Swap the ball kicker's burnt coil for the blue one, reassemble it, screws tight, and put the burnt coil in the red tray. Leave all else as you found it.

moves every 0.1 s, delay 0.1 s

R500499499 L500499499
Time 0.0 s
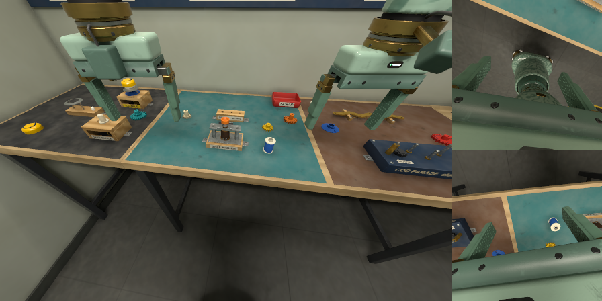C545 R554546313501600499400501502110e611508273 L458541314500600500600500498110e395500280 E501545

E490500
E465500
E431500
R500500500 E402500
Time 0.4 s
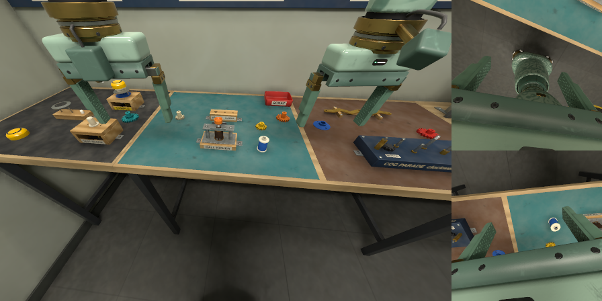C545 R547545317501600499400501494110e607508282 L451541311500600500600500506110e392500272 E496545

E387500
E392500
E415500
E449500
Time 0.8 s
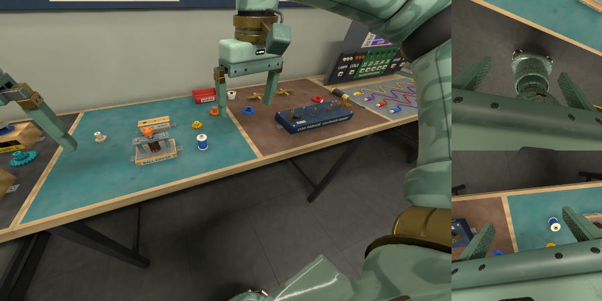C545 R509546330501600500411501455110e578508321 L423541286500600500589500545110e384500227 E473545

hold
hold
hold
hold
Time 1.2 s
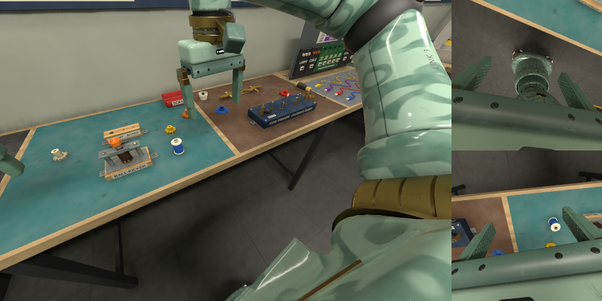C545 R491546330501600500420501440110e561508334 L415541272500600500580500560110e386500207 E463545

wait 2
L500500500
hold
L499500501501501501500
L497500503503501502500
L495501505504502503500e500499497
L493501506505503504500e500498496
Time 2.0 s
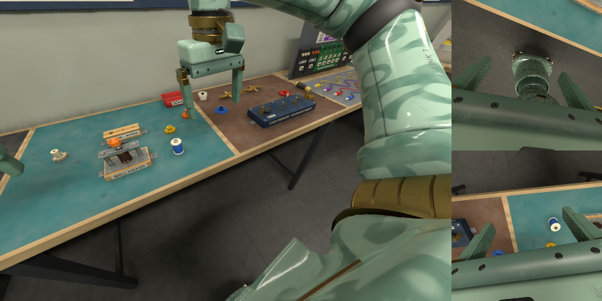C545 R491546330501600500420501440110e560508334 L414541273499600501580500560110e386501207 E463545

L491500508507503506500e500498495
L490500510508504507500e499499494
L488499512509505507500e499500495
L486498514510507508500e499499493
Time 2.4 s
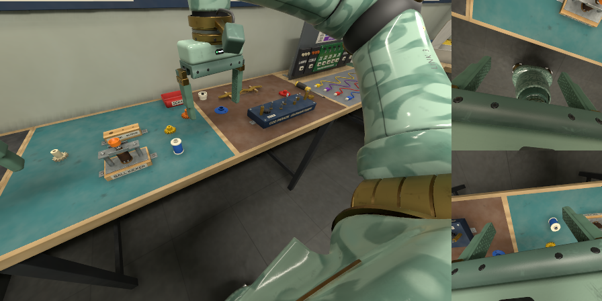C545 R491546330501600500420501440110e560508334 L411542276492599510583501556110e386500205 E463545

L485497515511508510500e499500494
L484494517513509512500e498501492
L484491520514511513500e498500491
L484488521514513514500e498500491
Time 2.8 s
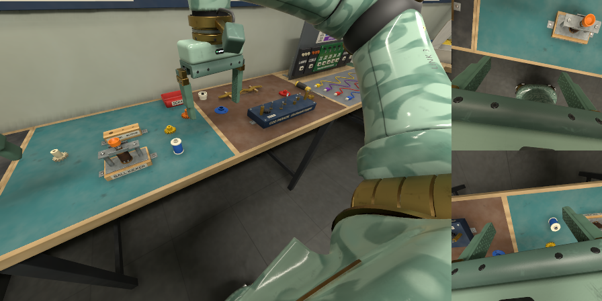C545 R491546330501600500420501440110e560508334 L404541284479593529589506546110e385500203 E463545

L484484522515514516500e498501490
L485481523516516518500e498502489
L486477523516518521500e497503488
L489472522517519523500e497503488
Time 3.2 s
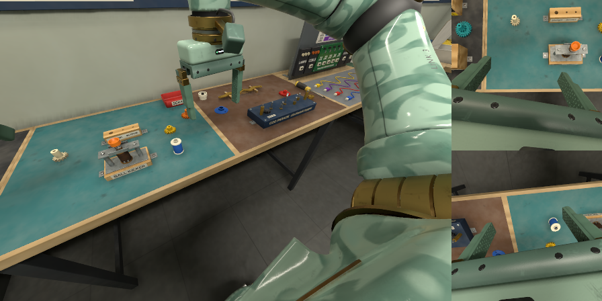C545 R491546330501600500420501440110e560508334 L397536293469580551594517531110e385500199 E463545

L494468521517520525500e497503488
L499465520516522528500e497504488
L505463518516524531500e497505488
L512460515516525534500e497505487
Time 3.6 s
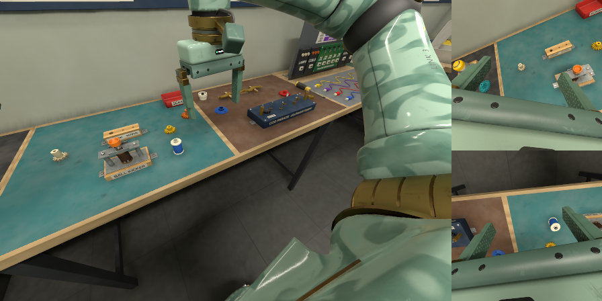C545 R491546330501600500420501440110e560508334 L393521303465548580586550508110e383501194 E463545

L521458510516525536500e497505488
L530459506516526538500e497506490
L538461502516528541500e497506490
L544465497517529544500e497506491
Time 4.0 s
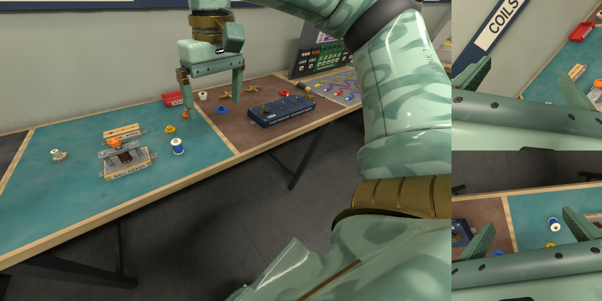C545 R491545330501600500420501440110e561508334 L400506308479517596555583498110e383503189 E463545

L549472490517529545500
L552481484516528546500
L550492479516528547500
L545504475515527547500
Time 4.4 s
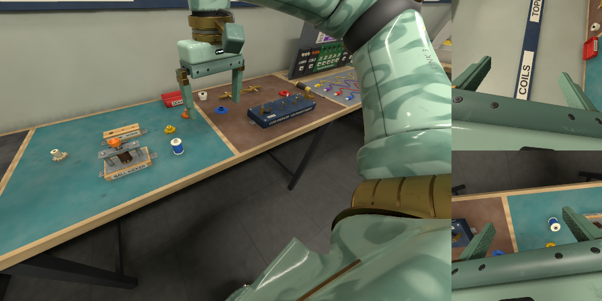C545 R491546330501600500420501440110e560508334 L420493306520492598492599510110e382505186 E463545

L538515472514526546500
L530525470513525546500
L520534470511524546500e497507497
L510540470509523545500e497507498
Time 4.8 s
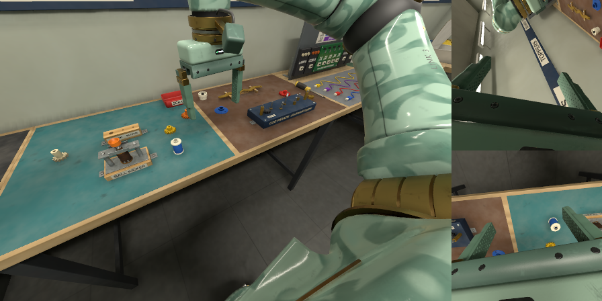C545 R491546330501600500420501440110e560508334 L439498294562505578436561547110e381507183 E463545

L500544471507522543500e498505498
L490545471504522542500e499502497
L481544472502520540500e499503498
L473542474500519537500e499503498
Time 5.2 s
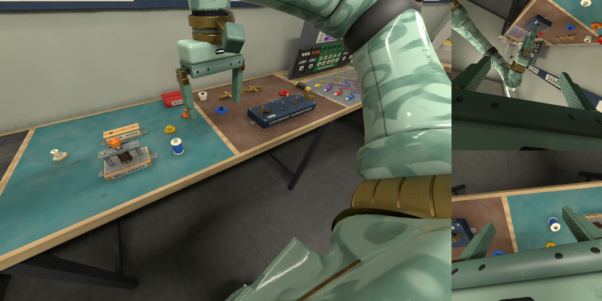C545 R491546330501600500420501440110e560508334 L440517281570542558433509574110e380509182 E463545

L468538475497517534500e499503500
L464533474495515532500e499503499
L462527475493513529500e500500497
L462522475492511526500e500501500
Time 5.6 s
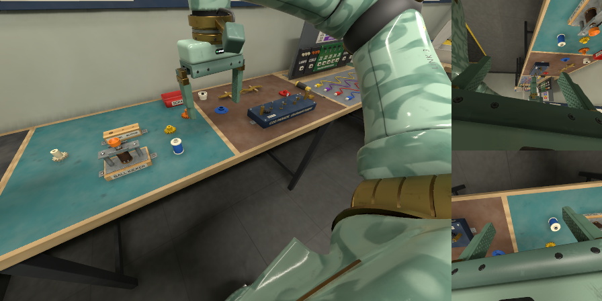C545 R491546330501600500420501440110e561508334 L428532271555572542454483587110e379511180 E463545

L463517476491509523500e500501499
L465513477490508520500e500500499
L469508478490506517500e499502499
L472505479491504514500e499502499
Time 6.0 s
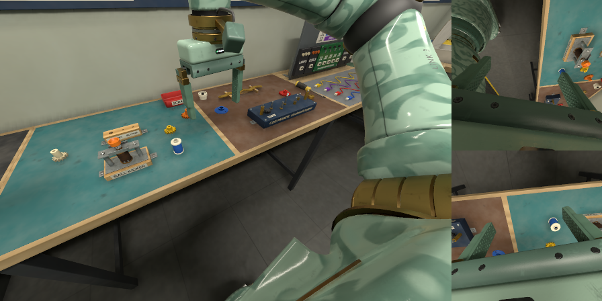C545 R491545330501600500420501440110e561508334 L410542260527593524478482596110e379512179 E463545

L475504481491503512500e500500499
L479502482492503510500e500501498
L482501484493502508500e500501499
L485499486493500507500e500500500
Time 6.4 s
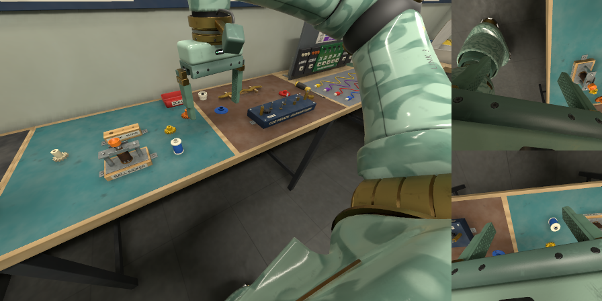C545 R491546330501600500420501440110e560508334 L399544251510599511486490599110e379513178 E463545

L489499488494500505500e500500501
L492499491495500504500e499502500
L494499493497500503500
L496499494498500502500
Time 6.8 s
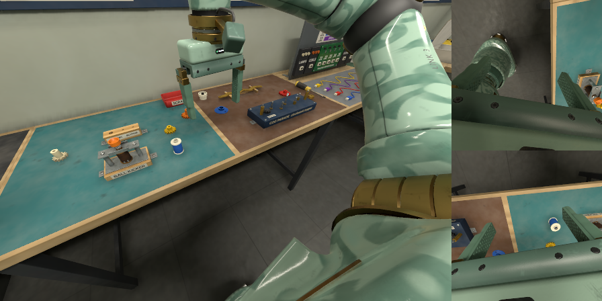C545 R491545330501600500420501440110e561508334 L393544246502600503487498599110e379513178 E463545

L497499495498500501500
L499499498499500501500
hold
hold
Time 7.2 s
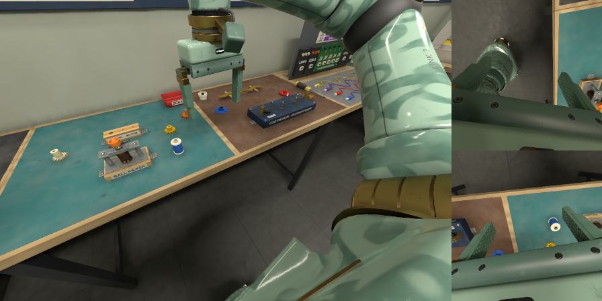C545 R491545330501600500420501440110e560508334 L392544244501600500487500599110e379513178 E463545

hold
L500500499
hold
B501499501
B503498502
B506497504
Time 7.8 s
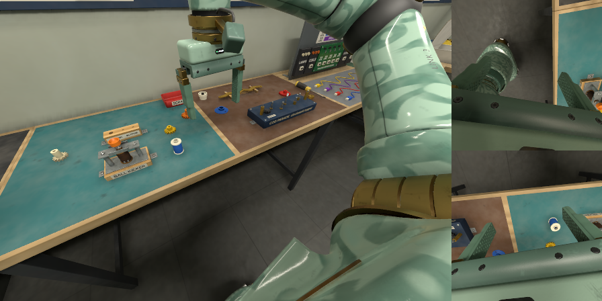C545 R491545330501600500420501440110e560508334 L392544244500600500487500599110e379513177 E463545

B508495506
B510494508
B512493509
B515491511
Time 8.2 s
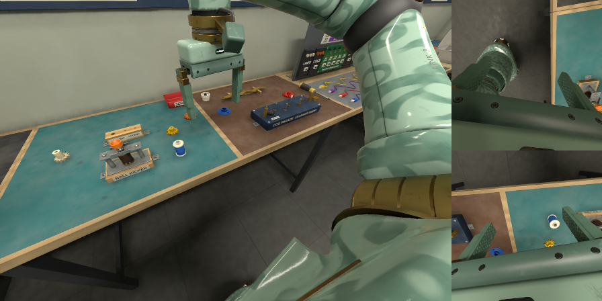C545 R491545330501600500420501440110e560508335 L392544244500600500487500599110e379513178 E463545

B517490513
B518489514
B520488514
B521487516
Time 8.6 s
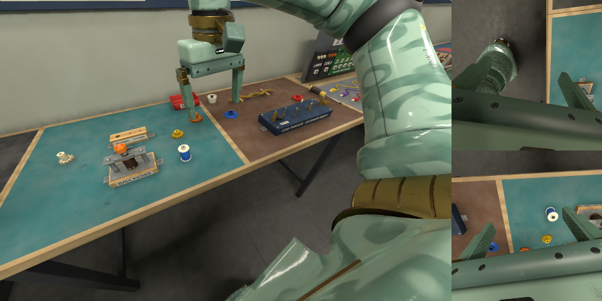C545 R491545330501600500420501440110e561508334 L392544244500600500487500599110e379513177 E463545

B522487517
B523487517
B524486518
B525485518
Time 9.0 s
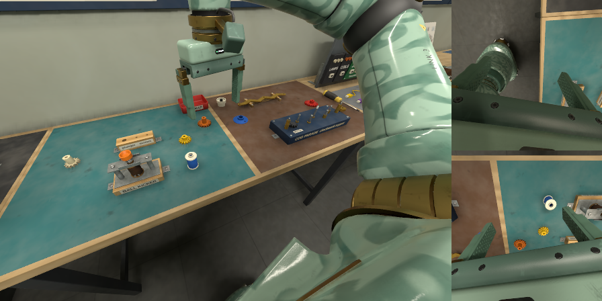C545 R491545330501600500420501440110e560508334 L392544244500600500487500599110e379513177 E463545

B525485518
B525485519
B525486519
B524486518
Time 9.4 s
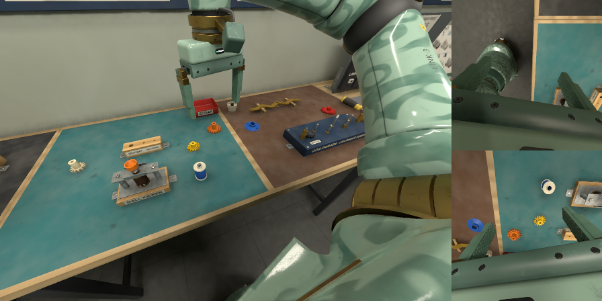C545 R491545330501600500420501440110e559508336 L392544244500600500487500599110e379513178 E463545

B523486517
B522487517
B522487516
B520488515
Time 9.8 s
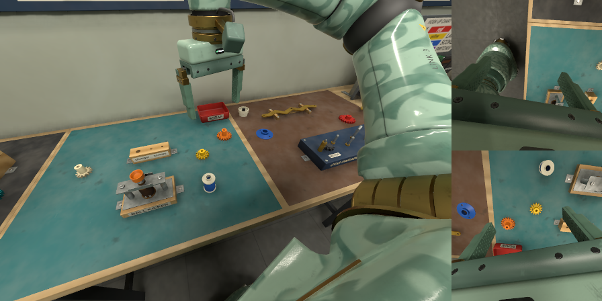C545 R491545330501600500420501440110e560508334 L392544244500600500487500599110e379513177 E463545

B518489514
B517490512
B515491511
B513493509
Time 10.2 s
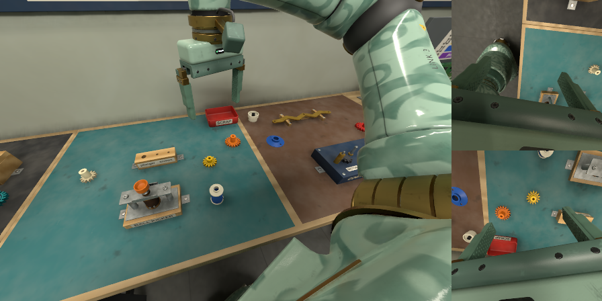C545 R491545330501600500420501440110e560508334 L392544244500600500487500599110e379513177 E463545

B510494508
B508495506
B506496504
B503498502
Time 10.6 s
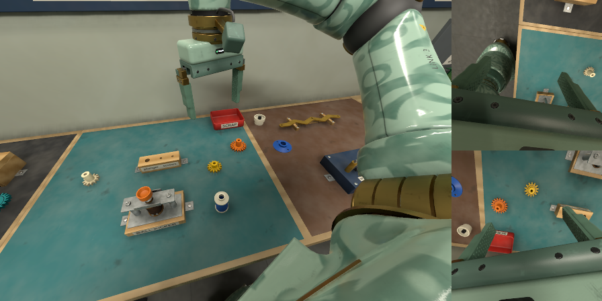C545 R491545330501600500420501440110e561508334 L392544244500600500487500599110e379513177 E463545

hold
hold
hold
hold
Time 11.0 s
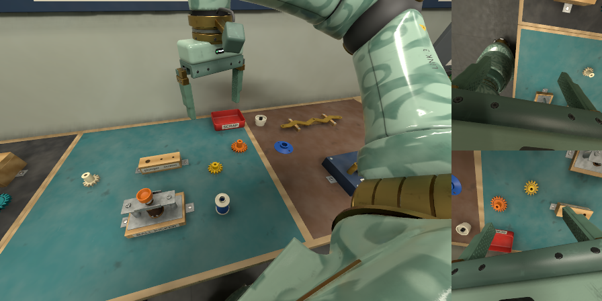C545 R491545330501600500420501440110e561508334 L392544244500600500487500599110e379513178 E463545

hold
R501495499e501495498 L501495499e501497500
R501487498e502487495 L501487498e502490499
R501479498e502480493 L502479498e503484499
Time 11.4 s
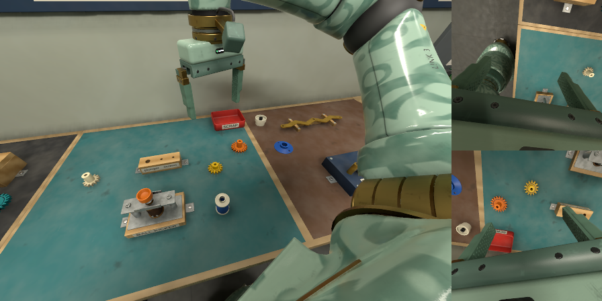C545 R491545330501600500420501440110e561507334 L392543244500600500487500599110e379513177 E463545

R501477498e501477493 L502477498e504481499
R500480500e501478494 L500480500e504481499
R499488501e501482496 L499488501e503483499
R499496501e500490498 L499496501
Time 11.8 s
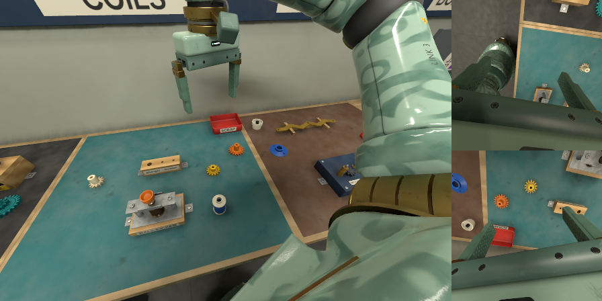C545 R489543333501600500420501440110e558505334 L390542247500600500487500599110e378513181 E463545

R500500501
hold
L500499501
hold
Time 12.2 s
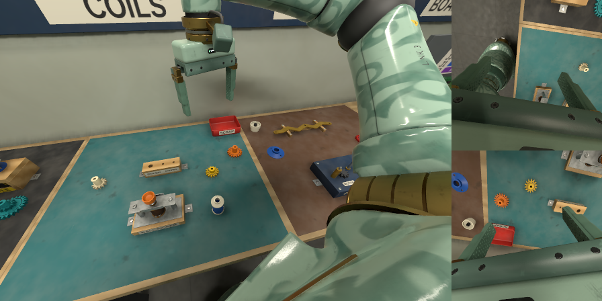C545 R488546335501600500420501440110e558506334 L388544249500600500487500599110e378514181 E463545

E503500
E521502
E552505
E585509
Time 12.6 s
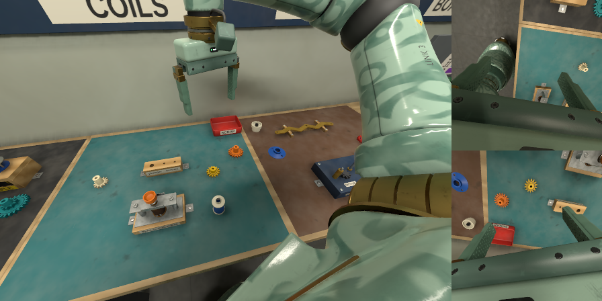C545 R489546335501600500420501440110e558506334 L388544250500600500488500599110e377514183 E463545

E608511
L500499499 E615511
E602510
E571507
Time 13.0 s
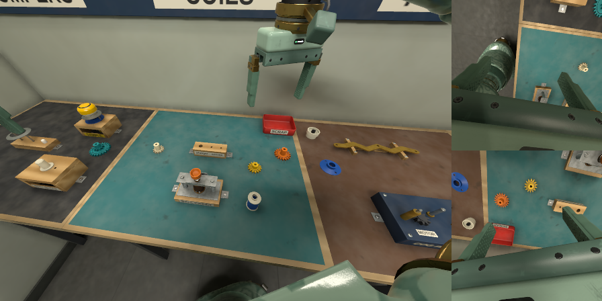C547 R526545332501600500404501472110e591505306 L402543287500600500524500597110e368513228 E484547

hold
hold
hold
hold
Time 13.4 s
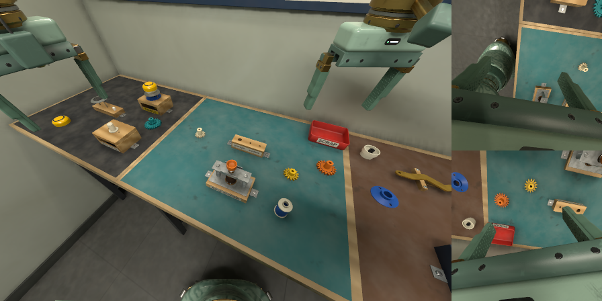C549 R555545318501600499400501503110e609505275 L423543313500600500552500586110e373512267 E501549

hold
hold
R498500499500502500495 L501500500500501500491
R491504497500509500500 L504500506500508500500
R482508495500518500486 L508499513500516500483
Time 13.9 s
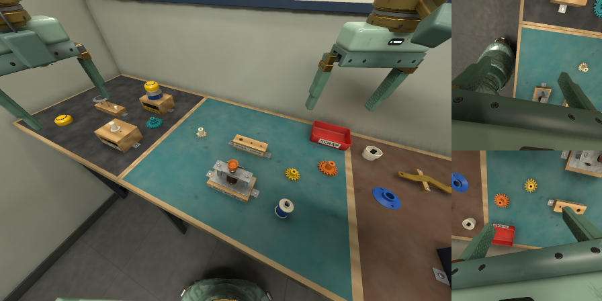C549 R555545318501600499400501504110e609505274 L424543314500600500553500585102e373512268 E502549

R473513494500528500500 L513500520500524500500
R468516493500534500492 L516500524500530500484
R466516492500536501500 L517500526501533500500
R465516492500536501492 L516500525501532500491
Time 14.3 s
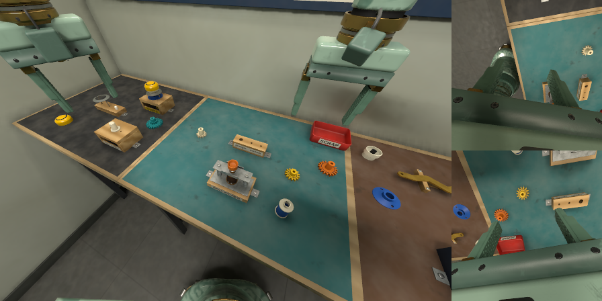C549 R544550316501600499409502542088e605507280 L429543322500600500578500562069e379509274 E502549

R465516491500537501500 L514500521501527500500
R465516492500537501491 L510500516500520500500
R465516491500536501500 L505499508500511500500
R465516491500536501492 L501499502
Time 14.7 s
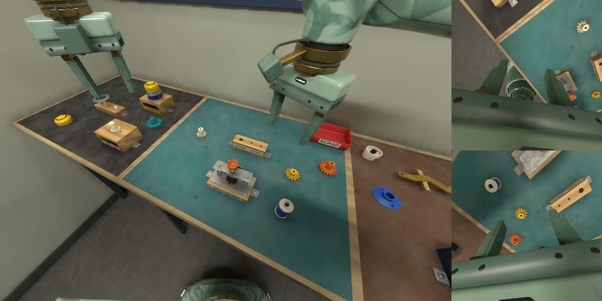C549 R529557313501600499445501583071e596512289 L435543331500600500597500526060e387506281 E502549

R465516491500537500500
R465516492500537500492
R466517492500537501500
R467516492500536501495e470521515
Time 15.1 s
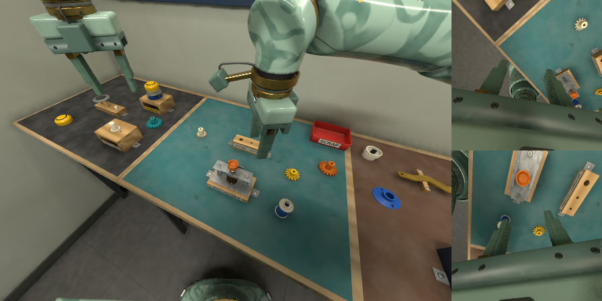C549 R514565309501600500496500600055e584517297 L435543332500600500597500523060e387506281 E502549

R471513493500530501500
R478510495500523501500
R489505497500513501500
R497501498
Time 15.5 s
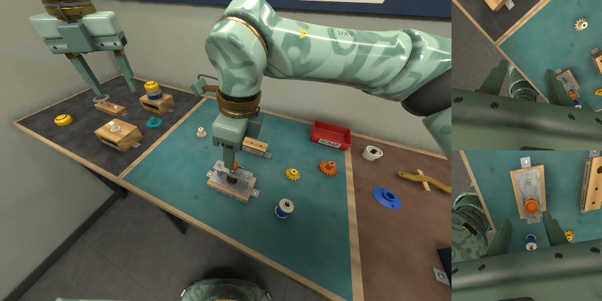C549 R501571307500600500541500591050e573525302 L435543332500600500597500523060e387506281 E502549

hold
hold
hold
hold
hold
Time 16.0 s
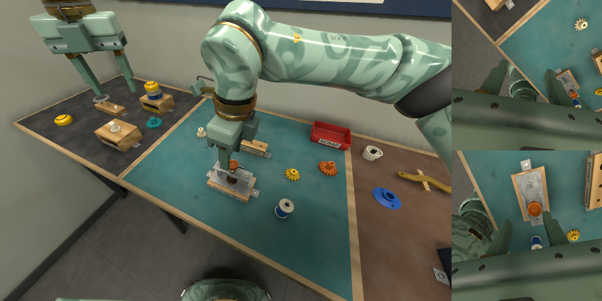C549 R500571306500600500544500590050e572525302 L435543332500600500597500523060e387506281 E502549

L500499499
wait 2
R504505506
R507512512
R506521509
R502526503
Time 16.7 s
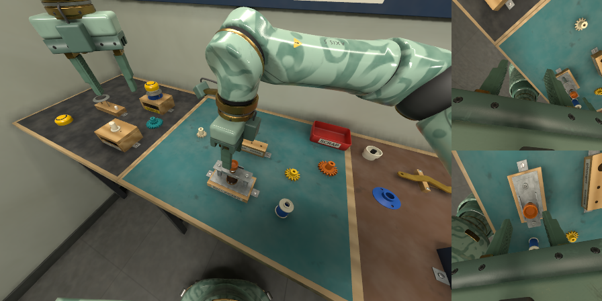C549 R502574309500600500544500590050e573527302 L435543332500600500597500523060e387506281 E502549

R500522499
R500513499
R500506499
hold
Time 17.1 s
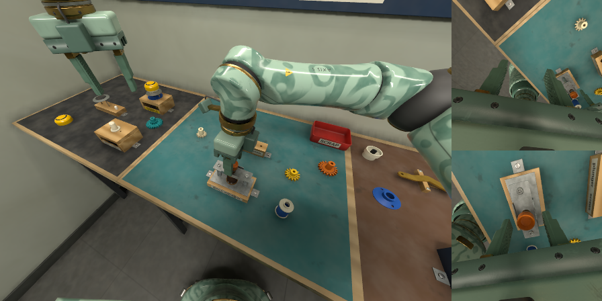C549 R502582310500600500544500590050e574532303 L435543332500600500597500523060e387506281 E502549

hold
R500499499500500500472
hold
hold
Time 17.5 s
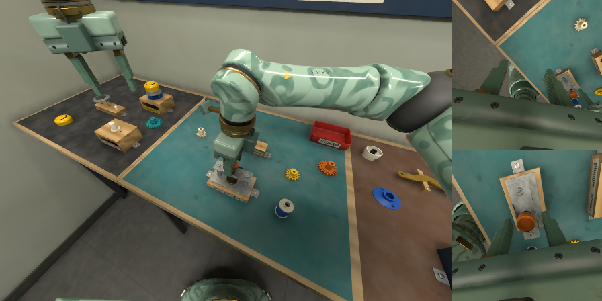C549 R502583310500600500544500590032e574533303 L435543332500600500597500523060e387506281 E502549

hold
R500498500
R500488500500500500495
R500477501
R502472508
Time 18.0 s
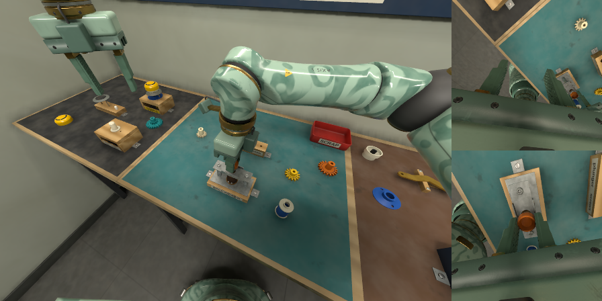C549 R502581310500600500544500590027e574531303 L435543332500600500597500523060e387506281 E502549

R505474519
R509484535
R511494547
R512499553
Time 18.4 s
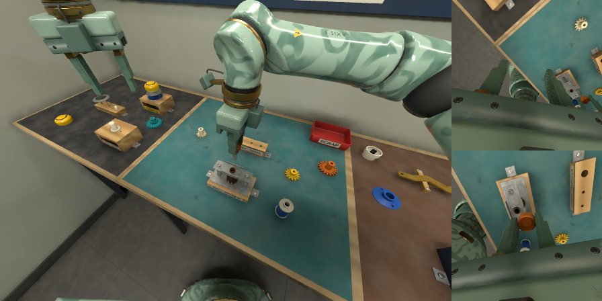C549 R504572318500600499544501590027e574524302 L435543332500600500597500523060e387506281 E502549

R513501553 L500499499
R513501552
R512503548
R507514532
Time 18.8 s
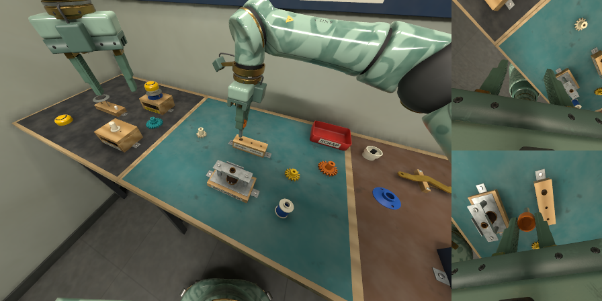C549 R509571338500600499544501590027e570523302 L435543332500600500597500523060e387506281 E502549

R503526514
R501528504
R500522500
R500512499
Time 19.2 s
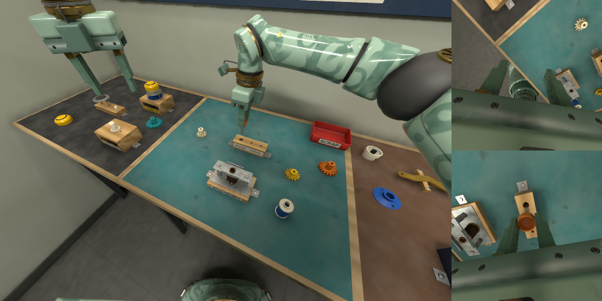C549 R512580350500600500544500590027e567527303 L435543332500600500597500523060e387506281 E502549

hold
hold
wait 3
R500498499
hold
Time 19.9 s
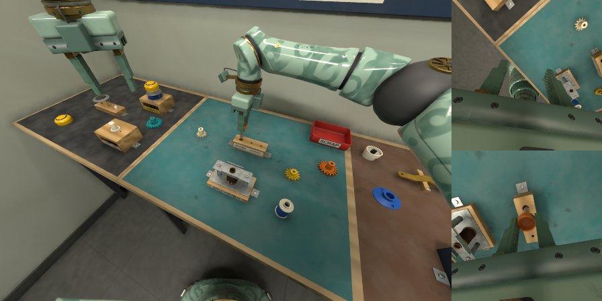C549 R512583350500600500544500590027e567529304 L435543332500600500597500523060e387506281 E502549

R500499499
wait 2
R500500499
R500501499
R500503499e500506501
R500504498
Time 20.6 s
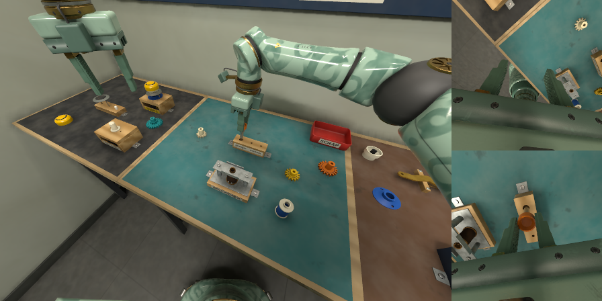C549 R512584350500600500544500590027e567530304 L435543332500600500597500523060e387506281 E502549

R500505498
R500505499
R500505499
R500504500
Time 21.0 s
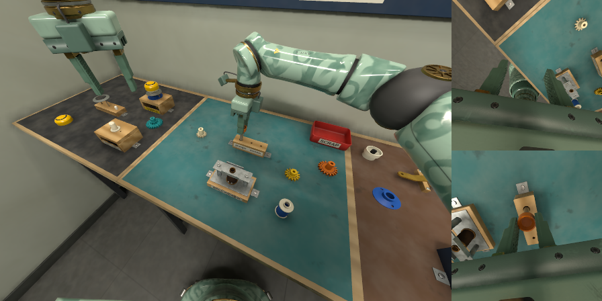C549 R512586349500600500544500590027e568532304 L435543332500600500597500523060e387506281 E502549

R500504500
R500505499
R500505499
R500505499
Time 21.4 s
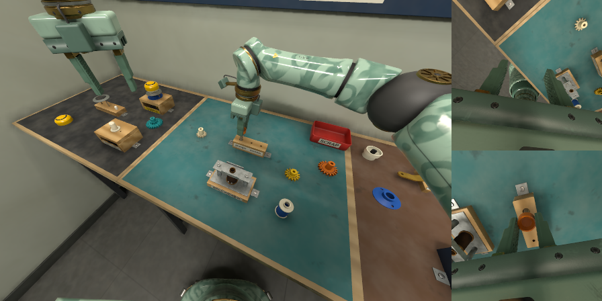C549 R512588350500600500544500590027e568533304 L435543332500600500597500523060e387506281 E502549

R500505499
R500505499
R500505500
R500504500
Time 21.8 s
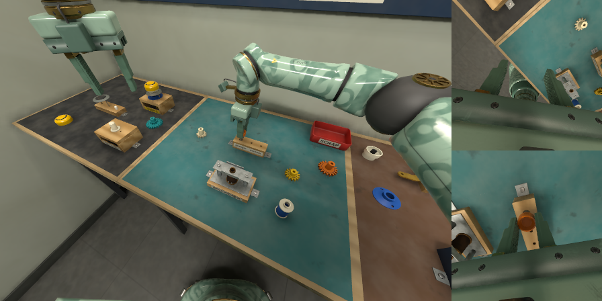C549 R512591349500600500544500590027e568535304 L435543332500600500597500523060e387506281 E502549

R500504499
R500503499
R500502499
hold
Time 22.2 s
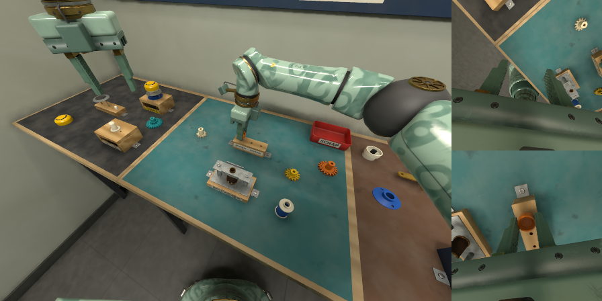C549 R512593349500600500544500590027e568536304 L435543332500600500597500523060e387506281 E502549

hold
R500500500500500500519
hold
hold
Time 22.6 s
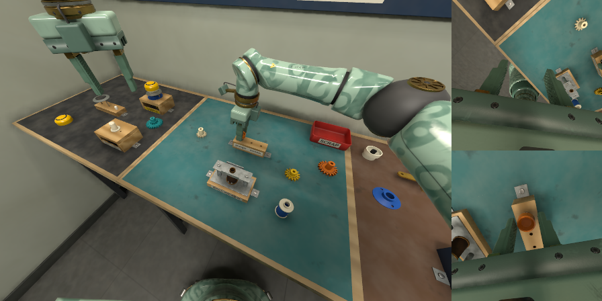C549 R512593350500600500544500590046e568536304 L435543332500600500597500523060e387506281 E502549

hold
R500493499
R500482499
R500471495
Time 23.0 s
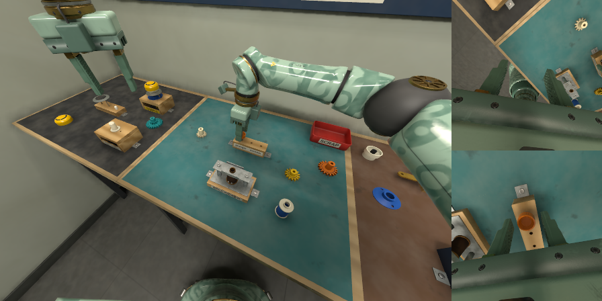C549 R512591349500600500544500590046e568536304 L435543332500600500597500523060e387506281 E502549

R498464488500499500500
R495466478500498500500
R492473466500497500500
R491479457500496500500
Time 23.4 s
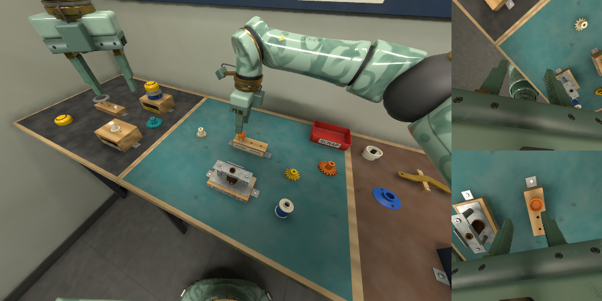C549 R510579344500600500542500591046e570527303 L435543332500600500597500523060e387506281 E502549

R490481454500495499500
R490480454499495500500
R490481454499496500500e502493498
R491483459499496500500e500496499
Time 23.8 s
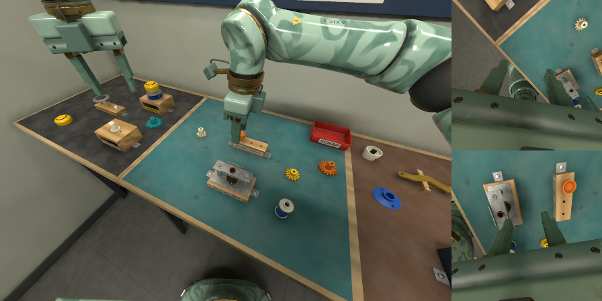C549 R506569323500600501536499593046e574522301 L435543332500600500597500523060e387506281 E502549

R493487467499497500500
R496491478499498500500
R498496490
hold
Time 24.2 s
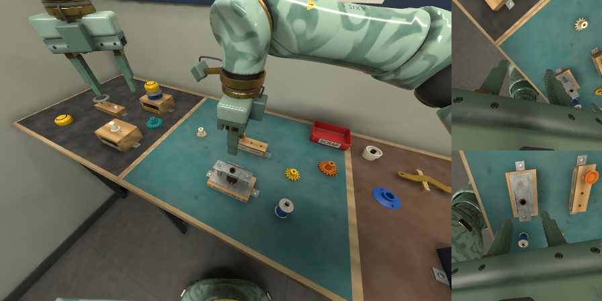C549 R503564311500600500532500595046e574520301 L435543332500600500597500523060e387506281 E502549

hold
hold
B500498497
B499491490
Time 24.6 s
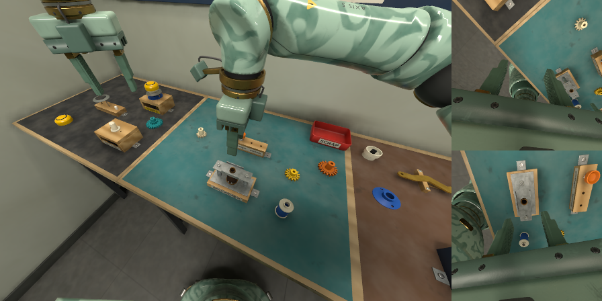C549 R503564311500600500532500595046e574520301 L435543332500600500597500523060e387506281 E502549

B498482479
B497472467
B496463457
B495456449
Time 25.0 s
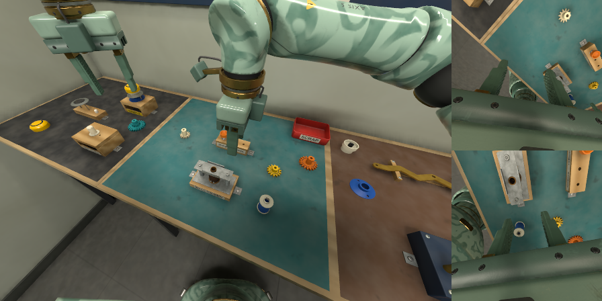C549 R503564311500600500532500595046e570520302 L435543332500600500597500523060e384506280 E502549

B494450441
B492445435
B491441431
B492439429
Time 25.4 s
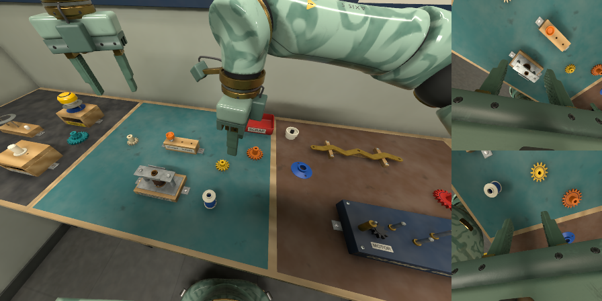C549 R503564311500600500532500595046e568520303 L435543332500600500597500523060e382506278 E502549

B492439428
B491440429
B492443433
B493448439
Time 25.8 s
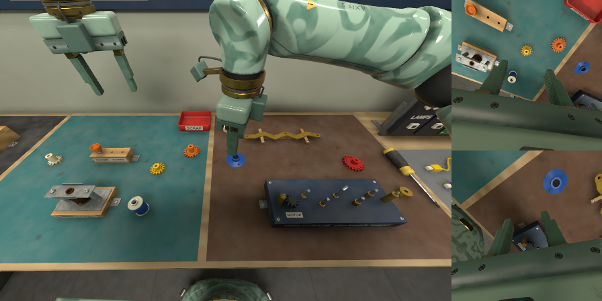C549 R503564311500600500532500595046e568520303 L435543332500600500597500523060e382506278 E502549

B494454445
B495461453
B497468463
B498477474
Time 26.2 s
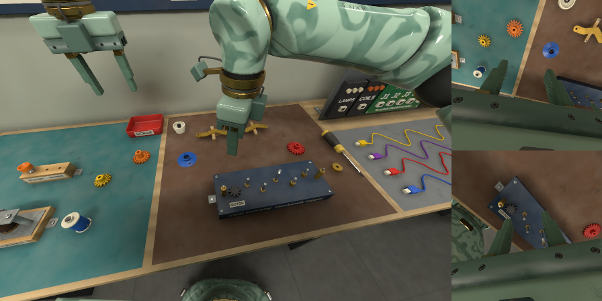C549 R503564311500600500532500595046e573520301 L435543332500600500597500523060e387506281 E502549

B499487485
hold
hold
hold
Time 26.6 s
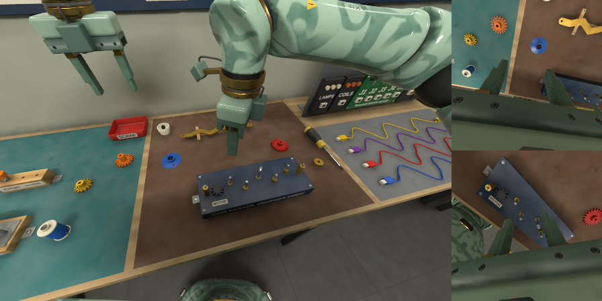C549 R503564311500600500532500595046e574520301 L435543332500600500597500523060e387506281 E502549

hold
hold
hold
hold
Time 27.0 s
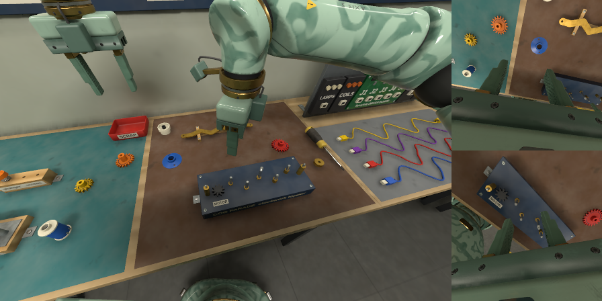C549 R503564311500600500532500595046e574520301 L435543332500600500597500523060e387506281 E502549

R512501506500505500500
R526503513500511500500
R538504519500516500500
R544505523500519500500
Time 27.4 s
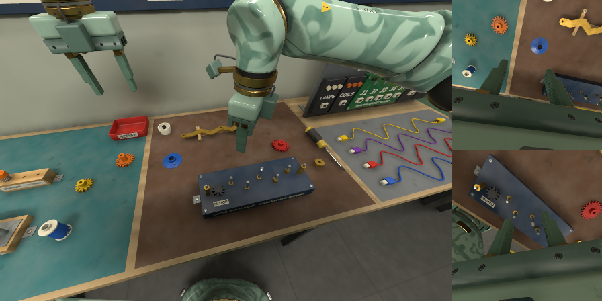C549 R510565315500600500542500591046e578521300 L435543332500600500597500523060e387506281 E502549

R547505525500520500500
R548506525500520499500
R548505525500520499500
R547505524500521499500
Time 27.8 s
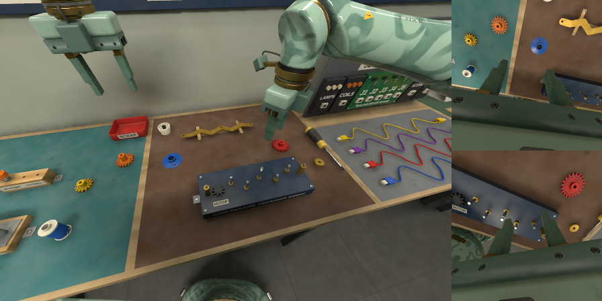C549 R528568325500600500565500576046e593523294 L435543332500600500597500523060e387506281 E502549

R547505524500521499500
R548505525500520500503
R547505525501520500500
R547506525501520499500
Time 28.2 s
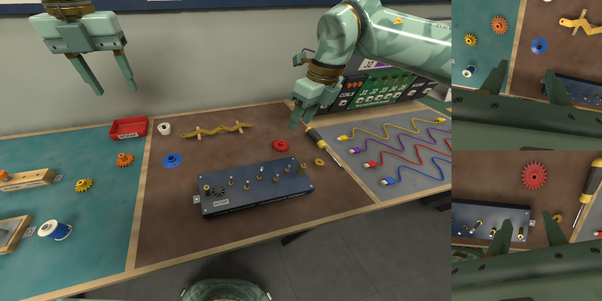C549 R552570337499600499587501549049e603525289 L435543332500600500597500523060e387506281 E502549

R546510524500517499500
R544515523500513499500
R541523522501508499500
R537528520
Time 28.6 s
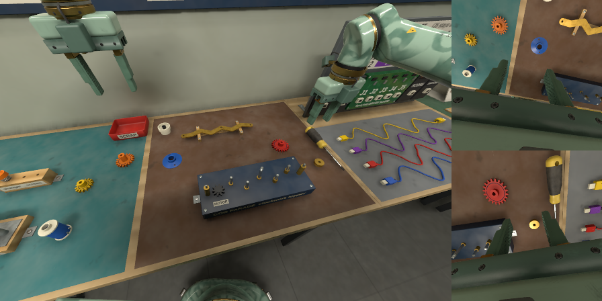C549 R569575346500600499596500529049e607528286 L435543332500600500597500523060e387506281 E502549

R530527516
R522521512
R511511506
R503503502
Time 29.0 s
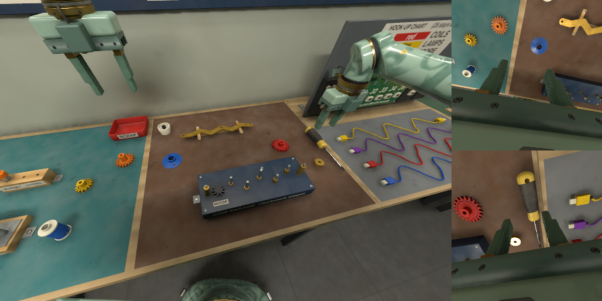C549 R584586354500600500596500526049e608533286 L435543332500600500597500523060e387506281 E502549

hold
R499499499500500500500
R500500498
R504504492
R508509485
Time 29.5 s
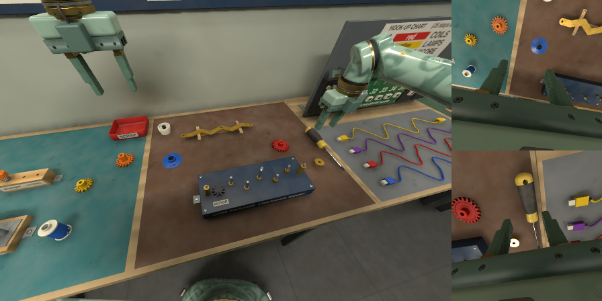C549 R584587354500600500596500527049e608534286 L435543332500600500597500523060e387506281 E502549

R508519486
R504527491
R501531496
R500529499
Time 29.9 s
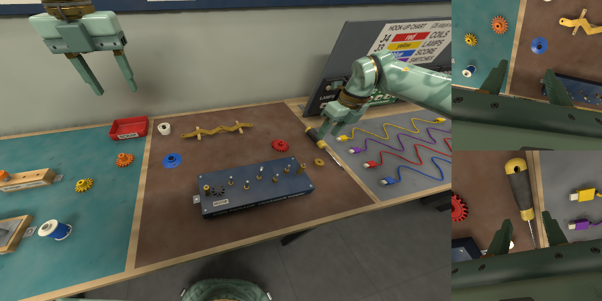C549 R587593349500600500596500527049e613538282 L435543332500600500597500523060e387506281 E502549

R500521499
R500512499
R500505500
R500501500
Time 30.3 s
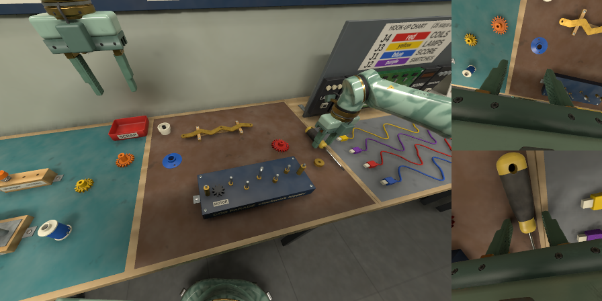C549 R587604348500600499596500527049e613542282 L435543332500600500597500523060e387506281 E502549

hold
R500499499500500500460
R500499499500500500460
R500499499500500500466
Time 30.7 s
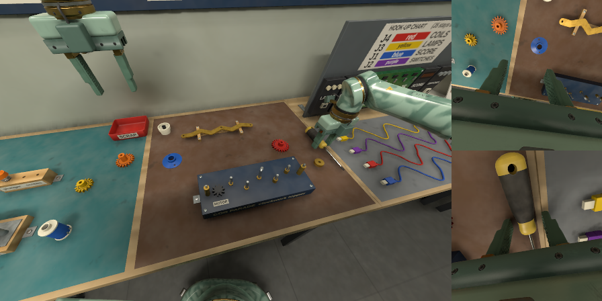C549 R587605348500600500596500527034e613543282 L435543332500600500597500523060e387506281 E502549

R500499500
R500497500
R500486500
R500473499
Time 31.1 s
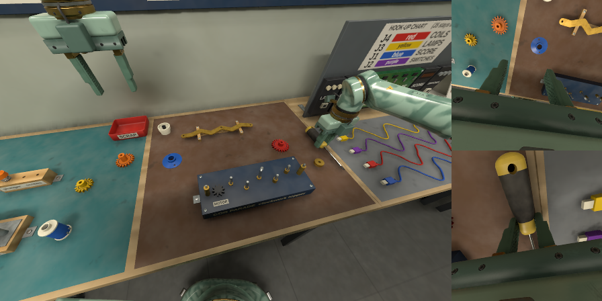C549 R587604348500600499596500527026e613543282 L435543332500600500597500523060e387506281 E502549

R500460499
R500452499
R499449499
R497451498500499500500
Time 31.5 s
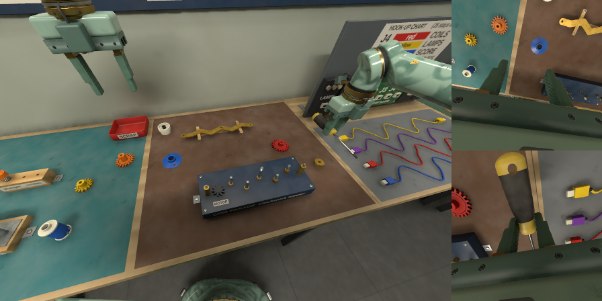C549 R587586348500600500596500527026e613535281 L435543332500600500597500523060e387506281 E502549

R488460494500495500500
R477471490500492500500
R465484485500489500500
R456492481500486500500
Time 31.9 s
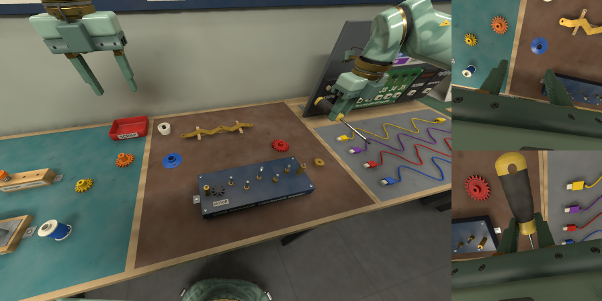C549 R582572346500600500594500533026e612526281 L435543332500600500597500523060e387506281 E502549

R453495478500485500500
R453496478499484500500
R452496478499484500500
R452496479500485501500e485501513
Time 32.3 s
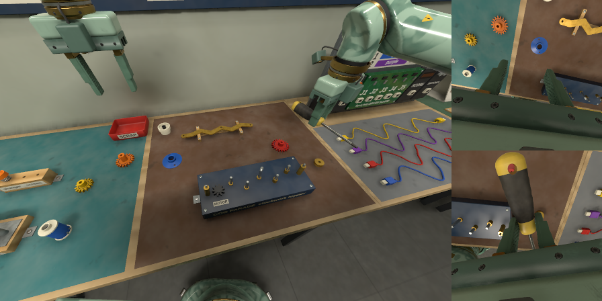C549 R562569338501600500585499553026e609524284 L435543332500600500597500523060e387506281 E502549

R453496479500485501500
R453496479500485501500
R453496478500485501500
R453496478499484501500
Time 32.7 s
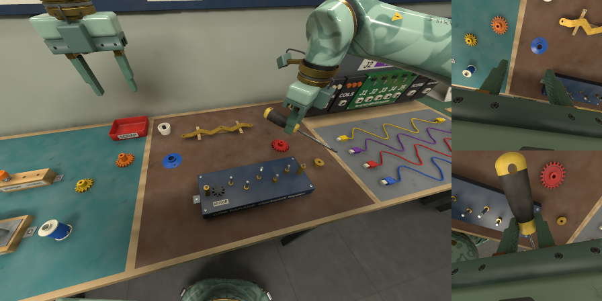C549 R539568328501600500568499573026e601524290 L435543332500600500597500523060e387506281 E502549

R452496479500484500500
R452496479500485500500
R453496478500485501500
R455495479500485501500
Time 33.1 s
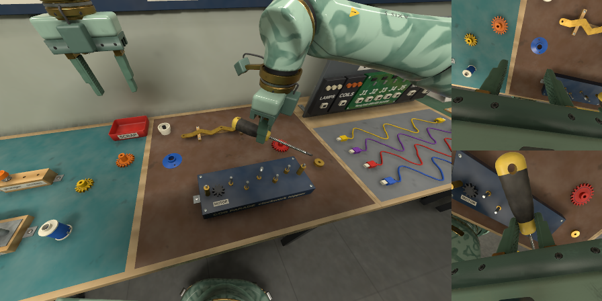C549 R518566319501600500549499587026e588522297 L435543332500600500597500523060e387506281 E502549

R462496482500487501500
R471497487500491501500
R485498494500495501500
R496499498
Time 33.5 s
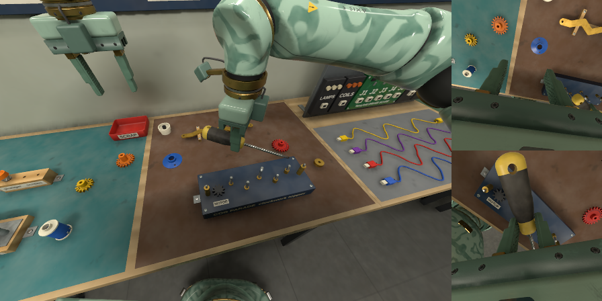C549 R503565312500600500534500594026e575520301 L435543332500600500597500523060e387506281 E502549

R500499499500500500500
hold
hold
B500505506
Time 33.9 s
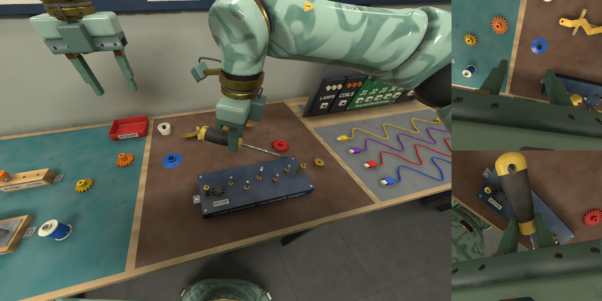C549 R503565312500600500533500594026e574520301 L435543332500600500597500523060e387506281 E502549

B501513515
B501522526
B501530537
B501538547
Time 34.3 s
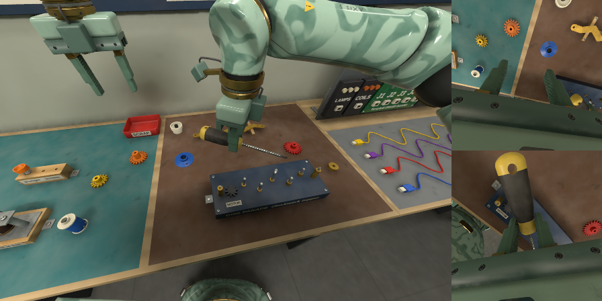C549 R503565312500600500533500594026e576520299 L435543332500600500597500523060e390506283 E502549

B501545555
B501551561
B501555567
B500558571
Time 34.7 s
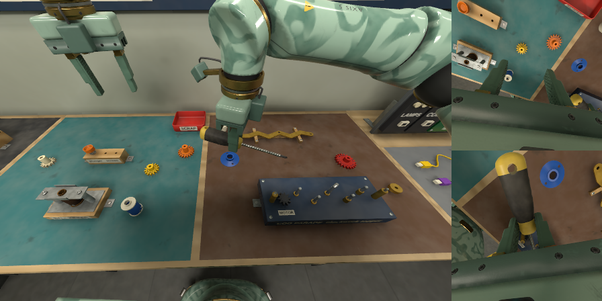C549 R503565312500600500533500594026e579520298 L435543332500600500597500523060e392506284 E502549

B500559572
B500560572
B500558571
B501555567
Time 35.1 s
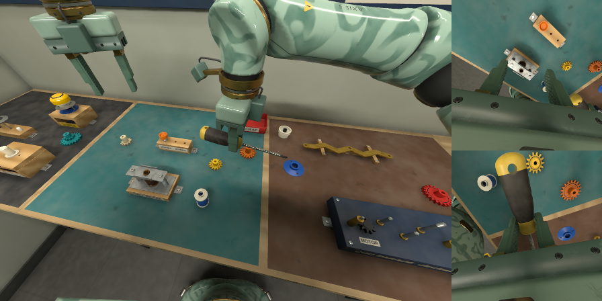C549 R503565312500600500533500594026e579520298 L435543332500600500597500523060e393506284 E502549

B501551562
B501546556
B501538547
R502499499 B501531538
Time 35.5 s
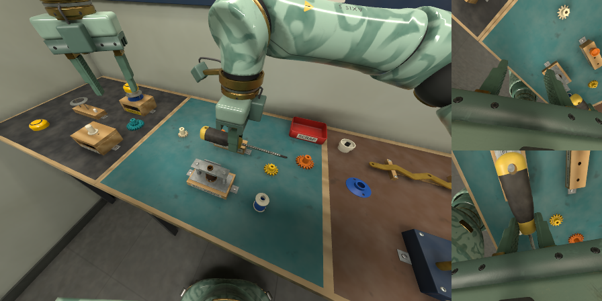C549 R503565312501600500533500594026e578520299 L435543332500600500597500523060e391506283 E502549

B501523528
B501514517
hold
hold
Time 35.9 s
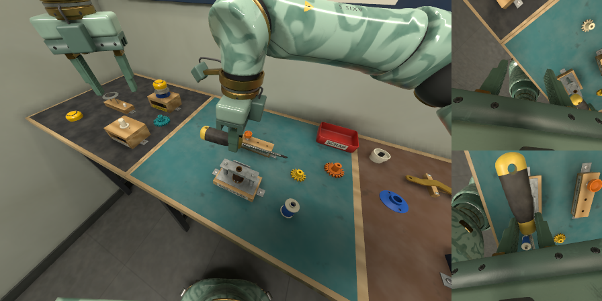C549 R503565312501600500533500594026e575520300 L435543332500600500597500523060e388506282 E502549

hold
hold
hold
hold
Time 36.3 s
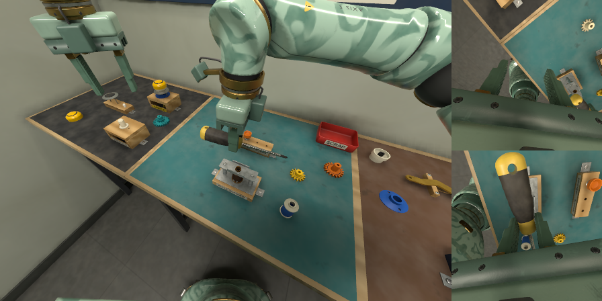C549 R503565312500600500533500594026e574520301 L435543332500600500597500523060e387506281 E502549

hold
R502498501499497504500 L513495496501499497500
R503497502498494509500 L526490492502499494500
R506496504497491513500 L538485489503499491500
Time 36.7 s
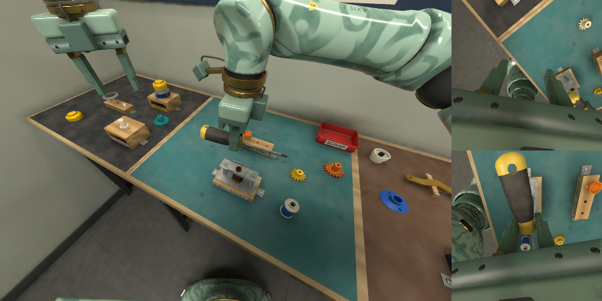C549 R504565312496600499530502595026e575520301 L439542331503600501597497524060e388506282 E502549

R507495505496489516500 L546483487504498488500
R507494505496488518500 L549482486504498487500
R507494505498489518500 L549481485504498487500
R507494505499489518500 L549480485503498487500
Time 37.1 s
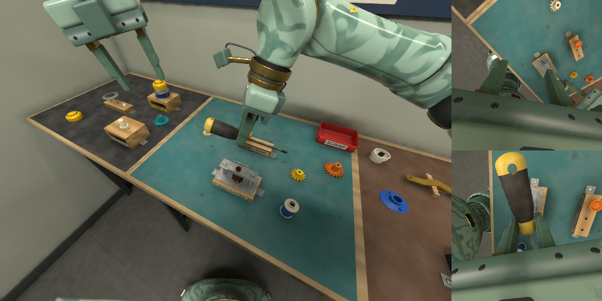C549 R506563314476597492515512598026e586528299 L456535327517598506595482525060e391507285 E502549

R507493505499489518500 L549480485503498487500
R507493506499489518500 L549481486503498487500
R508493506500490518500 L549481486503498486500
R508493505501491519500 L548483487503498487500
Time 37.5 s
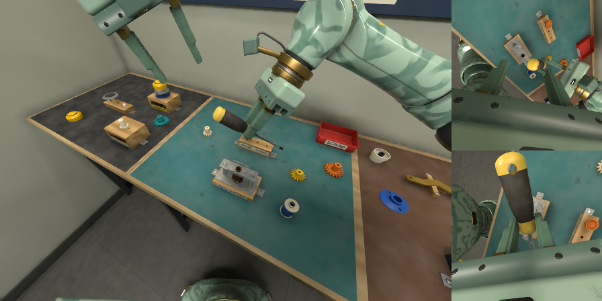C549 R509560317450585483491514599026e595538295 L479526320536592512588462527060e397507290 E502549

R507492505502491519500 L546489489503498488500
R508492506503491519500 L541505494502499491500
R508493506503492519500 L533520500501500495500
R506494504502493516500 L525526503
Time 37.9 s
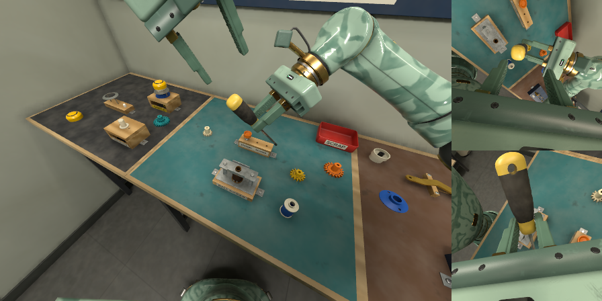C549 R512557320433570478476508597026e602546291 L496524316548586516581449528060e406509296 E502549

R505495503502495512500 L517523504501500499500
R502497501 L508513502
R500499500500500502500
hold
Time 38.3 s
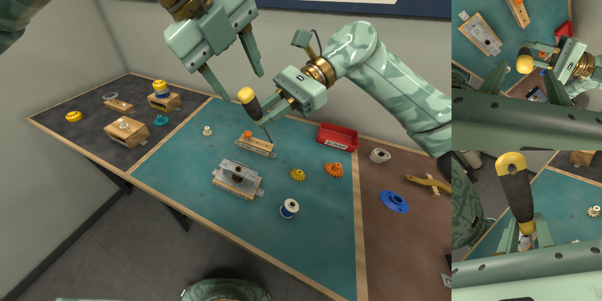C549 R514556321423558474468500595026e604552288 L504533318550585517581447527060e410513299 E502549

R500499499
L500501499
L502506500
L504512501
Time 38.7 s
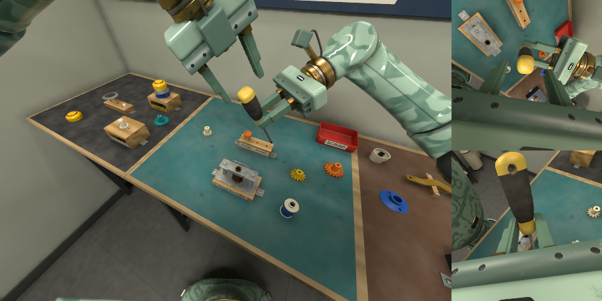C549 R514556321422557474468500595026e604552288 L504534318550585517580447527060e410514299 E502549

L509519502
L513524503
L514526503
L513523504
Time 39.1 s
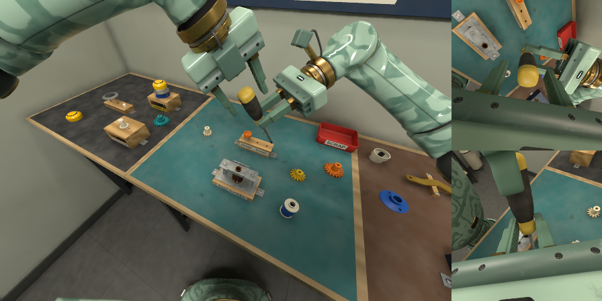C549 R514556321422557474469500595026e604552288 L509543319550585517581447527060e412518301 E502549

L510516503
L506510501
L503504500
hold
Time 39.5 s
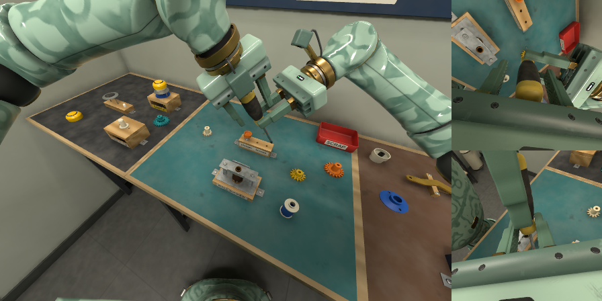C549 R514556321422557474469500595026e604552288 L513550320550585517581447527060e415522303 E502549

hold
L500500499500500500460
L500500499500500500460
L500499499500500500460
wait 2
L500500499500500500460
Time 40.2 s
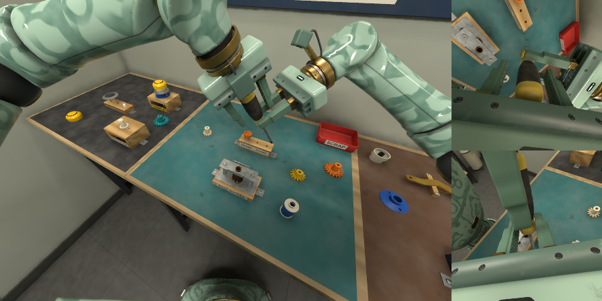C549 R514556321422557474469500595026e604552288 L513550320550585517580447527045e416522304 E502549

L499500499500500500490
L499500499500500500490
L500500499500500500490
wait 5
R500499500500500500534
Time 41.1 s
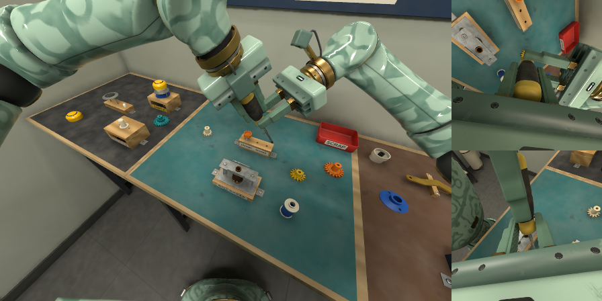C549 R514556321422557474468500595026e604552288 L513550320550585517580447527029e416522303 E502549

hold
hold
hold
R506495500
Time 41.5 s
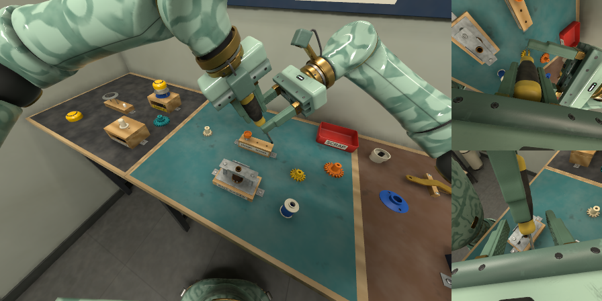C549 R514556321422557474468500595060e604552288 L513550320550585517580447527029e416522304 E502549

R516488504
R527482507500500499500 L500498498500502502500
R535481508499501497500 L499497494501505507500
R537488503498503492495 L499496490501509512500
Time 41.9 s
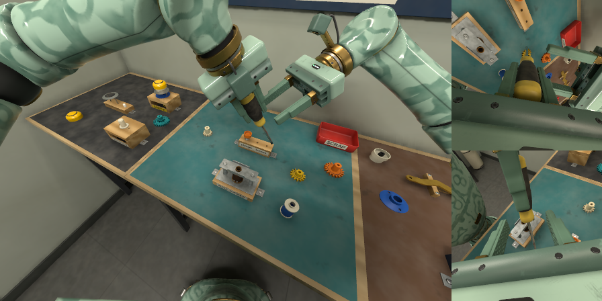C549 R523550323423558474469501595060e606548287 L513550320548586516582449525029e416521303 E502549

R535502496497506485500 L499495487501512516500
R533512491496509481495 L499494486501515518500
R533516488496511479500 L499494485500516518500
R533518488496512479496 L498494485499516518500
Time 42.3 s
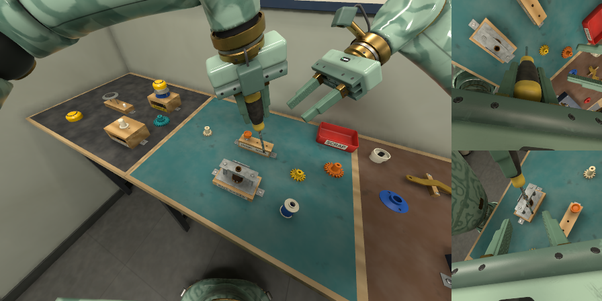C549 R538552322435573479481512597050e613541282 L512548315528595509595471507029e425511302 E502549

R533518488497512479500 L498494485498516518500
R533517488498513479496 L499494486497515516500
R533517488499514479500 L499495489497512512500
R533517488500514480495 L499497493498508508500
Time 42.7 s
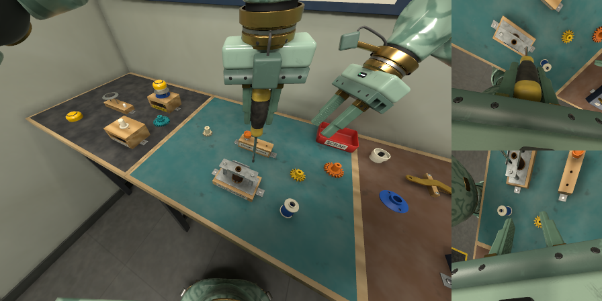C549 R551559318454588485502518598042e619537274 L512546309507600502599493487029e437501298 E502549

R533516489500514481500 L499498496
R534516489501515481495
R533515488503515481500
R530513489504513482500
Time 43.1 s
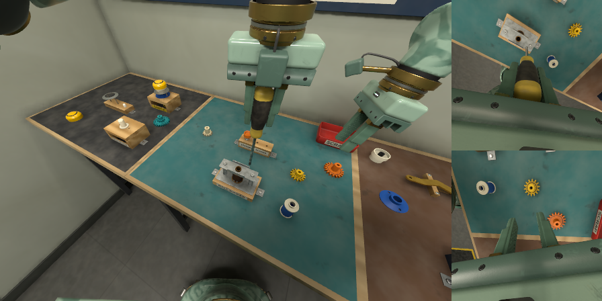C549 R568567312482598495532511594032e625534266 L511545307500600500598500480029e440498297 E502549

R525511491503511486500
R516507494502508491500
R507502497 L500500500
R501500499500500499497
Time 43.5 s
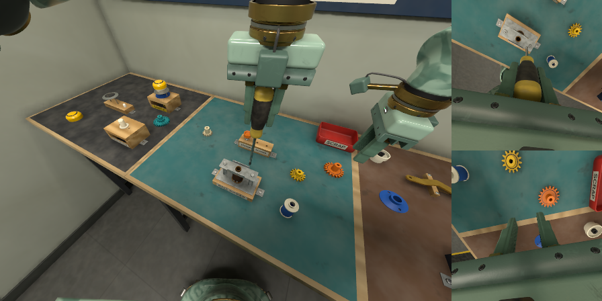C549 R577571309499600500546500589032e627534260 L511545307500600500598500481029e440498297 E502549

R499500500500500499497
hold
hold
hold
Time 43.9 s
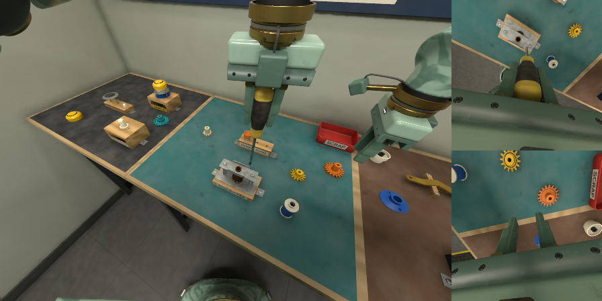C549 R577571309501600500547500588029e627533260 L511545308500600500598500481029e440498297 E502549

L500500499
L501502498
L502503497
L503504496
L502504496
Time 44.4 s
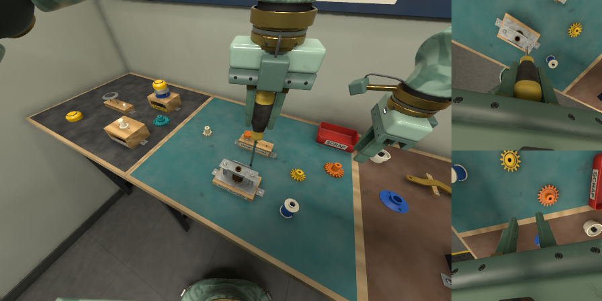C549 R577571309500600500547500588029e627533260 L512546307500600500598500480029e441499297 E502549

L502503497
L502503497
L503504497
L502504497
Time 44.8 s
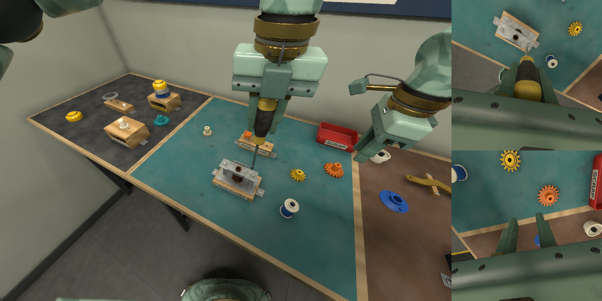C549 R577571309500600500547500589029e627533260 L513548306500600500598500481029e441500297 E502549

L502504497
L501504498
L500504499
L500503499
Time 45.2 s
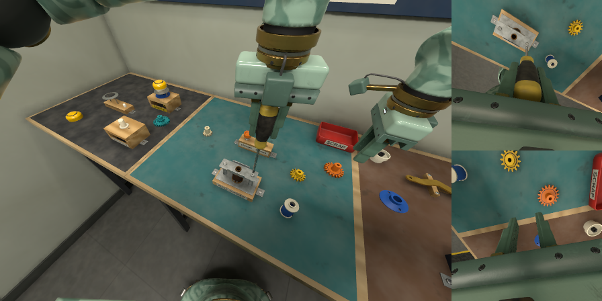C549 R577571309500600500547500589029e627533260 L514551305500600500598500480029e442501298 E502549

L500503499
L500504499
L499504500
L499504500
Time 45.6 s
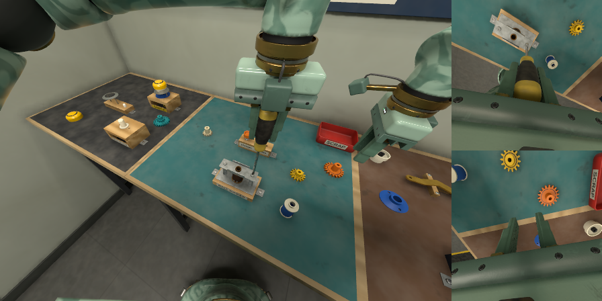C549 R577571309500600500547500589029e627533260 L514552305500600500598500481029e442502299 E502549

L500504499
L500504499
L500499499
hold
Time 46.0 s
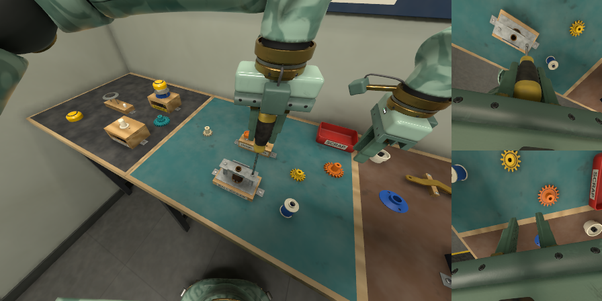C549 R577571309500600500547500589029e627533261 L514553305500600501598500481029e442503299 E502549

hold
hold
hold
hold
L500500500
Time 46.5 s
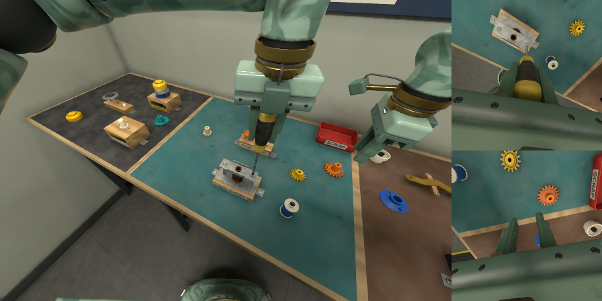C549 R577571309500600500547500589029e627533260 L514553305500600501598500481029e442502299 E502549

hold
L500502500
L500504500500496500500
L500504500500477500500
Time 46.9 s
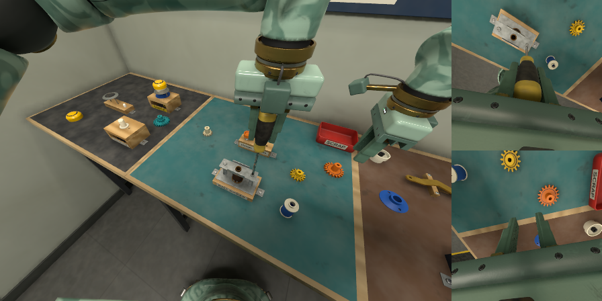C549 R577571309500600500547500589029e627533260 L514553305500600500598500481029e442503299 E502549

L500504500500457500500
L500504500500447500500
L500504500500445500500
L499504500500444501500
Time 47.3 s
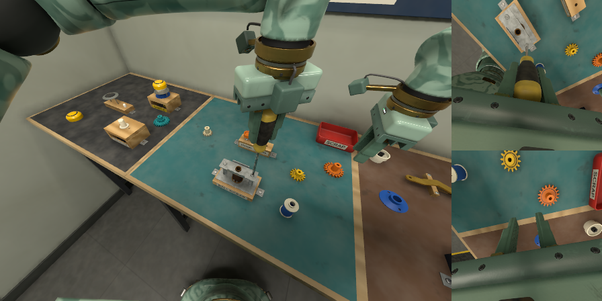C549 R577571309500600500547500589029e627533261 L514553305500600500594500533029e442503300 E502549

L499504500499444501500
L499504500499444501500e501508504
L499504500499444501500e503508504
L499504500499445501500e502509504
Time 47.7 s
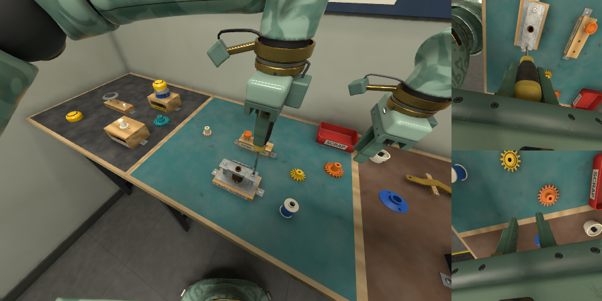C549 R577572309500600500547500589029e627534260 L514553305501600500538500592029e442505301 E502549

L499504499499444501500
L500503499499445501500
L500502499500445501500
L500502499500444501500
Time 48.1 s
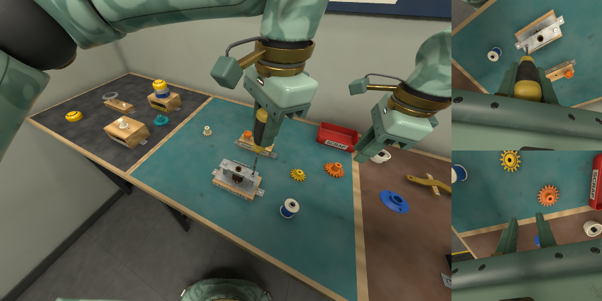C549 R577571309500600500547500589029e627533260 L514553305500600500458500591029e442508301 E502549

L500502500499445500500
L499502500499445500500
Re500500500 L499501499500444500500e501511504
L500501499500445501500
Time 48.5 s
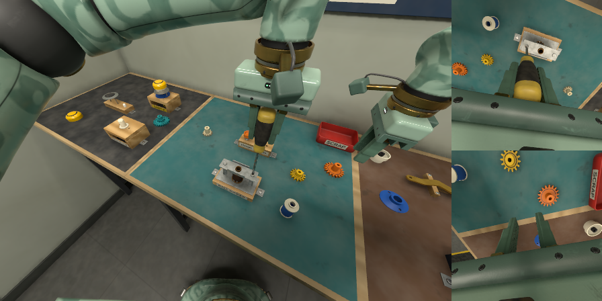C549 R577571309500600500547500589029e627533260 L514554305500600499404500530029e442510302 E502549

L500501499499445501500
L499501500499444500500
L499501499500445500500
L499501499499444500500
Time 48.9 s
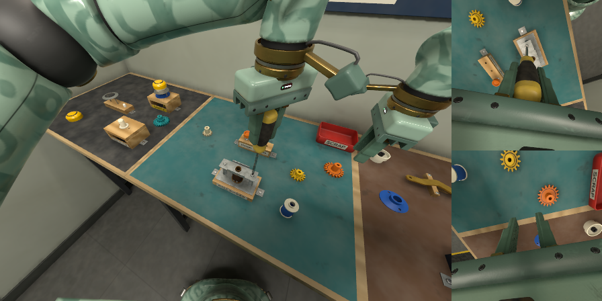C549 R577571309500600500547500588029e627533260 L514554305500600500409500459029e443514304 E502549

L499501499499444501500e503512503
L499501499499444501500
L499501499499448500500
L499501499499468500500
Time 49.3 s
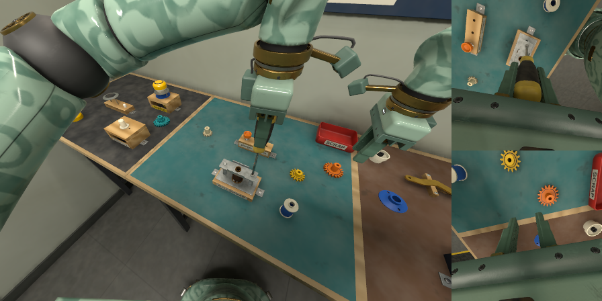C549 R577572309500600500547500589029e627534260 L514554306500600501480501402029e444519305 E502549

hold
hold
hold
L499497499
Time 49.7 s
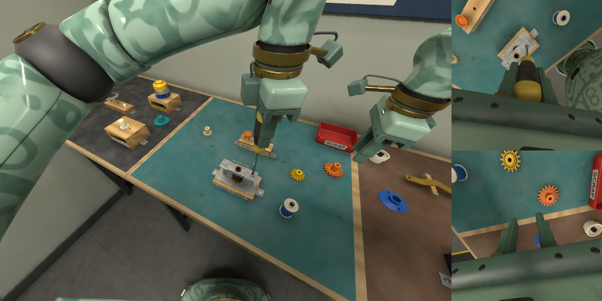C549 R577572309500600500547500589029e627534260 L514554306501600500508500400029e444521306 E502549

L499494499500504500500
L500494499500523500500
L501497500500543500500
L501499500500553499500
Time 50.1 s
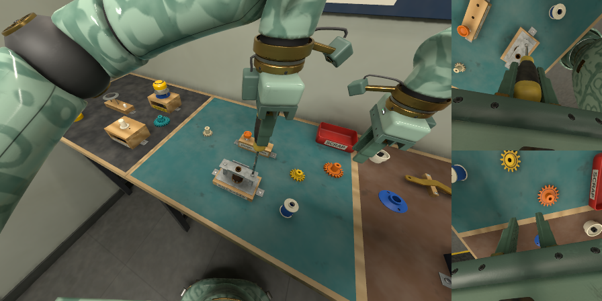C549 R577572309500600500547500589029e627534260 L514553305501600500493500400029e444519305 E502549

L500499500500554499500e498492498
L499499500501555499500
L500499500501555500500
L500499499501554500500
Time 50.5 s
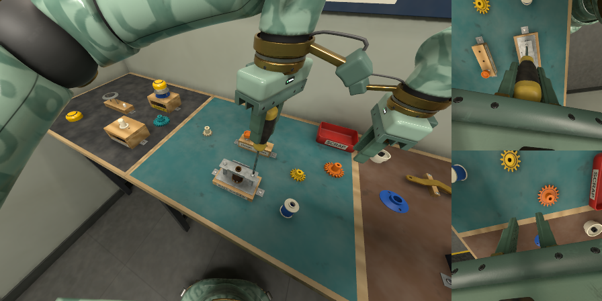C549 R577571309500600500547500589029e627533260 L514552305501600499417500445029e443514304 E502549

L500499498501555499500
L500499499500555499500e501494498
L500499500500555500500
L500499499500555500500
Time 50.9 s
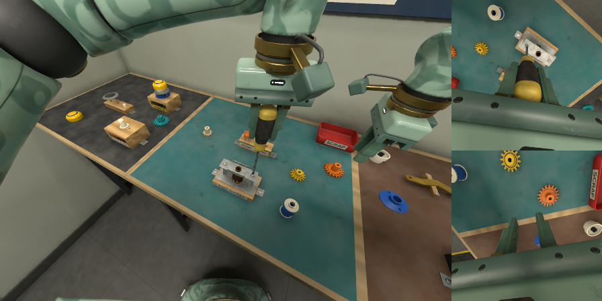C549 R577571309500600500547500589029e627533260 L514552305500600499401500514029e443510302 E502549

L500500499501555500500
L500499499501555499500
L500499499500555499500
L499499499500554500500e500498499
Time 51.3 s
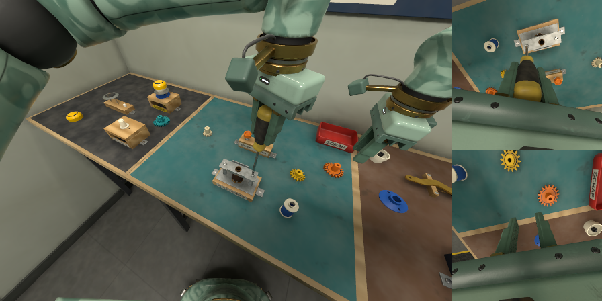C549 R577572309500600500547500589029e627534260 L514553305500600500444500583029e443507301 E502549

L499499499500554500500
L500499500500555500500
L500499500500555500500
L500500499500555500500
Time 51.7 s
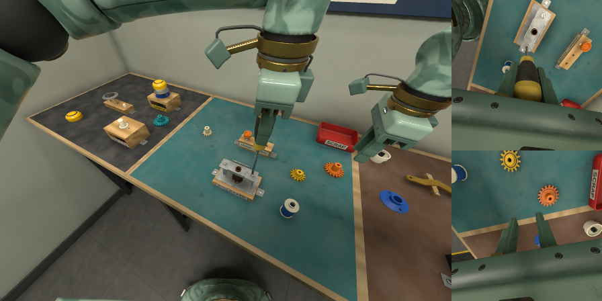C549 R577571309500600500547500589029e627533260 L514552305499600500533500594029e443505300 E502549

L499500499501555499500
L499499499500555499500
L499499500500555500500
L500499500500554500500
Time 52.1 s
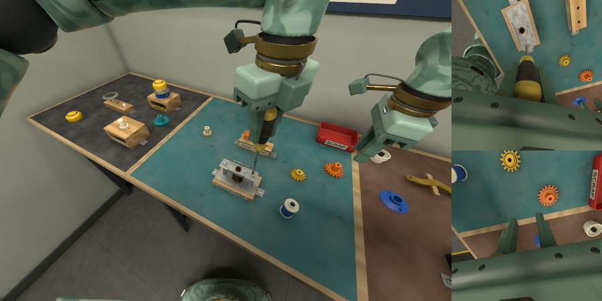C549 R577571309500600500547500589029e628533260 L514552305500600500592500539029e442503299 E502549

L500500499501551500500
L500503499501532500500
L499506499500508500500
L500505500499479500500
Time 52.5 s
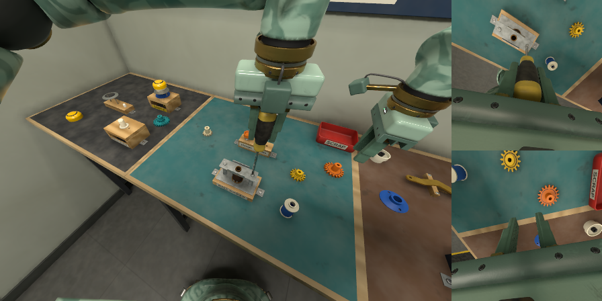C549 R577571309500600500547500589029e627533260 L514553305500600501598500482029e442502298 E502549

L500502500500456501500e502506503
L500501499500446501500
L499501499500444500500
L499501500500444500500
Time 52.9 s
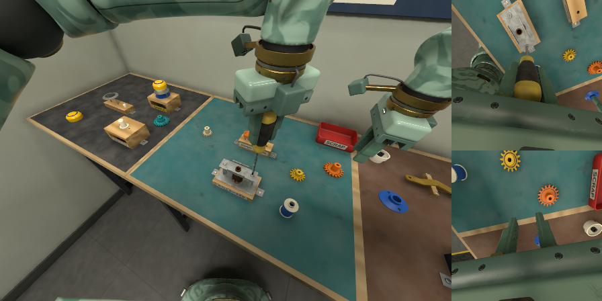C549 R577572309500600500547500589029e627534260 L514554305500600501590500543029e442504300 E502549

L500501500499444501500
L500501500499444501500
L499501499500444501500
L499501499500444501500
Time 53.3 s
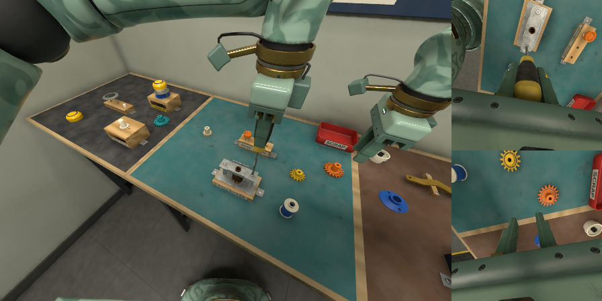C549 R577572309500600500547500589029e627534260 L514554305499600500529500596029e442505300 E502549

L499501499499444501500e502509504
L499501499499444501500
L499501499499444501500
L499501499499444500500
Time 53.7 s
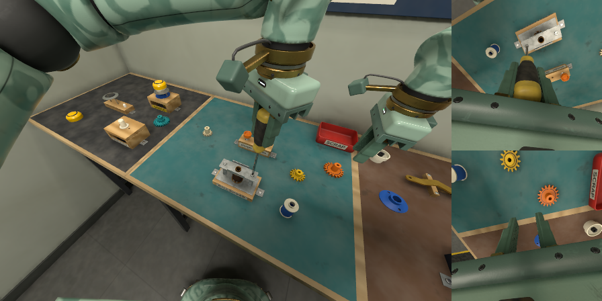C549 R577572309500600500547500589029e627534260 L514554305500600500449500586029e443508302 E502549

L499501499499444501500
L500501499499444501500
L500502499499444501500
L499502499499444500500e500514505
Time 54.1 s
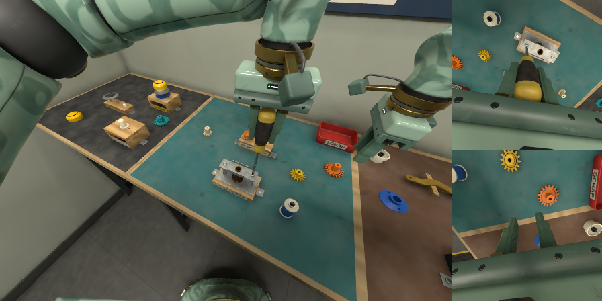C549 R577572309500600500547500589029e627534260 L514554306500600500405500530029e443510303 E502549

L499502499499444500500
L499502499499444500500
L499502499499444500500
L500502499499444500500
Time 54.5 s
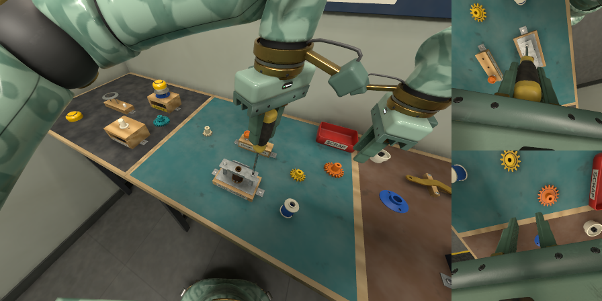C549 R577571309500600500547500589029e627533260 L514554305501600500419501441029e443515304 E502549

L500502499499444500500
L500502499499443500500
L499502499499447500500e504516504
L499502500499467500500
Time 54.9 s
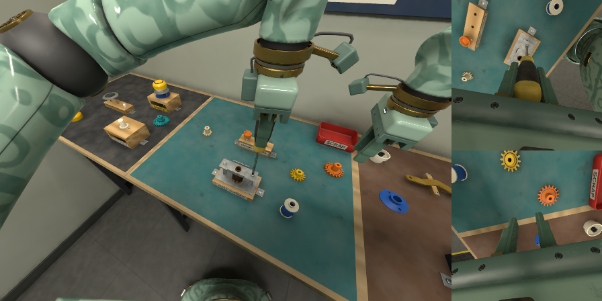C549 R577571309500600500547500588029e627533260 L514554305501600501489501401029e444518305 E502549

L500502500499488500500
hold
L500502499500499500500
hold
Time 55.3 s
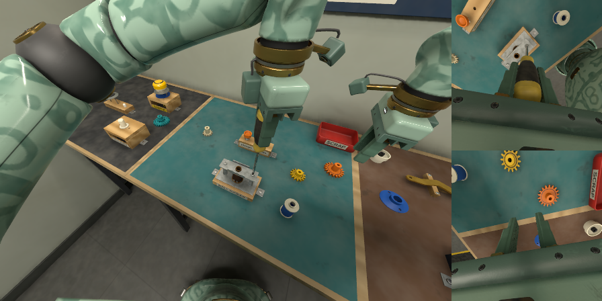C549 R577571309500600500547500589029e627533260 L514553305500600500508500400029e445521306 E502549

hold
L500497500
L500494499500503500500
L500494499500523500500
L500497499500544500500
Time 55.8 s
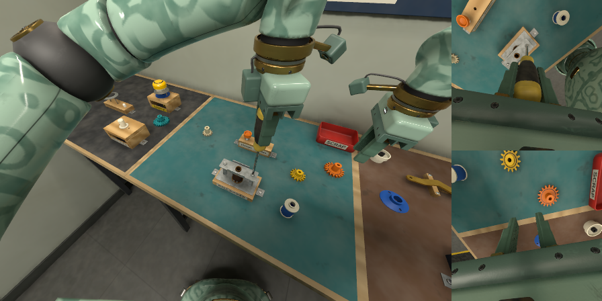C549 R577571309500600500547500589029e627533260 L514552305501600500506500400029e445520305 E502549

L500499500500553500500
L500499500501554499500
L500499500501554499500
L500499499500555500500
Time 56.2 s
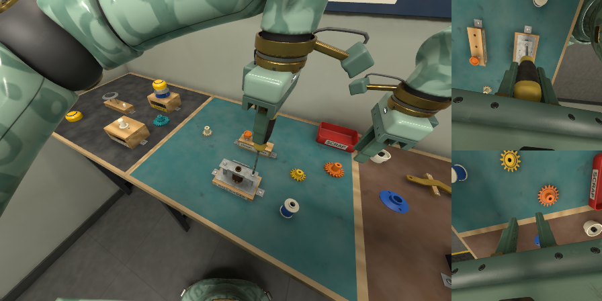C549 R577571309500600500547500589029e627533260 L514552305501600500438500422029e444515304 E502549

L500499499500555500500
L500499499500554499500
L500499500501555499500e500494498
L500499500501555500500
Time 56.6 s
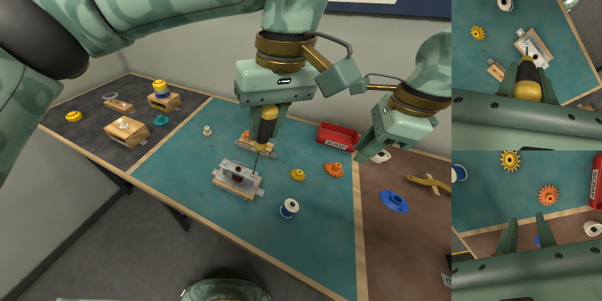C549 R577571309500600500547500589029e627533260 L514552305500600499400500493029e443510302 E502549

L500499499500555500500
L500500499500555500500
L499500499500555499500
L499499499500555499500
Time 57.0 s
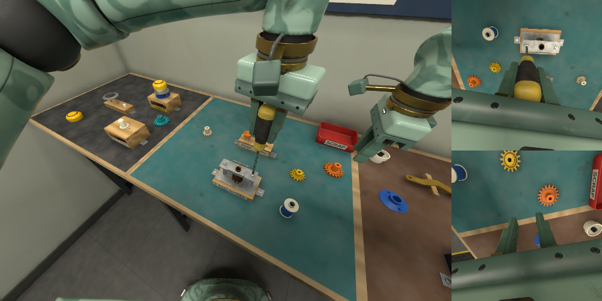C549 R577572309500600500547500589029e627534260 L514552305499600499428500569029e443508301 E502549

L499498499501555500500e499496498
L500499499501555500500
L500500499500554500500
L500499499500555500500
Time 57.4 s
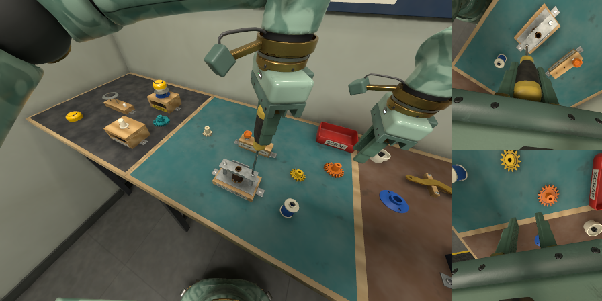C549 R577571309500600500547500589029e627533260 L514552305499600500503500600029e443505300 E502549

L500499499500555500500
L499499500500555500500
L499499500500555500500
L500499500500555499500
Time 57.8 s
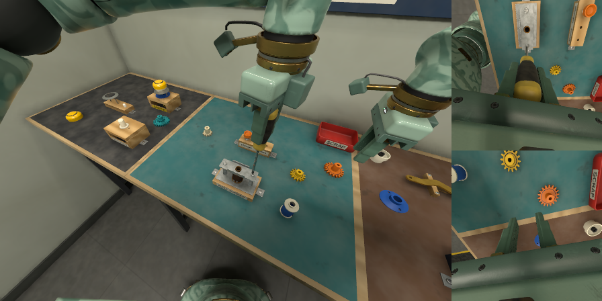C549 R577571309500600500547500589029e627533260 L514552305499600500568500573029e442503299 E502549

L500499499500554500500
L499500499500551500500
L499504499500532500500
L500507500500508500500
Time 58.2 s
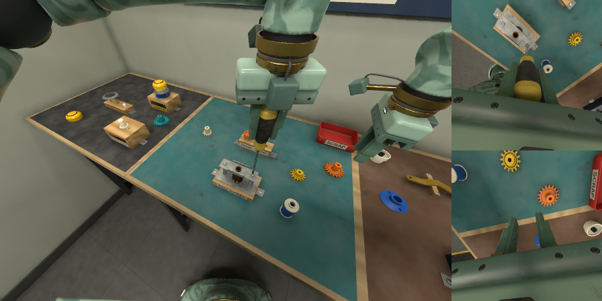C549 R577571309500600500547500588029e627533260 L514552305500600500600500491029e442501298 E502549

L500504500500479500500e501507504
L499502499500456501500
L499501499500446501500
L499501499500444501500
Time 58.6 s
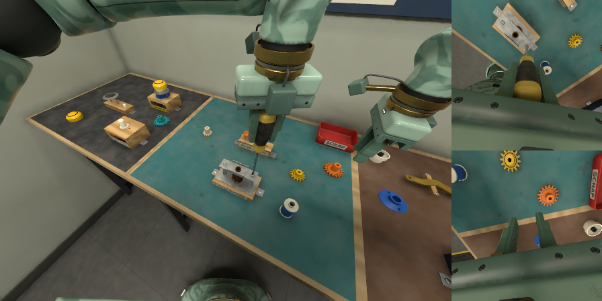C549 R577572309500600500547500589029e627534260 L514554305500600500599500514029e442504300 E502549

L499501500499444501500
L499501500499445501500
L499501499500445501500
L500501499500444501500
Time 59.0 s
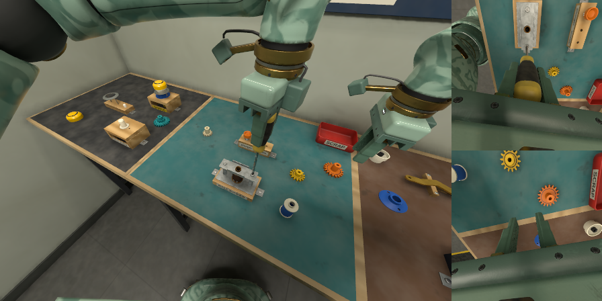C549 R577572309500600500547500589029e627534260 L514554305500600500557500582029e442505300 E502549

L500501499499444501500e502507503
L499501499499444501500
L499501499499444501500
L499501499499444501500
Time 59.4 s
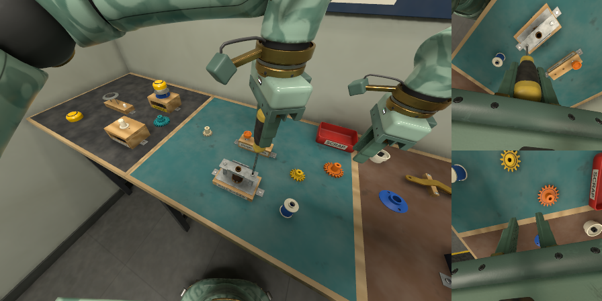C549 R577572309500600500547500589029e627534260 L514554305500600500477500597029e442507301 E502549

L499501499499444501500e500510504
L499501499499444501500
L499501499499445500500
L499501499499445500500
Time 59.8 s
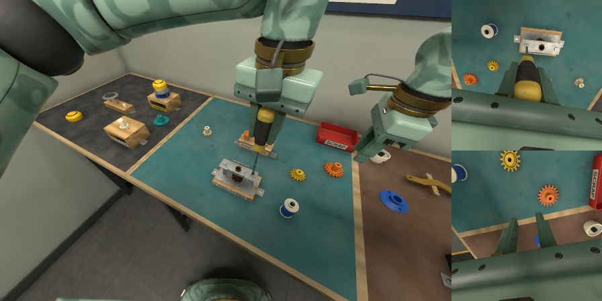C549 R577571309500600500547500588029e627533260 L514553305500600500412500548029e443510302 E502549

L500501499499444500500
L500501499499444501500
L500501499499444500500e503512504
L499501499499444500500
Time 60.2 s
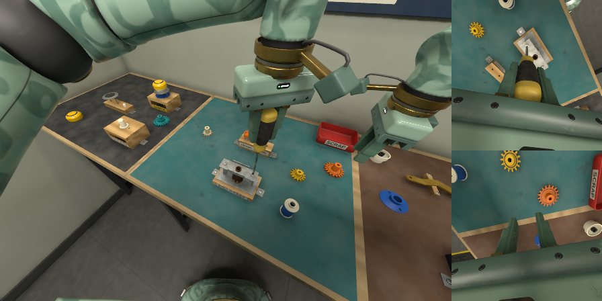C549 R577571309500600500547500588029e627533260 L514553305500600500405500468029e443513303 E502549

L499501499499444500500
L499501499499444500500
L500501499499444500500
L500501499499448500500
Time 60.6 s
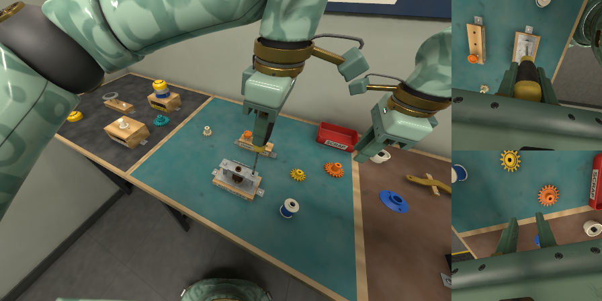C549 R577571309500600500547500588029e627533260 L514553305500600501460501409029e444517305 E502549

L500501499499467500500
hold
hold
hold
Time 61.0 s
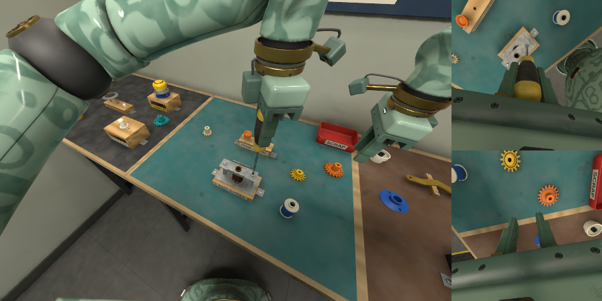C549 R577571309500600500547500589029e627533260 L514553305500600500508500400029e444519305 E502549

L500498499
L500494500500503500500
L500494499500522500500e500497499
L499497499500544499500e499495499
L500499500500553499500
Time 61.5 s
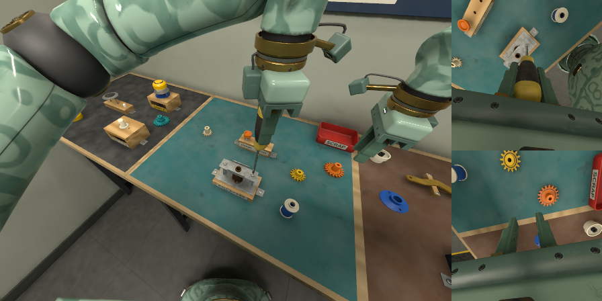C549 R577571309500600500547500589029e627533260 L514552305500600500494500400029e445518305 E502549

L500499500501554500500
L500499499501555500500
L500499499500555499500
L500499500500554499500
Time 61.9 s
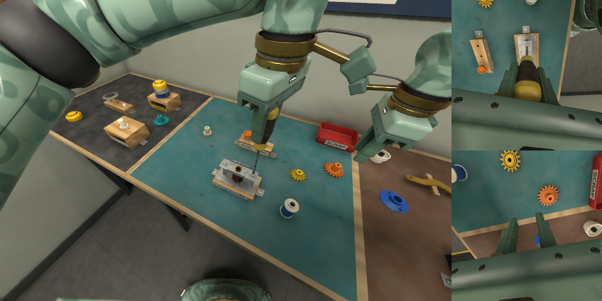C549 R577571309500600500547500589029e627533260 L514552305500600500423500436029e443514304 E502549

L500499500501555500500
L500499499501555500500
L500499499500555500500e500495498
L500499499500555499500
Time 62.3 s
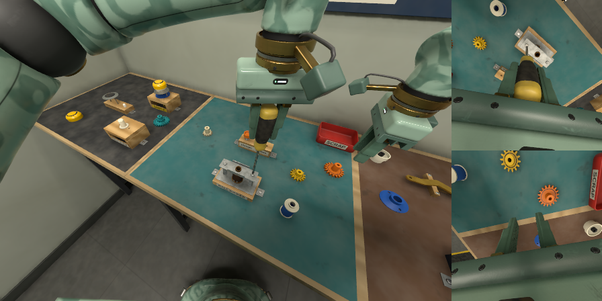C549 R577571309500600500547500589029e627533260 L514552305500600500401500514029e443509302 E502549

L500500499500554499500
L500499499500555500500
L500499499501555500500
L500499499501555499500
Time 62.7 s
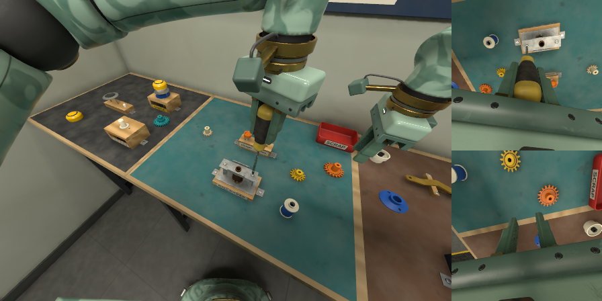C549 R577572309500600500547500588029e627534260 L514552305500600499444501583029e443507301 E502549

L499499499500555500500
L499499499500554500500
L500499499500555500500e501498499
L499499500500555500500
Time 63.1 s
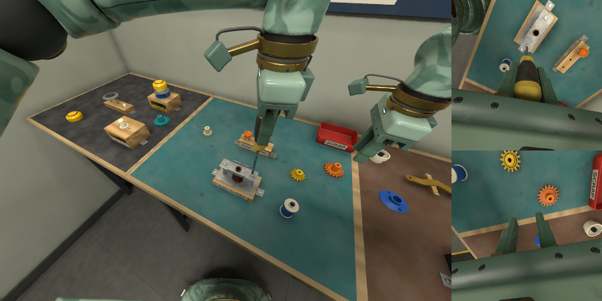C549 R577572309500600500547500589029e627534260 L514552305499600500523500597029e443504300 E502549

L499500500500555500500
L499499499500555500500
L500499499500555500500
L500499499500555499500
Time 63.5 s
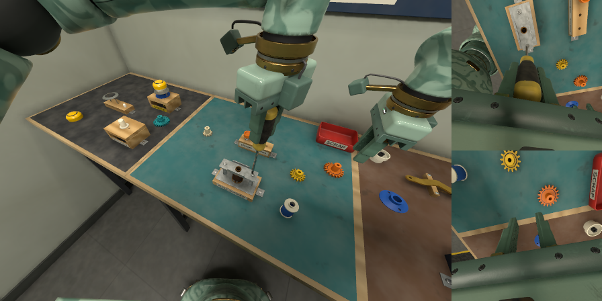C549 R577572309500600500547500589029e627534260 L514552305499600500587501548029e442503299 E502549

L500500500500551499500
L499504500500532500500
L499507499500507500500
L500505499500478500500
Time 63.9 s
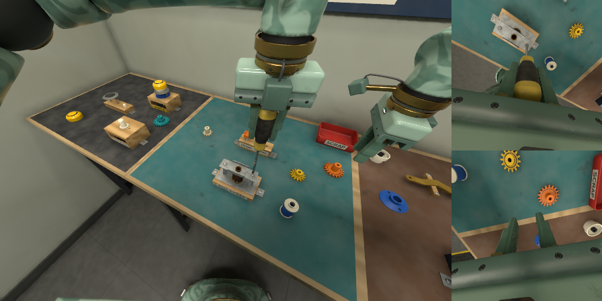C549 R577572309500600500547500589029e627533260 L514552305500600500599500485029e442502299 E502549

L500503499500456501500
L500502500500447501500e503506503
L500502500500445501500
L499502500499443500500
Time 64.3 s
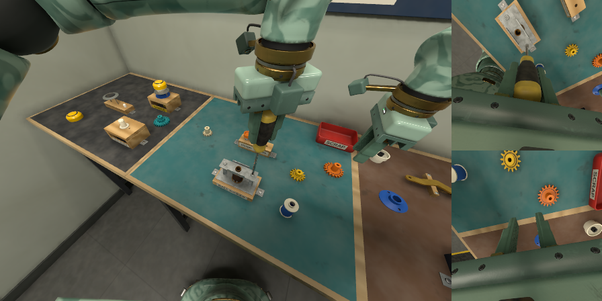C549 R577572309500600500547500589029e627534261 L514554305500600501594500533029e442504300 E502549

L499502499500444500500
L500502499500444501500
L500502499499444501500
L499502500499444501500
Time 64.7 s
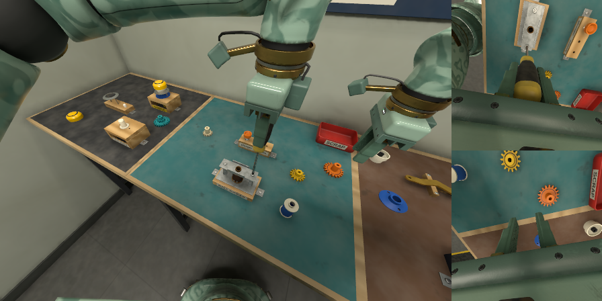C549 R577572309500600500547500589029e627534261 L514554305500600501538500592029e442505300 E502549

L499502500499444500500e501511505
L499502499499444501500
L499502499499444501500
L499502499499443501500
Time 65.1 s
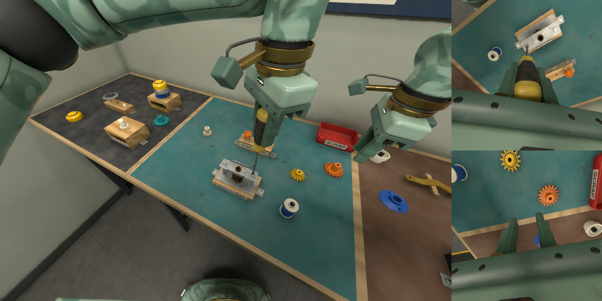C549 R577572309500600500547500589029e627534260 L514553305500600500458500591029e442508302 E502549

L499502499499443501500
L500502499499444501500
L500502499499444501500
L499502499499444500500
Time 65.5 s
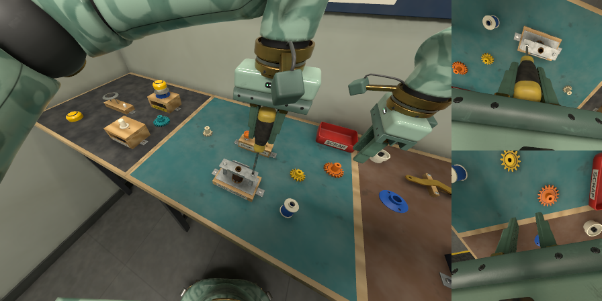C549 R577572309500600500547500589029e627534260 L514553306500600500404500530029e443510303 E502549

L499502499499444500500e499515505
L499502499499444500500
L500502499499444500500
L499502499499444500500
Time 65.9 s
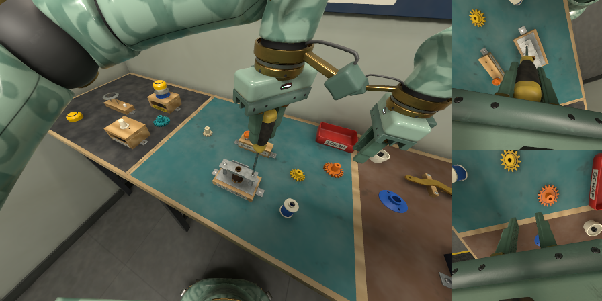C549 R577572309500600500547500589029e627534260 L514554306500600501414501449029e443515304 E502549

L499502500499444500500
L499502500499444500500
L500502499499448500500
L500502499499467500500
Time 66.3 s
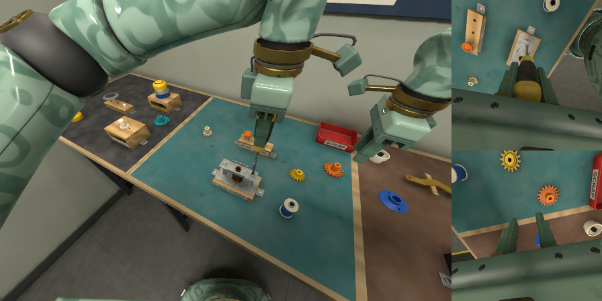C549 R577572309500600500547500589029e627534261 L514554306500600501479501402029e444519305 E502549

L500502500499487500500
hold
hold
L500498499
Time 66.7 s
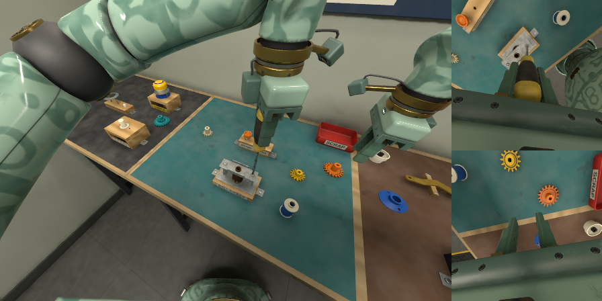C549 R577572309500600500547500589029e627534261 L514554306500600500508500400029e445520306 E502549

L500494499500504500500
L500494499500523500500
L500497499501543500500
L500499500501553499500e496492498
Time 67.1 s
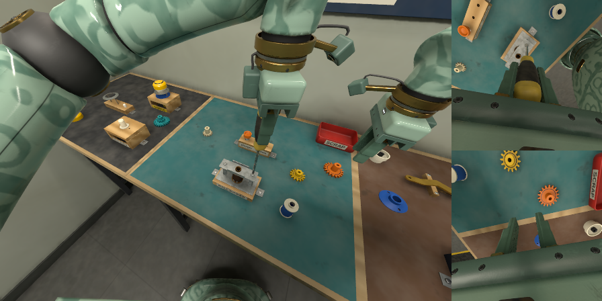C549 R577572309500600500547500589029e627534260 L514552305500600500493500400029e444518305 E502549

L500499500500555499500
L500499499500554500500
L500499499501554500500
L500499499501555500500e499494498
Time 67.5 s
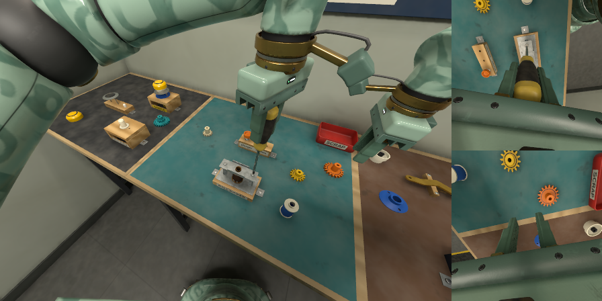C549 R577572309500600500547500589029e627534260 L514552305500600500417500444029e443514304 E502549

L500499500500555500500
L500499500500555500500
L500499499500555499500
L499499498500555499500
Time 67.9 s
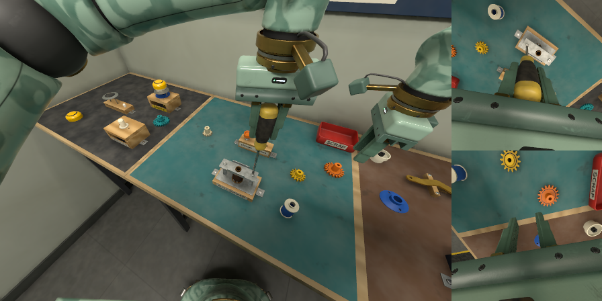C549 R577571309500600500547500589029e627533260 L514552305500600500403500524029e443510302 E502549

L499499499500555500500
L500499500501555500500
L501499499500555499500
L500499499500555500500
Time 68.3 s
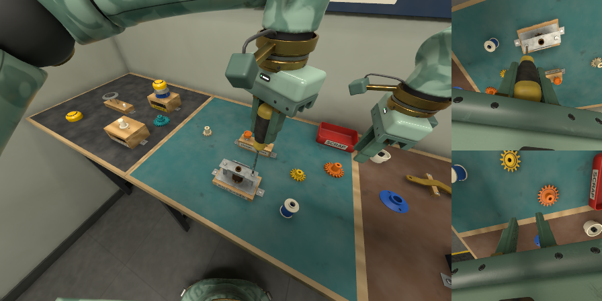C549 R577571309500600500547500588029e627533260 L514552305500600500443500582029e443506301 E502549

L499499499501555500500e499498499
L499499499500555500500
L499500499500555500500
L500500499500555500500
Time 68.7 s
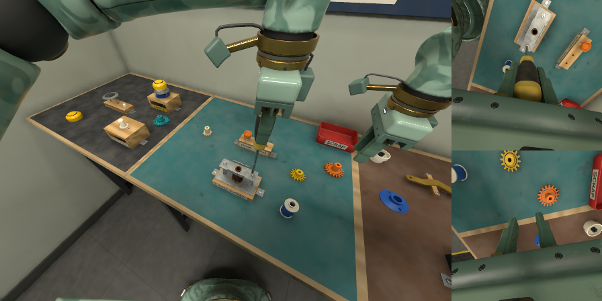C549 R577571309500600500547500589029e627533260 L514552305499600500533500594029e443505300 E502549

L500499499500554499500
L500499500500555500500
L499499500500555500500
L499499499500555500500
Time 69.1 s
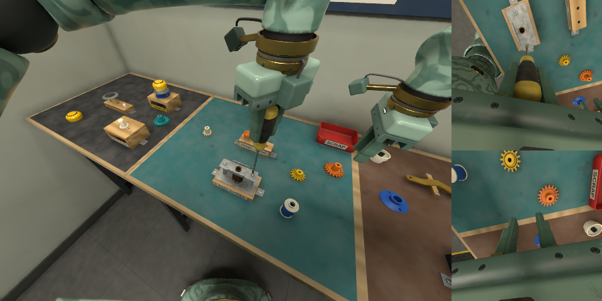C549 R577571309500600500547500589029e627533260 L514552305500600500587500548029e442503299 E502549

L499500500500551500500
L500503500500532500500
L500506499500507500500
L500505499500479500500
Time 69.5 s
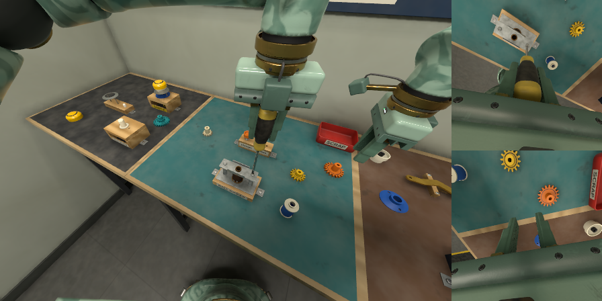C549 R577571309500600500547500589029e627533260 L514553305500600500598500482029e442501298 E502549

L499502499500456500500e501507504
L500501499500446500500
L500501499500444501500
L500501500499444501500
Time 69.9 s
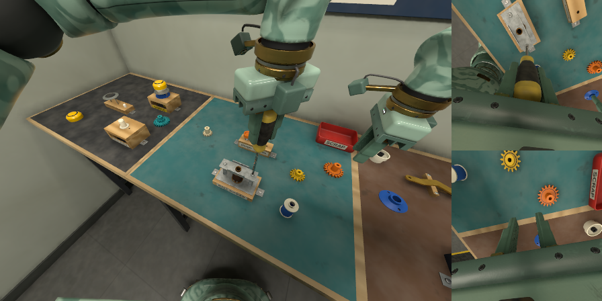C549 R577572309500600500547500589029e627534260 L514554305500600501594500534029e442504300 E502549

L499501500499445500500
L499501499500445500500
L499501499500444501500
L500501499499444501500
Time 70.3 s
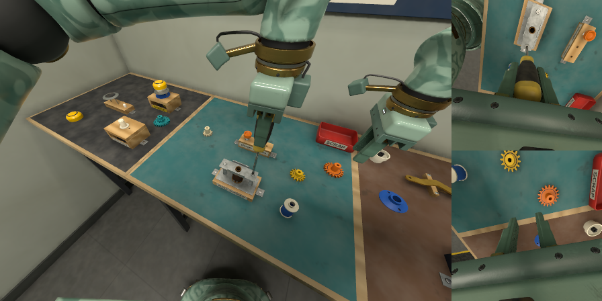C549 R577572309500600500547500589029e627534260 L514553305500600500539500592029e442505300 E502549

L499501499499444501500e502509504
L499501499499444501500
L499501499499444500500
L499501499499444501500
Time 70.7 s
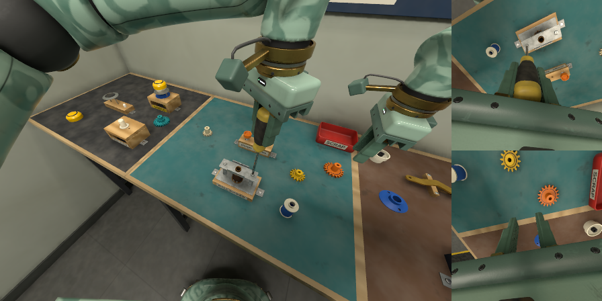C549 R577572309500600500547500589029e627534260 L514553305500600500458500591029e442508302 E502549

L499501499499444501500
L499501499499444501500
L499501499499444500500
L499501499499444500500
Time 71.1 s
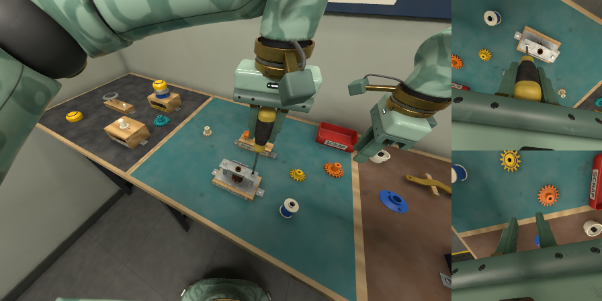C549 R577572309500600500547500589029e627534260 L514553306500600500402500519029e442511303 E502549

L500502499499445500500e501512504
L500502499499444501500
L500502499499444500500
L499502500499444500500
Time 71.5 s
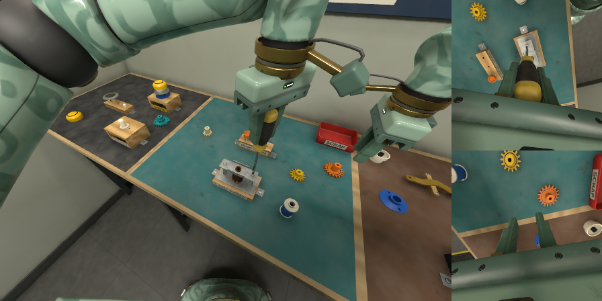C549 R577572309500600500547500588029e627534260 L514553306500600501420501440029e443514304 E502549

L499502500499444500500
L499502499499444500500e501515504
L499502499499448500500
L499502500499467500500
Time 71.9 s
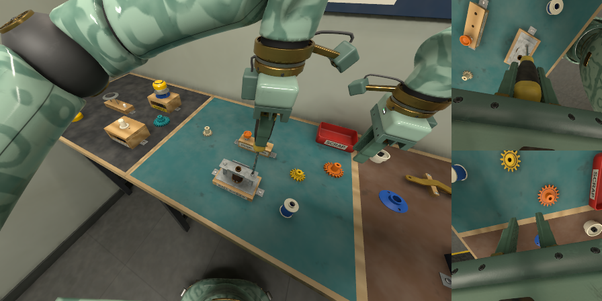C549 R577572309500600500547500589029e627534260 L514553305500600501489501401029e444518305 E502549

hold
L500502499
hold
L500501499
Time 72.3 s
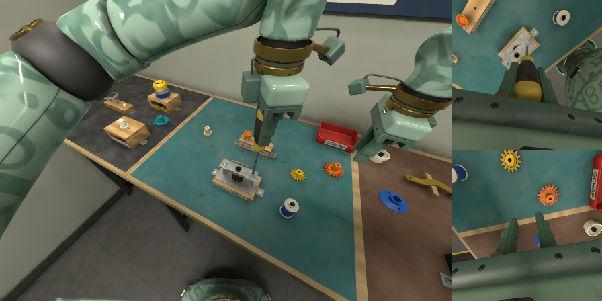C549 R577572309500600500547500589029e627534260 L514553306500600500508500400029e445520305 E502549

L500497499
L500494499500503500500
L500494499500523500500
L500497500500544500500
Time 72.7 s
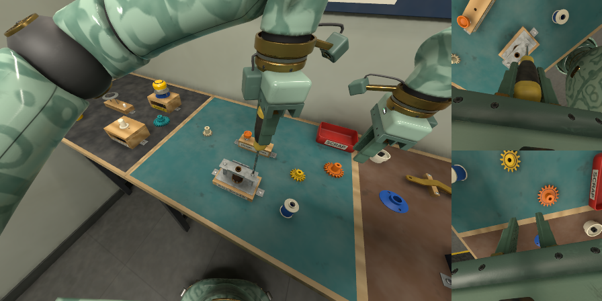C549 R577572309500600500547500589029e627534260 L514552305500600500502500400029e445519305 E502549

L499499500500553499500
L500499500500554499500e496493498
L500499500501555499500
L500499499501555500500
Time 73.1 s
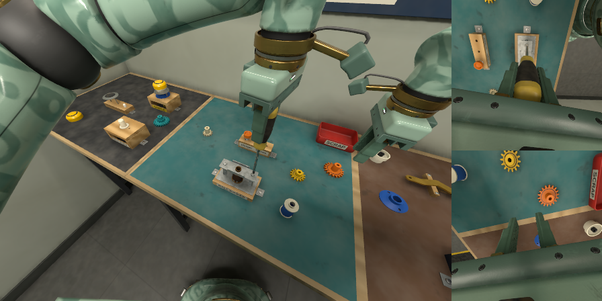C549 R577572309500600500547500589029e627534260 L514552306501600500430500429029e444515304 E502549

L500499499501555500500
L500499499500554500500
L500499499500555499500e500494498
L500499499500555499500
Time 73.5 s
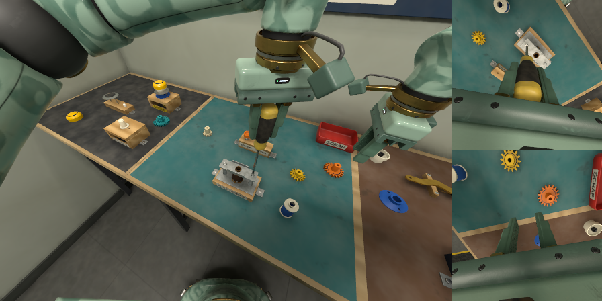C549 R577572309500600500547500589029e627534260 L514552305500600499400500503029e443510303 E502549

L500499499501555500500
L500499499501554500500
L500499499500555500500
L500499500500555500500e500496498
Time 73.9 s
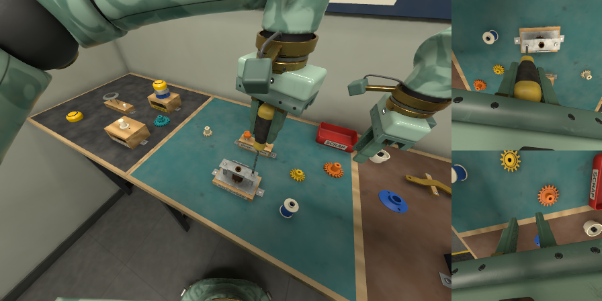C549 R577572309500600500547500589029e627534260 L514552305500600500435500576029e443507301 E502549

L500499500500555499500
L500500499500555499500
L499499499500555500500
L499499499500555500500
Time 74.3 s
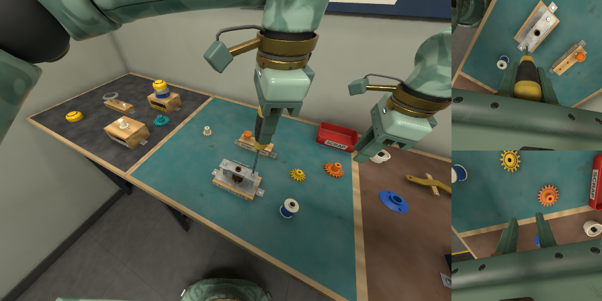C549 R577572309500600500547500589029e627533260 L514552305500600500502500600029e442505300 E502549

L500499499500555500500
L499499499501555500500
L499499499501554500500
L500499499500554500500e500500500
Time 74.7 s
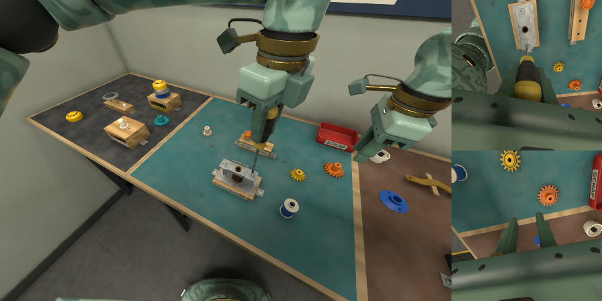C549 R577572309500600500547500589029e627534260 L514551305499600500576500565029e442502299 E502549

L500500500500555500500
L499501500500552500500
L499503499500532500500
L500506499500507500500
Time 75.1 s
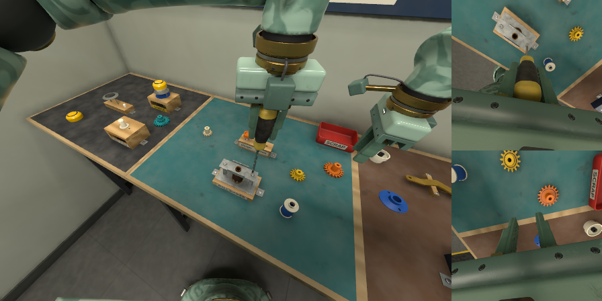C549 R577572309500600500547500589029e627534260 L514552305500600501599501485029e442502299 E502549

L500505500500478500500
L499502500500456500500
L500501499500447501500
L500501499499445501500
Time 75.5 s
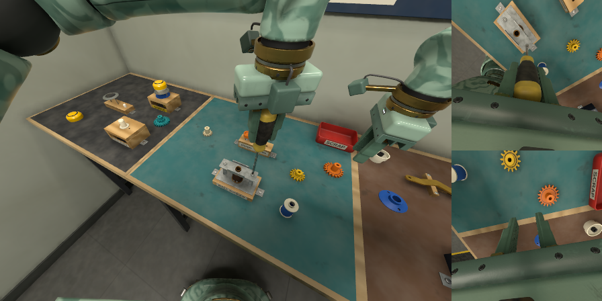C549 R577572309500600500547500589029e627534260 L514553305500600500597500524029e442503299 E502549

L500501500499444501500
L499501499500444500500
L499501499500444500500e501508504
L499501499499444501500
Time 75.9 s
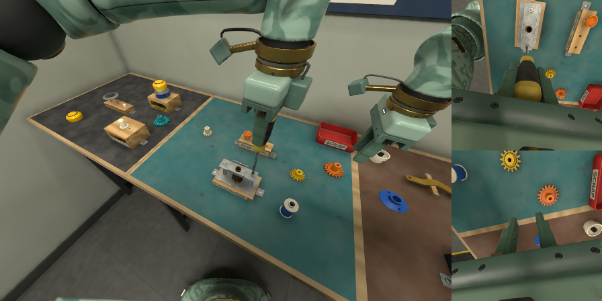C549 R577572309500600500547500589029e627534260 L514553305500600500548500588029e442504300 E502549

L500501500499444501500
L499501499499444501500
L499501499499444501500
L499501499499444501500
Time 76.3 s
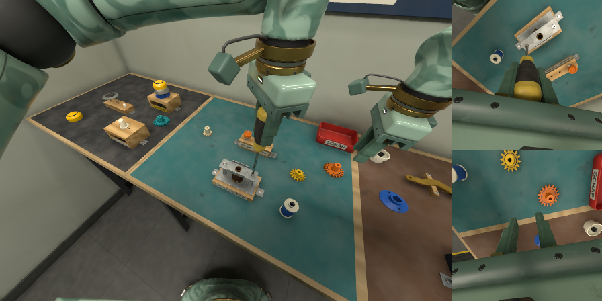C549 R577572309500600500547500589029e627534260 L514553305500600500467500594029e442507301 E502549

L499501499499444501500
L499501499499444501500e501510504
L499501499499445501500
L500501499499445500500
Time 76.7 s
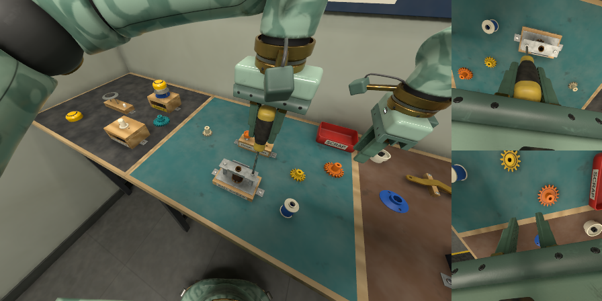C549 R577571309500600500547500588029e627533260 L514553306500600500412500548029e442509302 E502549

L500501499499444500500
L499501499499444501500
L499501499499445501500e501513504
L500501499499444500500
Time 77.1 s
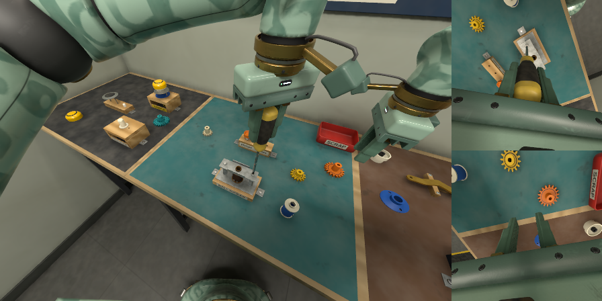C549 R577571309500600500547500589029e627533260 L514552305501600500405500468029e443512303 E502549

L500501499500444500500
L499501499500444500500
L499501499499444500500
L500501499499448500500
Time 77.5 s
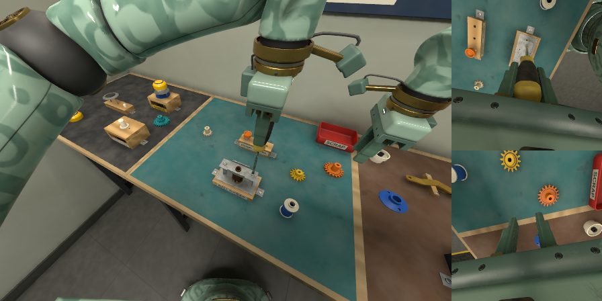C549 R577572309500600500547500588029e627534260 L514553306501600501470501405029e444518305 E502549

L500501499499468500500
L500501499499488500500
hold
hold
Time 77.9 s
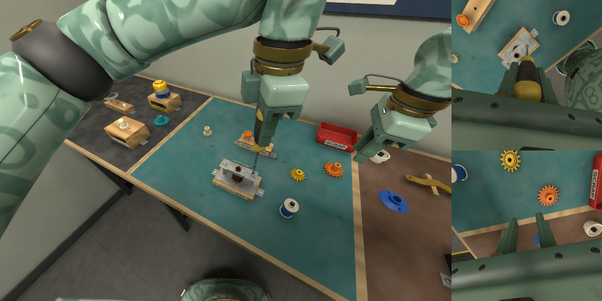C549 R577572309500600500547500589029e627534260 L514553305501600501509500400029e444520305 E502549

L499495499
L499489499500504500500
L499488500500522500500
L499491500500542500500
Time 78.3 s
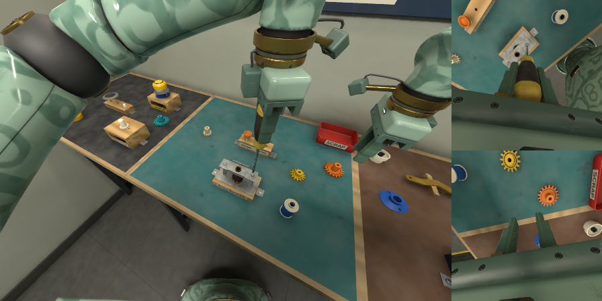C549 R577572309500600500547500589029e627534260 L514550305501600500502500400029e444518305 E502549

L498493501500551499500
L497495502501552499500e494490497
L496497502501553500500e495492498
L495498502501553500500
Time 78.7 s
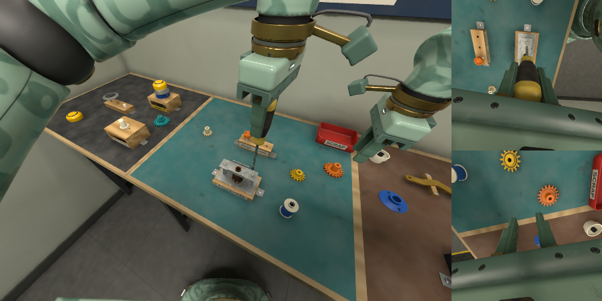C549 R577572309500600500547500589029e627534260 L513549306501600500433500426029e443513304 E502549

L494499502500553500500
L493499503500553500500
L492499503500553500500
L492499503500553499500
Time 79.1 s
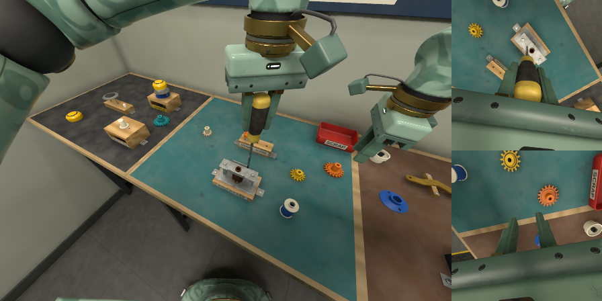C549 R577572309500600500547500589029e627534260 L510548308500600499400500497029e440509302 E502549

L492500503500553499500
L491499504501553500500
L491499504501552500500e492496498
L491499504500552500500e493498499
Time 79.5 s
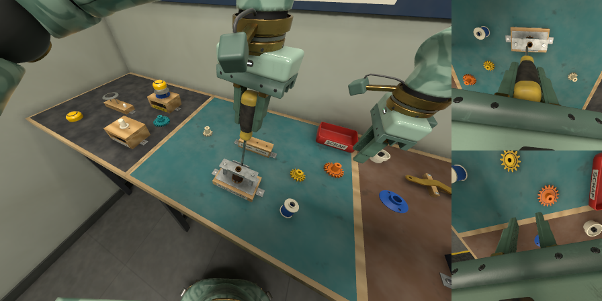C549 R577572309500600500547500588029e627534260 L506548309500600500428500570029e436505301 E502549

L491499504500553500500
L492499503500553500500
L492499502500553500500
L492499503500553500500
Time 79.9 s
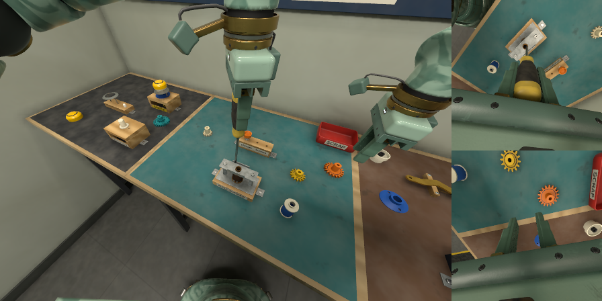C549 R577571309500600500547500589029e627533260 L503548311499600500500500600029e433504300 E502549

L493499503500553500500
L494500502500553500500
L495500502500552500500
L496499502500553500500
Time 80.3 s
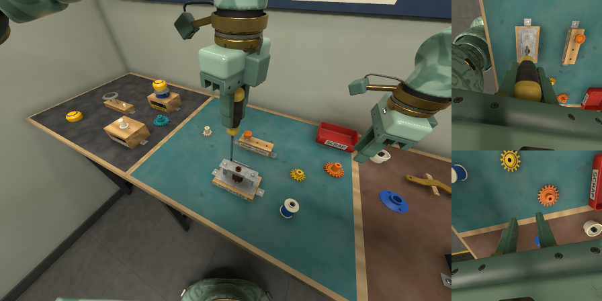C549 R577571309500600500547500589029e627533260 L500548312499600500572501570029e430501298 E502549

L497499501500553499500
L498499500500549499500
L499499500500531500500
hold
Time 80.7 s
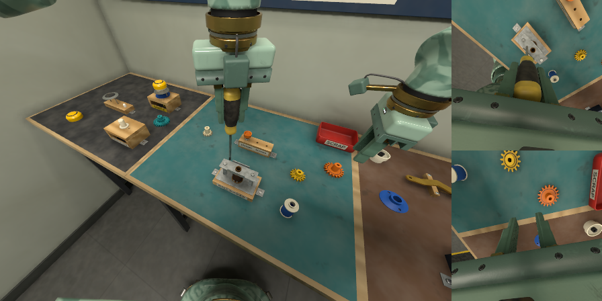C549 R577571309500600500547500589029e627533260 L499548313500600500600500504029e428500297 E502549

hold
L500499499500500500500
hold
L499500499
L496503501
L492506504
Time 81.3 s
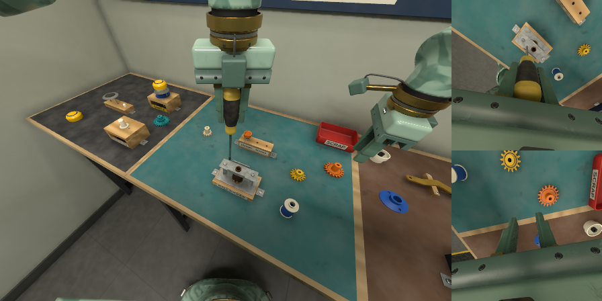C549 R577571309500600500547500589029e627533260 L499548313500600500600500500029e429500297 E502549

L492508504
L494508502
L497507501
L499506500
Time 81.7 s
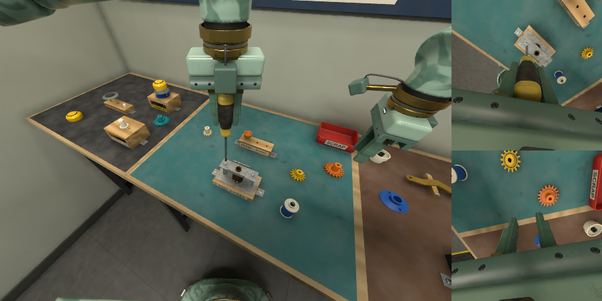C549 R577571309500600500547500589029e627533260 L496551314500600500600500500029e426502298 E502549

L499506499
L500506499500497500500
L500504499500478500500e500508504
L500504499500456500500
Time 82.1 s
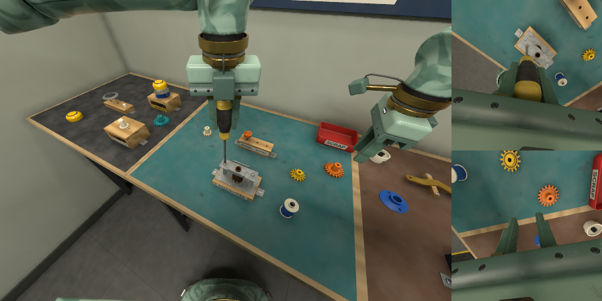C549 R577571309500600500547500589029e627533260 L495554315500600500600500500029e425503299 E502549

L500504500499446500500
L500504500499444500500
L500504499499445500500
L500504499499445500500
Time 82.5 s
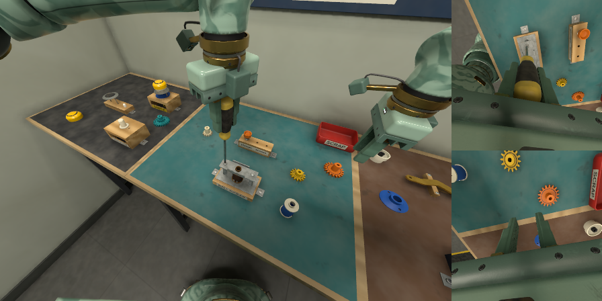C549 R577571309500600500547500589029e627533260 L496554315500600500574500568029e425505300 E502549

L500502499499445500500
L500502499499444500500
L500502499499444500500
L500502499499445500500
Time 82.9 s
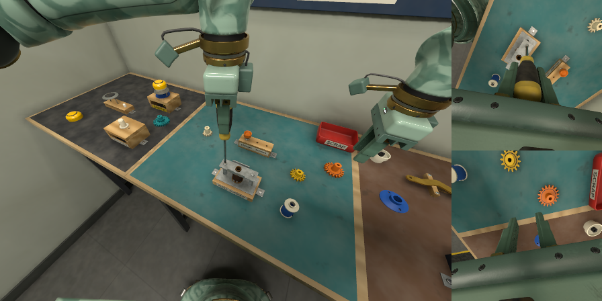C549 R577571309500600500547500589029e627533260 L496554315500600500500500600029e425507301 E502549

L500502499499444500500e501511505
L500503499499444500500
L500503499499444500500
L500503499499445500500
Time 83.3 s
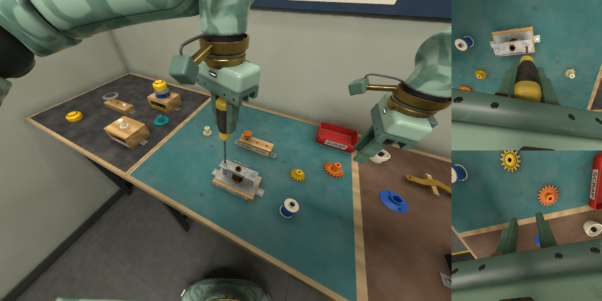C549 R577571309500600500547500589029e627534260 L496554315500600501426500567029e425511302 E502549

L500503499499445500500
L500503500499444500500
L500503500499444500500
L500503499499444499500e501515505
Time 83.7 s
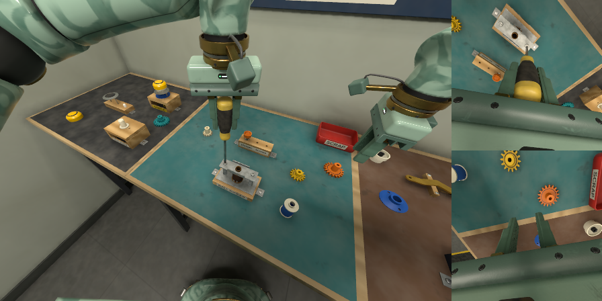C549 R577572309500600500547500589029e627534261 L496554315500600501400500491029e426514303 E502549

L499503499499445499500
L499503499499445499500
L500503499499445499500
L500503499499444500500
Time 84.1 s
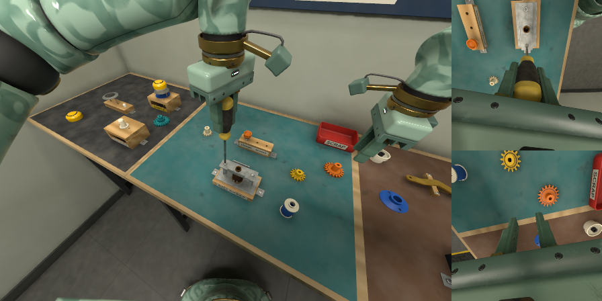C549 R577571309500600500547500589029e627533260 L495554315500600501440501420029e426518305 E502549

L500503500499444500500
L500503500499448499500
L500503499499467499500e502513503
hold
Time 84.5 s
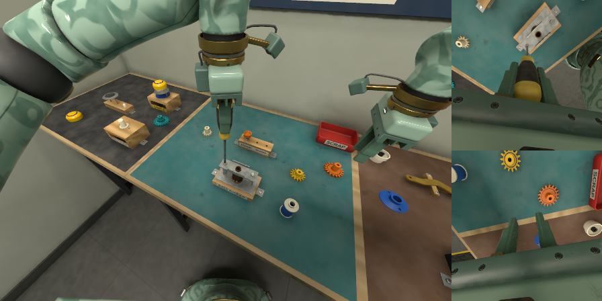C549 R577571309500600500547500589029e627533260 L495554315500600501517501401029e427522306 E502549

hold
hold
L500498500
L500494500500504500500
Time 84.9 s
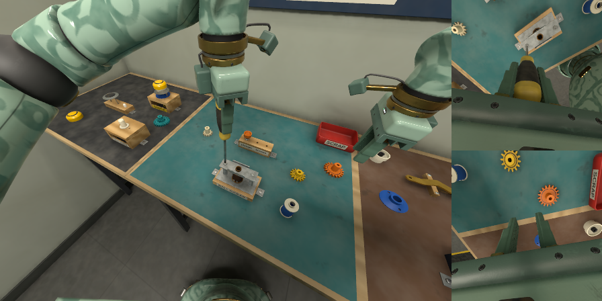C549 R577571309500600500547500588029e627533260 L495554315500600501527501404029e428523306 E502549

L500494499500523500500
L500497498500543500500
L500498500500553499500
L500499500500554499500
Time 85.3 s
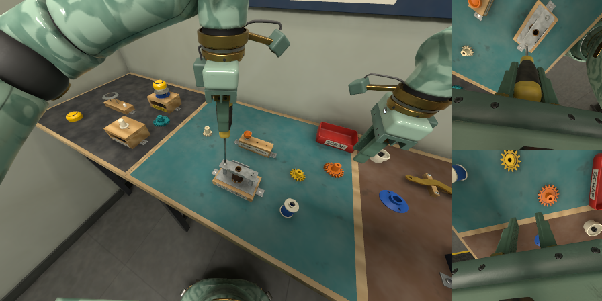C549 R577571309500600500547500589029e627533260 L495552315500600500483500401029e427520305 E502549

L500499500501554500500
L500499500501554500500e500493498
L500499499500555500500
L501499499500555500500
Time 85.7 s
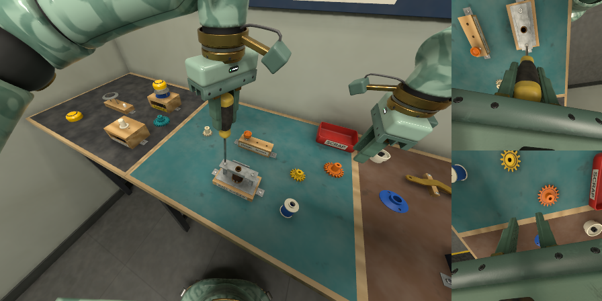C549 R577571309500600500547500589029e627533260 L496552315500600500416500446029e426516304 E502549

L500499499501555499500
L500499499501555499500
L500499499500554500500
L500499499500554500500
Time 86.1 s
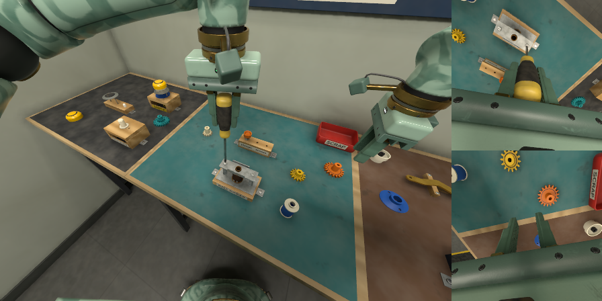C549 R577571309500600500547500589029e628533260 L496552315500600500403500526029e426512303 E502549

L500500499500555500500
L500499499500555500500
L500499499500555499500
L500499499500555499500
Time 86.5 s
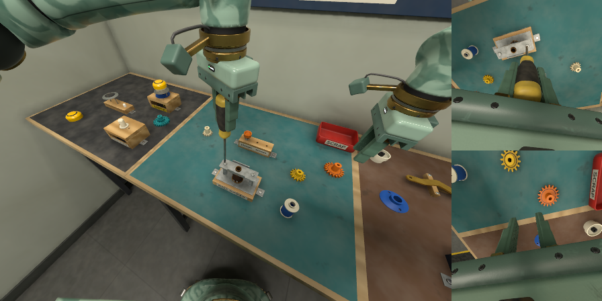C549 R577571309500600500547500589029e627533260 L496552315500600499445500583029e426508301 E502549

L499500499501555500500e501497499
L500499499501555500500
L500499499500555500500
L500499500500555500500
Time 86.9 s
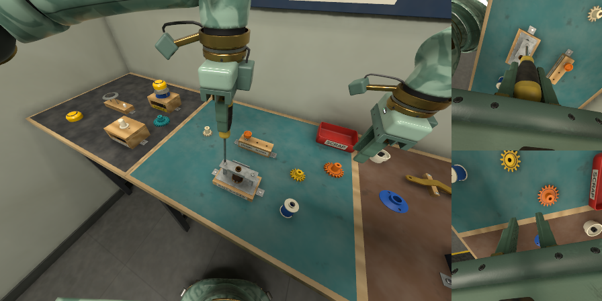C549 R577571309500600500547500589029e627533260 L496552315500600500525500597029e426506300 E502549

L499499500500555500500
L499499499500555500500
L499499499500554500500
L500500500500551500500
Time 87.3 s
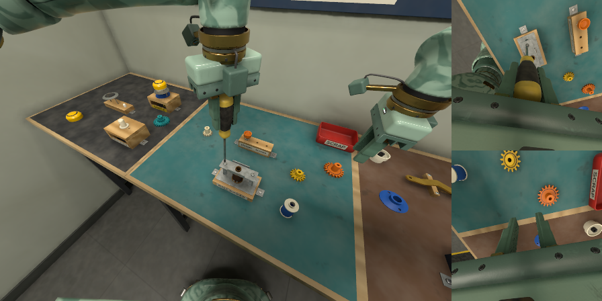C549 R577571309500600500547500589029e627534260 L496552315500600500593500537029e425504299 E502549

L500504499500532500500
L500507499500507500500
L500505500500479500500
L500502499500457500500
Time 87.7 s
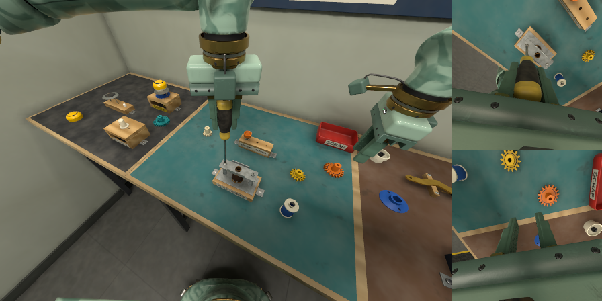C549 R577571309500600500547500589029e627534260 L496554315500600500600500506029e425503299 E502549

L500501499500447500500e500508504
L500501500499444500500
L500501500499443500500
L500501499500444500500
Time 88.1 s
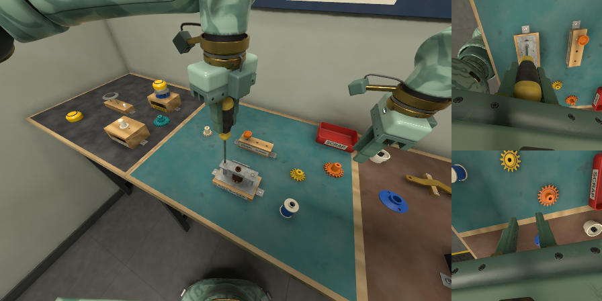C549 R577572309500600500547500589029e627534260 L496554315500600500566500575029e425506300 E502549

L500501499500445500500
L500501499499444500500
L500501499499444500500
L500501499499444500500
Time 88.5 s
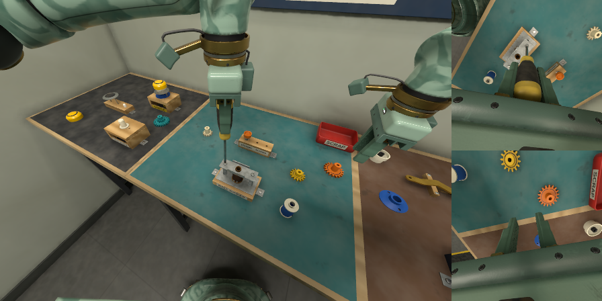C549 R577572309500600500547500589029e627534260 L496554315500600500489500599029e426508301 E502549

L500501499499444500500
L500501499499444500500e499512505
L500501499499444500500
L499501499499444500500
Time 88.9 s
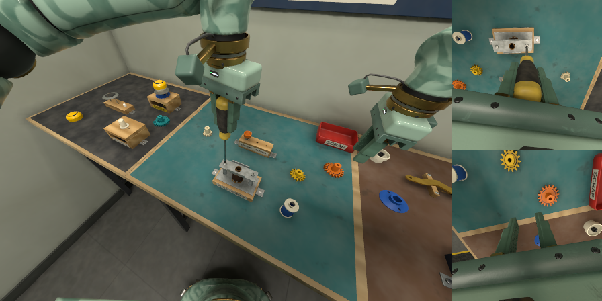C549 R577572309500600500547500589029e627533260 L496554315500600500419500559029e426510302 E502549

L499501499499444500500
L500501499499444500500
L500501499499444500500
L500502499499444500500
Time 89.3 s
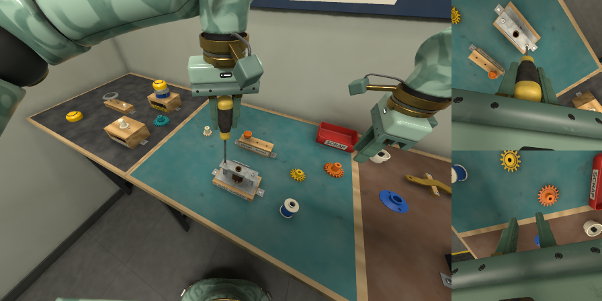C549 R577571309500600500547500589029e627533260 L496554315500600500400500490029e426514303 E502549

L499502499499444499500
L499502499499444499500
L500502499499444500500e503517505
L500502499499444500500
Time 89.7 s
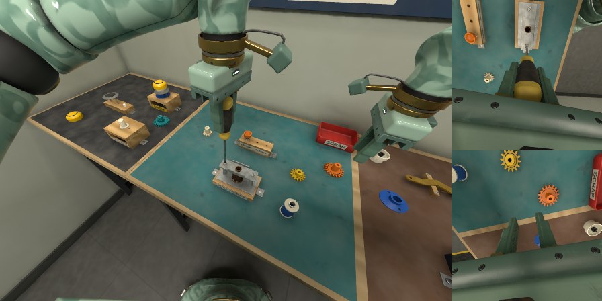C549 R577571309500600500547500589029e627534260 L495554315500600500449500414029e426517305 E502549

L500502499500444499500
L500502499500448499500
L500502499499467499500
L500502500499488499500
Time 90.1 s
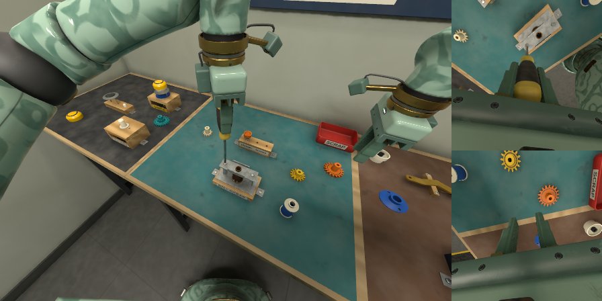C549 R577571309500600500547500589029e627534260 L495554315500600501522501403029e428523306 E502549

hold
hold
L501497499
L501494499500503500500
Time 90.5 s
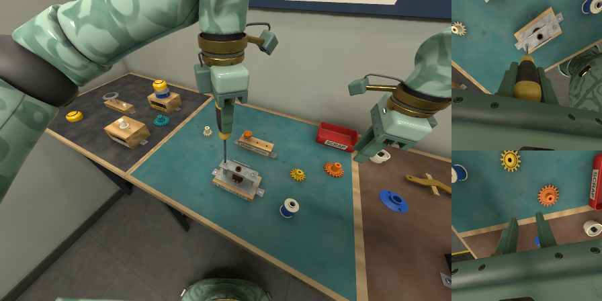C549 R577571309500600500547500589029e627534260 L495554315500600500527500404029e428523306 E502549

L500494499500523500500
L499497500500544500500
L500498500500553499500
L500499500501554499500
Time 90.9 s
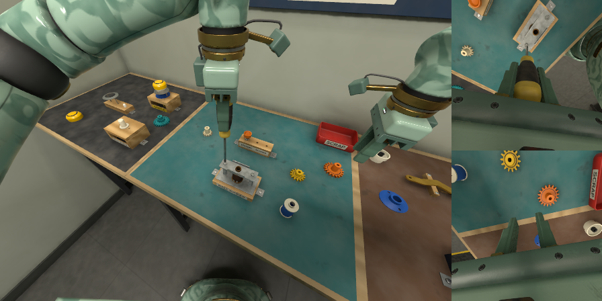C549 R577571309500600500547500589029e627534260 L495552315500600500482500402029e427520305 E502549

L500499500501554500500
L500499499501555500500
L500499499500555500500e498495498
L500499500500555500500
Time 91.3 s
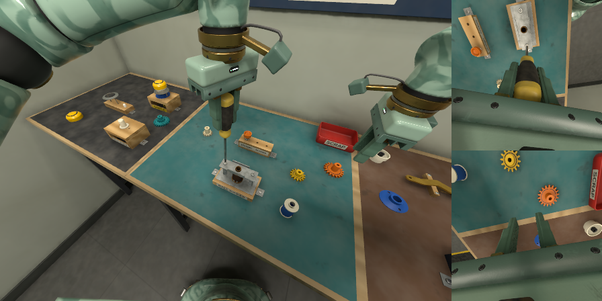C549 R577571309500600500547500589029e627533260 L496552315500600500416500446029e426515304 E502549

L501499500500554499500
L501499499500554499500
L500499499501555500500
L500499499501555500500
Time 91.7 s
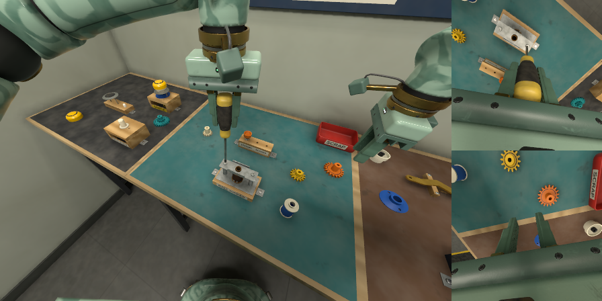C549 R577571309500600500547500589029e627533260 L496552315500600500403500526029e426512303 E502549

L500499499500555500500
L500499499500555500500
L500500499500554499500
L500499499500555499500
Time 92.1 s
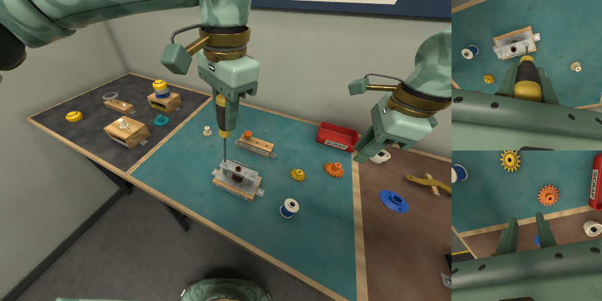C549 R577571309500600500547500589029e627533260 L496552315500600500445500584029e426508301 E502549

L499499499500555500500
L499499499500555500500
L500499499500555500500e500498499
L500499499500555500500
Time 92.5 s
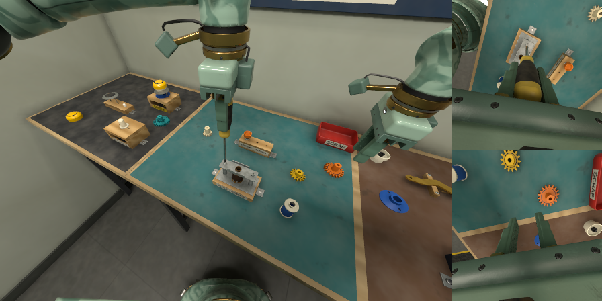C549 R577571309500600500547500589029e627534260 L496552315500600499535501594029e426505300 E502549

L500500499500555500500
L499499500501554500500
L499499500501555499500
L499500499500551500500
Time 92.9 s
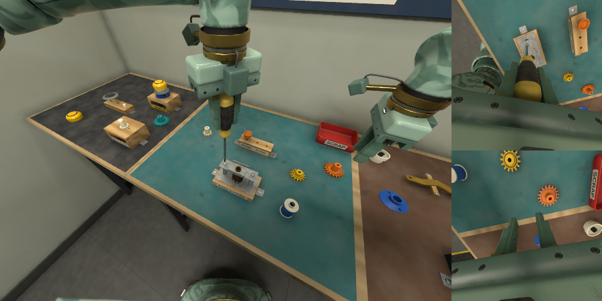C549 R577572309500600500547500589029e627534260 L496552315500600500593500538029e426504299 E502549

L500504499500532500500
L500506499500507500500
L500505499500479500500
L500502500500456500500
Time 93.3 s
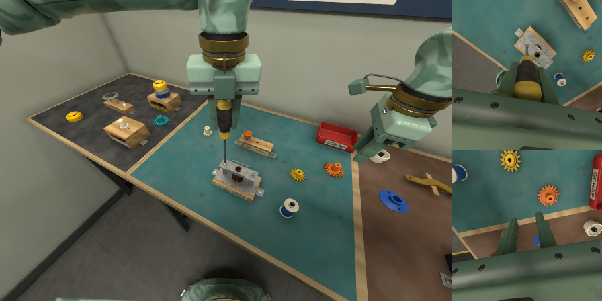C549 R577572309500600500547500589029e627534260 L496554315500600500600500506029e425503299 E502549

L500501500499447500500
L500501500499445500500
L500501499500444500500e501508504
L500501499500444500500
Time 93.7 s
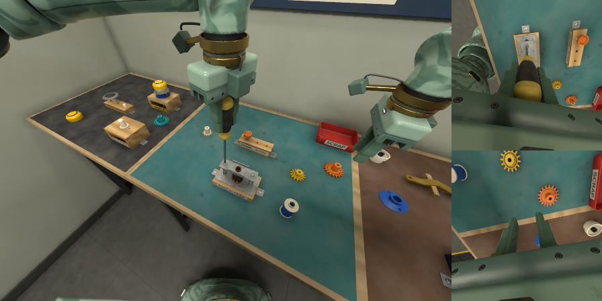C549 R577572309500600500547500589029e627534260 L496554315500600500566500575029e425505300 E502549

L500501499499444500500
L500501500499444500500
L500501499499444500500
L500501499499445500500
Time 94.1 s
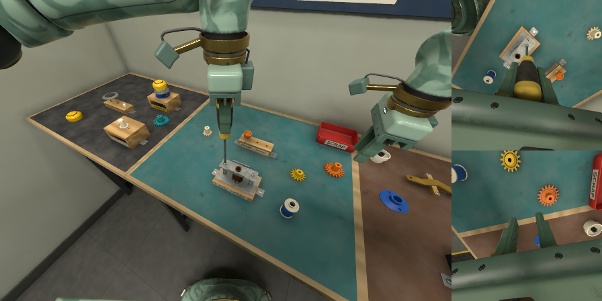C549 R577571309500600500547500589029e627533260 L496553315500600500489500599029e425507301 E502549

L500501499499445500500
L500501499499444500500
L500501499499444500500e500511505
L500501499499444500500
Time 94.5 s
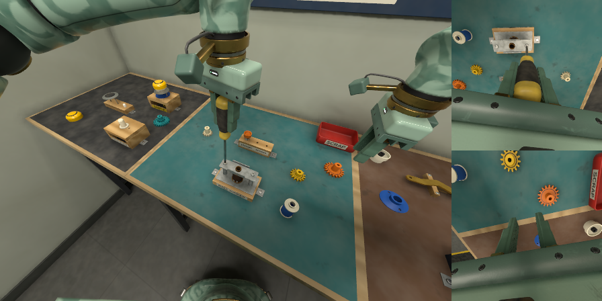C549 R577571309500600500547500589029e627533260 L496553315500600500420500559029e426509302 E502549

L499501499499444500500
L499501499499444499500
L500501499499444499500
L500501499499444500500
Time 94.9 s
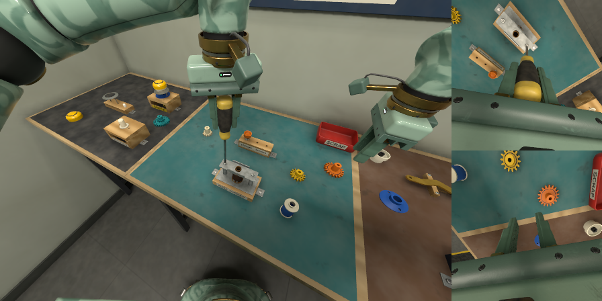C549 R577571309500600500547500589029e627533260 L496553315500600501402500481029e426513303 E502549

L500501499499444500500e502515505
L500501499499444499500
L500501499499443499500
L500501499499444499500
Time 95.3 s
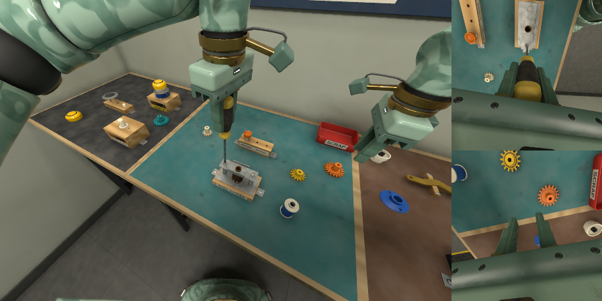C549 R577571309500600500547500589029e627533260 L496553315499600500449500414029e427517305 E502549

L500501499500445499500
L500501499500448499500
L500501499500466499500
hold
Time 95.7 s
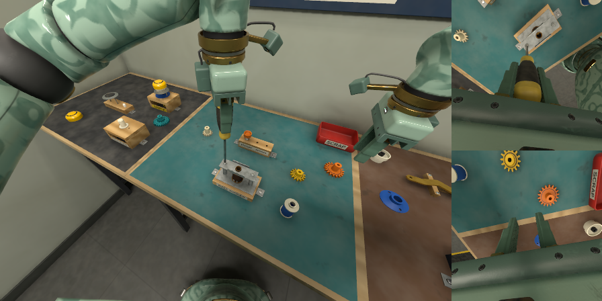C549 R577571309500600500547500589029e627533260 L495553315500600501522501403029e428522306 E502549

hold
hold
L500498500
L500494500499503500500
L500494500500523500500
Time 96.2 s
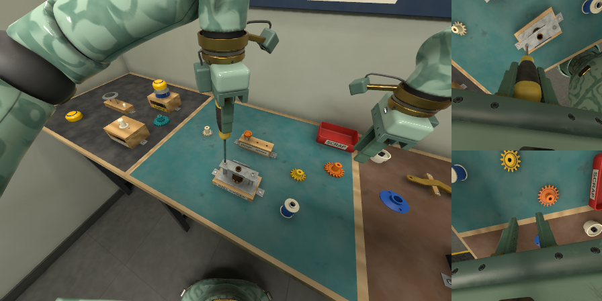C549 R577571309500600500547500589029e627533260 L495553315500600500526500403029e428522306 E502549

L500497499501544500500
L500499499500553499500
L500499500500554499500
L500499500501555500500e498491497
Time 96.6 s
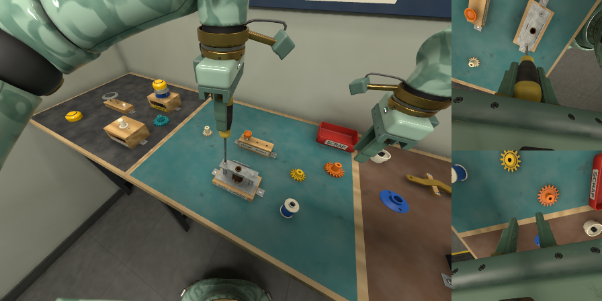C549 R577571309500600500547500589029e627533260 L496552315500600500463500407029e427518305 E502549

L500499500501555500500
L500499499500555500500
L500499500500554500500
L501499500501554499500
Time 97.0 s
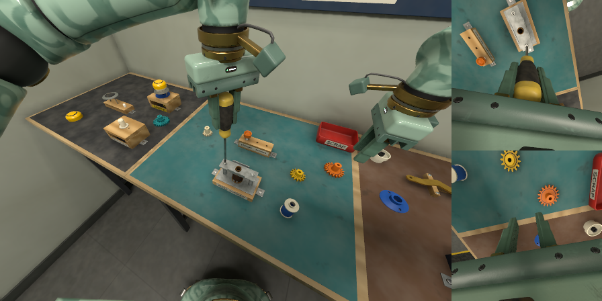C549 R577571309500600500547500589029e627533260 L496552315500600500406500465029e426514303 E502549

L501499499500555499500
L500499499500555500500
L500499499501555500500e500495498
L500499499501555500500
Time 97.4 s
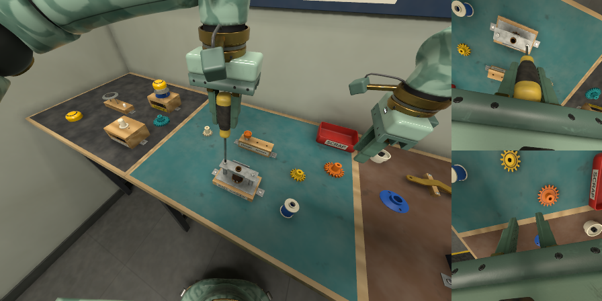C549 R577571309500600500547500589029e627533260 L496552315500600500411500545029e426510302 E502549

L500499499500555500500
L500499499500555500500
L500499499500555499500
L499499499500555499500
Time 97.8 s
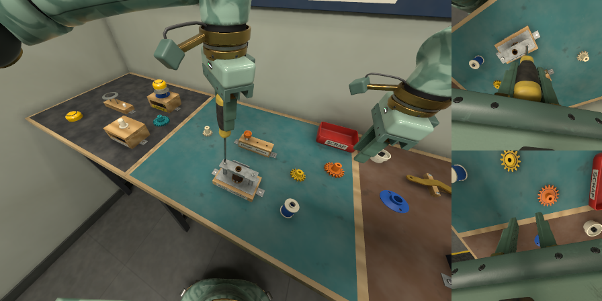C549 R577571309500600500547500589029e627533260 L496552315500600500473500596029e426507301 E502549

L499499499500555500500
L500499499500555500500
L500500499500555500500
L499499500501555500500
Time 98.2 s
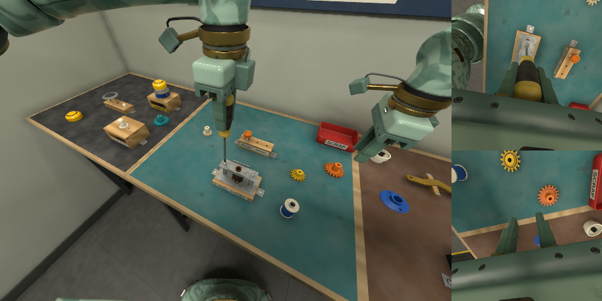C549 R577571309500600500547500589029e627533260 L496552314500600499553501585029e426504299 E502549

L499499499500555500500
L499499499500555500500
L500500499500551500500
L500503500500531500500
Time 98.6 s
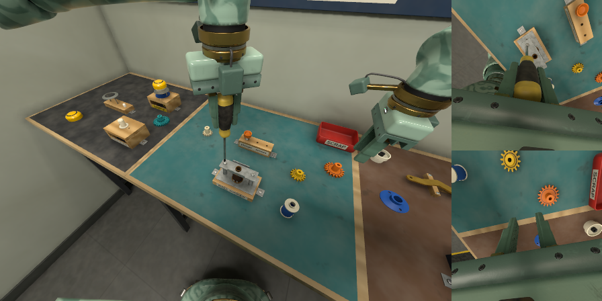C549 R577571309500600500547500589029e627533260 L496552314500600500598500518029e425502298 E502549

L500506500500507500500
L500505499500479500500e498508504
L500502499500457500500
L500502499500447500500
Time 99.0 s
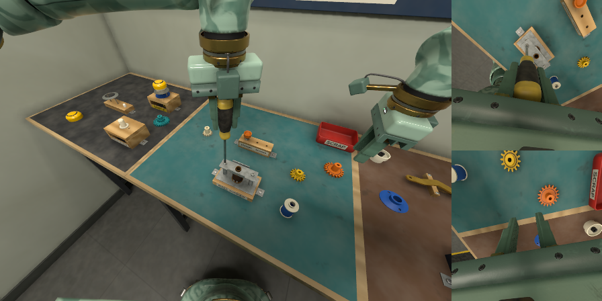C549 R577571309500600500547500588029e627534260 L496554315500600500597500523029e425504299 E502549

L500502500499444500500
L500502500499444500500
L500502499499444500500
L500502499500444500500
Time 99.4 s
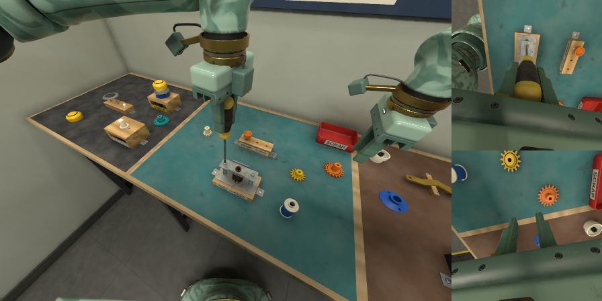C549 R577572309500600500547500589029e627534260 L496554315500600500550500587029e425506300 E502549

L500502499499444500500
L500502499499444500500
L500502499499444500500e501511505
L500502499499444500500
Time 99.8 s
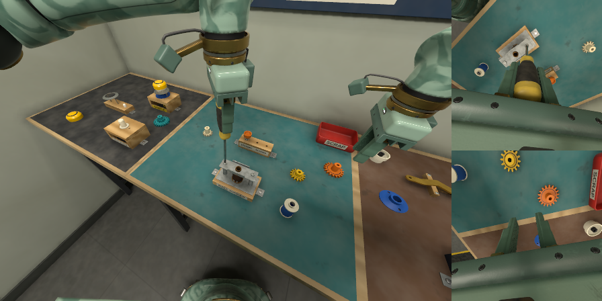C549 R577572309500600500547500589029e627534260 L496553315500600500469500595029e425507301 E502549

L499502499499444500500
L499502499499445500500
L500502499499445500500
L500502499499444500500
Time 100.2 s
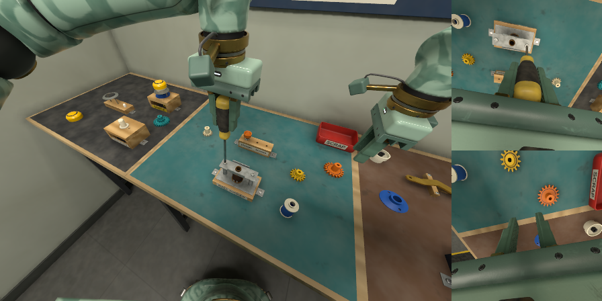C549 R577571309500600500547500589029e627533260 L496553315500600501414500550029e425511302 E502549

L500502499499444500500
L500502499499444499500
L500502499499444499500e499516505
L500502499499444499500
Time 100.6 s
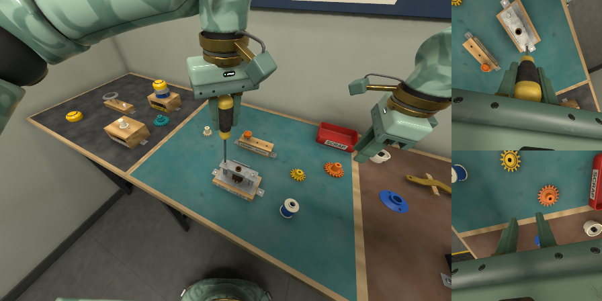C549 R577571309500600500547500589029e627533260 L496553315500600501408500460029e426514303 E502549

L500502499499444499500
L500502499499444499500
L500502499499444499500
L500502499499444499500
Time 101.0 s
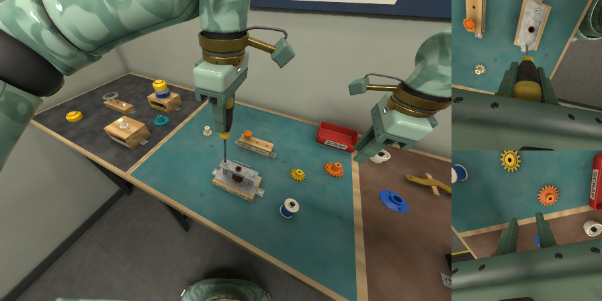C549 R577571309500600500547500589029e627533260 L495553315500600501468501405029e427518305 E502549

L500502499500449499500
L500502499500467500500
hold
hold
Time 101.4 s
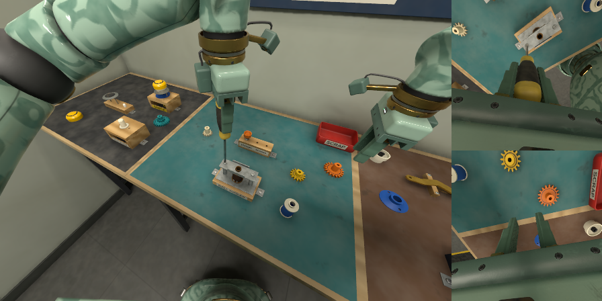C549 R577571309500600500547500589029e627533260 L495553315499600501526501404029e428522306 E502549

hold
L500498500
L500494500499503500500
L500494500500523500500
L500497499500544499500e498493498
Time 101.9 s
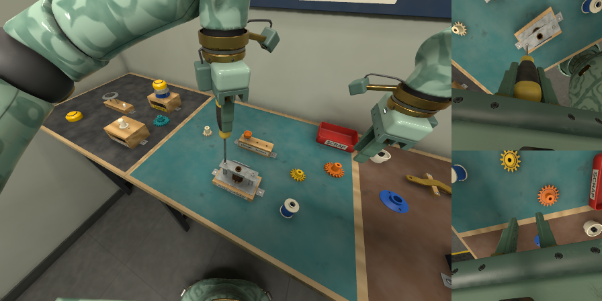C549 R577571309500600500547500589029e627533260 L495552315499600500525500403029e428521305 E502549

L500499499500553499500
L500499500501554500500
L500499500501554500500
L500499499500555500500
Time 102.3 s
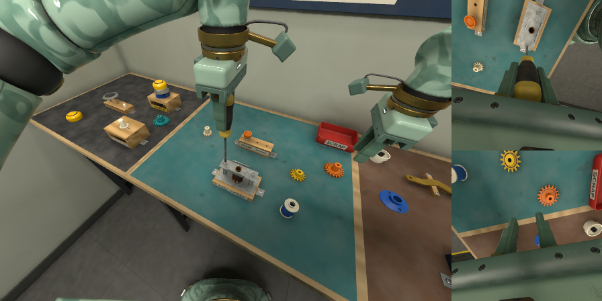C549 R577571309500600500547500589029e627533260 L496552315500600500454500411029e427517304 E502549

L500499500500555499500
L500499500500554499500
L500499499501554500500e499494498
L500499499501555500500
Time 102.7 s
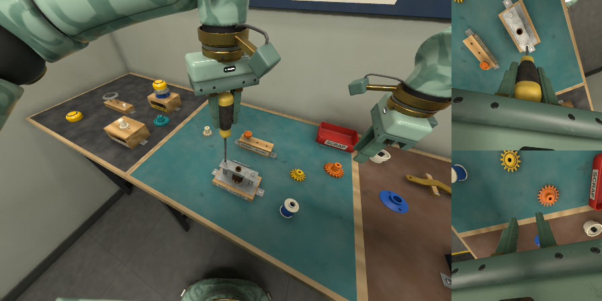C549 R577571309500600500547500589029e627533260 L496552315500600500403500474029e426513303 E502549

L500499499500556500500
L500499499500555500500
L500499499500554499500
L500499499500555499500
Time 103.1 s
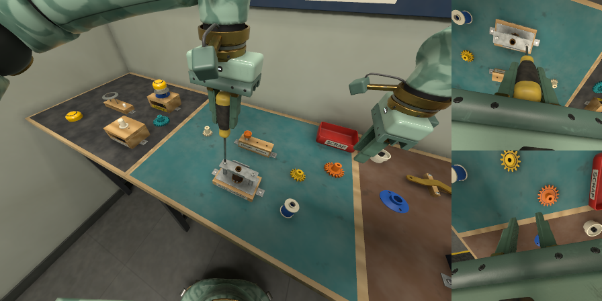C549 R577571309500600500547500589029e627533260 L496551315500600500416500554029e426509301 E502549

L500499499500555500500
L500499499501555500500
L500500499500555500500
L499499499500555500500
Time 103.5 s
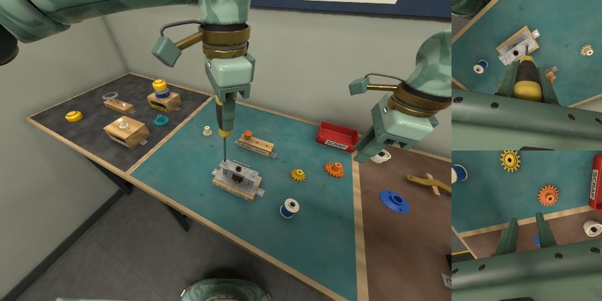C549 R577571309500600500547500588029e627533260 L496551315500600500484500599029e426506300 E502549

L500499499500555500500
L500499499500555499500e499498499
L500499499500555499500
L499500500500555500500
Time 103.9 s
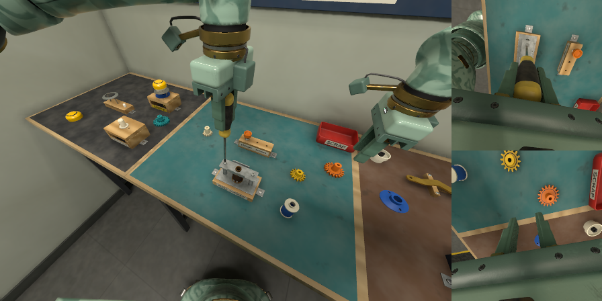C549 R577571309500600500547500589029e627533260 L496552314500600500562500578029e425504299 E502549

L499499500501555500500
L500500500501551500500
L500503499500532500500
L499506499500507500500
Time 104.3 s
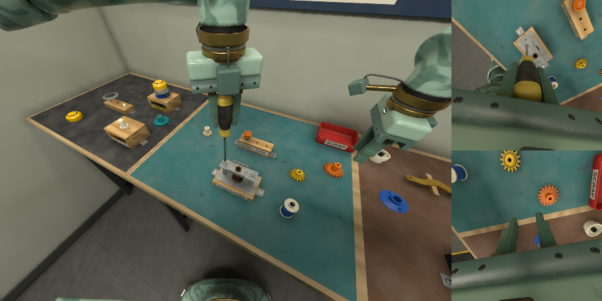C549 R577572309500600500547500589029e627534260 L496552315500600500600500509029e425503298 E502549

L499505499500478500500
L500502499500456500500
L500501500499447501500e501508504
L500502500499445501500
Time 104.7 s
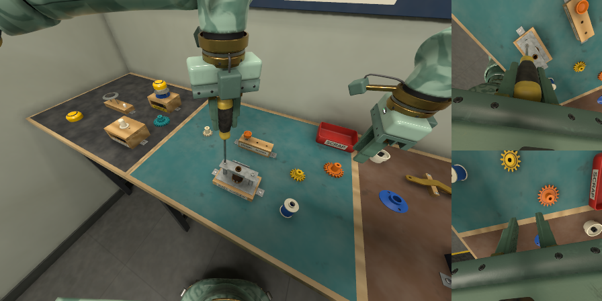C549 R577571309500600500547500589029e627534260 L496553315500600500595500533029e425504299 E502549

L500502499499444500500
L500501499500444500500
L500502499500444500500
L500502499499445500500
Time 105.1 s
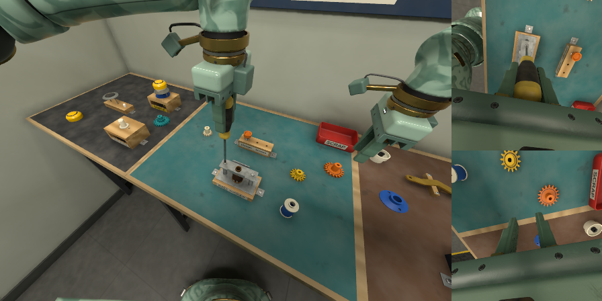C549 R577571309500600500547500589029e627533260 L496553315500600500540500592029e425506300 E502549

L500502499499444500500
L500502499499444500500
L500502499499444500500
L500502499499444500500
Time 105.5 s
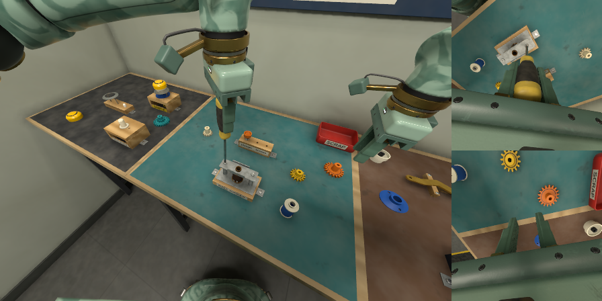C549 R577571309500600500547500589029e627533260 L496553315500600500459500591029e425508301 E502549

L500502499499444500500
Re500500500 L500502499499444500500e500513505
L499502499499445500500
L499502499499445499500
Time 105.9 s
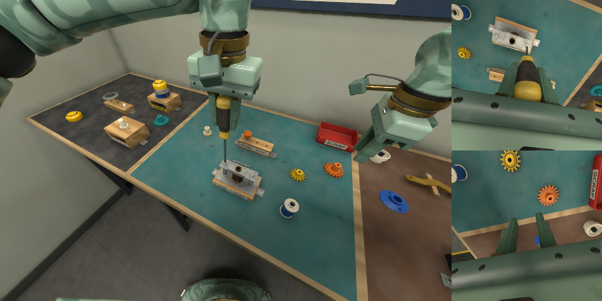C549 R577571309500600500547500589029e627533260 L496553315500600501409500541029e426511302 E502549

L500502499499444499500
L500502499499444500500
L500502499499444500500
L500502499499444499500
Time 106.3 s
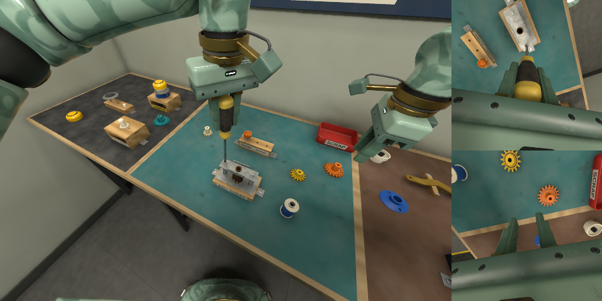C549 R577571309500600500547500588029e627533260 L496553315500600501413500451029e426515304 E502549

L500502499499444499500
L500502499499444499500e503517505
L500502499499444500500
L500502499499448499500
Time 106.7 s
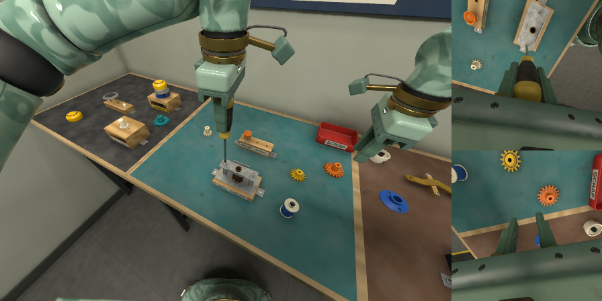C549 R577571309500600500547500589029e627533260 L496553315499600501478501402029e427519305 E502549

L500502499500467499500
hold
L500502500
hold
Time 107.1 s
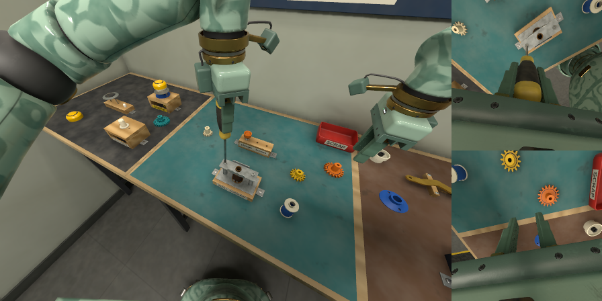C549 R577571309500600500547500589029e627534260 L496553315499600501527501404029e428522306 E502549

L500501500
L500498500
L500494499500503500500
L500493499500522500500
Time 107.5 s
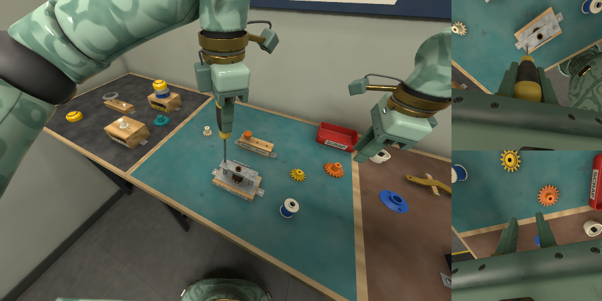C549 R577571309500600500547500589029e627533260 L495553315500600500527500404029e428522306 E502549

L500497499500544500500
L500499500500553499500
L500499500500554499500
L500499500501555500500
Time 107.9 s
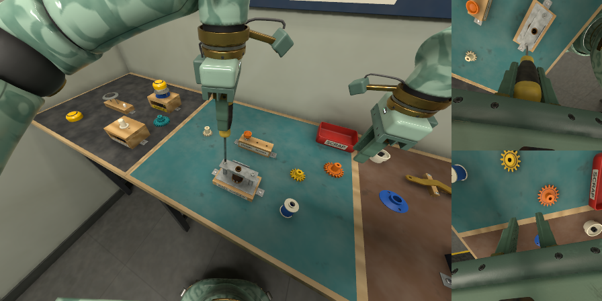C549 R577571309500600500547500589029e627533260 L496552315500600500473500404029e427518305 E502549

L500499500501555500500
L500499500500555499500e499494498
L500499500500554499500
L500499499501554500500
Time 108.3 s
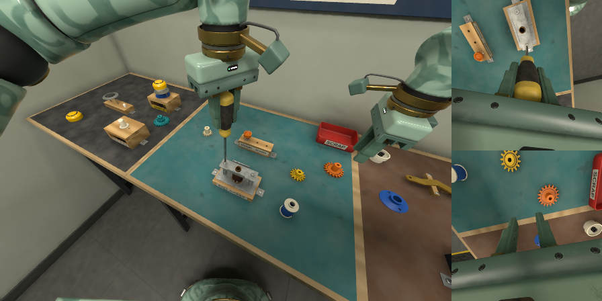C549 R577571309500600500547500589029e627533260 L496551315500600500410500455029e426514303 E502549

L500499499501555500500
L501499499500555500500
L500499499500555500500
L500499499500555499500
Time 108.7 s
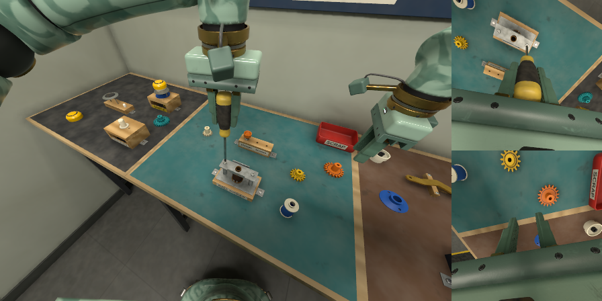C549 R577571309500600500547500589029e627533260 L496551315500600500407500536029e426510302 E502549

L500499499500555499500
L500499499501555500500
L500499499501555500500e500498499
L500500499500555500500
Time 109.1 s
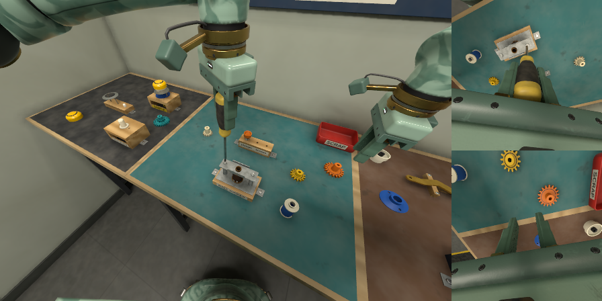C549 R577571309500600500547500589029e627533260 L496551315501600500454501589029e426506300 E502549

L499500499500555500500
L499499499500555500500
L500498499500555500500
L500499499500555500500
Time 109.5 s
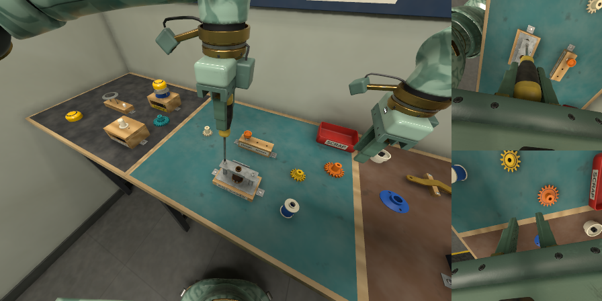C549 R577571309500600500547500589029e627533260 L496551315500600500544500590029e425505299 E502549

L500499499500555500500
L499500499500554500500
L499500500500551500500
L499503500500532500500
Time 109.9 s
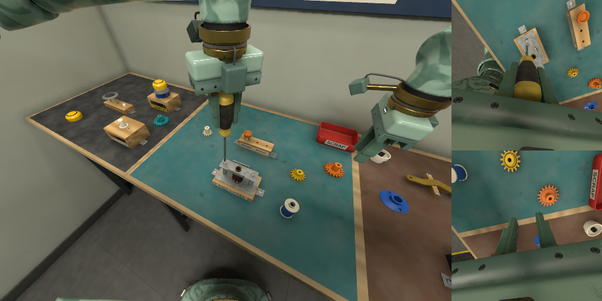C549 R577571309500600500547500589029e627533260 L496551314499600500596501528029e426503298 E502549

L500506499500507500500
L500505499500479500500
L500502499500457500500
L500501500500446500500
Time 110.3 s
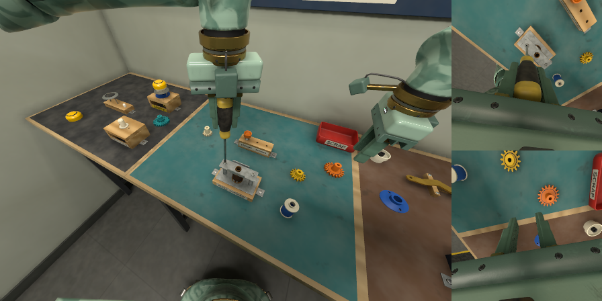C549 R577571309500600500547500589029e627533260 L496553314500600500599500514029e425503299 E502549

L500501500500444500500
L500501500499444500500e500510505
L500501499499445500500
L499501499500444500500
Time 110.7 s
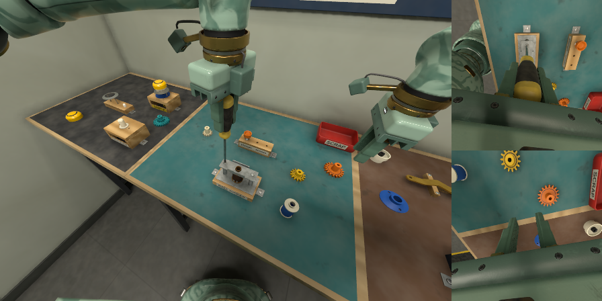C549 R577571309500600500547500589029e627533260 L496553315500600500566500575029e425505300 E502549

L499501499500444500500
L500501499499444500500
L500501499499445501500
L500501499499445500500
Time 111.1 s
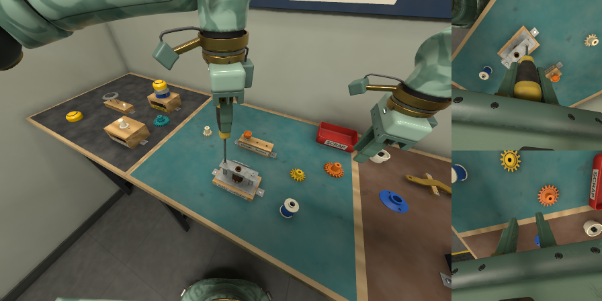C549 R577571309500600500547500589029e627534260 L496553315501600500479500598029e425508301 E502549

L500501499499444500500
L500501499499444500500
L500502499499444500500
L500502499499444500500
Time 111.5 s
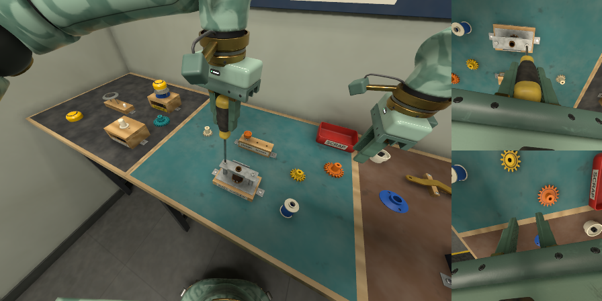C549 R577571309500600500547500589029e627534260 L496553315500600501414500550029e426510302 E502549

L499501499499444500500e501514505
L500501499499444500500
L500502499499445500500
L500502499499445500500
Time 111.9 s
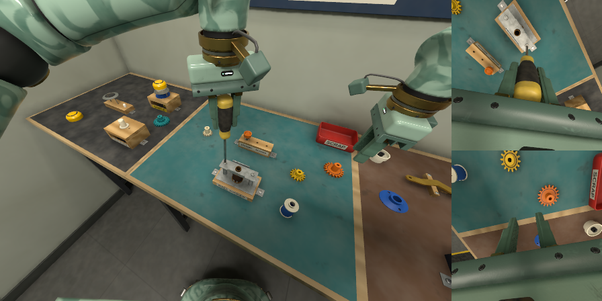C549 R577571309500600500547500589029e627533260 L496553315500600501405500470029e426514304 E502549

L500502499499445499500
L500502499499444499500
L500502499500444500500
L500502499500444500500
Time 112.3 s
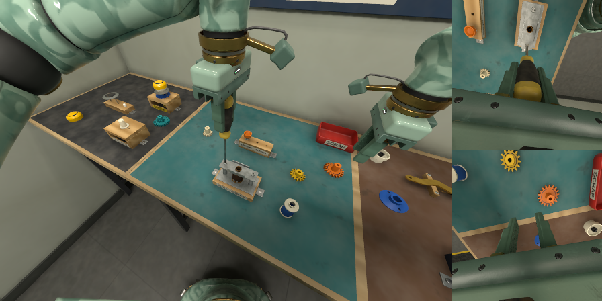C549 R577571309500600500547500589029e627534260 L496553315500600501449500414029e427518305 E502549

L500502499499448500500
L500502499499468499500
L500502499500488499500
L500502499500498500500
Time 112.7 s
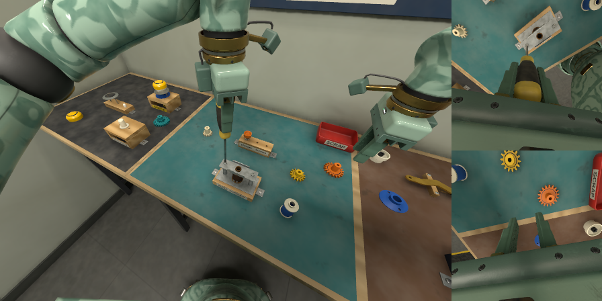C549 R577572309500600500547500589029e627534260 L496553315500600500525501403029e428522306 E502549

hold
hold
R488501498 L500497500
R474503496 L500491499
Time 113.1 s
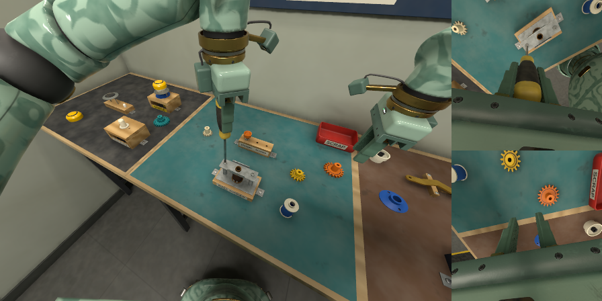C549 R577572309500600500547500589029e627534260 L495553315500600501527501404029e428522306 E502549

R462504495 L499483499
R454505494 L497477500
R450506493 L487479505500496499500
R450506493500500501500 L474484510500492499500
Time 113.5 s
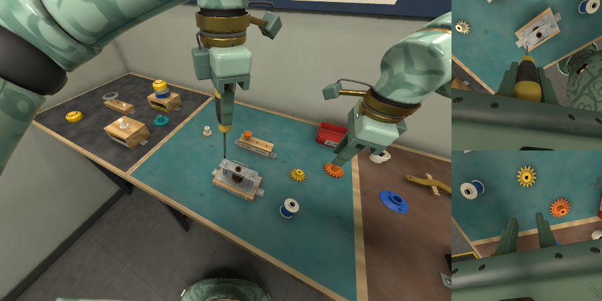C549 R562573307501600500547499589029e622534271 L495547315499600500527500404029e428517305 E502549

R449506493 L462492514500489500500
R449506493 L455498517500487501500
R450506493499500501500 L453501518500486501500
R451506494 L453501518500486500500e465507490
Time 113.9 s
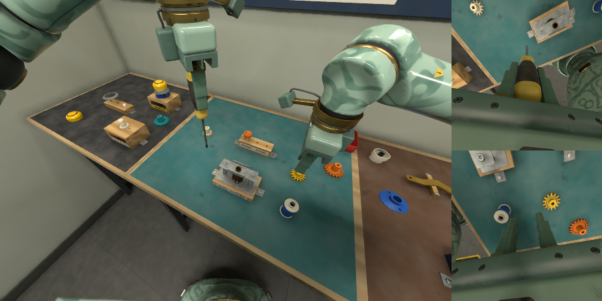C549 R540576304501600501547499588029e608536286 L480543321500600500542500409029e416515302 E502549

R457508498 L453501518500486500500
R463510502 L453501518500486501500
R473509505 L454501518500486501500
R483508506 L455501517500487501500
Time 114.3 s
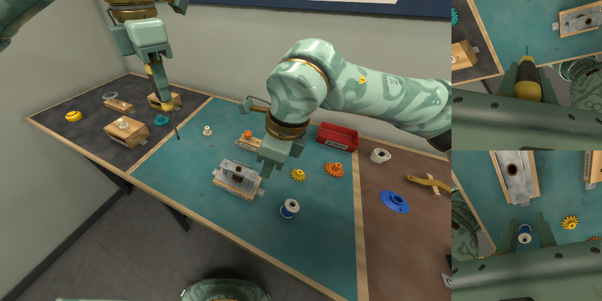C549 R521580304501600500547500588029e591539297 L460543329500600500560500420029e401517296 E502549

R492505504 L462500514500489501500
R497501501 L472500511501491500500
L486499505501495500500
L496499501
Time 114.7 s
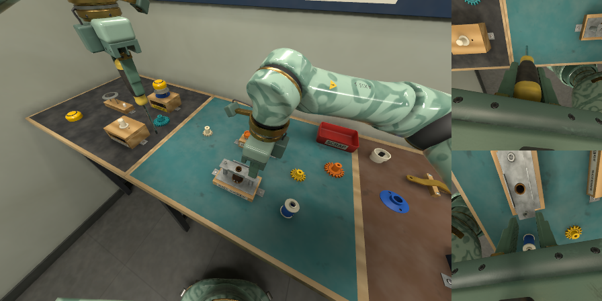C549 R516582305501600500547500588029e587540299 L443544335500600500573500432029e393517291 E502549

hold
hold
hold
hold
R500506499
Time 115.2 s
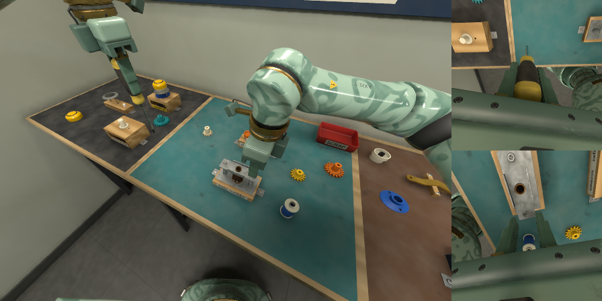C549 R516582306500600500547500589029e587540299 L442544336500600500574500432029e392517291 E502549

R499512500
R499512500
R499510499
R500506499
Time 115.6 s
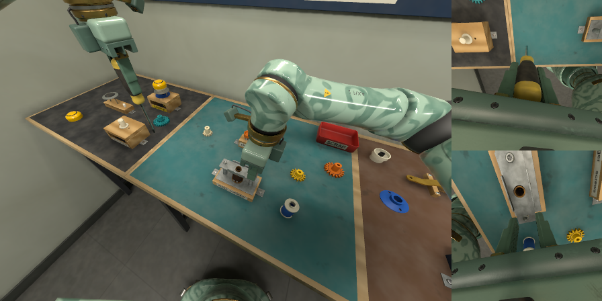C549 R516586306500600500547500588029e587542299 L442544336500600500574500432029e392517291 E502549

hold
hold
R500499499500500500478
hold
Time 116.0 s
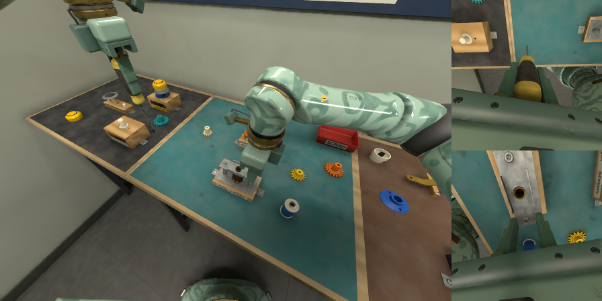C549 R516587306500600500547500589029e587543299 L442544336500600500574500432029e392517291 E502549

hold
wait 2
R500496499500500500497
R501491501
R505484509500500500497
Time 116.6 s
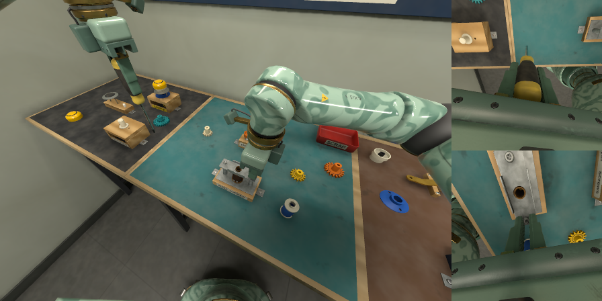C549 R516587305501600500547500589010e587543299 L442544336500600500574500432029e392517291 E502549

R510481519
R516487531e509491496
R521495541
R524500545
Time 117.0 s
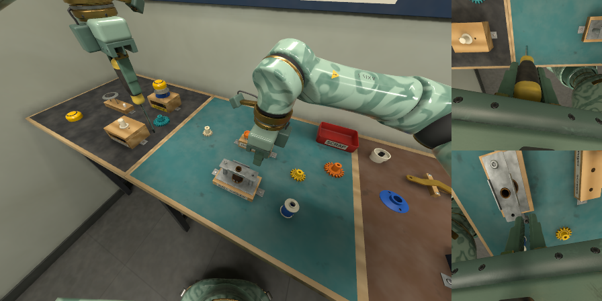C549 R520580314500600500547500588010e589538298 L442544336500600500574500432029e392517291 E502549

R525500546
R524501545
R522504542
R514514527
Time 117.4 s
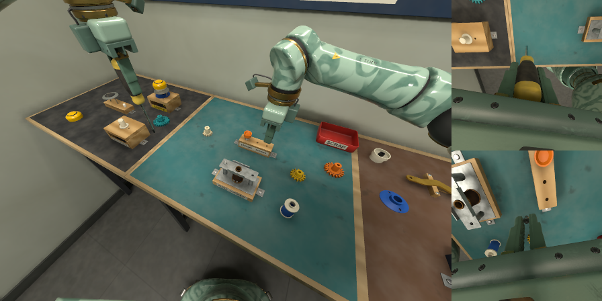C549 R529580331500600499547501588010e591536297 L442544336500600500574500432029e392517291 E502549

R506524511
R502526503
R500521500
R500511499
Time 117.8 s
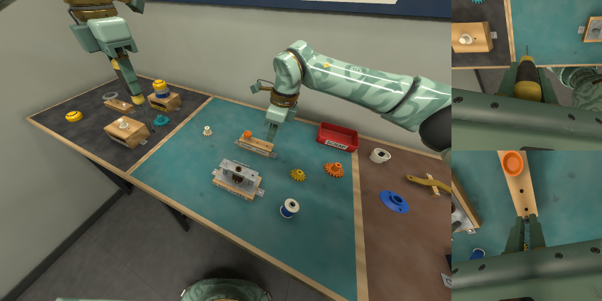C549 R534589341500600499547501589010e591540297 L442544336500600500574500432029e392517291 E502549

R500503499501500500500
hold
hold
R499500499
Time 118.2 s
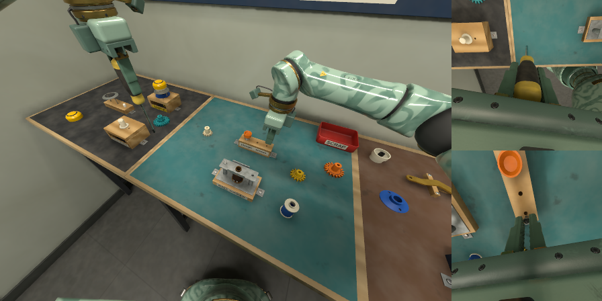C549 R534592341500600500547500589010e591541297 L442544336500600500574500432029e392517291 E502549

R499501500
R498502500
R498503500
R498504499
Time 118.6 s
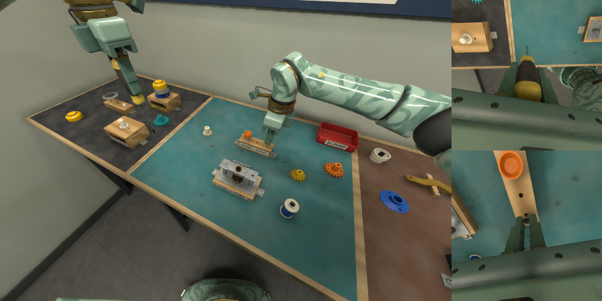C549 R534593341500600500546500589010e591542297 L442544336500600500574500432029e392517291 E502549

R499504499
R500504499
R500504499
R500504500
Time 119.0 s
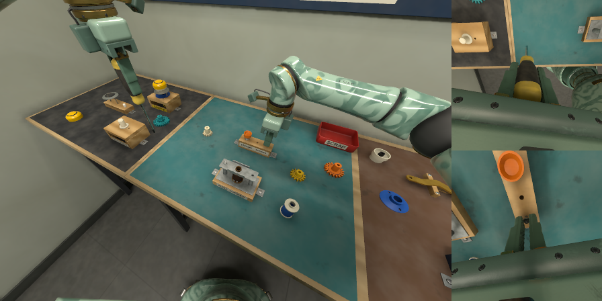C549 R533595341500600500546500589010e591543297 L442544336500600500574500432029e392517291 E502549

R500505500
R500504500
R500503499
hold
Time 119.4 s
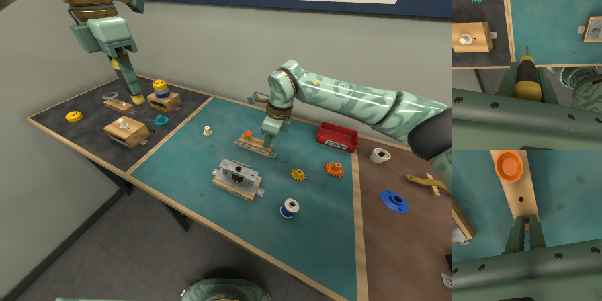C549 R533597341500600500546500589010e590544297 L442544336500600500574500432029e392517291 E502549

hold
R500500500
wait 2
R500499499500500500514
hold
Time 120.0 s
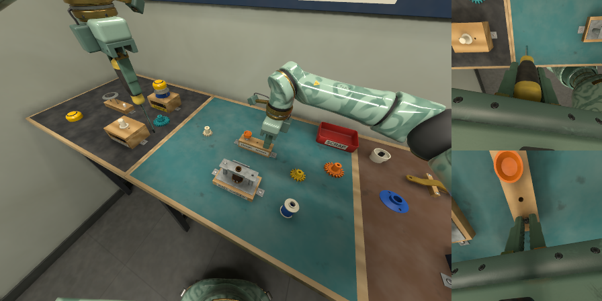C549 R533597341500600500546500589015e591544297 L442544336500600500574500432029e392517291 E502549

hold
R500500500
R500493500
R500482499
R497471497e499487501
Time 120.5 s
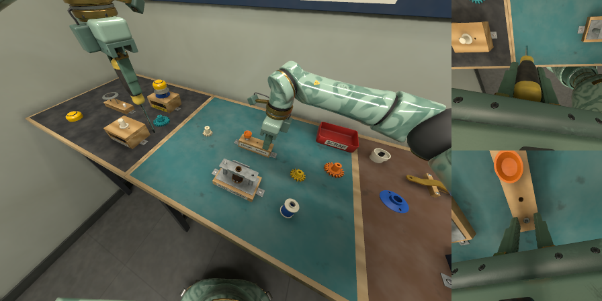C549 R533596341500600500546500589024e590544297 L442544336500600500574500432029e392517291 E502549

R493466494
R484471488
R472482479
R463492473500500500503
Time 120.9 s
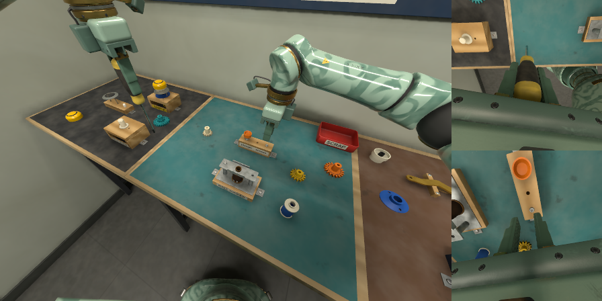C549 R531585340500600500547500588024e589537298 L442544336500600500574500432029e392517291 E502549

R457497469
R455499467
R455499466
R459500469e470507507
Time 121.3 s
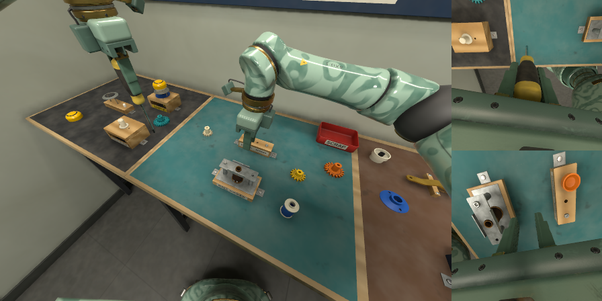C549 R514582328501600501547499589027e579537302 L442544336500600500574500432029e392517291 E502549

R466500475e473507505
R478499483
R491499493
hold
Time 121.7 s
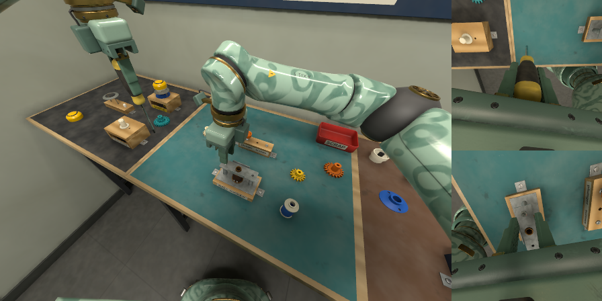C549 R498582316501600501547499588027e568539304 L442544336500600500574500432029e393517291 E502549

hold
R500500499
R500503499
R500509500
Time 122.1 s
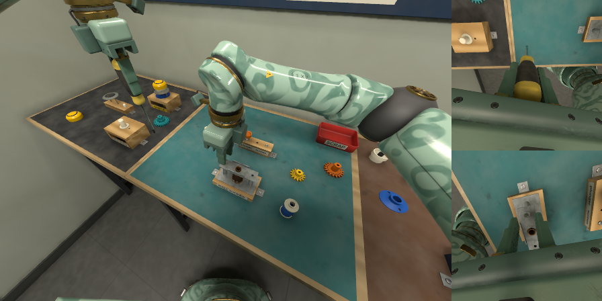C549 R497582315500600501547499588027e567539304 L442544336500600500574500432029e392517291 E502549

R501513501
R501512500
R500507499
R500503499
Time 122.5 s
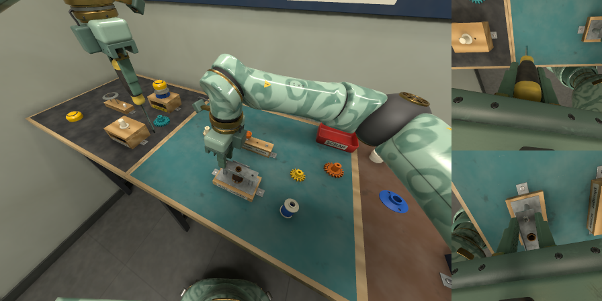C549 R497587316500600501546499589027e568542304 L442544336500600500574500432029e392517291 E502549

hold
hold
R500499500499500500480
hold
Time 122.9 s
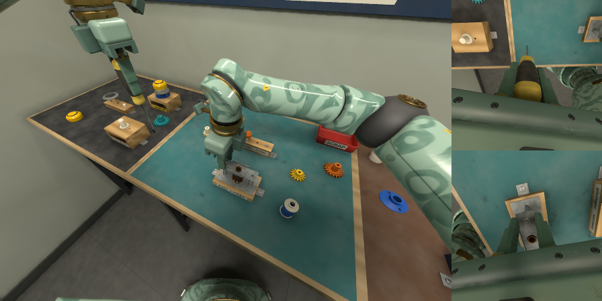C549 R497588316500600501546499589027e568543304 L442544336500600500574500432029e392517291 E502549

hold
hold
R500497500
R500493500
R504488504501500500500
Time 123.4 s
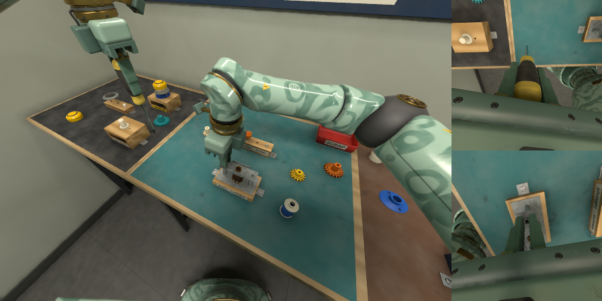C549 R497588316500600500546500589009e567543304 L442544336500600500574500432029e392517291 E502549

R511482511
R521483521 L500499499
R530491530
R536498536
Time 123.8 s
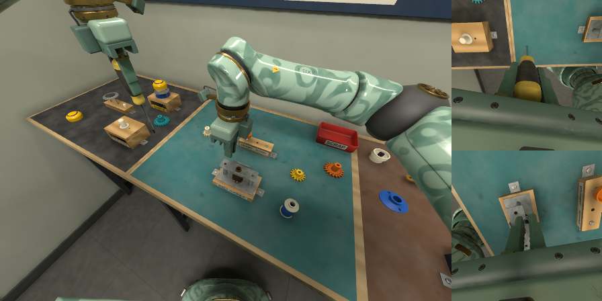C549 R502581321500600500546500589009e571538304 L442544336500600500574500432029e392517291 E502549

R537500538
R536500538e515498496
R536500537e512499497
R528508529
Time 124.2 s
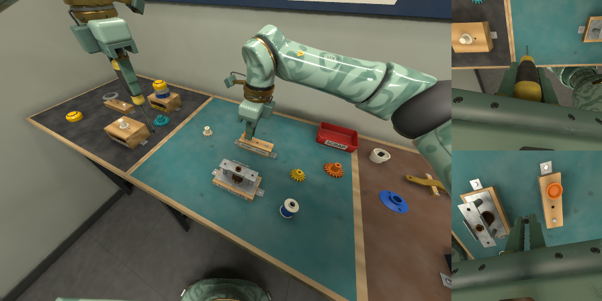C549 R518581337500600500546500589009e580535302 L442544336500600500574500432029e392517291 E502549

R516520516
R505526505
R501524501
R500516499
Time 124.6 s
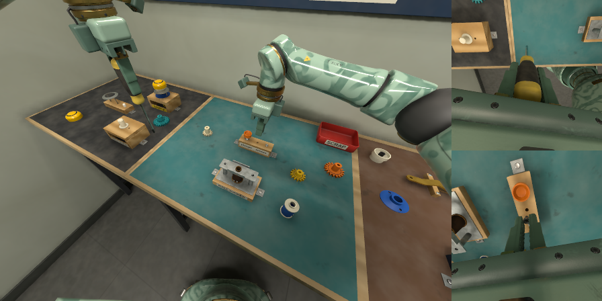C549 R526588345500600500546500589009e582539301 L442544336500600500574500432029e392517291 E502549

R500507498
hold
hold
hold
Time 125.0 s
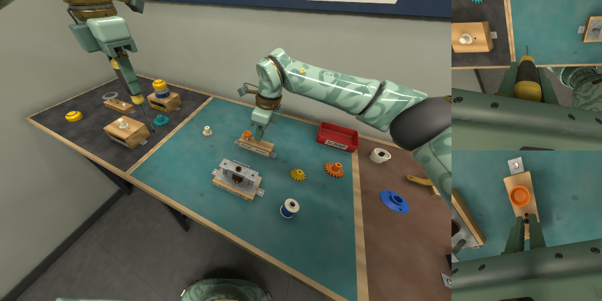C549 R526592345500600500546500589009e582541301 L442544336500600500574500432029e392517291 E502549

R500500500
R500501500
R500503499
R500504499
R500505500
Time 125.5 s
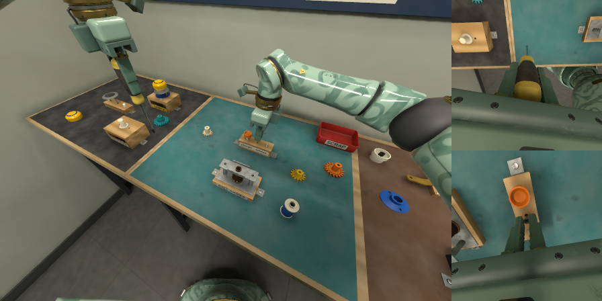C549 R526593345500600500546500589009e582542301 L442544336500600500574500432029e392517291 E502549

R500505500
R500505499
R500505499
R500505499
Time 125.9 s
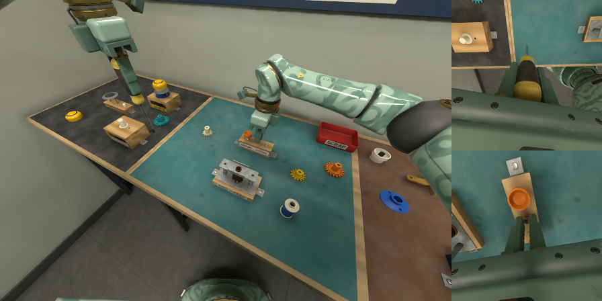C549 R526595345500600500546500589009e582543301 L442544336500600500574500432029e392517291 E502549

R500503500
R500502500
hold
hold
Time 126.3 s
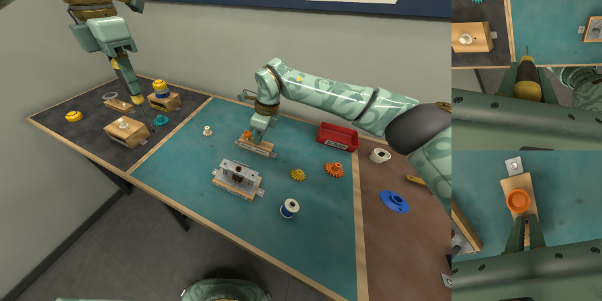C549 R526597345500600500546500589009e582544301 L442544336500600500574500432029e392517291 E502549

hold
R500499499500500500514
hold
hold
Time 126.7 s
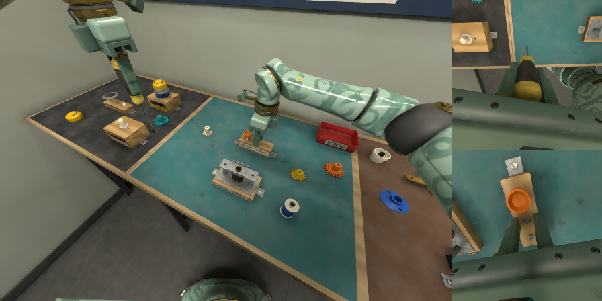C549 R526597345500600500546500589023e582544301 L442544336500600500574500432029e392517291 E502549

hold
R500494500
R500484500
R499473497
R497467494
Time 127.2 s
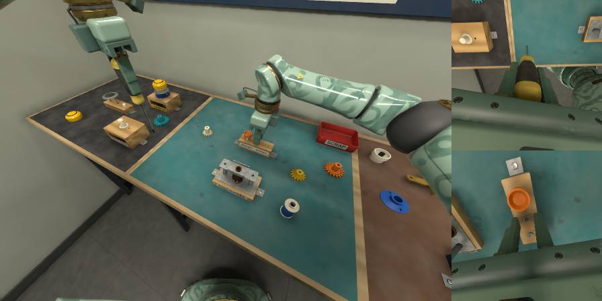C549 R526594346500600500546500589023e582542301 L442544336500600500574500432029e392517291 E502549

R493470486500500500509
R487479475
R481488465500500500509e500500500
R477495458
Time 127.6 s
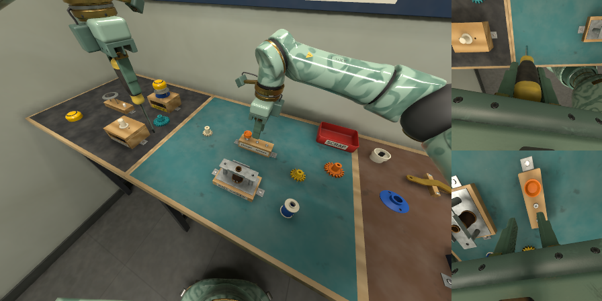C549 R523582340500600500547500588032e583536301 L442544336500600500574500432029e392517291 E502549

R475499454500500500509
R475500453
R477500458499500500505
R481500466
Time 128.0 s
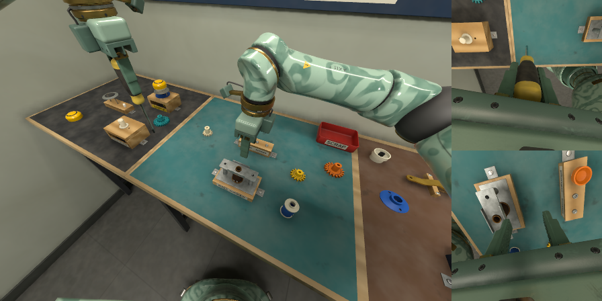C549 R512581321501600501547499589051e581538301 L442544336500600500574500432029e392517291 E502549

R488499477
R495499490
R499500497
hold
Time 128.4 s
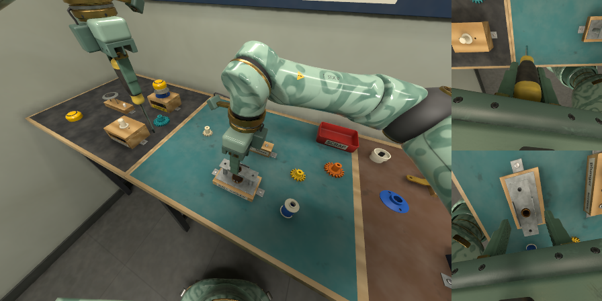C549 R507581311501600501547499588056e577539302 L442544336500600500574500432029e392517291 E502549

hold
R499508500
R499515499
R500517499e500515499
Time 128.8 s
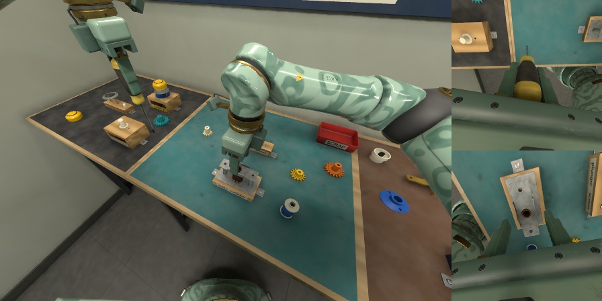C549 R506583311501600500547499589056e577540303 L442544336500600500574500432029e392517291 E502549

R500513499
R500508499
hold
hold
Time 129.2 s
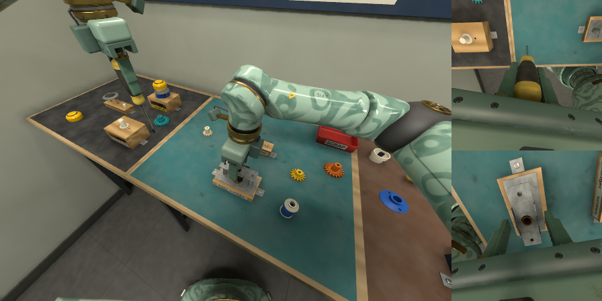C549 R506589311501600500546500589056e577545302 L442544336500600500574500432029e392517291 E502549

R500499500500500500473
hold
R500499499
hold
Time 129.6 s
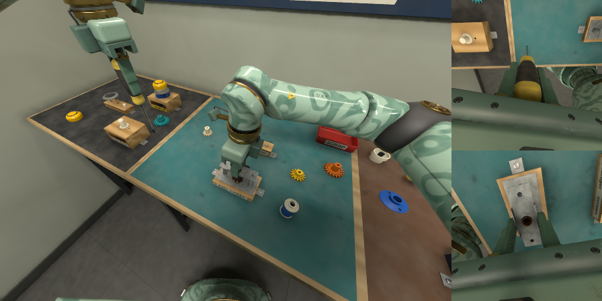C549 R506589311501600500546500589035e577545302 L442544336500600500574500432029e392517291 E502549

R500497499
R500489500500500500493
R502480503500500500504
R509481516
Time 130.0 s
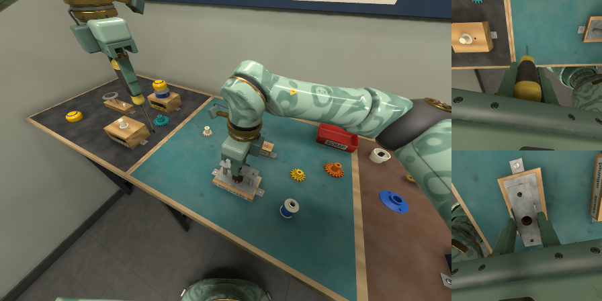C549 R506586311501600500546500589035e577543302 L442544336500600500574500432029e392517291 E502549

R516488530
R521495539
R522502540501500500500
R516514529
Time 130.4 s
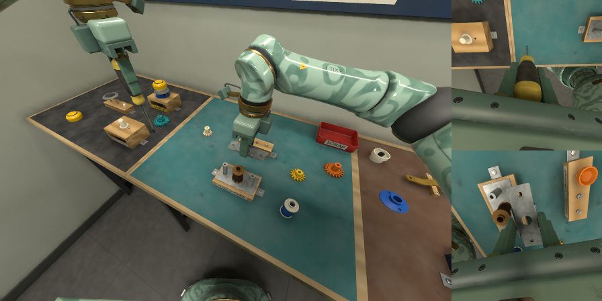C549 R514582325500600499547500588035e580538301 L442544336500600500574500432029e392517291 E502549

R508526514
R503534505
R500537501e501527498
R500536499
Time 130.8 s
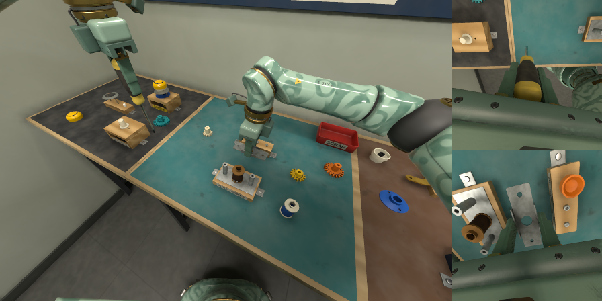C549 R517592331501600500546500589035e582543301 L442544336500600500574500432029e392517291 E502549

R500531499
R500520499
R499510498
R500503499
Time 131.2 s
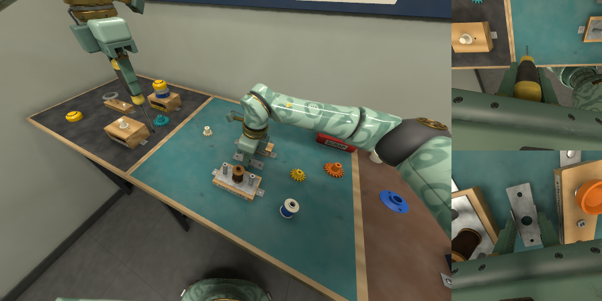C549 R517605331501600500546500589035e582551300 L442544336500600500574500432029e392517291 E502549

hold
hold
R500501499500500500520
hold
hold
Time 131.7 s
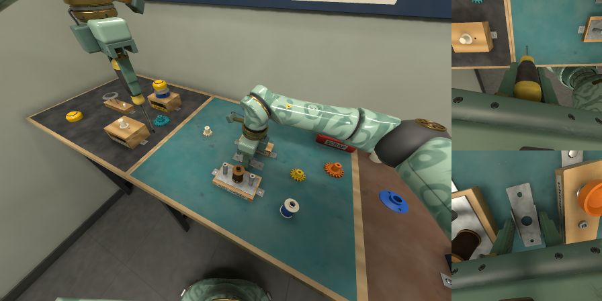C549 R517606331500600500546500589040e582552300 L442544336500600500574500432029e392517291 E502549

hold
R500493500
R500482500
R500470499
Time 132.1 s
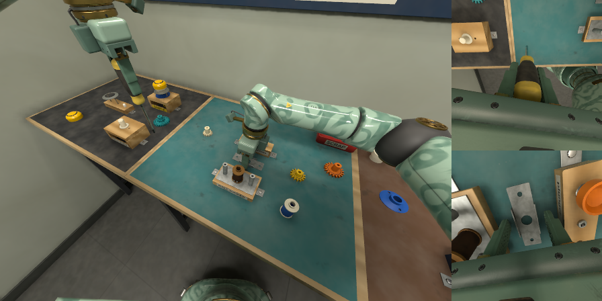C549 R517604331501600500546500589055e582552300 L442544336500600500574500432029e392517291 E502549

R500460499
R498460496
R495465489
R489475477
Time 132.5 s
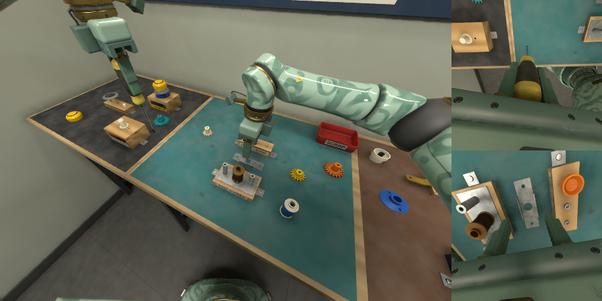C549 R516588329500600500546499589055e582542301 L442544336500600500574500432029e392517291 E502549

R482487464e492500503
R479496460
R482499464
R488499476
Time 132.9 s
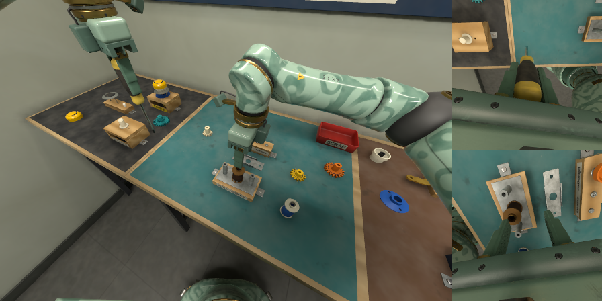C549 R510583317501600501546499589055e579540302 L442544336500600500574500432029e392517291 E502549

R495500489
R499500497
hold
hold
R499507500
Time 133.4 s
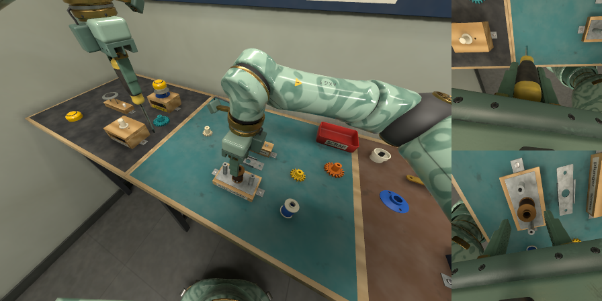C549 R507583310501600501547499589055e577541302 L442544336500600500574500432029e392517291 E502549

R499516500
R500524500
R500526500
R500522499
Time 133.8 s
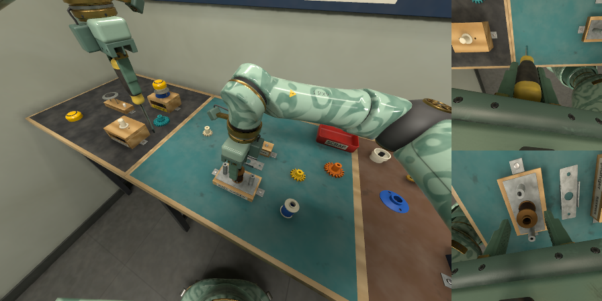C549 R506590311501600500547499589055e577545302 L442544336500600500574500432029e392517291 E502549

R500515499
R500508499
hold
hold
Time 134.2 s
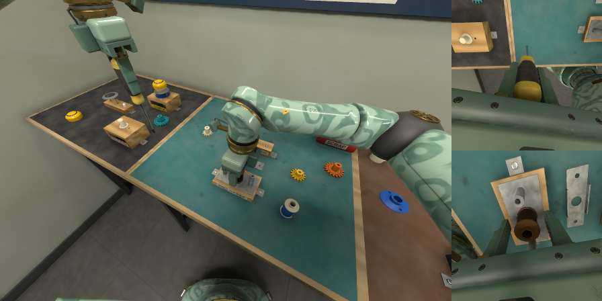C549 R506597311501600500546500589055e577549302 L442544336500600500574500432029e392517291 E502549

R500499500500500500473
hold
hold
hold
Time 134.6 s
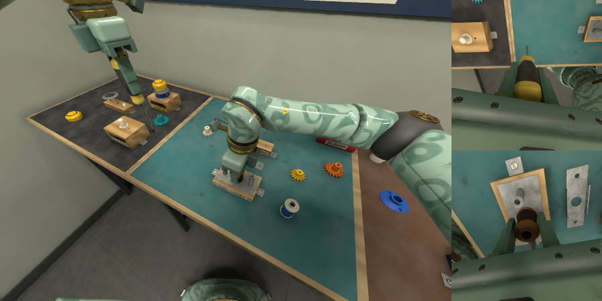C549 R506597311501600500546500589034e577549302 L442544336500600500574500432029e392517291 E502549

R500498499
R500488499500500500493
R501476499
R504467500
R510465501e507481499
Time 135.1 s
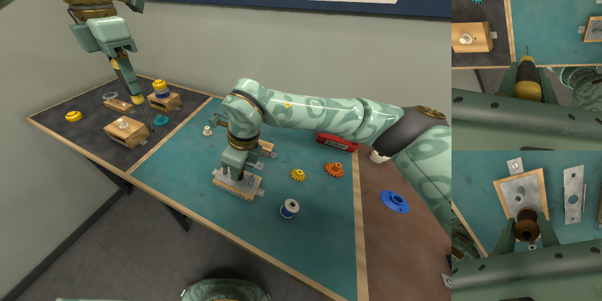C549 R506592311501600500546500589034e577546302 L442544336500600500574500432029e392517291 E502549

R527476502
R543489504
R551497505
R552500505
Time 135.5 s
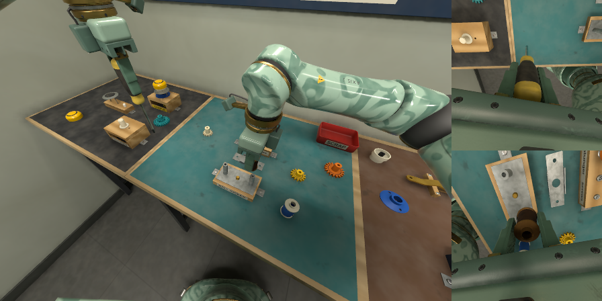C549 R517582312500600500546500589034e587540299 L442544336500600500574500432029e392517291 E502549

R547505504
R537512503
R521524501
R507534501
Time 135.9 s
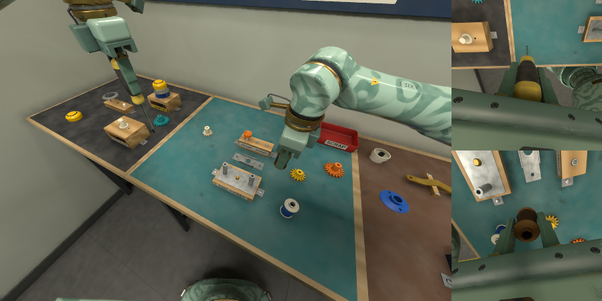C549 R535584314500600500547500588034e604540289 L442544336500600500574500432029e392517291 E502549

R501536500
R500532499501500500500
R500521499
R500511499
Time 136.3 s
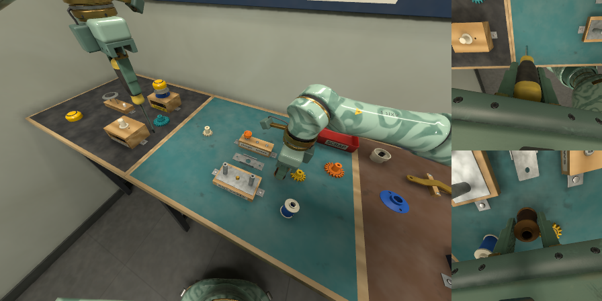C549 R539600314500600500546500589034e606548287 L442544336500600500574500432029e392517291 E502549

hold
hold
R500501499500500500521
hold
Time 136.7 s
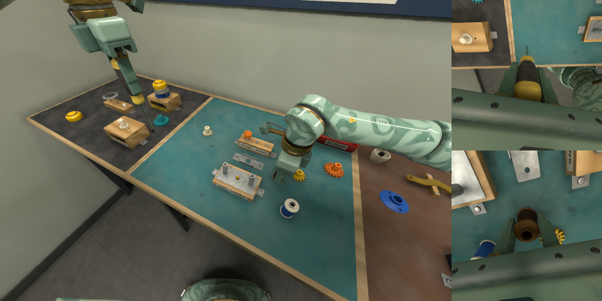C549 R539603314500600500546500589034e606550287 L442544336500600500574500432029e392517291 E502549

R500500500
hold
R500497500
R500489499
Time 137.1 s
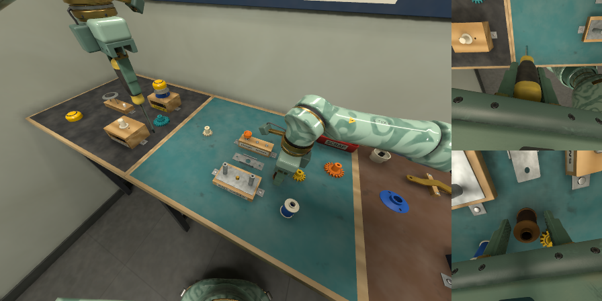C549 R539603314500600500546500589055e606550287 L442544336500600500574500432029e392517291 E502549

R500479499
R500469499e499487502
R500464496
R501472483
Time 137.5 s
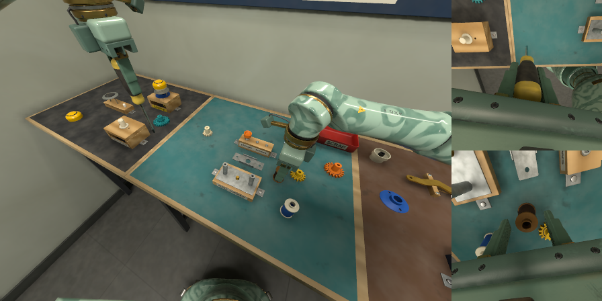C549 R539595314500600500546500589055e606546287 L442544336500600500574500432029e392517291 E502549

R502484469500500500503
R502494458
R502499453
R502501458
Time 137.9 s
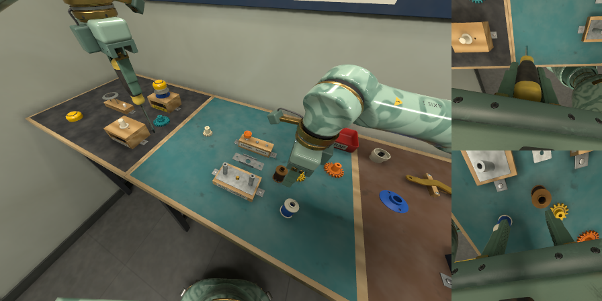C549 R539587305500600501546499589058e609543285 L442544336500600500574500432029e392517291 E502549

R502501468
R501501482
hold
hold
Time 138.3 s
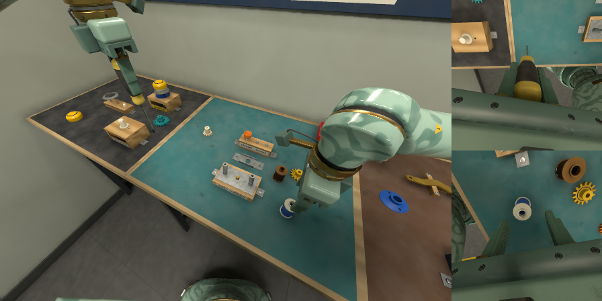C549 R540587289500600501546499589058e611544283 L442544336500600500574500432029e392517291 E502549

hold
R499508498
R497518497
R496526497
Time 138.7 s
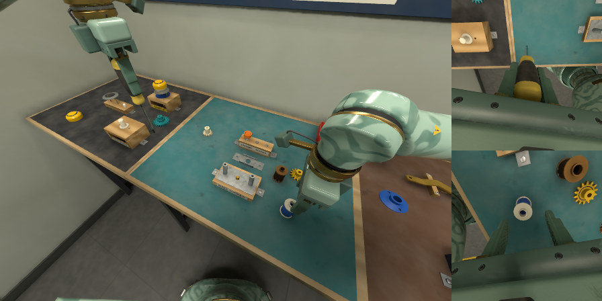C549 R540587289500600501546499589058e611545283 L442544336500600500574500432029e392517291 E502549

R496529498
R498525498500500500500
R499518499
R500509499
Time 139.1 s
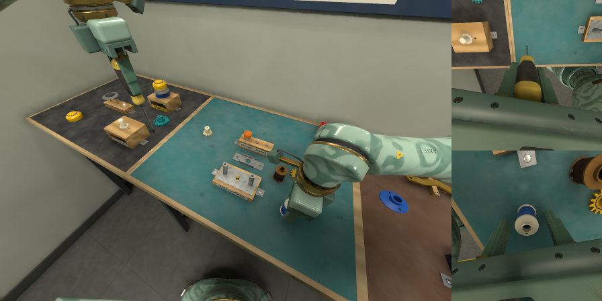C549 R539599288500600500546500589058e610552283 L442544336500600500574500432029e392517291 E502549

hold
hold
R500499500500500500470
hold
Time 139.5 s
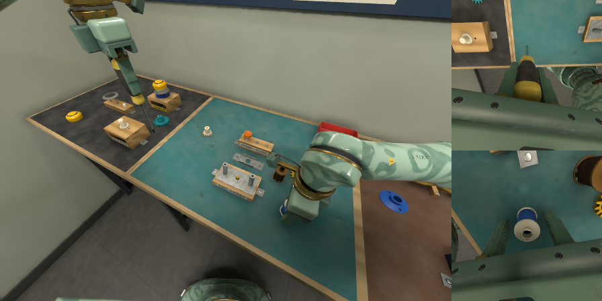C549 R539603288500600500546500589058e610553282 L442544336500600500574500432029e392517291 E502549

hold
hold
R500498499
R500488499500500500493
R500476499
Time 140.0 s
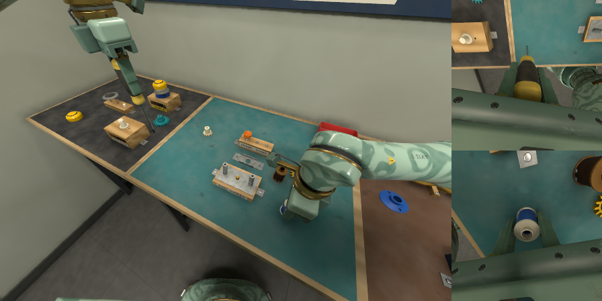C549 R539602288500600500546500589034e610553282 L442544336500600500574500432029e392517291 E502549

R500465499
R499458501
R492461505
R483471511
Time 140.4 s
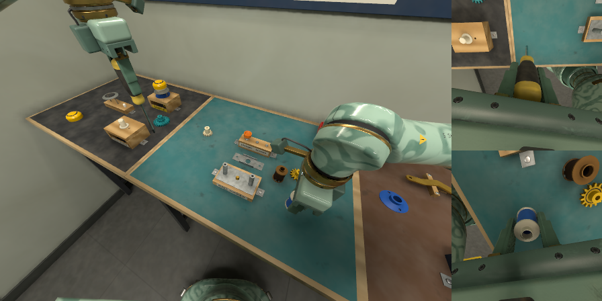C549 R539591288500600500546500589034e610545284 L442544336500600500574500432029e392517291 E502549

R471484520
R461494527e461498527
R456499530
R456500530
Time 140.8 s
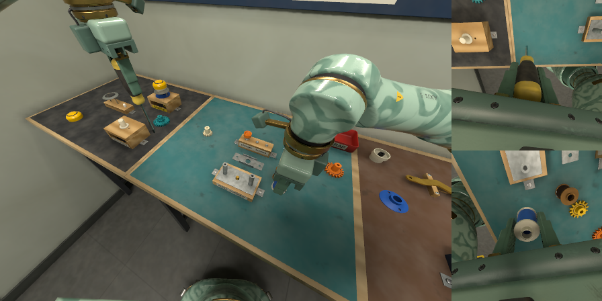C549 R527580296501600500546500589034e597540294 L442544336500600500574500432029e392517291 E502549

R458502529 L500499499
R463506525
R476517517
R489527507
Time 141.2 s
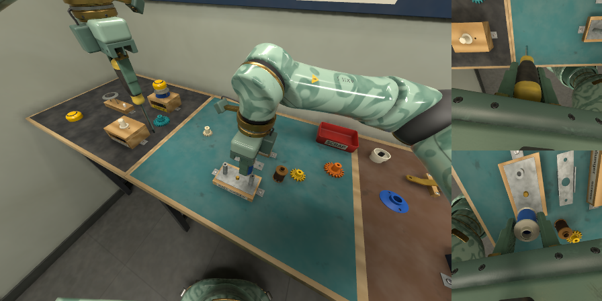C549 R511581307501600500546500589034e579539302 L442544336500600500574500432029e392517291 E502549

R497527502
R500522500
R500512500
hold
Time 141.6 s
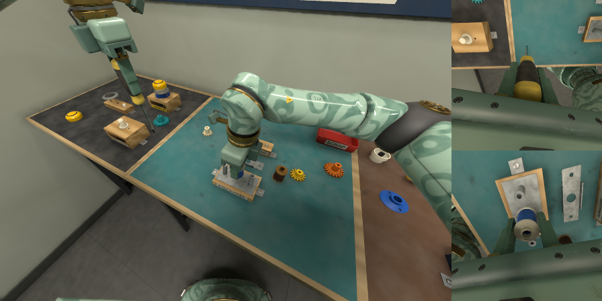C549 R506592311501600500546499589034e577545302 L442544336500600500574500432029e392517291 E502549

R501499499
hold
hold
hold
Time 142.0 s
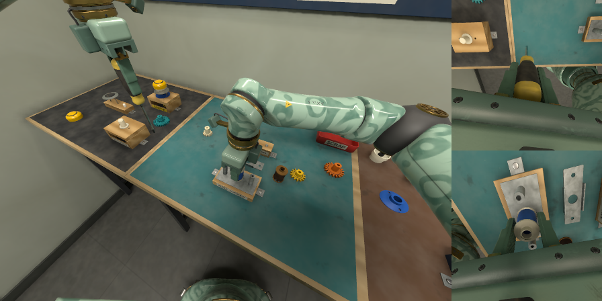C549 R506593311501600501546499589034e577546302 L442544336500600500574500432029e392517291 E502549

R500500499
R500502499
R500503499
R500504499
R500504499
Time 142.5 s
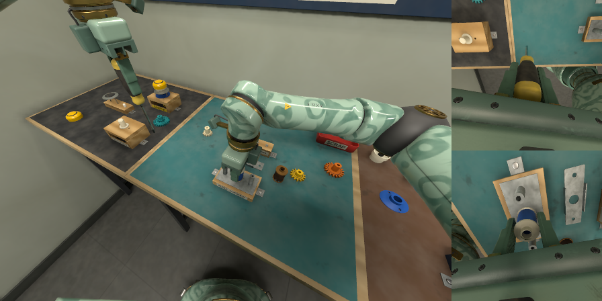C549 R506595311501600501546499589034e577546302 L442544336500600500574500432029e392517291 E502549

R500504500
R500504500
R500504499
R500502499e500506499
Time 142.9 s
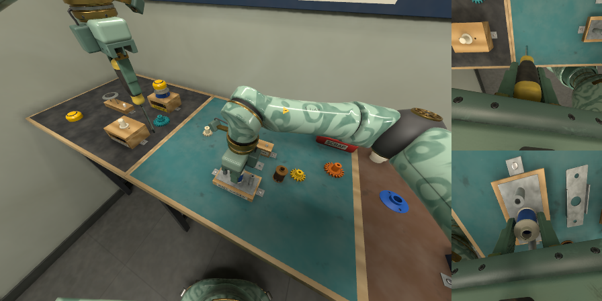C549 R506597311501600501546499589034e577548302 L442544336500600500574500432029e392517291 E502549

R500499499e500500500
hold
hold
hold
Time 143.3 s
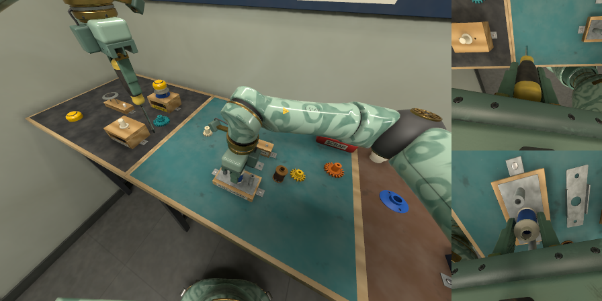C549 R506597311501600501546499589034e577548302 L442544336500600500574500432029e392517291 E502549

hold
hold
R500499499500500500520
hold
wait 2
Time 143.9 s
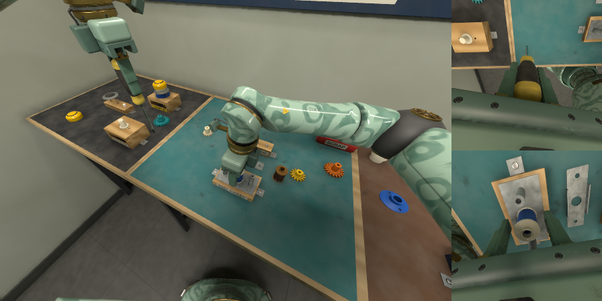C549 R506597311501600501546499589054e577548302 L442544336500600500574500432029e392517291 E502549

R500496500
R500487500
R501477500
R502470502
R506471510
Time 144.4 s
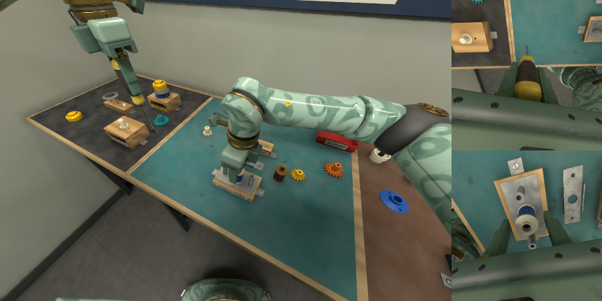C549 R506592311500600501546499589054e577545302 L442544336500600500574500432029e392517291 E502549

R513482525
R519494536
R522500539
R519506534
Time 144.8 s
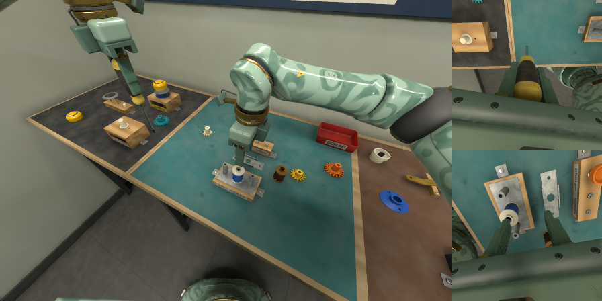C549 R511584320500600500546500589054e580538302 L442544336500600500574500432029e392517291 E502549

R511517519
R504524508
R501523502
R500516500
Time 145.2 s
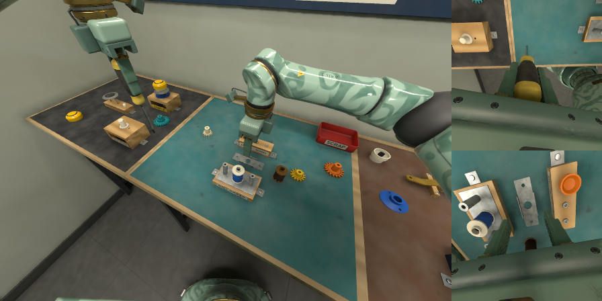C549 R517590330500600500546500589054e582540301 L442544336500600500574500432029e392517291 E502549

R500507499
hold
hold
R500507499
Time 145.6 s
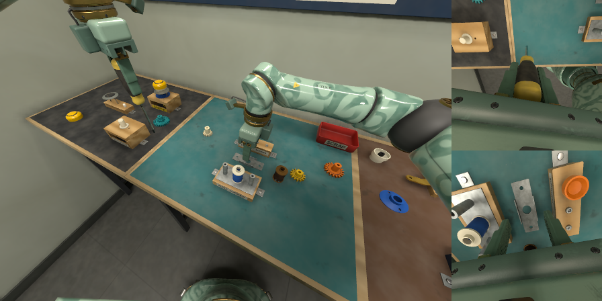C549 R517594331501600500546500589054e582543301 L442544336500600500574500432029e392517291 E502549

R500514499e500513499
R500519500
R500521500
R500518499
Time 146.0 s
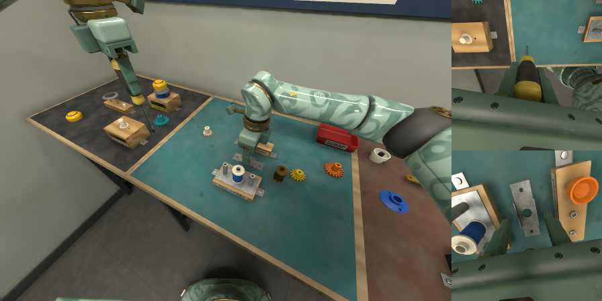C549 R517599330500600500546500589054e582547300 L442544336500600500574500432029e392517291 E502549

R500511499
R500505499
hold
hold
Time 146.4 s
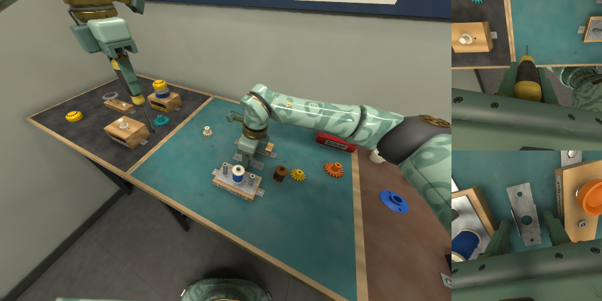C549 R517605331501600500546500589054e582550300 L442544336500600500574500432029e392517291 E502549

R500500500500500500475
hold
hold
R500499499
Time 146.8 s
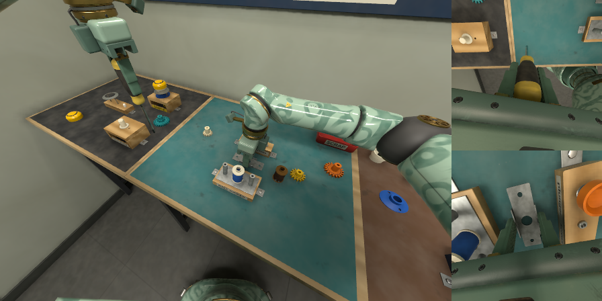C549 R517606331501600500546500589035e582550300 L442544336500600500574500432029e392517291 E502549

R500497499
R500489499500500500493
R500478500500500500504
R500467499
R500460499
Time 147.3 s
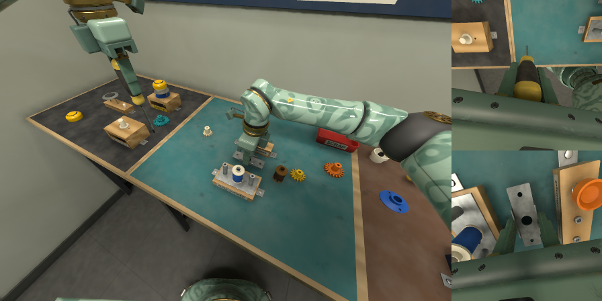C549 R517601331501600500546500589035e582547300 L442544336500600500574500432029e392517291 E502549

R498460496
R496465491
R489478477
R481491464
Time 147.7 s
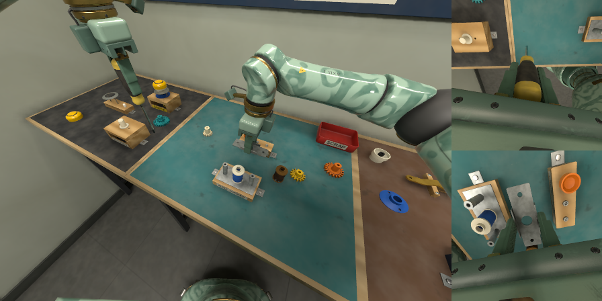C549 R516585329500600500546499589035e582537301 L442544336500600500574500432029e392517291 E502549

R478498459e489508504
R480502462
R488506476
R496508490
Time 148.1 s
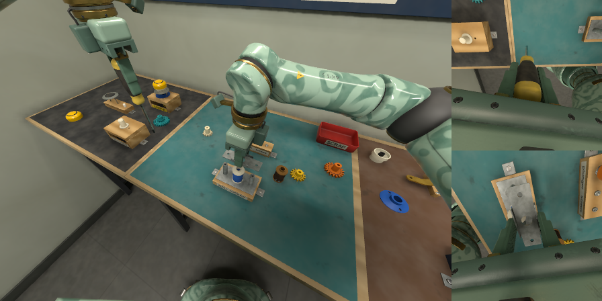C549 R508583315501600501546499589035e578539302 L442544336500600500574500432029e392517291 E502549

R499506497
hold
R500499500500499500500
hold
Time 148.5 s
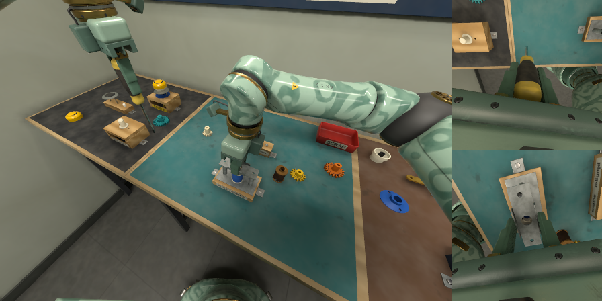C549 R506585310501600500546500589035e577541302 L442544336500600500574500432029e392517291 E502549

hold
hold
R500501499
R500502499
R500503500
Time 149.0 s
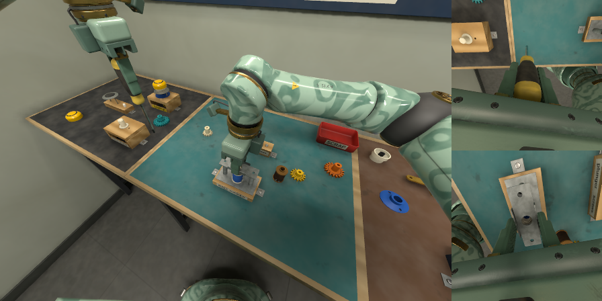C549 R506586311501600500546500589035e577541302 L442544336500600500574500432029e392517291 E502549

R500504500
R500505499500501500500
R500504499
R500503499
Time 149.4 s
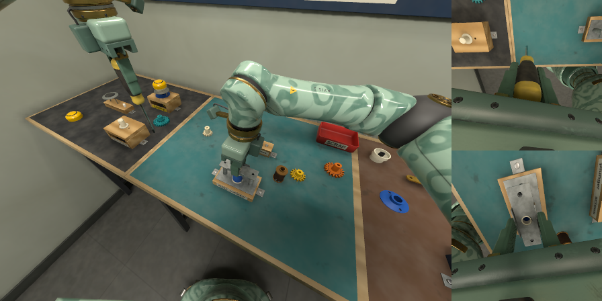C549 R506587311501600500546500589035e577542302 L442544336500600500574500432029e392517291 E502549

R500502499
R500499499
hold
hold
hold
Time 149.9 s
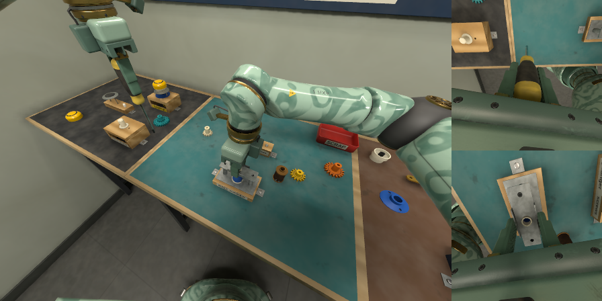C549 R506588311501600500546500589035e577542302 L442544336500600500574500432029e392517291 E502549

hold
hold
R500499500500500500519
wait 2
R500500499
hold
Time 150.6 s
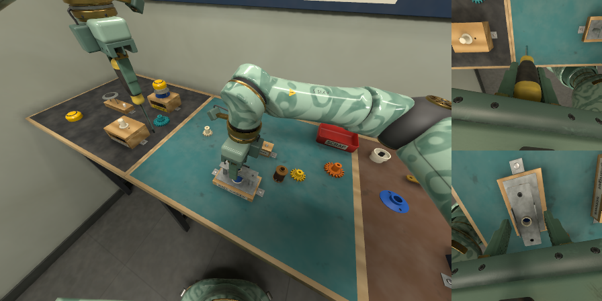C549 R506588311501600500546500589054e577542302 L442544336500600500574500432029e392517291 E502549

R501494500
R502483501500500500492
R510482511
R523490525500500500484
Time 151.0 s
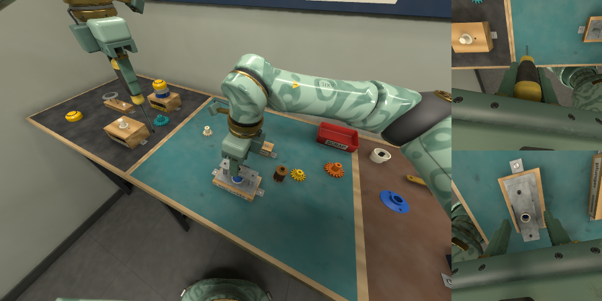C549 R507585311501600500546500589054e577540302 L442544336500600500574500432029e392517291 E502549

R532497535
R535500538501500500492
R535500538
R535500539501499500496
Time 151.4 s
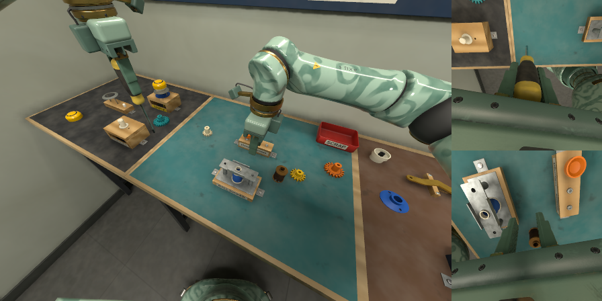C549 R520583327500600500546500589030e586537299 L442544336500600500574500432029e392517291 E502549

R531504535
R525511528
R516516517
R506518506
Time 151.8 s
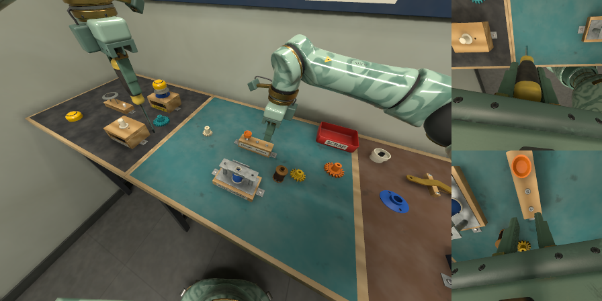C549 R533586341500600500546500589026e590536297 L442544336500600500574500432029e392517291 E502549

R501514501
hold
hold
R499500499
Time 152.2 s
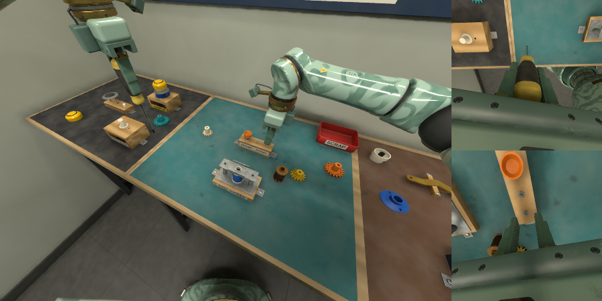C549 R534591341500600500546500589026e591539297 L442544336500600500574500432029e392517291 E502549

R498507500
R497514500
R498515500
R499512499
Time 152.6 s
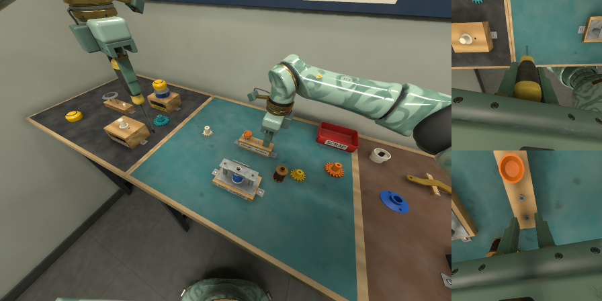C549 R533595342500600500546500589026e590541297 L442544336500600500574500432029e392517291 E502549

hold
R500501499
hold
R500500500500500500481
hold
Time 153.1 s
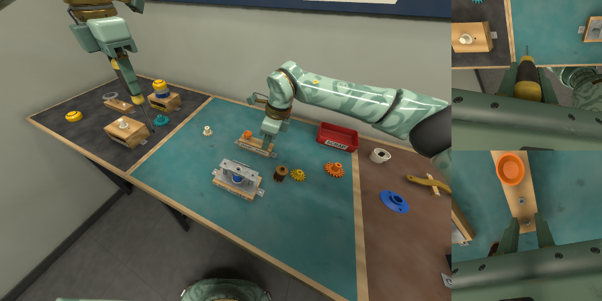C549 R533597342500600500546500589026e590543298 L442544336500600500574500432029e392517291 E502549

hold
hold
R500494499e500501500
R500485499500500500497
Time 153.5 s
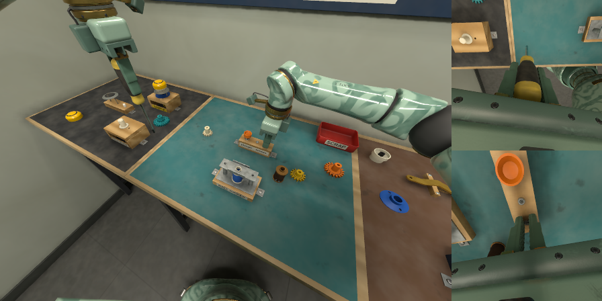C549 R533597342500600500546500589009e590543298 L442544336500600500574500432029e392517291 E502549

R500474499
R500465499
R497466492
R491476480
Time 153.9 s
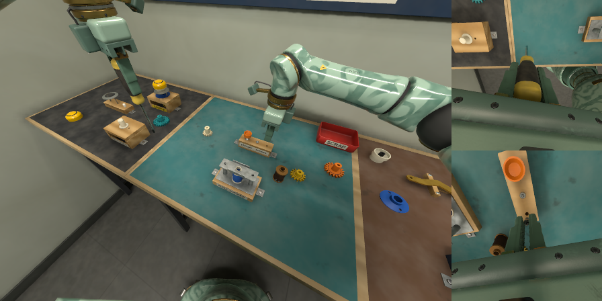C549 R533587342500600501546500589009e590538298 L442544336500600500574500432029e392517291 E502549

R485487468
R481495460
R479499456
R479499455
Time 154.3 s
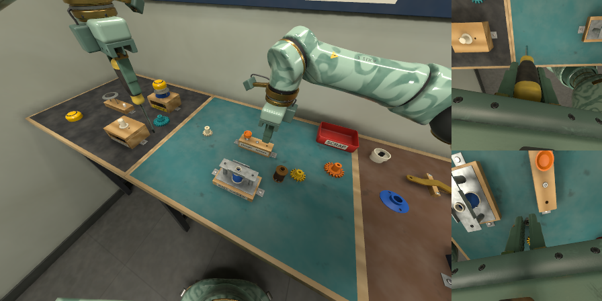C549 R527580329500600501546499589009e591534297 L442544336500600500574500432029e392517291 E502549

R479500455
R479501456e490510505
R484504466499500500500
R492508482
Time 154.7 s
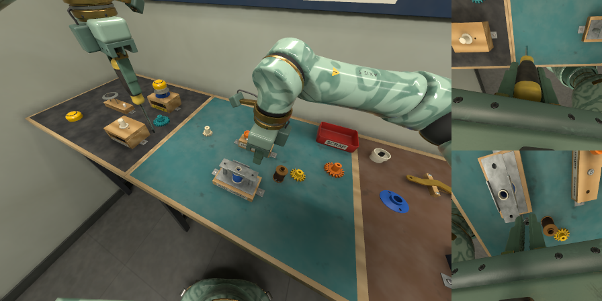C549 R518581310500600501546499589009e588537299 L442544336500600500574500432029e392517291 E502549

R497509494
hold
hold
R500499499
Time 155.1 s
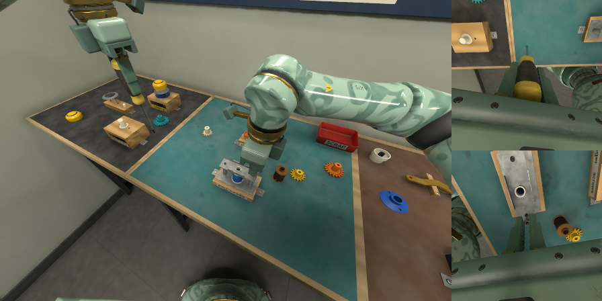C549 R516584306501600501546499589009e586540299 L442544336500600500574500432029e392517291 E502549

hold
R500500500
R500502500
R499504499
R499504499
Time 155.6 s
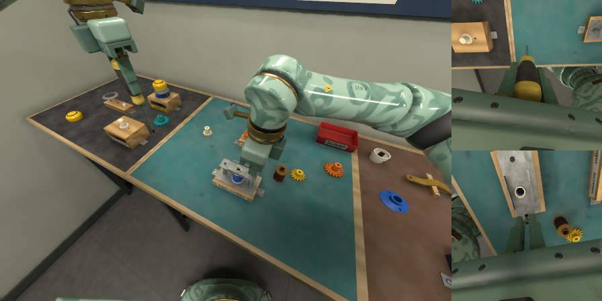C549 R516584306500600500546499589009e586540299 L442544336500600500574500432029e392517291 E502549

R500505500
R500505500
R500505499
R501504499
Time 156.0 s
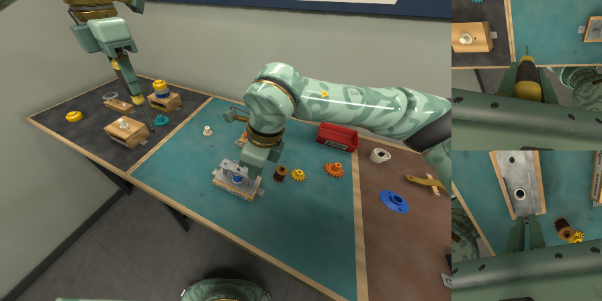C549 R515586306500600501546499589009e586541299 L442544336500600500574500432029e392517291 E502549

R501503499
hold
hold
R500500500
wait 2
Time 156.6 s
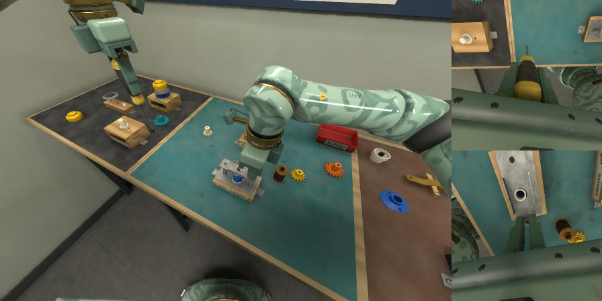C549 R515587306500600500546499589009e586542299 L442544336500600500574500432029e392517291 E502549

hold
hold
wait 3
R500500500500500500515
hold
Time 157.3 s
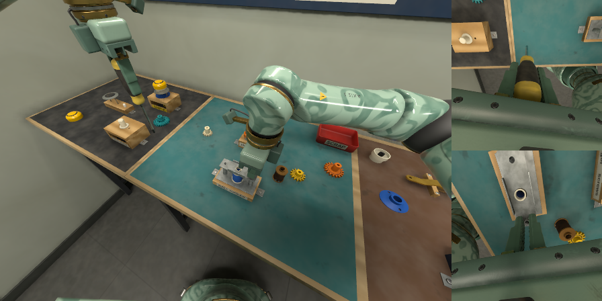C549 R515587306500600500546499589010e586542299 L442544336500600500574500432029e392517291 E502549

hold
R500499499
R500497499
R501490501
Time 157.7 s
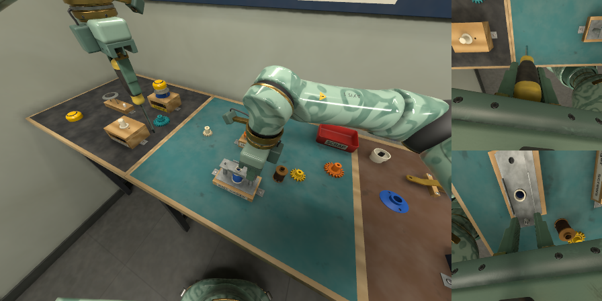C549 R515587306500600500546499589024e586542299 L442544336500600500574500432029e392517291 E502549

R503486507
R507489524
R510495541
R512499548
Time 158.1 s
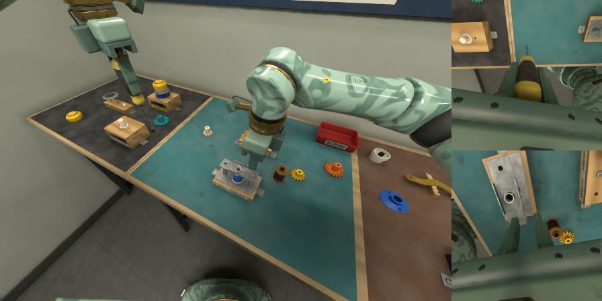C549 R517583314500600500546500589024e587538299 L442544336500600500574500432029e392517291 E502549

R513501550
R513501551
R512502548
R510508539
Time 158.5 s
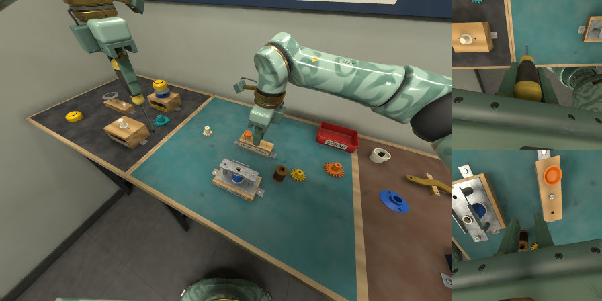C549 R523583335500600499546500589024e585535300 L442544336500600500574500432029e392517291 E502549

R508513529
R504517515
R501517504
R500510500
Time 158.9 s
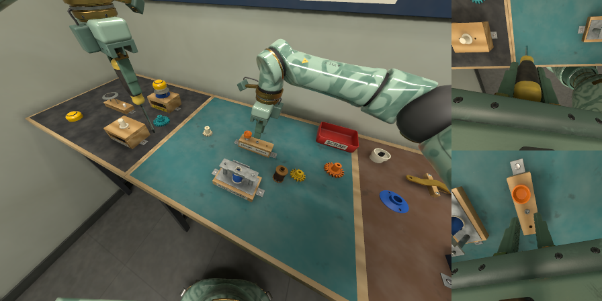C549 R525588346500600499546500589024e582537301 L442544336500600500574500432029e392517291 E502549

hold
hold
R499507499
R499515499e499513500
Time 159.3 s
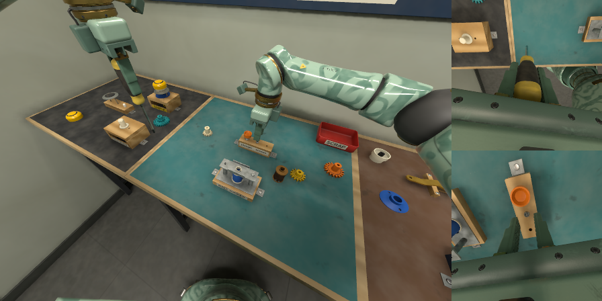C549 R525591346500600500546500589024e582538301 L442544336500600500574500432029e392517291 E502549

R499515500
R499512500
R500506499
hold
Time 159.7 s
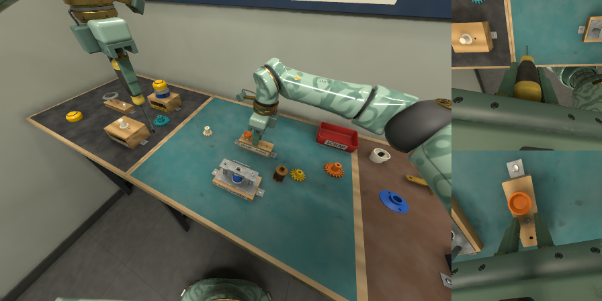C549 R525597346500600500546500589024e581543301 L442544336500600500574500432029e392517291 E502549

hold
R500499500500501500483
hold
hold
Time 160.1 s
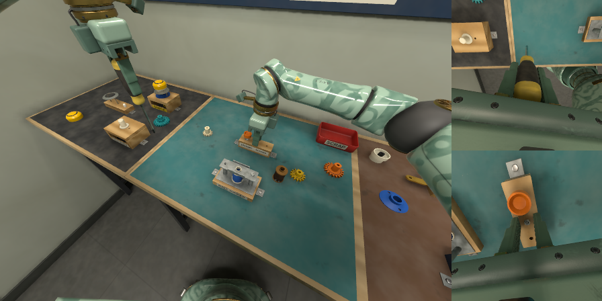C549 R525598346500600500546500589010e581543301 L442544336500600500574500432029e392517291 E502549

R500500499
R500498499
R500490499500500500497
R500479499
R500468499
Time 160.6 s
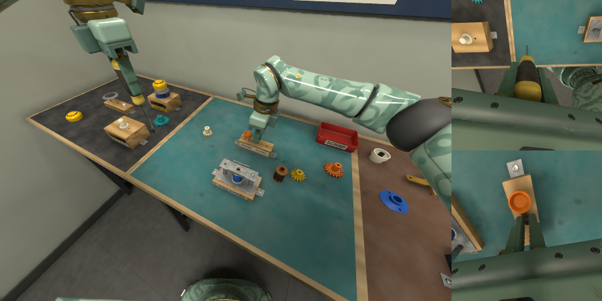C549 R525596346500600500546500589009e581542301 L442544336500600500574500432029e392517291 E502549

R498463497
R489471487
R479483476500499500500
R471493469
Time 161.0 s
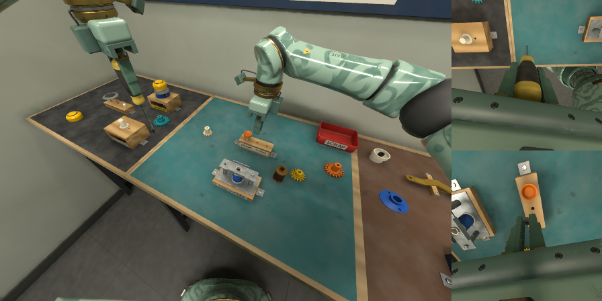C549 R522582342500600500546500589009e581534301 L442544336500600500574500432029e392517291 E502549

R467497465
R466499463
R466499462e481507505
R467500463
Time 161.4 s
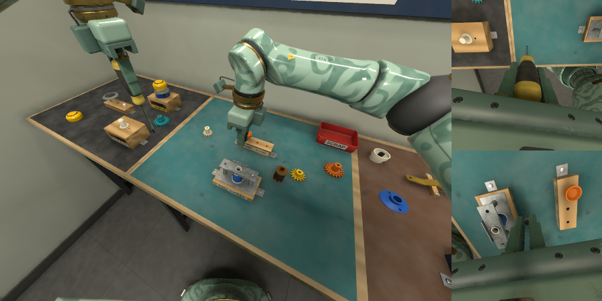C549 R508581327501600501546499589009e576534303 L442544336500600500574500432029e392517291 E502549

R470502466
R480505478
R492508491
R499507498
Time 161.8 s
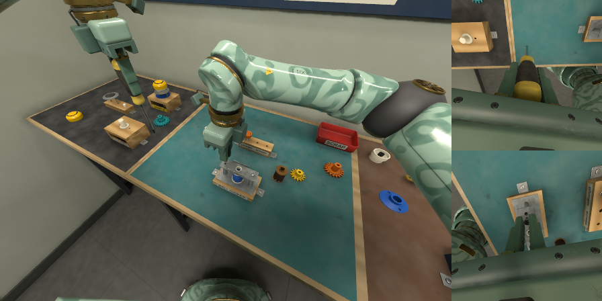C549 R497583316501600501546499589009e568537304 L442544336500600500574500432029e393517291 E502549

R500502499
hold
hold
R500500500
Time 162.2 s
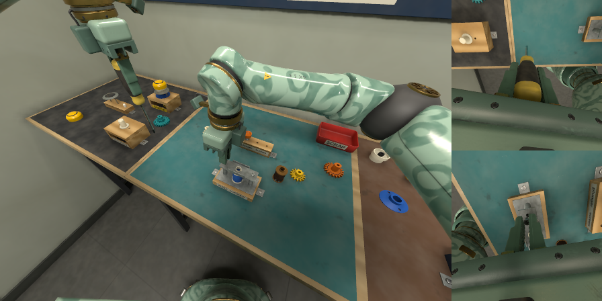C549 R497584315501600501546499589009e567538304 L442544336500600500574500432029e392517291 E502549

R501501500
R501503500
R500504500
R500505500
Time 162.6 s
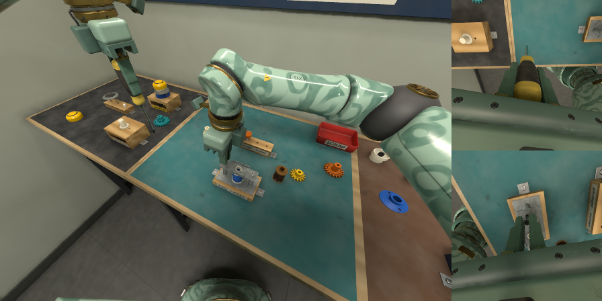C549 R497585316500600500546499589009e567539304 L442544336500600500574500432029e392517291 E502549

R500505500
R500505500
R500504499
R501504499
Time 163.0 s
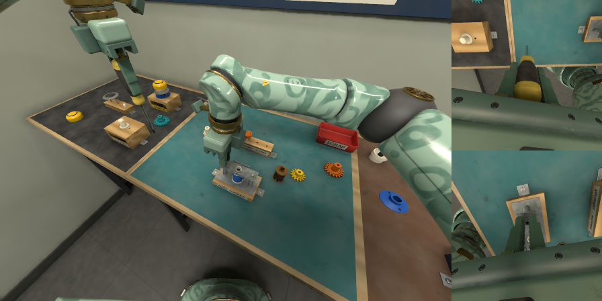C549 R497587316500600500546499589009e567540304 L442544336500600500574500432029e392517291 E502549

hold
hold
R500499499500500500500
hold
hold
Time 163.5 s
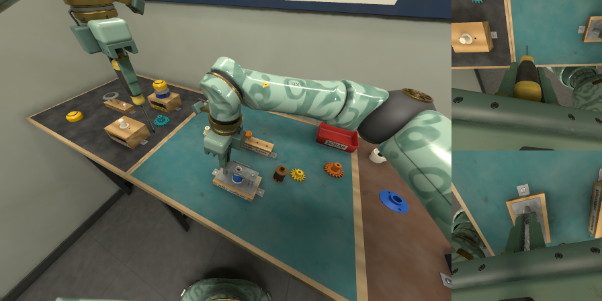C549 R497588316500600500546499589009e568540304 L442544336500600500574500432029e392517291 E502549

hold
R500499499500500500515 L511499494500503500500
R500498499 L524499489500507500500
R501490499 L536499485500510500500
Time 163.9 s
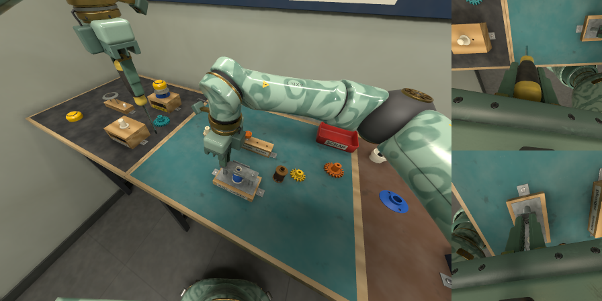C549 R497587316500600500546500589022e568540304 L445544335500600500572500430029e393517291 E502549

R504482500 L544499482500511500500
R515479499 L547499481500512500500
R527481497500500500506 L547499481500513499500
R539487496 L547500480500513499500
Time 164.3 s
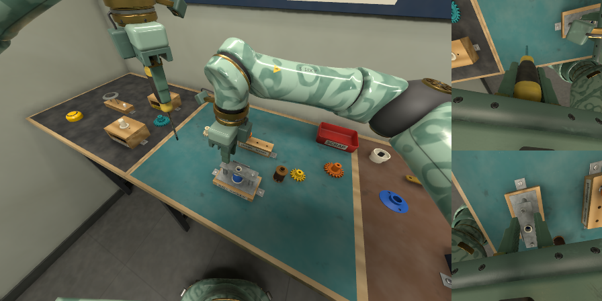C549 R501580316500600501546499589030e570536304 L464544327500600500558501419029e402517297 E502549

R547492496500500499503 L547500480500513499500
R551494495 L547499481500513500500
R551495495500500500504 L546499481500513500500
R551495496e544500476 L546500481500512499500
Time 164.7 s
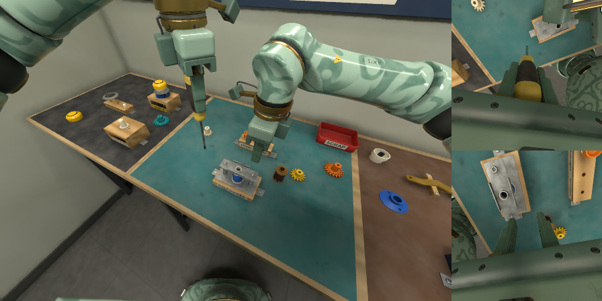C549 R521577314500600501546499589037e588533298 L484544319499600500541501409029e417516302 E502549

R551495496500500499504e543500473 L542502482500511499500
R551495495 L527507488500507499500
R550494495500500499503 L511511495500503500500
R550494496 L502508499500501500500
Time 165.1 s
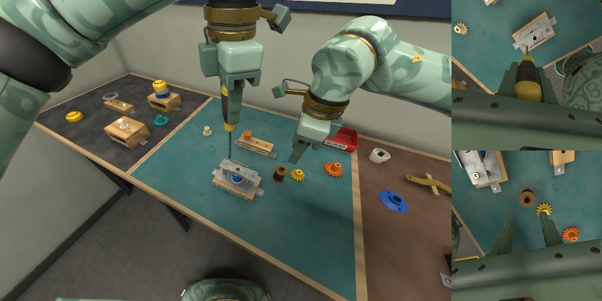C549 R543575312500600501546499589044e607533287 L499547313500600500529500404029e431517305 E502549

R551494496500500499504
R551495495
R549495496 L499499499
R541495497
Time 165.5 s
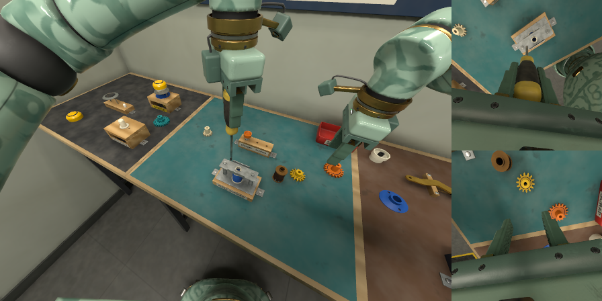C549 R565572310500600501546499589048e621532270 L499548313500600500528500404029e431518305 E502549

R531496497
R516498498
R505499499500500499503
hold
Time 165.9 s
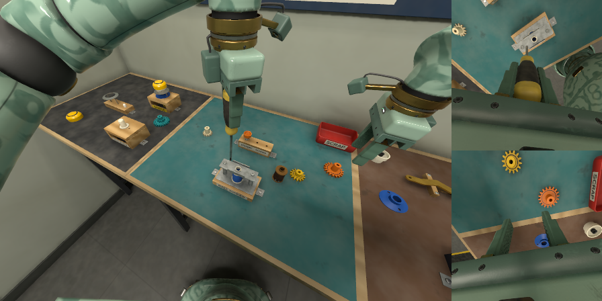C549 R576571309500600501546500589048e627532260 L499548313500600500528500404029e431518305 E502549

hold
hold
hold
L495500502
L491502504
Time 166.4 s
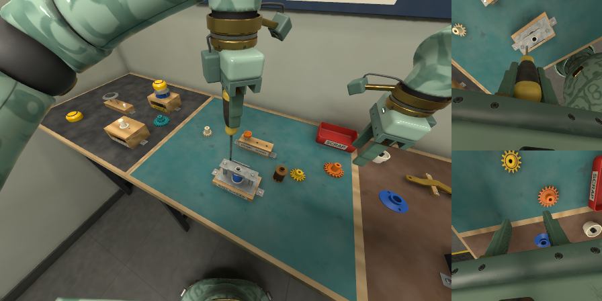C549 R576571309500600500546499589051e627531260 L499548313500600500528500404029e431518305 E502549

L491504504
L493506502
L497507501
L499507500
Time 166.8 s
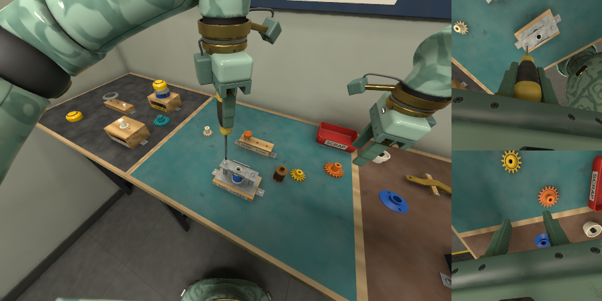C549 R576571309500600500546499589051e627531260 L496550315500600500528500404029e428520305 E502549

L500506499
L500506499500504500500
L500504500500523500500
L500504500500544500500
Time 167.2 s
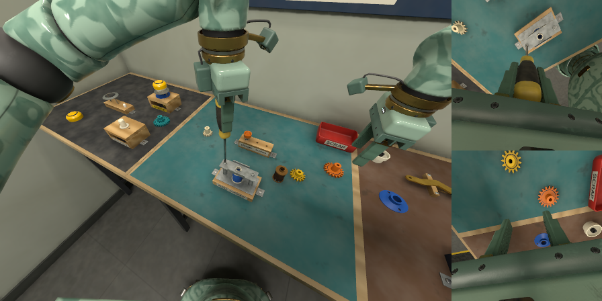C549 R576571309500600501546499589051e627531260 L495553315500600500526500403029e428521306 E502549

L501504500500553500500e499496499
L501504500500555500500
L501504500500556500500
L500503500500556499500
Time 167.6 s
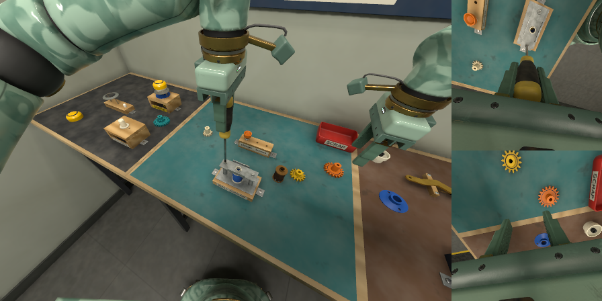C549 R576571309500600500546499589051e627531260 L496553315500600500456500410029e427518305 E502549

L500503500500555499500
L501502500500556500500
L501502499500556500500
L501502499500555500500
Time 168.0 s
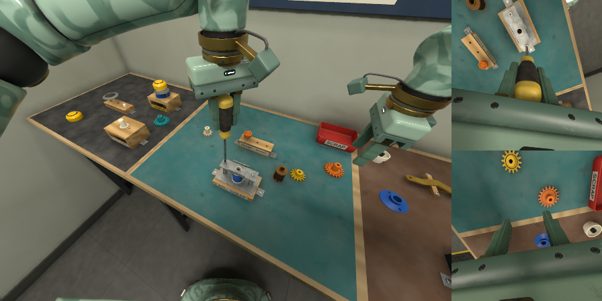C549 R576571309500600500546499589051e627531260 L496553315500600500404500473029e426513303 E502549

L500502499500556499500
L500502499500556499500
L500502499500555499500
L500502499500555500500e499498499
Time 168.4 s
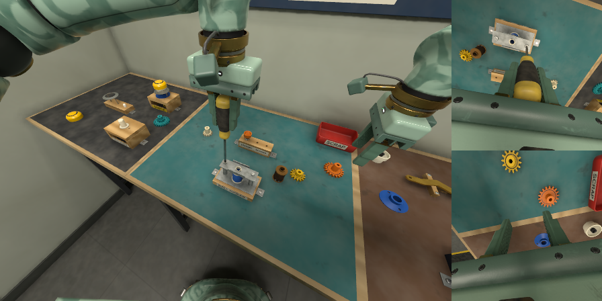C549 R576571309500600501546499589051e627531260 L496553315500600500415500553029e425510302 E502549

L500502499500556500500
L500502499500556500500
L500502499500556500500
L500502499500555500500
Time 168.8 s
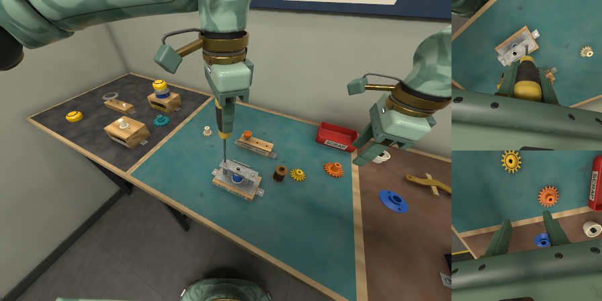C549 R576571309500600500546499589051e627531260 L496553315500600500482500598029e425507301 E502549

L500502499500555500500
L500502499500556500500
L500502499500556500500
L500502500500556500500
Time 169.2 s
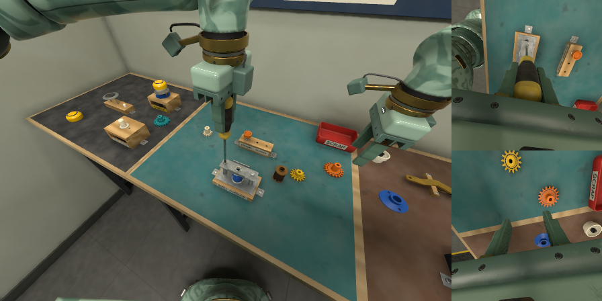C549 R576571309500600500546499589051e627531260 L496553315500600500560500580029e425505300 E502549

L500502500500555500500
L500502499500552500500
L500502499500533500500
hold
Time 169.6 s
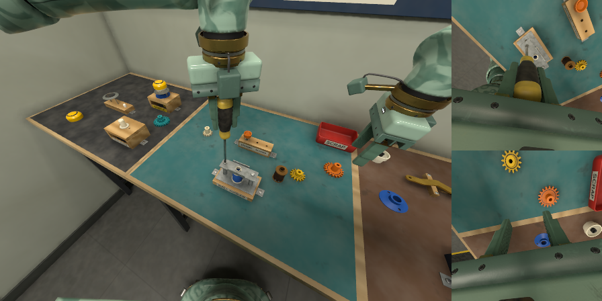C549 R576571309500600500546499589051e627531260 L496553315500600500599500511029e425503299 E502549

hold
hold
L500498499
L500494499500497500500
L500494499500477500500
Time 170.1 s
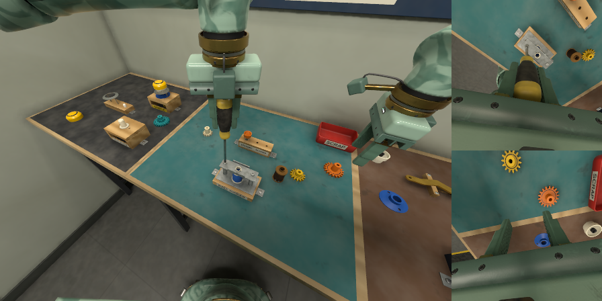C549 R576571309500600500546499589051e627531260 L496553315500600500600500501029e425503298 E502549

L500497499500456500500e501505503
L500499500500447500500
L500500500500445500500
L500500500500446500500
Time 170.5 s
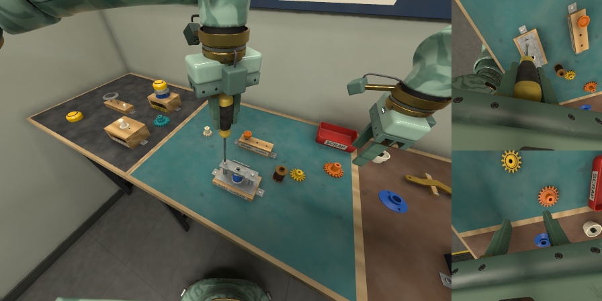C549 R576571309500600500546499589051e627531260 L496552315500600500585500553029e425504299 E502549

L501499499500446500500
L501499500500446500500
L500499500500445500500
L499500500499445500500
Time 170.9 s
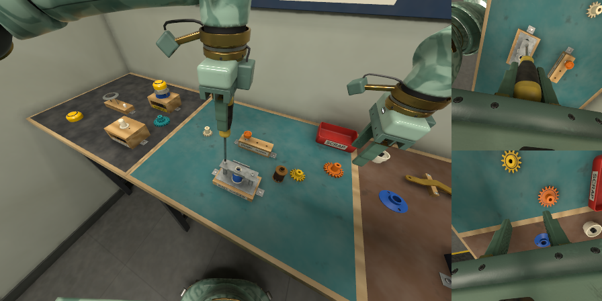C549 R576571309500600500546499589051e627531260 L496552315500600500519500598029e426505300 E502549

L499499500500445500500
L500499499500445500500
L500500499500445500500
L500500500500444501500
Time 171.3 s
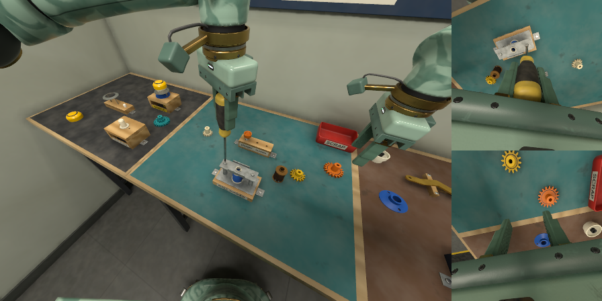C549 R576571309500600500546499589051e627531260 L496552315500600500441500581029e426507301 E502549

L500499500499445500500e501509504
L500499499500446500500
L499500499500445500500
L499500499500445500500
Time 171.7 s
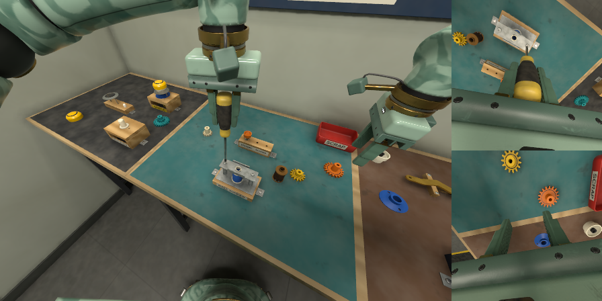C549 R576571309500600500546499589051e627531260 L496552315500600500400500510029e426511302 E502549

L499499499499445500500
L500499500499445501500
L500500500499445501500e503511504
L500500499500445500500
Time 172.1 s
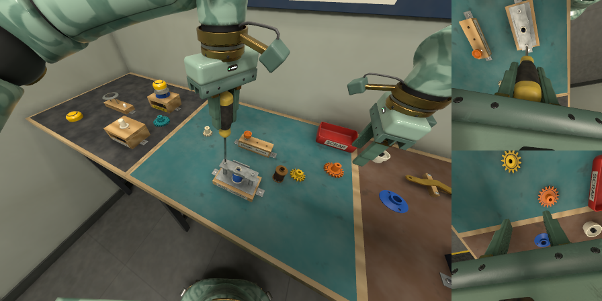C549 R576571309500600501546499589051e627531260 L496552315501600500426500433029e426514303 E502549

L499499499500445500500
L499499499500445501500
L500500499500449501500
L500503499500468500500
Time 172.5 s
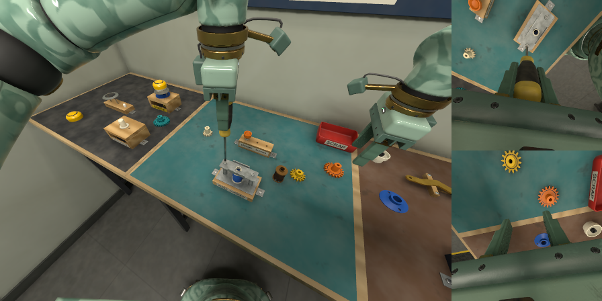C549 R576571309500600500546499589051e627531260 L495552315501600500489500401029e427518305 E502549

L500507499500492500500
L499505499500521500500
L500503500500544500500
L500502500500554500500
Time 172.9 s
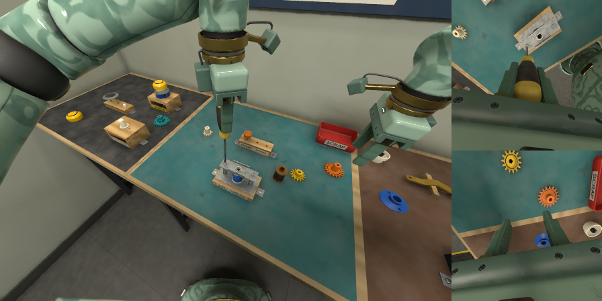C549 R576571309500600501546499589051e627531260 L495553315500600500514500401029e427520305 E502549

L500502500500556500500e498494498
L500502500500556500500
L501502500500556500500
L501502499500557499500
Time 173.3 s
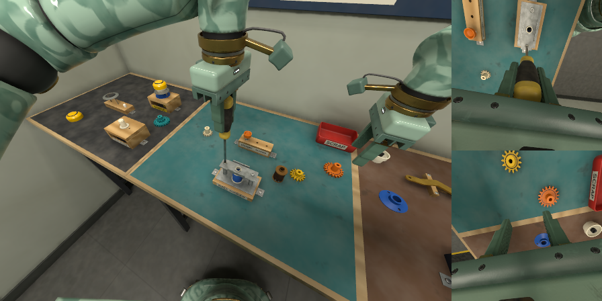C549 R576571309500600500546499589051e627531260 L496553315500600500438500422029e426516304 E502549

L500502499500556499500
L500502499500556499500
L501502499500556500500
L501502499500556500500
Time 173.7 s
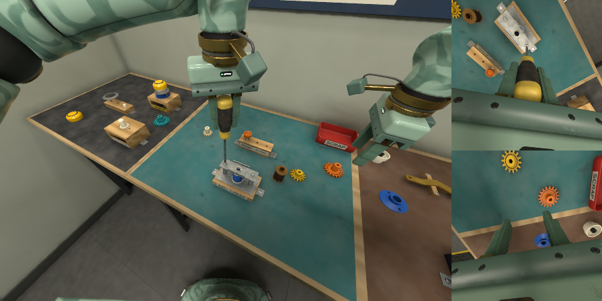C549 R576571309500600500546499589051e627531260 L496553315500600499400500493029e425512303 E502549

L500502499500556500500
L500502499500556499500e499498499
L500502499500556499500
L500502499500556500500
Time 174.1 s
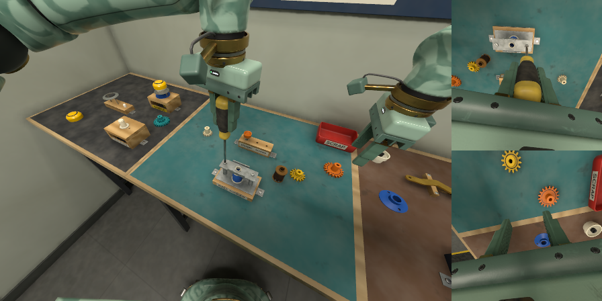C549 R576571309500600501546499589051e627531260 L496553315500600500428500569029e425509301 E502549

L500502499500556500500
L500502499500556500500
L500502499499556500500
L500502499499556500500
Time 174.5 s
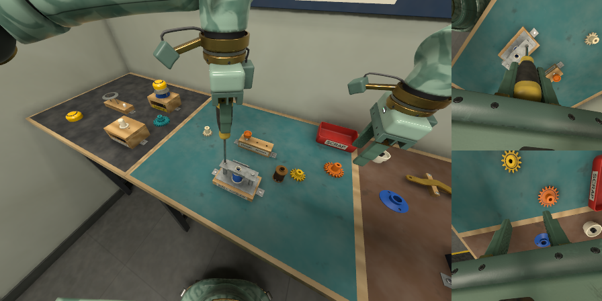C549 R576571309500600501546499589051e627531260 L496553315500600500502500600029e425506300 E502549

L500502499500556500500
L500502499500556500500
L500502499500556500500
L500502499500556500500
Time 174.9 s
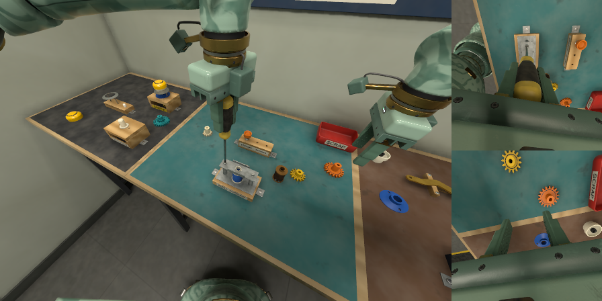C549 R576571309500600501546499589051e627531260 L496553315499600501576500565029e426504299 E502549

L499502500499552500500
L499502500499533500500
L500502499500513500500
L500502499
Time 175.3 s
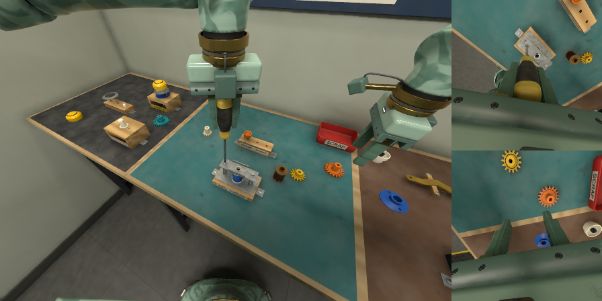C549 R576571309500600501546499589051e627531260 L496553315500600500600500505029e425502298 E502549

hold
L500501500
L500498499
L500494498500496500500
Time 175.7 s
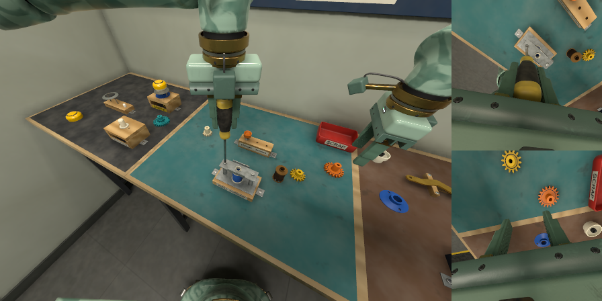C549 R576571309500600500546499589051e627531260 L496553315500600501600500500029e425502298 E502549

L500494499501477500500
L500497500500457501500e502503502
L500499500500447500500
L500500500500445500500
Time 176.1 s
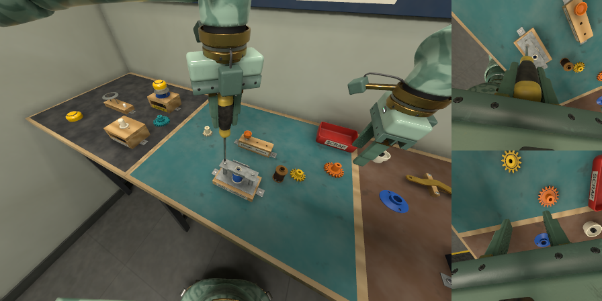C549 R576571309500600501546499589051e627531260 L496552315499600501597501524029e426502298 E502549

L500499500500445500500
L500499499500445500500
L500500499500445500500
L500500500500446500500
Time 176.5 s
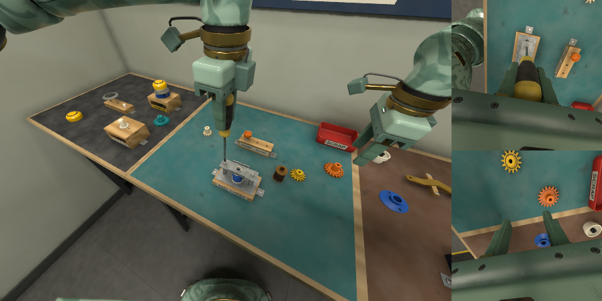C549 R576571309500600500546499589051e627531260 L496552315499600500538501592029e426504299 E502549

L500499500500445500500
L500499500500445500500
L500500500500445500500e499509504
L500500500500445500500
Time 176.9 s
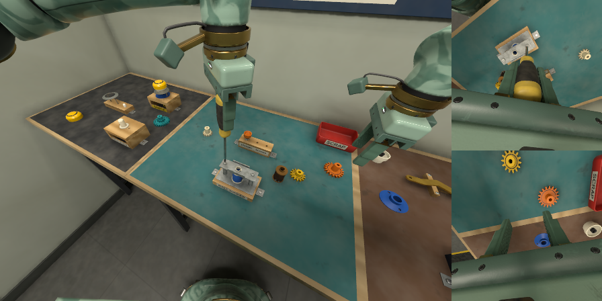C549 R576571309500600500546499589051e627531260 L496552315499600499467501595029e426506300 E502549

L499499499499445500500
L499499499499446500500
L500500499500446501500
L500500499500445501500
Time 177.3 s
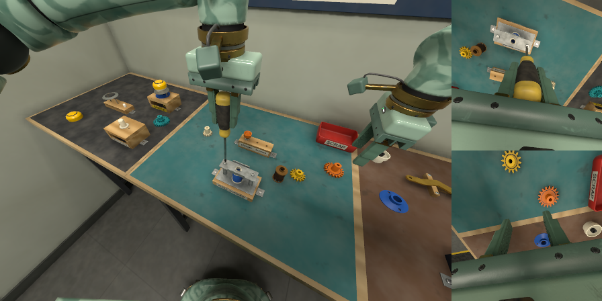C549 R576571309500600500546499589051e627531260 L496552315501600498405501530029e425509302 E502549

L500499499500445500500
L499499500500445500500
L499499500500445500500e501511504
L500500499499445500500
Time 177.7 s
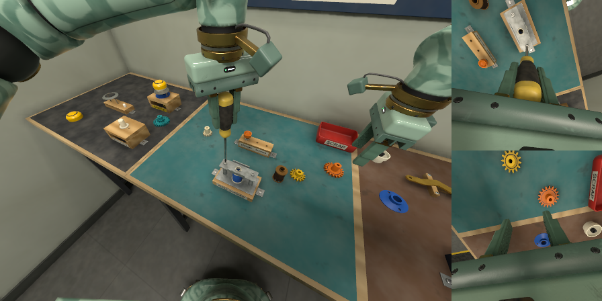C549 R576571309500600500546499589051e627531260 L496552315501600500413501450029e425512303 E502549

L500500499499445500500
L500499499500445501500
L500499499500445501500
L500500499500449500500
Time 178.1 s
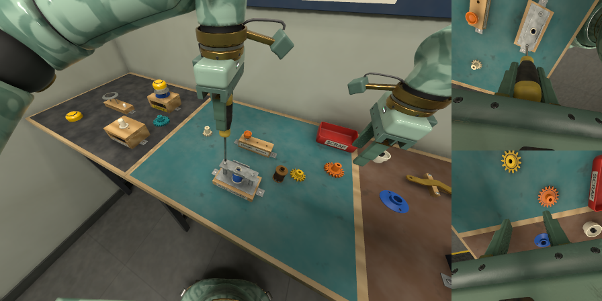C549 R576571309500600500546499589051e627531260 L496552315501600500479501402029e426517304 E502549

L499504499500468500500
L499507499500493500500
L500505500500522500500
L500503500500544500500
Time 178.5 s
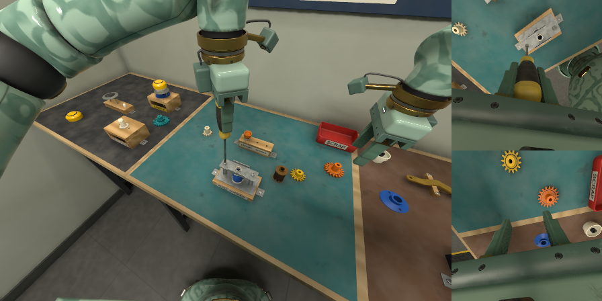C549 R576571309500600500546499589051e627531260 L495553315501600501527501404029e426519305 E502549

L500503501500554500500
L500502500500556499500
L501502500500556499500e499494498
L501502500501556500500
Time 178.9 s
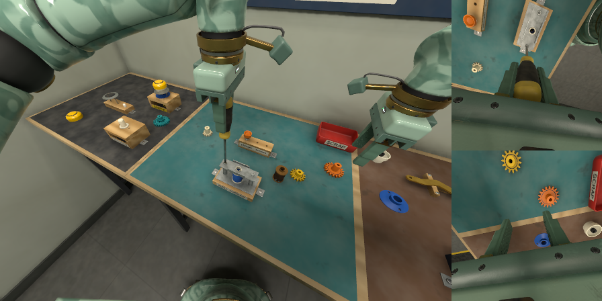C549 R576571309500600500546499589051e627531260 L495553315501600500455500411029e425516304 E502549

L501502499500556500500
L501502499500556499500
L501502499500556499500
L501502499500556499500
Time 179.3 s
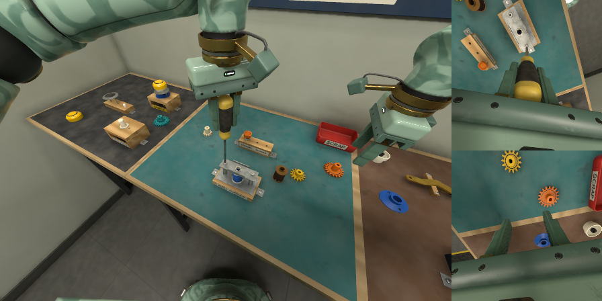C549 R576571309500600500546499589051e627531260 L496553315500600499404500473029e425512303 E502549

L501502499500557499500
L501502499500556500500e501497499
L501502499500556500500
L500502499499556499500
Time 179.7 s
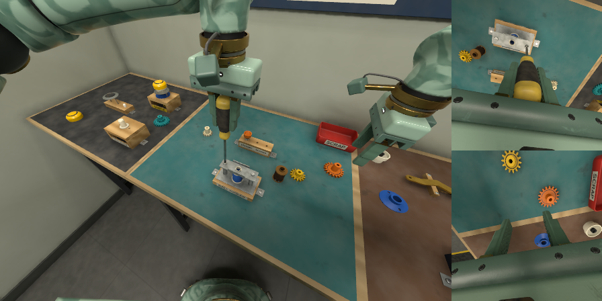C549 R576571309500600500546499589051e627531260 L496554315500600499410500544029e426509302 E502549

L500502499499556499500
L500502499499556500500
L500502499499556500500
L500502499499556500500
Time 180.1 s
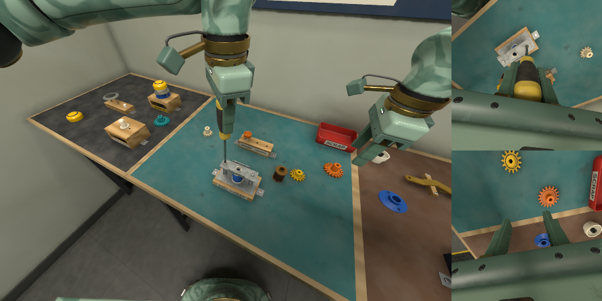C549 R576572309500600500546499589051e627532260 L496554315499600500482500598029e426506301 E502549

L499502499500556500500
L499502499500556500500
L499502499499556500500
L500502500499556500500
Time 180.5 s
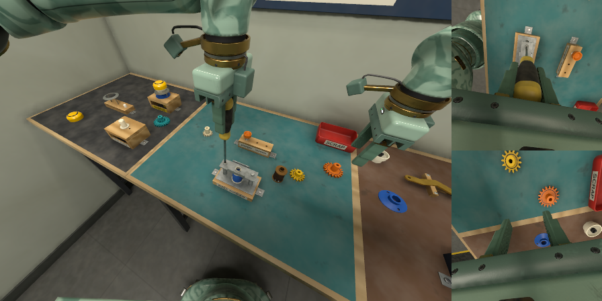C549 R576572309500600501546499589051e627532261 L496554315499600501560500580029e426504299 E502549

L500502499500557500500
L499502499500552500500
L499502500500533500500e498503501
L500502500
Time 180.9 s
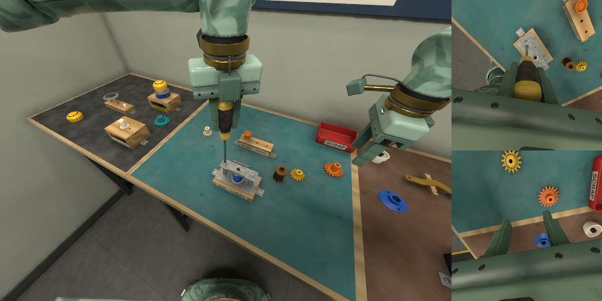C549 R576572309500600501546499589051e627532261 L496554315500600501599500511029e425503299 E502549

hold
L500502499500501500500
L500501499
L499498500
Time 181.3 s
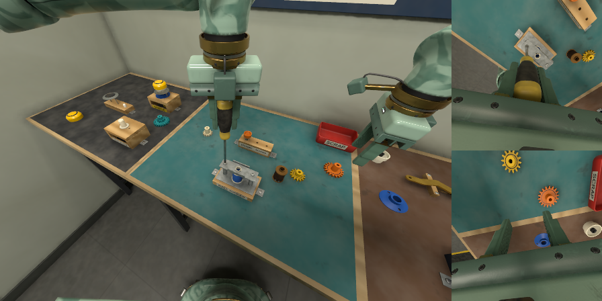C549 R576571309500600501546499589051e627531260 L496554315499600501600501501029e425503299 E502549

L500494500500497500500
L500494499500477500500
L500497499500456501500
L500499500500447500500
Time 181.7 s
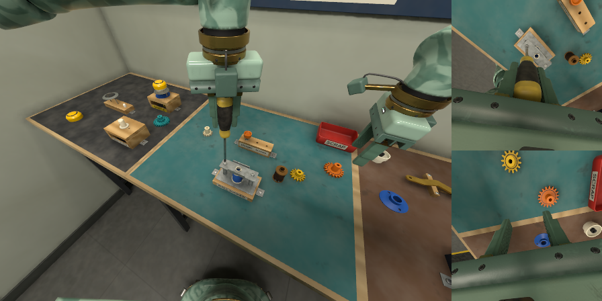C549 R576571309500600500546499589051e627531260 L496552315499600501599500515029e425502298 E502549

L500499500500446500500
L500499499500445500500
L500499499500445500500
L500500500500445500500
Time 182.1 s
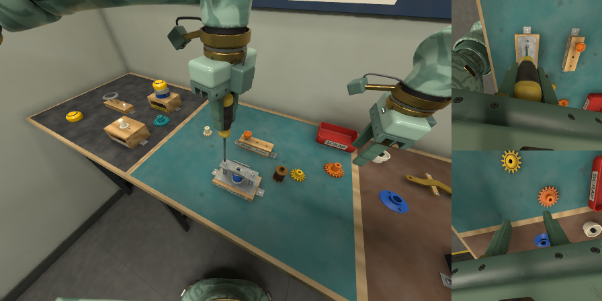C549 R576571309500600500546499589051e627531260 L496552315498600500557501582029e426503299 E502549

L500500500500446500500
L500499499500445500500
L500499499500445500500
L500500500500445500500e499509504
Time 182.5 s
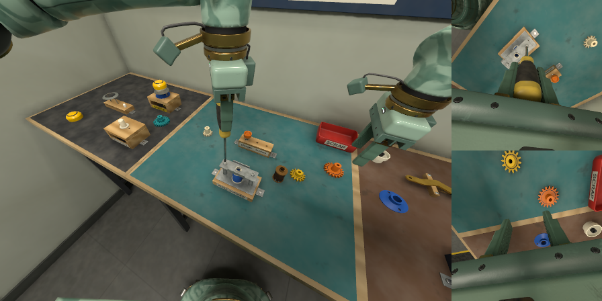C549 R576571309500600500546499589051e627531260 L496552315499600499477501597029e426505300 E502549

L500500500500445501500
L500499500500446501500
L500499499500446500500
L499499499500445500500
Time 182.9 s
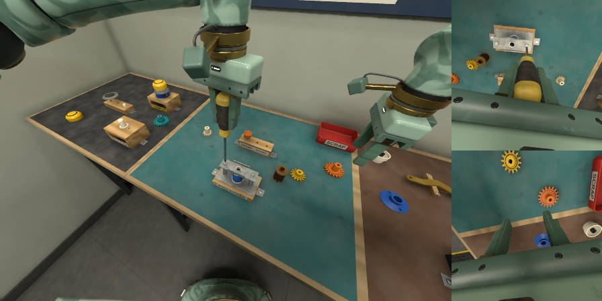C549 R576571309500600500546499589051e627531260 L496552315499600499413500550029e426508301 E502549

L499500500500445500500
L500500500500445500500
L500499499499445500500
L499499499499445500500e501511504
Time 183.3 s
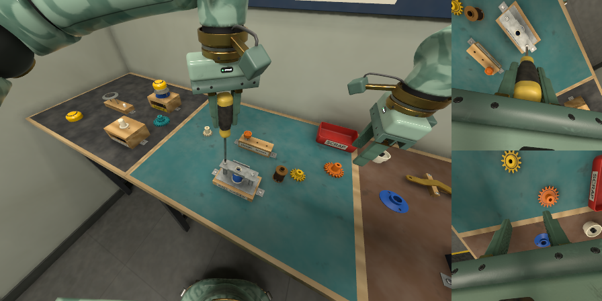C549 R576571309500600500546499589051e627531260 L496552315501600499405501469029e425511302 E502549

L499500499500445500500
L500500499500445501500
L500499499500445501500
L500499499500445500500
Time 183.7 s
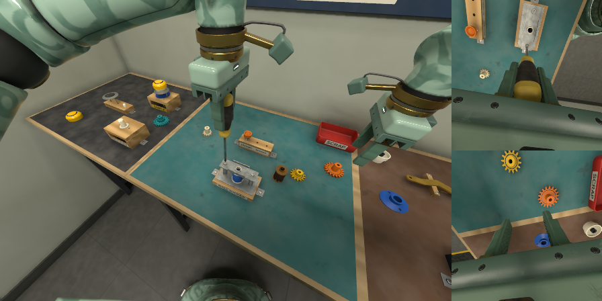C549 R576571309500600500546499589051e627531260 L496552315501600500459500409029e426515304 E502549

L500500499500449500500
L500504499500468500500
L500507499500493500500
L499504500500521500500
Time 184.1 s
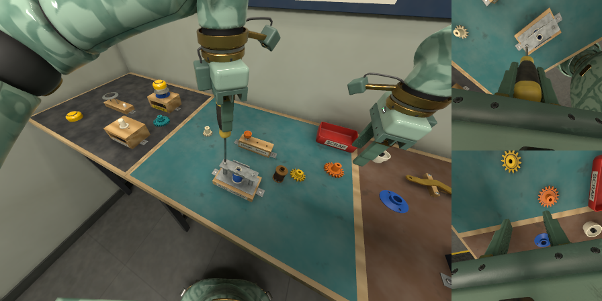C549 R576571309500600500546499589051e627531260 L496552315501600501524501403029e426518305 E502549

L500503500500544500500
L500503500500554500500
L500502500500556500500
L500502500500556500500
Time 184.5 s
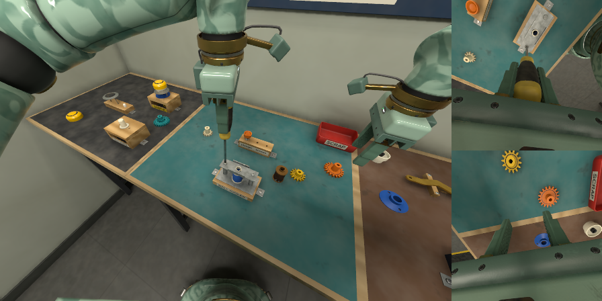C549 R576571309500600500546499589051e627531260 L496554315501600500474500403029e425516304 E502549

L500502500500556500500
L500502500500556500500e501497499
L500502500500556500500
L501502500500556499500
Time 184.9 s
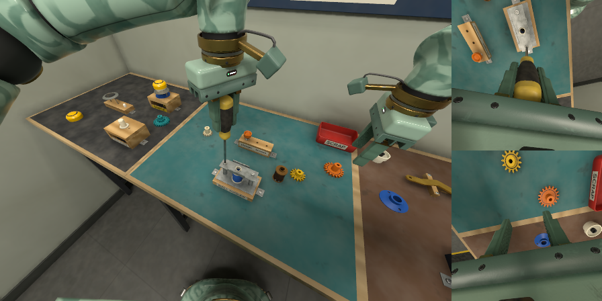C549 R576571309500600500546499589051e627531260 L496554315501600499411500454029e425513303 E502549

L501502499500556499500
L501502499500556499500
L501502499500556499500
L500502499500556499500
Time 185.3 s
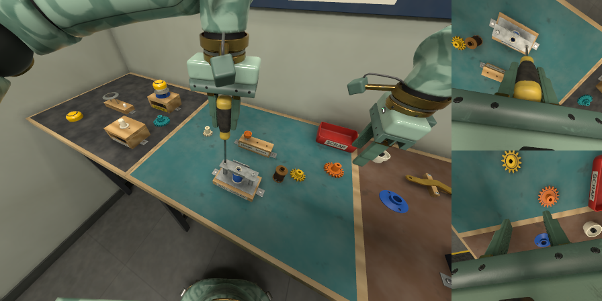C549 R576571309500600500546499589051e627531260 L496554315500600498406500534029e426509302 E502549

L500502499500557499500
L500502499500556500500
L501502499500556500500
L500502499500556500500
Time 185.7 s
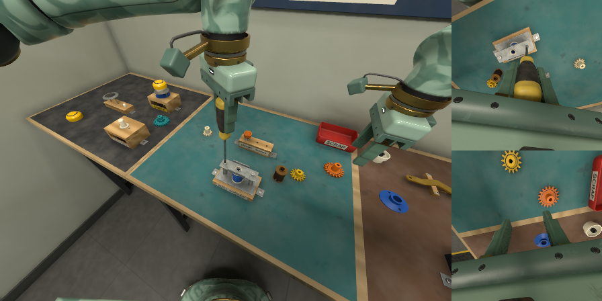C549 R576571309500600500546499589051e627531260 L496554315499600499462500593029e426506300 E502549

L500502499499556499500
L500502499499555499500
L500502499499556500500
L500502499500556500500
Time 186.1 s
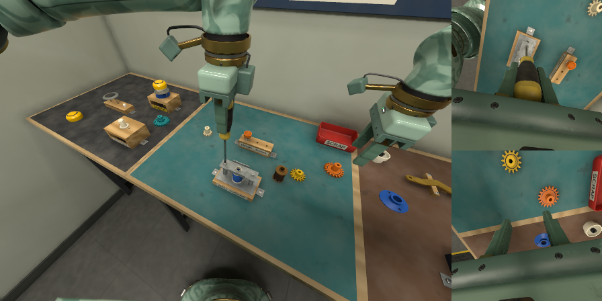C549 R576571309500600500546499589051e627531260 L496554315498600501543500591029e426504299 E502549

L499502499500556500500
L499502500499556500500
L499502500499552500500
L500502499500533500500
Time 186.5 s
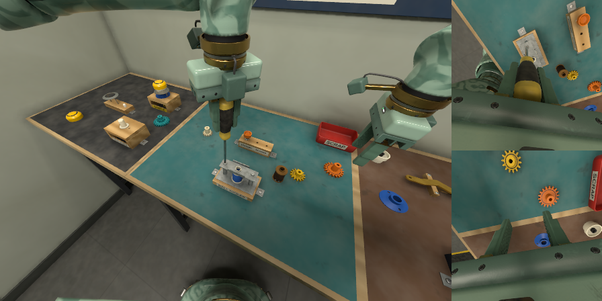C549 R576571309500600501546499589051e627531260 L496554315499600502596500529029e426502298 E502549

L500502499500512500500
hold
hold
L500497499
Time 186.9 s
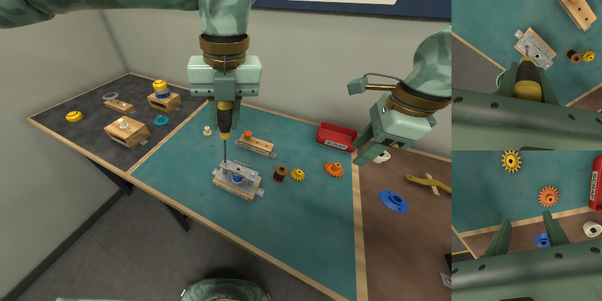C549 R576571309500600501546499589051e627531260 L496554315500600502600500501029e425502298 E502549

L500494499500497500500
L500494499500478500500
L500497500500457501500e502503502
L500499500500447501500
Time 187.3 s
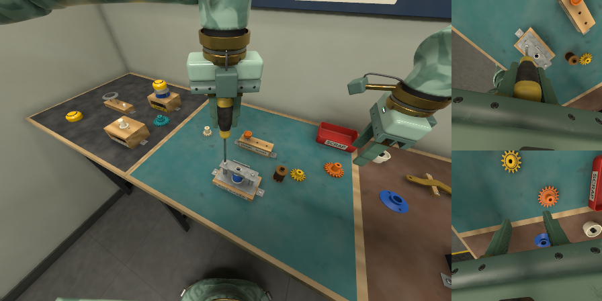C549 R576571309500600500546499589051e627531260 L496552315499600501600501507029e426501297 E502549

L500500500500445500500
L500499499500445500500
L499499499500445500500
L500499500500445500500
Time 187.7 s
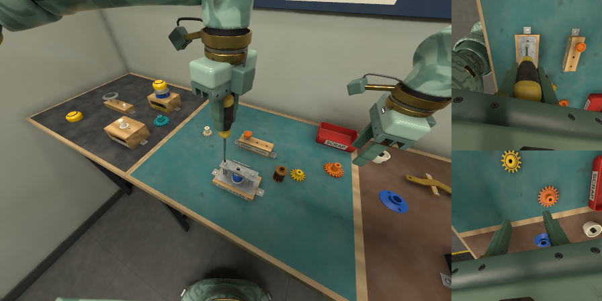C549 R576571309500600500546499589051e627531260 L496552315498600500557501582029e427503299 E502549

L500500500500445500500
L500500499500445501500
L500499499500445501500
L500499500500445500500
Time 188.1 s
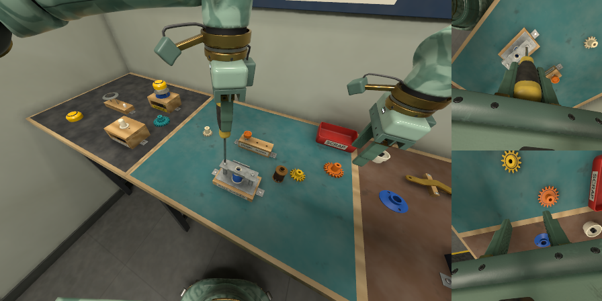C549 R576571309500600500546499589051e627531260 L496552315498600498478501597029e427505300 E502549

L500500500500445500500
L499500500500445500500e498509504
L500499499500445501500
L500499499500446500500
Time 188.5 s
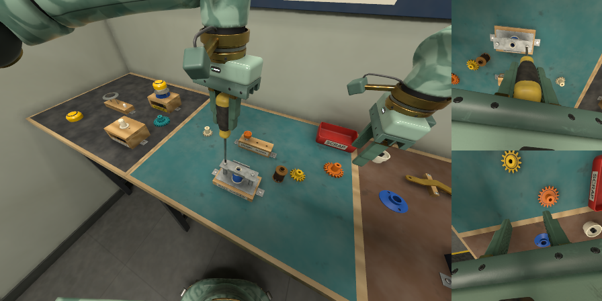C549 R576571309500600500546499589051e627531260 L496553315500600498413501549029e426508301 E502549

L500500499500445500500
L499500500500445500500
L499499500499445501500
L500499499499445500500
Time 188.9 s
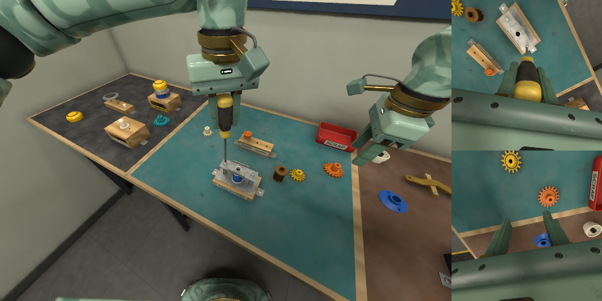C549 R576572309500600500546499589051e627532260 L496553315501600498402501479029e425511302 E502549

L500499499500445500500
L499499500500445501500e500512504
L499500499499445501500
L500500499500445500500
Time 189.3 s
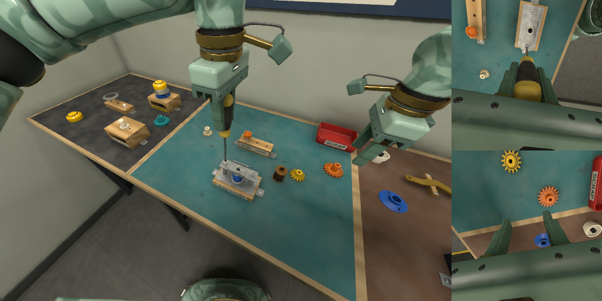C549 R576571309500600501546499589051e627531260 L495552315502600500459501409029e425515304 E502549

L500500499500449500500
L500503498500468500500
L500507499500492500500
L500505500500521500500
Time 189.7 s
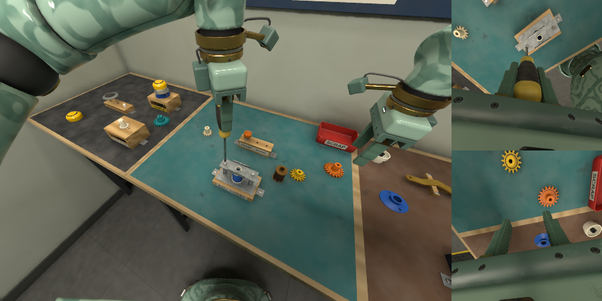C549 R576571309500600501546499589051e627531260 L495552315502600501524501403029e425518305 E502549

L500503500500544500500
L500503500500554500500
L500502500500556500500
L500502500500556500500
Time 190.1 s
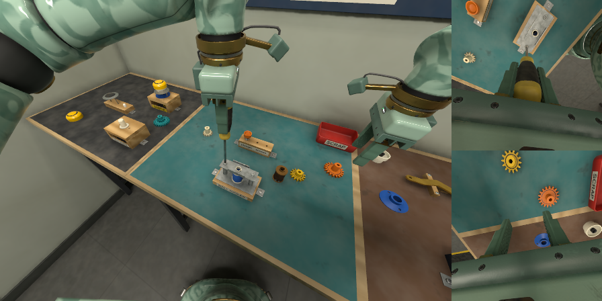C549 R576571309500600501546499589051e627531260 L496554315502600500484501401029e425516304 E502549

L500502500500556500500
L500502500500556499500
L501502500500556499500
L501502500500556499500
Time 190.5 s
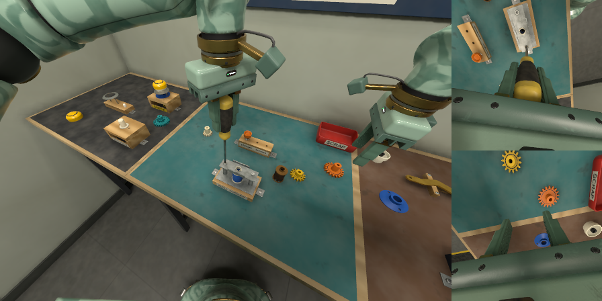C549 R576571309500600500546499589051e627531260 L495554315501600498411500454029e425512303 E502549

L501502499500556499500
L501502499501556499500
L501501499500556499500
L501501499500556499500
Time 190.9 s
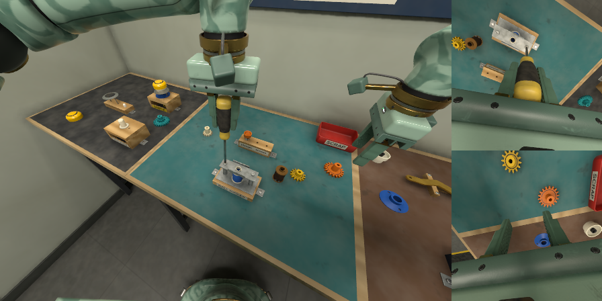C549 R576571309500600500546499589051e627531260 L496554315500600498406500534029e426508301 E502549

L501501499500556499500
L500501499500556499500
L500501499500556499500
L500501499499556499500
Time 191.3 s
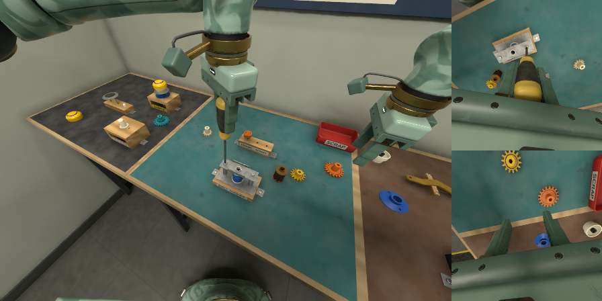C549 R576571309500600500546499589051e627531260 L496554315498600499462500593029e427505300 E502549

L500501499499556500500
L500501498500556500500e499500500
L500501498500555500500
L499501499499555499500
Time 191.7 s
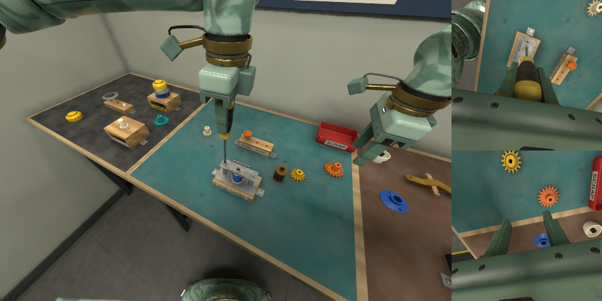C549 R576571309500600500546499589051e627531260 L496554315497600501543500590029e427503299 E502549

L499501500499555500500
L499501500499555500500
L499501500500552500500
L499501499500533500500
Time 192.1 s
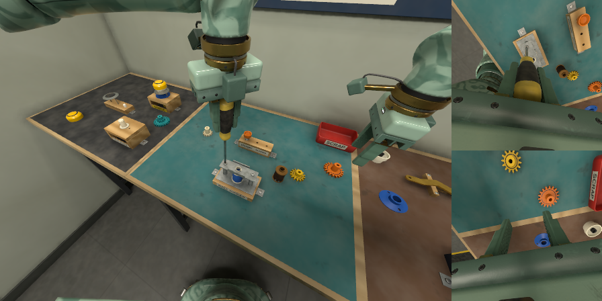C549 R576571309500600500546499589051e627531260 L496554315499600502596501529029e426502298 E502549

hold
L500501500
hold
hold
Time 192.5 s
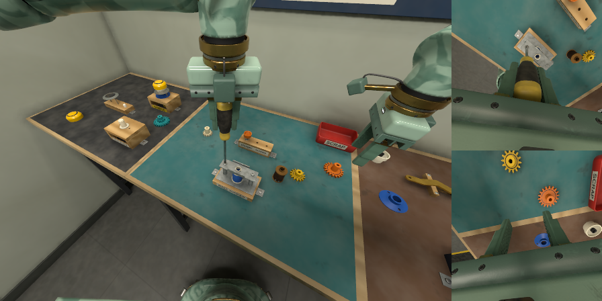C549 R576571309500600500546499589051e627531260 L496554315499600502600501500029e425502298 E502549

L499497499500500500500
L499494499500496500500
L500494500500477500500
L501497500500456500500
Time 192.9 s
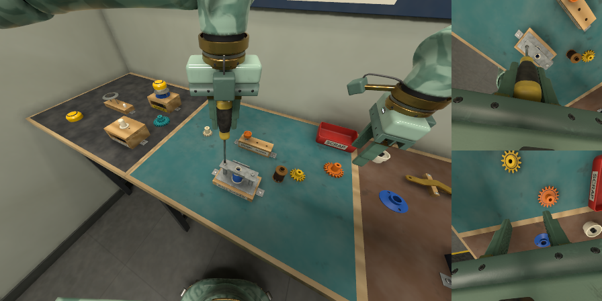C549 R576571309500600500546499589051e627531260 L495553315499600502600501502029e425501298 E502549

L500499499500447500500
L500500499500446500500
L500499500500445500500
L500499500500445500500
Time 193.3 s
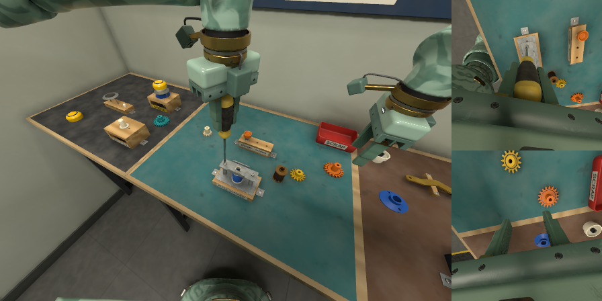C549 R576571309500600500546499589051e627531260 L496553315498600501573501569029e426502298 E502549

L500499499500445500500
L500500499500445500500
L500500500500445500500
L500499500500445500500e500508504
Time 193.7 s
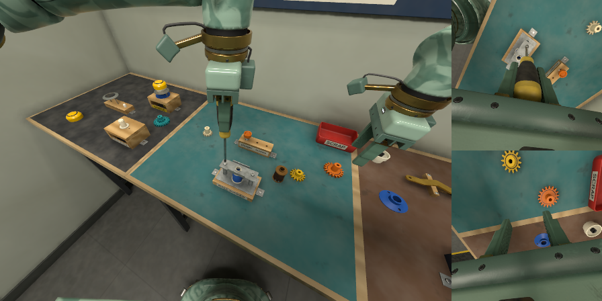C549 R576571309500600500546499589051e627531260 L496553315498600500499500600029e427503299 E502549

L500499499500445500500
L499500499499445500500
L499500499499445500500
L500499500500445501500
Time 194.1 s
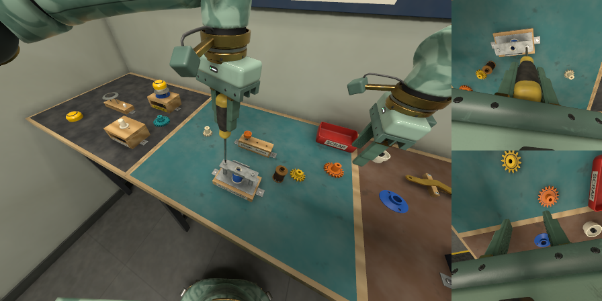C549 R576571309500600500546499589051e627531260 L496553315499600498425501566029e426507300 E502549

L500499500500445501500
L500499499500445500500
L500500499500445500500
L500500499500446500500
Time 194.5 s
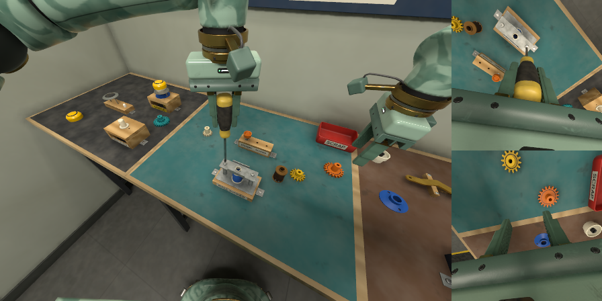C549 R576571309500600500546499589051e627531260 L496553315501600498400501499029e425509301 E502549

L500499500500445500500
L500499500499445500500e499510503
L499500499499445500500
L499500499500445501500
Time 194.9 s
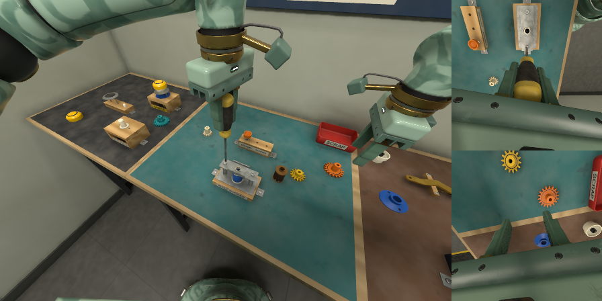C549 R576571309500600500546499589051e627531260 L496553315503600499441501419029e425513303 E502549

L499499499500445501500
L500499499500449500500
L500499499500469500500
L500500500499489500500
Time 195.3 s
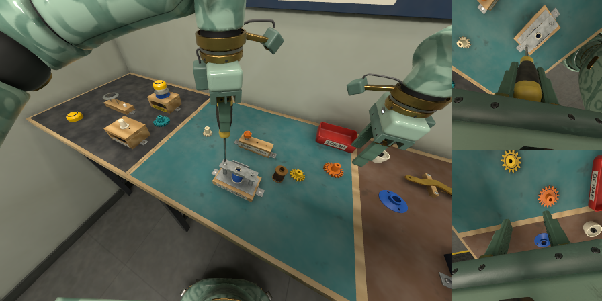C549 R576572309500600500546499589051e627531260 L495553315502600501509501400029e425516304 E502549

hold
L500499499500500500500
hold
L500500499
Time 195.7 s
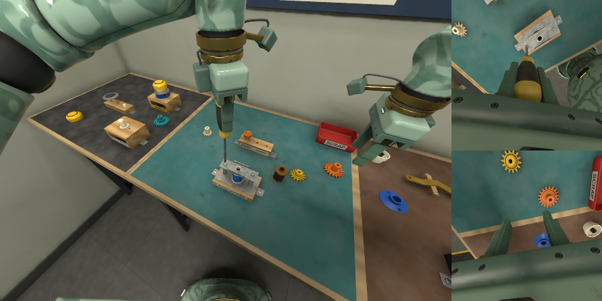C549 R576572309500600500546499589051e627531260 L496553315502600501528500404029e425517304 E502549

L500503500
L500506500500503500500
L500505499500523500500
L500503499501544499500
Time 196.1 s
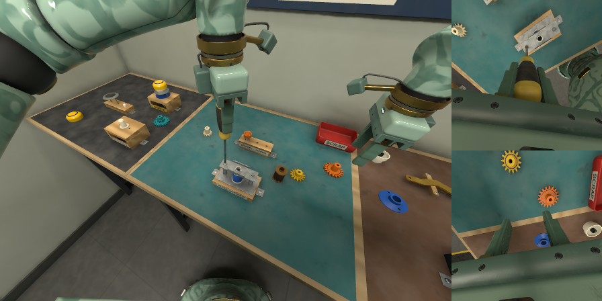C549 R576571309500600500546499589051e627531260 L496554315502600501526500403029e425517304 E502549

L500502500500553499500
L500502500500555500500e500497499
L500502500500555500500
L500502500500555499500
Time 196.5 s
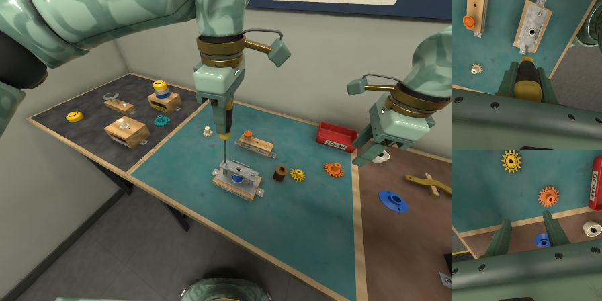C549 R576572309500600500546499589051e627532261 L496554315502600499464500407029e425515304 E502549

L500502500500556499500
L500502500501556499500
L501502499501556500500
L501502499501556500500
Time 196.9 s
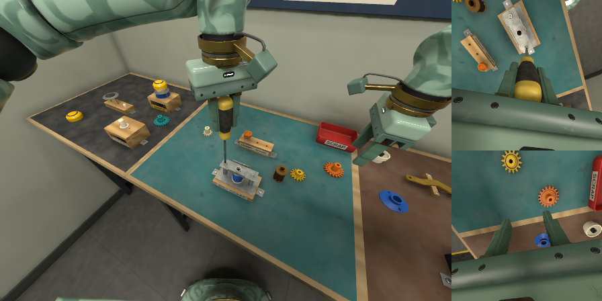C549 R576571309500600501546499589051e627531260 L496554315501600498407500463029e425511302 E502549

L501502500500556499500
L501502500500554499500
L501502499500542499500
L500499500500492500500
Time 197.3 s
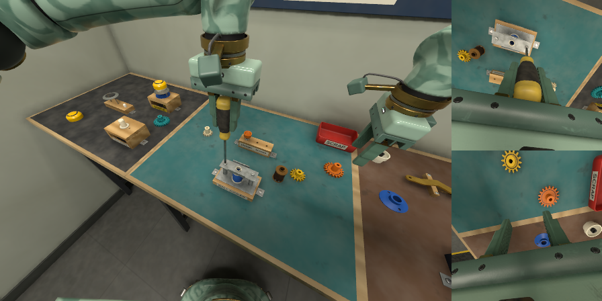C549 R576571309500600500546499589051e627531260 L496554315499600497413500550029e426507301 E502549

hold
hold
hold
hold
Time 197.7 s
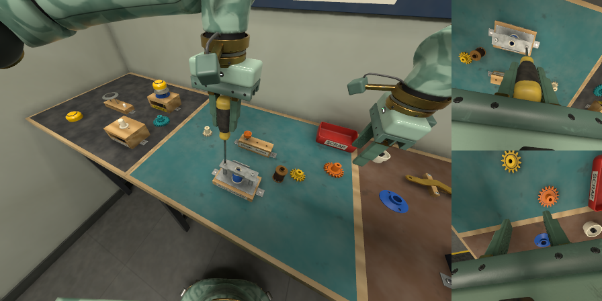C549 R576571309500600500546499589051e627531260 L496554315499600497411500545029e426507301 E502549

L500500499501504500500
L500500499501510499500
L499498499501508499500
L500497499
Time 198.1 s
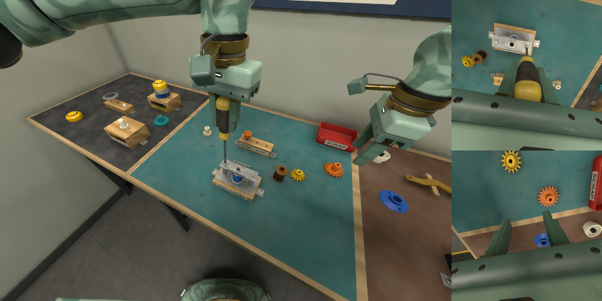C549 R576571309500600501546499589051e627531260 L496554315499600498415500552029e426507301 E502549

L500492500500501500500
L500488499500498500500
L502487498500480500500
L504489497500462500500
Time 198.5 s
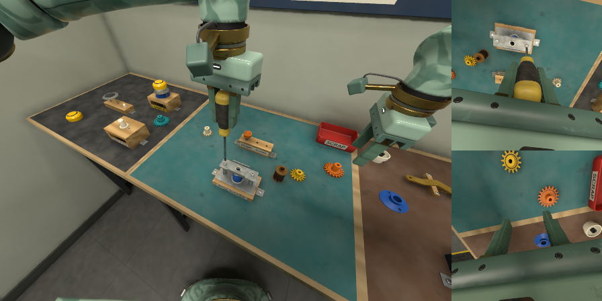C549 R576571309500600500546499589051e627531260 L496551315500600498413501548029e426505300 E502549

L508492496500455500500
L511495494500454500500
L514497492499453500500
L516498491499453500500
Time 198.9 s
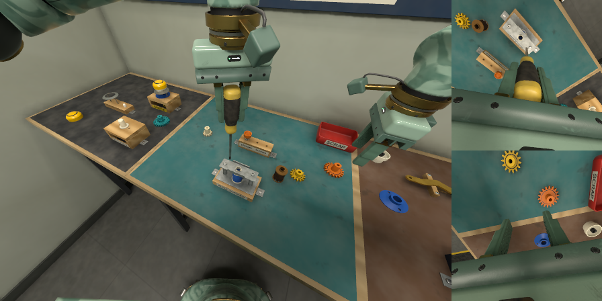C549 R576571309500600500546499589051e627531260 L499548313501600499400501492029e429505300 E502549

L516499491500453500500
L516499491500453500500e516507504
L515500491499453500500e515508504
L512500493499453500500e512507503
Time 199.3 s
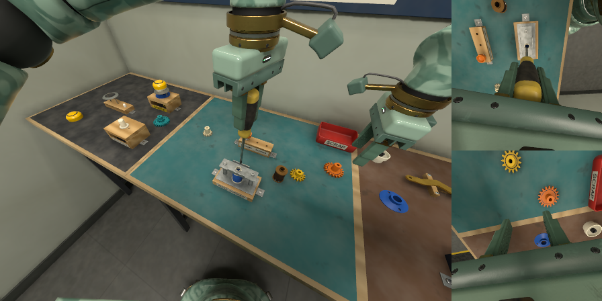C549 R576571309500600500546499589051e627531260 L506547310502600499430501429029e435507301 E502549

L508499494500453500500e510507503
L505500496500456500500e506505502
L503499498500473500500e503503501
L501499499500491500500
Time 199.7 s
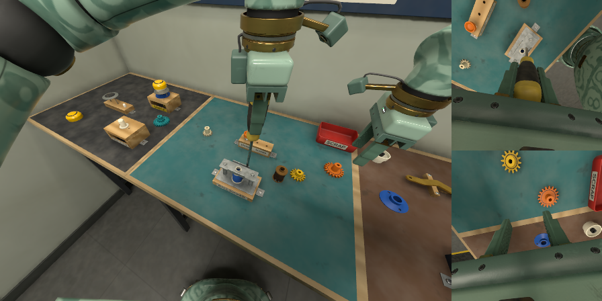C549 R576571309500600501546499589051e627531260 L510548307502600500497501400029e439510302 E502549

hold
hold
L504502496500500500500
L508505494
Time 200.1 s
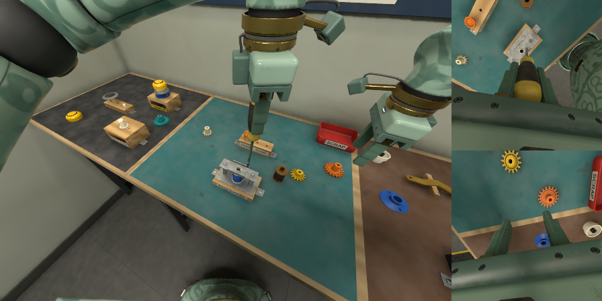C549 R576571309500600500546499589051e627531260 L511547307502600500500500400029e439510303 E502549

L509507494
L507507496
L503507498
L500507499
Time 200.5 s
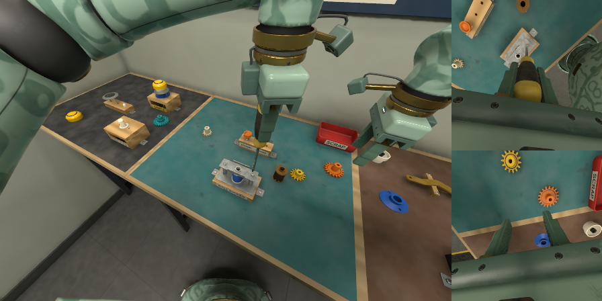C549 R576571309500600500546499589051e627531260 L514551305502600500500500400029e442512303 E502549

L499507499
L500506499500503500500
L500504499500523500500
L500504500500544501500
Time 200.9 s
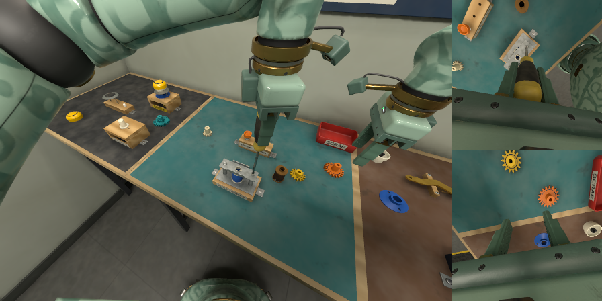C549 R576571309500600501546499589051e627531260 L514553305502600501494501400029e442514304 E502549

L500504500500553501500
L500503500500555500500
L499503500500556500500
L500503500500556500500
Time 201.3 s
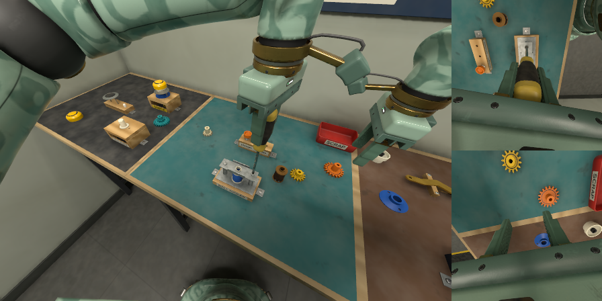C549 R576571309500600500546499589051e627531260 L514553306502600499425501434029e442511303 E502549

L500503500501556500500
L500503499501556500500
L500503500501555500500
L501503500500556500500
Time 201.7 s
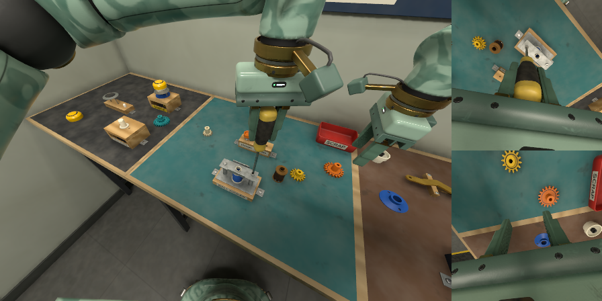C549 R576571309500600501546499589051e627531260 L514553305500600498401500511029e442507301 E502549

L501503500500556500500e501499499
L501503499501556500500
L500503499500556499500
L500503499500556499500
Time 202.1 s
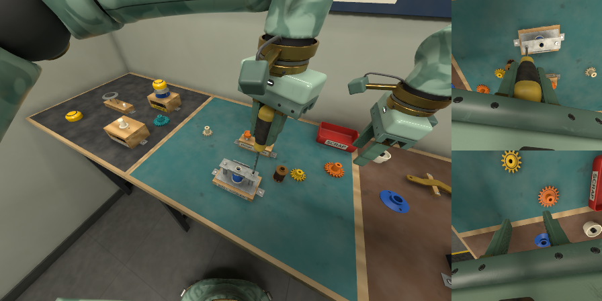C549 R576571309500600500546499589051e627531260 L514553305498600499433500574029e444505300 E502549

L500503499500556499500
L500503499500555500500
L500503499499555500500
L500503499499556499500
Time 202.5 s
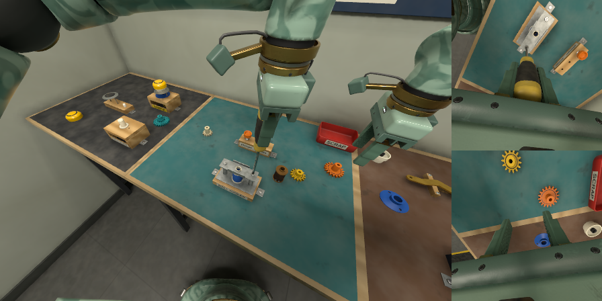C549 R576571309500600501546499589051e627531260 L514553305498600501520499598029e444502299 E502549

L500503499499556499500
L500503499499556500500
L500503499499556500500
L499503499499556500500
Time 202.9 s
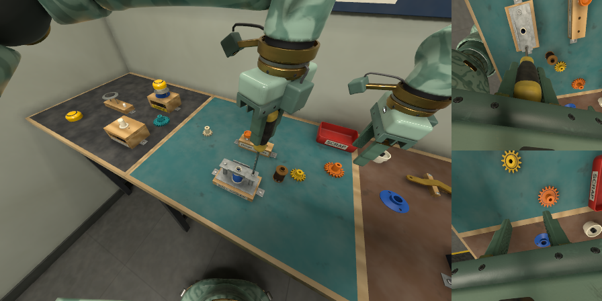C549 R576571309500600500546499589051e627531260 L514553305498600502580500560029e443501298 E502549

L499503499499556500500
L499503499499552500500
L499503499499532500500
L499503499499512500500
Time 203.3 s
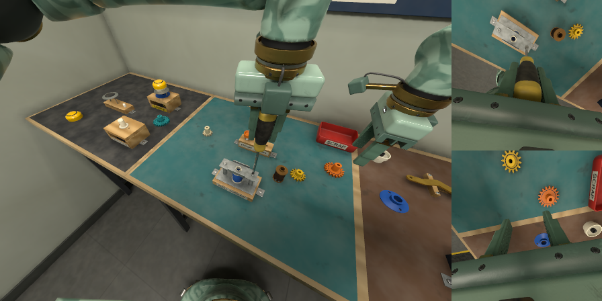C549 R576571309500600501546499589051e627531260 L514553305501600503597500478029e442500297 E502549

hold
hold
L500498499
L500494499499496500500
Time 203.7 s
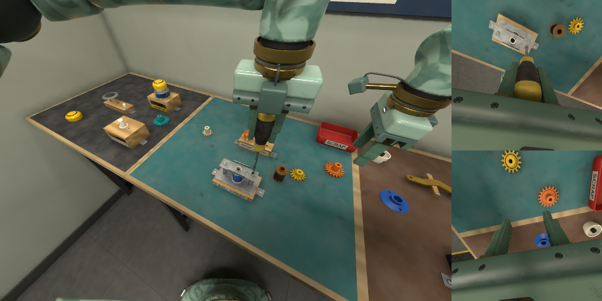C549 R576571309500600500546499589051e627531260 L514553305501600502596500473029e441500297 E502549

L500494499500477500500
L500496499500456500500e502501501
L500499499500447500500e503503502
L500500499500446500500
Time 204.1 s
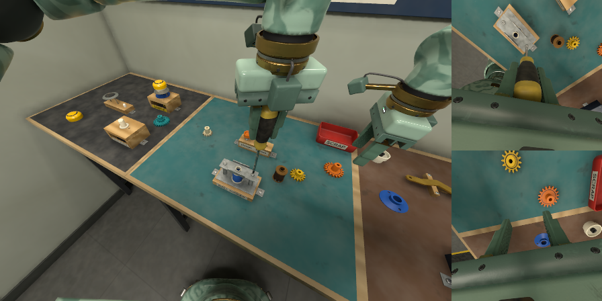C549 R576571309500600501546499589051e627531260 L514552305500600502600500507029e442500297 E502549

L500500500500446500500
L500499500499445500500
L500499499499445500500
L500499499500446500500
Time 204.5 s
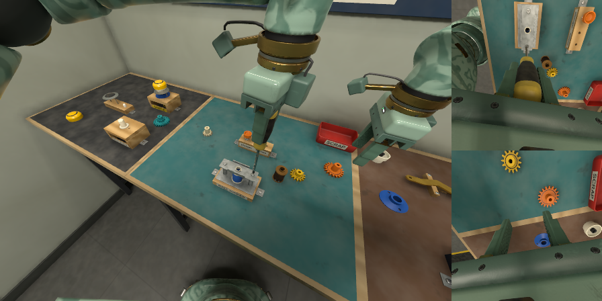C549 R576571309500600500546499589051e627531260 L514552305498600501554500584029e443501298 E502549

L500499499500445500500
L500500500500445500500
L500500500500445501500e501508504
L500499500500445501500
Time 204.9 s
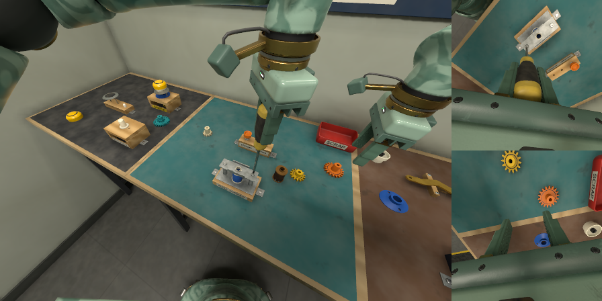C549 R576571309500600501546499589051e627531260 L514552305498600499474500597029e443502298 E502549

L500499499500445500500
L499500499500445500500
L499500499499445500500
L500499500500445500500
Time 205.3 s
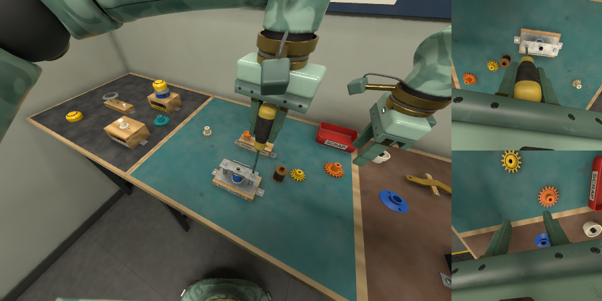C549 R576571309500600501546499589051e627531260 L514552305499600498411500546029e443505300 E502549

L500499500500446501500
L499500499500446500500
L499500500500445500500
L500499500499445500500
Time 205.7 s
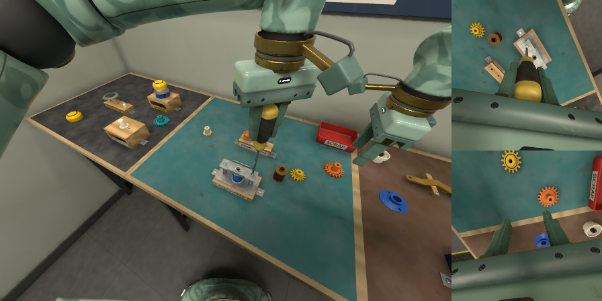C549 R576571309500600500546499589051e627531260 L514552305501600499406500466029e442507301 E502549

L500499499499445500500
L500499499500445500500
L499500500500445501500
L499500499499449501500
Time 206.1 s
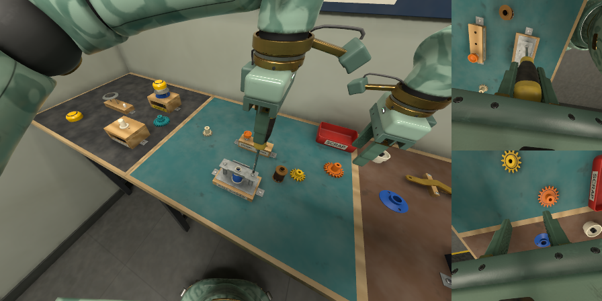C549 R576571309500600500546499589051e627531260 L514552305502600500462500408029e442510302 E502549

L500503499500468500500
L500507499500493500500
L500505499500521500500
L500503499500543500500e500499499
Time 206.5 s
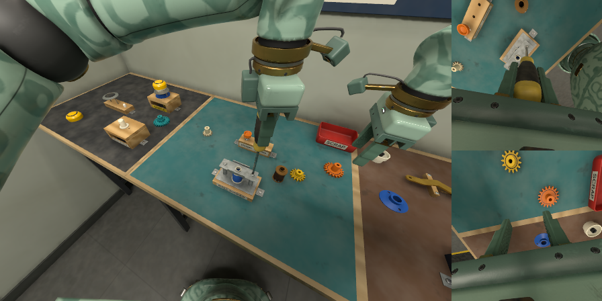C549 R576571309500600500546499589051e627531260 L514553305502600500498500400029e442512303 E502549

L500503500500553500500
L499502500500556500500
L499502500500556500500
L500502500500556500500
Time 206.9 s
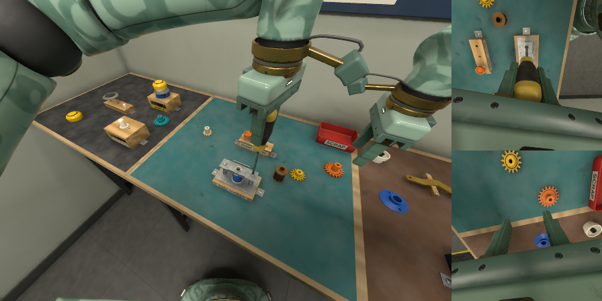C549 R576571309500600500546499589051e627531260 L514553306502600499432500426029e441510302 E502549

L500502500500556500500
L500502499501556500500
L500502499501556500500
L501502499500556500500
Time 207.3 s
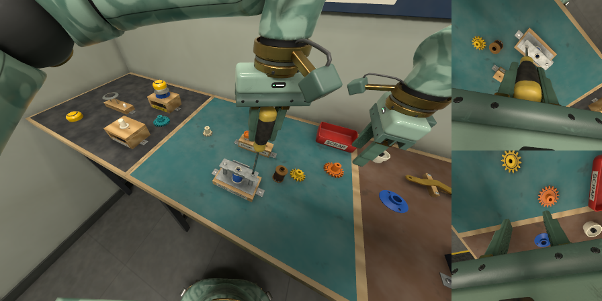C549 R576571309500600500546499589051e627531260 L514553306500600498401501511029e442507301 E502549

L501502499500556500500
L500502499500556500500
L500502499500556500500e502500500
L500502498500556499500
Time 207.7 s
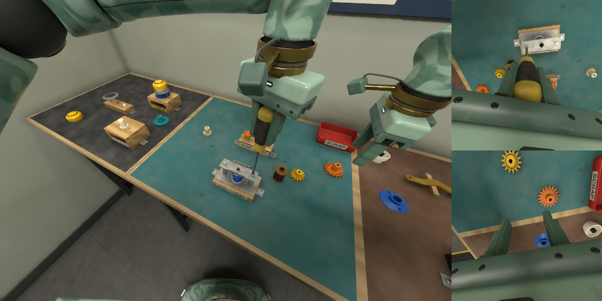C549 R576571309500600501546499589051e627531260 L514554306498600499441500581029e443504300 E502549

L500502498500556499500
L500502499500556499500
L500502499499556500500
L500502499499556500500
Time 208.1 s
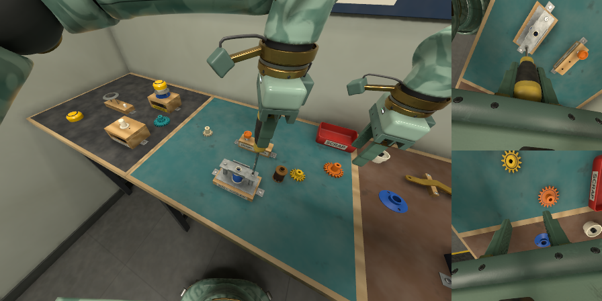C549 R576571309500600500546499589051e627532260 L514554305498600501520500598029e444503299 E502549

L500502498500556500500
L499502498500556500500
L499502499499556500500
L499502500499556500500
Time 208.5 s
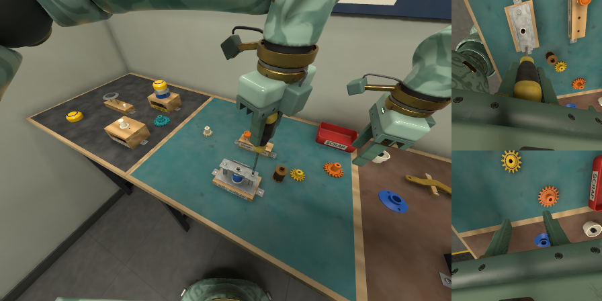C549 R576571309500600500546499589051e627531260 L514554305499600503586500551029e443501298 E502549

L499501500499556500500
L500501500499552500500
L500501499500533500500
hold
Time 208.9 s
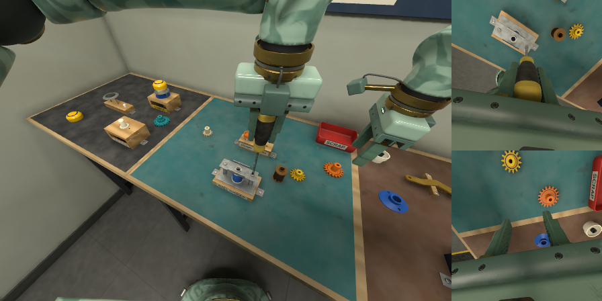C549 R576571309500600500546499589051e627531260 L514554306501600502597500477029e442500298 E502549

hold
hold
L500498500
L500494500499497500500
L500494499499478500500
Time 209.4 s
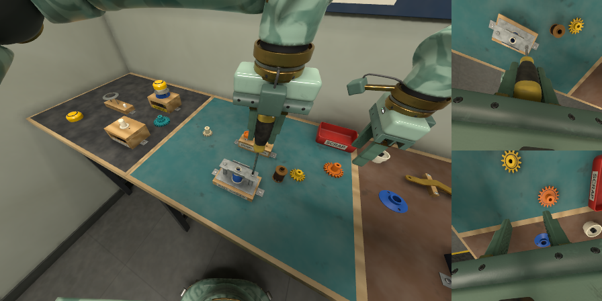C549 R576571309500600500546499589051e627531260 L514554305501600502596500473029e441500298 E502549

L500497499500456500500
L500499499500447501500e501503501
L500499499500446500500
L500500499500445500500
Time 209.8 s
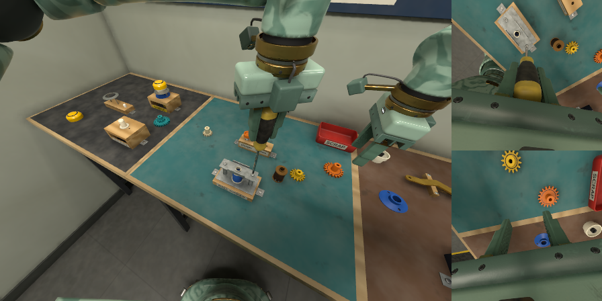C549 R576571309500600501546499589051e627531260 L514552305499600502596500527029e442500298 E502549

L500500499500445500500
L500500499500445500500
L500499500500445500500
L500499500500445500500
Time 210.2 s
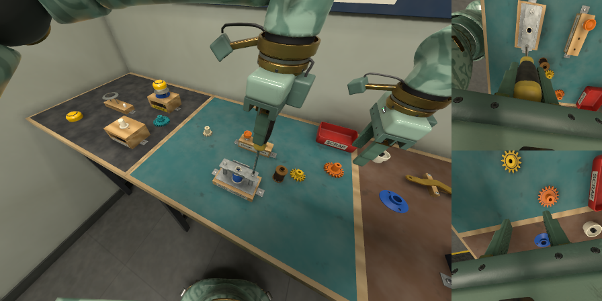C549 R576571309500600501546499589051e627531260 L514552305498600501545500589029e443501298 E502549

L500499500500445500500
L500499499500446500500
L500500499499445500500
L500500500499445500500e500507504
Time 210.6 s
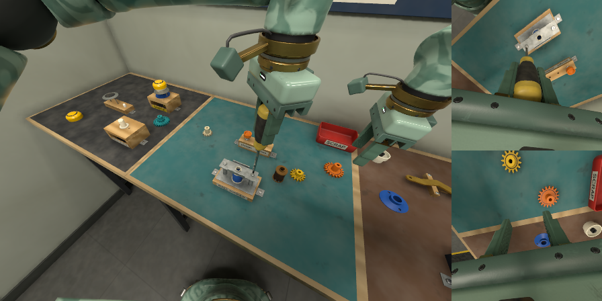C549 R576571309500600500546499589051e627531260 L514552305498600500465500594029e443502298 E502549

L499499500500445500500
L499499499500445501500
L500500499500445501500
L500500500500445500500
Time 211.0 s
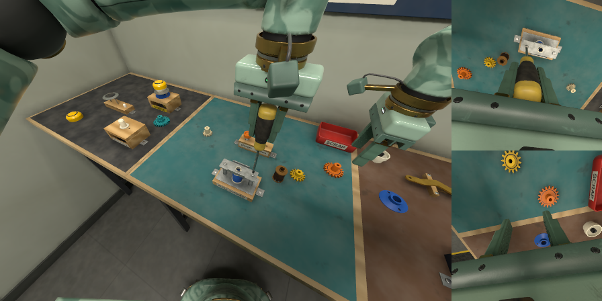C549 R576571309500600500546499589051e627531260 L514552305499600498407500537029e443504300 E502549

L500499500500445500500
L499499500500445500500e500508504
L499500499500445500500
L500500499499445500500
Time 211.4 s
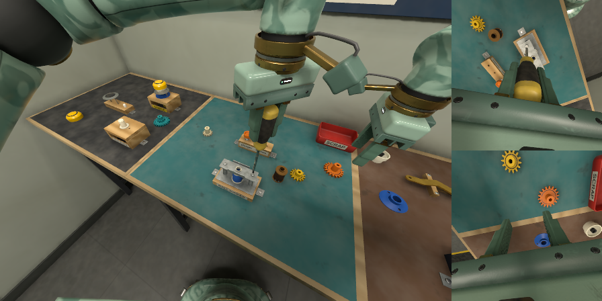C549 R576571309500600500546499589051e627531260 L514552306501600499410500456029e442507301 E502549

L500499499499445500500
L499499499499445501500
L499500500500449501500
L500504499500468500500
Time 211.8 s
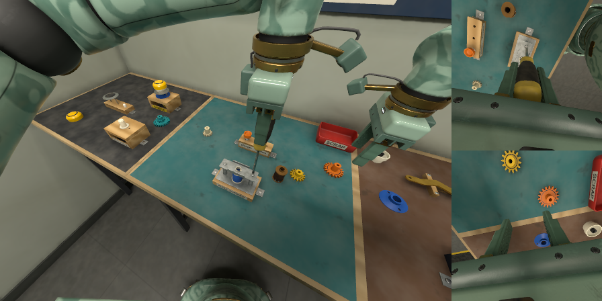C549 R576571309500600500546499589051e627531260 L514552305502600499472500404029e442510302 E502549

L500507499500493500500
L500504500500521500500
L500503499500544500500
L499503499500554500500
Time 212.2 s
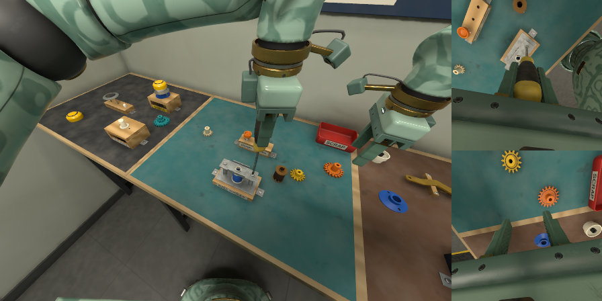C549 R576571309500600501546499589051e627531261 L514554306502600500486500401029e442511303 E502549

L499502500500555500500
L500502500500556500500
L500502500500556501500
L500502500501556500500
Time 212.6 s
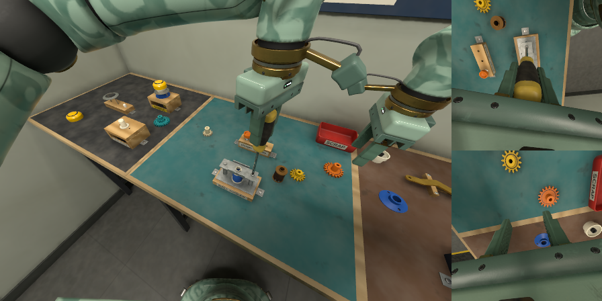C549 R576571309500600500546499589051e627531260 L514554306502600498419500442029e442508302 E502549

L500502499501556500500
L500502499500556500500e503499499
L501502500500556500500
L500502499500556500500
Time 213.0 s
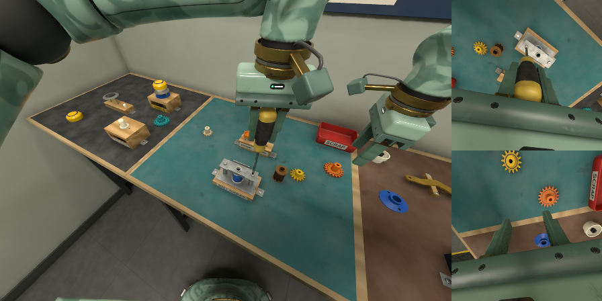C549 R576571309500600501546499589051e627531260 L514554306500600498402500521029e443506301 E502549

L500502499500556499500
L500502499500556499500
L501502499500556500500
L501502499500556500500
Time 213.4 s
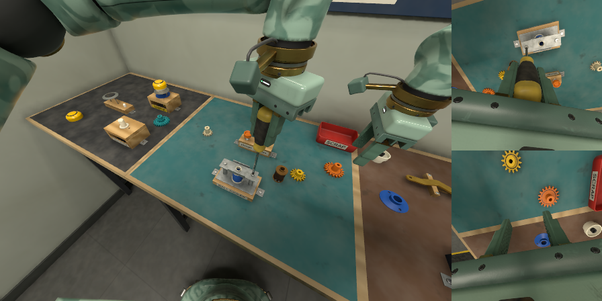C549 R576571309500600501546499589051e627531260 L514554305498600499441500581029e443503299 E502549

L500502499500556499500
L499502499500557499500
L500502499499556499500
L500502499499556500500
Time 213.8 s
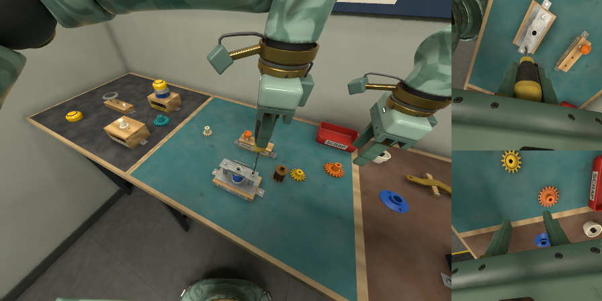C549 R576571309500600501546499589051e627531260 L514554305498600501520499598029e443501298 E502549

L500502498500556500500
L499502498500556500500
L499502499499556500500
L499502500499556500500
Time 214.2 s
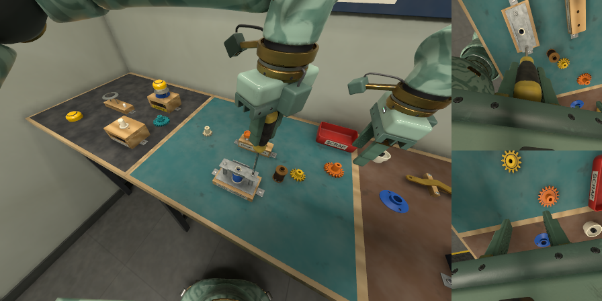C549 R576571309500600501546499589051e627531260 L514554305499600503591500542029e442500298 E502549

L500502500499552500500
L500502499499534500500
L500502499
hold
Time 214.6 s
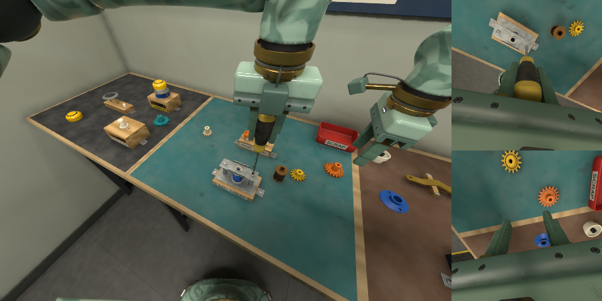C549 R576571309500600500546499589051e627531260 L514554305501600502597500478029e442500297 E502549

hold
L500498499
L500494499500497500500
L500494499500478500500
L500497499500457500500
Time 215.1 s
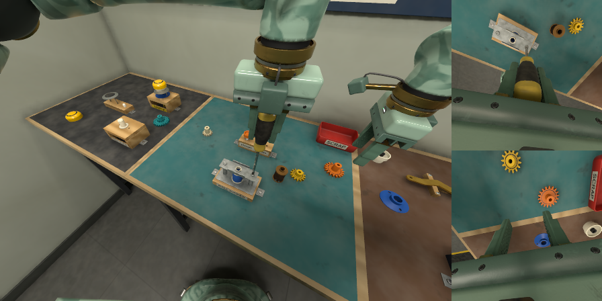C549 R576571309500600500546499589051e627531260 L514553305501600502597500474029e442499297 E502549

L500499499499447500500e502503502
L500499499499445500500
L500500499500445500500
L500500499500445501500
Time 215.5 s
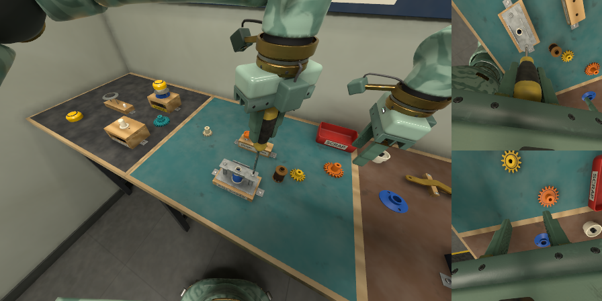C549 R576571309500600500546499589051e627531260 L514552305499600501589500546029e442500297 E502549

L500499500500445501500
L500499500500445500500
L499500500500445500500
L499500500500445500500
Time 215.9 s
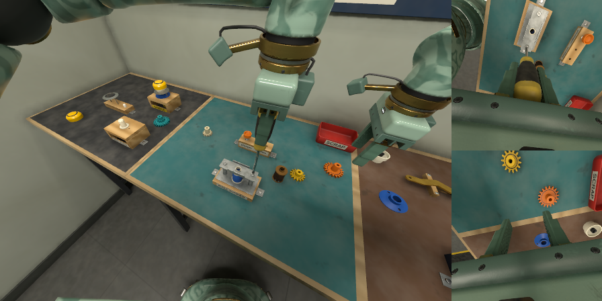C549 R576571309500600500546499589051e627531260 L514552305498600500525500597029e443500298 E502549

L500499500500445500500
L500499500500446500500e501505503
L500499499500446500500
L500499499500445500500
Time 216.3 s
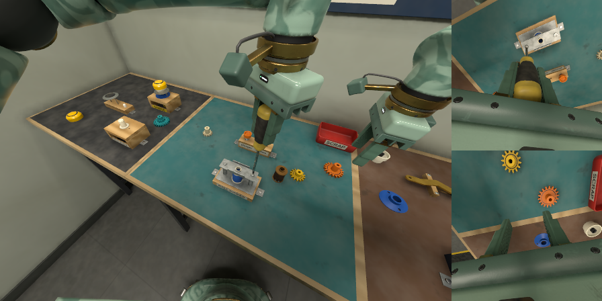C549 R576571309500600500546499589051e627531260 L514552306498600499446500584029e443502299 E502549

L499500500500444501500
L500500499500445501500
L500499499500445500500
L499499499500446500500e497508504
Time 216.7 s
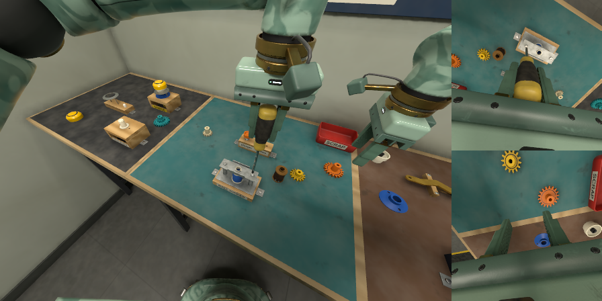C549 R576571309500600500546499589051e627531260 L514553305499600498401500516029e443504300 E502549

L499500500499445500500
L500500500499445500500
L500499499500445500500
L499499499500445501500
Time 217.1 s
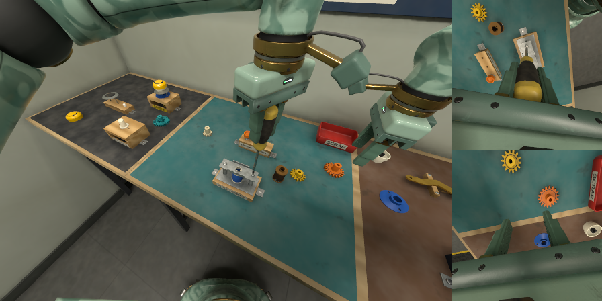C549 R576571309500600500546499589051e627531260 L514552305501600498421500438029e442507301 E502549

L499499499499445501500
L500500499500449500500
L500504499500469500500
L500506499500493500500
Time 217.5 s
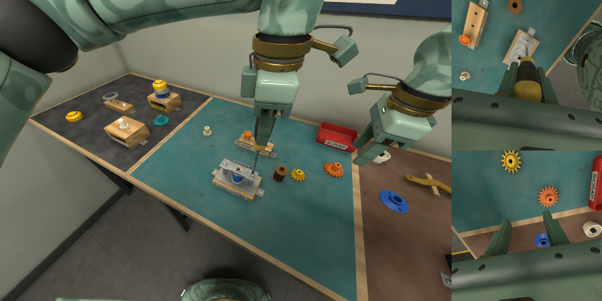C549 R576571309500600500546499589051e627531260 L514552305502600500491500400029e441509302 E502549

L500505500500521500500
L499503499500543500500
L499503500500553500500
L500502500500556500500
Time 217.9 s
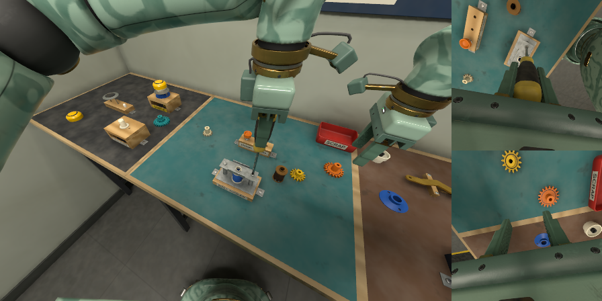C549 R576571309500600500546499589051e627531260 L514554305502600500468501405029e441509302 E502549

L500502500500557501500
L500502500500557501500
L500502499500556500500
L500502499501556500500
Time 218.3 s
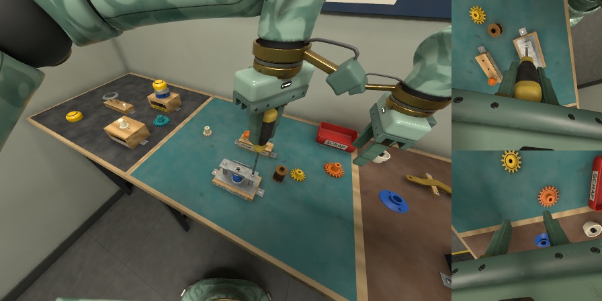C549 R576571309500600500546499589051e627531260 L514554306501600498413500451029e442506301 E502549

L500502499501556500500
L500502499500556500500
L500502499500556500500
L501502499500556500500
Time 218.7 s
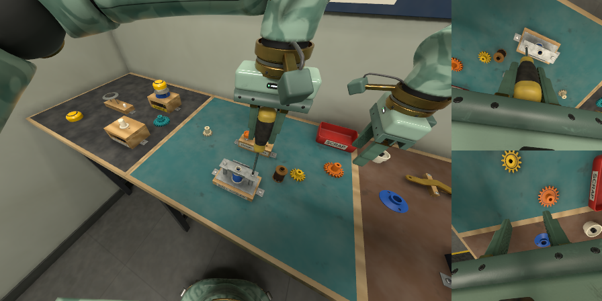C549 R576571309500600501546499589051e627531260 L514554306499600498405500531029e443504300 E502549

L501502499500556500500e501501500
L500502499500556500500
L500502499500556499500
L500502499500556499500
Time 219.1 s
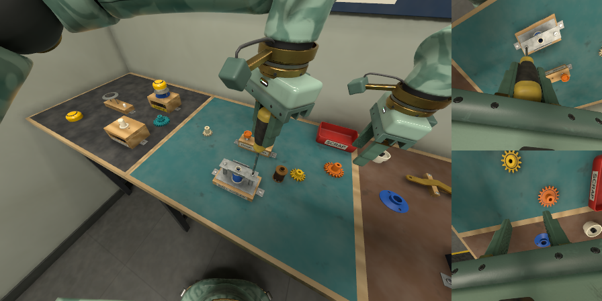C549 R576571309500600500546499589051e627531260 L514554305498600500468499595029e444502299 E502549

L500502499500556500500
L500502499499556500500
L500502499499556500500
L499502498500556500500
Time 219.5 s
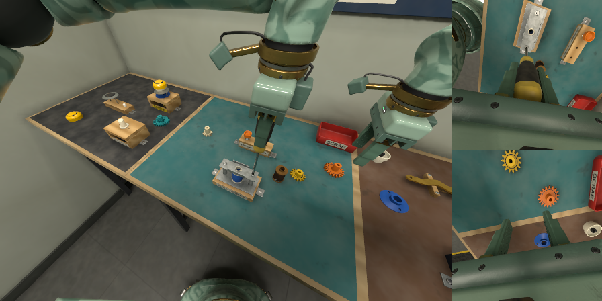C549 R576571309500600501546499589051e627531260 L514554305498600501540500592029e443501298 E502549

L499502498500556500500
L499502499499556500500
L499502500499557500500
L500502499499553500500
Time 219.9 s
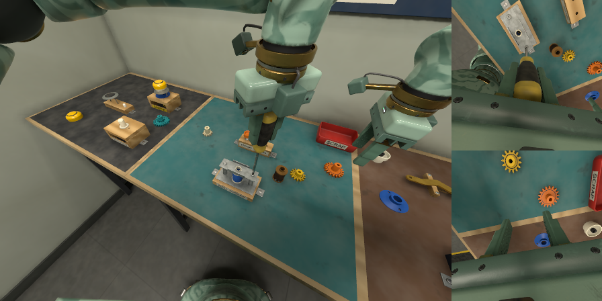C549 R576571309500600501546499589051e627531260 L514554305499600503594500533029e442500297 E502549

L500502499500533500500
L500502499500513500500
hold
hold
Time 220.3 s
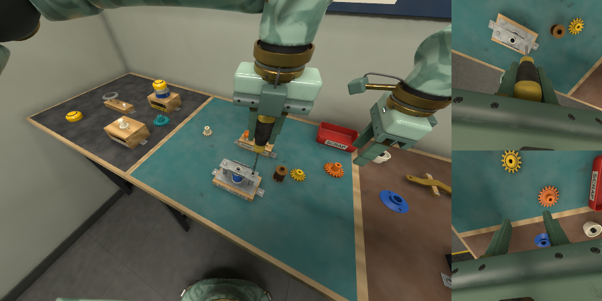C549 R576571309500600501546499589051e627531260 L514554305501600503596500473029e441500297 E502549

L500498499
L500494499499496500500
L500494499499477500500
L500497499500457500500
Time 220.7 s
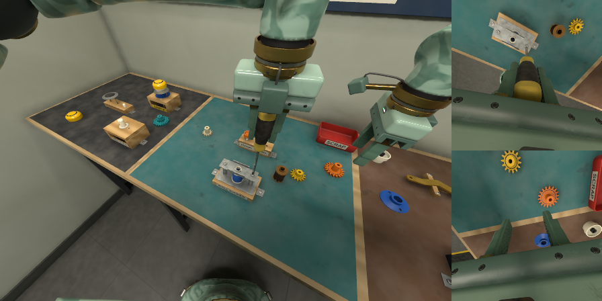C549 R576571309500600500546499589051e627531260 L514552305501600502598500480029e441499297 E502549

L500499500500447501500
L500499500500445501500
L500499499500445500500
L500500499500446500500e501505503
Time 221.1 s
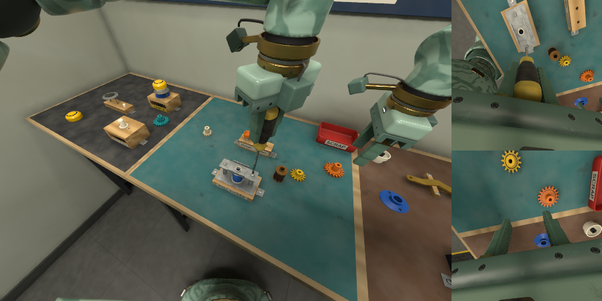C549 R576571309500600500546499589051e627531260 L514552305499600502588500547029e443499297 E502549

L500500499500445500500
L500499500500445500500
L500499500500445500500
L500500500500445500500
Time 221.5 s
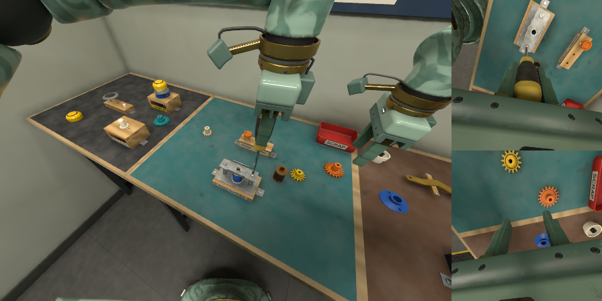C549 R576571309500600500546499589051e627531260 L514552305498600500526500597029e443500298 E502549

L500500500500445500500
L500499500500445500500
L499499499500445500500
L499499499500446500500
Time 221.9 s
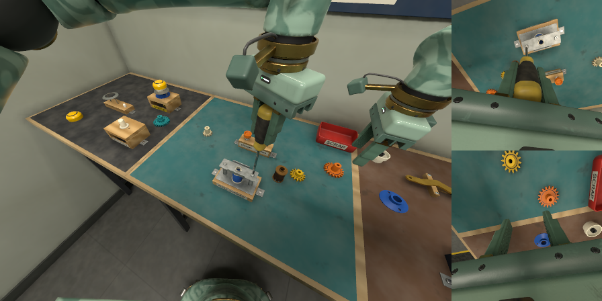C549 R576571309500600500546499589051e627531260 L514552305499600499437500578029e443502298 E502549

L500499499500446501500
L500500500499445501500
L500500500500444500500
L499499500500445500500e497507504
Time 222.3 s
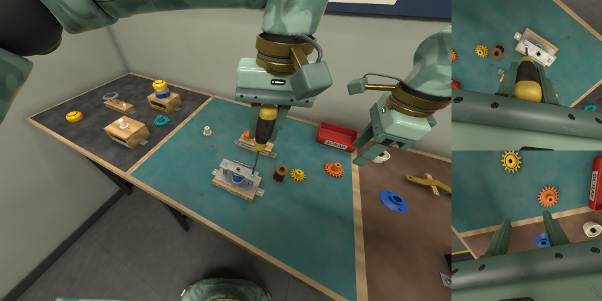C549 R576571309500600500546499589051e627531260 L514553306500600498400500506029e443503299 E502549

L499499499500446500500
L500500499500445500500
L500499499499445500500
L499499499499445500500
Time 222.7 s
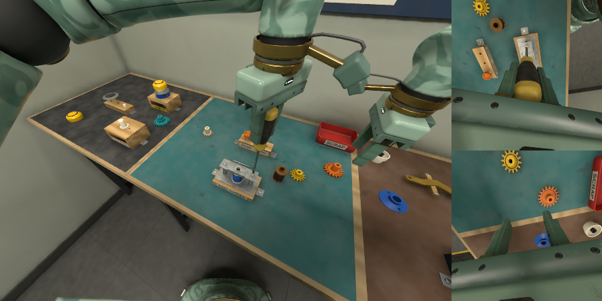C549 R576572309500600500546499589051e627531260 L514553306502600499428500431029e442506301 E502549

L499500499500445501500
L500499499500449501500
L500499499500468500500
L499500500500488500500
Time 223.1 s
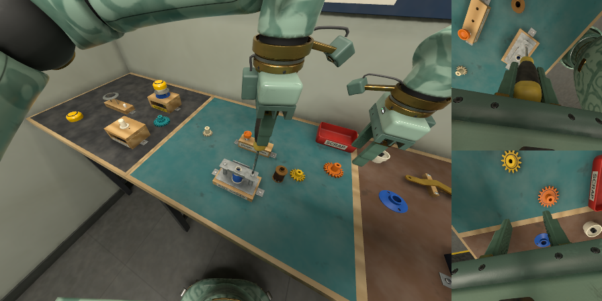C549 R576571309500600500546499589051e627531260 L514553305502600500496500400029e441508302 E502549

L499500500
hold
hold
L500503499
L500506499500504499500
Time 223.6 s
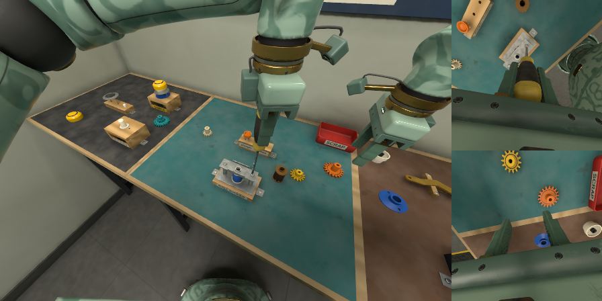C549 R576571309500600500546499589051e627531260 L514553305502600500500500400029e441508302 E502549

L500505500500523499500
L500503499500543500500
L500503499500553501500
L500502500500555501500
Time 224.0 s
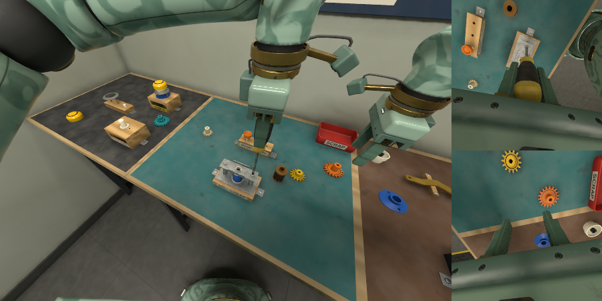C549 R576572309500600500546499589051e627531260 L514554306502600499458500409029e441508302 E502549

L500502500500555500500
L499502500500556500500
L500502499500556500500
L500502499501556500500
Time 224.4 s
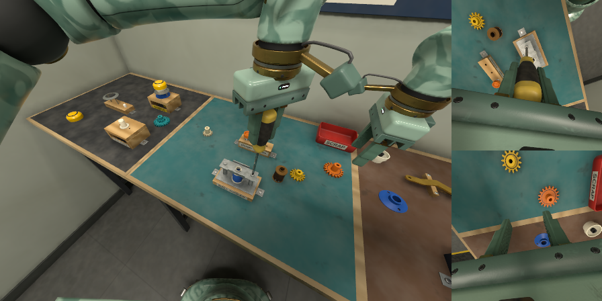C549 R576572309500600500546499589051e627532260 L514554306501600498405500470029e442506301 E502549

L500502499501555500500
L500502499500555500500
L501502499500556500500e503499499
L501502499500556500500
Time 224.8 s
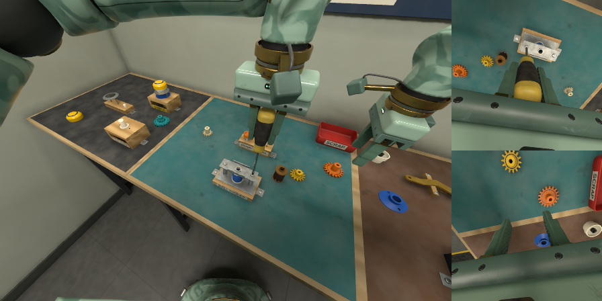C549 R576571309500600501546499589051e627531260 L514554306499600498413500550029e443503299 E502549

L500502499500556500500
L500502499500555499500
L500502498500555499500
L500502498500556500500
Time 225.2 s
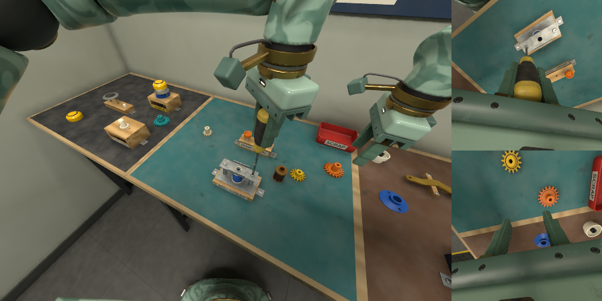C549 R576571309500600501546499589051e627531260 L514554305498600500479500598029e444502298 E502549

L500502499500556500500
L500502499499555500500
L500502499499555500500
L499502498500555500500
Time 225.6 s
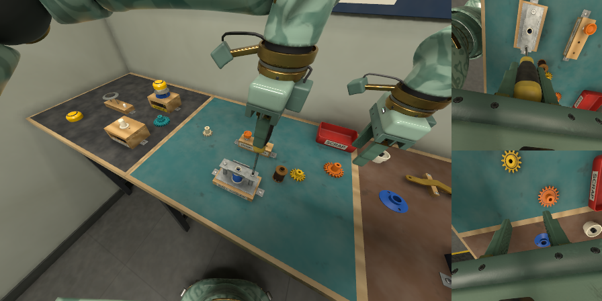C549 R576571309500600500546499589051e627531260 L514554305498600502558500582029e443500298 E502549

L499502498500556500500
L499501499499556500500
L499501500499556500500
L499501500499552500500
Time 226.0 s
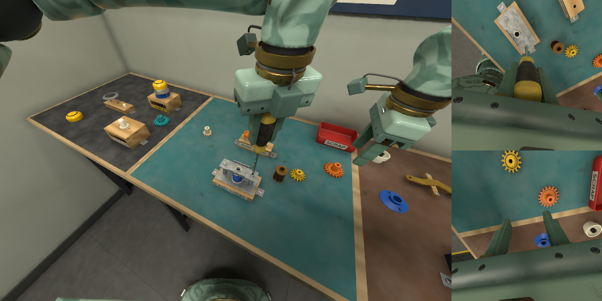C549 R576571309500600500546499589051e627531260 L514554305500600503599500512029e442499297 E502549

L500501499500532500500
L500501499500511500500
hold
hold
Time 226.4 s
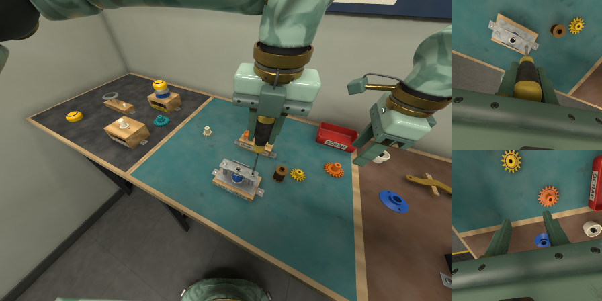C549 R576571309500600501546499589051e627531260 L514554305501600502596500473029e441499297 E502549

L500497499
L500494499500496500500
L500494499500477501500
L500497499500456501500
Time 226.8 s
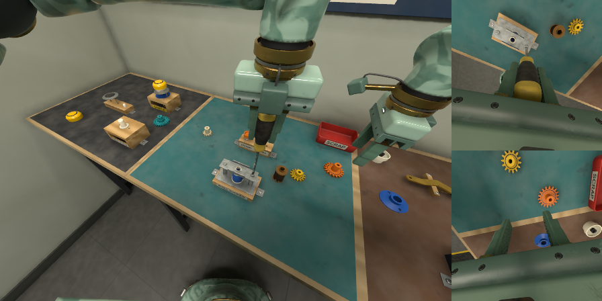C549 R576571309500600500546499589051e627531260 L514553305501600502598500480029e441499297 E502549

L500499499500447500500e501504502
L500500500500446500500
L500500500500445500500
L500499499500445500500
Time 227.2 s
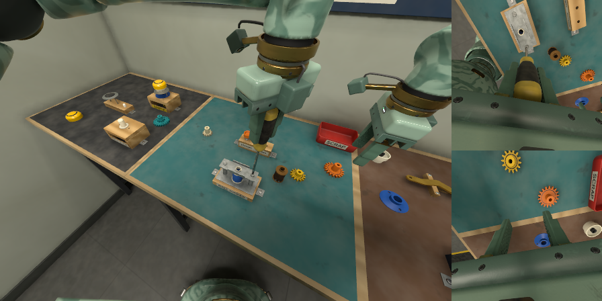C549 R576571309500600500546499589051e627531260 L514553305498600502584500555029e443499297 E502549

L500499499500445500500
L500499500500445500500
L500499500500445500500
L500500499500446500500
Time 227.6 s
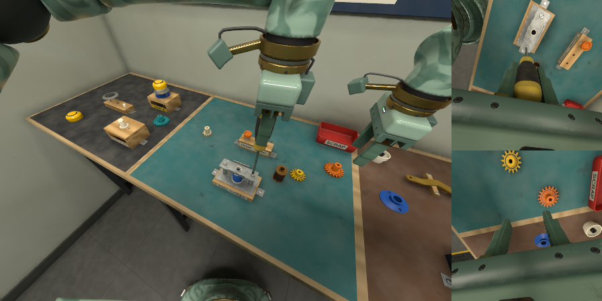C549 R576571309500600500546499589051e627531260 L514552305498600500516500599029e444500297 E502549

L500500499500445500500
L499499500500445500500
L499499500500445500500
L500500499500445500500
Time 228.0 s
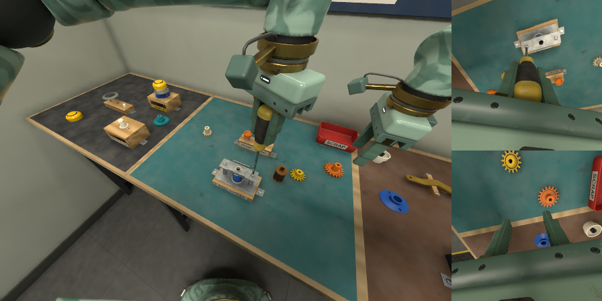C549 R576571309500600500546499589051e627531260 L514552305498600499446500584029e443501298 E502549

L500500499500445500500
L500499500500445500500
L499499500500445500500
L499499499499445501500
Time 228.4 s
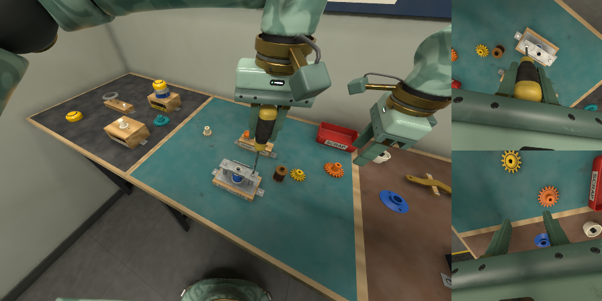C549 R576571309500600500546499589051e627531260 L514552305500600498400500507029e442502299 E502549

L500500499499445500500
L500500500500445500500e497508504
L499499500500445500500
L499499499499445501500
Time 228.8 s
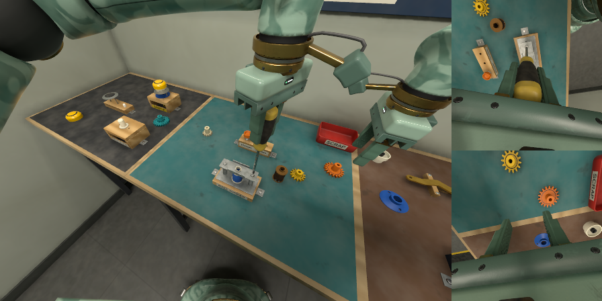C549 R576571309500600500546499589051e627531260 L514553305502600499421500439029e441505300 E502549

L500499499499445501500
L500499499500448500500
L500500499500468500500
L499500499500489500500
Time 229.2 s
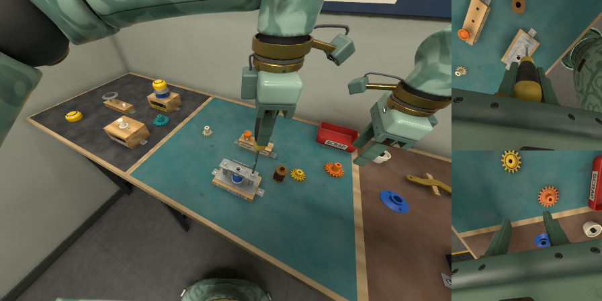C549 R576571309500600501546499589051e627531260 L514552305502600500496500400029e441506301 E502549

hold
hold
L500503499500500500500
L500506500500503500500
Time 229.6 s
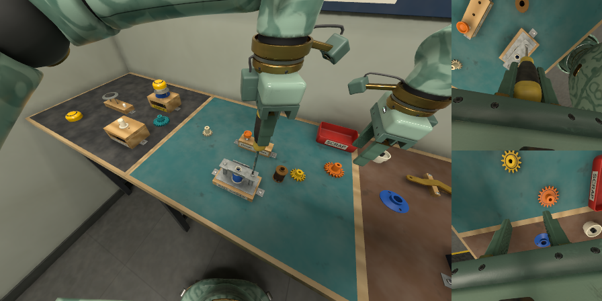C549 R576571309500600500546499589051e627531260 L514553305502600500500500400029e441507301 E502549

L500505500500523500500
L500503499500544500500
L500503499500553500500
L500502500500555500500
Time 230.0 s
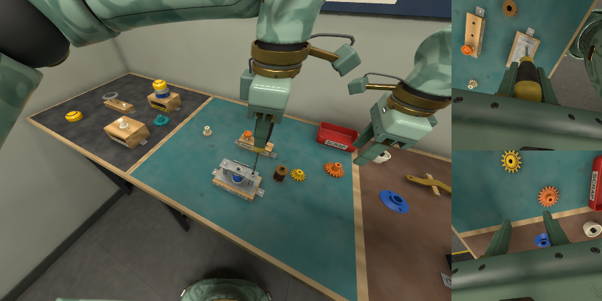C549 R576571309500600500546499589051e627531260 L514554305502600499458500409029e441507301 E502549

L500502500500556500500
L500502500500556500500
L500502499501555500500
L500502499501556500500
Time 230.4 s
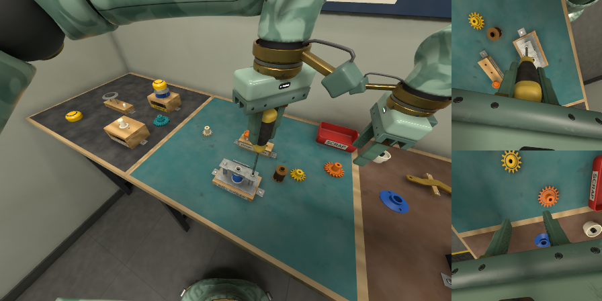C549 R576571309500600500546499589051e627531260 L514554306501600498405500470029e442505300 E502549

L500502499500556500500
L500502500500555500500
L500502499500556500500
L501502499500555500500
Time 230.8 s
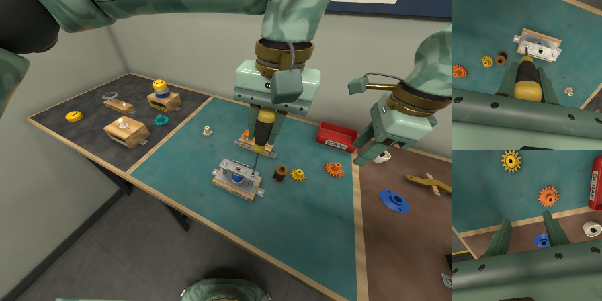C549 R576571309500600500546499589051e627531260 L514554305499600498413500550029e443503299 E502549

L500501499500556500500
L500501498500554500500
L500501498500542499500
L500501499500528500500
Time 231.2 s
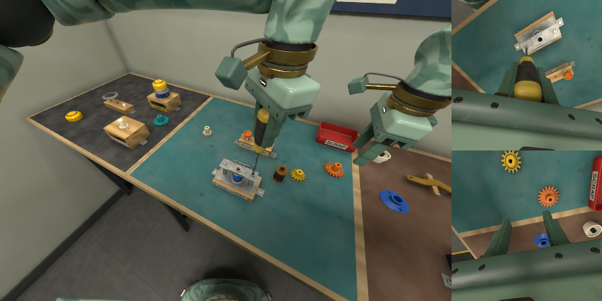C549 R576571309500600500546499589051e627531260 L514554305498600500472500596029e444501298 E502549

L500499500500491500500
hold
hold
hold
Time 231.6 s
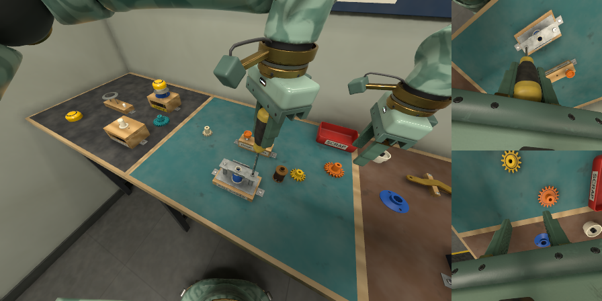C549 R576571309500600500546499589051e627531260 L514554305498600499470500595029e444500298 E502549

hold
L500499499500503500500
L499499499500505499500
L499499499500504499500
L500497499500502500500
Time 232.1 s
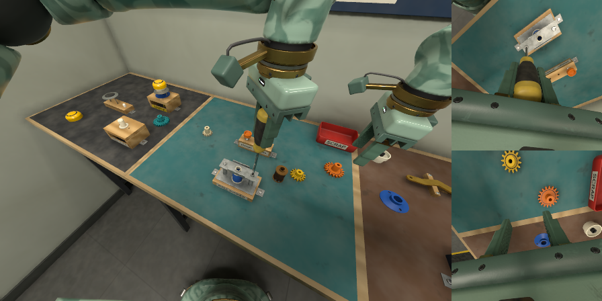C549 R576571309500600500546499589051e627531260 L514554305498600500474500597029e443500298 E502549

L500493499
L500489500
L500482500
L500479500501503498500
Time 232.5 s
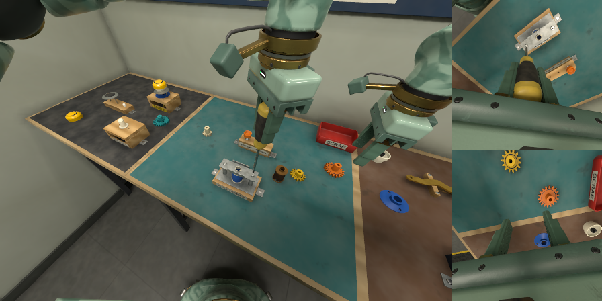C549 R576571309500600500546499589051e627531260 L514551305498600500476500597029e443499297 E502549

L500486504503513493500
R498499500500499501500 L499496508506522487500
R488494503499495504500 L498502510509527485500
R476487506498490507500 L498504510511529485500
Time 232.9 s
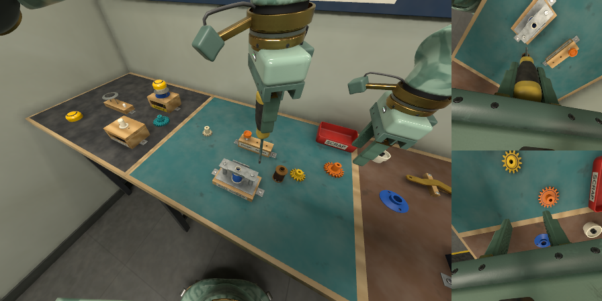C549 R576571309500600500545500589051e627531260 L514546307509600504494497600029e438498297 E502549

R465480510498485511500 L499504510513529485500
R457476512498481514500 L499504510514528485500
R454474513499480516500 L499504510516527486500
R453474513500480517500 L499503510519526487500
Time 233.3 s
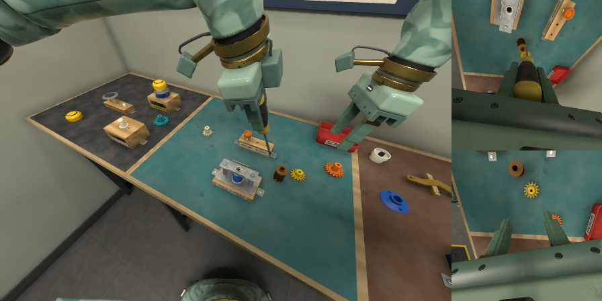C549 R560562314482598495521509597051e622529269 L514548312538592514537471588029e423507300 E502549

R453474512501481517500 L499503510521525488500
R454474512502481517500 L498503510522524489500
R454473513503481518500 L498503510523523489500
R455474513504483518500 L498502509524521490500
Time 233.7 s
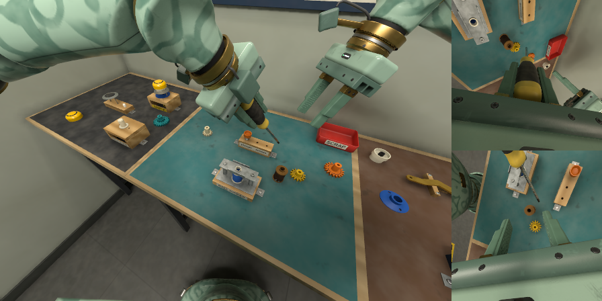C549 R542552319463592488493510599051e612528281 L514550317557579522556443560029e410517300 E502549

R463478510504486515500 L498501507521517492500
R473483507503490512500 L499501505516513494500
R486490504502495507500 L500501502509507497500
R495497501 L500500501
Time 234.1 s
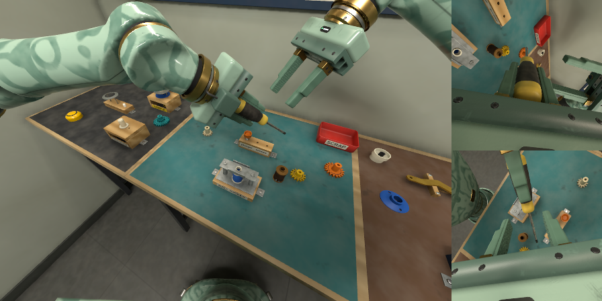C549 R525542324446582482469500595051e603529289 L513551320574562526559422521029e402526299 E502549

hold
hold
R497505498
R493511497
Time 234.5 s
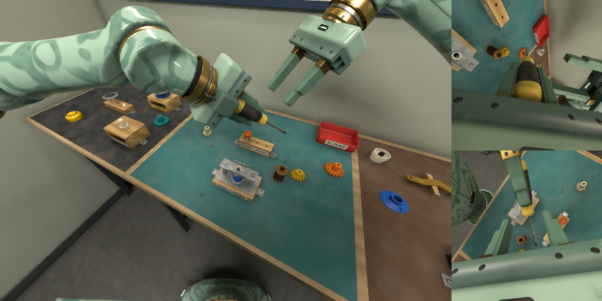C549 R524542324445582483469499595051e602529290 L513551320574562527559421520029e401527299 E502549

R489516496
R487518495
R486519495
R487518495
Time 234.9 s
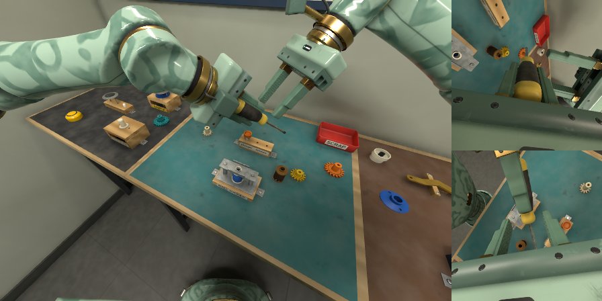C549 R519549322445582483469499595051e601533291 L513551320574562527559421520029e401527299 E502549

R490514496
R493510497
R496505498
hold
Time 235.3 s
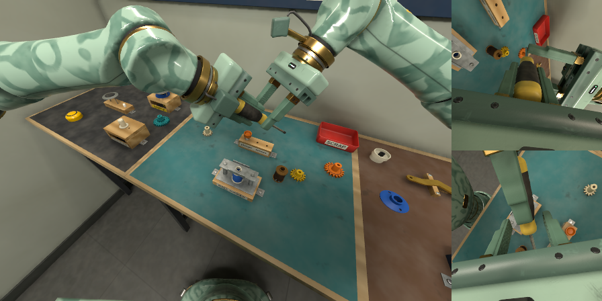C549 R515555321446582482469500595051e600537292 L513551320574562527559421520029e401527299 E502549

hold
R500499499500500500460
R500500499500500500460
R500500499500500500460
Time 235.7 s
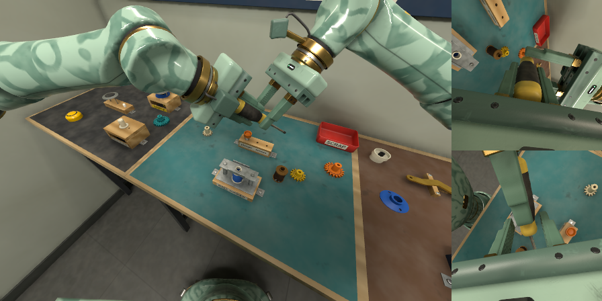C549 R515555321446582483469500595042e600537292 L513551320574562527559421520029e401527299 E502549

R500499499500500500490
R500499499500500500490
R500499499500500500490
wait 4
L499499499501500499531
hold
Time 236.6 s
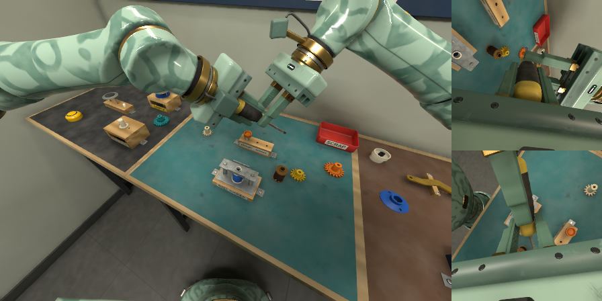C549 R515555321446582483469499595026e600537292 L513551320574562526559421520029e401527299 E502549

hold
L501500499
L495495497
L485487494
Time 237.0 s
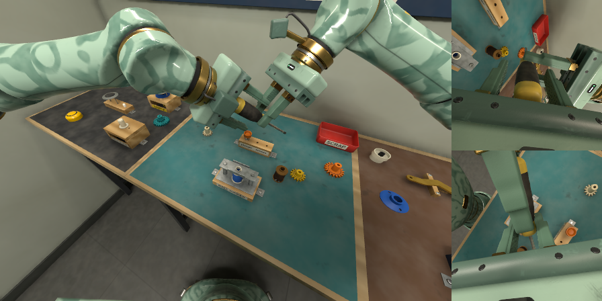C549 R515555321445582482469500595026e600537292 L513551320575561527558421519060e400527299 E502549

L474478491500500501500
L465473488
R499501498500502497500 L461476492498500504500
R497504496498506492500 L460486500496500509500
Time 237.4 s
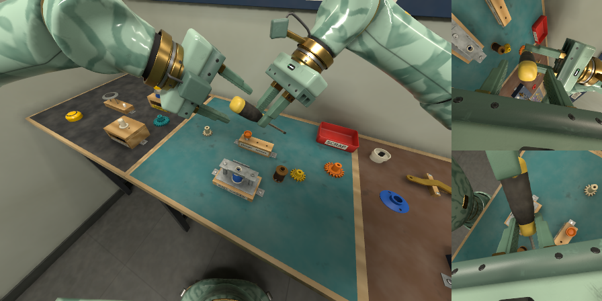C549 R515555321446582483469500595026e600537292 L500541316574562527559422519060e392524292 E502549

R494507493497511486500 L461495508495500513500
R492509491497515482500 L461502513494500516500
R491510490498518480500 L460505515493500518500
R491510490499519480500 L460505515493500519500
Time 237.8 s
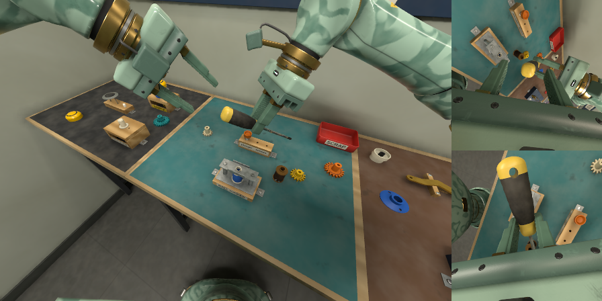C549 R512559318463592488489508599026e596532294 L483540320560577522573437525060e385519286 E502549

R491509490501519480500 L460504515494500519500
R492508490502520480500 L460504515494500518500
R492508490503519483500 L459504515494500518500
R493506492503515486500 L458504515493500519500
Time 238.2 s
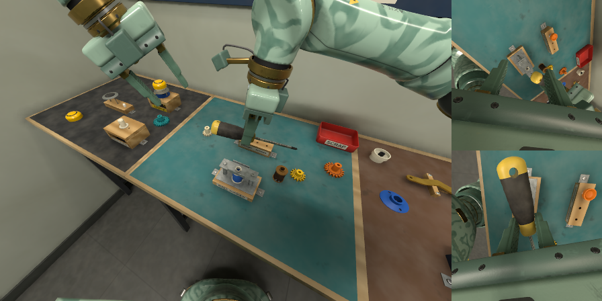C549 R509563314490599497521505598026e585524298 L466541327537592513587460530060e386513284 E502549

R497504494502510491500 L459503515493500519500
R499501497 L459503515494500519500
L463502513495500517500
L470501511495500514500
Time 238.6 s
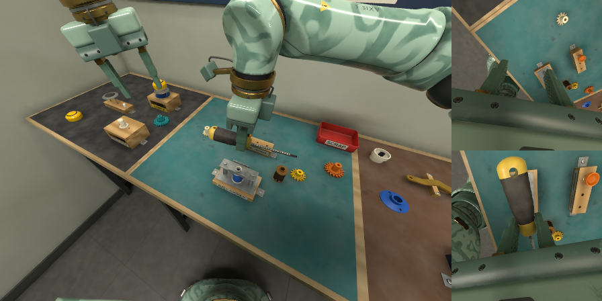C549 R507565312500600501533499594026e578520300 L448543333512599504594487532060e389506283 E502549

L479500507497500510500
L491500503
hold
hold
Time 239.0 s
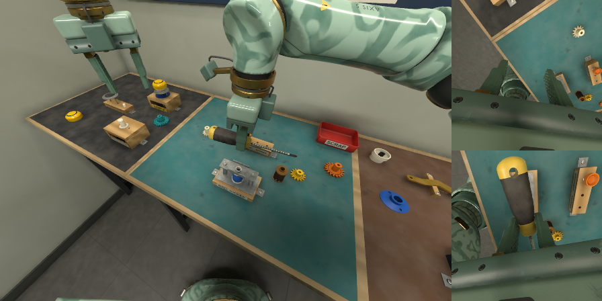C549 R507565312500600501533500594026e578520300 L441543336501600500595499532060e393502284 E502549

hold
hold
hold
L501500500
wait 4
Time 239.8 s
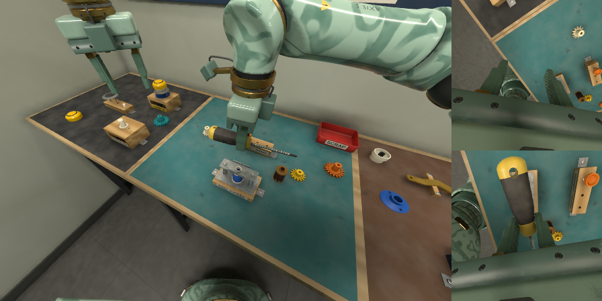C549 R507565312500600501533500594026e578520300 L441543336501600500595499532060e393502284 E502549

B500495494
B499487483
L503499499500500501500 B497477471
B496468459
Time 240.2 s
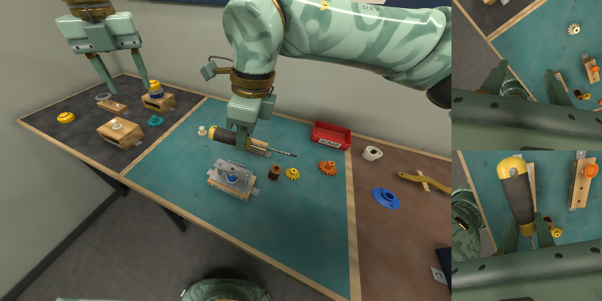C549 R507565312500600500533499594026e576520301 L441544336501600500595499532060e392502283 E502549

B495460450
B493453441
B492448434
B492444428
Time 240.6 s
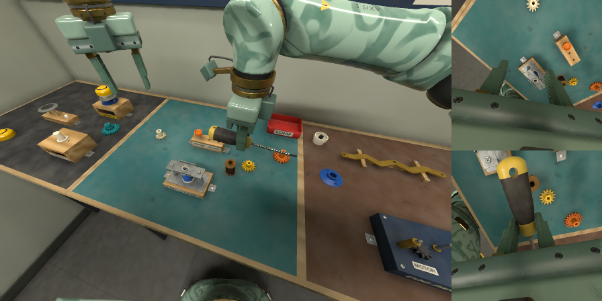C549 R507565312500600500533500594026e573520302 L441544336500600500595500532060e389502281 E502549

B491442425
B490440423
B491440424
B491442426
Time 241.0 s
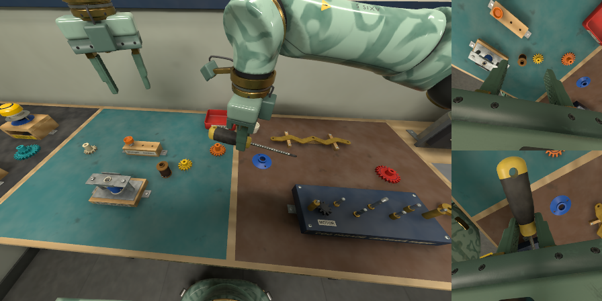C549 R507565312500600500533500594026e578520299 L441544336500600500595500532060e393502284 E502549

B492446430
B493451436
B494457445
B495464455
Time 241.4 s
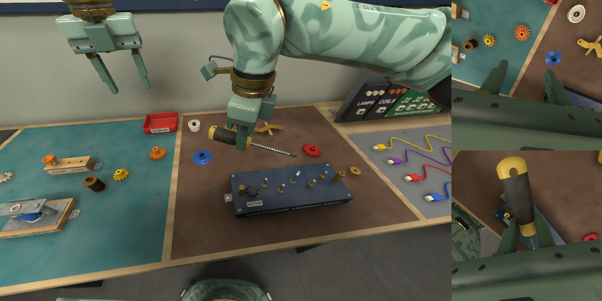C549 R507565312500600500533500594026e573520302 L441543336500600500595500533060e389502282 E502549

B497472465
B498482477
R498499500500500499500 B499491489
R497499499
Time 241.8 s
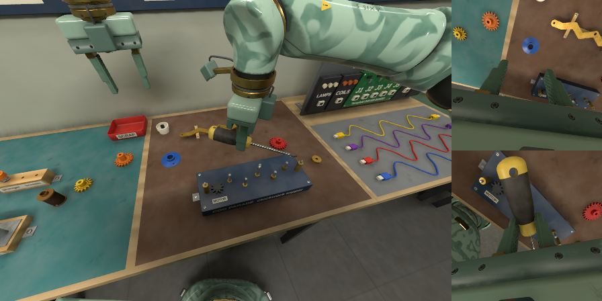C549 R507565312499600501533500595026e576520300 L441543336500600500595500533060e392502284 E502549

hold
hold
hold
hold
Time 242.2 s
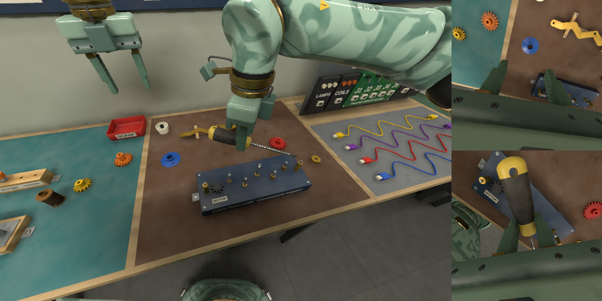C549 R507565312500600501533499594026e577520300 L441544336500600500595500533060e393502284 E502549

hold
R512501506500504500500
R527502512500509500500
R539502518500513500500
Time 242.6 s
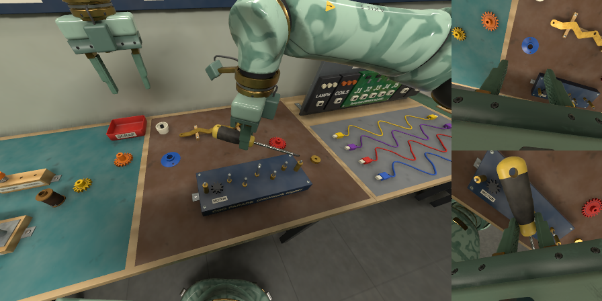C549 R511565314500600500537499593026e580520299 L441544336500600500595500533060e393502284 E502549

R546503521500516500500
R549503523500517500500
R549504523500517499500
R549504523500517499500
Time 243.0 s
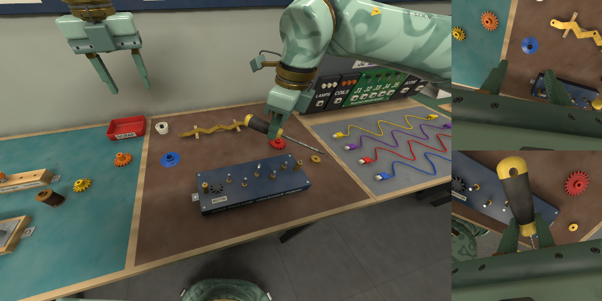C549 R531567324499600500558500582026e594522294 L441544336500600500595500533060e393502284 E502549

R549503523500517499500
R549503523500517499500
R549503523500517499500
R549503523500517500500
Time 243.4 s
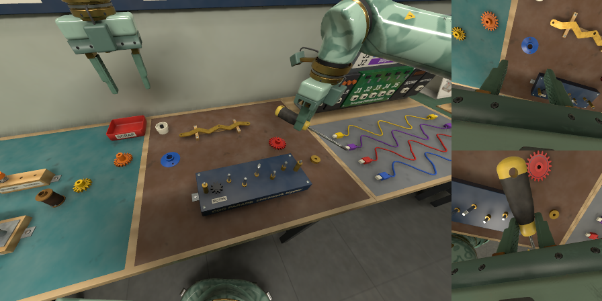C549 R552569334500600500577500564026e604523287 L441544336500600500595500533060e393502284 E502549

R549503523501517500500
R549503523501517499500
R548504523500517499500
R542508520500515499500
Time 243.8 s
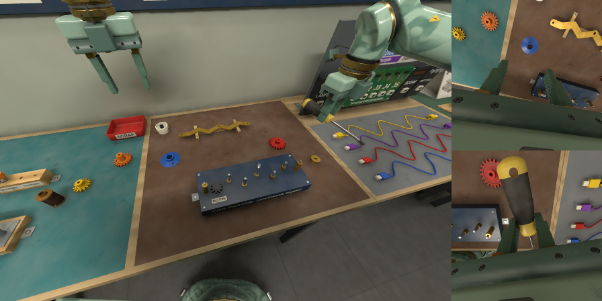C549 R571570343500600500589500545026e610525283 L441543336500600500595500533060e393502284 E502549

R533513516501512499500
R520521510501507500500
R508530504
R501534500
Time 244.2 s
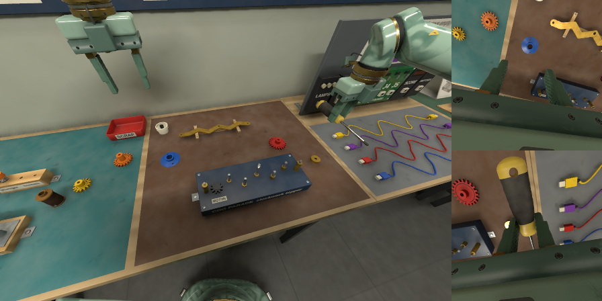C549 R586578350500600500596500528026e611528282 L441543336500600500595500533060e393502284 E502549

R499535499
R499535500500500500500
R500534500
R500532499
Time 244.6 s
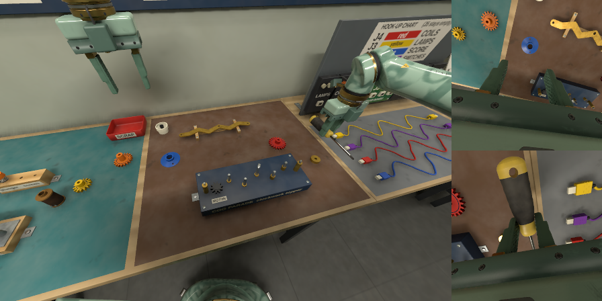C549 R586594350500600500596500528026e612536283 L441543336500600500595500533060e393502284 E502549

R499527499
R499517499
R500509499
hold
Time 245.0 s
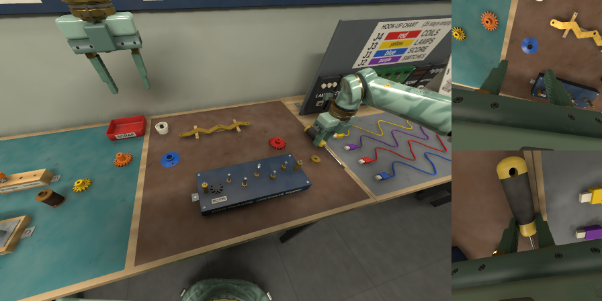C549 R586604350500600500596500528026e611542283 L441543336500600500595500533060e393502284 E502549

R500500499
hold
hold
R500499500500500500520
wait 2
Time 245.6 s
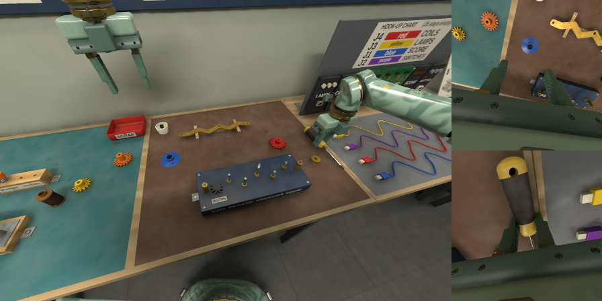C549 R586605350500600500596500528035e611542283 L441544336500600500595500533060e393502284 E502549

hold
R500492499
R500478499
R500464499
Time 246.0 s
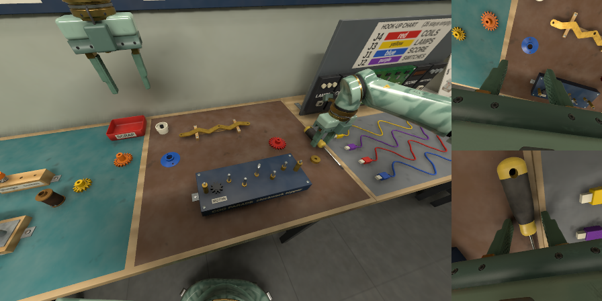C549 R586604350500600500596500528046e611542283 L441544336500600500595500533060e393502284 E502549

R500453499
R499448499
R498448499
R489456495500497500500
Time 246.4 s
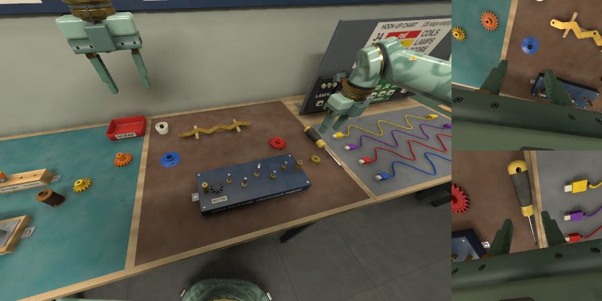C549 R586585350500600500596500528046e612533282 L441544336500600500595500533060e393502284 E502549

R476469488500493500500
R465482482500489499500
R457491478499487500500
R452494476499486500500
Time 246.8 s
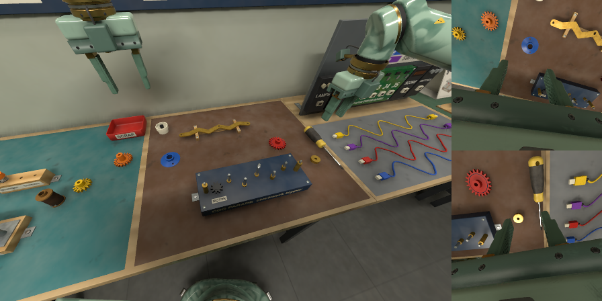C549 R577571345500600501593499537046e610525282 L441544336500600500595500533060e393502284 E502549

R450495475500486500500
R451496475500486501500
R451496476499485501500
R451496476499485501500e481500515
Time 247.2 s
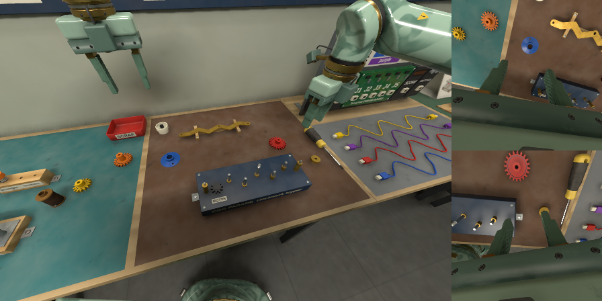C549 R556568335501600501583499556046e607523285 L441544336500600500595500533060e393502284 E502549

R450496475500486501500e479502516
R451496475500486501500
R451495476500486500500
R451495476500486500500
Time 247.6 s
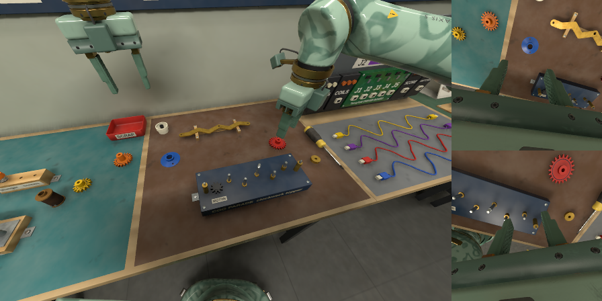C549 R534567325500600500568499573046e597523292 L441543336500600500595500533060e393502284 E502549

R451496475499486501500
R456496478499487501500
R465497482500489501500
R477497488500493501500
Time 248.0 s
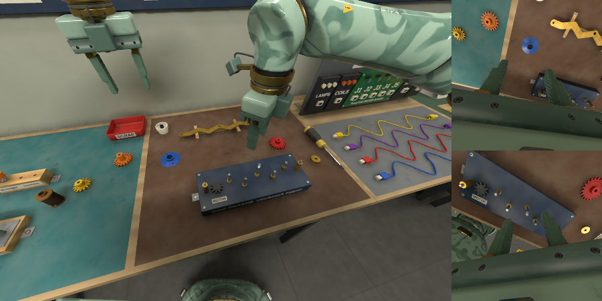C549 R514565315501600500552499586046e583521298 L441543336500600500595500533060e393502284 E502549

R490498494
hold
hold
hold
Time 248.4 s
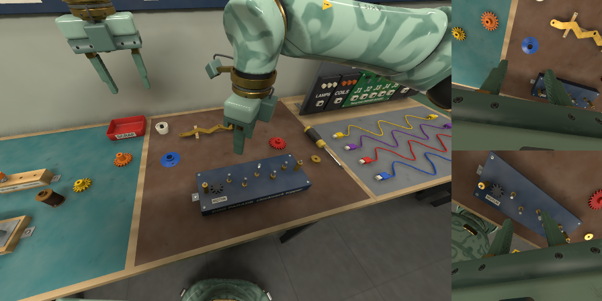C549 R508564312500600500546500589046e578520300 L441543336500600500595500533060e393502284 E502549

hold
hold
B500505506
B501513517
B501522528
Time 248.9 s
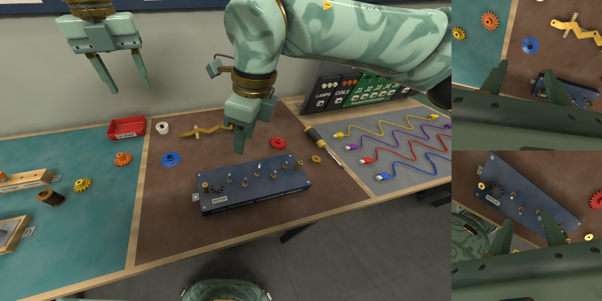C549 R508564312500600500546500589046e577520300 L441543336500600500595500533060e392502283 E502549

B501530540
B502538550
B502545558
B501551565
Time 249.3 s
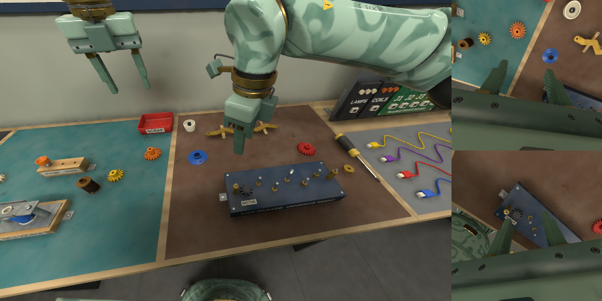C549 R508565312500600500546500589046e573520302 L441543336500600500595500533060e389502282 E502549

B500555571
B501558575
B501559577
B500558576
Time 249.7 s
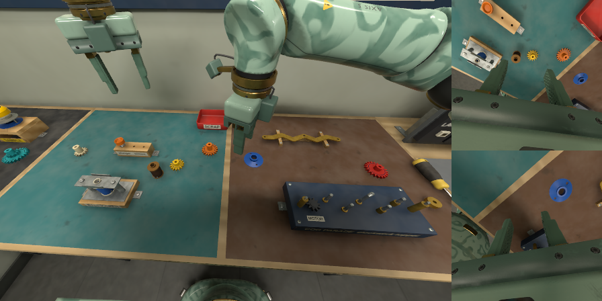C549 R508564312500600500546500589046e578520300 L441543336500600500595500533060e393502284 E502549

B500557575
B501554571
B501550565
B501544557
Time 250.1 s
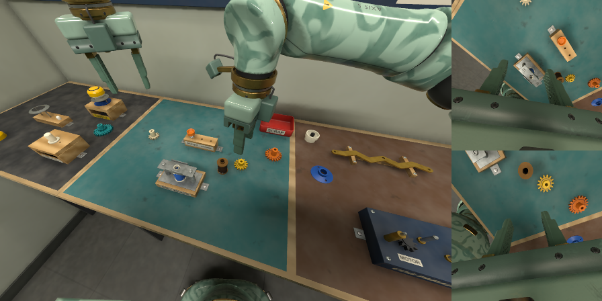C549 R508564312500600500546500589046e573520302 L441543336500600500595500533060e388502281 E502549

B501537548
B501529538
B501521528
B501512516
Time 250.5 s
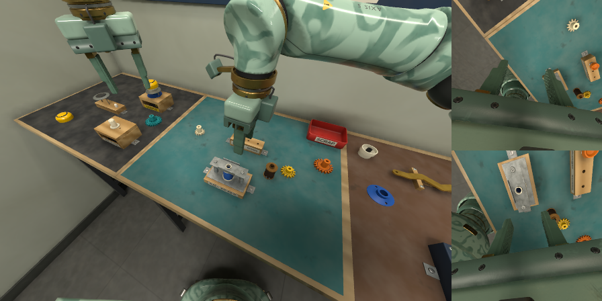C549 R508564312500600500546500589046e578520300 L441544336501600500595499532060e394502284 E502549

hold
hold
hold
hold
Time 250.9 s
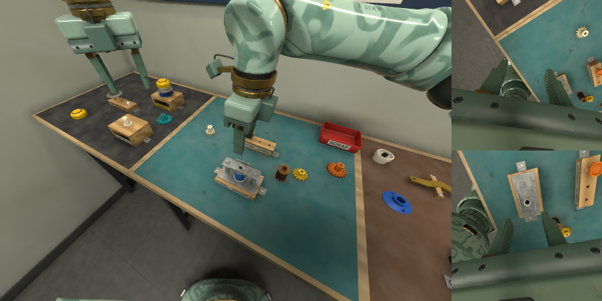C549 R508564312500600500547500589046e578520300 L441543336500600500595500532060e393502284 E502549

hold
hold
hold
R503504510
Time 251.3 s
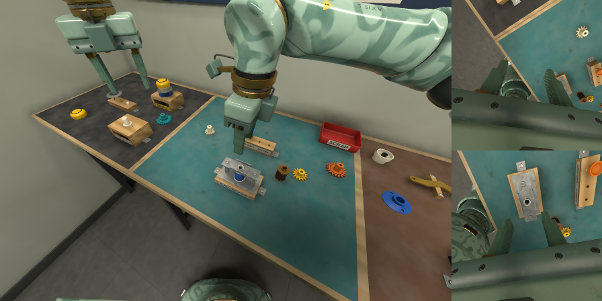C549 R508564312500600500546500589046e578520300 L441543336500600500595500533060e393502284 E502549

R506510522
R509515533
R511518540500501500500
R512519543
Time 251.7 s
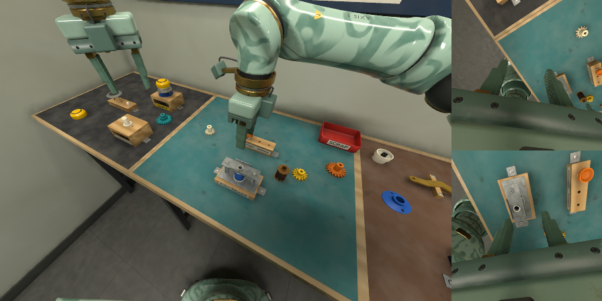C549 R510568321500600500546500589046e579522300 L441543336500600500595500533060e393502284 E502549

R512519544
R512520544
R512520542
R510516536
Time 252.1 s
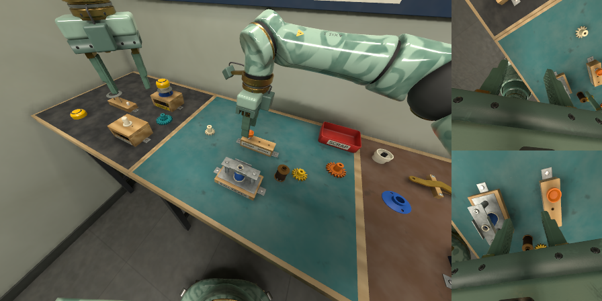C549 R515577340500600499547501588046e576526302 L441543336500600500595500533060e393502284 E502549

R507511526501501500500
R504506514
hold
hold
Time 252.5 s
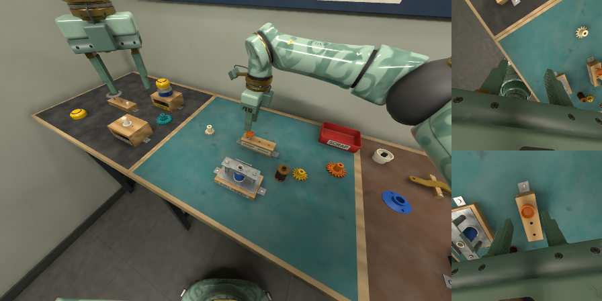C549 R519582351500600499548501588046e572529303 L441543336500600500595500533060e393502284 E502549

hold
R499505499
R499512499
R499518499
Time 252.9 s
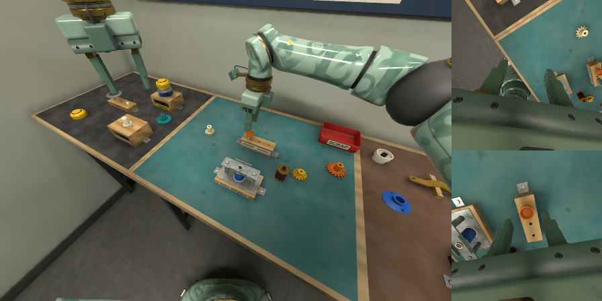C549 R519583351500600500548500588046e572529303 L441543336500600500595500533060e393502284 E502549

R500519499
R500515499
R500510499
hold
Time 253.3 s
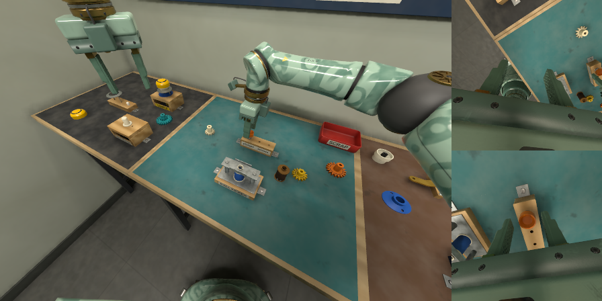C549 R518591351500600500548500588046e572534303 L441543336500600500595500533060e393502284 E502549

hold
hold
R500499500500500500476
hold
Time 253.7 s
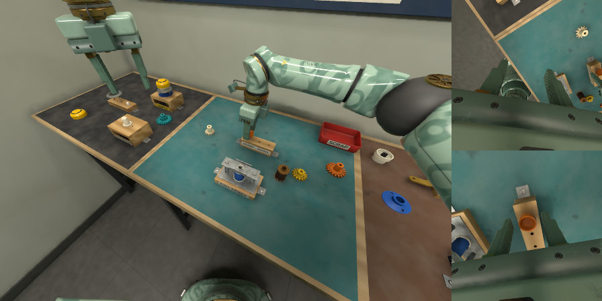C549 R518592351500600500548500588046e572535303 L441543336500600500595500533060e393502284 E502549

hold
hold
R500494499
R500484499501500500495
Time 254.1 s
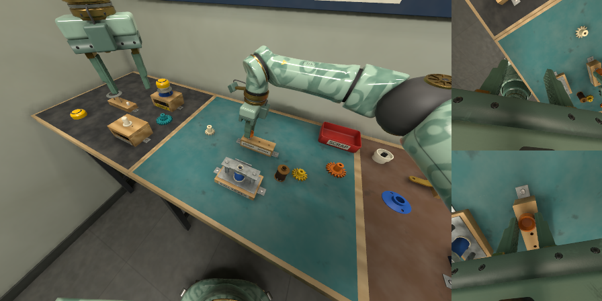C549 R518592351500600499548500588027e572535303 L441543336500600500595500533060e393502284 E502549

R501472499
R501462499
R499461495
R496467487
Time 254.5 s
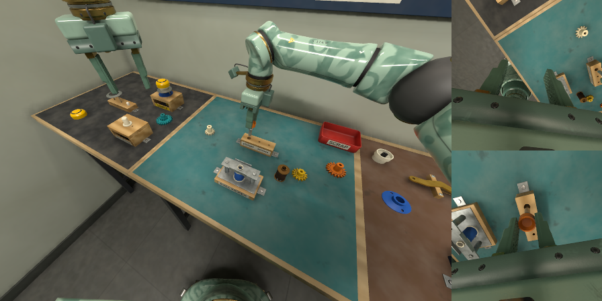C549 R519581351500600500548500588027e572528303 L441543336500600500595500533060e393502284 E502549

R493477475e509492496
R490488462499500500500e512499497
R487496453e514500496
R486499450
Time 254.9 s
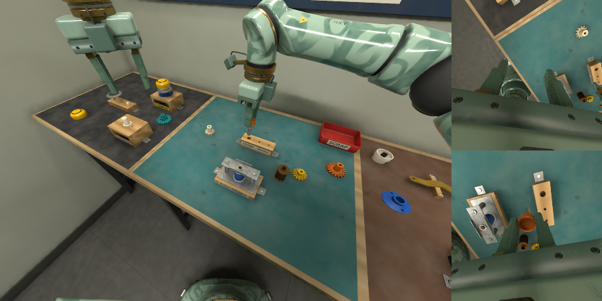C549 R515571338500600501548499588027e576523301 L441544336500600500595500532060e393502284 E502549

R486499449
R486499448
R488502457
R493506473
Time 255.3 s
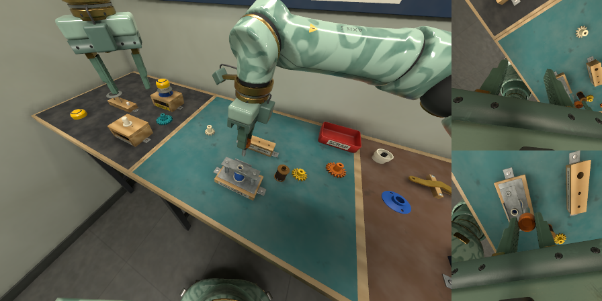C549 R509571317500600501548499588027e579523300 L441543336500600500595500533060e393502284 E502549

R496507487
hold
hold
hold
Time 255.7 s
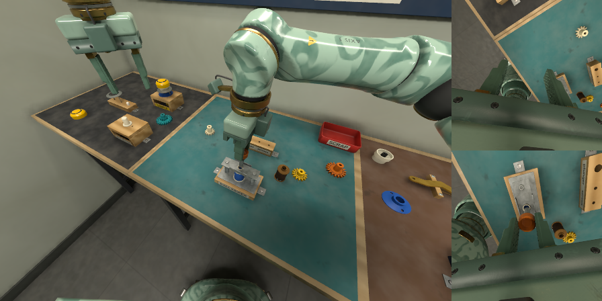C549 R508573312500600500548500588027e578525301 L441544336500600500595500533060e393502284 E502549

R500500499
R500501499
R499503499
R499504499
R500504499
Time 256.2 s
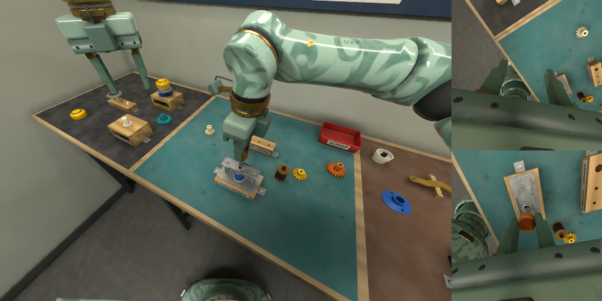C549 R507574312500600500548500588027e578526301 L441543336500600500595500533060e393502284 E502549

R500505499
R500505499
R500504499
R500504500
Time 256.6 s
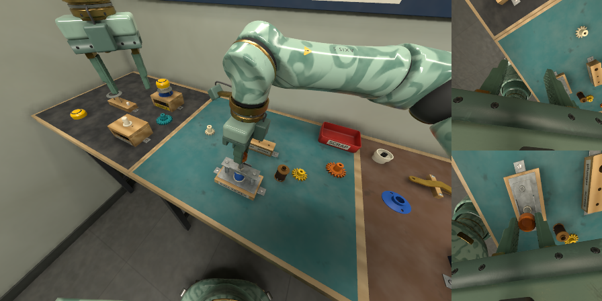C549 R507576312500600500548500588027e578527301 L441543336500600500595500533060e393502284 E502549

R500505500
R500505499
R500505499
R501505499
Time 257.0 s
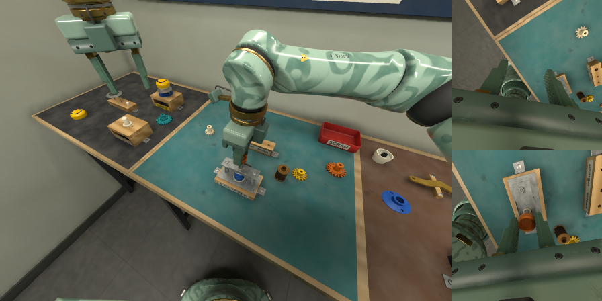C549 R507579312500600500548500588027e578528301 L441543336500600500595500533060e393502284 E502549

R501504499
R500504499
R500505500
R500504500
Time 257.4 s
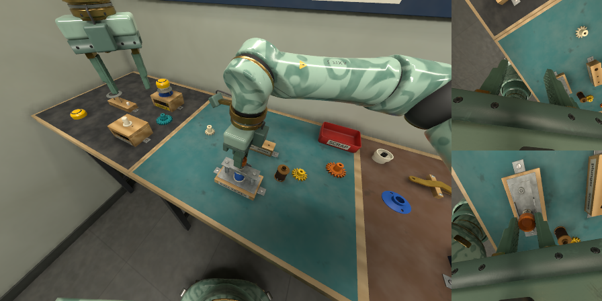C549 R507581312500600500548500588027e579530301 L441543336500600500595500533060e393502284 E502549

R500503499
hold
hold
R500500500500500500519
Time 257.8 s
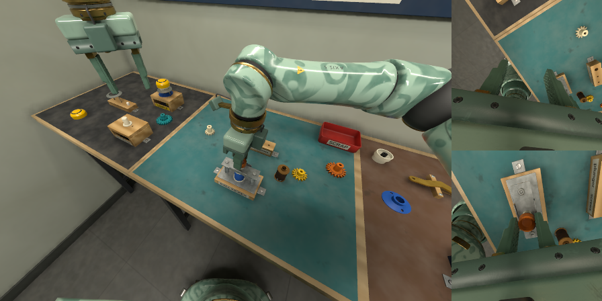C549 R507583312500600500548500588027e579531302 L441543336500600500595500533060e393502284 E502549

hold
hold
hold
R500498499
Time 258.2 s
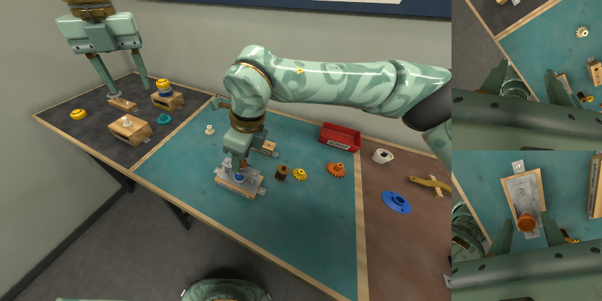C549 R507583312500600500548500588046e579531302 L441544336500600500595500533060e393502284 E502549

R500489499
R503480500500500500504
R517481501
R534487502500500500504
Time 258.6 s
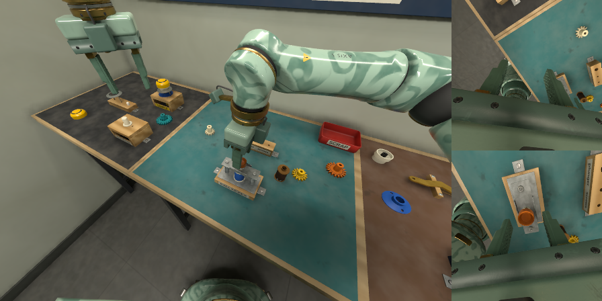C549 R509577312500600500548500588050e579528301 L441544336500600500595500533060e393502284 E502549

R546494504e541499483
R551498504500500500504e544503479
R551500504
R547503503
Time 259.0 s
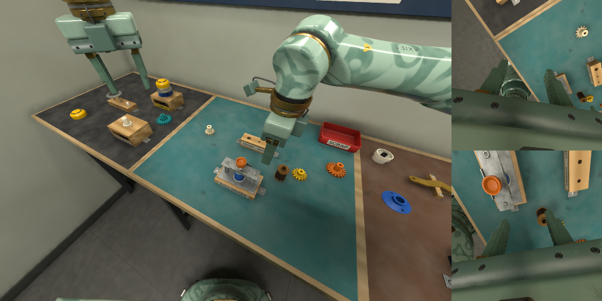C549 R528575314499600500548500588058e595527294 L441543336500600500595500532060e393502284 E502549

R532514502
R516524501
R505525500
R500519500
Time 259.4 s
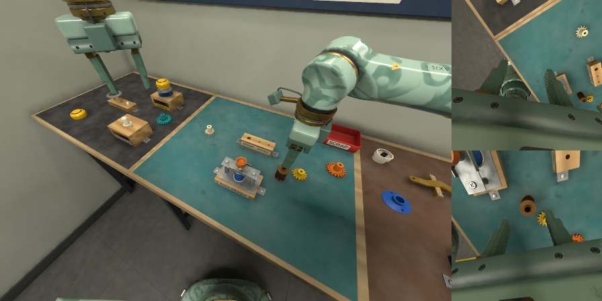C549 R540582315500600499548501588058e607530287 L441543336500600500595500533060e393502284 E502549

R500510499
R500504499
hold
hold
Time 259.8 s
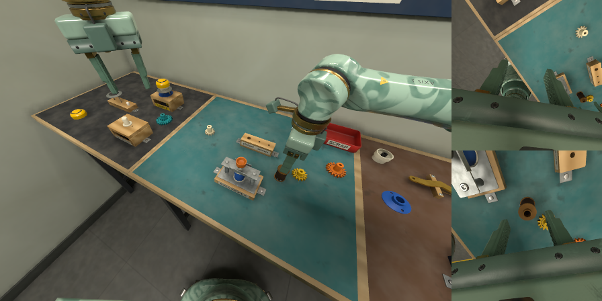C549 R540586315500600500548500588058e607533287 L441543336500600500595500533060e393502284 E502549

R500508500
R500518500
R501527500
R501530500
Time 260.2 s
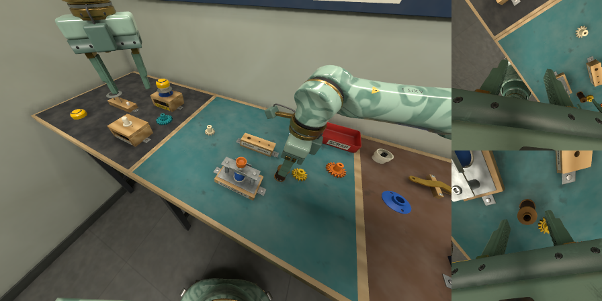C549 R540592315500600500548500588058e607535287 L441543336500600500595500533060e393502284 E502549

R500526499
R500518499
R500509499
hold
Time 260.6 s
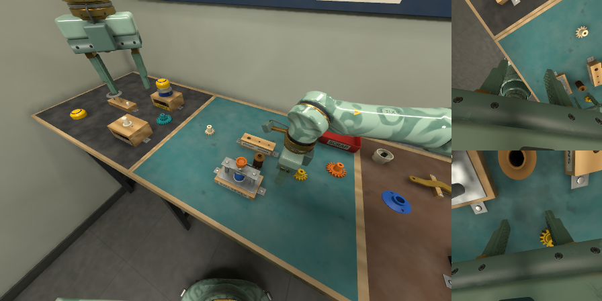C549 R541602315500600499548501588058e607541287 L441543336500600500595500533060e393502284 E502549

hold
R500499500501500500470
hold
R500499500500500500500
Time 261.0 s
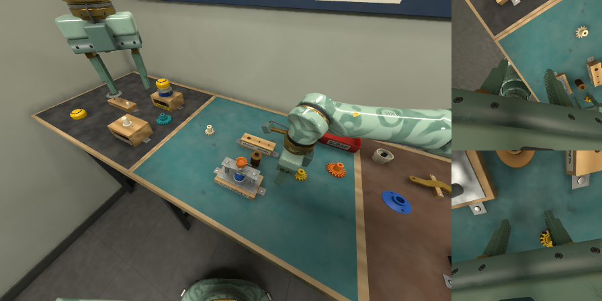C549 R541602315500600500548500588040e607542287 L441543336500600500595500533060e393502284 E502549

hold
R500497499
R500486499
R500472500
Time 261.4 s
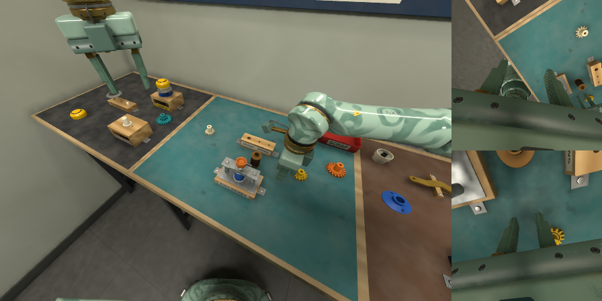C549 R541601315500600500548500588028e607542287 L441543336500600500595500533060e393502284 E502549

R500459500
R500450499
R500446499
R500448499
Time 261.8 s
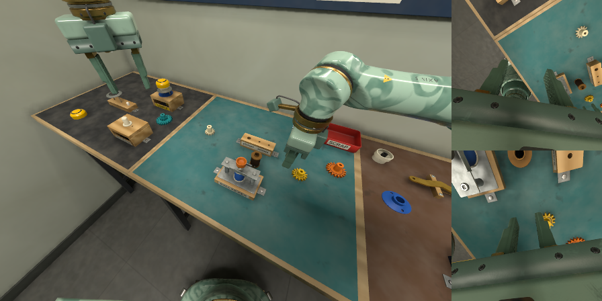C549 R541582315500600500548500588028e607533286 L441543336500600500595500533060e393502284 E502549

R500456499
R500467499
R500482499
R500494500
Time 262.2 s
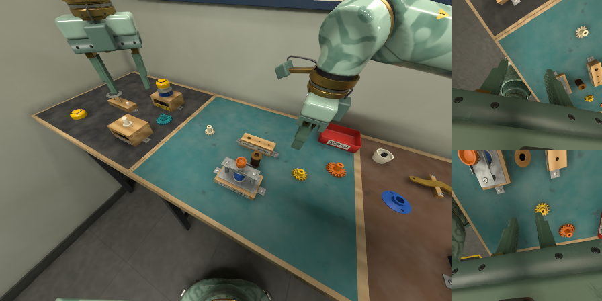C549 R540565315500600500548500588028e606522285 L441543336500600500595500533060e393502284 E502549

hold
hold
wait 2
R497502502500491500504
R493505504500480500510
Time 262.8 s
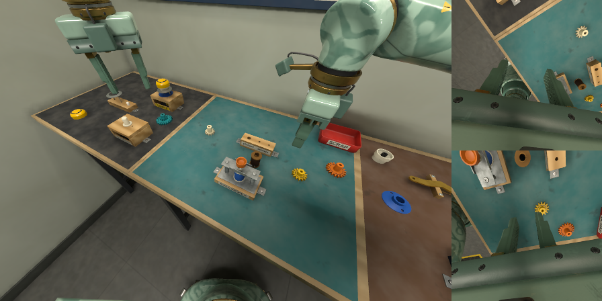C549 R540565315500600500548500588028e606521285 L441543336500600500595500533060e393502284 E502549

R489508506500472500500
R487510508501467500506
R486510509501465500500
R486510509501464500507
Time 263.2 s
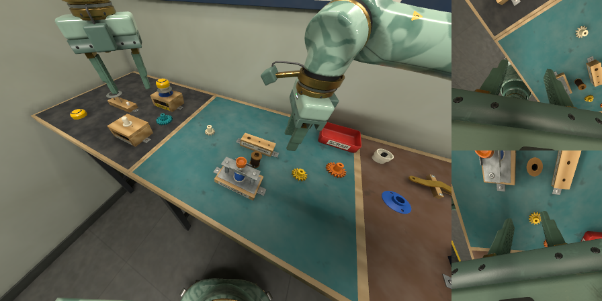C549 R536568318500600500511500599044e602521288 L441543336500600500595500533060e393502284 E502549

R487510509501464500500
R487510508500464500506
R486510508500465500500
R486512509501468501500
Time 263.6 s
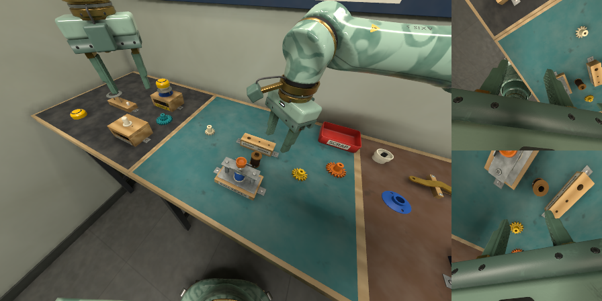C549 R530573322500600499457501590057e596521292 L441543336500600500595500533060e393502284 E502549

R486517509501477501500
R486522509500487500500
R488522508500494500500
R490517506
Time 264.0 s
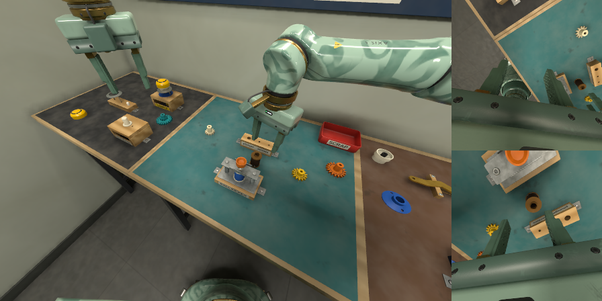C549 R524580326500600499428501570057e590523296 L441543336500600500595500533060e393502284 E502549

R495509502
hold
hold
hold
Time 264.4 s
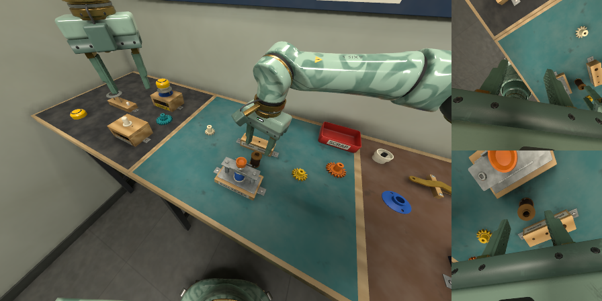C549 R522585328500600499427500568057e587526298 L441543336500600500595500532060e393502284 E502549

R501510500
R501521500
R502528500
R501531500
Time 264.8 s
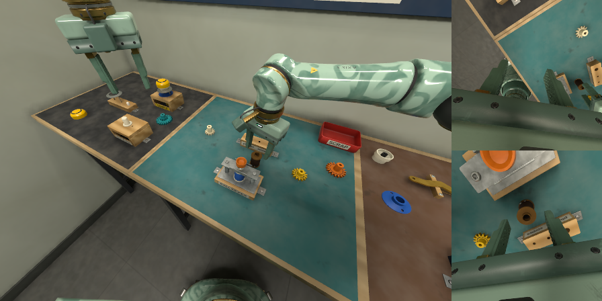C549 R522591328500600499427500568057e587529298 L441543336500600500595500533060e393502284 E502549

R501527500
R500519499
R500510499
hold
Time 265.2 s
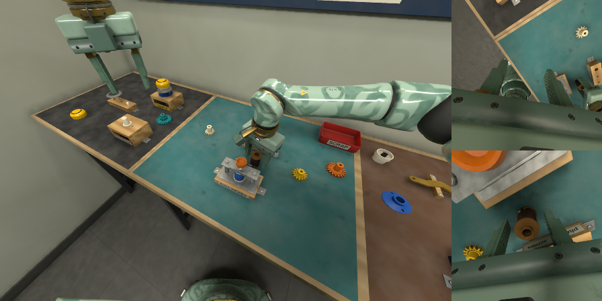C549 R522601328500600499427500568057e587535299 L441543336500600500595500533060e393502284 E502549

hold
R500499500500500500471
hold
hold
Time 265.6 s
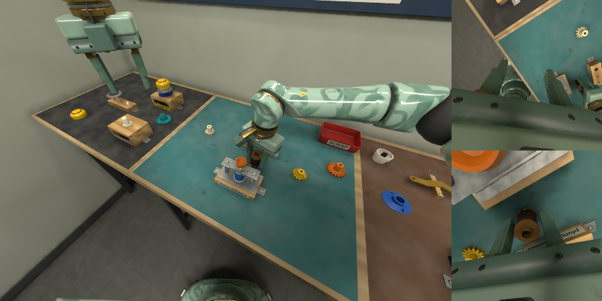C549 R522602328500600499427500568033e587536299 L441543336500600500595500533060e393502284 E502549

hold
R500497499
R500488499501500500494
R500477500
R500466499500500500500
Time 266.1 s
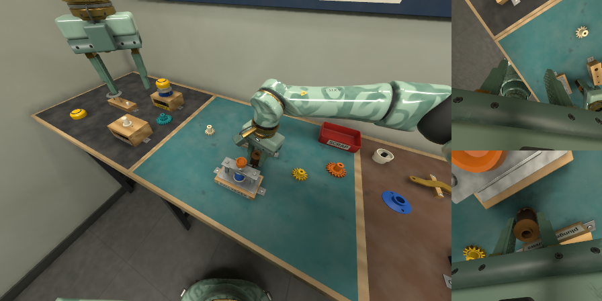C549 R522600328500600500427500568033e587534299 L441543336500600500595500533060e393502284 E502549

R502459500
R511464503
R522474507
R535487512
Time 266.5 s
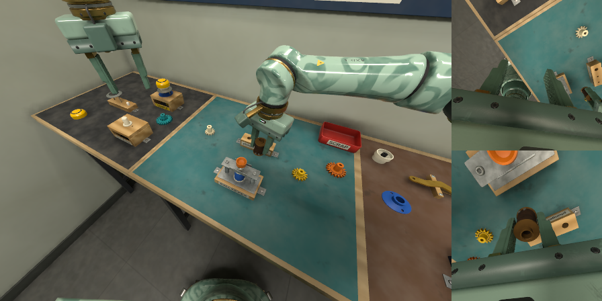C549 R524585329500600500427500568033e589526297 L441543336500600500595500533060e393502284 E502549

R545495515
R550499517
R550499517
R550499517
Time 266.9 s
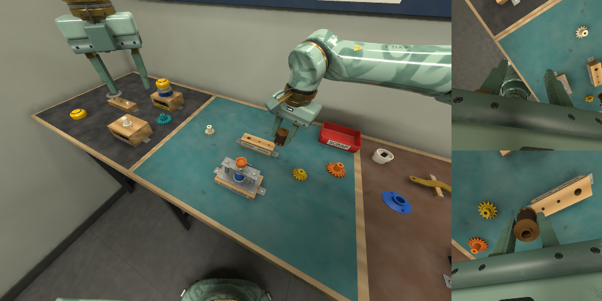C549 R542582335499600499427500569033e599524291 L441543336500600500595500533060e393502284 E502549

R550499517501500499500
R550500517
R549499517
R549499517
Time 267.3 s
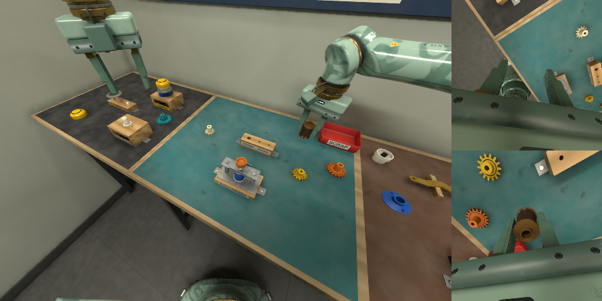C549 R564582342499600500427500568033e607524285 L441543336500600500595500533060e393502284 E502549

R549499517
R550499516
R549499516
R549500517
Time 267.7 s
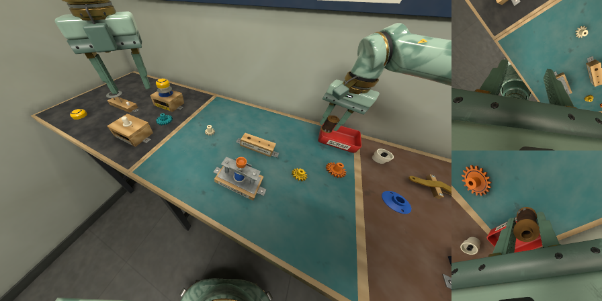C549 R586582350499600500427500568033e611524282 L441543336500600500595500533060e393502284 E502549

R545502516
R530507510
R513511504
R503508501
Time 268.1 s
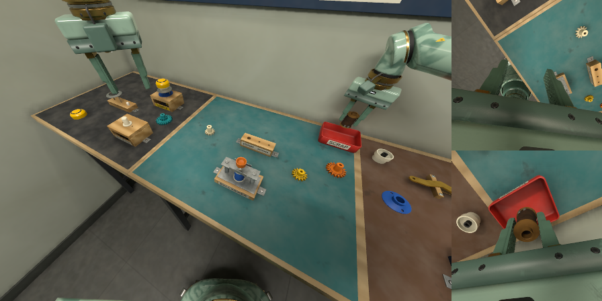C549 R604584356499600500427499569033e609526284 L441543336500600500595500533060e393502284 E502549

hold
hold
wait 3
R499499500
hold
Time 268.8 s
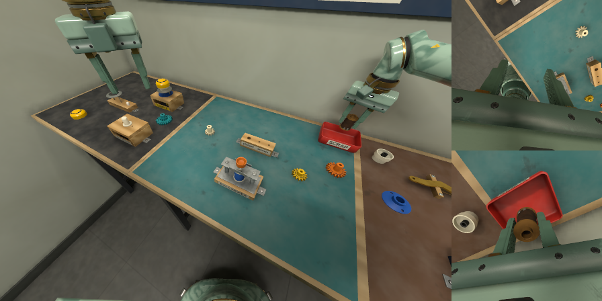C549 R605586356499600500427500568033e609528284 L441543336500600500595500533060e393502284 E502549

R499499499
hold
hold
hold
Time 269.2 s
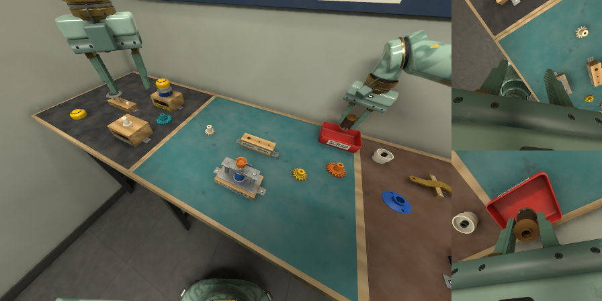C549 R605586356499600500427500568033e609528284 L441543336500600500595500533060e393502284 E502549

R500505498
R500513497
R501521496
R502524496
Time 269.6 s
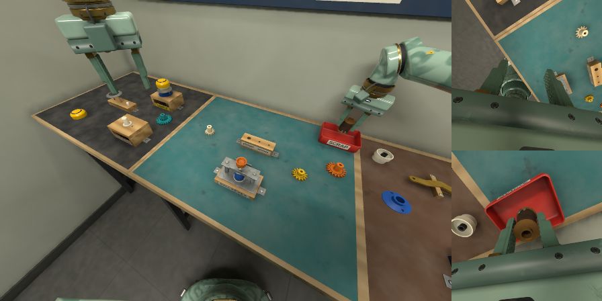C549 R605590356500600500427500568033e609529284 L441543336500600500595500532060e393502284 E502549

R501521497
R500514498
R499506499
hold
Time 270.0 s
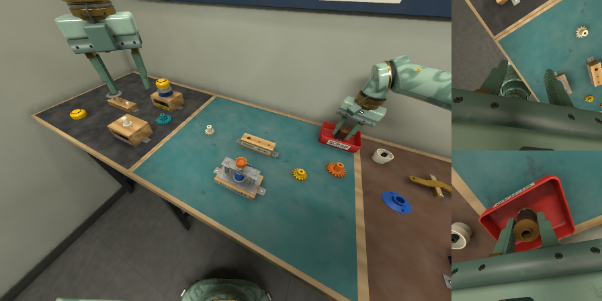C549 R605598355500600500427500568033e610533283 L441543336500600500595500533060e393502284 E502549

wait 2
R500500500
R500501500
R500502499
R500502499
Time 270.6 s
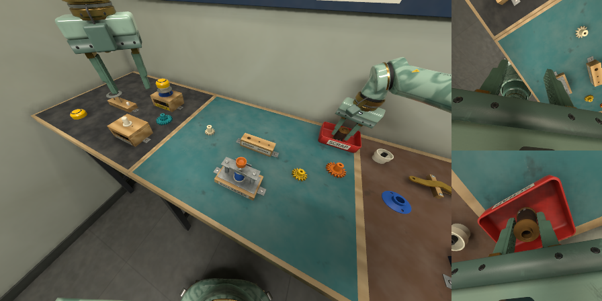C549 R605599355500600500427500568033e610534284 L441543336500600500595500533060e393502284 E502549

R500503499
R500504500
R500504500
R500505499
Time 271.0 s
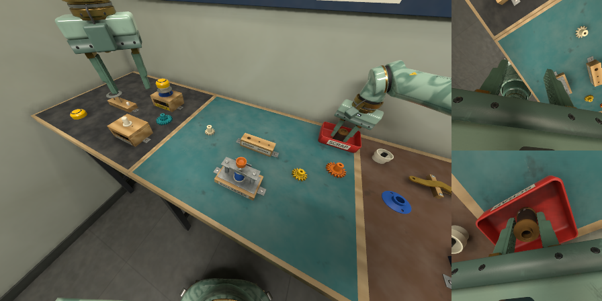C549 R605601355500600500427500568033e610535284 L441543336500600500595500533060e393502284 E502549

R500499499
hold
hold
hold
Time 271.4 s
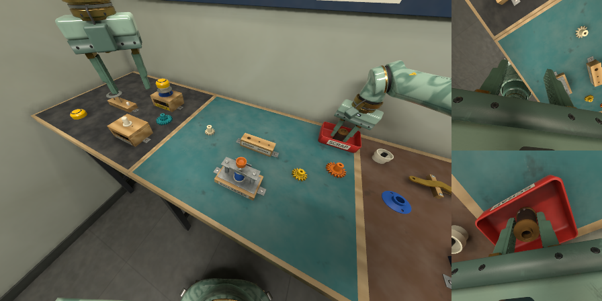C549 R605601355500600500427500568033e610535284 L441544336500600500595500533060e393502284 E502549

hold
hold
R499499499500500500517
hold
hold
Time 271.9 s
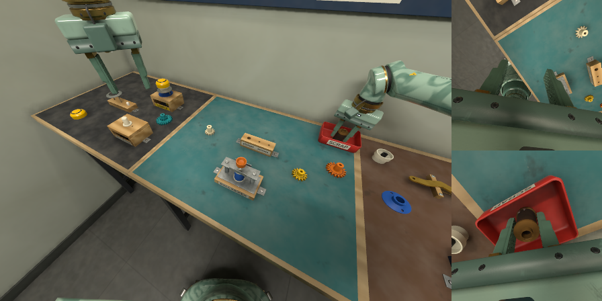C549 R605601355500600500427500568039e610535284 L441543336500600500595500533060e393502284 E502549

hold
R500493500
R500481500
R500467500
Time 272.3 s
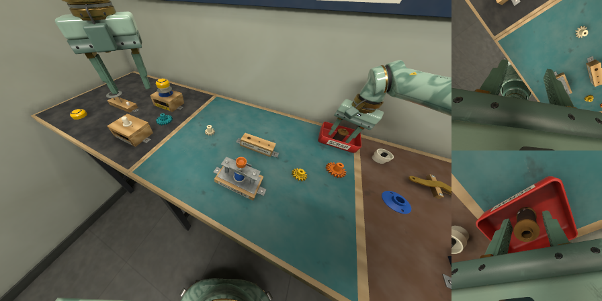C549 R605601355500600500427500568050e610534284 L441543336500600500595500533060e393502284 E502549

R500456499
R500450499
R500449499500500499500
R500454499
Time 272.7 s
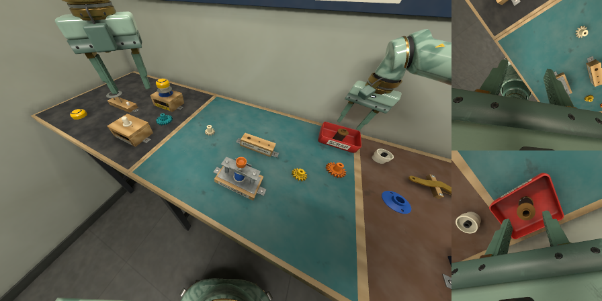C549 R605585355499600500427499568050e610526283 L441543336500600500595500533060e393502284 E502549

R500463500
R500476500
hold
R500498499
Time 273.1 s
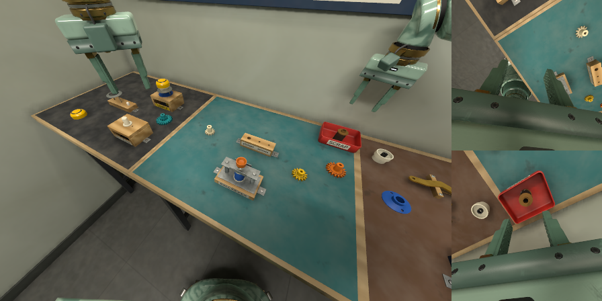C549 R605566355500600500427500569050e607518283 L441543336500600500595500533060e393502284 E502549

hold
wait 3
R501500499
hold
hold
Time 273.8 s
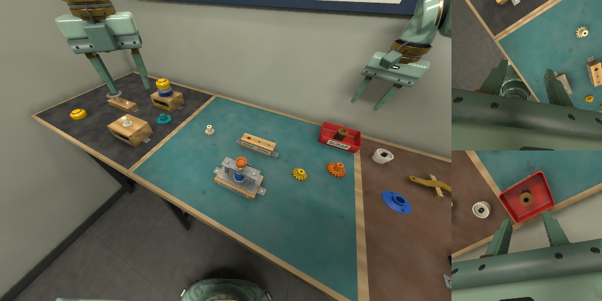C549 R605566355500600500427500569050e607518283 L441543336500600500595500533060e393502284 E502549

R500499500
hold
hold
hold
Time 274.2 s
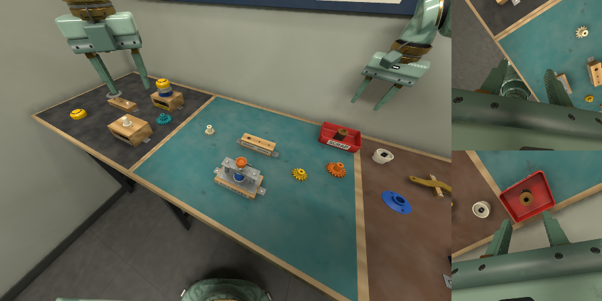C549 R605566355500600500427500569050e607518283 L441543336500600500595500533060e393502284 E502549

hold
hold
hold
hold
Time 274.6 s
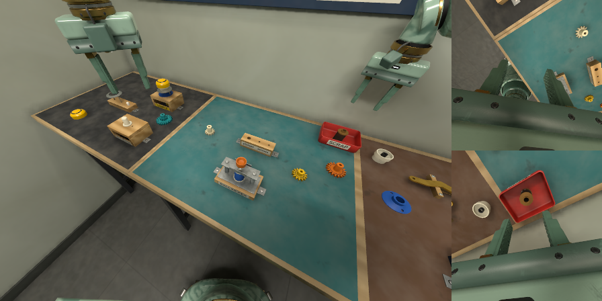C549 R605566355500600500427500569050e607518283 L441543336500600500595500533060e393502284 E502549

hold
hold
hold
hold
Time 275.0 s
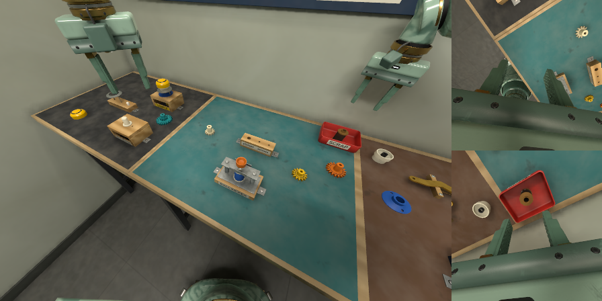C549 R605566355500600500427500569050e607518283 L441543336500600500595500533060e393502284 E502549

done
